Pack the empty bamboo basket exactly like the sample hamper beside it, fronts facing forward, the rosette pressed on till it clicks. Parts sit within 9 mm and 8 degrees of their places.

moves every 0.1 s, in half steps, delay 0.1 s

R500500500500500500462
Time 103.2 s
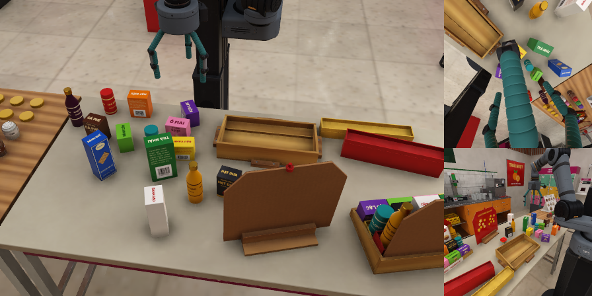C546 R470663474501600500485500401128e505582520

R514500501
R539502505
R569510507
R595522509
R612532511
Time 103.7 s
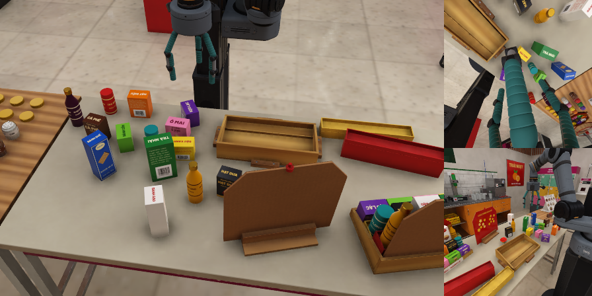C546 R480665475501600500485500401103e510580522

R619538512
R619538512
R619538512
R619538512
R620538513500498500500
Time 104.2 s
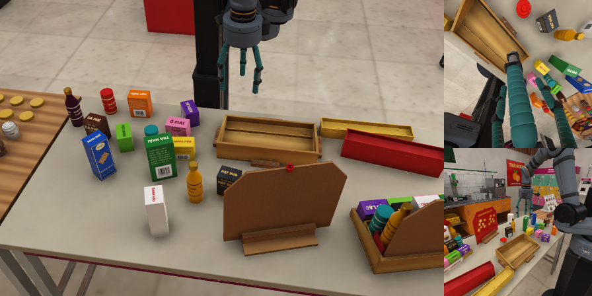C546 R512675478500600500484500401090e530578528

R622538513
R621538511
R619538512
R619538512
R620538513
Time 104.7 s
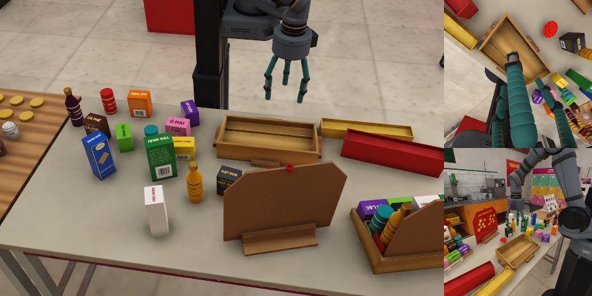C546 R545686481499600501485500401090e547579529

R622538513
R621538511
R619538512
R619538512498498496500
R621538511
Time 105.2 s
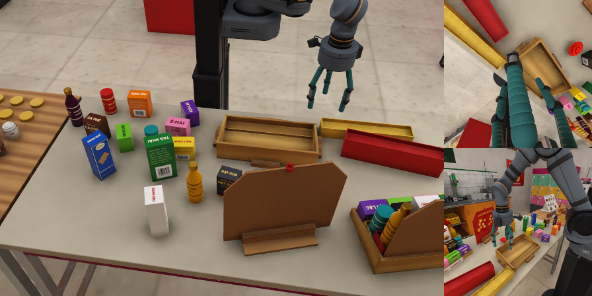C546 R578697484499600501485501401090e565584527

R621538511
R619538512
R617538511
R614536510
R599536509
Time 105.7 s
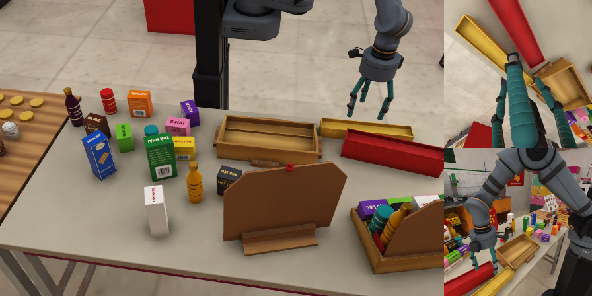C546 R610707488499600501486500401090e585594526

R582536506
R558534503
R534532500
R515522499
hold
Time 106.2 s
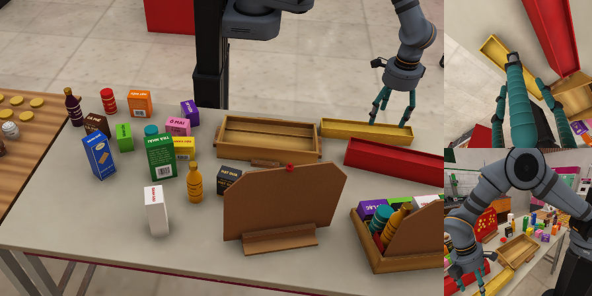C546 R627717489499600500486500401090e598605525

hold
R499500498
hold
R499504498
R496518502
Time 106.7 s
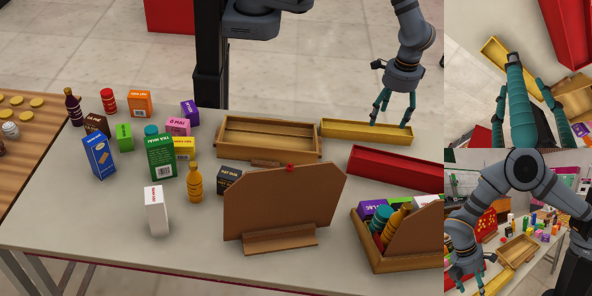C546 R627717489500600500486500401090e598606524

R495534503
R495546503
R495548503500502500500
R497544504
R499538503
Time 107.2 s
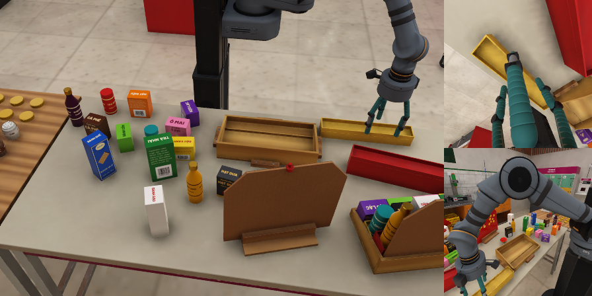C546 R626728490500600500485500401090e600611522

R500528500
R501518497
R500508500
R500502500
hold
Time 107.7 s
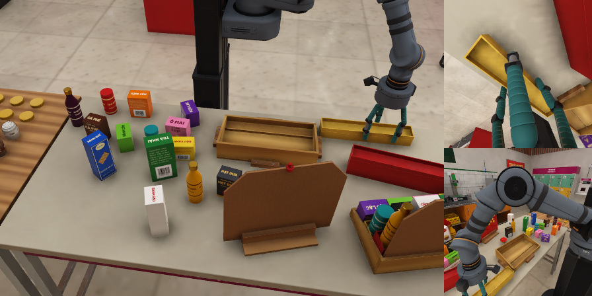C546 R626733490500600500485500401090e601616521

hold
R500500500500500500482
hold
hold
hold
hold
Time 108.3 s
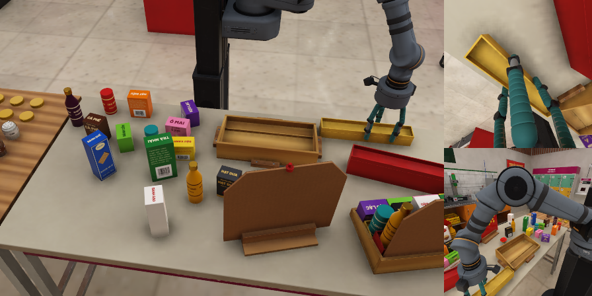C546 R626733490500600500485500401077e601616521

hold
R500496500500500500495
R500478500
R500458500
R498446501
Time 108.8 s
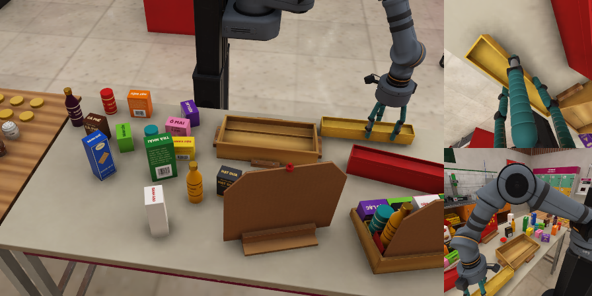C546 R626730490500600500485500401075e601614521

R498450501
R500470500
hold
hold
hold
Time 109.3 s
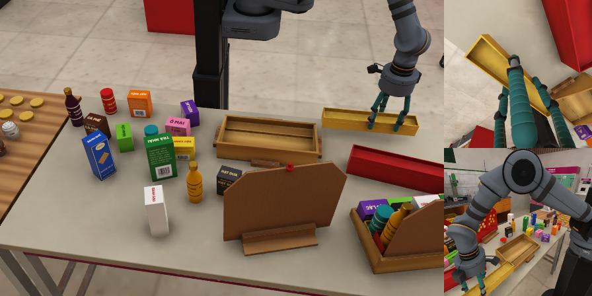C546 R626722490500600500485500401075e598608524

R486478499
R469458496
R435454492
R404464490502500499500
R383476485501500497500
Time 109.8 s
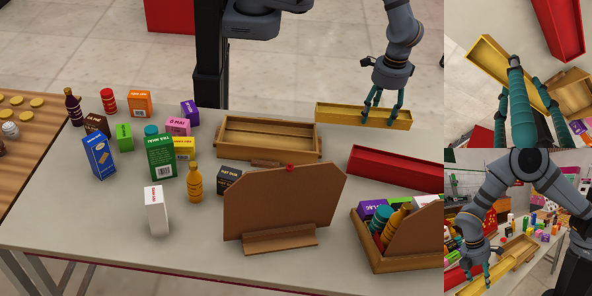C546 R616714489501600499485500401075e593601525

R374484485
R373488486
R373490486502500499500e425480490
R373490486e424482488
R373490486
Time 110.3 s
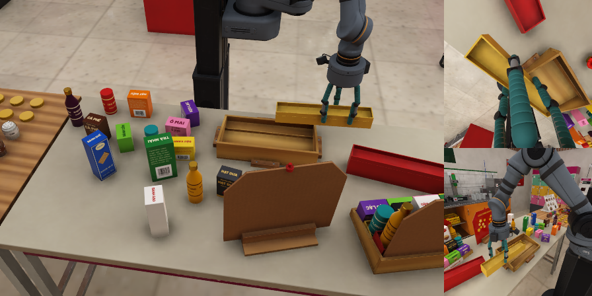C546 R582710485504600499485500401075e572591522

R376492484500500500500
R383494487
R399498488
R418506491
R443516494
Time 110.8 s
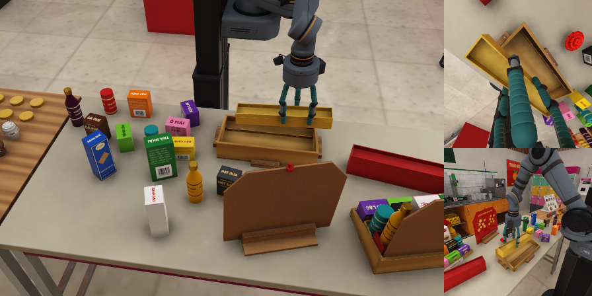C546 R552709482506600499486500401075e551588518

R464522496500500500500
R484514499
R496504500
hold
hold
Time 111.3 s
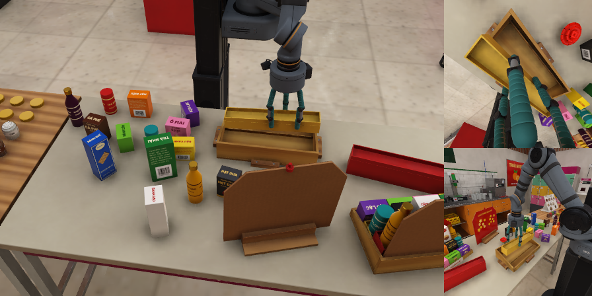C546 R545712481506600499486500401075e545589514

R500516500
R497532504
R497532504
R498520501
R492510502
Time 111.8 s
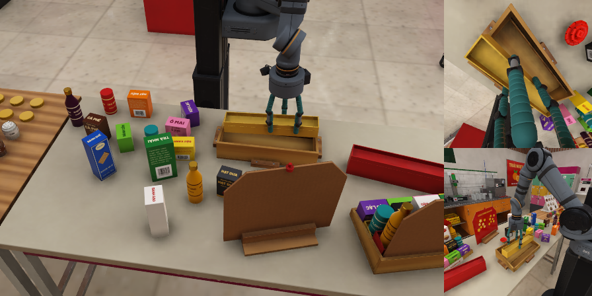C546 R545718481506600499486500401075e545592511

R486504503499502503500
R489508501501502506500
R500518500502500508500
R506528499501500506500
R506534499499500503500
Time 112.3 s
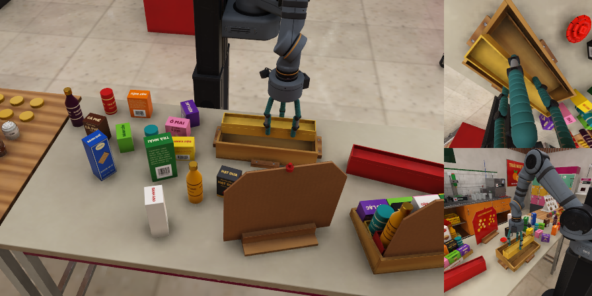C546 R543721482501600500485500401075e545595509

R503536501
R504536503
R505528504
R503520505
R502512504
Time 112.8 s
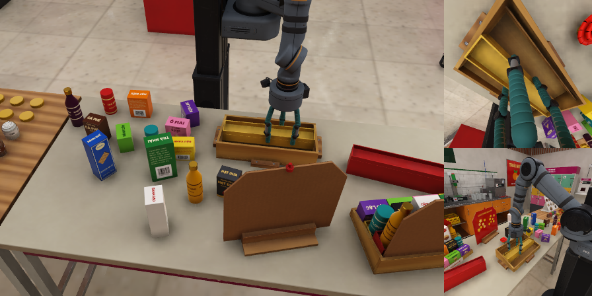C546 R544730482501600500485500401075e546601504

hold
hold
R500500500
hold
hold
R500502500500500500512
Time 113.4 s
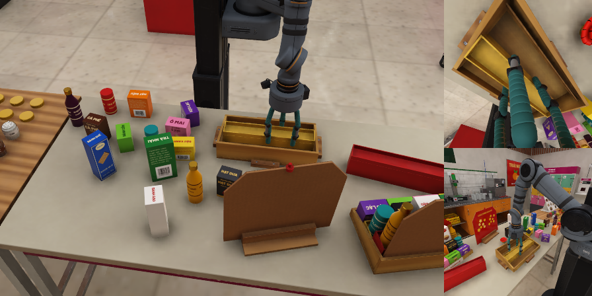C546 R544731483501600500485500401075e546602504

hold
hold
hold
hold
hold
R502486499
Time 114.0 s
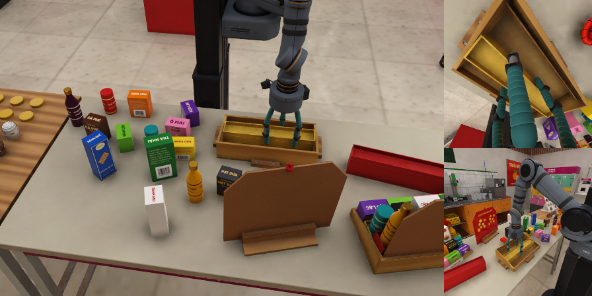C546 R544731483500600500485500401087e546602504

R505464497
R522442491
R548428479500504500500
R573434464500506500500
R596456451502508499500
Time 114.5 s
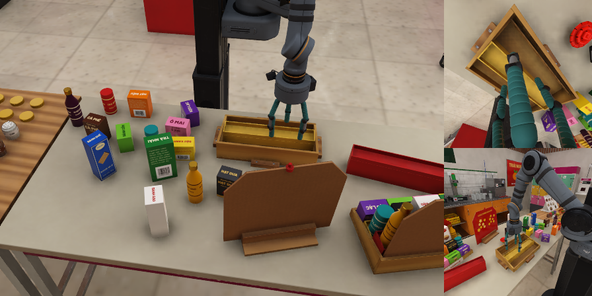C546 R549720480501600499484499401087e550595510

R610476447502508499503
R615486444500508500500
R616490446500508500500
R616492446499508498500
R611496444497508499500
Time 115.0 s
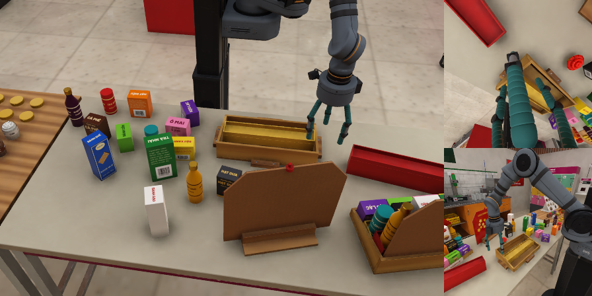C546 R577712466499600501476501403090e567599508

R607496446497508499500
R596500451498508496500
R582506459498506496500
R560514468499504498500
R540520477
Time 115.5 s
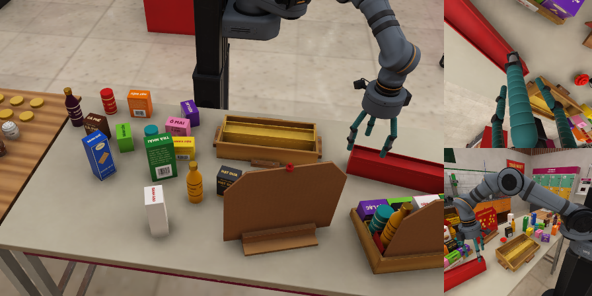C546 R604712453499600501469501405090e581615501

R519520485496502497500
R508510494
R502502499499500498500
hold
hold
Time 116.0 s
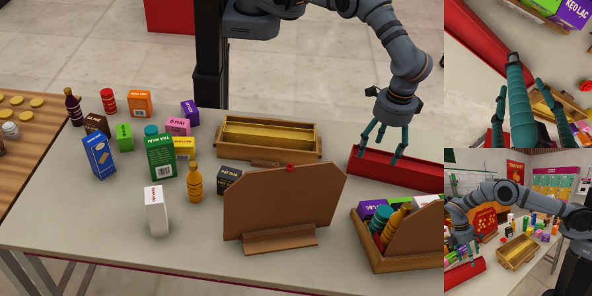C546 R610715450500600500468500405090e583623499

R502518499
R503534501
R503536501
R502524499499500498500
R500512500
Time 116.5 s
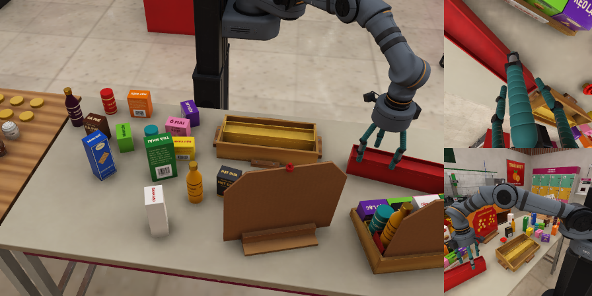C546 R610721450500600500468500405090e584626498

hold
hold
hold
R500500500500500500482
hold
hold
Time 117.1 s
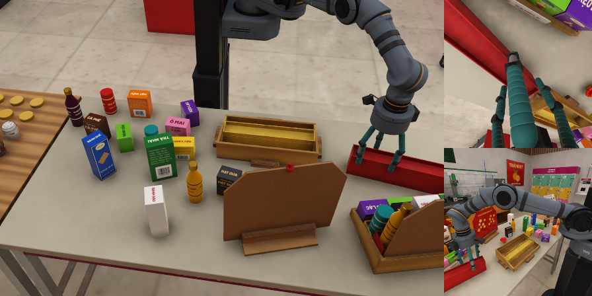C546 R610722450500600500468500405090e584626498

hold
hold
hold
hold
R500502500500500500496
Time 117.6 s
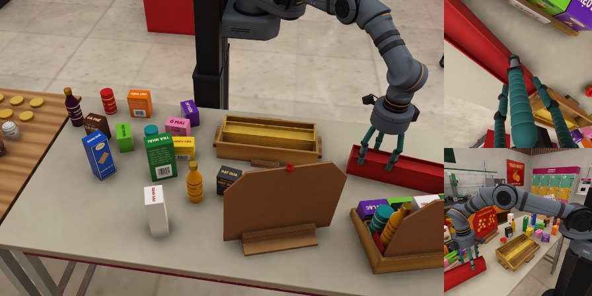C546 R610722450500600500468500405075e584626498

R500490500
R500472500
R500452500
R500444500
R500454500
R500478500
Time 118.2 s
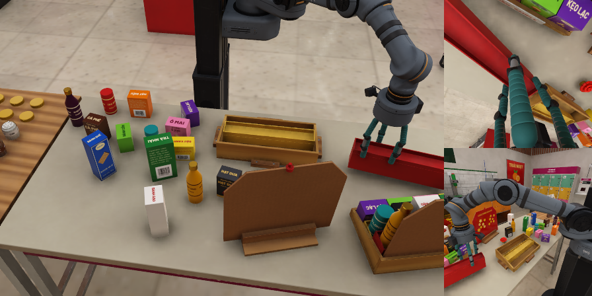C546 R610715450500600500468500405075e583621499

hold
hold
hold
R486480503
R470462507499498498500
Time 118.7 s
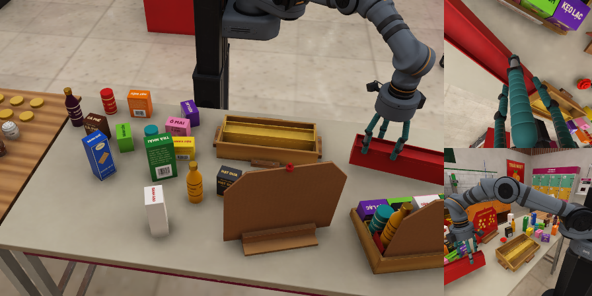C546 R610711450500600500468500405075e583620500

R443448512
R419446518500496500500
R401456523502494499500
R389470525502494499500
R382484526502496499500
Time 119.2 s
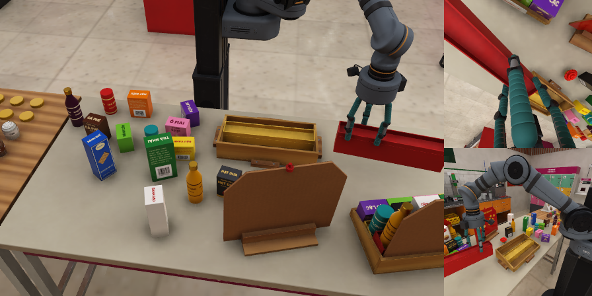C546 R593699454502600499471499404075e572603505

R381494527503494501500
R381498527503494501500
R380498525502494499500
R381496527500494500500
R381496527500496500500
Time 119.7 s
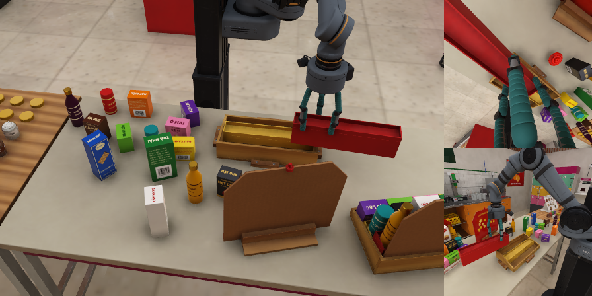C546 R562697461503600499477500403075e554591510

R381496527502496499500
R382498526502494499500
R386498524502494499500e440494511
R395498524502496499500e446498508
R412504522500496500500e450498504
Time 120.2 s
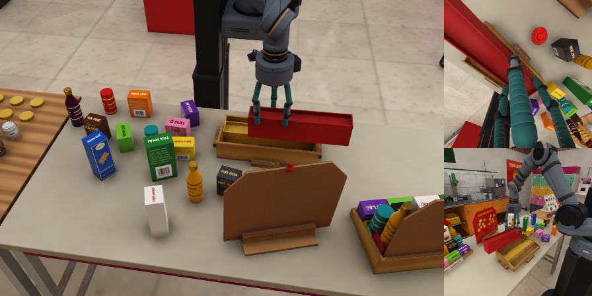C546 R530696468505600499482500402075e536586514

R429512515
R451518510500498500500
R472520506
R487514505
hold
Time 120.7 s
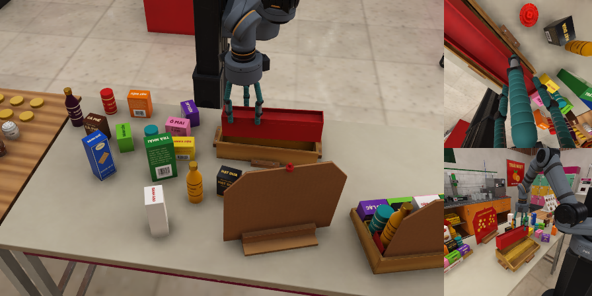C546 R513700472506600499485500401075e525587513

hold
hold
R502516499
R503530501
R503530501
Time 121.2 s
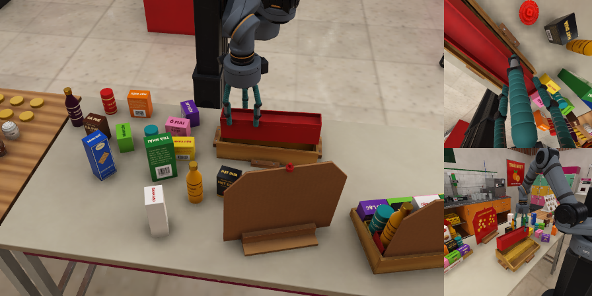C546 R512703472505600499485500401075e525588512

R500520500
R492510502
R486504503498500501500
R492504506494500506500
R502506508489500510500
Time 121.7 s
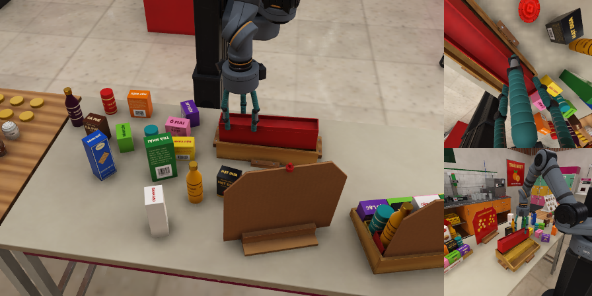C546 R511707473505600498485499401075e523590510

R508510507489500508500
R506512508489500506500
R503508510494500501500
R504504512
R504506503508500498500
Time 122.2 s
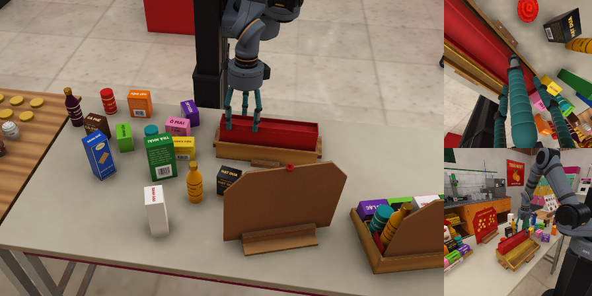C546 R512710475499599489485489402075e527588514

R501516493514500497500
R501536488514500497500
R502550490510500497500
R502542495
R501530497500500500500
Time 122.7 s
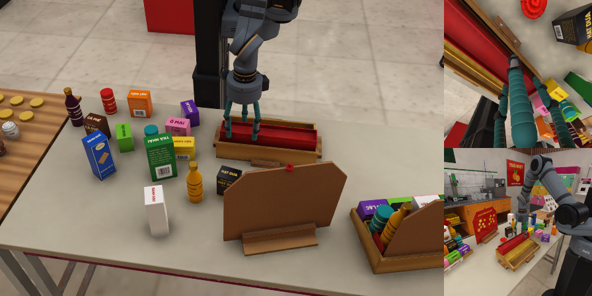C546 R512718474501600500485500401075e525595506

R502514499
R502504499
hold
hold
R502502499500500500512
hold
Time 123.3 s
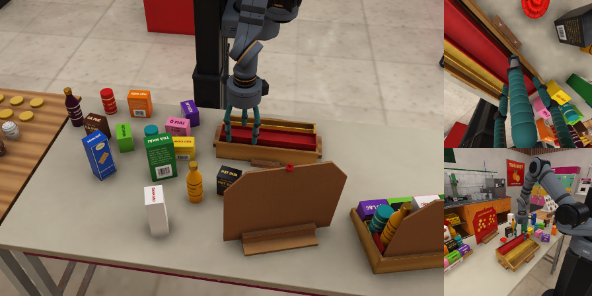C546 R512720473501600500485500401075e524597504

hold
hold
hold
hold
R501488502
R503468505500502500500
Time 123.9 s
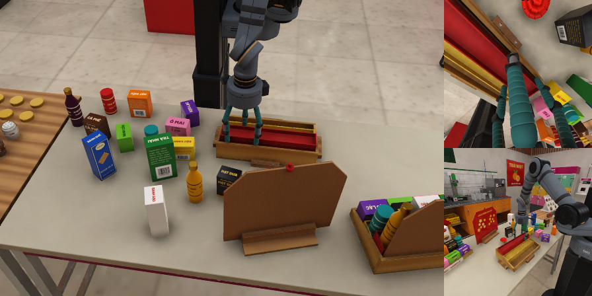C546 R512721473501600500485500401087e524598504

R517452518500512500500
R538446541500526500500
R559454561500538500481
R574472576502546499500
R581488584502550499500
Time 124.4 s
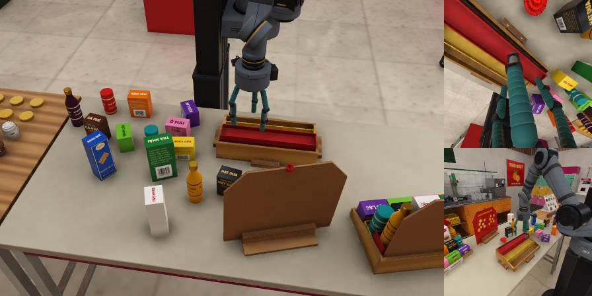C546 R520709481500600499468499405086e532588515

R581496586502552499500
R578498583502550499500
R570500576502546499500e552492556
R558510562502538499500e545502546
R546522548503528501500e534512523
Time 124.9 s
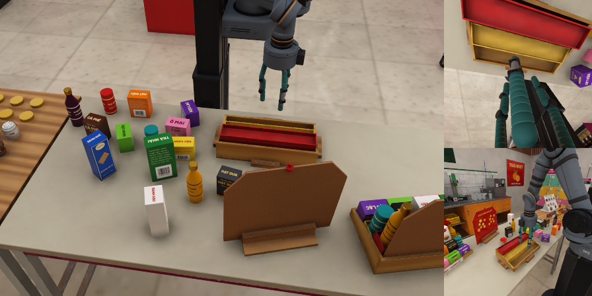C546 R541707503500600498429499430068e547582532

R528522531503518501500e521512509
R510512511502508499500
hold
hold
hold
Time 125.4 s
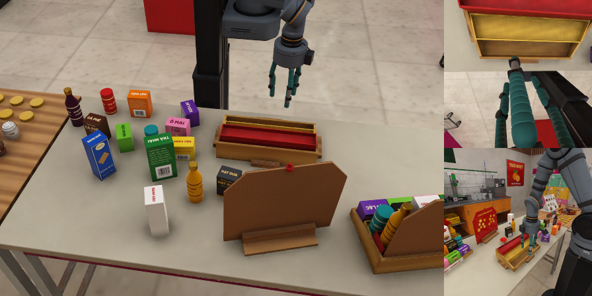C546 R547711510500600499419500442068e552584535

B500500498
B498500492
R500500500 B496500482
B493500473
B491500464
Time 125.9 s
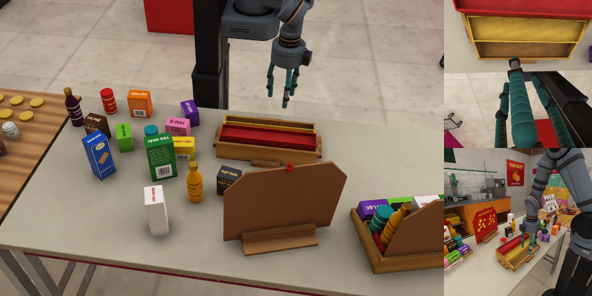C546 R545711509500600500417500444068e550584534

B489499455
B487499447
B484498441
B483497435
B482496429
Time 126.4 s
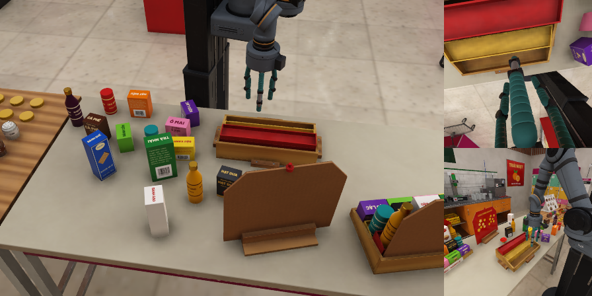C546 R523711505500600500409500459068e533584528

B481495425
B479494422
B479492420
B480490418
B481489418
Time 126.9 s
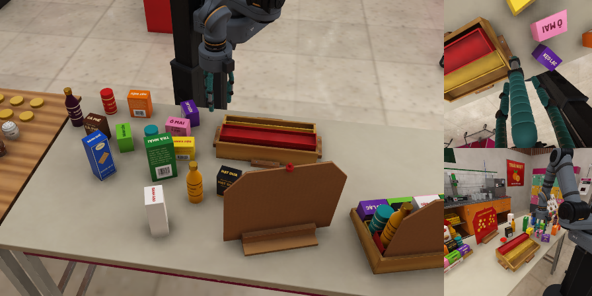C546 R487711504500600500401500486068e503584524

B481489420
B482488422
B485487425
B486487430
B488488436
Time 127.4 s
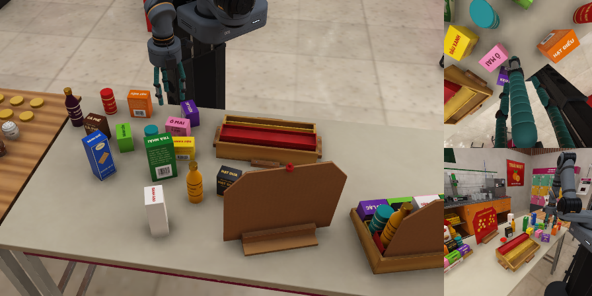C546 R449711511500600499401500516068e470584525

B490489442
B492490448
B494491456
B495493465
B496495474
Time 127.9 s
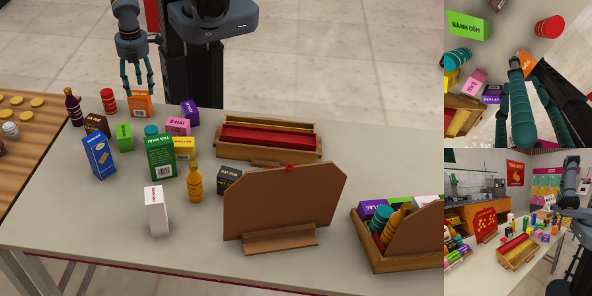C546 R424711520500600499407500537068e448584530

B498496483
B500498492
hold
hold
hold
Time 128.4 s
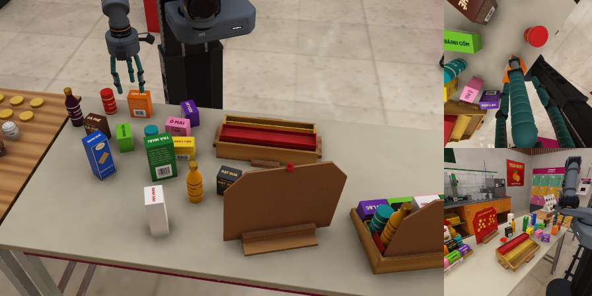C546 R418711523500600500409500542068e442584531

hold
hold
hold
hold
R508492476500506500500
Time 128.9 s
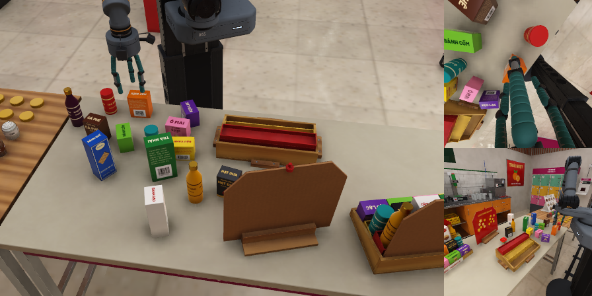C546 R418711523500600500409500542068e442584531

R517488446500512500500e537502476
R533490417500520500500
R550496397500530500500
R567498395500538500500
R586502410497544499500
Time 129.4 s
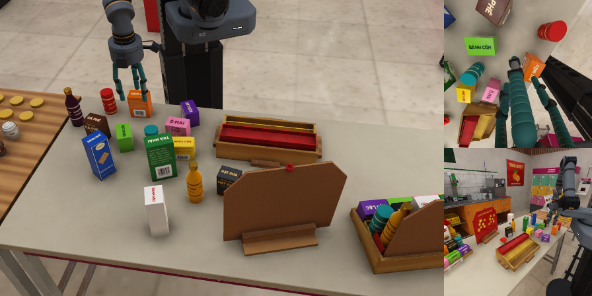C546 R425709507500600500417500555068e451585523

R609506449497550499500
R624508491497552499500
R619512532497546499500
R606516559497538499500e568494534
R582518565500528500500e559502539
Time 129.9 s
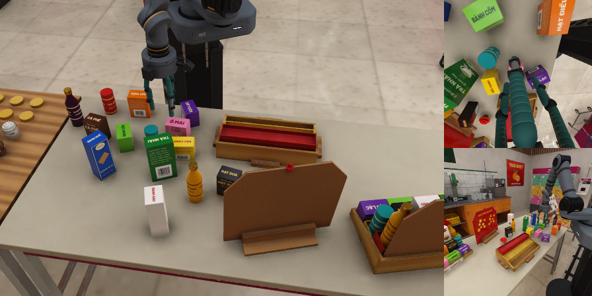C546 R453711498500600500448500586068e471585518

R563520559500522500500e543506534
R542524541500514500500
R525528525502508499500
R510518511
hold
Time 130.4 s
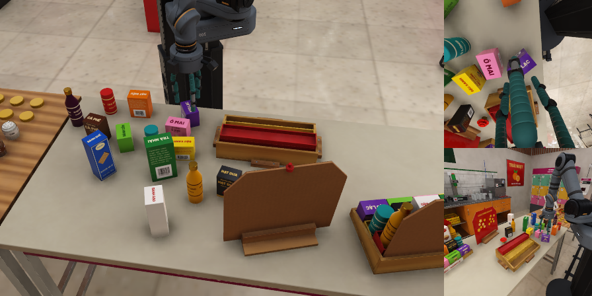C546 R469717511499600499465500594068e480587524

R500500500
hold
R499504498
R500520500
R500536500500498500500
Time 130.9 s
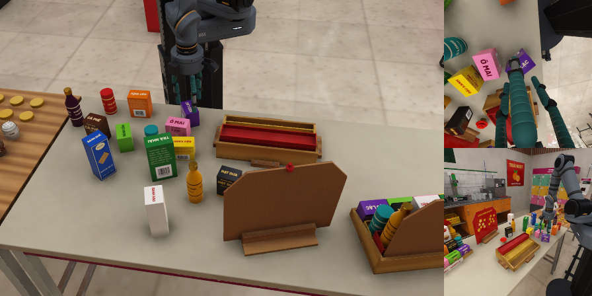C546 R469718511500600500465500594068e479588524

R500538500
R500528500
R500514500
hold
hold
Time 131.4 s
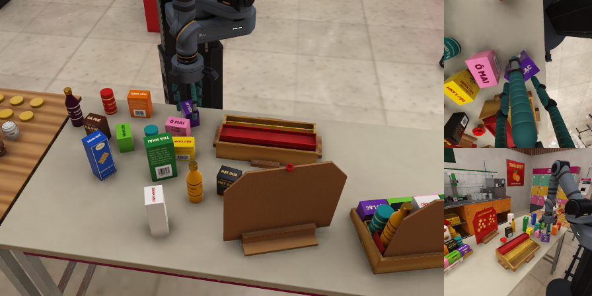C546 R469726511500600500464500593068e475594519

R500502500500500500482
hold
hold
hold
hold
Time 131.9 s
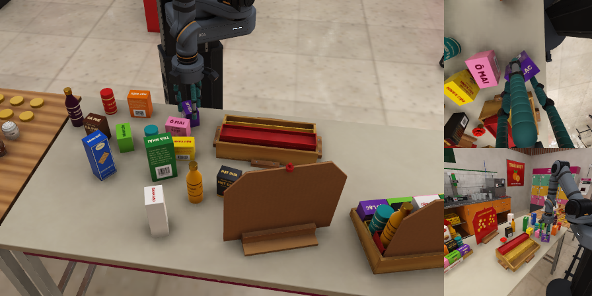C546 R469726511500600500464500593055e475594519

R500496500
R500480500
R501460502500500500506e525468534
R500446500e538464550
R500446500e538470550
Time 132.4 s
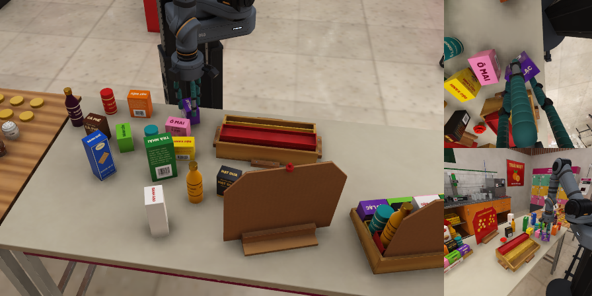C546 R469723511500600500464500593054e478591522

R498466501e523482531
hold
R500500500
hold
hold
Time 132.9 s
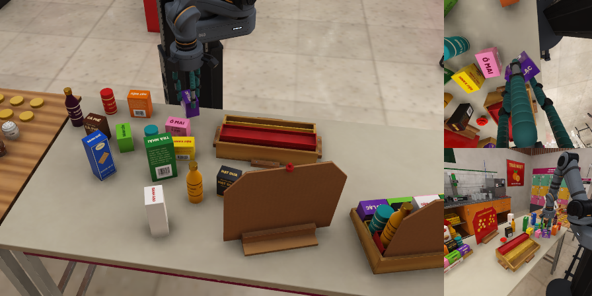C546 R469715511500600500464500593054e483586529

hold
hold
R519484497500486500500e526490520
R545466495500470500500e550482530
R581462491500446500500e568478530
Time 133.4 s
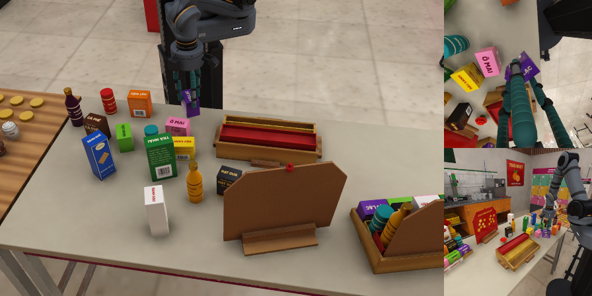C546 R470713511500600500461500592054e485586531

R607470484500426500500e577482530
R619478482500418500500
R620482484500418500500
R608492486502426499500
R589502489501438497500
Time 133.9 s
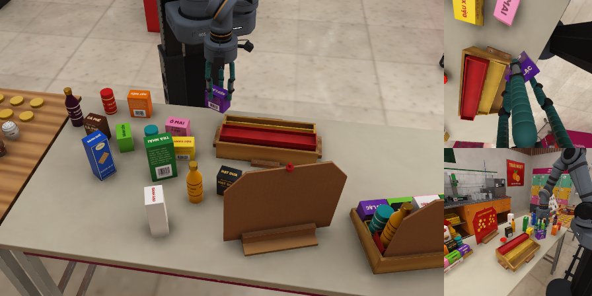C546 R497706507499600500413499549054e505582538

R561516491501458497500
R536524495499476498500
R514516497499490498500
hold
R500500500
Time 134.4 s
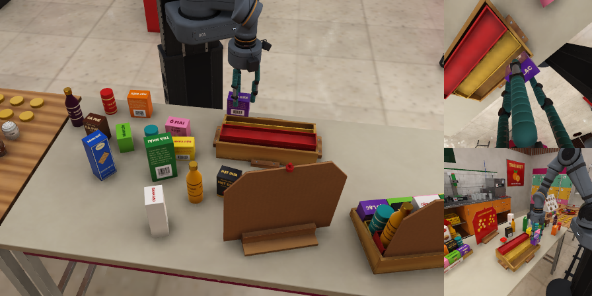C546 R512709505499600500401499516054e513584535

R500500500500500500500
R499502498
R495518496
R492534493499500498500
R493536490
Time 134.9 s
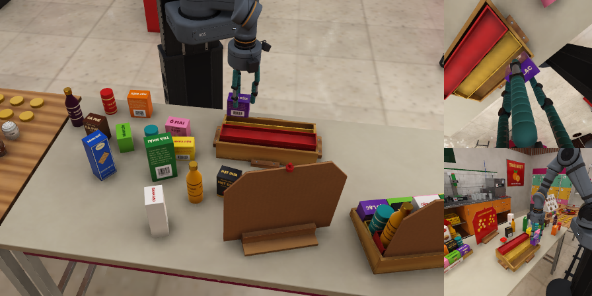C546 R512711505499600500401499515054e513585533

R496532493
R500526496500500500500
R500524500
R500518504
R500514509
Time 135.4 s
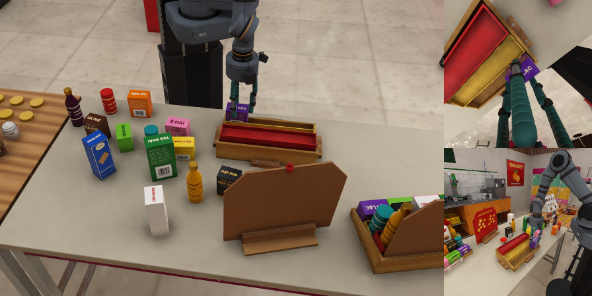C546 R511719503500600500401500515054e512591526

R497514508
R495518503
R497516499
R499512498
hold
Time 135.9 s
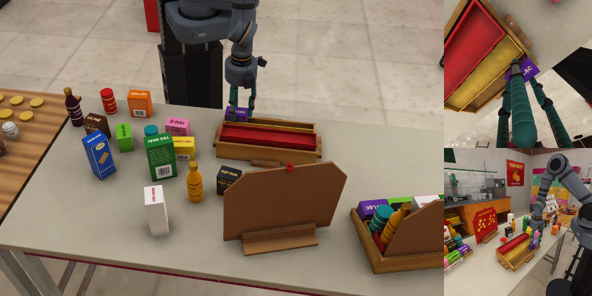C546 R510724504500600500401500515054e511594523

hold
R500502500500500500511
hold
hold
hold
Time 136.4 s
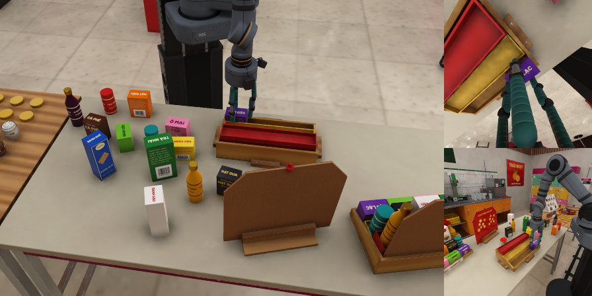C546 R510725504500600500401500515059e511595523

R499496498
R495478498
R484458495500506500500
R453450488500516500500
R422454480500528500503
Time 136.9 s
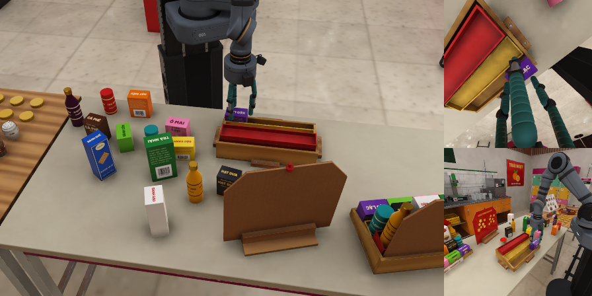C546 R509720504500600500401500517065e510591525

R397468473502536499500
R384480469502540499500
R382486469501542502500
R382486469501542502500
R383488471501542502500
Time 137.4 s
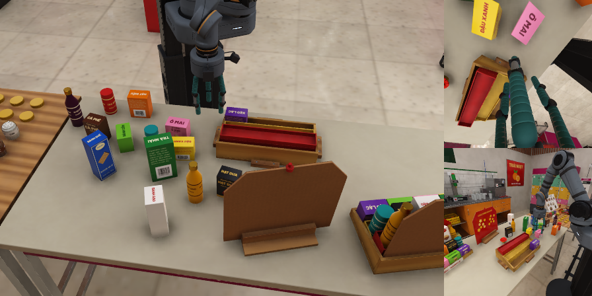C546 R482712497501600500412501548068e493587525

R382488469500542500500
R381492468498542501500e434520483
R382494469499542503500e436522482
R383496471499542503500
R384500469499542503500
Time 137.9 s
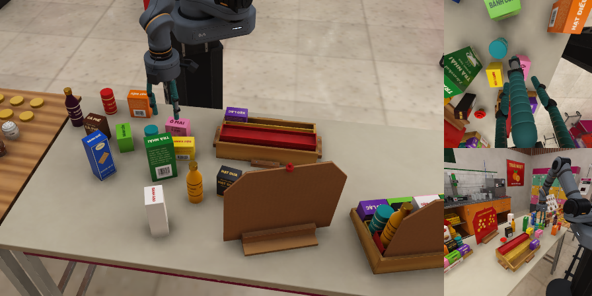C546 R451709489501600500438500578068e474590519

R387506469500540500500
R397510473498536501500
R419524479498530501500
R442538485499522503500
R465540489499512503500
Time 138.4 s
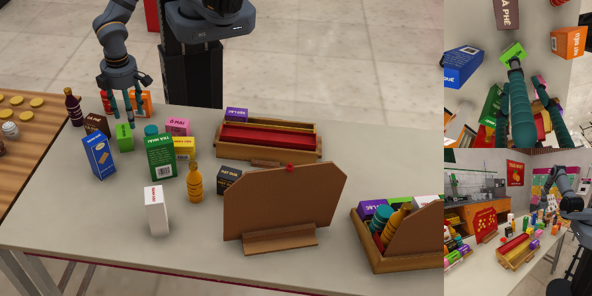C546 R422711482501600501469500595068e455599511

R482532491496506502500
R494518497
hold
hold
hold
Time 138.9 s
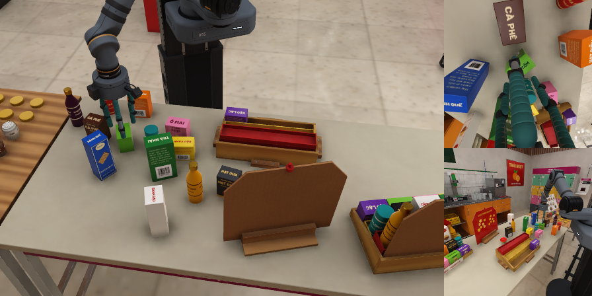C546 R417718480500600500475500597068e449604509

R502520499
R503538496503500501500
R501538497
R501528497
R500514500498500501500
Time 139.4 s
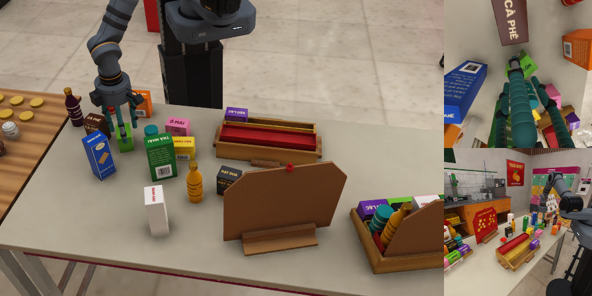C546 R417724480500600501475499597068e448608507

R501504502
hold
hold
R500502500500500500482
hold
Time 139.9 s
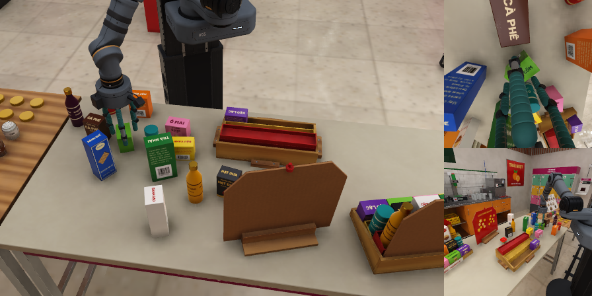C546 R417726480500600500475500597068e448609506

R500502500
hold
hold
R500498500
R500480500
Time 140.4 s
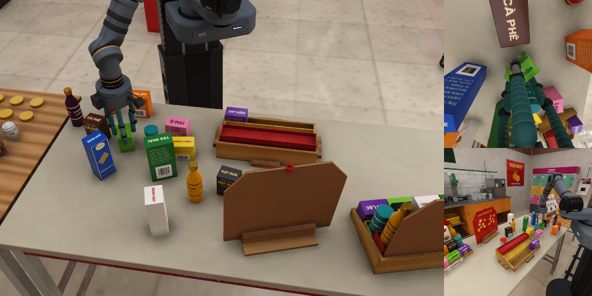C546 R417726480500600500475500597054e448609506

R500458500
R500444500500500500506
R500446500
R500466500
hold
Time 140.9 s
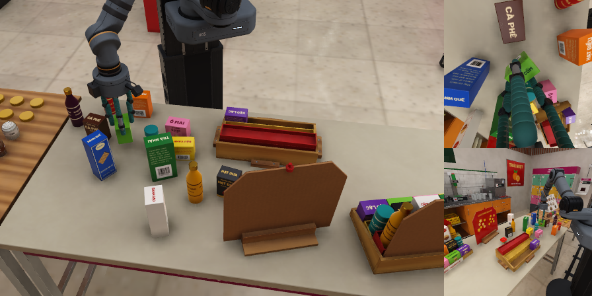C546 R417715480500600500475500597054e450603509

hold
hold
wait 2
R503476501
R507450501500498500500
R522426504500494500500
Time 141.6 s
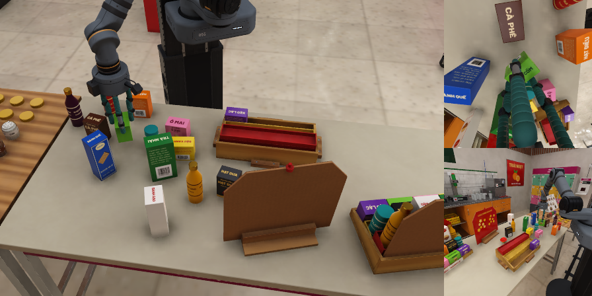C546 R417713480500600500475500597054e451601510

R541418510502488499500
R574438515502478499500
R603468520502470499500
R619490523503466501500
R621496524502466499500
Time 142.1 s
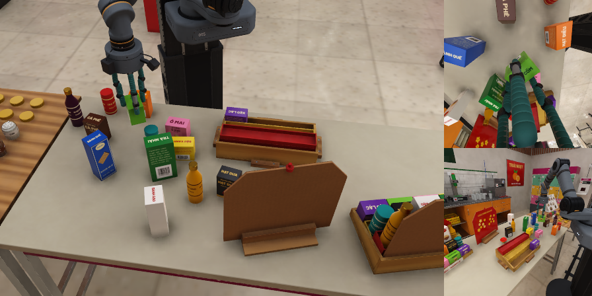C546 R433697483500600500460500592054e466588517

R620500525502466499500
R617500524502464499500
R619500523502464499500
R620502522502466499500
R620502525502466499500
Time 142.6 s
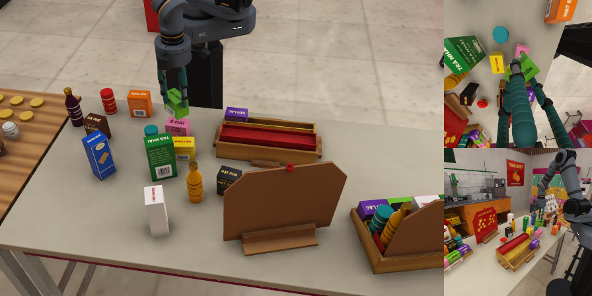C546 R465697489499600500433499574054e487582526

R620502525502466499500e569498536
R619500523500466500500e566500535
R620502525500466500500
R619506523501464497500
R616512523501466497500
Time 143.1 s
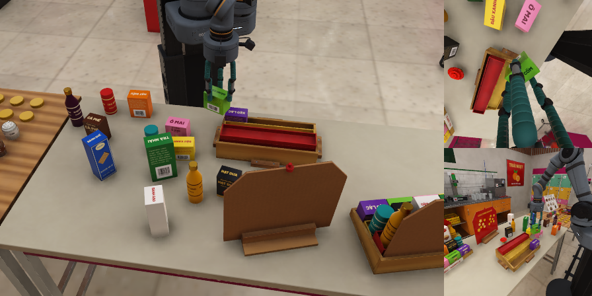C546 R498697496498600500413498549054e506581535

R611516523502468499500
R604520522500470500500
R585530516499474498500
R563536512501482497500
R538534507501488497500
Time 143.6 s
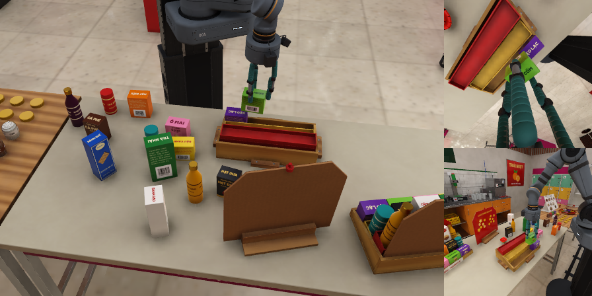C546 R526703501497600500402497521054e521583538

R522530502
R507518501499498498500
hold
R498498501
hold
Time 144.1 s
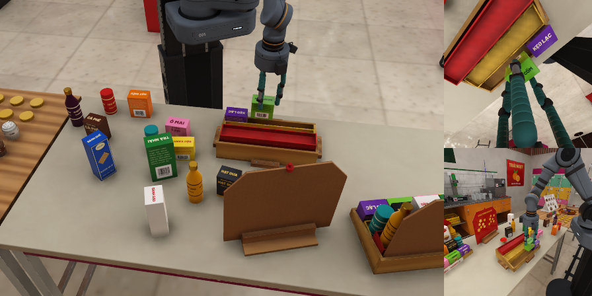C546 R532709502499600500401499515054e524587534

hold
hold
R494516497
R486532494501502502500
R486536491
R493530490
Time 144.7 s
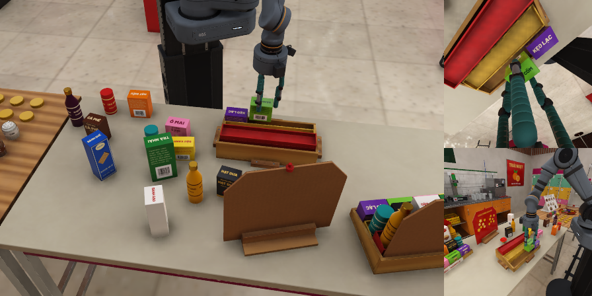C546 R530713502498600501401498516054e524589531

R498526496
R500524500
R500518504
R500514509
R497514508
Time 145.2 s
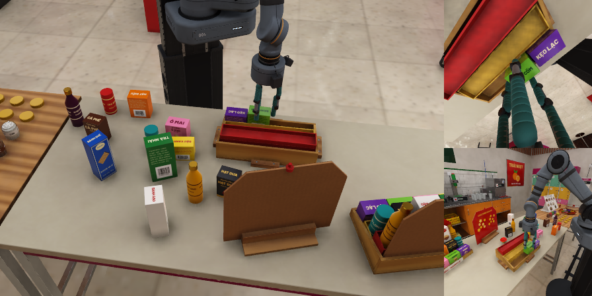C546 R529720501498600501401498516054e525593526

R496516505
R496516502
R497512499
hold
hold
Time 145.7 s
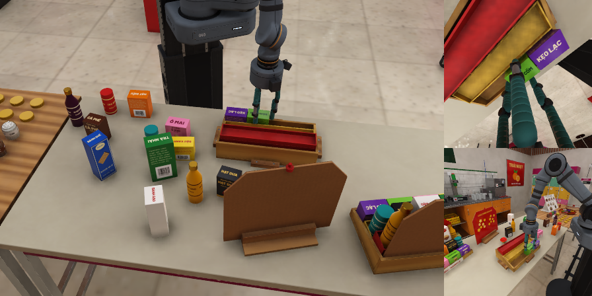C546 R529724502498600500401498516054e525596524

R502502499500500500511
hold
R500500500
hold
R498496501
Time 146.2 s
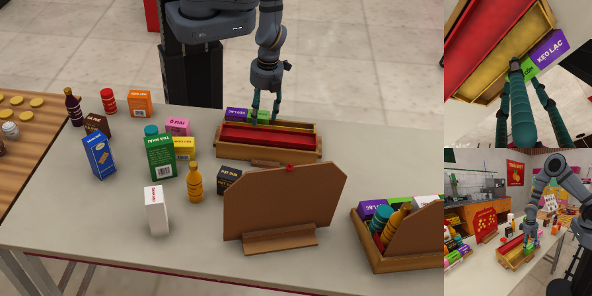C546 R529724501498600501401498516065e525596524

R496474500500504500500
R484452499500512500500
R448444500500538500500
R410450500500568500503
R384466498500588500500e429478519
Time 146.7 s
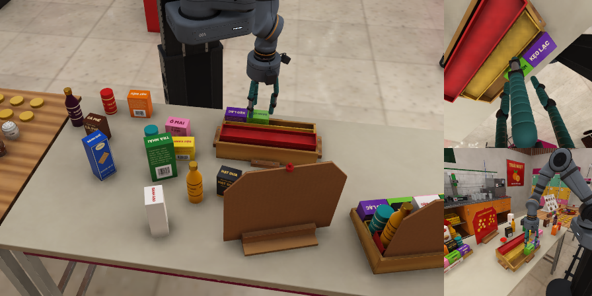C546 R524716502498600501404498529065e521590529

R373480499500596500500e425484512
R369486501498600501500
R368488499499600503500
R375494498501594502500
R385500500501586502500
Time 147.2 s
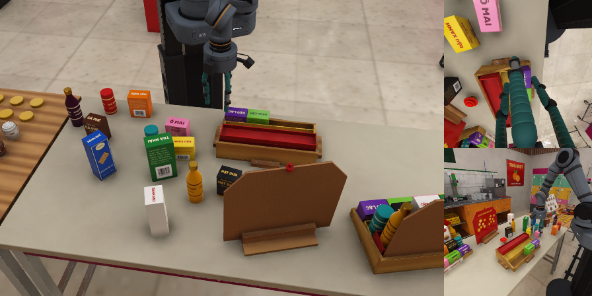C546 R491709502499600500462500592068e500585531

R405508500499570503500
R428514502499554503500
R462512500499530503500
R486504499
hold
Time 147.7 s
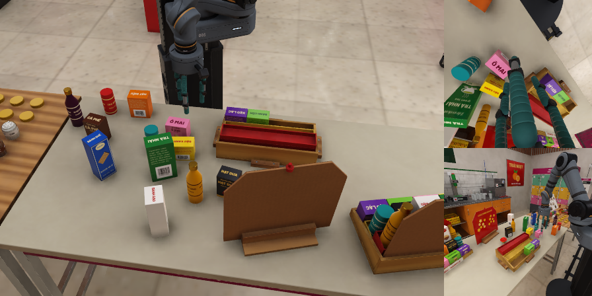C546 R469711502500600500519500598068e486587528

hold
R500500500500500500500
R500500500
R501500502 B501503500
B506513501
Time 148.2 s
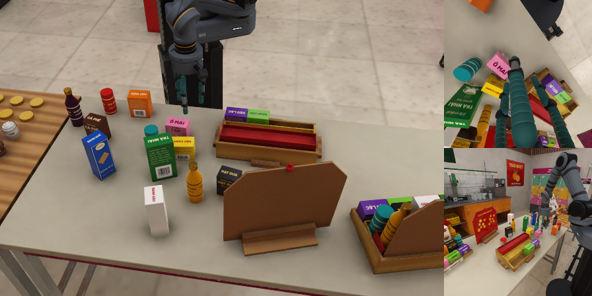C546 R469711502499600500519500598068e486587528

B514526501
B522538501
B526546501
B528550502
B528550502
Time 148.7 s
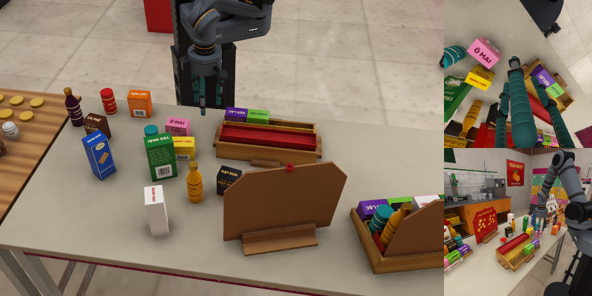C546 R486711499499600500519500598068e504587526

B526547501
B522539501
B516528501
B509515501
hold
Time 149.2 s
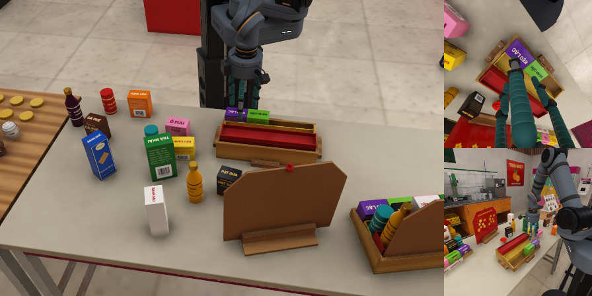C546 R512711496498600500518500598068e530587522

hold
hold
hold
hold
hold
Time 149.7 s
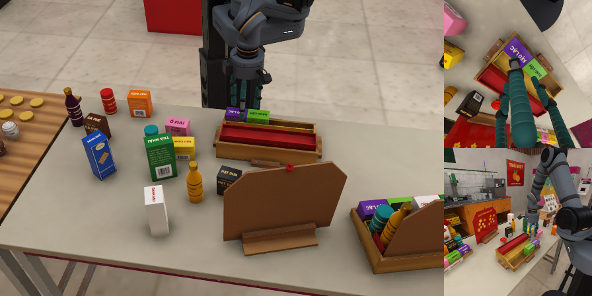C546 R514711496499600500518500598068e531587522

hold
R479492500500516500500
R457488500500534500500
R428490500500552500500
R406496498499568498500
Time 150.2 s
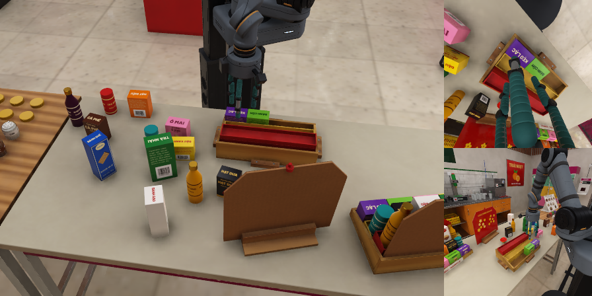C546 R510710496499600500530500595068e529587522

R393500498497580499500
R386504499498586501500
R385506500500586500500
R386510499500586500500
R392512496498582501500
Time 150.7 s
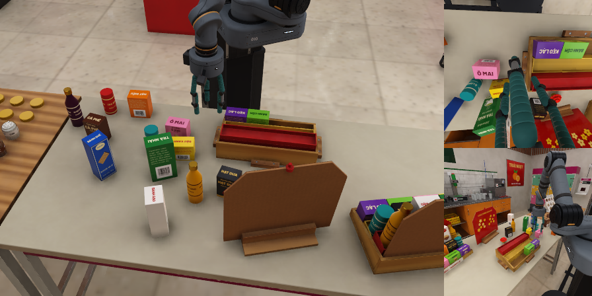C546 R485710495500600500582500557068e511591519

R400514499498574501500
R418518498499562503500
R436522498499550503500
R458526497499532503500
R475526500498518501500
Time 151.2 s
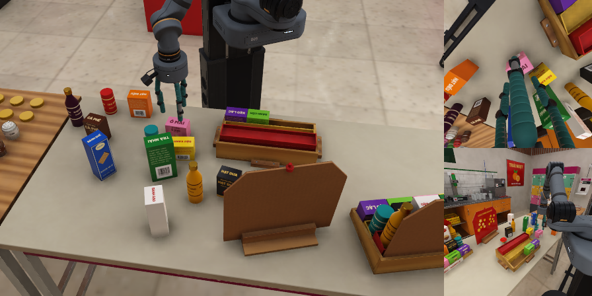C546 R457715495501600500599500488068e493599515

R491516500
R498504501
R503500501501500502500
hold
R500500500
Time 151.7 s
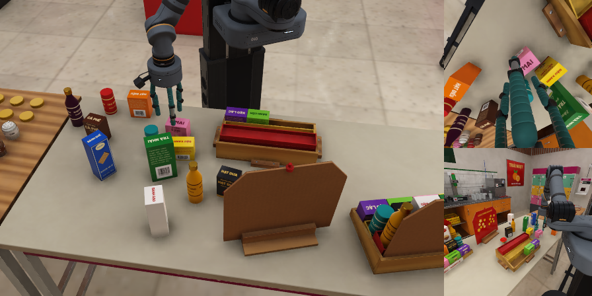C546 R454718495500600500598500479068e489602515

hold
hold
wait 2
R497500499
hold
R500500500
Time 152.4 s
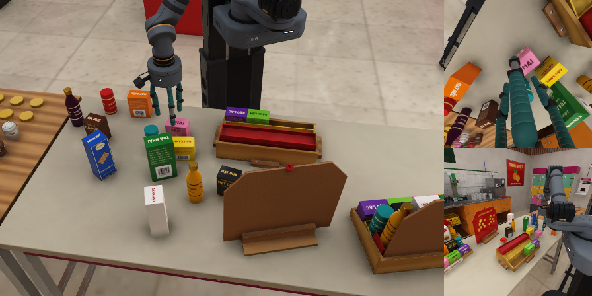C546 R453718495500600500598500479068e490602514

hold
R502510499
R501530497
R500540496
R501534497
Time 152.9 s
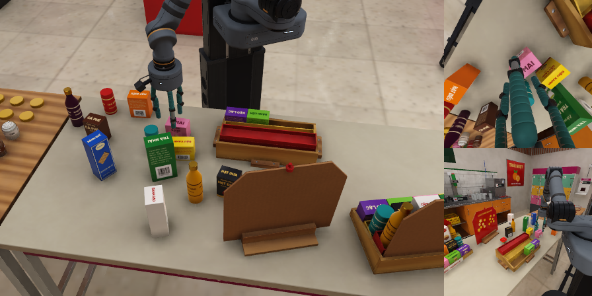C546 R454722495500600500598500479068e488604514

R502520499
R501508502
R500502500
hold
hold
hold
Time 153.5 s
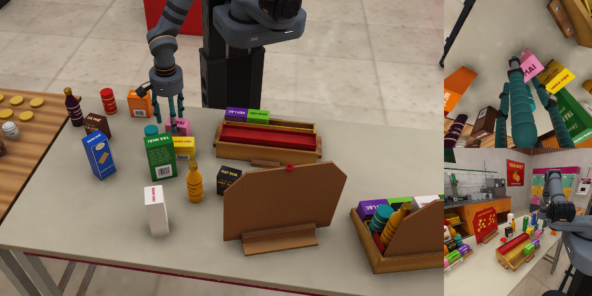C546 R454726494500600500598500479068e487607513

R500500500500500500482
R500502500
hold
hold
hold
R500496500
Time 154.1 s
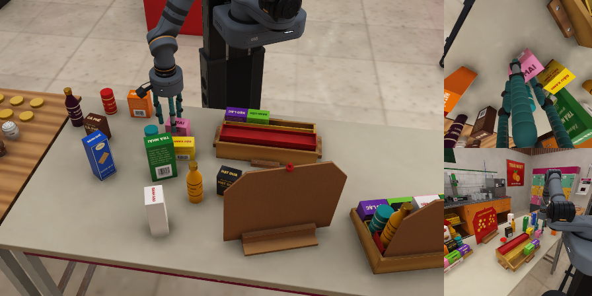C546 R454726494500600500598500479054e487607512

R500480500
R500458500500500500506
R498446501
R501446502
R500466500
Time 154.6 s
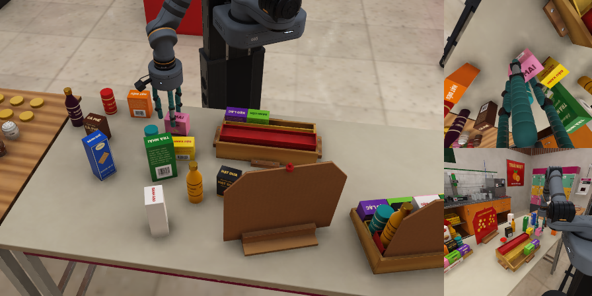C546 R454719494499600500598501479053e490602514

hold
hold
hold
hold
hold
R517482502500484500500
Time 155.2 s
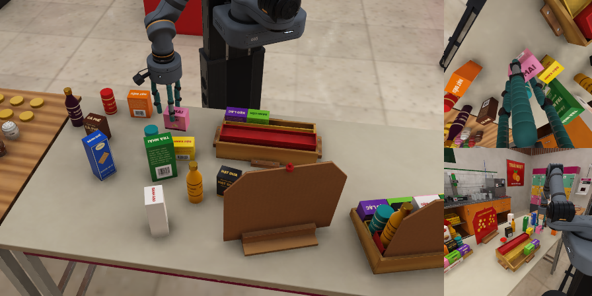C546 R454715494500600500598500479053e491600515

R536464504500466500500
R563454503500444500500
R584456505502424499500
R596458506502412499500
R600460506501406497500e581464530
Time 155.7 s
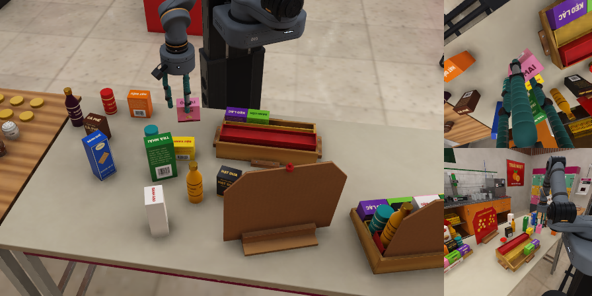C546 R466706495499600500598501519053e503591518

R603464507501404497500
R603470507502406499500
R602484505502406499500
R604498504504404498500
R604504504502404499500
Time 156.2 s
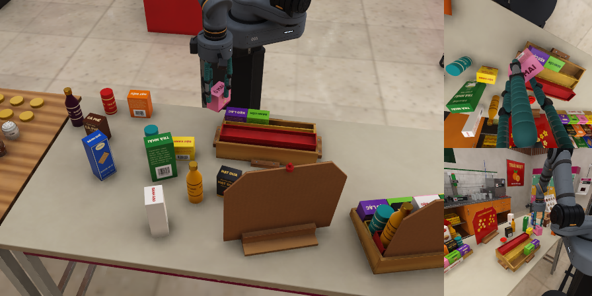C546 R494698497499600499547501588053e524582526

R603504507502406499500
R603506507501406497500
R602506505501406497500
R602508505501406497500
R602506505502406499500
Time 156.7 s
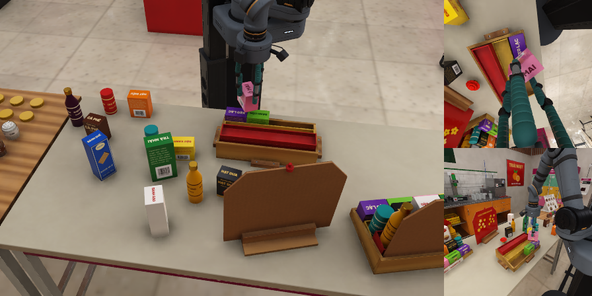C546 R521699498500600500460500592053e540580531

R600506506500408500500
R593510505499414498500
R578520506501428497500
R561530504501444497500
R538536500501464497500e517522484
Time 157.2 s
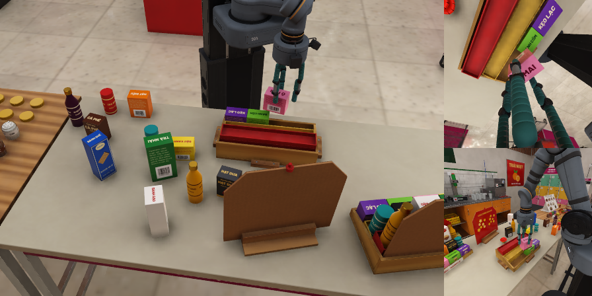C546 R547703500499600500406499533053e552580533

R520534499499482498500e508522480
R507518501499494498500
hold
R500500500500500500500
R500500500
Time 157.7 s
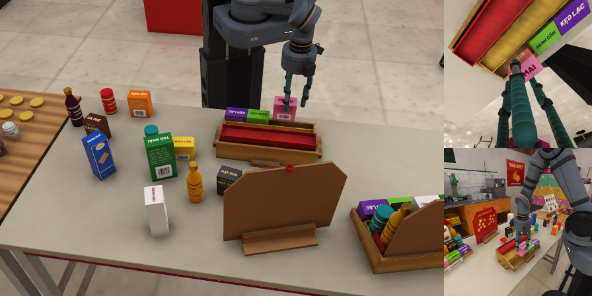C546 R552709500501600500401501515053e554584529

hold
hold
hold
R492516497
R488534495
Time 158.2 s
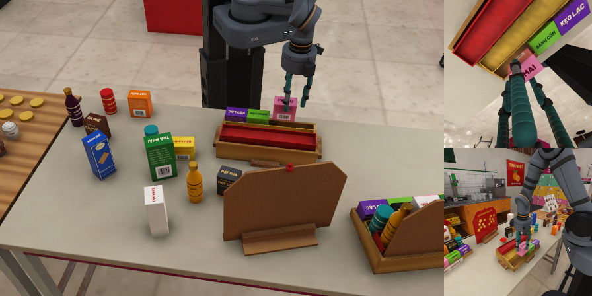C546 R552709500501600500401501515053e554584529

R489538492
R494530492
R498526496
R500524500
R500518504
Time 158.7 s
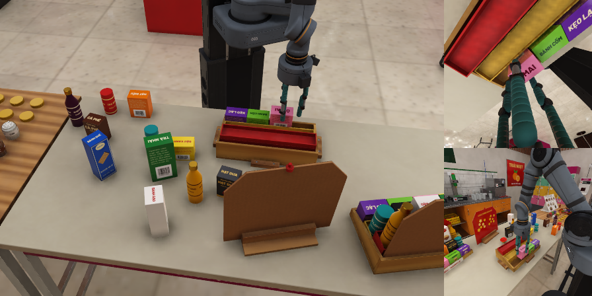C546 R550719498501600501401501515053e552590521

R500514509
R497514506
R496518505
R497518504
R500512500
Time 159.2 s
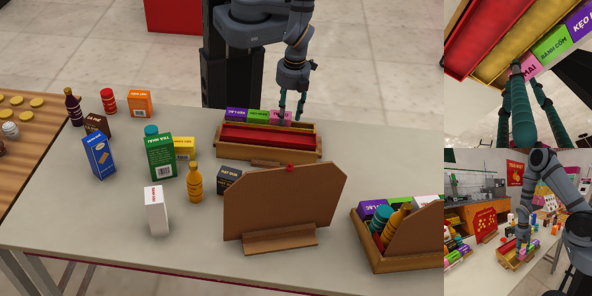C546 R550723499501600499401501515053e552593518

R501506502
R501500502500500500500
hold
hold
R501502502500500500512
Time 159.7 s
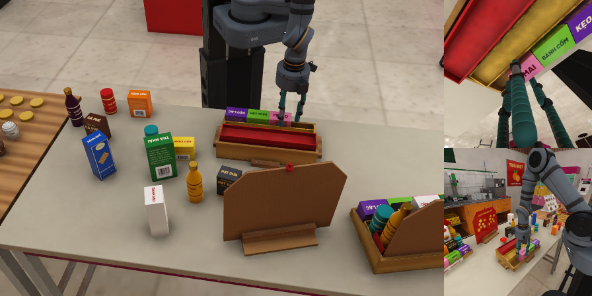C546 R550724499501600500401501515053e552594517

hold
hold
hold
R496486497
R494464497
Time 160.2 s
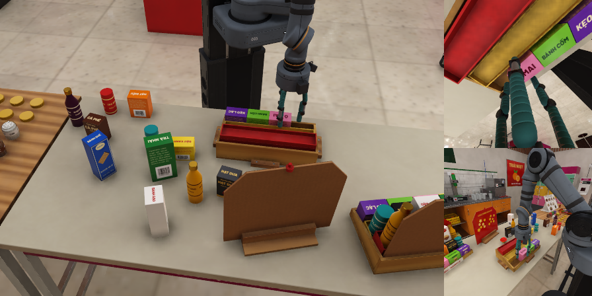C546 R550724499501600500401501515065e552594517

R477444492
R450432483500498500500
R419442470503496501503
R395468460503494501500
R385490457501494502500
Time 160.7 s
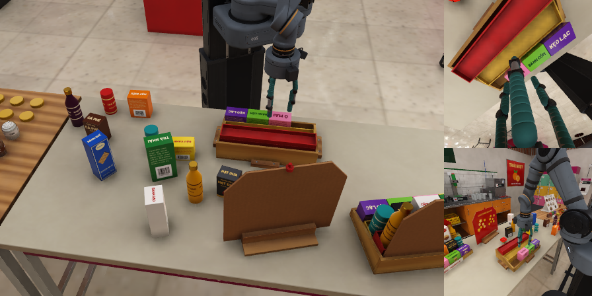C546 R537710494500600500401500513068e546585523

R380500457500494500500
R381500459500494500500
R381500459501494502500e430524467
R382500456499494503500e432526470
R383500458499494503500e429522468
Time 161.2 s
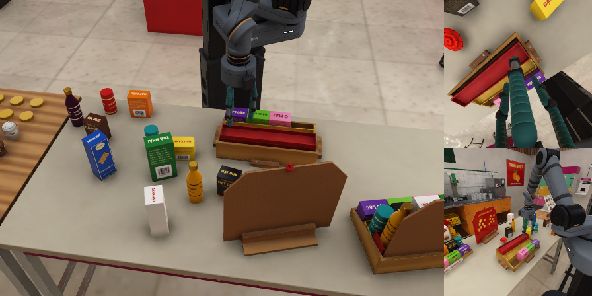C546 R505709483501600501400501507068e527588514

R385500459499494503500
R388504459498494501500
R403512465498496501500
R425526474498496501500
R451536480
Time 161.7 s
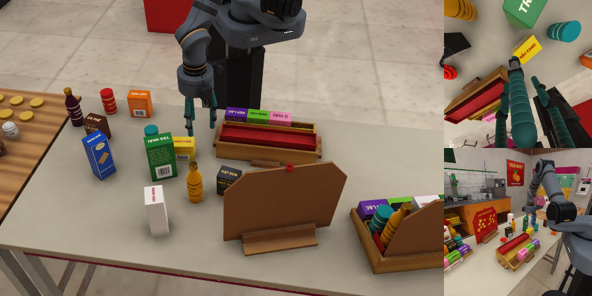C546 R476711473501600501400501502068e506596504

R473536487
R488526495
R497512499
hold
hold
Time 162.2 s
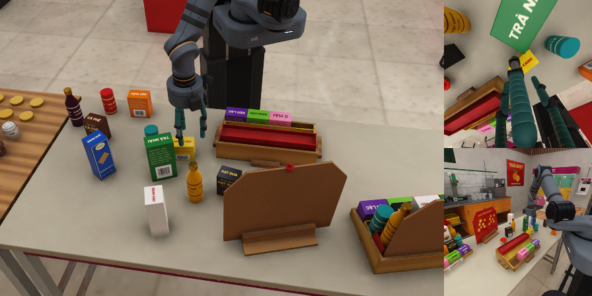C546 R471718471500600500400500501068e499602500

hold
hold
R500520500
R500540500
R499540498
R500528500
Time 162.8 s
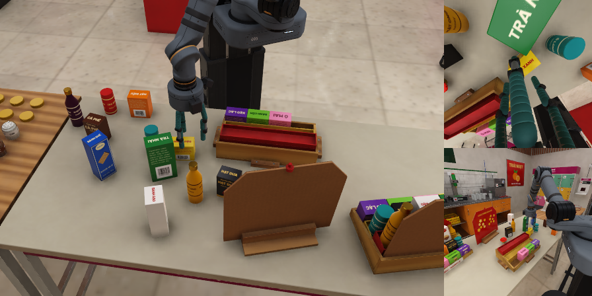C546 R471722471500600500400500501068e498604499

R501514502
hold
hold
R499502498500500500481
hold
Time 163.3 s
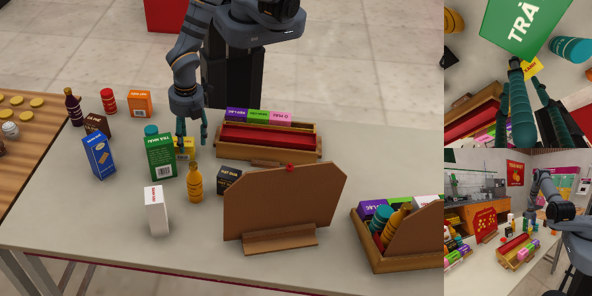C546 R471726471500600500400500501068e497607498

R500502500
hold
hold
R503498501
R503480501
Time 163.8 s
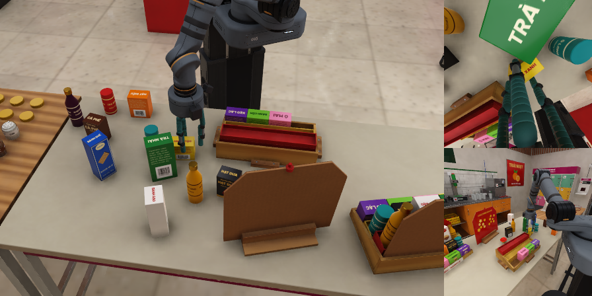C546 R471726471500600500400500501054e497607498

R500458500501500502506
R497444499
R500446500500500500500
R500466500
hold
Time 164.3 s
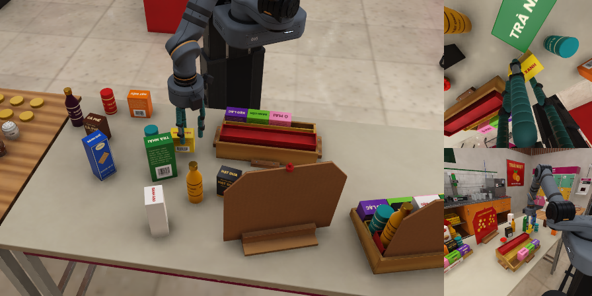C546 R471716471500600500400500501054e500600501

hold
hold
hold
hold
R511476503
R526452507
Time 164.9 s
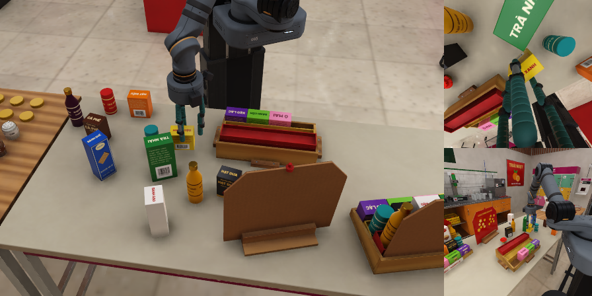C546 R471715471500600500400500501054e500600501

R550430514500502500500
R574426520500504500500
R597442526501504502500
R615468530502504499500
R625488531502506499500
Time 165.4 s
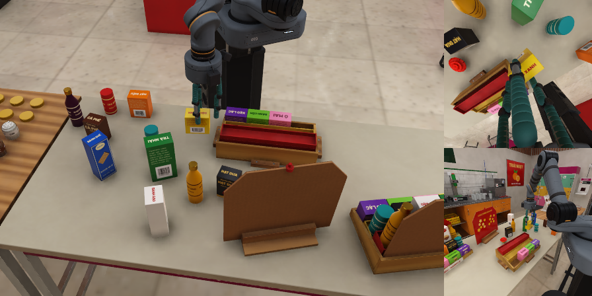C546 R486699475499600499400499503054e516587511

R626496533502506499500
R627498535502506499500
R626500533
R626500533501504497500
R624500534501506497500
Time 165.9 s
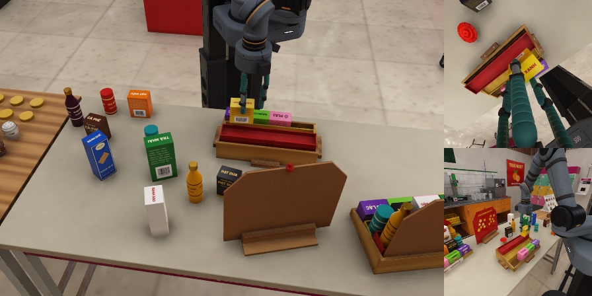C546 R520697483499600499400499508054e538582522

R624502534500506500500
R626506533500506500500
R621514531e562508533
R613522531501504497500
R593530526501506497500
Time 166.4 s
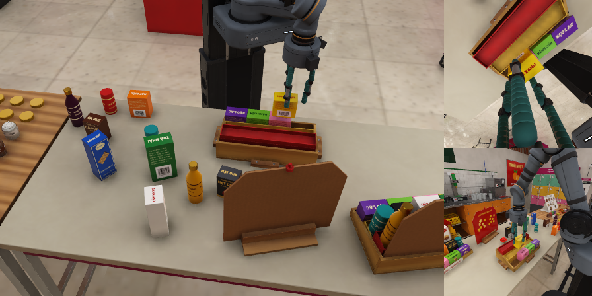C546 R554699492498600500401498513054e556581531

R571536519499504498500
R544538511
R523534506
R508520503
hold
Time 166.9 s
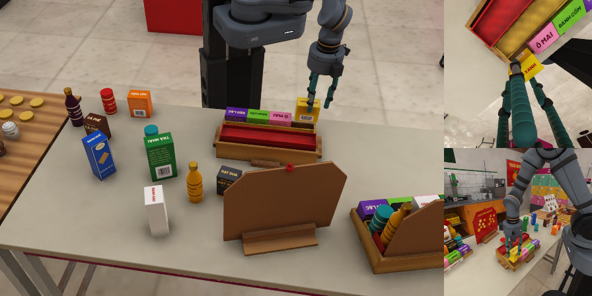C546 R571709497499600500401499516054e566586530

hold
R500498500
hold
R499502498
R489514497
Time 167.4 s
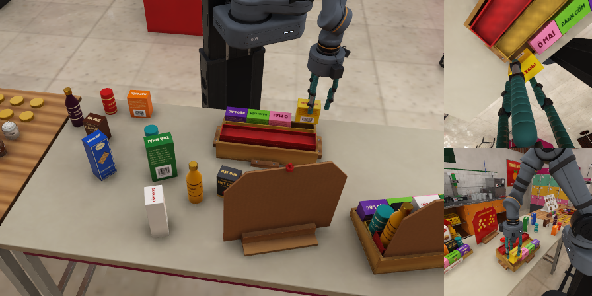C546 R571709497499600500401499516054e566586529

R480528497
R484534495
R492530493
R497526495
R500524500
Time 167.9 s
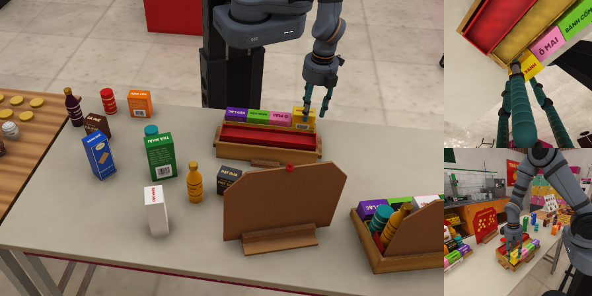C546 R568717496499600500401499516054e565590523

R500518504
R500514509
R501514506
R500518504501500502500
R499516503
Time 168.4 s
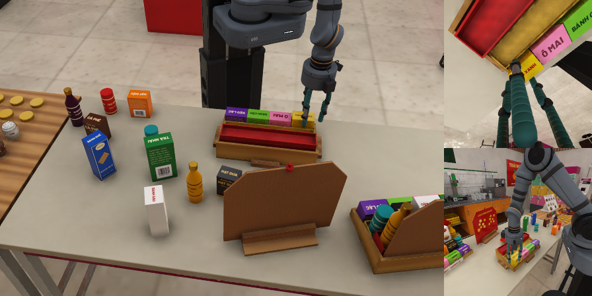C546 R568722496499600499401499516054e565594521

R501512502
hold
hold
R501502502
R501502502502500499511
hold
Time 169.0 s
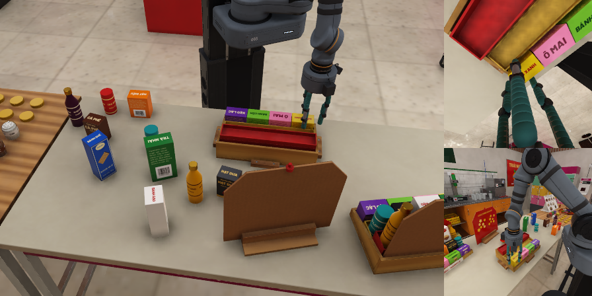C546 R568724496499600499401499516054e566596519

hold
hold
R499496498
R498476496
R491450491500502500500
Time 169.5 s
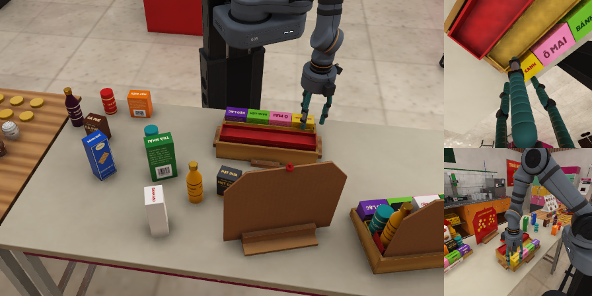C546 R568724496499600500401499516065e566596519

R472434472
R449432450500504500503
R427456426500506500500
R412482411500508500500
R405496405502508499500
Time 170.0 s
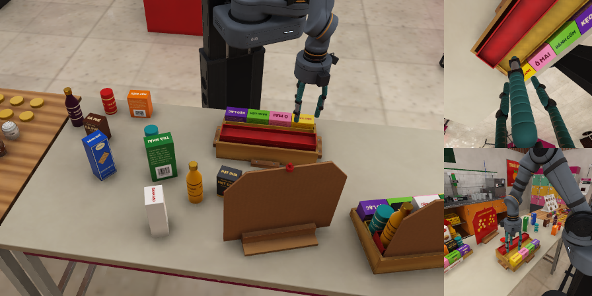C546 R558709486499600499402499519068e558588521

R405496405502508499500
R406496407500508500500
R406496407498508501500
R408498406498508501500
R409498408498508501500e441540440
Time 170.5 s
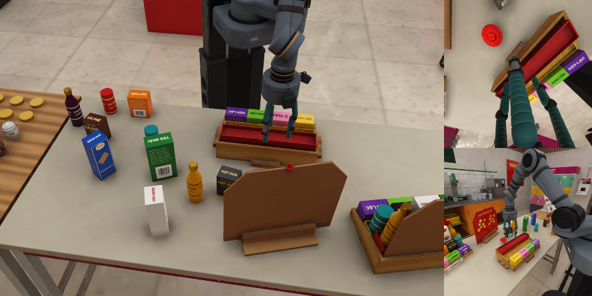C546 R533708461500600501404499526068e541594502

R409498410497508499500
R414498414497508499500
R424502425497506499500
R441508439497506499500
R460516458
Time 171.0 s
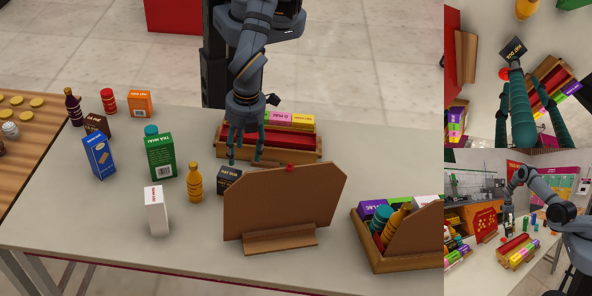C546 R509708438500600501406500533068e524605486

R475522475498502501500
R489516488
hold
hold
hold
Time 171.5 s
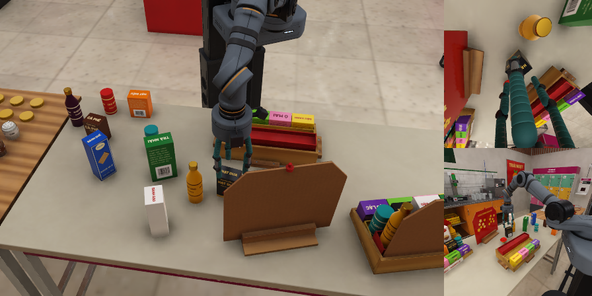C546 R503712431500600501406500535068e519611481

R503518501498500501500
R503536501498498501500
R503542501
R500538500
R500530500
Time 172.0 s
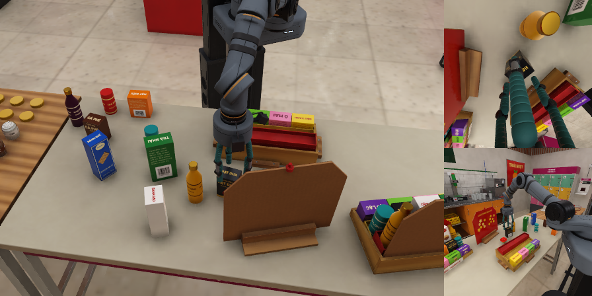C546 R503718432500600500406500534068e519614480

R500520500
R500510500
R500504500
hold
hold
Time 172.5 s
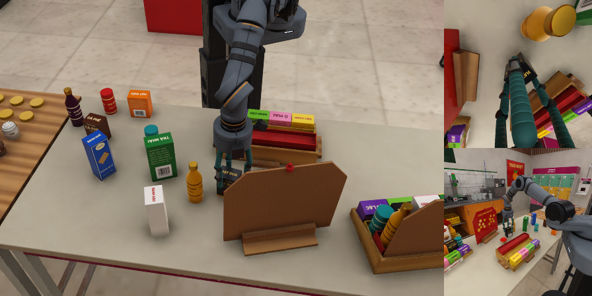C546 R503723432500600500406500534068e519616479

R500500500500500500482
R500502500
hold
hold
hold
R501498502
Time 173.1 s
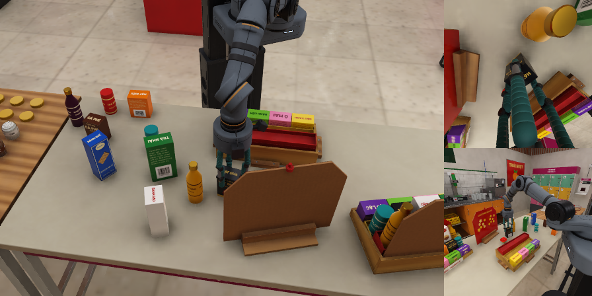C546 R503723431500600500406500534054e519617479

R501480502
R500458500500500500506
R500444500
R500446500
R500466500
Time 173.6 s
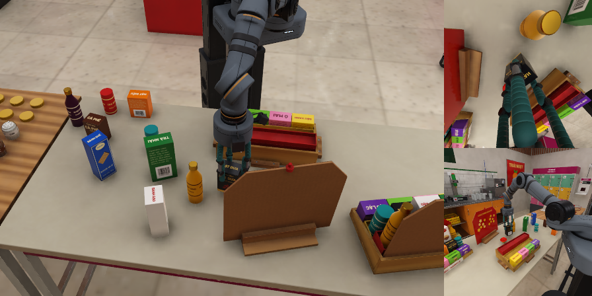C546 R503715432500600499406500534053e519612481

hold
hold
hold
R500498500
hold
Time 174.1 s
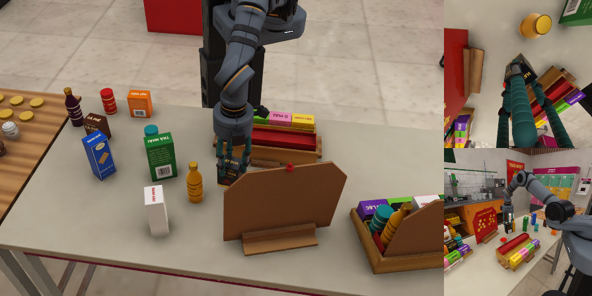C546 R503711432500600500406500534053e519610481

hold
hold
R514482509500484500500
R530466518502464499500
R550462530503442501500
R565468538504424500500
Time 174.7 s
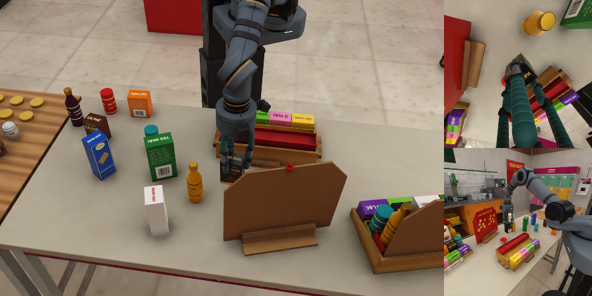C546 R506708433500600500402500522053e521606484

R575470544505412497500
R577470548505406497500
R578470549505406497500e549466537
R577470548505408497500
R575474544505412497500
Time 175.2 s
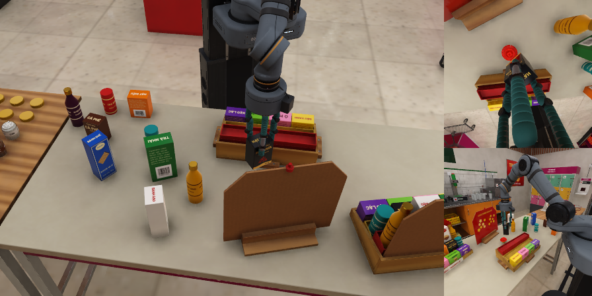C546 R526699445501600502417502444053e534595493

R568478539504420495500
R553488533504434495500
R541496526503448496500
R525500514503472496500
R509500504502492499500
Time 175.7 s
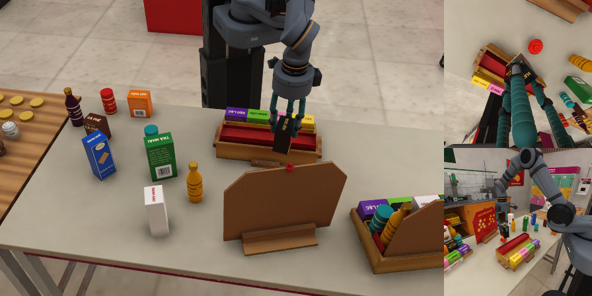C546 R542695455501600505471505404053e542589500

hold
R497500499500500500500
hold
hold
hold
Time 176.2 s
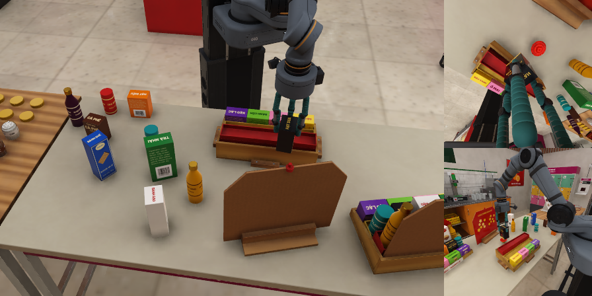C546 R543695455501600506475506403053e543589500

B499499500
B498498500
B498496500
B498495500
B496494500
B496493500
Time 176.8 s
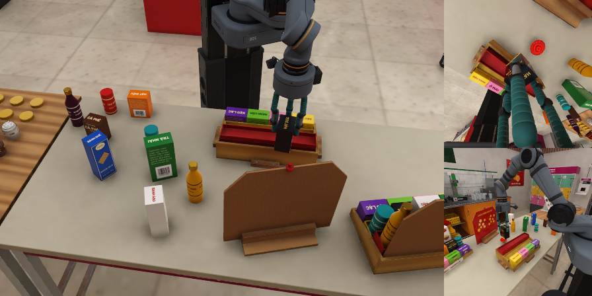C546 R541695455501600506475506403053e541589500

B496492500
B495492500
B495491500
B495491500
B495492500
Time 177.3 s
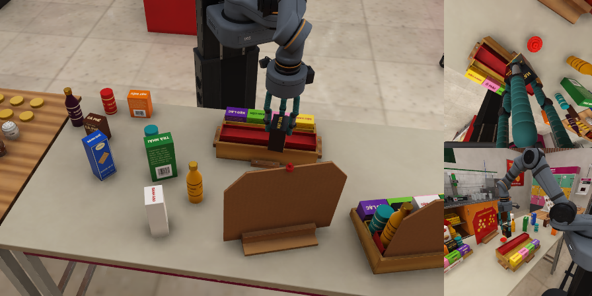C546 R536695456501600506475506403053e536589501

B495492500
B496492500
B496493500
B496494500
B497495500
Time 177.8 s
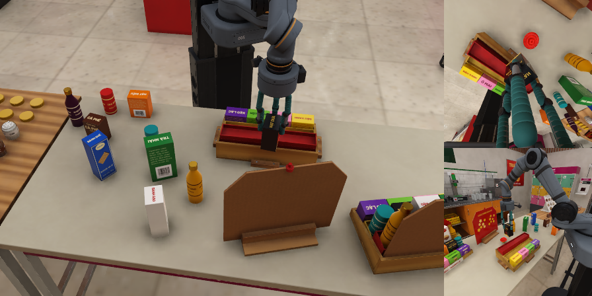C546 R531695457501600506475506403053e531589502

B498496500
hold
hold
B500499500
B499498500
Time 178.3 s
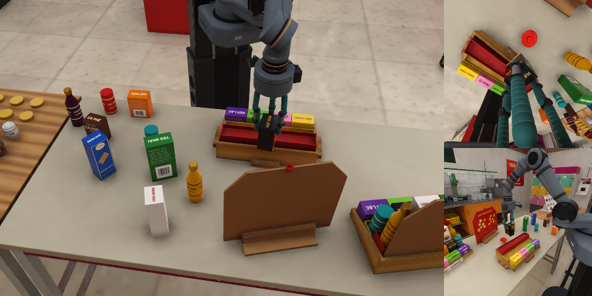C546 R529695457501600506475506403053e529589502

B497496500
B497495500
B497494500
B496493500
B495492500
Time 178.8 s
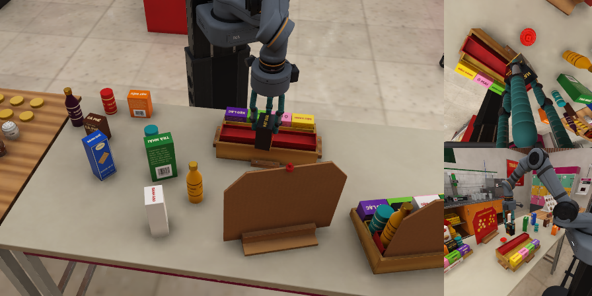C546 R527695457501600506475506403053e527589502

B495491500
B495491500
B495491500
B495491500
B495492500
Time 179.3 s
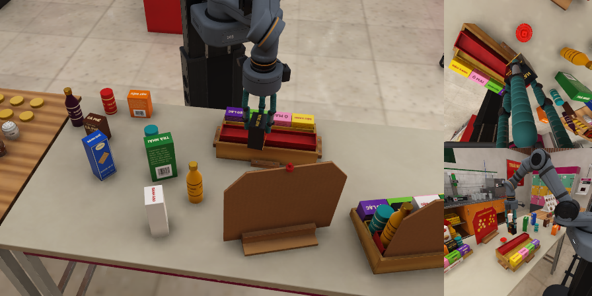C546 R522695458501600506475506403053e522589503

B496493500
B496493500
R502500499 B497494500
B498495500
B498497500
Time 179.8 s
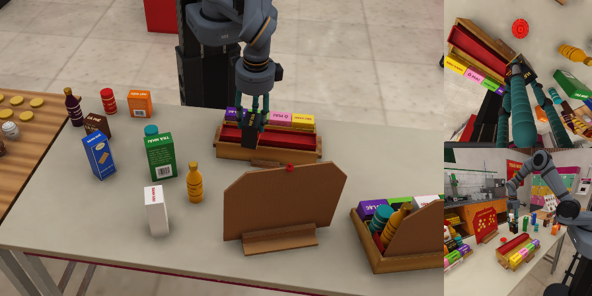C546 R517695459501600506475506403053e517589504

hold
B499499500
hold
B499497500
B498496500
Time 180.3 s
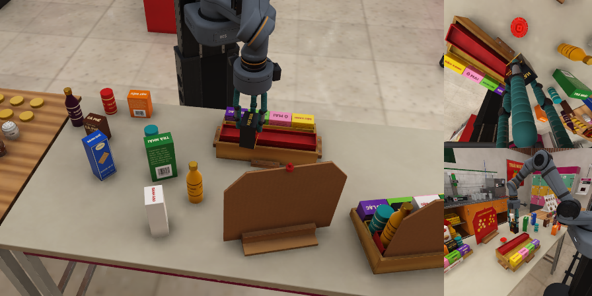C546 R516695459501600506475506403053e516589504

B497495500
B496494500
B496493500
B496492500
B495491500
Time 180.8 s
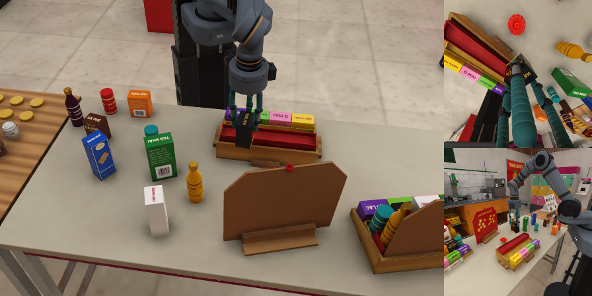C546 R513695460501600506475506403053e513589504

B495491500
B495491501
B495491500
B495492500
B496493500
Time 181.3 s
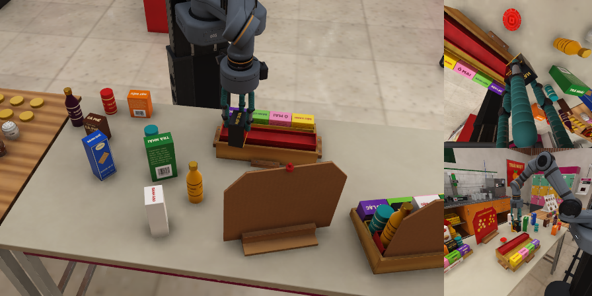C546 R508695460501600506475506403053e507589505

B496493500
B496494500
B498495500
B499497500
hold
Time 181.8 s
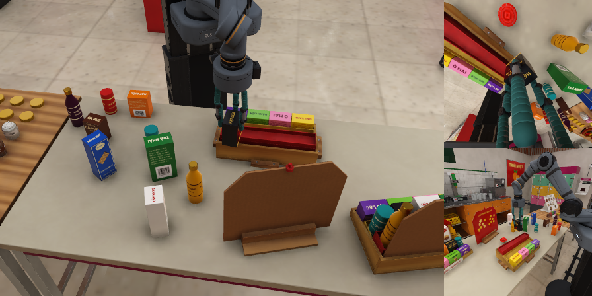C546 R503695461501600506475506403053e503589506

B499500500
B499499500
B499497500
B498496500
B497495500
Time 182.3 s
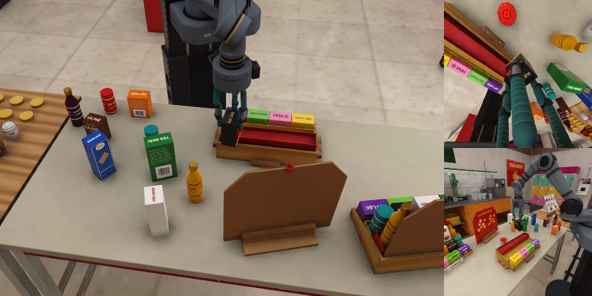C546 R503695461501600506475506403053e503589506

B496493500
B495492500
B495492500
B496491500
B495491500
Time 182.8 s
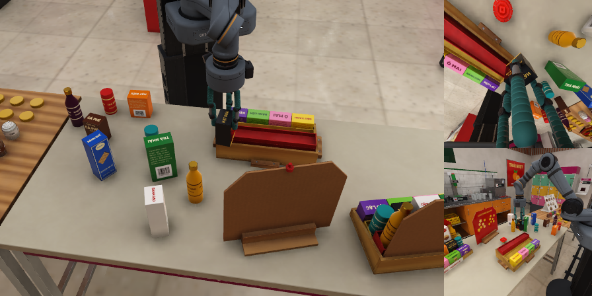C546 R498695462501600506475506403053e498589507

B494492500
B495491500
B496492500
B496493500
B496494500
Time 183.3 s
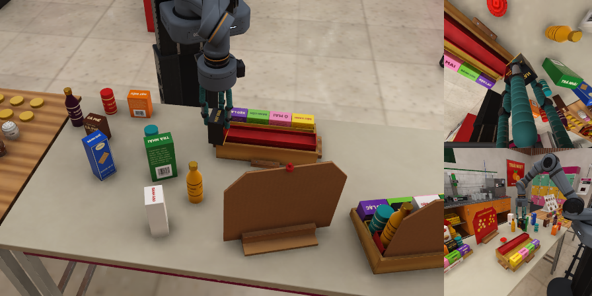C546 R493695462501600506475506403053e493589507

B497494500
B498495500
B498497500
hold
hold
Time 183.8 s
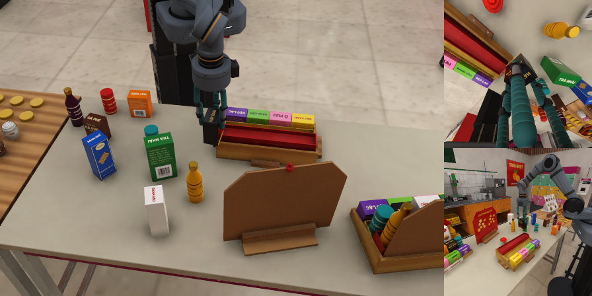C546 R490695463501600506475506403053e490589508

B499499500
B498497500
B498495500
B497494500
B496493500
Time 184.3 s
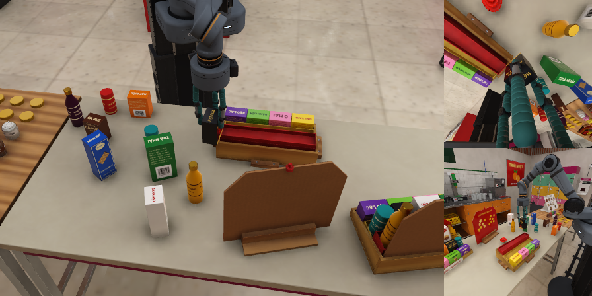C546 R489695463501600506475506403053e489589508

B496492500
B495492500
B495492500
B495491500
B495491500
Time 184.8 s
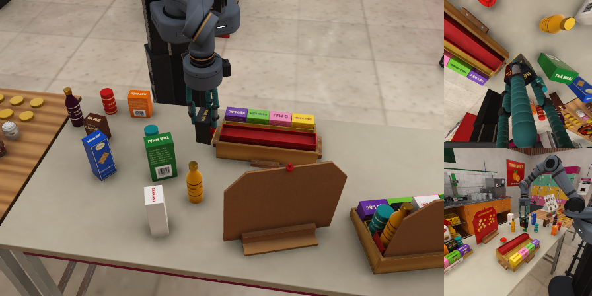C546 R484695464501600506475506403053e484589508

B495491500
B495492500
B496493500
B497494500
B497495500
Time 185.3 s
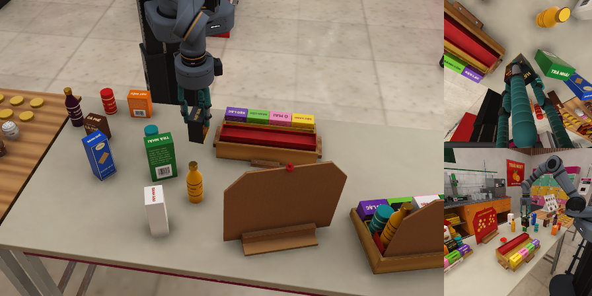C546 R479695465501600506475506403053e479589509

B498496500
B499498500
B499499500
B499498500
B498496501
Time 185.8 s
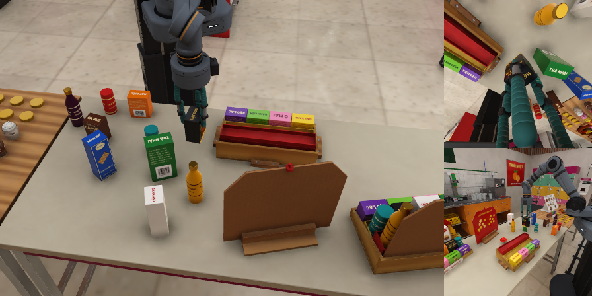C546 R477695465501600506475506403053e477589510

B497495500
B497495500
hold
hold
hold
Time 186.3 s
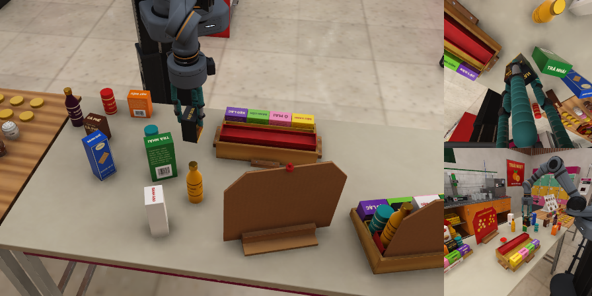C546 R474695465501600506475506403053e474589510

hold
hold
R514492509500484500500
R530488518501464497500
R550488530503444496500
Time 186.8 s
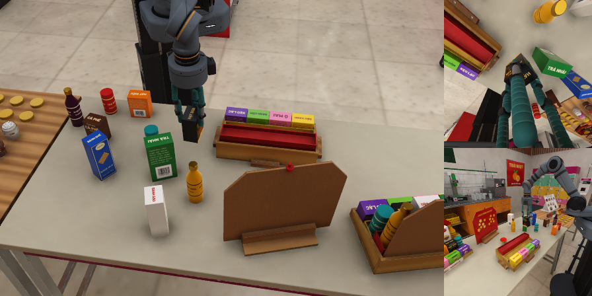C546 R476694466501600506480506402053e475588511

R563494537502430495500
R571498540503420492500
R574498542503414492500
R575498544503412492500
R576500546503412492500
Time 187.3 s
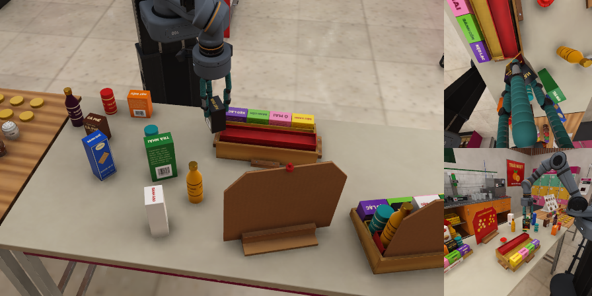C546 R492693475502600508545507411053e483585516

R573500543503418489500
R565500538502424490500
R555504532502434490500
R546510528501446493500
R533518519502462495500
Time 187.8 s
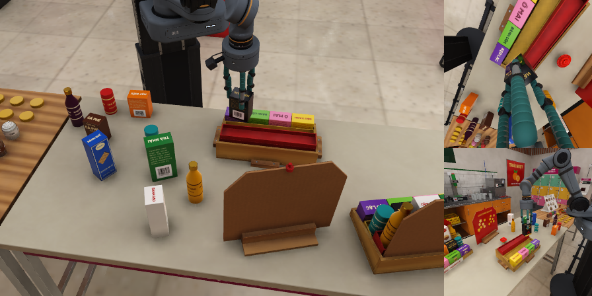C546 R511693486502599511594502466053e491584521

R519522510501478497500
R509516504501490497500
hold
hold
hold
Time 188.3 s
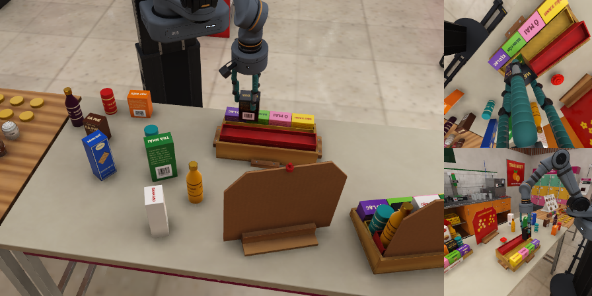C546 R516697489503599513599499485053e494586520

hold
hold
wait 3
R501526497
R503550496498500501500
R504550498
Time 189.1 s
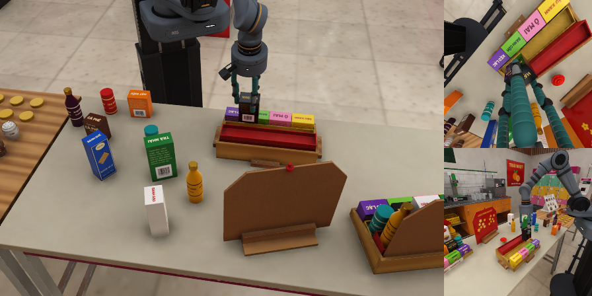C546 R516701489503599513599499485053e495586519

R503536501
R499526503
R498520501
R498512492
R498504488
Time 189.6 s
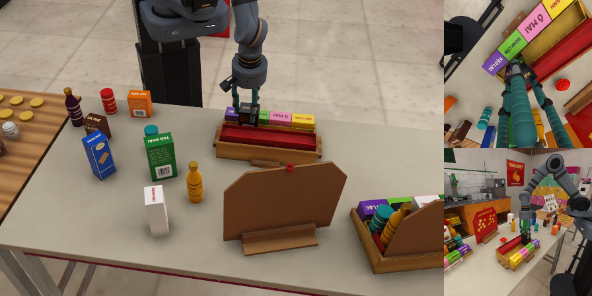C546 R516710488502599512599500485053e498591514

R498504496492500502500
R499506507483500502500
R502506512483500502500
R504506512490500503500
R503510505496498502500
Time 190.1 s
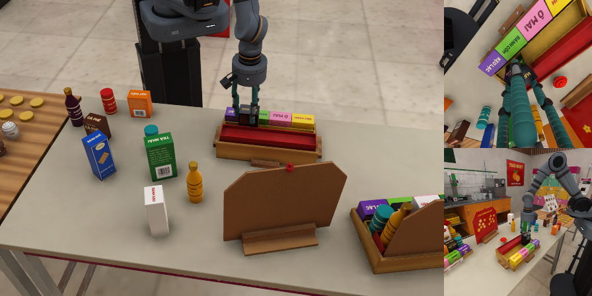C546 R516711489501600502599499485053e499590517

R501510502
R499506503500500500500
hold
hold
hold
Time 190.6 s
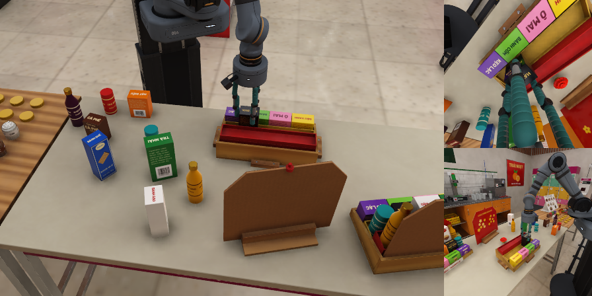C546 R516713489500600501599500485053e501590518

R500498500500500500512
hold
hold
hold
hold
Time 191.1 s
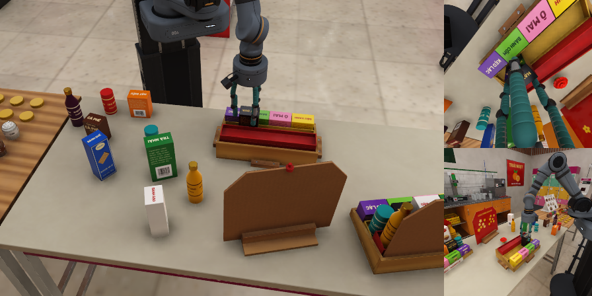C546 R516713490500600501599500485065e501590518

hold
R498488501e500496513
R496464500500502500500
R478444498500520500500
R445438495500546500500
R413452494501570502500
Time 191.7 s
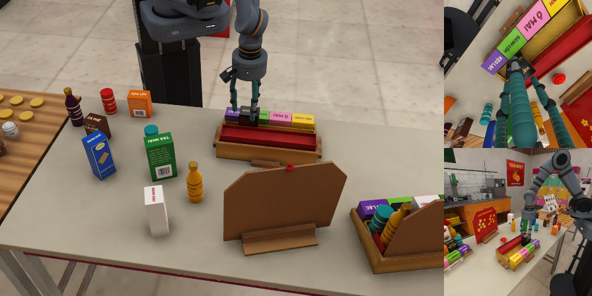C546 R515706489501600501598499480065e498586522

R394474497501586502500
R388494502501596502503
R389504509503598501500
R392510514503596501500
R393512520501596502500
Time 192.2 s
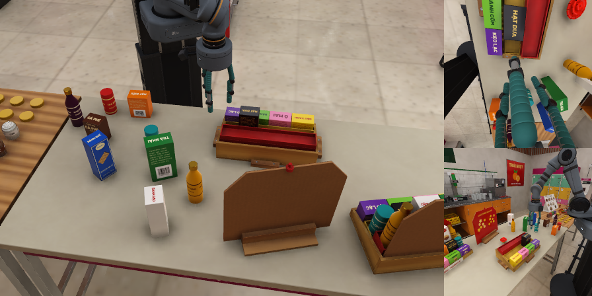C546 R488700490501600500555500416068e482580527

R397512527499596503500
R398510534501596502500
R401510539501596502500e456500512
R403512542501596502500e466506520
R408512553502596504500e471512527
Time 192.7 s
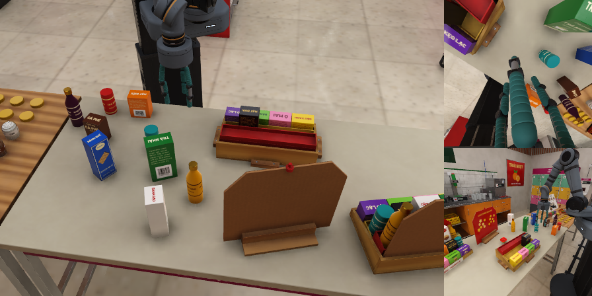C546 R460703497501600500468500405068e468579528

R407510560502596504500e462510527
R409510564502594504500e459506526
R412512565501592502500e458508531
R425514564501582502500
R440514559502570504500
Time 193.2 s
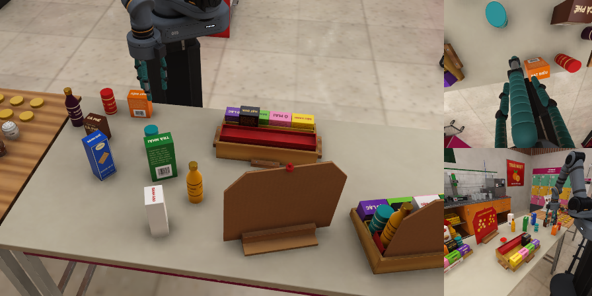C546 R436706513501600499406501466068e457582536

R454520542504552503500e466514509
R471528527503532501500e470522502
R486524516501514502500
R495512507501504502500
R498504501501500502500
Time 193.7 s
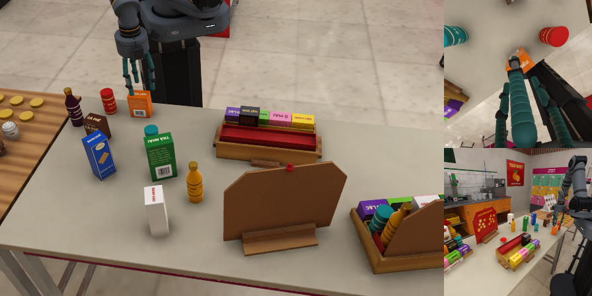C546 R426711523501600499400501508068e448585538

R499500498
hold
R501508497
R502526495
R502538495
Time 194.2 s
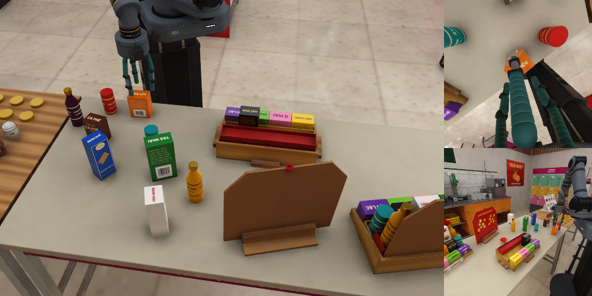C546 R425712523500600500400500508068e447586538

R501540497
R500534500
R500524500
R500514500
hold
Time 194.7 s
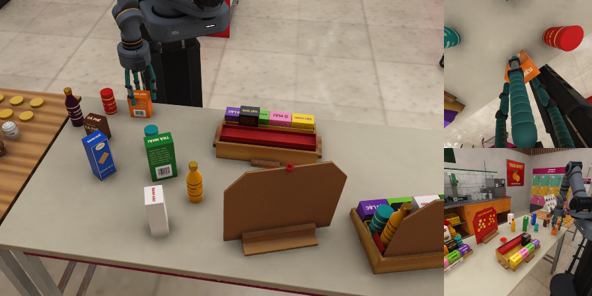C546 R426721522500600500400500508068e442592533

R500502500
hold
hold
R500500500500500500482
R500502500
hold
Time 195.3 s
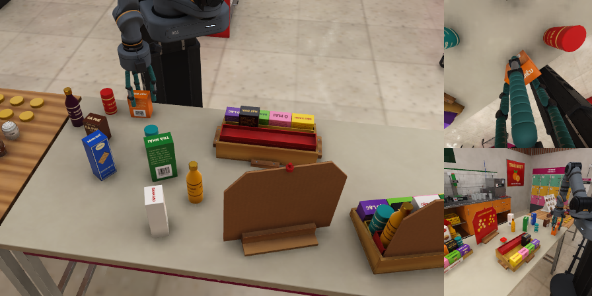C546 R426722522500600500400500508065e441593533

hold
hold
R500496500
R501478502
R500458500500500500506
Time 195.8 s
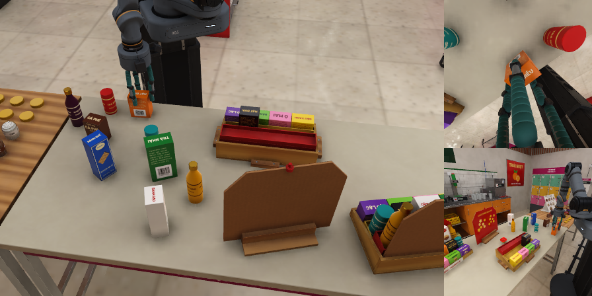C546 R426722523500600500400500508053e441593533

R500446500
R500448500
R500468500
hold
R500500500
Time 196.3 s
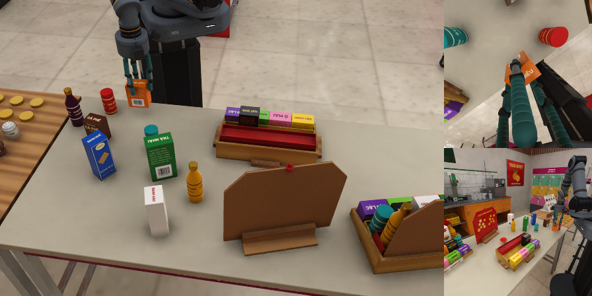C546 R426711523500600500400500508053e448585538

hold
hold
R518482495
R536468488500502500500
R565462477503502501500
R588462469
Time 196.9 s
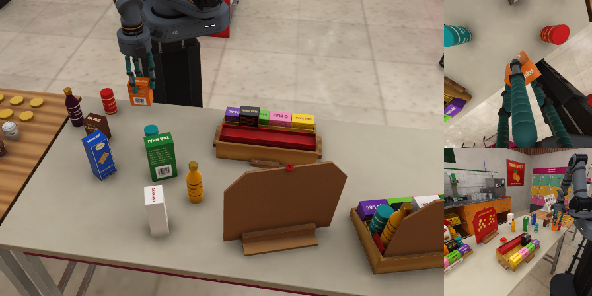C546 R429708521500600500400500509053e453582539

R603462464503502501500
R610464464504502498500
R612464464
R611464462501502497500
R611464462501502497500
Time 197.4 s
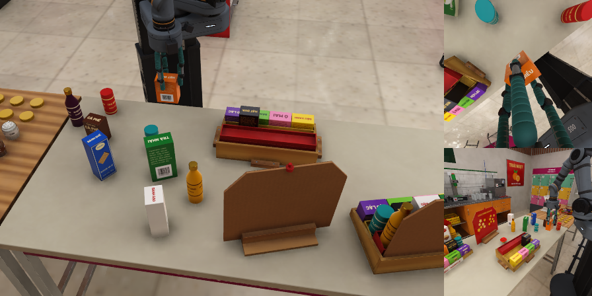C546 R456697512499600504401498510053e474578543

R613462461503502496500
R613464461
R613466461503502496500
R614468463
R615472462503502496500
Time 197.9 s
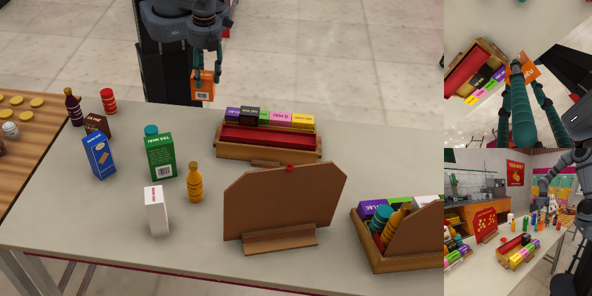C546 R486688502499600507401498512053e487578544

R617480461
R616490459503502496500
R616498459
R616504459503502496500
R608512461
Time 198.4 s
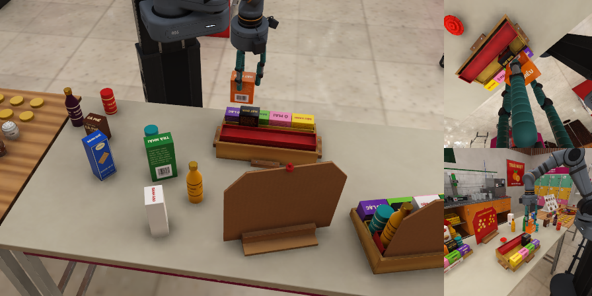C546 R517683492500600510401498514053e500584535

R597526465501500497500
R568546475501502497500e543552466
R539558484
R518554491
R508540494
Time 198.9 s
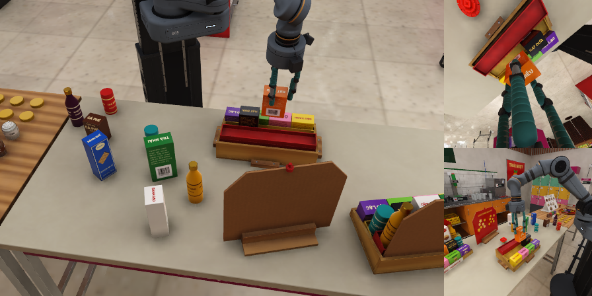C546 R539692484500599512401498515053e513597524

R500522496
R499506498
hold
hold
hold
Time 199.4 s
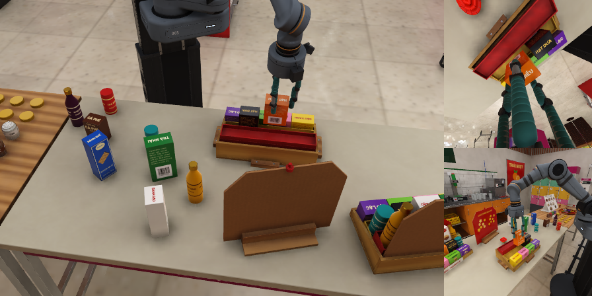C546 R540697484501599511401499515053e514600523

R488526504
R481552508
R485552506
R495536503
R497526504
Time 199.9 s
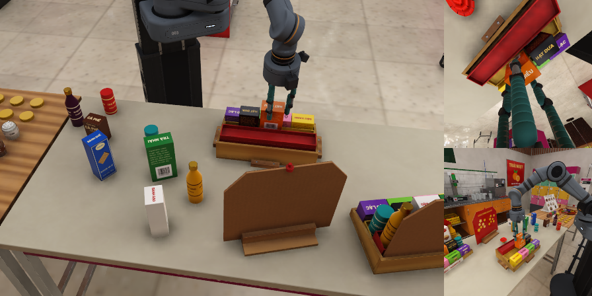C546 R537706485501599511401499515053e514602521

R498520501
R498512492
R498504488498500501500
R499504494492500502500
R499506507485500501500
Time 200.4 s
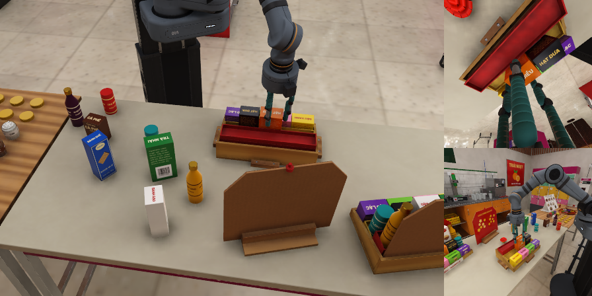C546 R537710484500599511401499515053e515605520

R498506513483500502500
R497506511488500504500
R497510506495500503500
R500510504
R501506502
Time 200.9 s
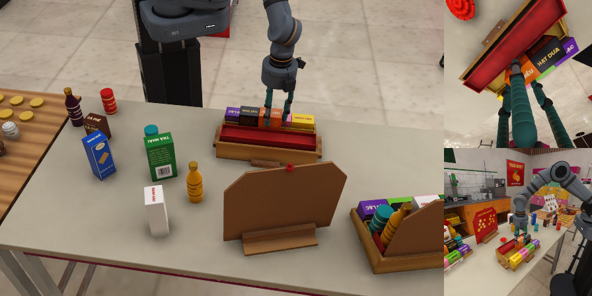C546 R536713486499600500401499515053e516602527

R501502502
hold
hold
R501502502500500500512
hold
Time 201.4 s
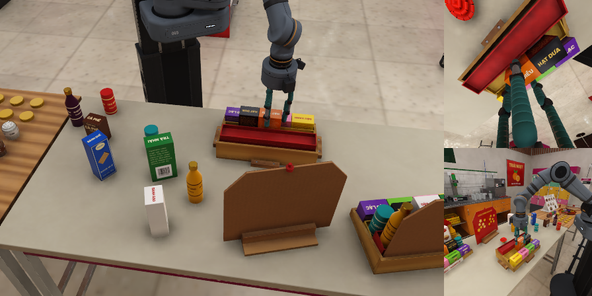C546 R536713486499600500401499515053e516602527

hold
hold
hold
hold
R500486500
R497462499500502500500
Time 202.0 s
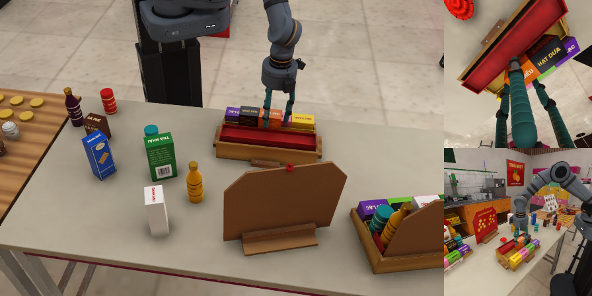C546 R536714486499600500401499515065e516602527

R478442500500514500500
R446432501501534497500
R412446501503556496500
R386474502503574496500
R372496502505582497509
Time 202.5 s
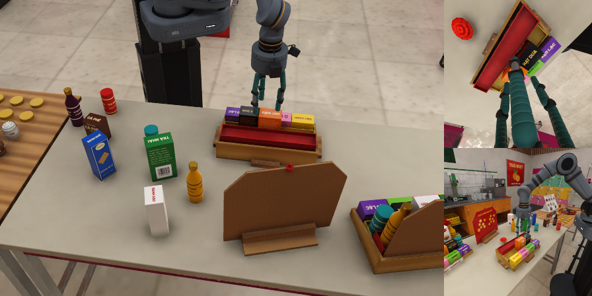C546 R526700486501600500408500538065e507593532

R370502503505584497500
R370504503506586499500e433492497
R370506503506584499500e433498493
R370508503506584499500e431504485
R369508501509584500500
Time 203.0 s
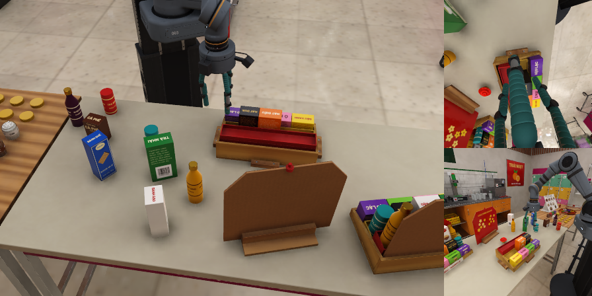C546 R491700487505600502463500593074e488589531

R370508503509584500500
R370508503509584500500
R371508505510584502500
R370508503510582502500
R371510500510582502500
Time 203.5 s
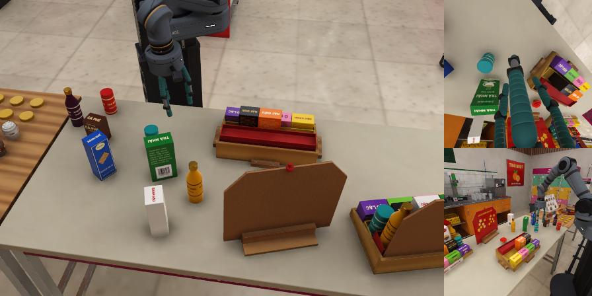C546 R456702488509599505541492591074e467590526

R369510501512584501500
R370508503512584501500
R370508503513582502500
R375508503514580504500
R379508503514580504500
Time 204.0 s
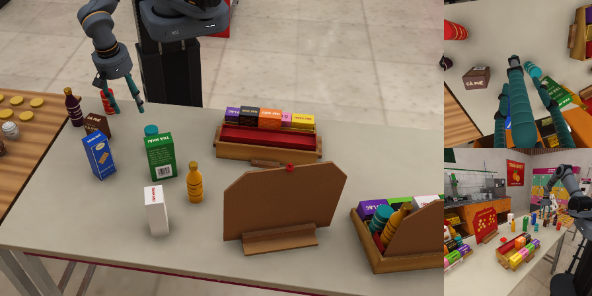C546 R421704489514599507593484534074e443596519

R390510502511572503500
R406514502510560502500e431542489
R431518502508544503500e447540490
R458526502504526503500e465530494
R479524500502514504500e481514494
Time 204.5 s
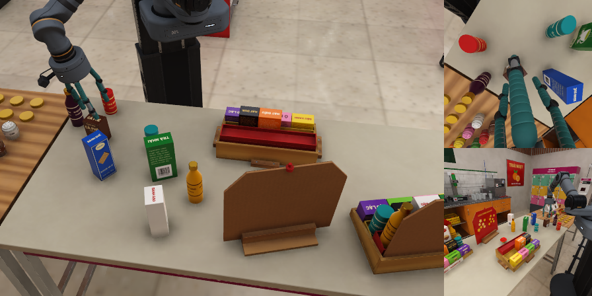C546 R394707490518598509595485472074e422607515

R493512499e496508497
Re503498501
R503498501498498501500
R500500500
hold
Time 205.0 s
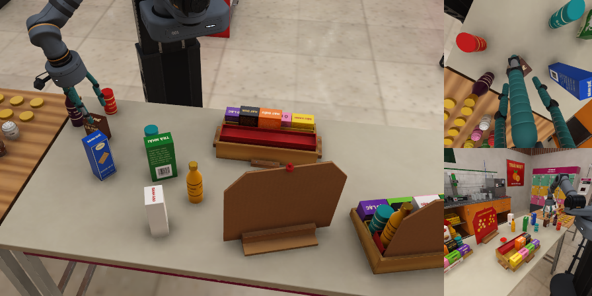C546 R391710490517598509593487466074e420608514

R499510498
R501526497
R500538496
R501540497
R500534500
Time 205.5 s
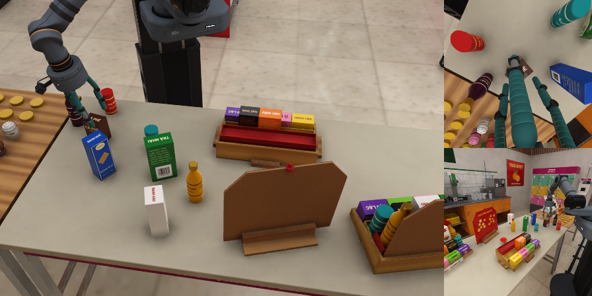C546 R391715489517598509593487466074e418611513

R500524500
R500516500
hold
hold
hold
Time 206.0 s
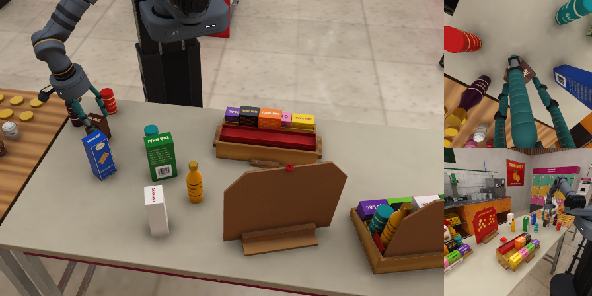C546 R391721489517598508593487466074e417615512

R500500500500502500475
R500502500
R500502500500500500500
hold
hold
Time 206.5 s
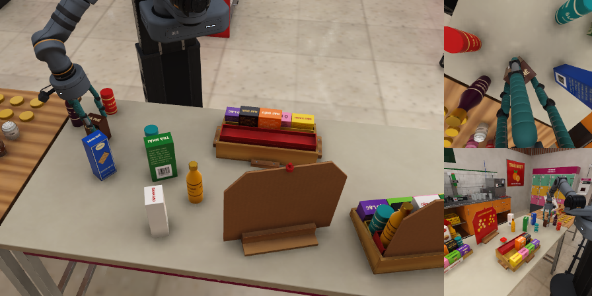C546 R391721489517598508593487466058e417615512

hold
hold
R501498502
R501480502
R500458500
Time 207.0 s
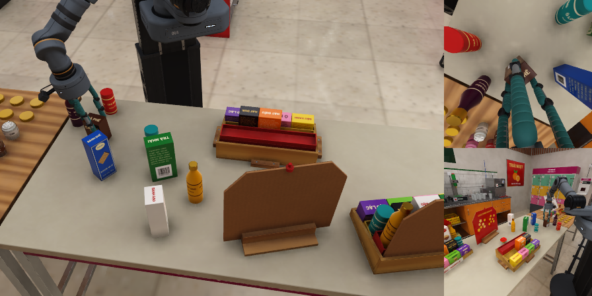C546 R391721489517598508593487466055e417615512

R500444500
R501446502
R500466500
hold
hold
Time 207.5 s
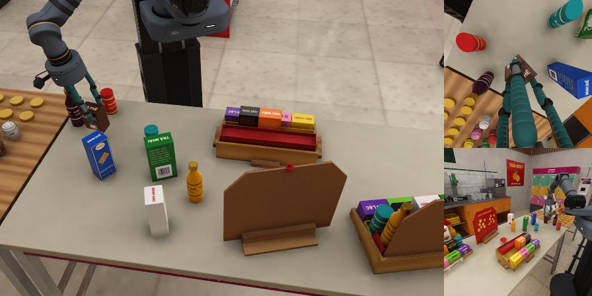C546 R391710489517598508593487466054e420608514

hold
R515480499497492499500
R536462499496480500500
R564450498496464500500
R591448497496448500500
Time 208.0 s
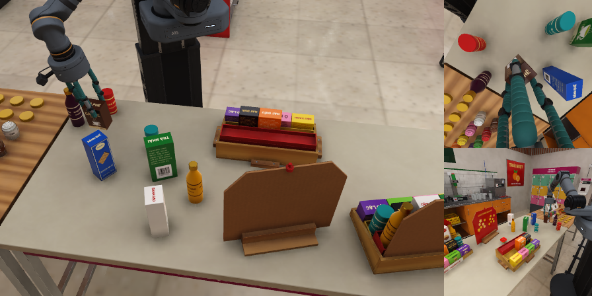C546 R396705489516598507596486476054e423604515

R606446496494440501500
R613448495493436499500
R617458495495432498500
R622470495496430497500
R625480493496430497500
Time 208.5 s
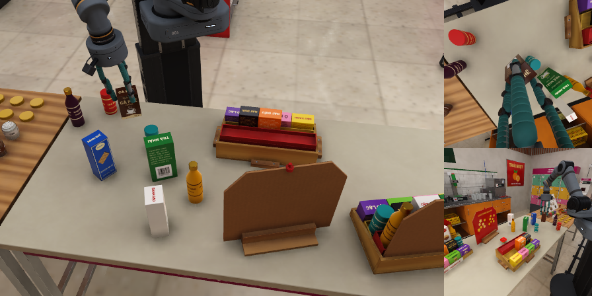C546 R426692488510599508593488535054e448591521

R625484493495428498500
R626484495495428498500e581488525
R624484496496428497500e576492523
R624484496499430498500
R623484494499430498500
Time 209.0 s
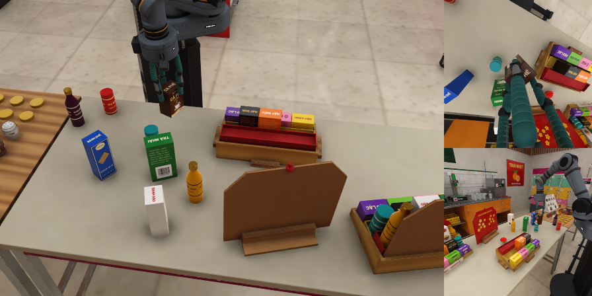C546 R459687486505599510550489586054e470586527

R623484494498428496500
R624484496498428496500
R624486496499430498500
R623486494501430497500
R623490494503428496500
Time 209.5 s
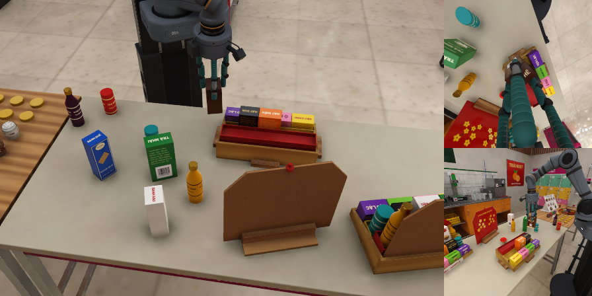C546 R493683484499599510485490598054e488585530

R623492494503428496500
R624494496503430496500
R626496495504430495500
R625500493505428497500
R622504492505430497500
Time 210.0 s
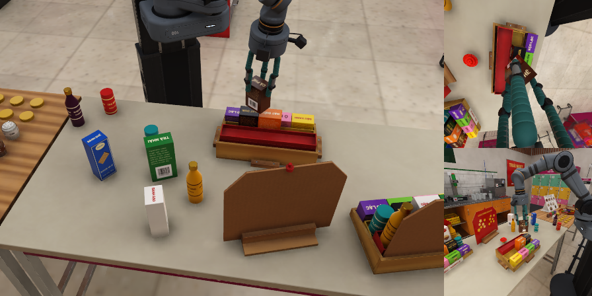C546 R527681483493599511426487566054e506591526

R619512494506434494500
R607522493506440494500
R574542495504458495500
R543560495503476496500
R520556494501488497500
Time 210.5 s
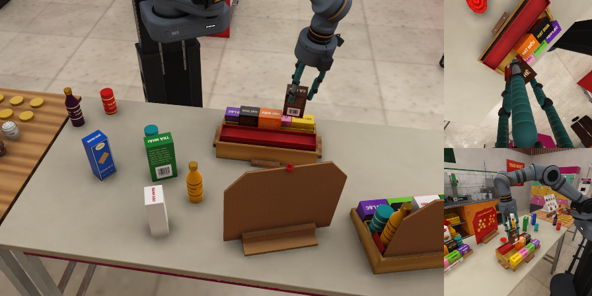C546 R553688482488599512403486519053e523606518

R506540494499496498500
R501520497
hold
hold
hold
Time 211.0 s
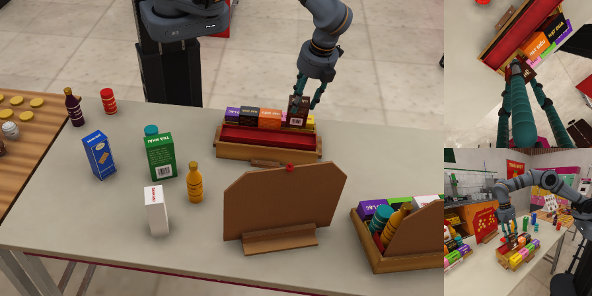C546 R555696481489599511402487516053e526611516

R490526503
R480552506500498500500e502506508
R485552506
R496536505
R498526501
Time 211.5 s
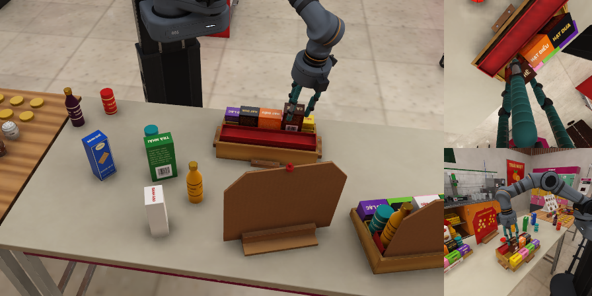C546 R553705482489599512402487515053e526612517

R497520499
R498512492
R499504489497500499500
R498504496491500500500
R500506509485500501500
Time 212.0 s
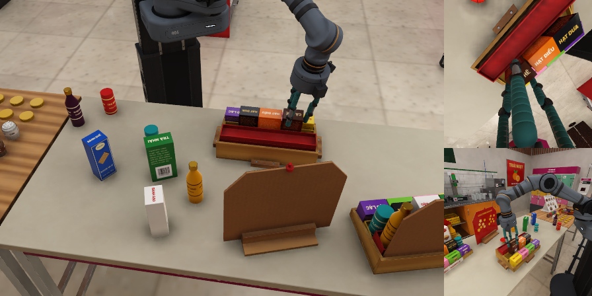C546 R552709481489599510402487515053e526615516

R498506513484500504500
R497506511488500504500
R497510506495500503500
R500510504498500501500
hold
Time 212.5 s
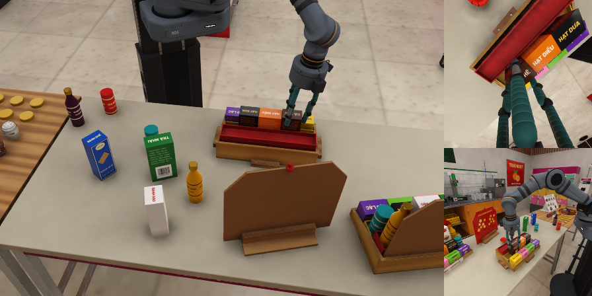C546 R552711484487599500402487517053e528610524

hold
R500500500
R500500500
R500500500500500500516
hold
hold
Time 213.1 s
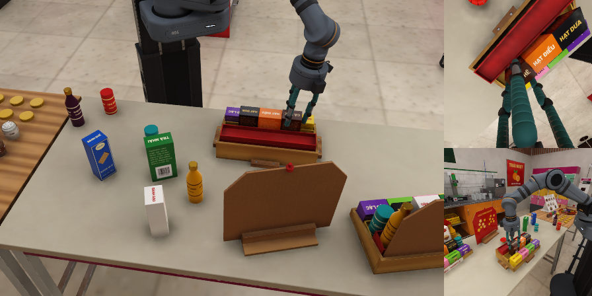C546 R552712484487599500402487517055e528611524

hold
hold
hold
R498496501
R494476501
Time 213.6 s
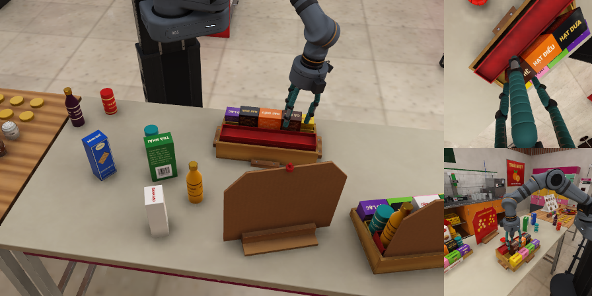C546 R552712484487599500402487517070e528611524

R486452503
R455438510
R421440521501500497500
R395462528
R379484532502502499487
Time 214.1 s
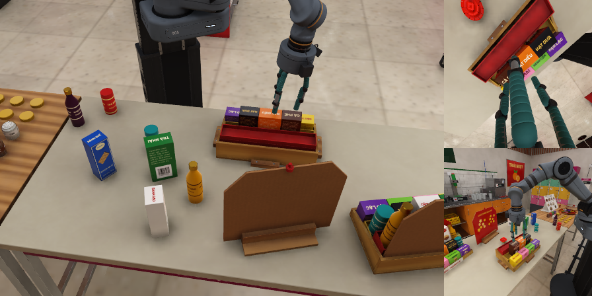C546 R542700486488599499402488517070e521599529

R375498532502502499500
R375502532
R373502533502500499500
R371502534502500499500
R371504534502500499500
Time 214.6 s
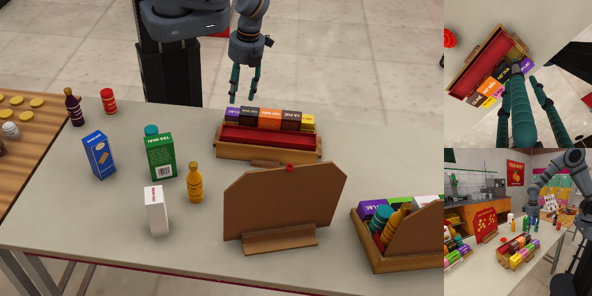C546 R506698496492600499402492517057e502585537

R373506533
R373508533502502499500e439488514
R373510533e439494505
R373512533
R372512531500500500500
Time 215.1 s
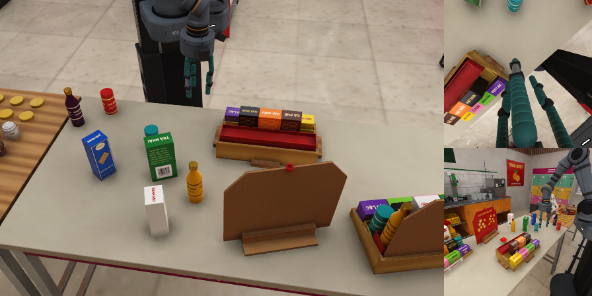C546 R472700506495600500402495518057e484580541

R372512531502500499500e434502494
R370512532502500499500
R372512536502502499500
R371512534
R370512532503500501500
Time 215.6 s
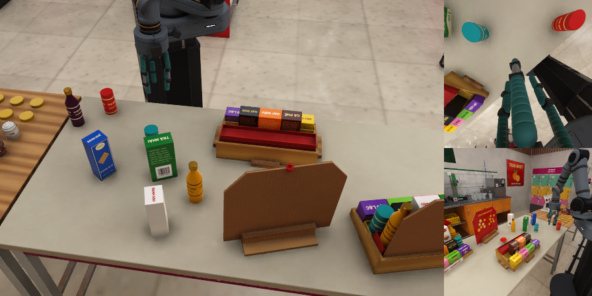C546 R438703515498600499402498518057e464580539

R372512531502500499500
R375512532
R381512531502502499500
R397514527
R419518522500500500500
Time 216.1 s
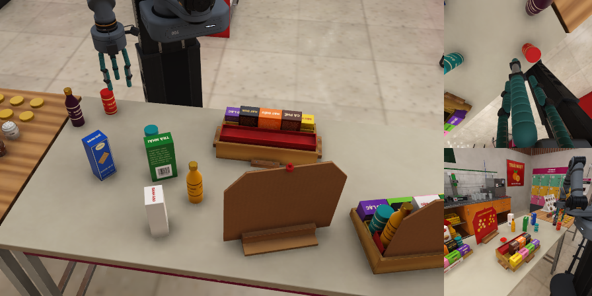C546 R406707523500600500402500519057e439584537

R447524515
R468526508
R486518503
hold
hold
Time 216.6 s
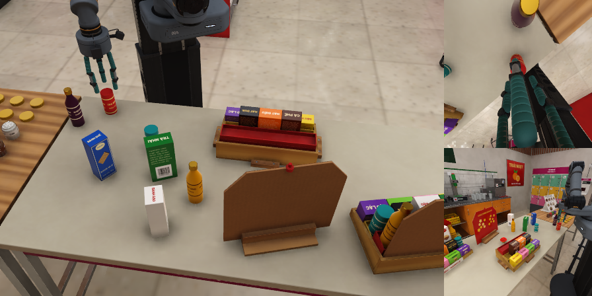C546 R395712526500600500402501519057e426589537

hold
R498518501500502500500
R496538502
R497546499500502500500
R499542498
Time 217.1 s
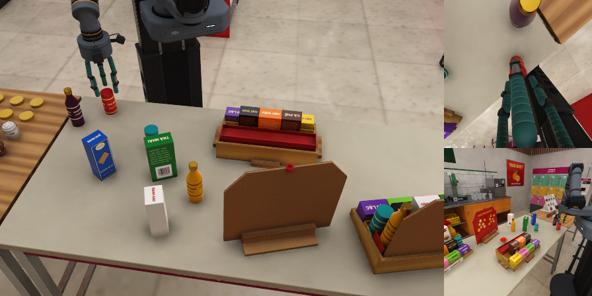C546 R394717526500600500402500520057e424592536

R500532500
R501522502
R500512500
hold
hold
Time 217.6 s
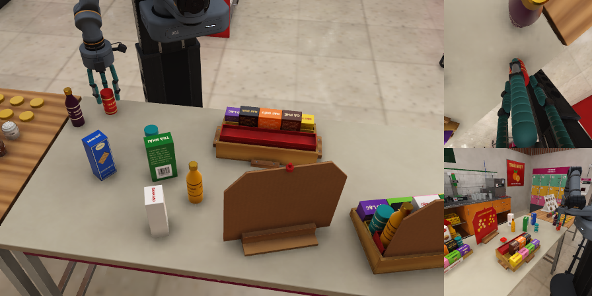C546 R395724526500600500402500520057e419597534

hold
R500500500500500500460
R500500500500500500460
R500500500500500500460
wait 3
R500500500500500500460
R500500500500500500460
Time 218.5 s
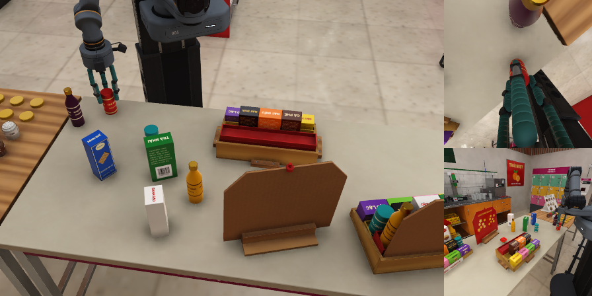C546 R395724526500600500402500520046e419597534

R500500500500500500490
R500500500500500500490
R500500500500500500490
hold
R500496500
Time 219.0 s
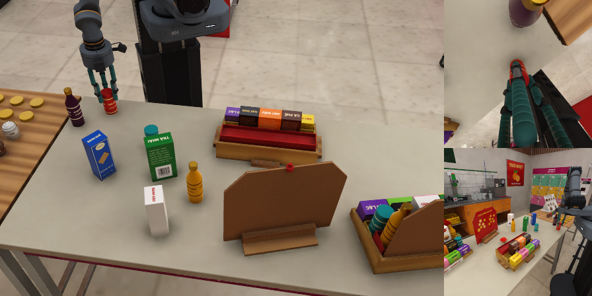C546 R394724526500600500402500520042e419597534

R500480500
R500462500
R501448502
R501446502
R500466500
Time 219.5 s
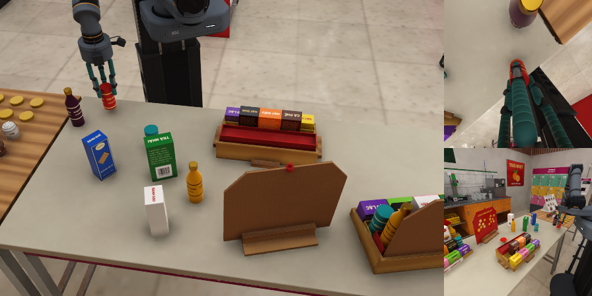C546 R395716526500600500402500520042e424592536

hold
hold
hold
R518486495
R540470490
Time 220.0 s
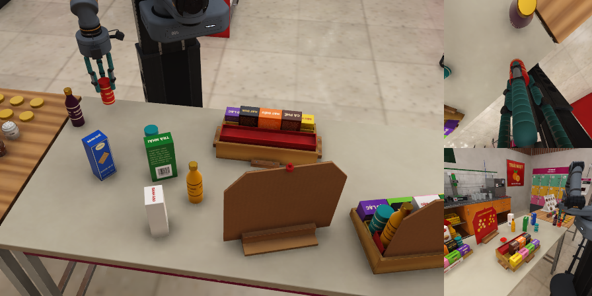C546 R395712526500600500402500520042e426590536

R570466483
R594470477
R609472472
R617472470502498499500
R619474469
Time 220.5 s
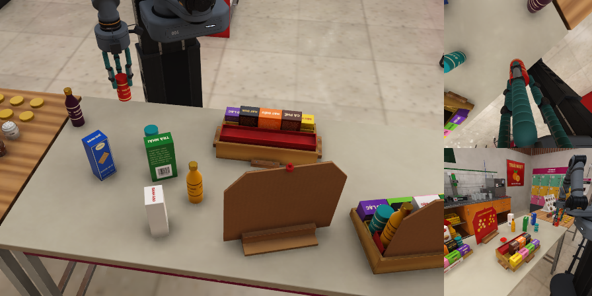C546 R414704521499600500402499520042e445582538

R617474470
R617474470
R617474470498498496500
R617474470
R619474469
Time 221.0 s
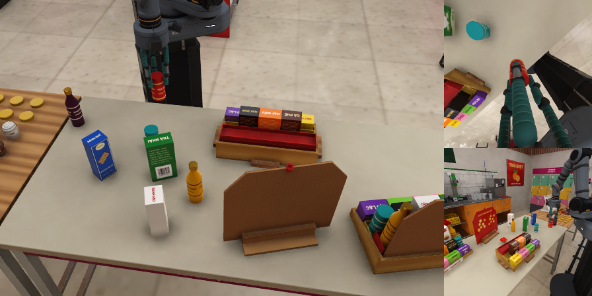C546 R446697513499600501402499519042e468577543

R619472469
R619472469499498498500
R619474469
R619474469
R618474467
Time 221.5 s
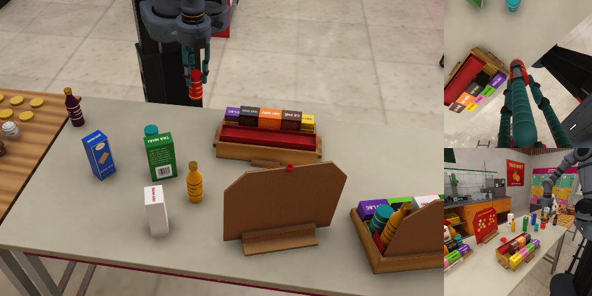C546 R478690505498600501402498518042e484577548

R620478466500498496500
R621484468
R623492467e552524479
R623496467
R622500470
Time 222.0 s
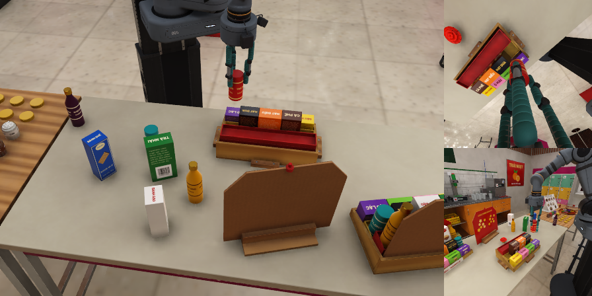C546 R510684496499600501402498517042e497580544

R621502468498498496500
R622502465
R622500465
R620502466
R614512467
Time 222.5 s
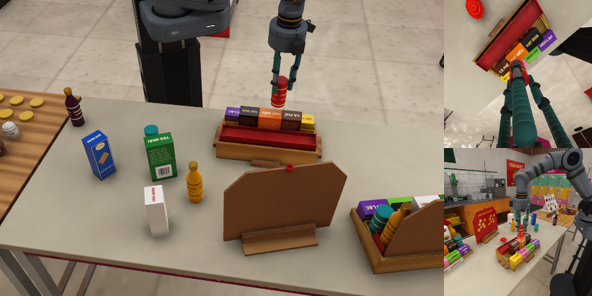C546 R542684488498600501401498516042e514591534

R604524470499498498500
R576544478
R546558485
R524554490
R510540493
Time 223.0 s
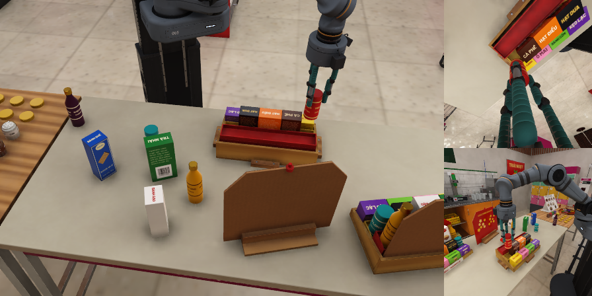C546 R566693483498600501401498516042e528607524

R502522495
hold
hold
hold
R493524499
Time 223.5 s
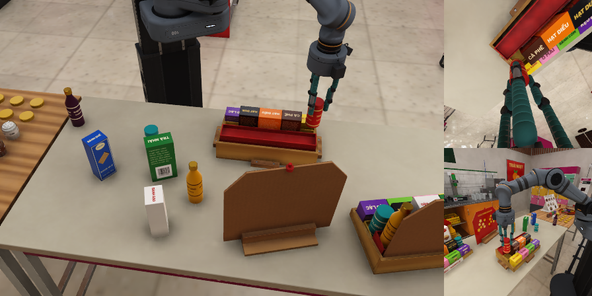C546 R567698482499600501401499516042e529610524

R487548500499502498500
R488552499
R494540501
R492526502
R489514501
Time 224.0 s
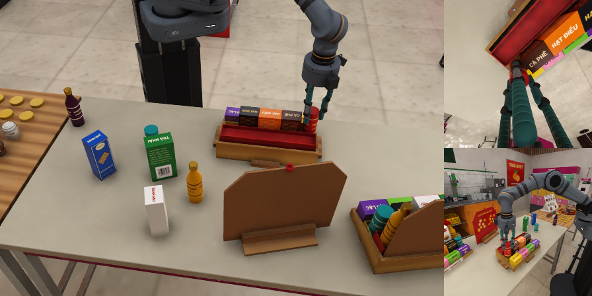C546 R565708482500600501401500517042e529612523

R491510500
R496510502
R498516501
R498520501
R498516501
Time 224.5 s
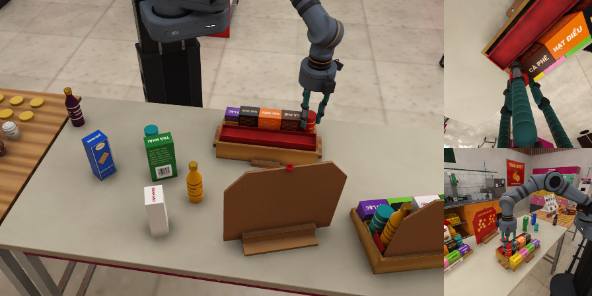C546 R563712482500600500401500516042e529613523

R500512500
hold
hold
R500504500500500500512
hold
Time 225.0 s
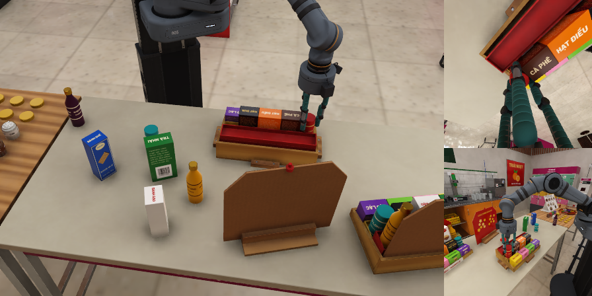C546 R563714482500600500401500517042e530614522

hold
hold
R500494500
R500474500
R496452500e490476512
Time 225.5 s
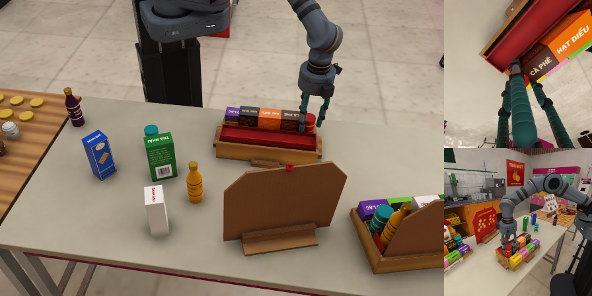C546 R563714482500600500401500517054e530614523

R474430498500494500500e476458515
R447420498500488500500
R411442495501482502500
R384474495501478502503
R375494494501474502500
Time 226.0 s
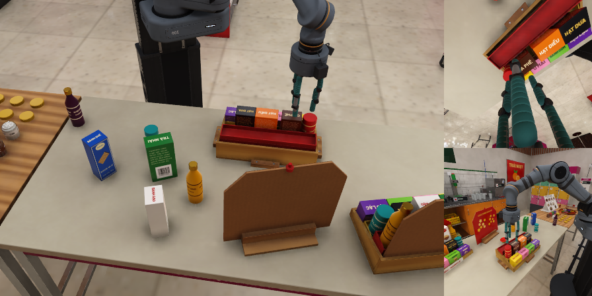C546 R552698482500600500400500508054e521602526

R374498496501472502500
R371500496501474502500
R371502496501474502500
R372502493502474504500
R373500495502474504500
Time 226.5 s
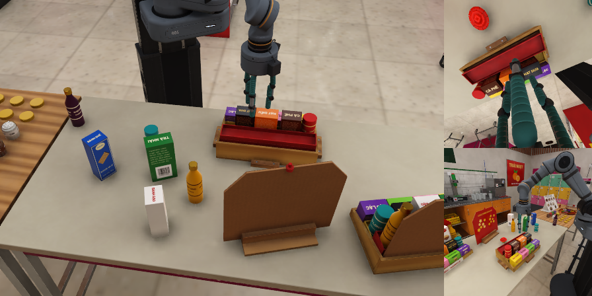C546 R518697481501600499401501484057e502590527

R373502495501474502500e437490492
R373506495501474502500
R376512496501474502500
R375516494501474502500
R375520494501474502500
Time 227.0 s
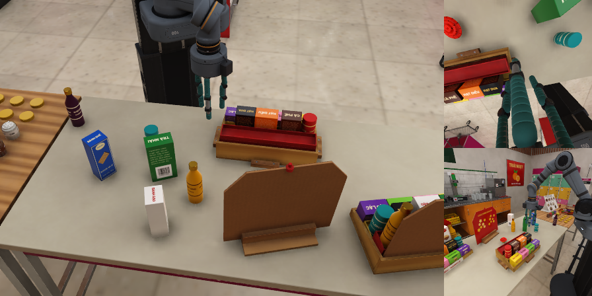C546 R484699479501600500408501460057e484587524

R376520496501474502500
R378518496501476502500
R386520494499476503500
R405526496499480503500
R428532497501486502500
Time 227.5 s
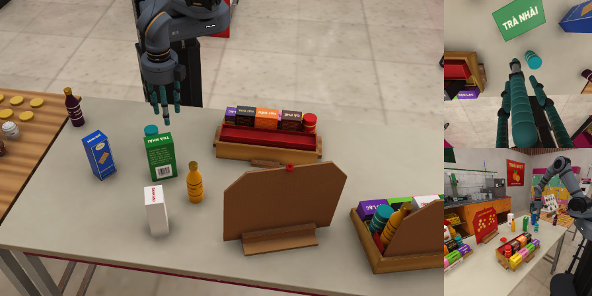C546 R451704478501600500421501439057e465588517

R457534500501492502500
R478532498499496503500
R493520499498498501500
hold
hold
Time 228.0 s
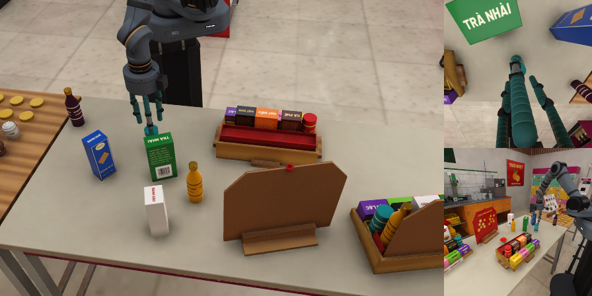C546 R440712478501600500426501433057e456593512

hold
R500520500501500502500
R498540501
R497546499
R499542498
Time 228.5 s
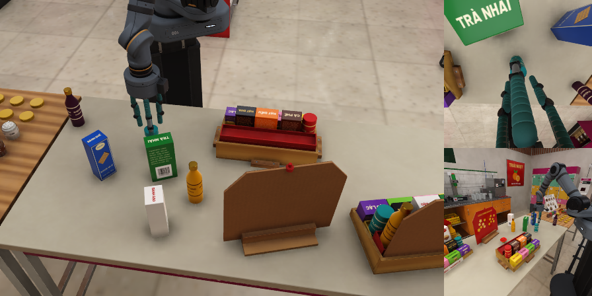C546 R440716478500600500426500433057e455595510

R500534500
R501524502
hold
hold
R500500500
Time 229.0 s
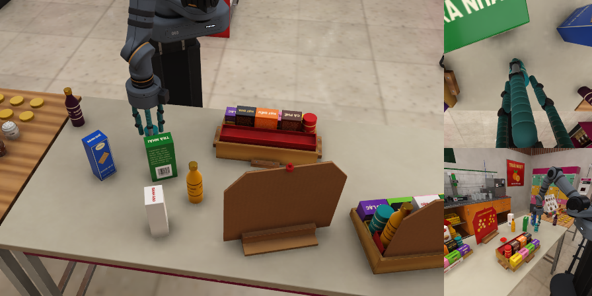C546 R440724478500600500426500433057e453600506

hold
hold
hold
R500500500500500500460
R500500500500500500460
R500500500500500500460
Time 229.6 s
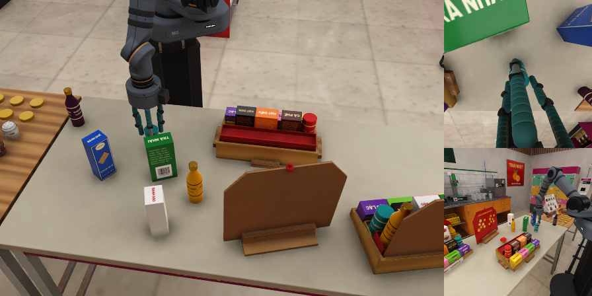C546 R440724478500600500426500433053e453600506

R500500500500500500460
R500500500500500500460
R500500500500500500490
R502500499500500500490
R502500499500500500490
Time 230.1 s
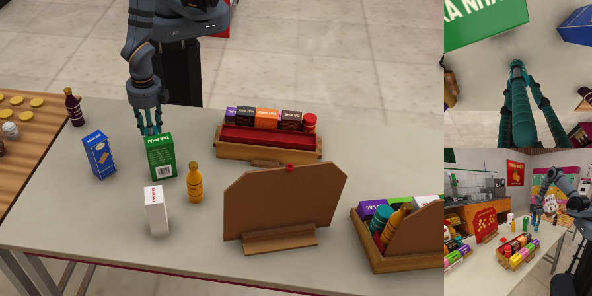C546 R440724478500600500426500433042e453600506

R500490500
R500470500
R500452500e514474527
R500444500
R501456502
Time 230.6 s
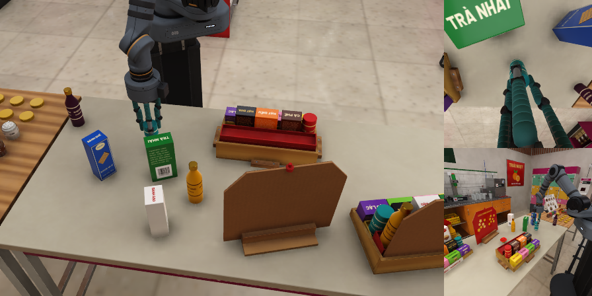C546 R440717478500600500426500433042e455597509

R500480500
hold
hold
hold
R516484505500498500500
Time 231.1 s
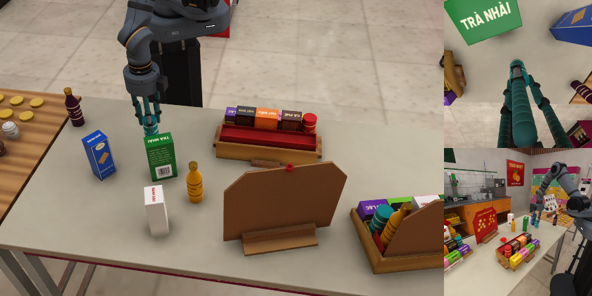C546 R440713478500600500426500433042e456594512

R537470510500496500500
R566464517500494500500
R591464522500494500500
R606466525501492502500
R612468527502492499500
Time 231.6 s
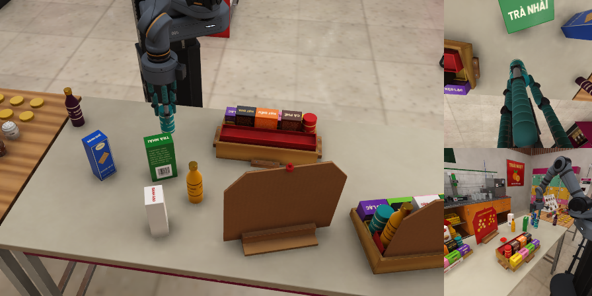C546 R456705482499600499429499430042e466588519

R612468529502492499500
R612468527500492500500
R607472527500492500500
R602476526501492497500
R588486521501492497500
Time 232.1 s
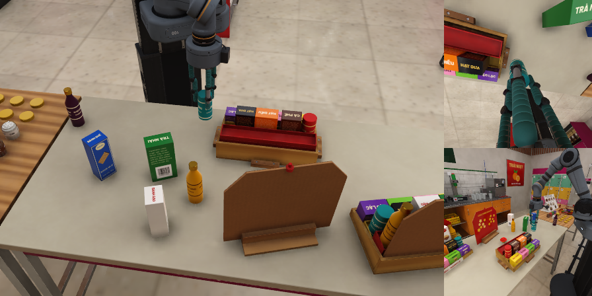C546 R486696489498600500434499425042e485583531

R572500516
R551512511502496499500
R531518506
R513514502
R503504501499500498500
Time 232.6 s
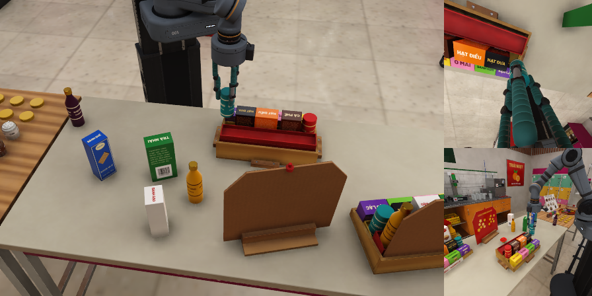C546 R500698492499600501438500422042e493583534

R500500500
hold
hold
hold
R507524496500506500500
R514546493500512500500
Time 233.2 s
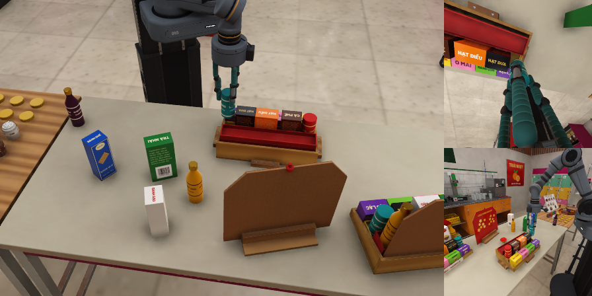C546 R501698492499600500438500422042e494583534

R511548492
R507538496
R507526501
R511524499
R512526498
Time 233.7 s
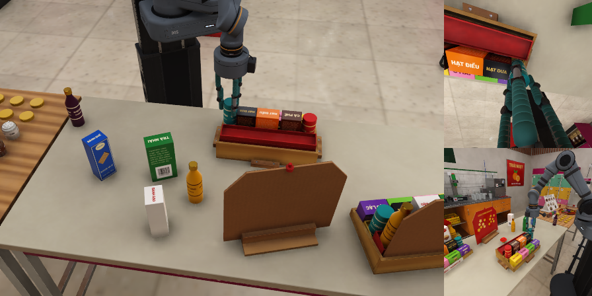C546 R502707491500600501434501425042e496588527

R512532498
R512540498
R513546500
R506504494501500502500
R507504492501500502500
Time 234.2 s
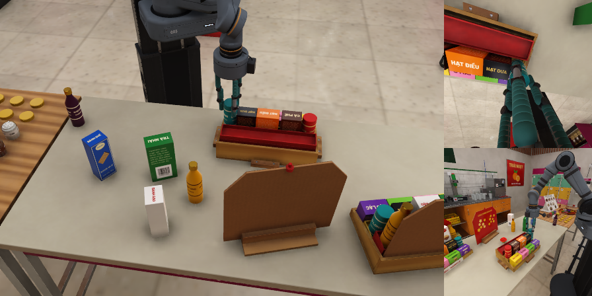C546 R503708491501600501434502425042e496589526

R506508494
hold
hold
hold
R502506499
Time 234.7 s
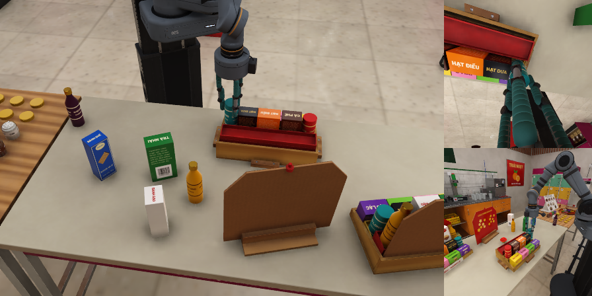C546 R503707491501600502433502425042e495589526

hold
R500502500
hold
R500500500
R500492500
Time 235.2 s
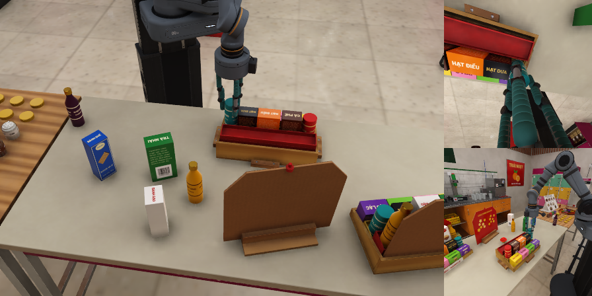C546 R503707490501600502433502425042e495588527

R500480500
R501474502
R500476500
R500484500
hold
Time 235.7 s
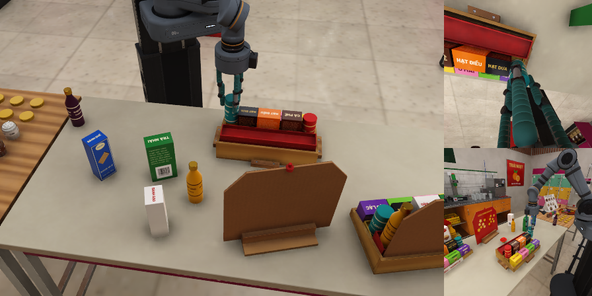C546 R503702491500600502434501425042e495586530

hold
R501516497511500499500
R503532496520500499500
R503538496515500499500
R504534500
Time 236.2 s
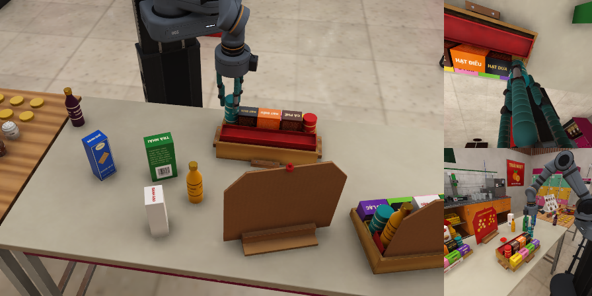C546 R503704490500600509434507426042e495589524

R504526507
R504528503
R502520487
R498506479497502499500
R497502490491502500500
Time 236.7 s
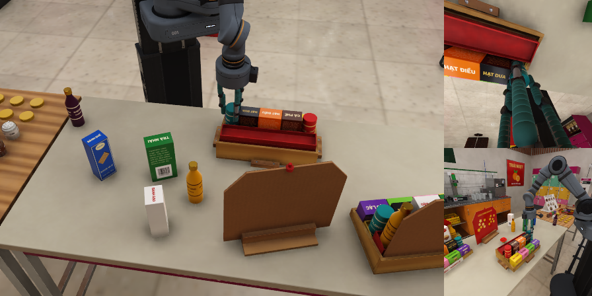C546 R504712490501599511434509426042e496593519

R500506504483500502500
R503508510483498502500
R503508510488500502500
R501508506495500503500
R500510504
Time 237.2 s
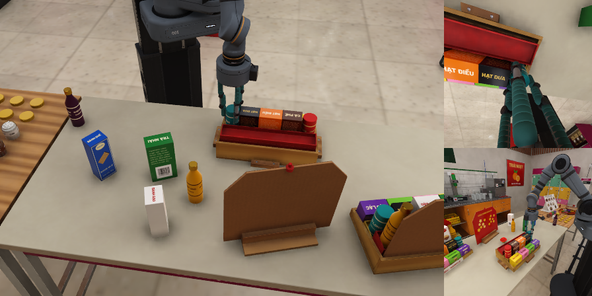C546 R504713490500600500433500426042e497592524

hold
hold
hold
R498500501500500500512
hold
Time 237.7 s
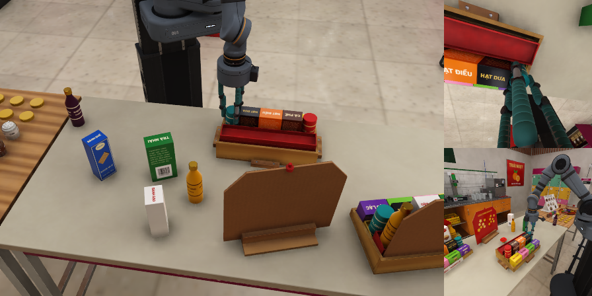C546 R504715491499600500433499425042e498592524

hold
hold
R500496500
R500476500
R498452496
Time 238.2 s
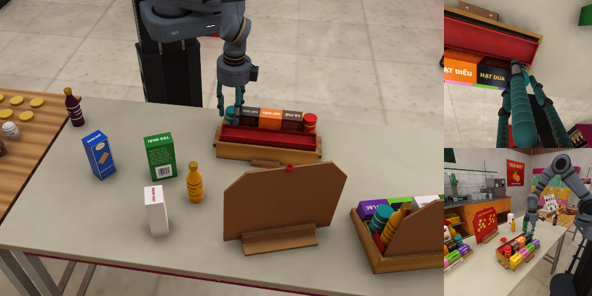C546 R504714491499600500433499425054e498592524

R489432474500498500500
R479424448500496500500
R465442417502494499500
R456464395502490499490
R452480383502490499500
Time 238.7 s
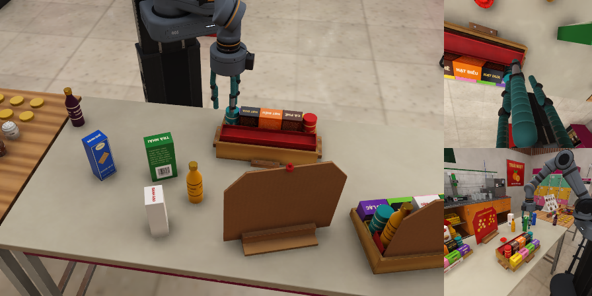C546 R499697478499600500436499423054e492586525

R451484381500490500500
R450486384498490501500
R452486383497490499500
R454486386499490498500
R455490393499490498500
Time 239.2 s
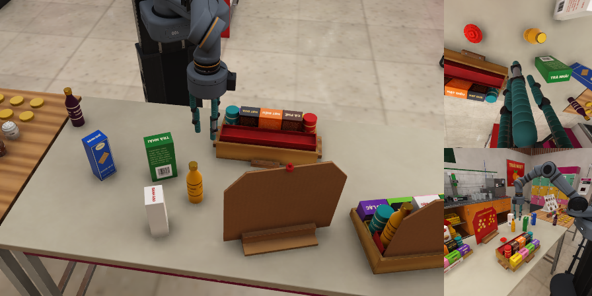C546 R486692446499600501444500417044e482596503

R461502410497492499500
R472514429497494499500
R482526453497496499500
R490530473
R496520488
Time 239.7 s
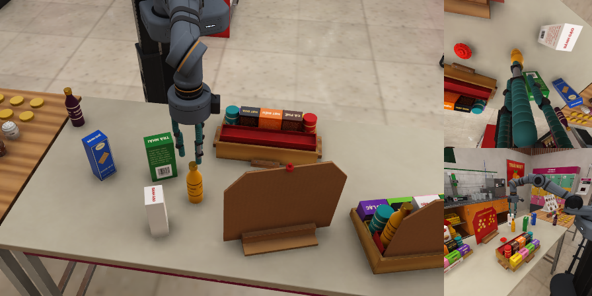C546 R477695428500600501449501414044e473613485

R501506497
hold
hold
R499516498
R500530500
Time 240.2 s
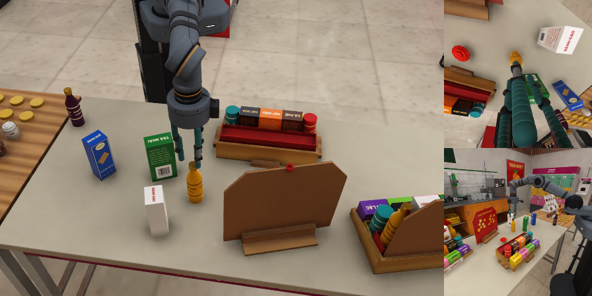C546 R477697427500600500449500414044e472614485

R500536500
R498532501
R498524501
R500516500
R500510500
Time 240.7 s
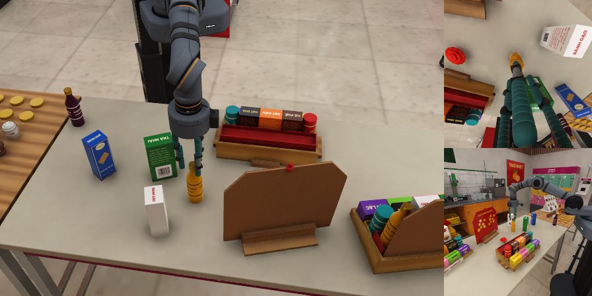C546 R477705427500600500449500414044e473617484

hold
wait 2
R500500500500500500460
R500500500500500500460
R500500500500500500460
R500500500500500500462
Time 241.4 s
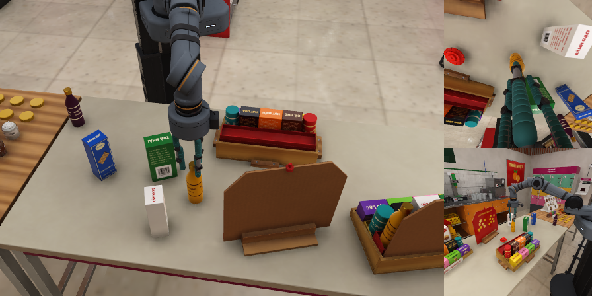C546 R477706427500600500449500414038e473617484

hold
hold
hold
hold
hold
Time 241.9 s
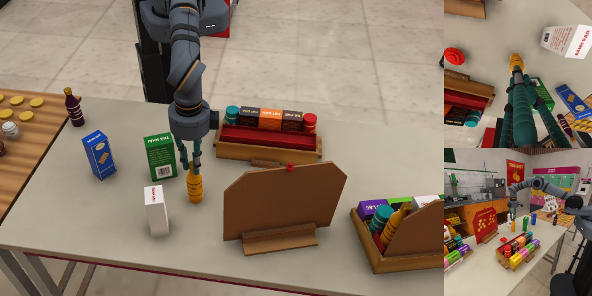C546 R477706427500600500449500414023e473617484

hold
R500490500
R500470500
R500450500
R500438500
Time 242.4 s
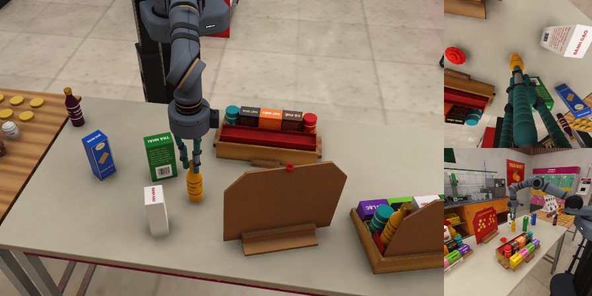C546 R477704427500600500449500414022e472616484

R500450500
hold
R500496500
hold
hold
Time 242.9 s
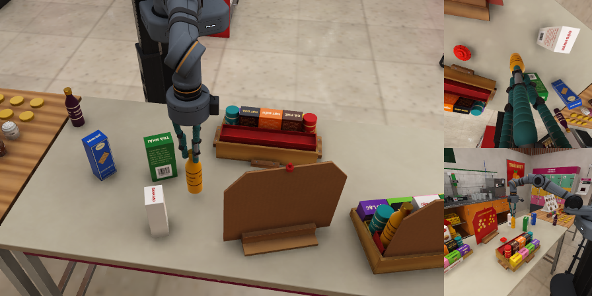C546 R477695427500600500449500414022e472613485

hold
hold
R498498501
hold
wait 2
R507480514500506500500
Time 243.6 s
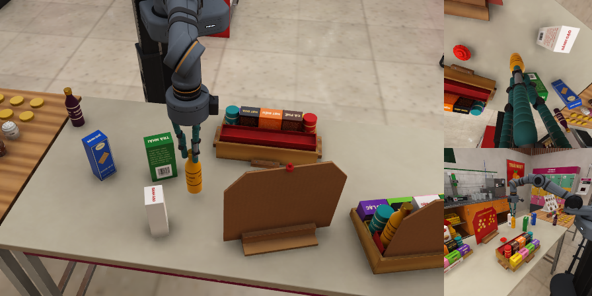C546 R477695427500600500449500414022e472613485

R518462534502514499500e519466528
R534448561504524500500
R548444583507534501500
R557442594510538502500
R557444599512542501500
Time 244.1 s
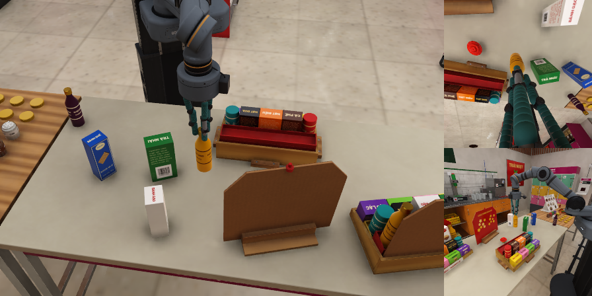C546 R485684441501600503432502427022e477602495

R554446598512542501500
R552448595511540503500
R547458584509534504500
R539470570508530503500
R529490550507522501500
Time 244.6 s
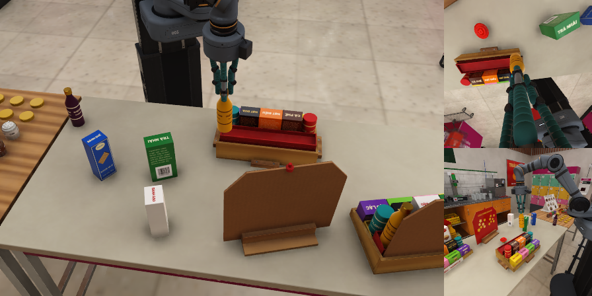C546 R499671465501599510411505455022e486589513

R519506533505514502500
R508510516
R503502505502502499500
hold
hold
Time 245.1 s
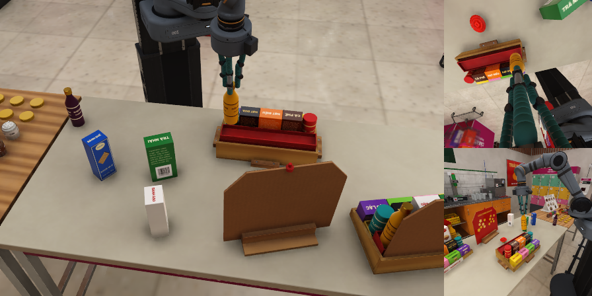C546 R502672471502599513407506464022e489587518

R497512506
R495530512
R496548518501502502500
R500556518
R502546512
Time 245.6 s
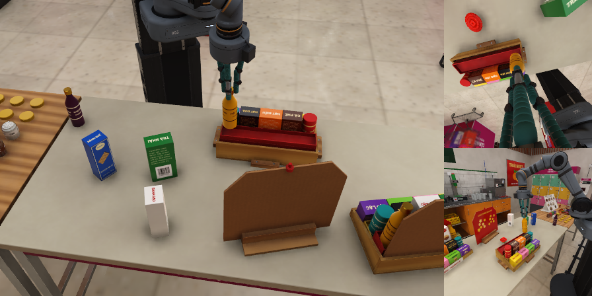C546 R501680473501599513407506465022e489587519

R500526504
R499510494
R497502490
R498502501493500499500
R501504515485500501500
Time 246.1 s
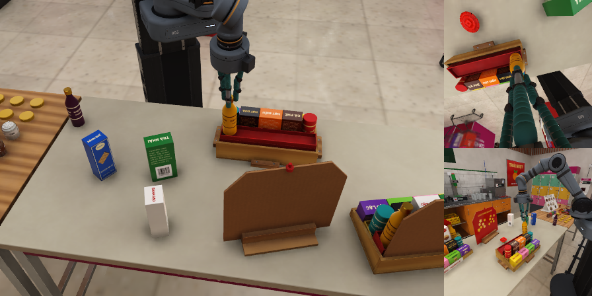C546 R501686473501599513407506465022e490589517

R501502524483500502500
R500502521488500502500
R497508511
R496510502501500502500
hold
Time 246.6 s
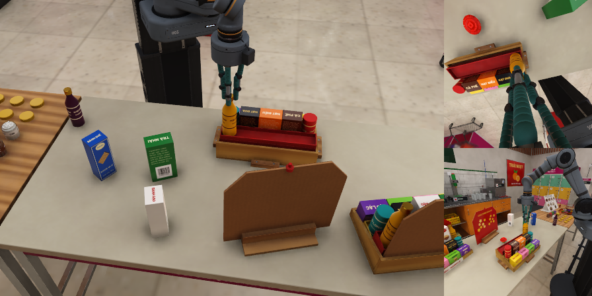C546 R501688478500600502407501464022e492585527

R501500502
hold
hold
R500502500500498500511
hold
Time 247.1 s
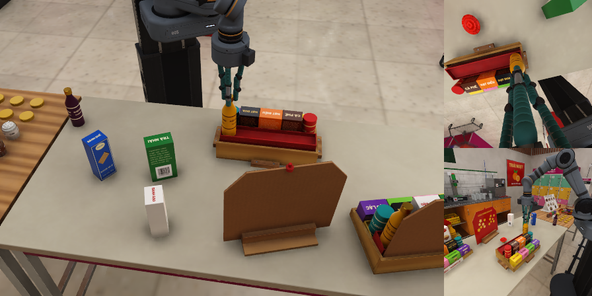C546 R501688478500600502407500464022e492585527

hold
hold
R499496498
R498476496
R493454488500494500500
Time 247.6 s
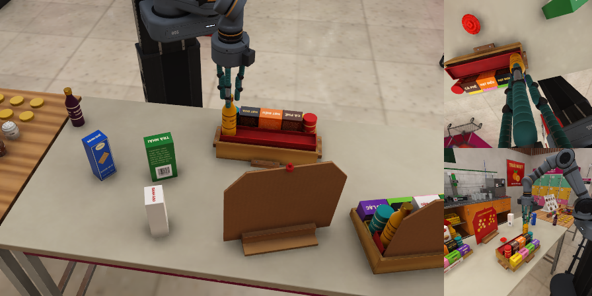C546 R501687477500600502407501464033e492585527

R476442463497480499500
R456446433493464499500
R440474407491452500500e469516453
R435502394490446503540e466528436
R433518391488444504540
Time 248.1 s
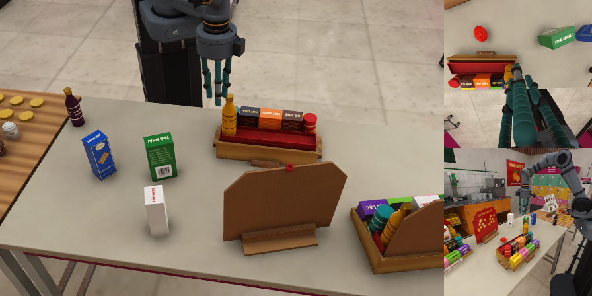C546 R491676462500600496421498438033e486584522

R430524390487444505540
R429528391487444505538
R431528391485442506500
R433528391486444507500
R432528389484444508500
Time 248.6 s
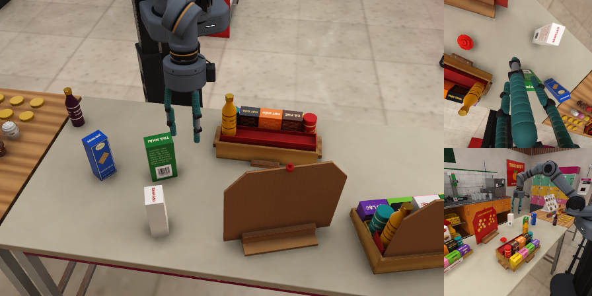C546 R473683433500599486464487408068e474594502

R432528393485446510500
R435526399485450510500
R447528413487456509500
R459530431490464507500
R473532453491476505500
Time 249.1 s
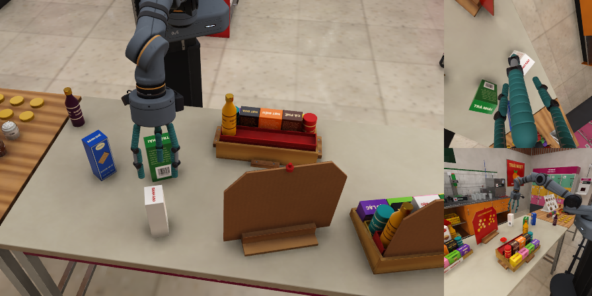C546 R457690407500597476509477403076e460610485

R484530470493488504500
R494518485496494502500
hold
R499502498
hold
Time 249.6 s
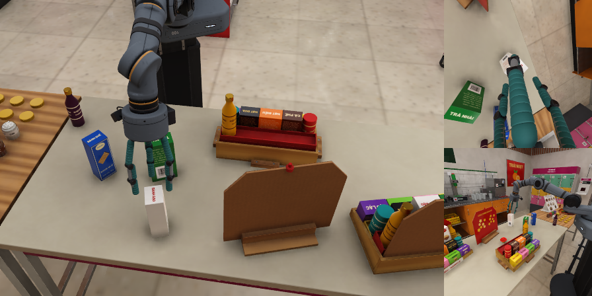C546 R454695402500596474518474405076e456618480

R500504500
R498518496
R499536494
R500544496
R501542497
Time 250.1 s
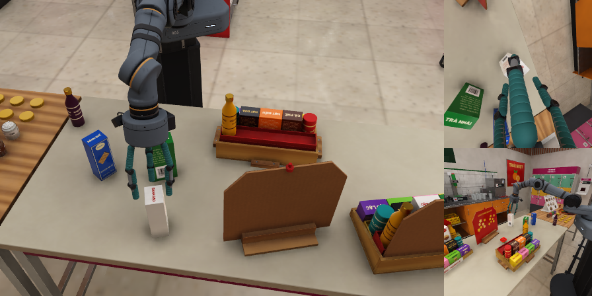C546 R453700401500596474518474405076e456620479

R500532500
R500522500
R500510500
hold
hold
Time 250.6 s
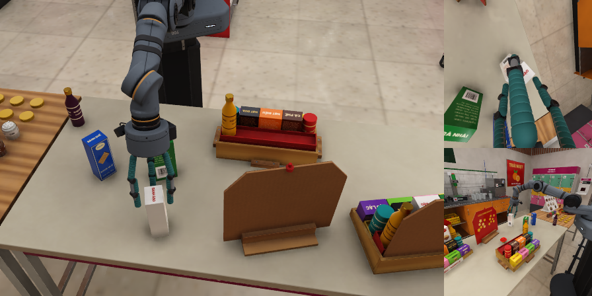C546 R454706401500596474518474405076e456623479

R500500500499500498474
R500502500
hold
hold
hold
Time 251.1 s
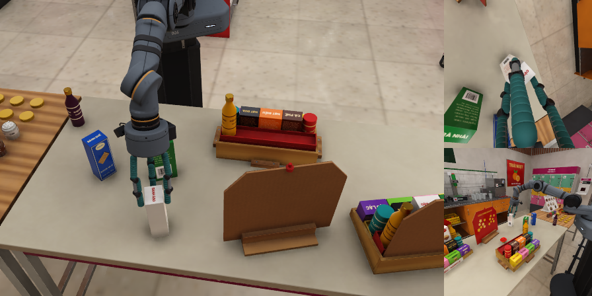C546 R454707401501596473518473405056e456623479

hold
hold
R497498499500500500495
R499480498
R500458500
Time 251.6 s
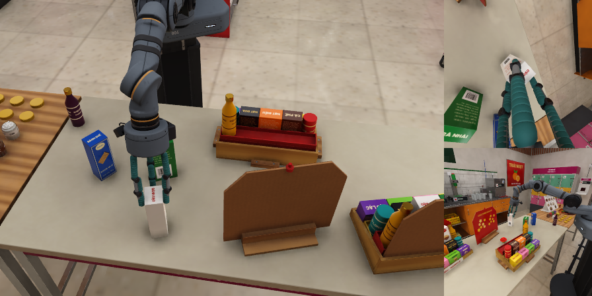C546 R453706401501596473518474405054e456623479

R501444502
R501446502
R500466500
R498490501
hold
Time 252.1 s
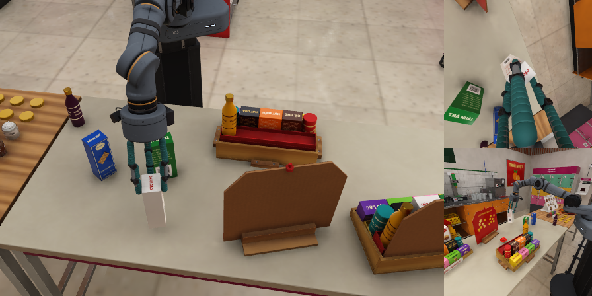C546 R453695402501596473518473405053e455619480

hold
R516482505500508500500
R535464511502518499500
R564454523503534496500
R584452535505546493500
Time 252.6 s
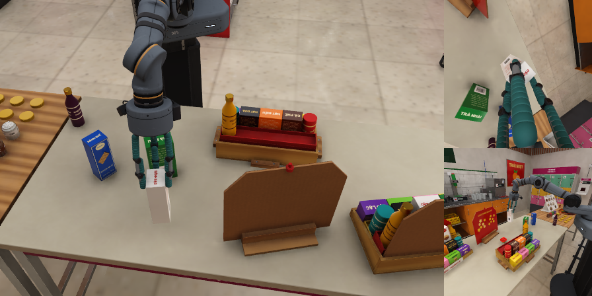C546 R458690403499597474508474404053e458616481

R597452546505554493500e578478524
R598450552505560493500
R600450560505562493500
R594450566505564493500
R586450572504564491500
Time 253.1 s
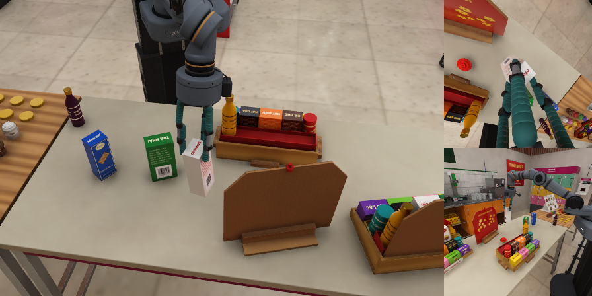C546 R484677416494598479456479413053e477609488

R583448576504564491500
R579448585505564493500
R574450590506564494500
R567450596507564496500
R559450600508564498500
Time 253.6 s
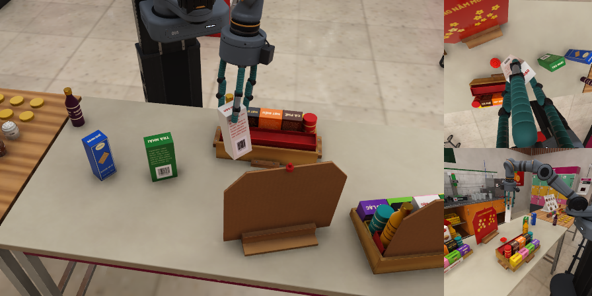C546 R506663438490599488413485453053e492601500

R553452605509564500500
R549464605512562505500
R538504593518554513500
R526546575523542517500
R514572547522526516500
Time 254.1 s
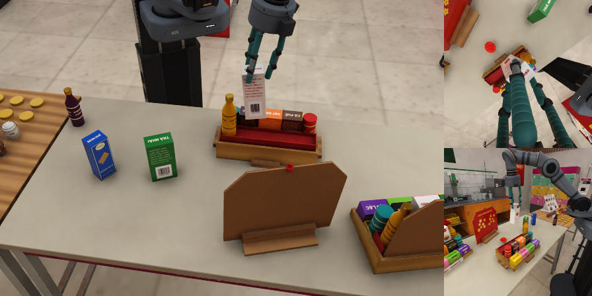C546 R518656464482598505402482503053e503597510

R504574525517514511500
R499558512510506506500
R500540504504502503500e516520501
R502520504e511508503
R501506502500500500500
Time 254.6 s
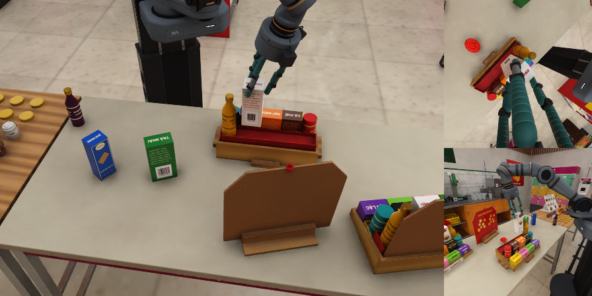C546 R520672469475595518404473510053e509605507

hold
hold
R488514507
R478532514
R480548517
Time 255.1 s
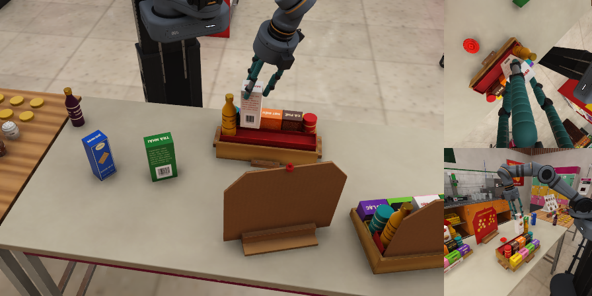C546 R518674470475595518404473510053e509604508

R490554519
R497546511498498501500
R499528503
R499512494
R496504488
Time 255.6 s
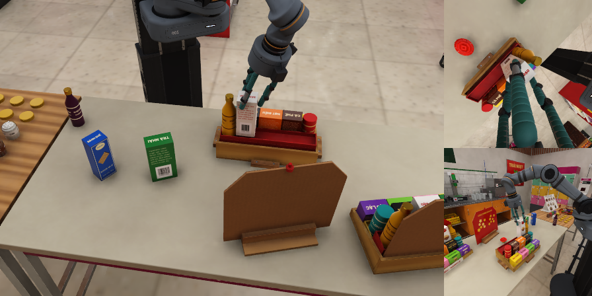C546 R516685472475595517404473510053e510604513

R497504499491500500500
R501506515485500501500
R501504524481500503500
R500504521488500502500
R498508510
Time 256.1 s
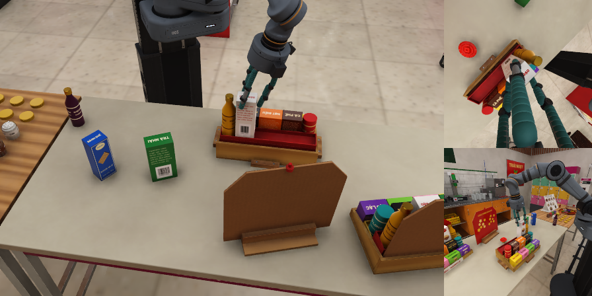C546 R516687475474596507404474512053e511600520

R499510503
R500508500501500502500
R501502502
hold
hold
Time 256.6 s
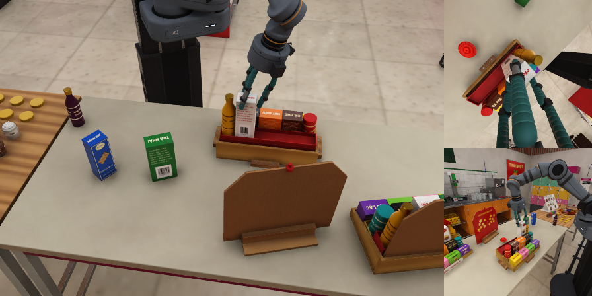C546 R516688475474596506404473513053e511600522

R498502501500500500518
hold
hold
hold
hold
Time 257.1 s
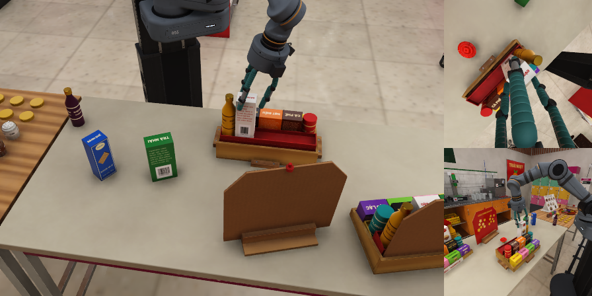C546 R515689476474596506404473513071e511599523

hold
R500496500
R497476499
R491452496502498499500e489488506
R468434487502494495500
R443432478501490493500
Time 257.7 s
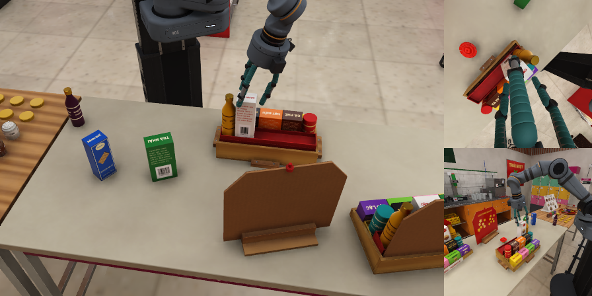C546 R515683475474596506404474512071e510598523

R412454465502484490500
R393486457502480487497
R389514452503478485500
R393532455501478486500
R393544457500478487500
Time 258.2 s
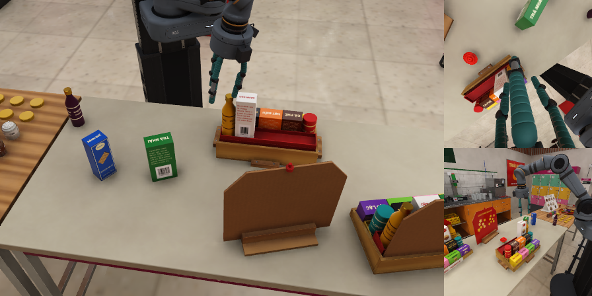C546 R492675466484599504401484496068e494591520

R395548460498480488500
R400548460498480488500
R407546461499482489500e437528461
R422546469498484492500
R442544476496488493500
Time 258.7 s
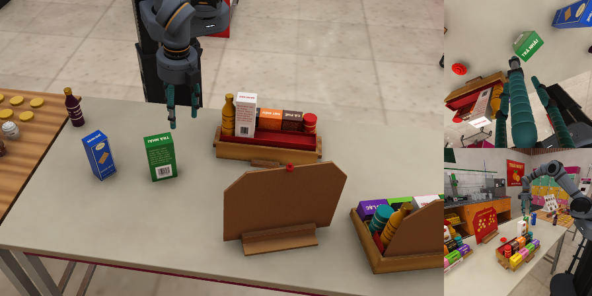C546 R466686456495600502402495479068e475595509

R462538484497492495500
R477532492
R491518496498498501500
hold
hold
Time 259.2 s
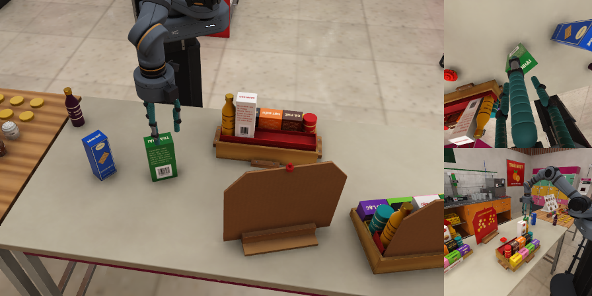C546 R454697451500600500404500471068e467601504

hold
R500518500
R498536501499500498500
R498542501
R500538500500500500500
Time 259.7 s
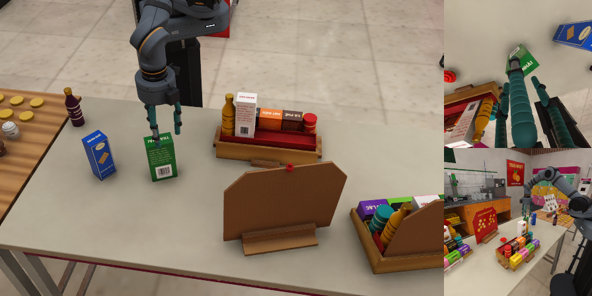C546 R454700451500600500404500470068e467602503

R502530499
R500522500
hold
hold
hold
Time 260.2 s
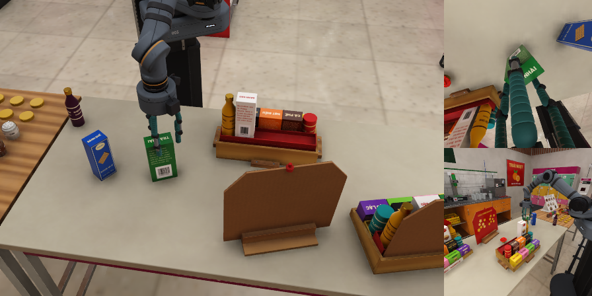C546 R454708451500600500404500470068e467605502

hold
R500502500500500500482
R500504500
hold
hold
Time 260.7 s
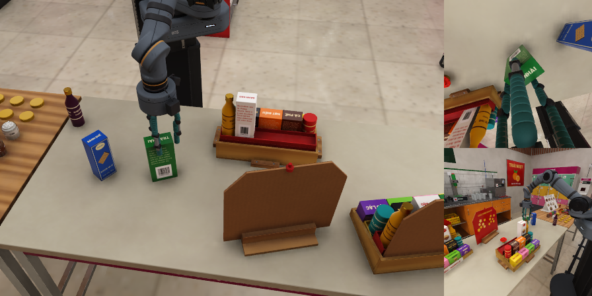C546 R454708451500600500404500470057e466606502

hold
R500496500
R500478500
R500458500500500500506
R500446500
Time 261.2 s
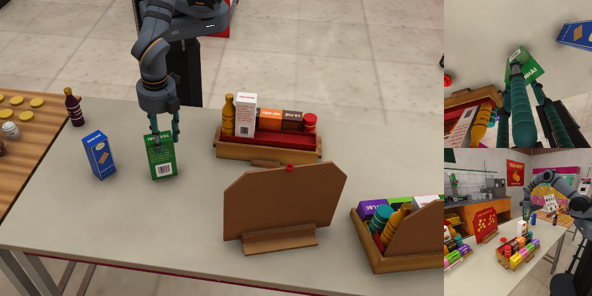C546 R454706451500600500404500470053e467605502

R500446500
R500466500
R500488500
hold
hold
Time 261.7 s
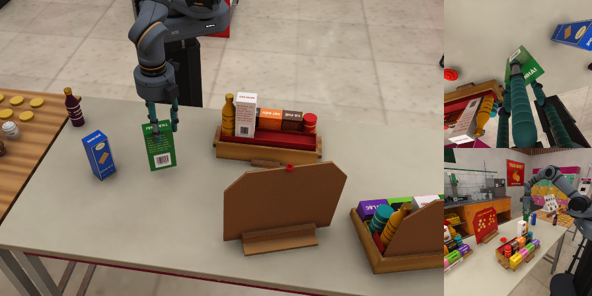C546 R454696451500600500404500470053e467600504

hold
hold
R512476501500502500500
R527452504500504500500
R549428511503508501500
R569414515504510500500
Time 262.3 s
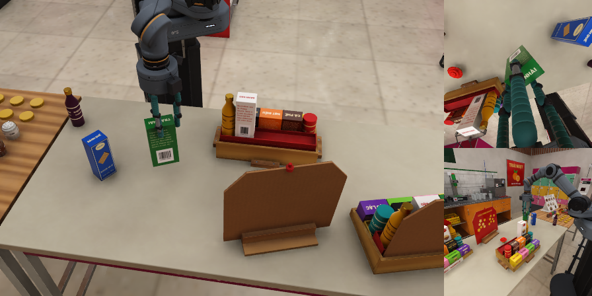C546 R458689452500600500404500473053e468597506

R583406515504512500500
R587406515504514500500
R588406517504514500500
R588404517504514498500e535490511
R588406517504514498500
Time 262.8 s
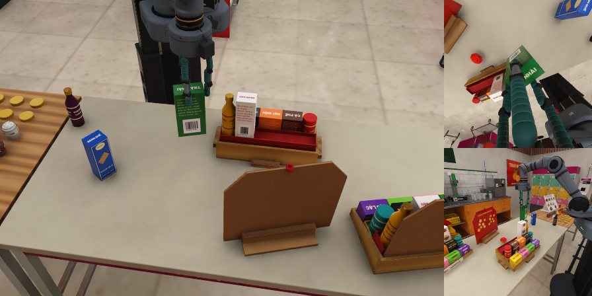C546 R480664456500600503401500484053e479590512

R593410519504514500500
R605430519504516500500
R617452520504518498500
R627474521499518494500
R631490521494520492500
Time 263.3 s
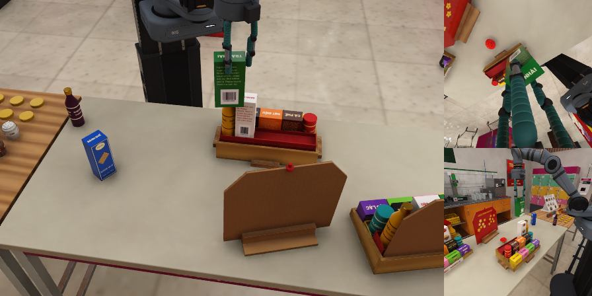C546 R508645461501600506400501499053e489591510

R630506524493520490500e572524521
R620522522495518491500e571530519
R584562514504512500500
R546596505513506507500
R518602500514504506500
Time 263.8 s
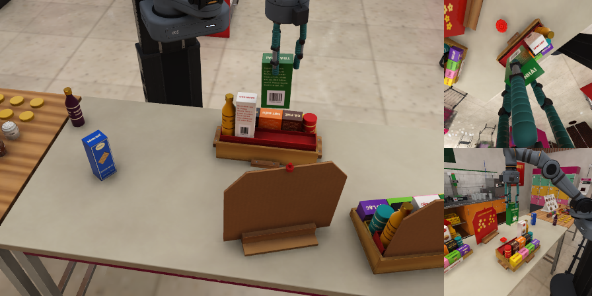C546 R537654466504600505401503514053e507598512

R507588501509502504500
R505564504504500503500
R504544503501500502500
R500522500
R497508499
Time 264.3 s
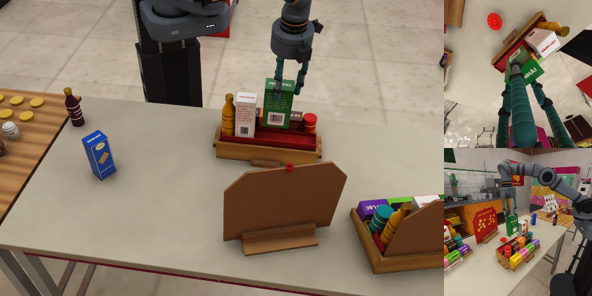C546 R539672467501599511401500515053e512607510

hold
hold
R500500500
hold
R499500498
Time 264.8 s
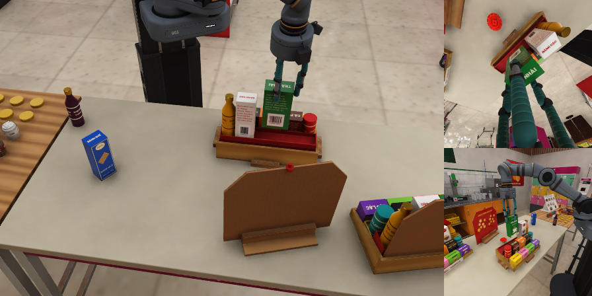C546 R539673466501599511401499515053e512608510

R499500498
hold
hold
hold
R489514506
R478530514
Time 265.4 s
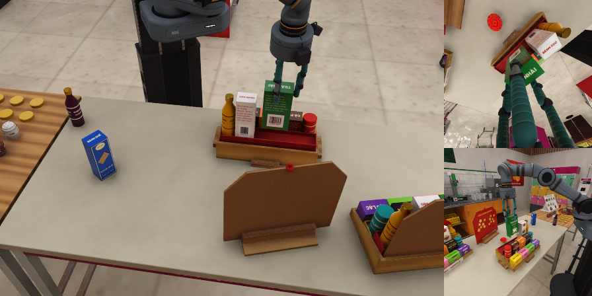C546 R538673466501599511401500515053e512608510

R481548519
R491556521e506516528
R496548514
R499528503
R498512492
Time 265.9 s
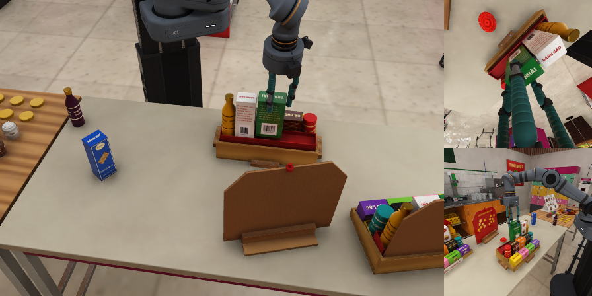C546 R535686470501599511401500516053e512610516

R496504488498498501500
R497502499492498502500
R501504515485500501500
R500506521483500502500
R497506520486500503500
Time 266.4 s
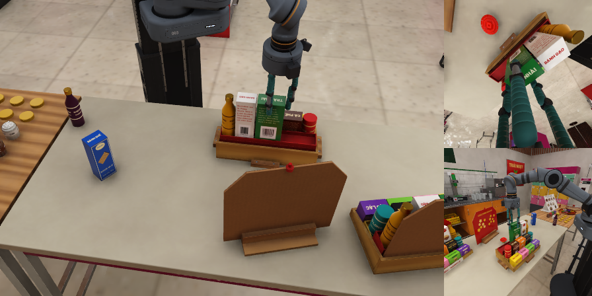C546 R535688471501600504401500515053e513610520

R497508511
R499510503
hold
hold
hold
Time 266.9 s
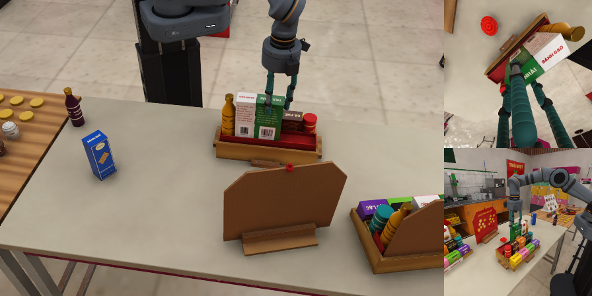C546 R535690473499600500401499515053e513609527

hold
hold
R501498502
hold
hold
hold
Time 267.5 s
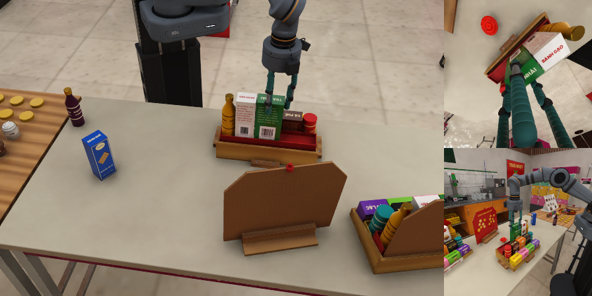C546 R535690473500600500401500515053e513608527

R500498500500500500512
hold
hold
hold
hold
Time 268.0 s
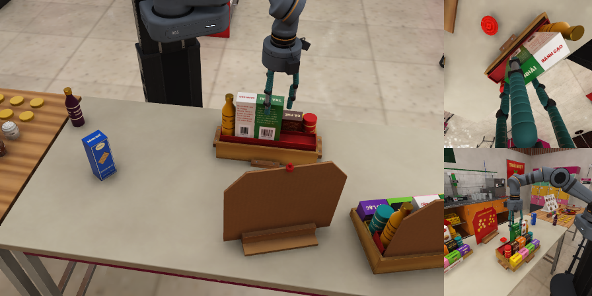C546 R535689473500600500401500515065e513608527

hold
R498486501
R498462501500502500500
R478442496500510500500
R445434490500526500500
R410448484500542500500
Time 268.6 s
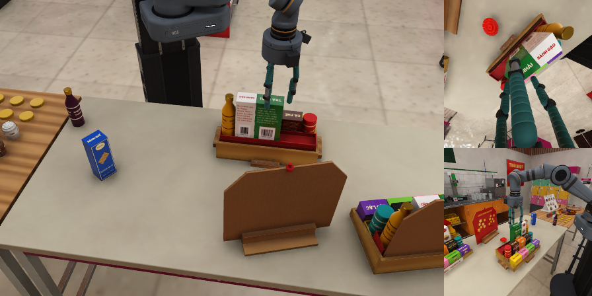C546 R533682473499600500402500518065e512605528

R386474481502554499500e443488494
R373494479502562499503
R371500478501562502500
R371502478501562502500
R370506476500562500500
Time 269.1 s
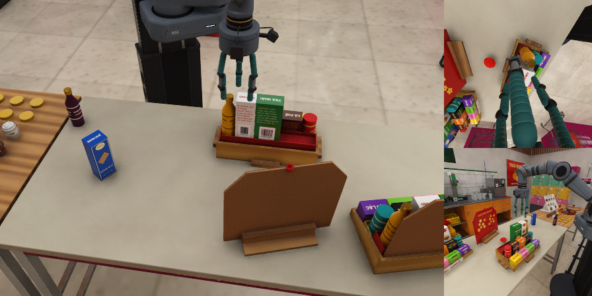C546 R503675468500600500422500563068e497600526

R371512478500562500500
R372520480501560502500e439520474
R373524479501560502500e438528472
R374526476498560501500
R372526477498560501500
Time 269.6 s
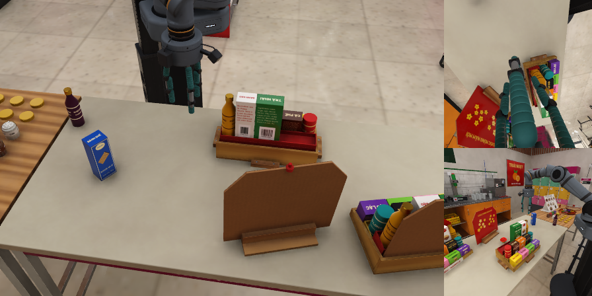C546 R469679462500600501470499595068e479604520

R372526477498560501500
R373526479498560501500
R375526478498560501500
R377524477498560501500e422540460
R378524479498558501500e421544462
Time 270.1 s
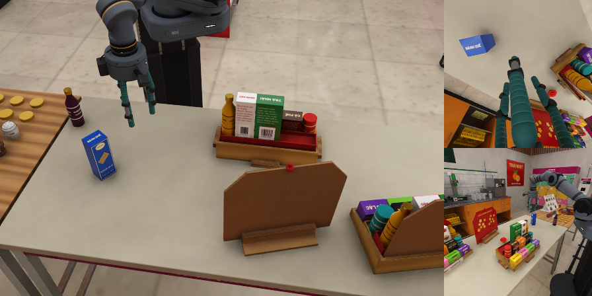C546 R434686456500600500527500596068e459611509

R390526481498552501500
R408528485498542501500
R435530489498532501500
R461530491498520501500
R483524493498508501500
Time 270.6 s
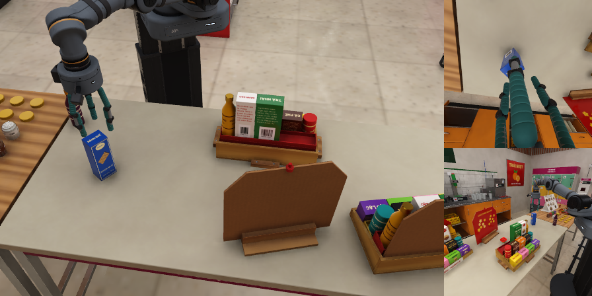C546 R407693452501600501566499575068e440620500

hold
R499502498498500501500
hold
hold
R501516497
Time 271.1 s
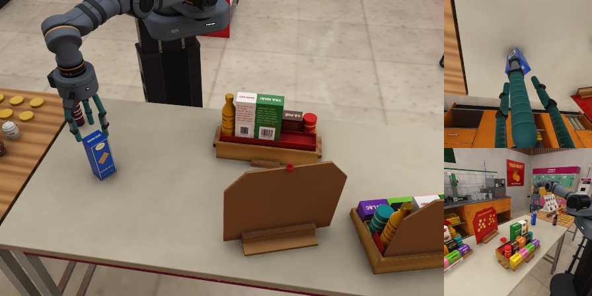C546 R405696451500600500569500572068e438623499

R502534495
R500542496
R501540497
R500530500498498501500
R500520500
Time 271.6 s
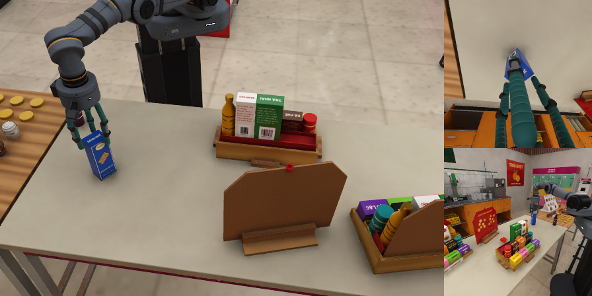C546 R404704450500600500569499572068e438628499

R500510500
hold
hold
R500500500
R500500500500500500482
R500502500
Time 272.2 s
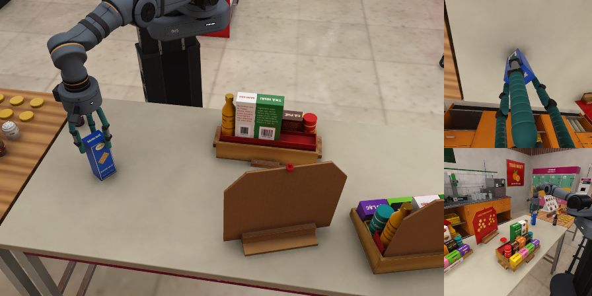C546 R405707450500600500569500573068e438630499

hold
R500502500
hold
hold
R500498500
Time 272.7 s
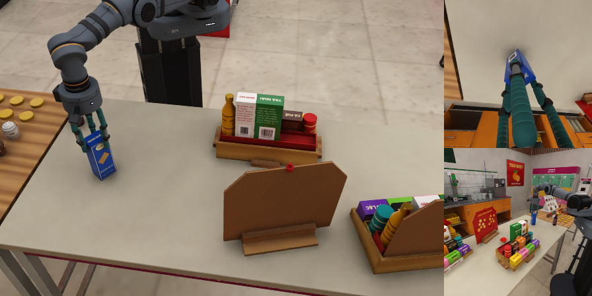C546 R405707450500600500569500573053e438630499

R500480500500500500496
R500458500
R500444500
R501446502
R500466500
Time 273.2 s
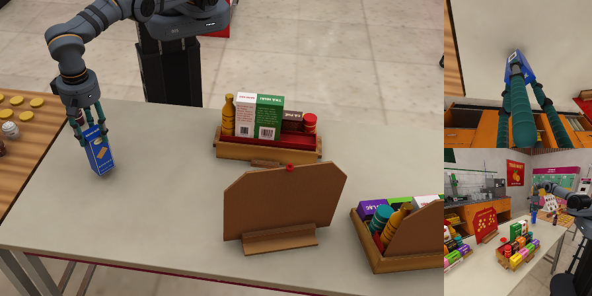C546 R405700450500600499569501573053e438625499

R500488500
hold
hold
R520482503501492502500
R541462505503480501500
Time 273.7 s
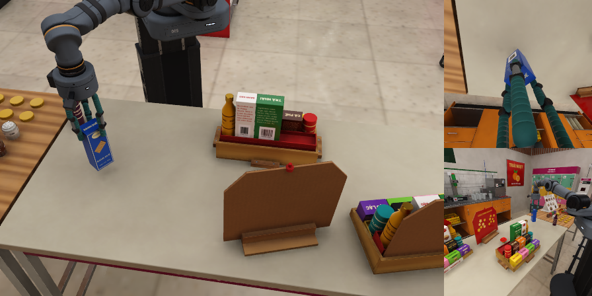C546 R405696450500600500569500573053e438622499

R575452510503464501500
R602452514504450498500e569462524
R619450516505442497500
R622450517506440499500
R623454519505438497500
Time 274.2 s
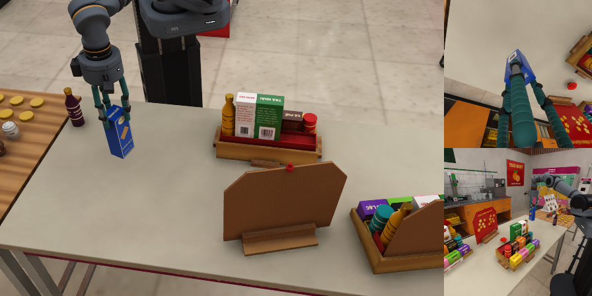C546 R426684453500600501538499592053e453612504

R622452517505438497500
R618454517504442495500
R608460516504446495500
R590472511504454495500e544482511
R571486510505466497500e535492506
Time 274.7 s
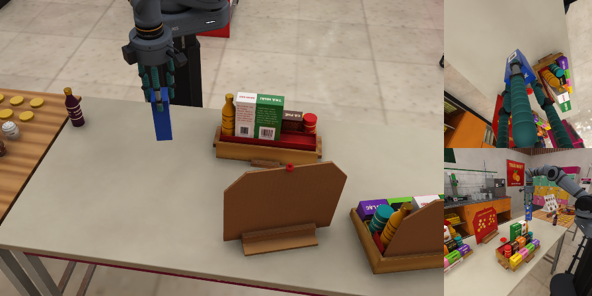C546 R457672457500600504484496599053e472600511

R540494506504480498500e520502503
Re505498502
R498500501
hold
hold
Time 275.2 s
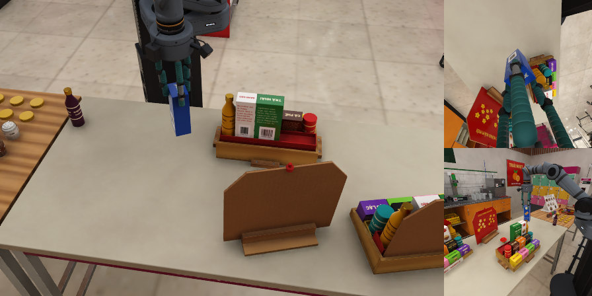C546 R467670459500600507467494594053e476599512

hold
B502504500
B508514500
B516528500
B522539501
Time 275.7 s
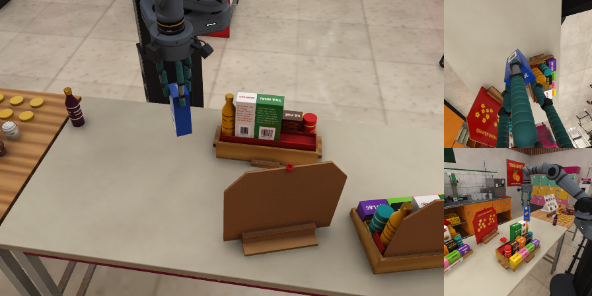C546 R468670459501600507467494594053e479599511

B524541501
B520535501
B513523500
hold
hold
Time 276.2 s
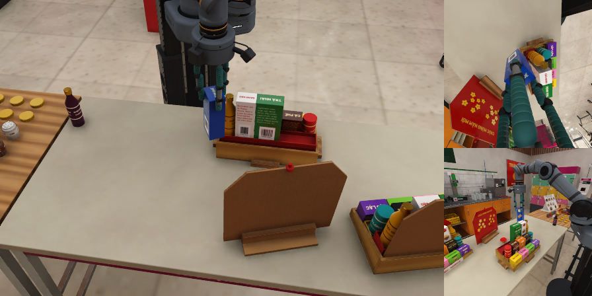C546 R492670455500600507467493594053e501599508

hold
hold
R506500499
hold
hold
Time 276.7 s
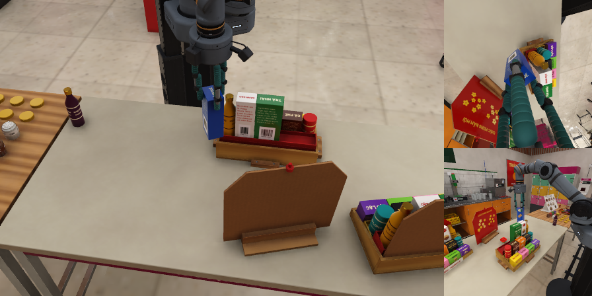C546 R491670455501600507467494594053e500599508

hold
hold
hold
R504478500500498500500
R510452502500496500500
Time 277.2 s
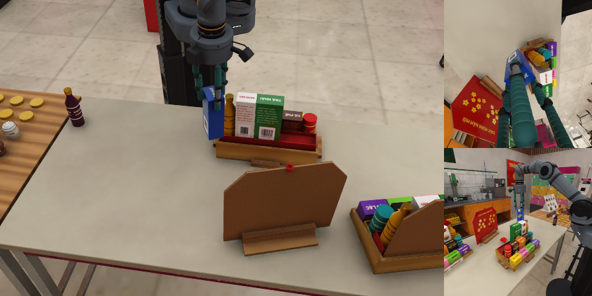C546 R491670455501600507467494594053e500599508

R520426503502490499500
R532410506502484499500
R551406507501474497500
R569416511503466496500
R593446514504454495500
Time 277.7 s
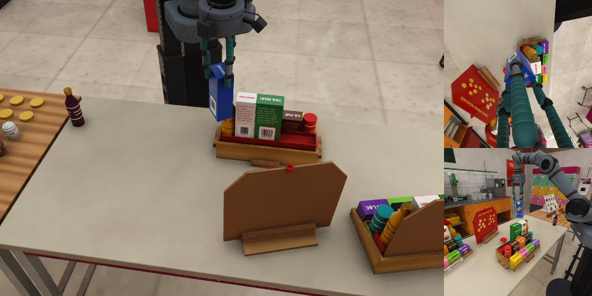C546 R496653456500600507458494591053e502591508

R610478516505446493500
R619494516505442493500
R622498517503440492500
R619498516499440489500
R617502515498442488500
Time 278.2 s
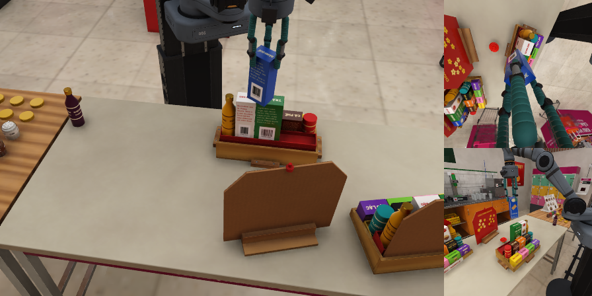C546 R527643460500599510418494557053e512590506

R605526515499450489500
R587554511501458493500e557530506
R557580506504472498500e549530511
R529594503504486500500e532524513
R509588500e520520517
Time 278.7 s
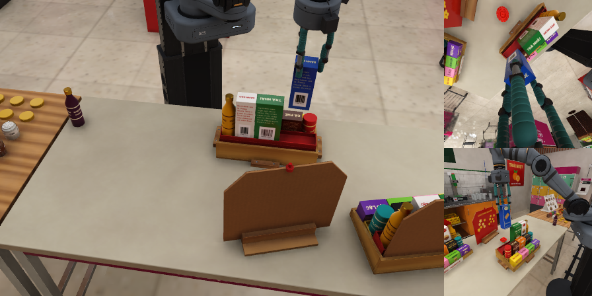C546 R552653464502599512402500517053e526597506

R502572499499498498500
R501554502
R500540500
R499522498
hold
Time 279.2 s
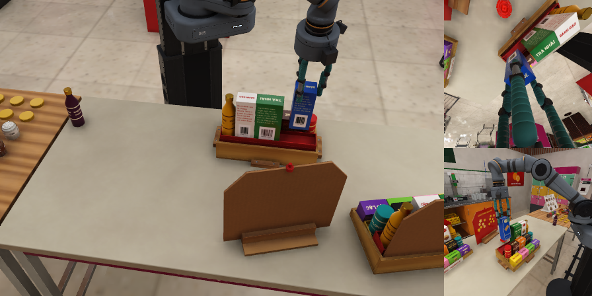C546 R554672464502599513401500514053e530601509

hold
hold
R486514507
R475532513497500499500
R478550518
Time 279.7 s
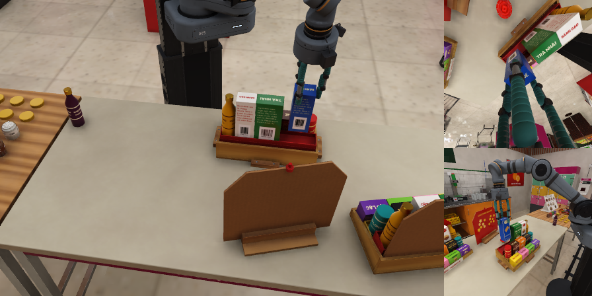C546 R552674464502599513401500514053e530601510

R489556522
R496546514
R499528503
R498512492
R496504488
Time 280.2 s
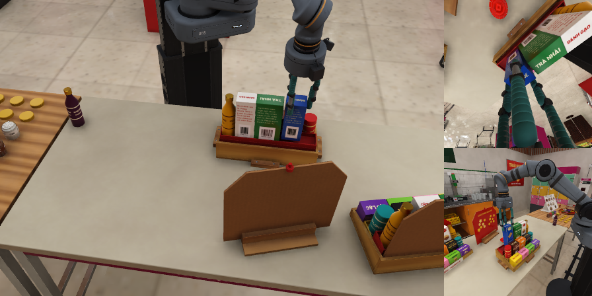C546 R549686468503599512401501514053e530602514

R498504501494500501500
R501506515485500501500
R500504522481500503500
R497504520486500503500
R497508511
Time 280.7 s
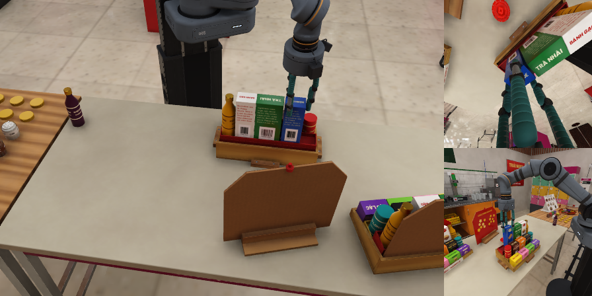C546 R549687469502600503401502514053e530600522

R501510502
R502508499
hold
hold
R501500502500500500512
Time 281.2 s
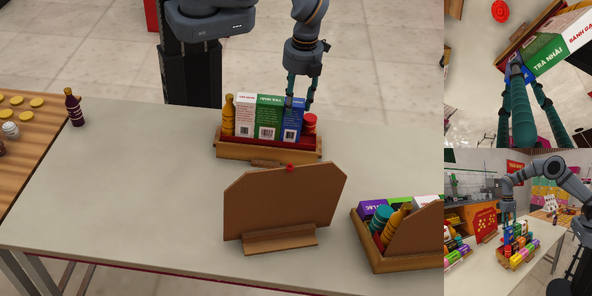C546 R549689471501600501401501515053e531599524

hold
hold
R500500500
hold
hold
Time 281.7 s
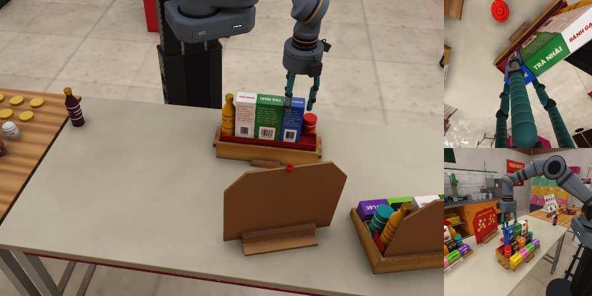C546 R549689471501600501401501515065e531599524

R498486501
R496464502
R475444504
R442436510500498500500
R410448518
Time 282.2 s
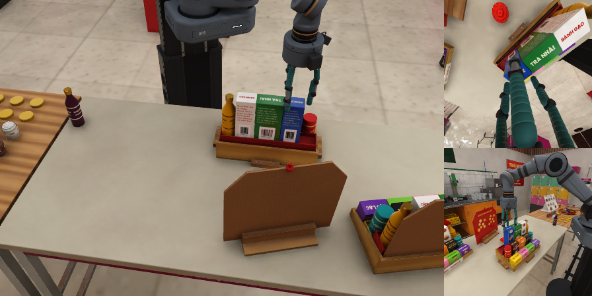C546 R547682471501600500401501514065e529595526

R389472525503498501500e448472530
R379492528503496501479
R376500527501496502500
R374500526501496502500
R372502527502496504500
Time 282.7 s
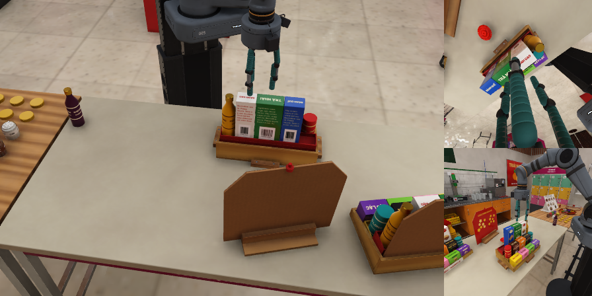C546 R518675477502600500401502511060e515587534

R372502527502496504500
R374504528
R374506528501498502500
R374510526501496502500
R375514525
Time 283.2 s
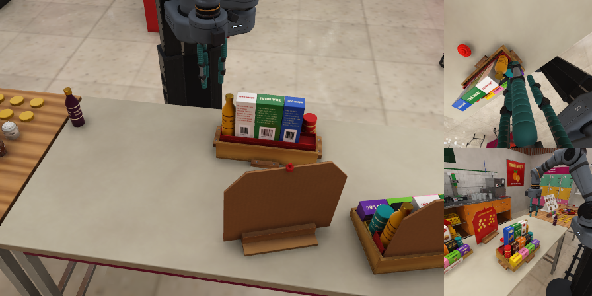C546 R484676485501600500400501508044e501583538

R378518526501496502500e443514490
R376518527
R376518527501498502500
R375518525501496502500
R376520527
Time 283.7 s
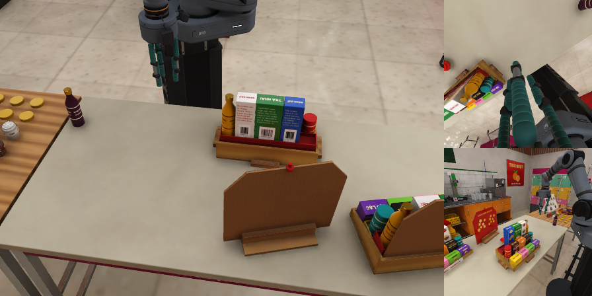C546 R451680492501600500400501505044e484585535

R378518526499498503500
R378518526499496503500
R378518526
R375520525499498503500
R376520527499496503500
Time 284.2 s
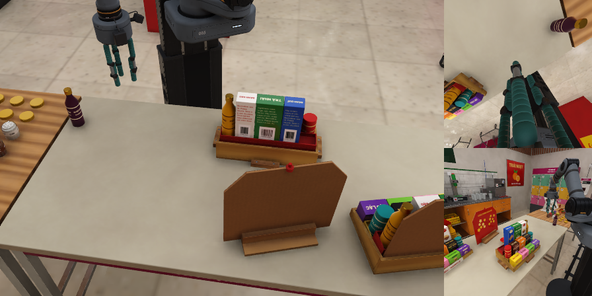C546 R418685499501600500400501501044e463592530

R378518526e414542491
R380518525499498503500
R383518523499496503500
R394520522
R413522519499498503500
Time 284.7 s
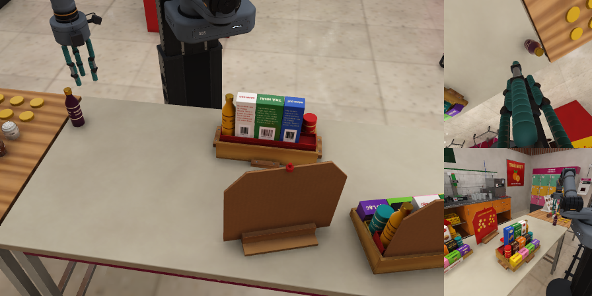C546 R385690507501600500400501498044e437602526

R437524513
R460526505
R480522501
hold
R499502498
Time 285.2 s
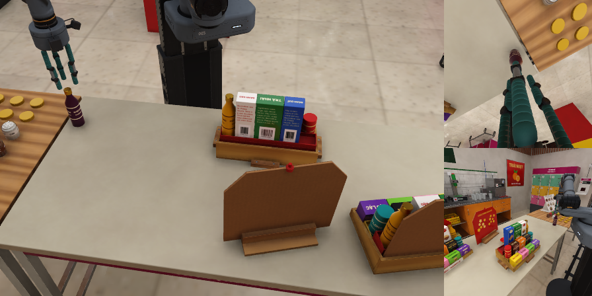C546 R369697510501600500400501497044e424609526

hold
hold
hold
R501514497500496500500
R502528495500492500500
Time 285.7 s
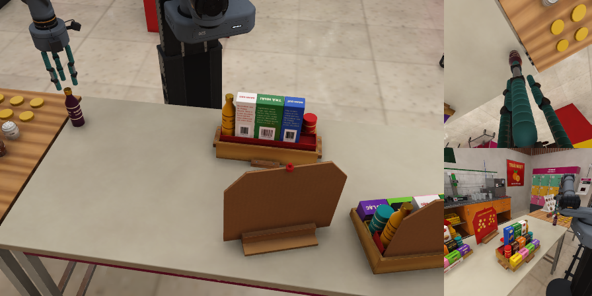C546 R369697510500600500400500497044e424610526

R500534496
R499532498
R500526500
R500518500
R502510499
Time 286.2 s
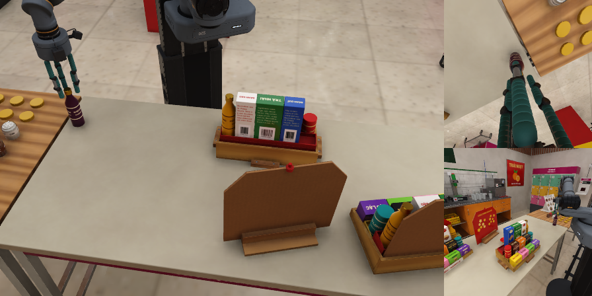C546 R369705509500600500400500494044e423614525

hold
hold
hold
R498500501500500500460
R500500500500500500460
R500500500500500500460
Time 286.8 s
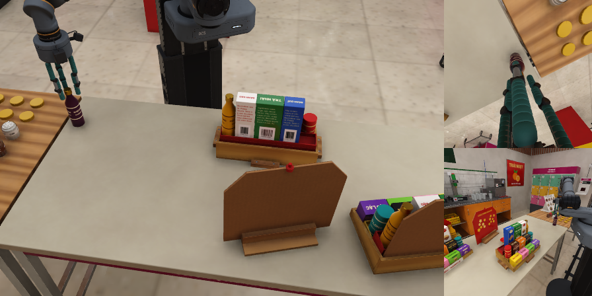C546 R369706509500600500400500494044e423614525

R500500500500500500460
hold
hold
hold
R500500500
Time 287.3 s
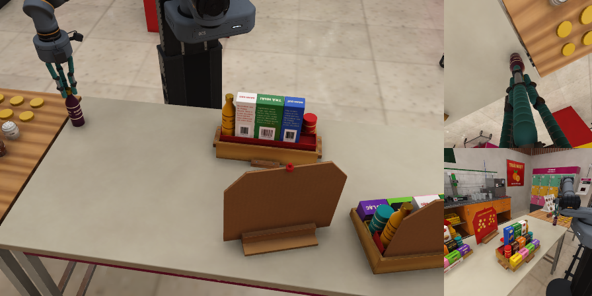C546 R369706509500600500400500494023e423614525

hold
hold
R500488500
R500470500
R500452500e510480502
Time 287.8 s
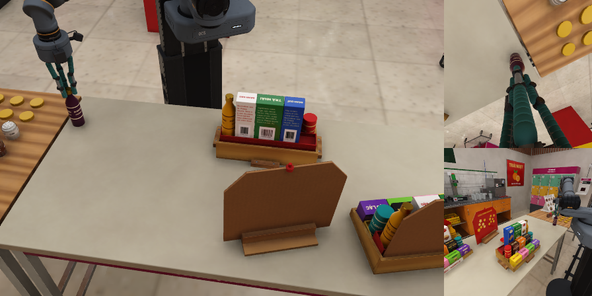C546 R369706509500600500400500494022e423614525

R500442500
R500452500
R500476500
hold
R500498500
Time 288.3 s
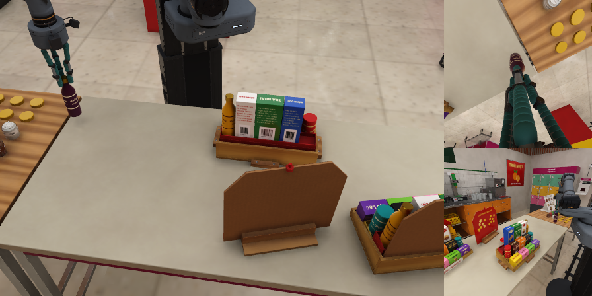C546 R369695509500600500400500494022e424609526

hold
R508488498
R524472494
R553460488502502499500
R581454482
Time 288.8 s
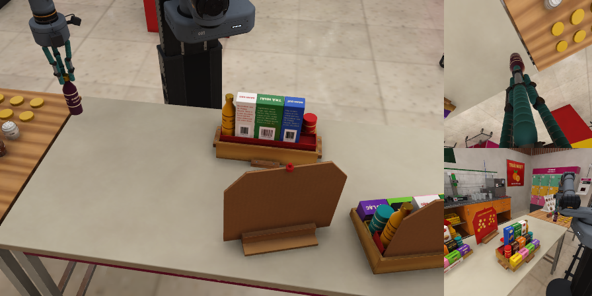C546 R371692508500600500400500494022e427607526

R601452476503502501500
R611452475503504501500
R618452474504504498500
R616452475503504496500
R615452473503504496500
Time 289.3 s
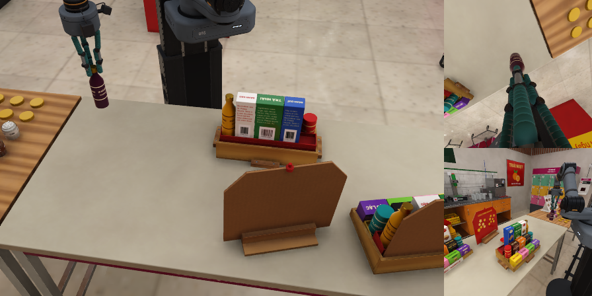C546 R401679501499600502400499497022e450594527

R615452473504504498500e582474509
R617452472504504498500e580474510
R618454474e577472514
R615454473502504499500
R615452473504504498500
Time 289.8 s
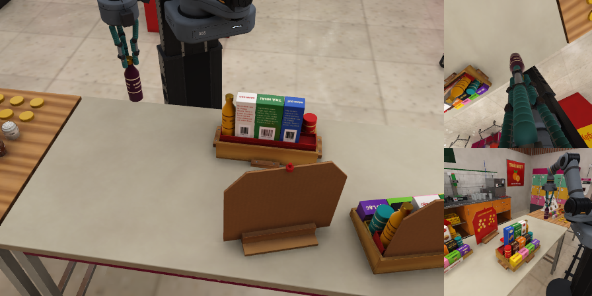C546 R431666494500600504400500500022e473585530

R615452473504504498500
R615454473
R617454472501504497500
R615452473501504497500
R614454472502504499500
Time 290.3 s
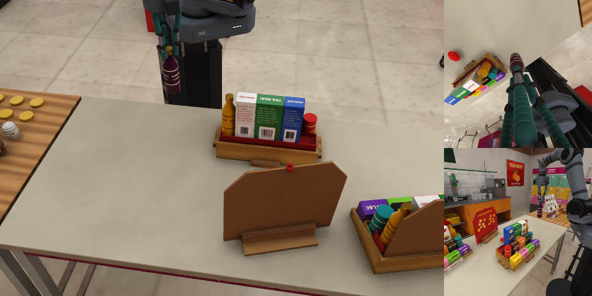C546 R462654487500600506400500504022e490580533

R614454472502504499500
R617460472
R618470471501502497500
R621480472501504497500
R623490471502504499500
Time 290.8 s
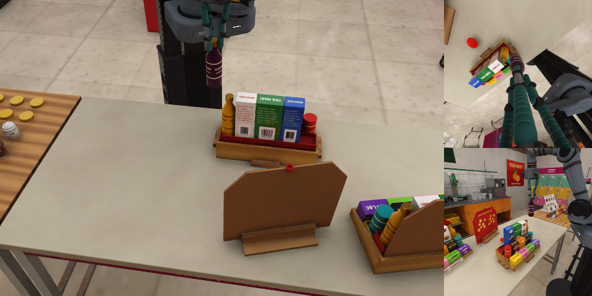C546 R494643479500600509400500507022e502579531

R623496471502504499500e548526463
R623498471501504497500
R623500471501504497500
R620500471501504497500
R619500469500504496500
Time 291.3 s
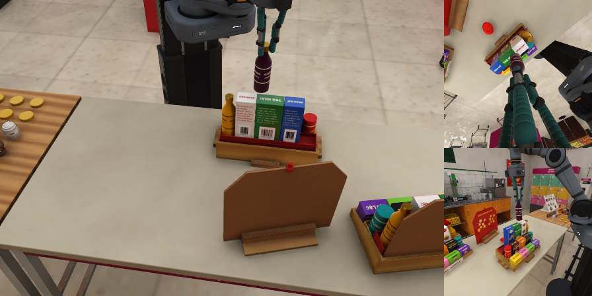C546 R524642472500599511401499511022e515586520

R622500470494504494500
R620506471490504489500
R616520471486504487500e556554477
R592546474490502489500
R558582485502502499500
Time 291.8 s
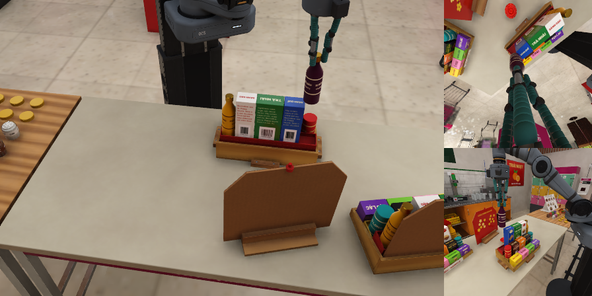C546 R559646464507600504401506514022e529597508

R527596490509500504500
R510588493510500506500
R503568496507500505500
R500550500506500503500
R500530500504500503500
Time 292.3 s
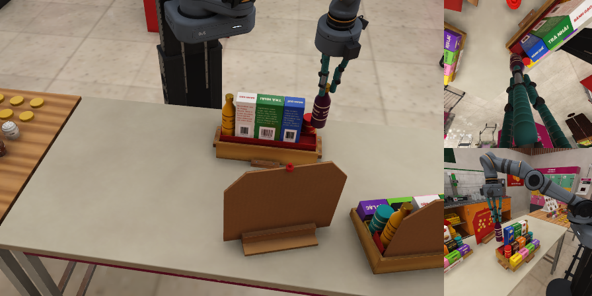C546 R566668462503599512401501515022e538612504

R499512498
hold
hold
hold
R487514505e499510512
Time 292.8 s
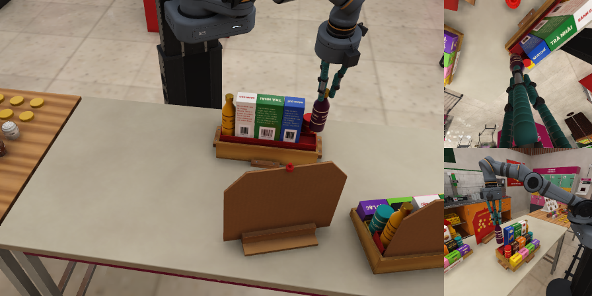C546 R566671462502599513401500515022e538614503

R474534511e498518526
R475550522e500528534
R484556525501500502500
R491546514
R495528503
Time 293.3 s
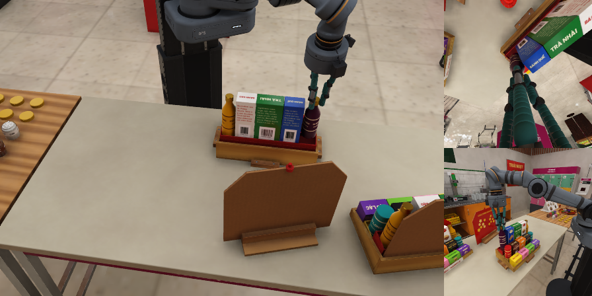C546 R561683466503599513401501515022e538620510

R495512491
R497504490
R500502500492500502500
R504504516483500502500
R505502527483500502500
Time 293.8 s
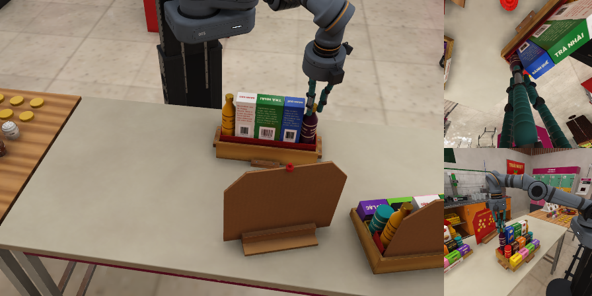C546 R561686465502600510401500516022e538623511

R500502522488500502500
R497508508
R498512501
hold
R501500502
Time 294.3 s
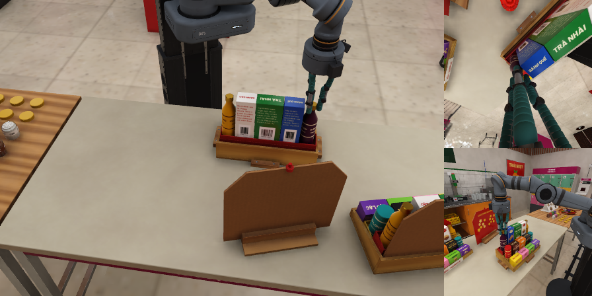C546 R561688469500600502401500515022e539625521

hold
hold
R501502502500500500511
hold
hold
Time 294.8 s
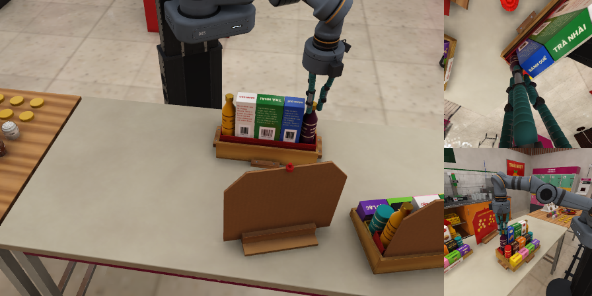C546 R561688469500600501401500515024e540625522

hold
R499496498
R500476500500506500500
R500456500500516500540
R500452500497538499540
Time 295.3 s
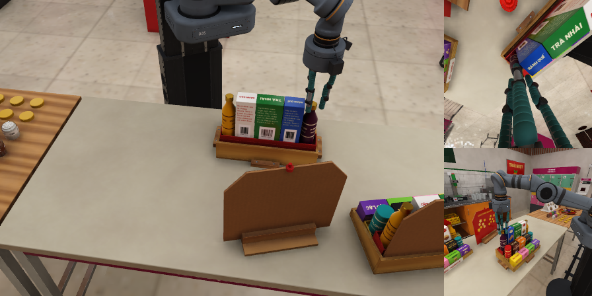C546 R561685469500600501402500519033e540624522

R499458498495556498540e501496502
R500472500495558496540e497502504
R502486499496548497540e497490511
R500496500499528498540
R500496500500510500539
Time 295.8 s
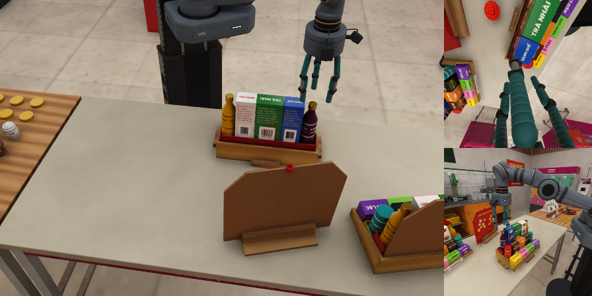C546 R561677469502600497419503559070e539621523

hold
R500500500
hold
hold
hold
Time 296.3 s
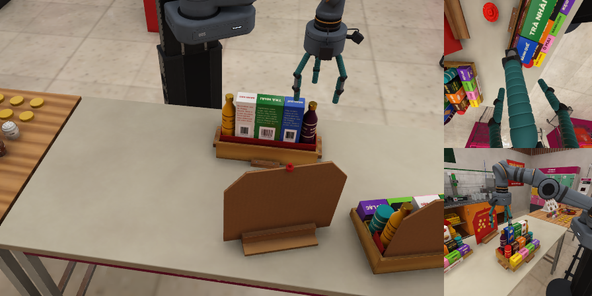C546 R561677469502600497421503561105e539620523

hold
R500494500e500494500
R500482500e500482500
R500468500e501468502
R500458500e501458502
R500448500e500450500
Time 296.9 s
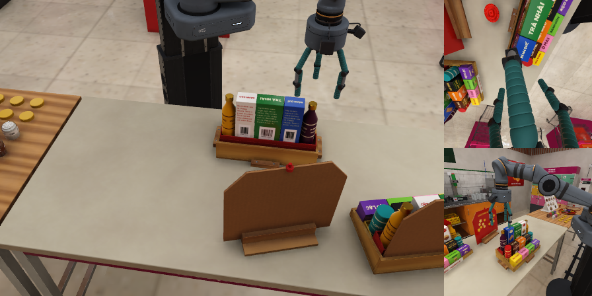C546 R561671469502600497421503561105e539616523

R500444500e500448500
R500448500e500450500
R500452500e500452500
R500456500e500456500
R500456500e500456500
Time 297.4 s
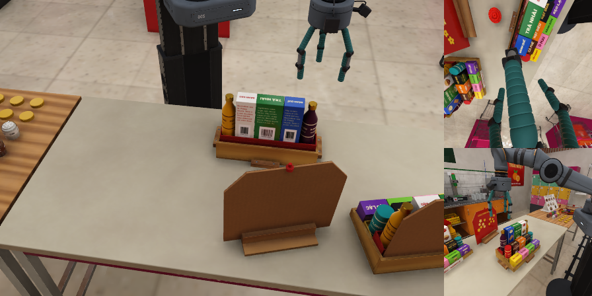C546 R561657469502600497420503561105e539603523

R500456500e500456500
R500456500e499454503
R500456500e499454503
R500454500e500456500
R500456500e500458500
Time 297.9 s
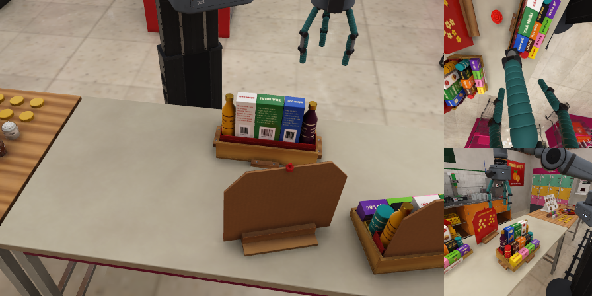C546 R561645469502600497421503561105e539590523

R500466500e501464502
R500478500e499474503
R500488500e499486503
hold
hold
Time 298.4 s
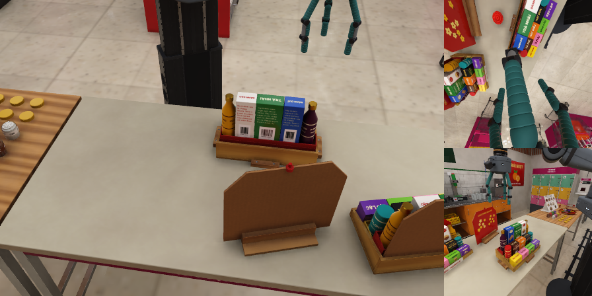C546 R561638469502600497421503561105e539582523

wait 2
R500500500 B501502498
B505510492
B513522482
B520535473
B524545465
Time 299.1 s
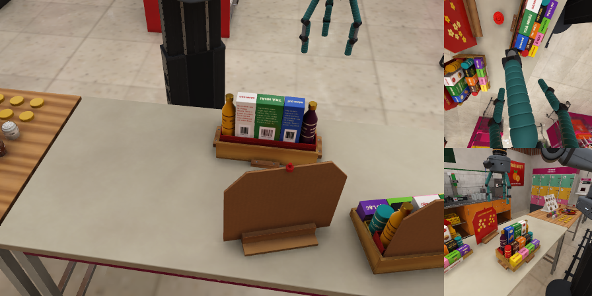C546 R562638467502600497422504563105e542582521

B526551460
B526555458
B524555459
B521552462
B516544467
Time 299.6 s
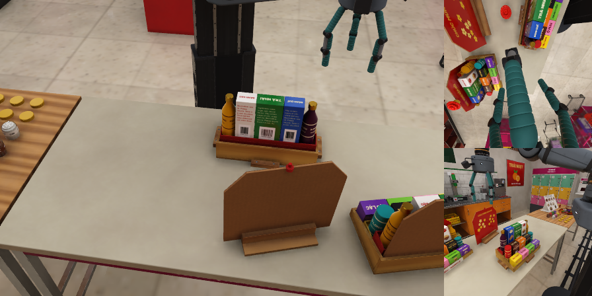C546 R573638450501600497432503573105e561582507

B511534474
B507522483
hold
hold
hold
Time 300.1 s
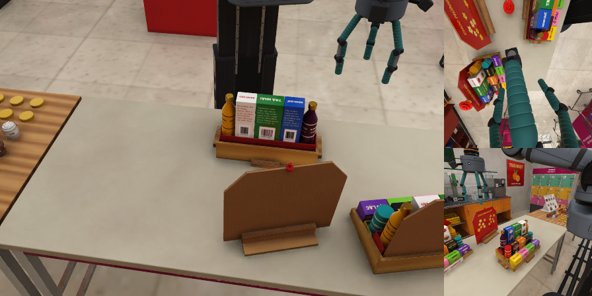C546 R579639442501600497438503579105e571582500

hold
hold
hold
hold
hold
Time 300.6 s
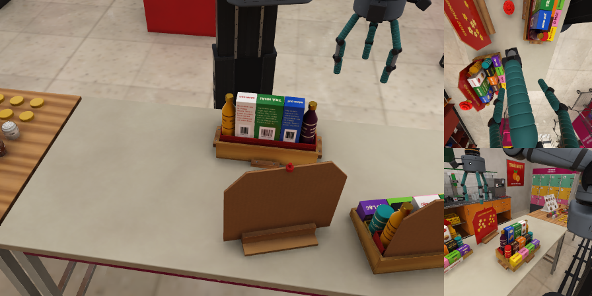C546 R578639443501600497438503579105e570582501

hold
hold
R480502483500506500500
R457504466500512500500
R431518446499518498500
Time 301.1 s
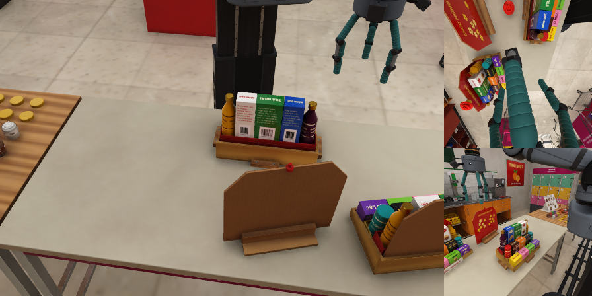C546 R577639442501600497439503580105e569582500

R414530432496522497500
R404538426496524497500
R403538422496524497500
R400540422496526497500
R402540421495526498500e427518439
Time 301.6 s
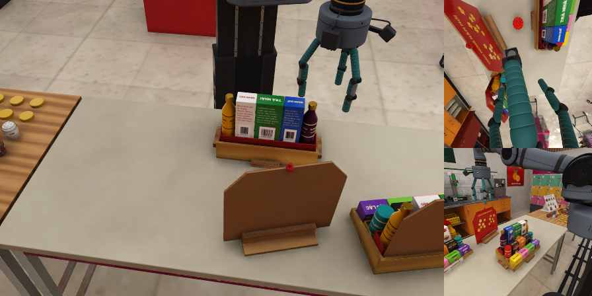C546 R555646424501600496456504590105e555587484

R403540422494524497500e422516446
R409538426494524497500
R421538436495520498500
R438536447495516498500e438522465
R459536465495512498500e458518481
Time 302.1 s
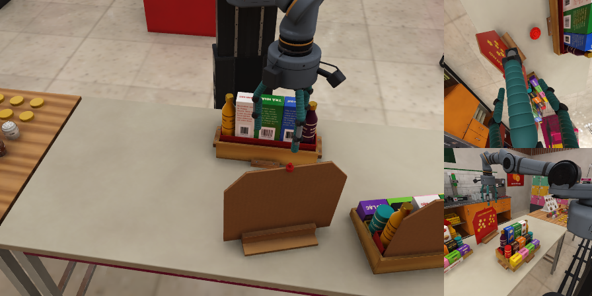C546 R530657405501600494477506597105e534593468

R480530479496506497500
R494518489
R498506492
hold
hold
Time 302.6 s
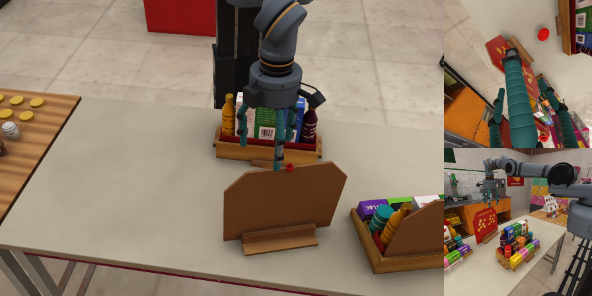C546 R523663400501600492483508598105e527597464

hold
hold
hold
R502500499
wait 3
R499518498500500500494
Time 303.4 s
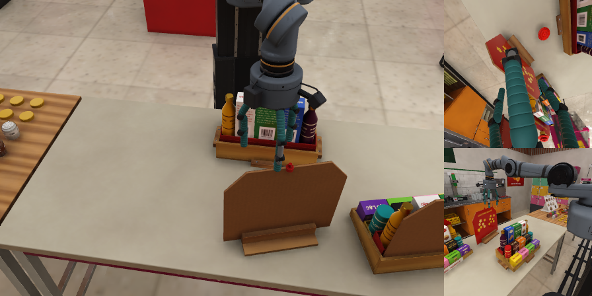C546 R524663400501600492483508598105e527597464

R498538496
R498544496e504516503
R499540498e505510502
R500530500e505510504
R500522500
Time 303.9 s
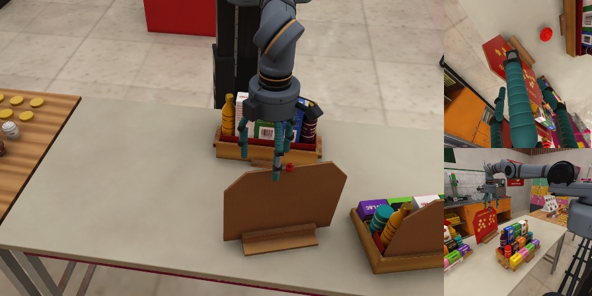C546 R523672400502600492483508598099e527600464

R501510497
hold
hold
hold
R500500500500500500460
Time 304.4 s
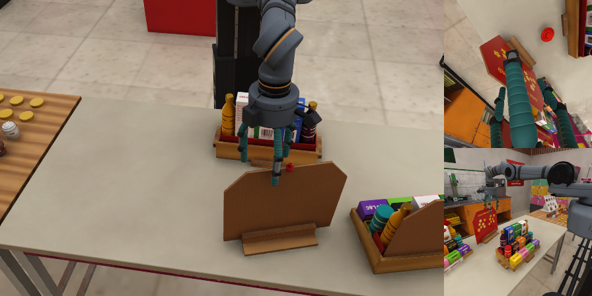C546 R523675400501600492483508598099e527602464

R500500500500500500460
R500500500500500500460
hold
hold
hold
R500500500500500500460
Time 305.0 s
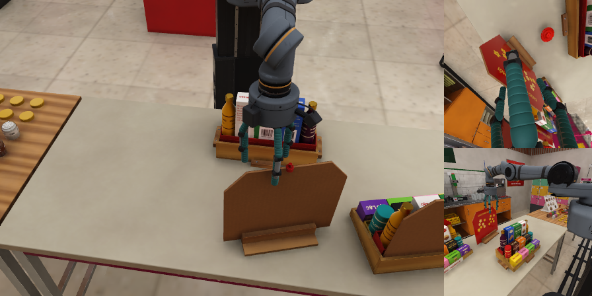C546 R523675400501600492483508598093e528602464

R500500500500500500460
R500500500500500500460
R498500501500500500460
R498500501500500500460
R500500500500500500460
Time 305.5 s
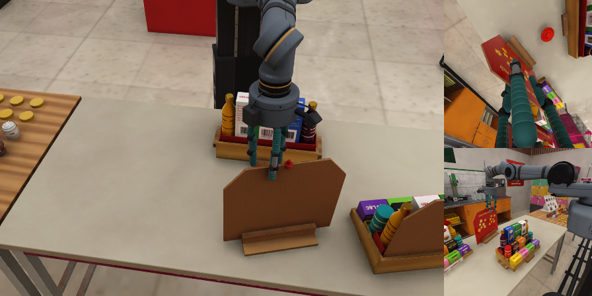C546 R523675400501600492483508598050e528602464

R500500500500502500460
R500500500500502500467
hold
hold
hold
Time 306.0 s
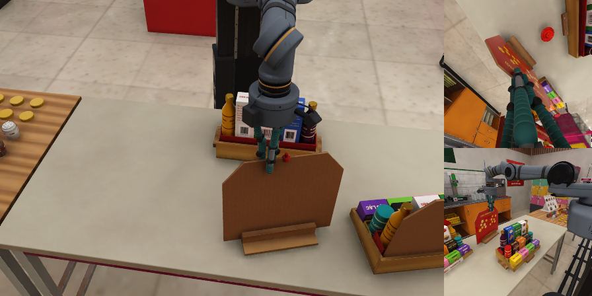C546 R523675400501600492484508598011e528602464

hold
hold
hold
R500496500
R499472503
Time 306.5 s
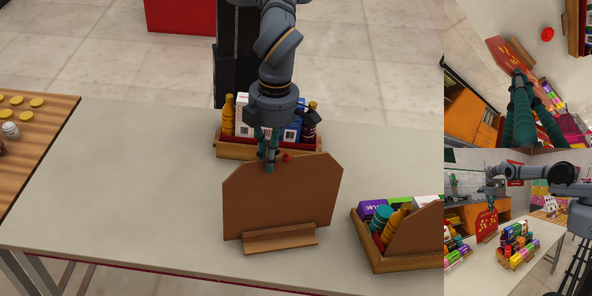C546 R523675400501600492484508598010e528602464

R498446505
R499430507
R499432507
R500458504
R500486500
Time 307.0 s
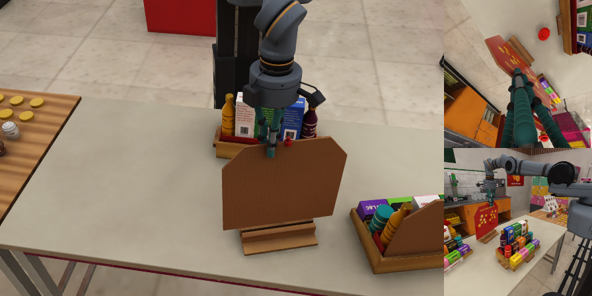C546 R523661401501600491484509598010e527593465

R500500500
hold
hold
R499488519500502500500
R495478539502506499500
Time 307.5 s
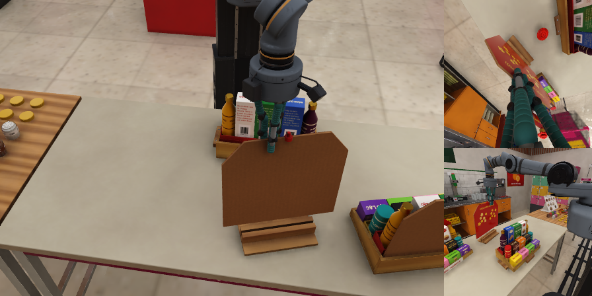C546 R523660401501600492484508598010e527592465

R499478566502510499500
R497486585504512500500e533446571
R493492603506514499500e527448576
R490494614508516498500e521454582
R488496619509518500500e520456589
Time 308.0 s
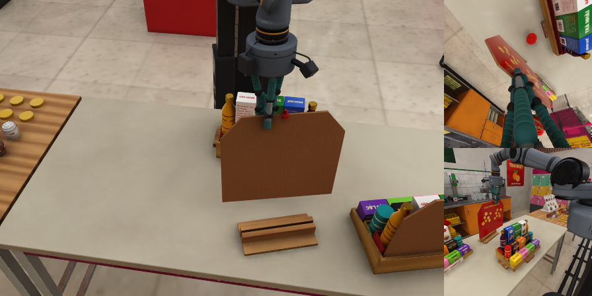C546 R522656419503600492493508599010e534580481

R492496622509518500500
R494496616509518500500
R493498610510516497500
R494500596508514498500
R495504580506512499500
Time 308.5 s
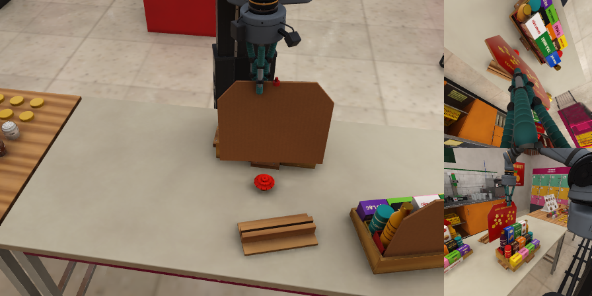C546 R520655450503600497509503600010e538569506

R500506561
R503506544504504500500
R501506524
hold
hold
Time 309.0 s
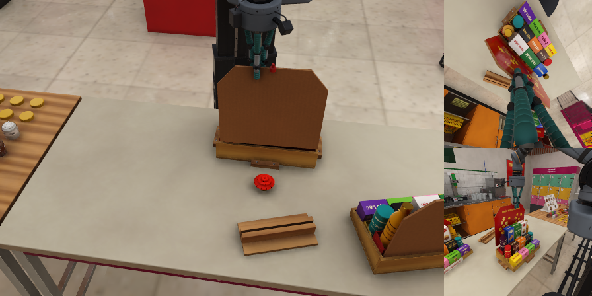C546 R519656465503600499515500599010e539564516

hold
R506502511
R509506518
R508508519
R504508516
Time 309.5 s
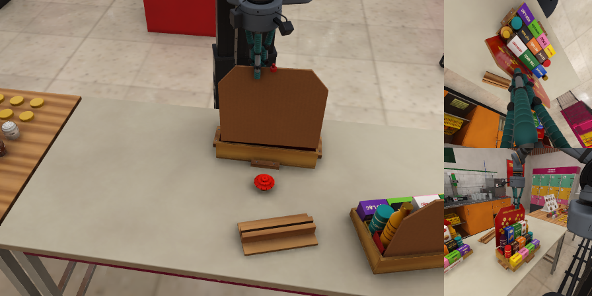C546 R520657466503600500515500599010e539563518

R502514508
R499518503
R492514502
R486506503
R494506501502500504500
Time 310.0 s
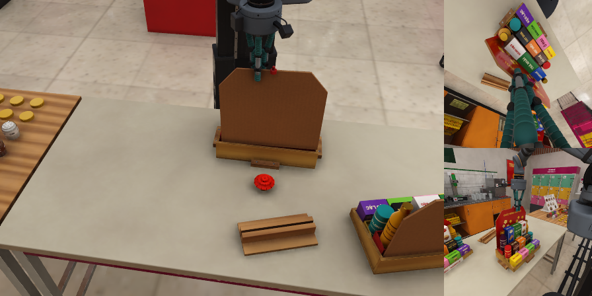C546 R520661468503600499515500599010e539564519

R509508495503500505500
R517508489503500505500
R512508485e508514489
R504510486e503514496
R500512496
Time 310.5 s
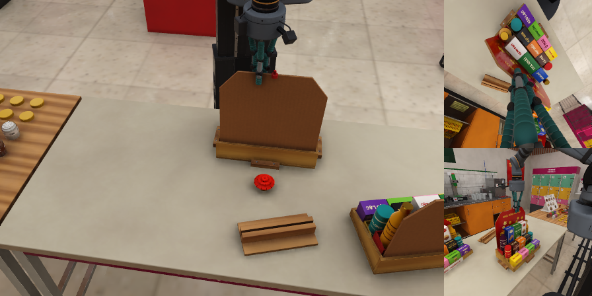C546 R521663467500600501515499599010e541566517

R501522502497500499500
R503528505
R502518504
hold
hold
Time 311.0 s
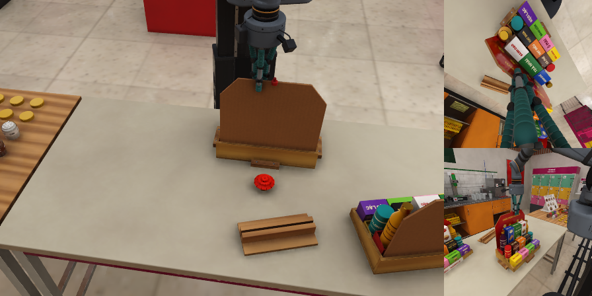C546 R522668467499600500515500599010e541569517

hold
R502516504
R502534504
R502536504
R501526502500500500519
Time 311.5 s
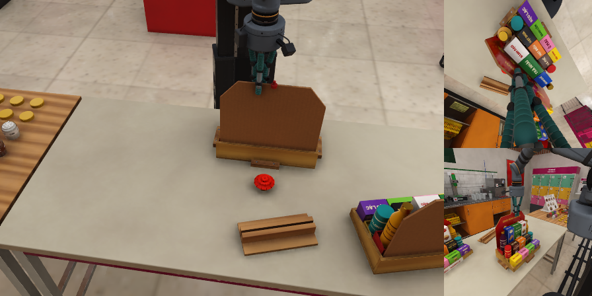C546 R522672467500600500516500599010e540571516

R501514502
hold
R500500500
hold
hold
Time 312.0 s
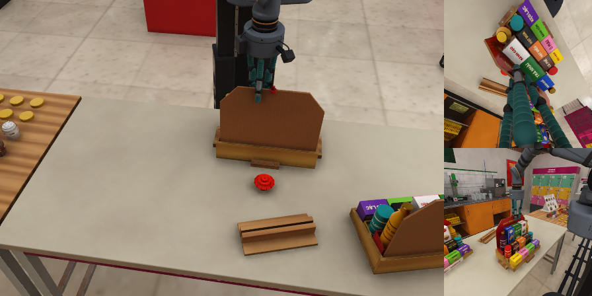C546 R522675468500600500516500599029e540573516

R500496500
R500474500
R501448497500498500500
R503418485500490500500
R508406469502482499500e511470490
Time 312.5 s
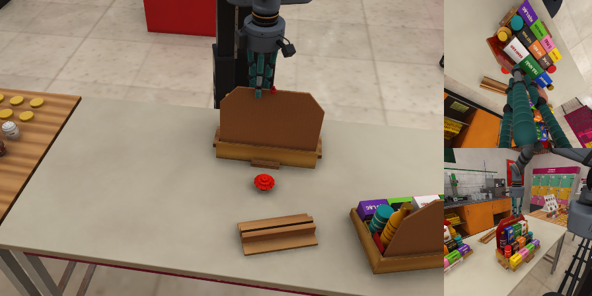C546 R522672467500600500516500599029e540569517

R516438435502464499500
R521492407502450499540
R519554408500452500540
R515598426500460500540
R511618451497472499540
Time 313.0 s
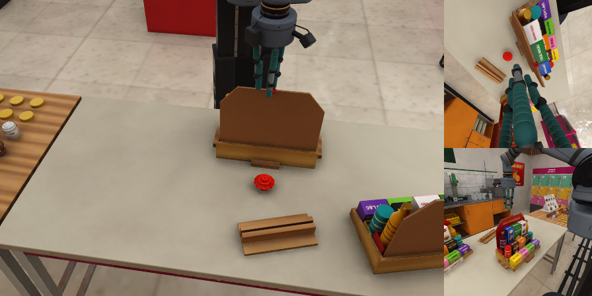C546 R526661450500600501482499598032e542571504

R507624467497482499535
R506630477497486499500
R505632479496488500500
R504628482496490500500
R505620484497492499500
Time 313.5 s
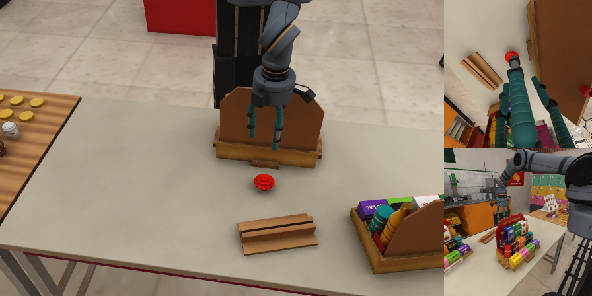C546 R527695441500600501464499593074e541593490

R502606487497494499500
R502590490497496499500
R502568495
R501546497496498500500
R502524499
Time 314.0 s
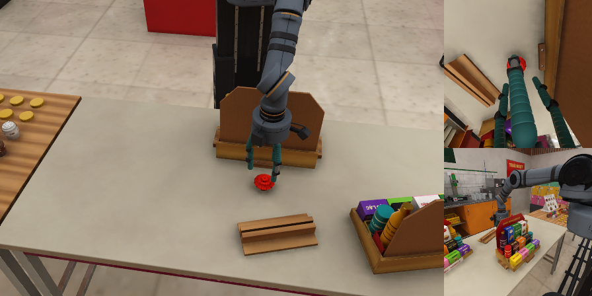C546 R528719438500600501459499591074e539612484

R502508499e504520512
Re505516513
hold
hold
R498520501
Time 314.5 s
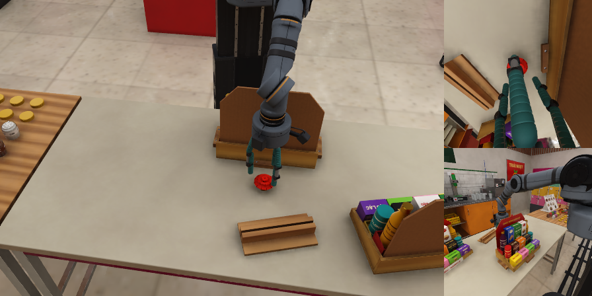C546 R529723438500600500459501591074e540616485

R496538502501502502500
R497546504
R500540500
R500530500
R500522500
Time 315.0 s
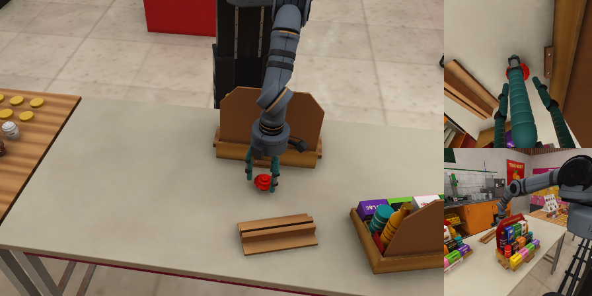C546 R528732438500600500460499591074e539623484

R500512500
hold
hold
hold
R500500500500500500460
R500500500500500500460
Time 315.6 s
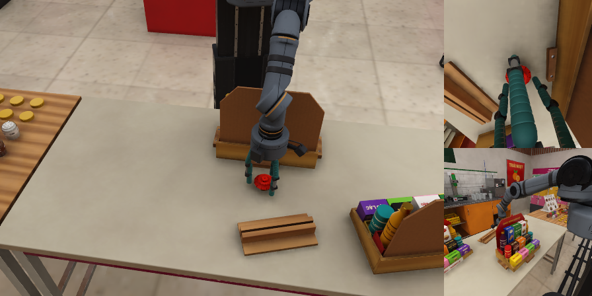C546 R528735438500600500460500591074e539625484

R500500500500500500460
R500500500500500500460
R500500500500500500460
R500500500500500500490
R500500500500500500490
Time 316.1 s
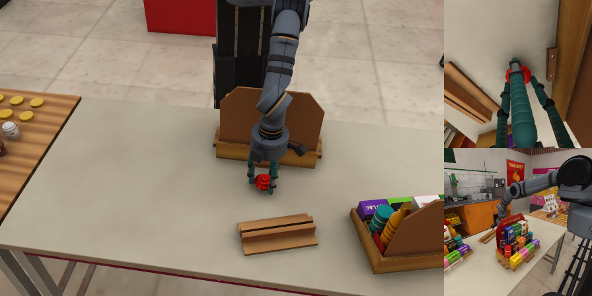C546 R528735438500600500460500591060e539625484

R500500500500500500490
R500490500
R500470500
R500452500
R501446502
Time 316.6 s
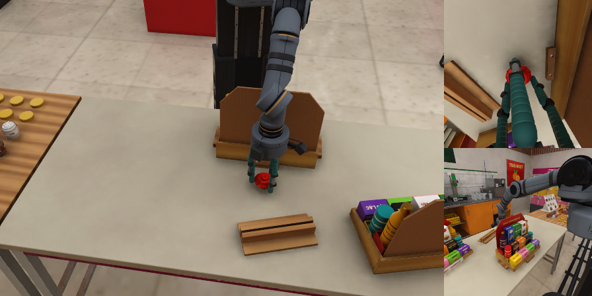C546 R528732438500600500460500591059e539623484

R501456502
R500480500
hold
hold
hold
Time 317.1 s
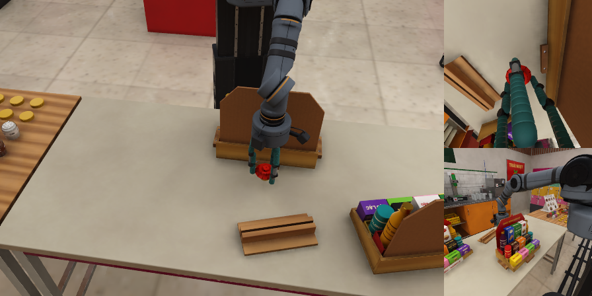C546 R528724438500600500460500591059e540616485

R501476502500498500500
R500448504500496500500
R499420507500492500500
R498402510502488499500e503432523
R499388512502486499500
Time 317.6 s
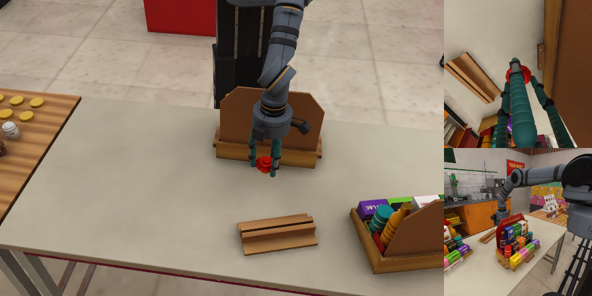C546 R528714439500600499457501590059e540607487

R498382513503484501500
R499380514503484501500
R499380514504482500500
R499380519504476500500
R499382523503470501500
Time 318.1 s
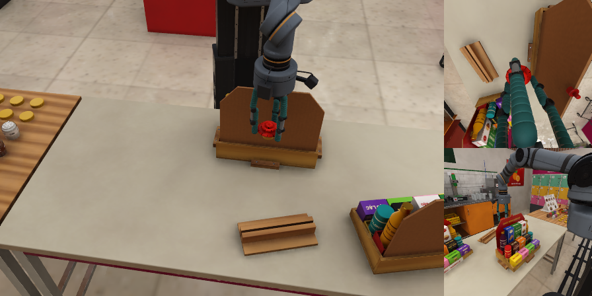C546 R528682442500600499444501583059e542585495

R496384531503462501500
R496388540504452498500e502428542
R495408550504438498500e500440547
R493440556503430501500
R495488550503436501500
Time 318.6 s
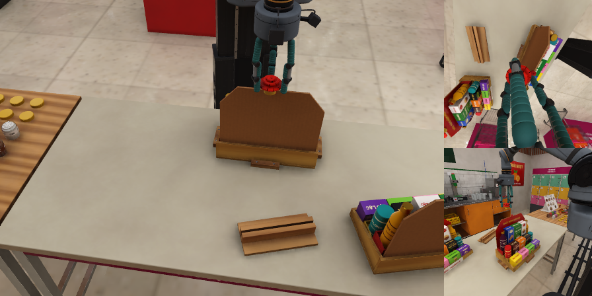C546 R527652451501600499415501553059e543564507

R496528540504450500500
R497544524503468501500
R498538510500484500500
R500520504500494500500
hold
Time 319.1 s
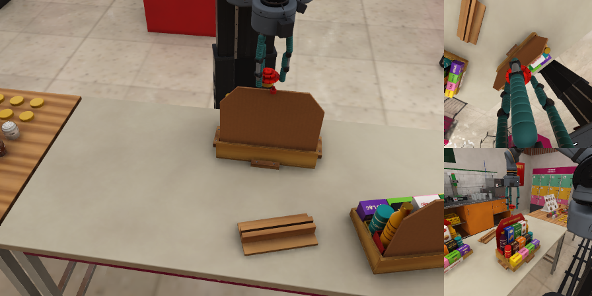C546 R526657460501600500401501516059e543561513

hold
hold
R515506510502500499500
R528510524
R528514524
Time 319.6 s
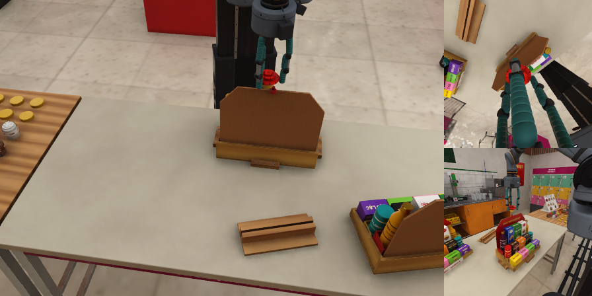C546 R527658461501600501401501515059e544562513

R517514516
R508516507
R503518501
R499520498
R500518500
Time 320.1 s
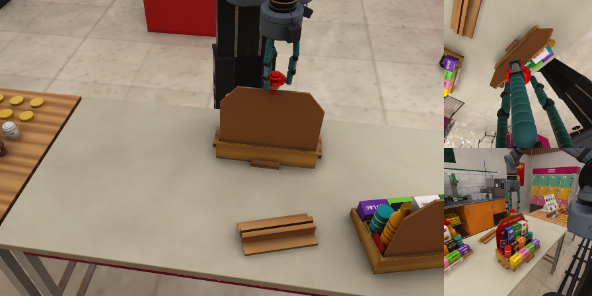C546 R531662465501600501401500515059e546562515

R500510500
hold
hold
hold
R501514502
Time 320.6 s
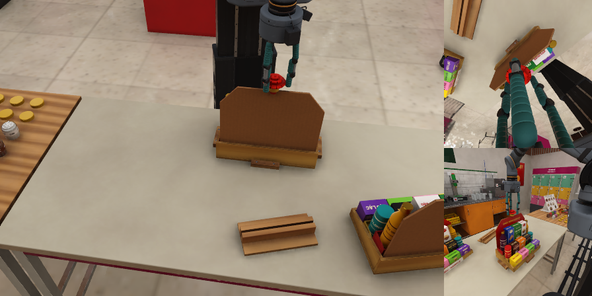C546 R531663465501600500401501515059e546563515

R501518502
R501522502
R500524500
hold
R502520504
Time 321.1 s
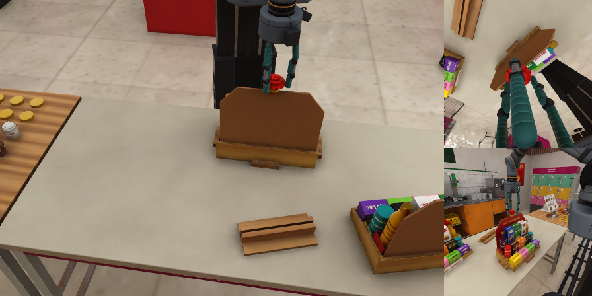C546 R531664464501600499401501515059e545563515

R500510504
R500498504
R500484504
R500474504
R500480504
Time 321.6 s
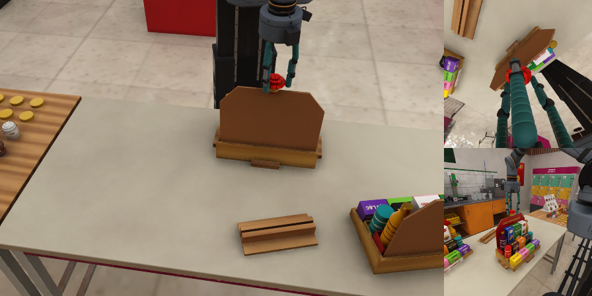C546 R531663465501600500401501515059e546562516

hold
hold
hold
R502512499
R501522497503500501500e500522491
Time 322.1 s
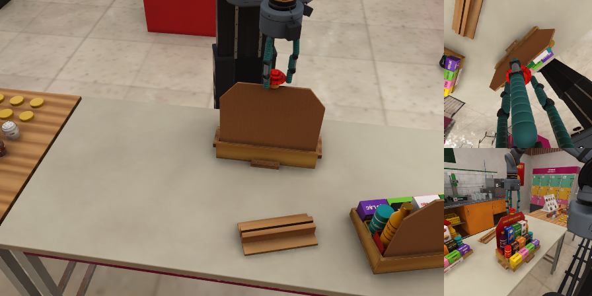C546 R531660465500600500401500515059e546561516

R501522497e501522497
R500514500500500500518e499508498
hold
R502504499
R501500497
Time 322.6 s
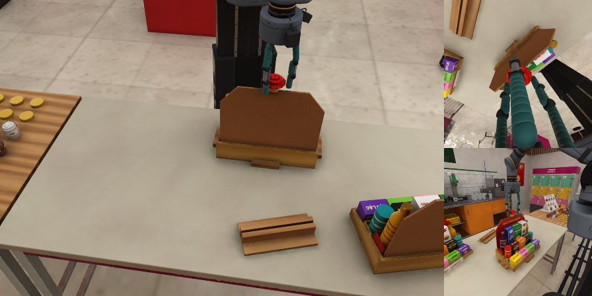C546 R531665465501600500401500515066e546564515

hold
hold
hold
hold
R500496500
R500478500
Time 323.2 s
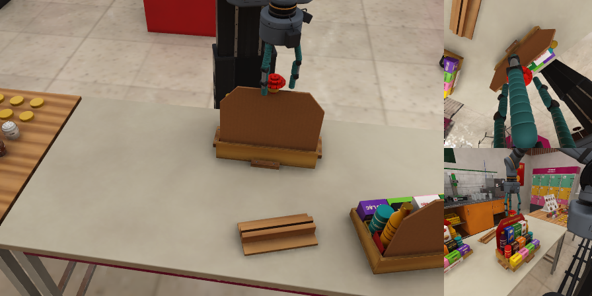C546 R531665464500600500401500515077e546564515

R501456502500500500522
R502430512
R503416528
R507422553
R510438574
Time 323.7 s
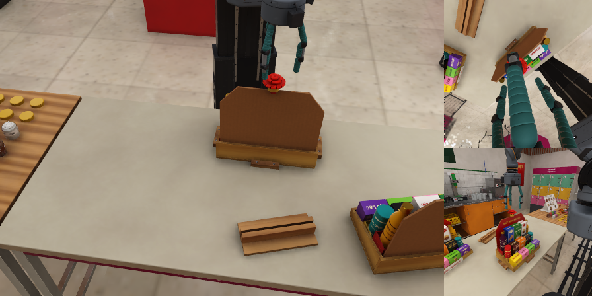C546 R532653466500600500401500515089e547556520

R511452576
R509464565
R506474546
R503482532
R502492517
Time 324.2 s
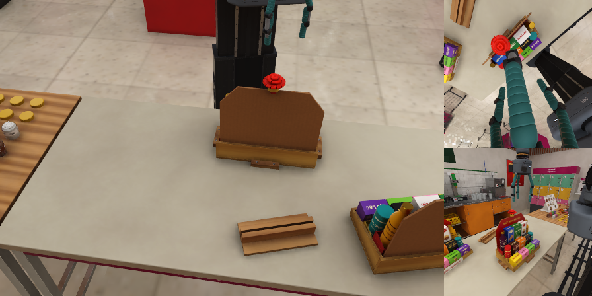C546 R534638484500600499401500515099e551545538

R501498506
hold
hold
hold
hold
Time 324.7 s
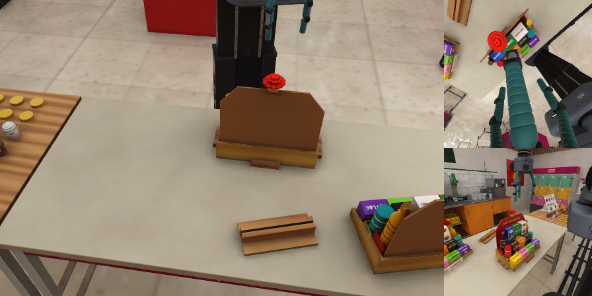C546 R535637486500600500401500515099e551545540

hold
hold
hold
hold
hold
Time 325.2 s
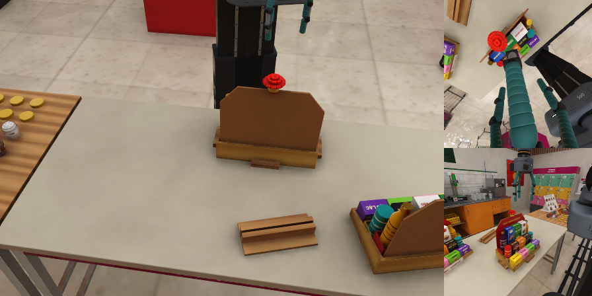C546 R535637486500600500401500515099e551545540

hold
hold
hold
hold
hold
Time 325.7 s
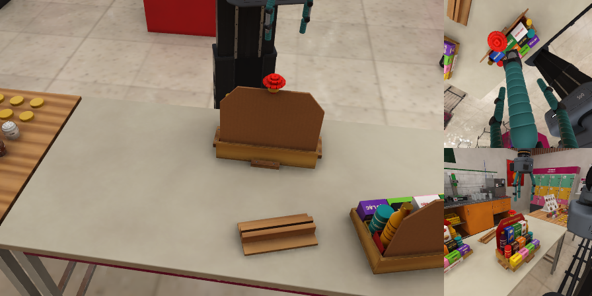C546 R535637486500600500401500515099e551545540

done
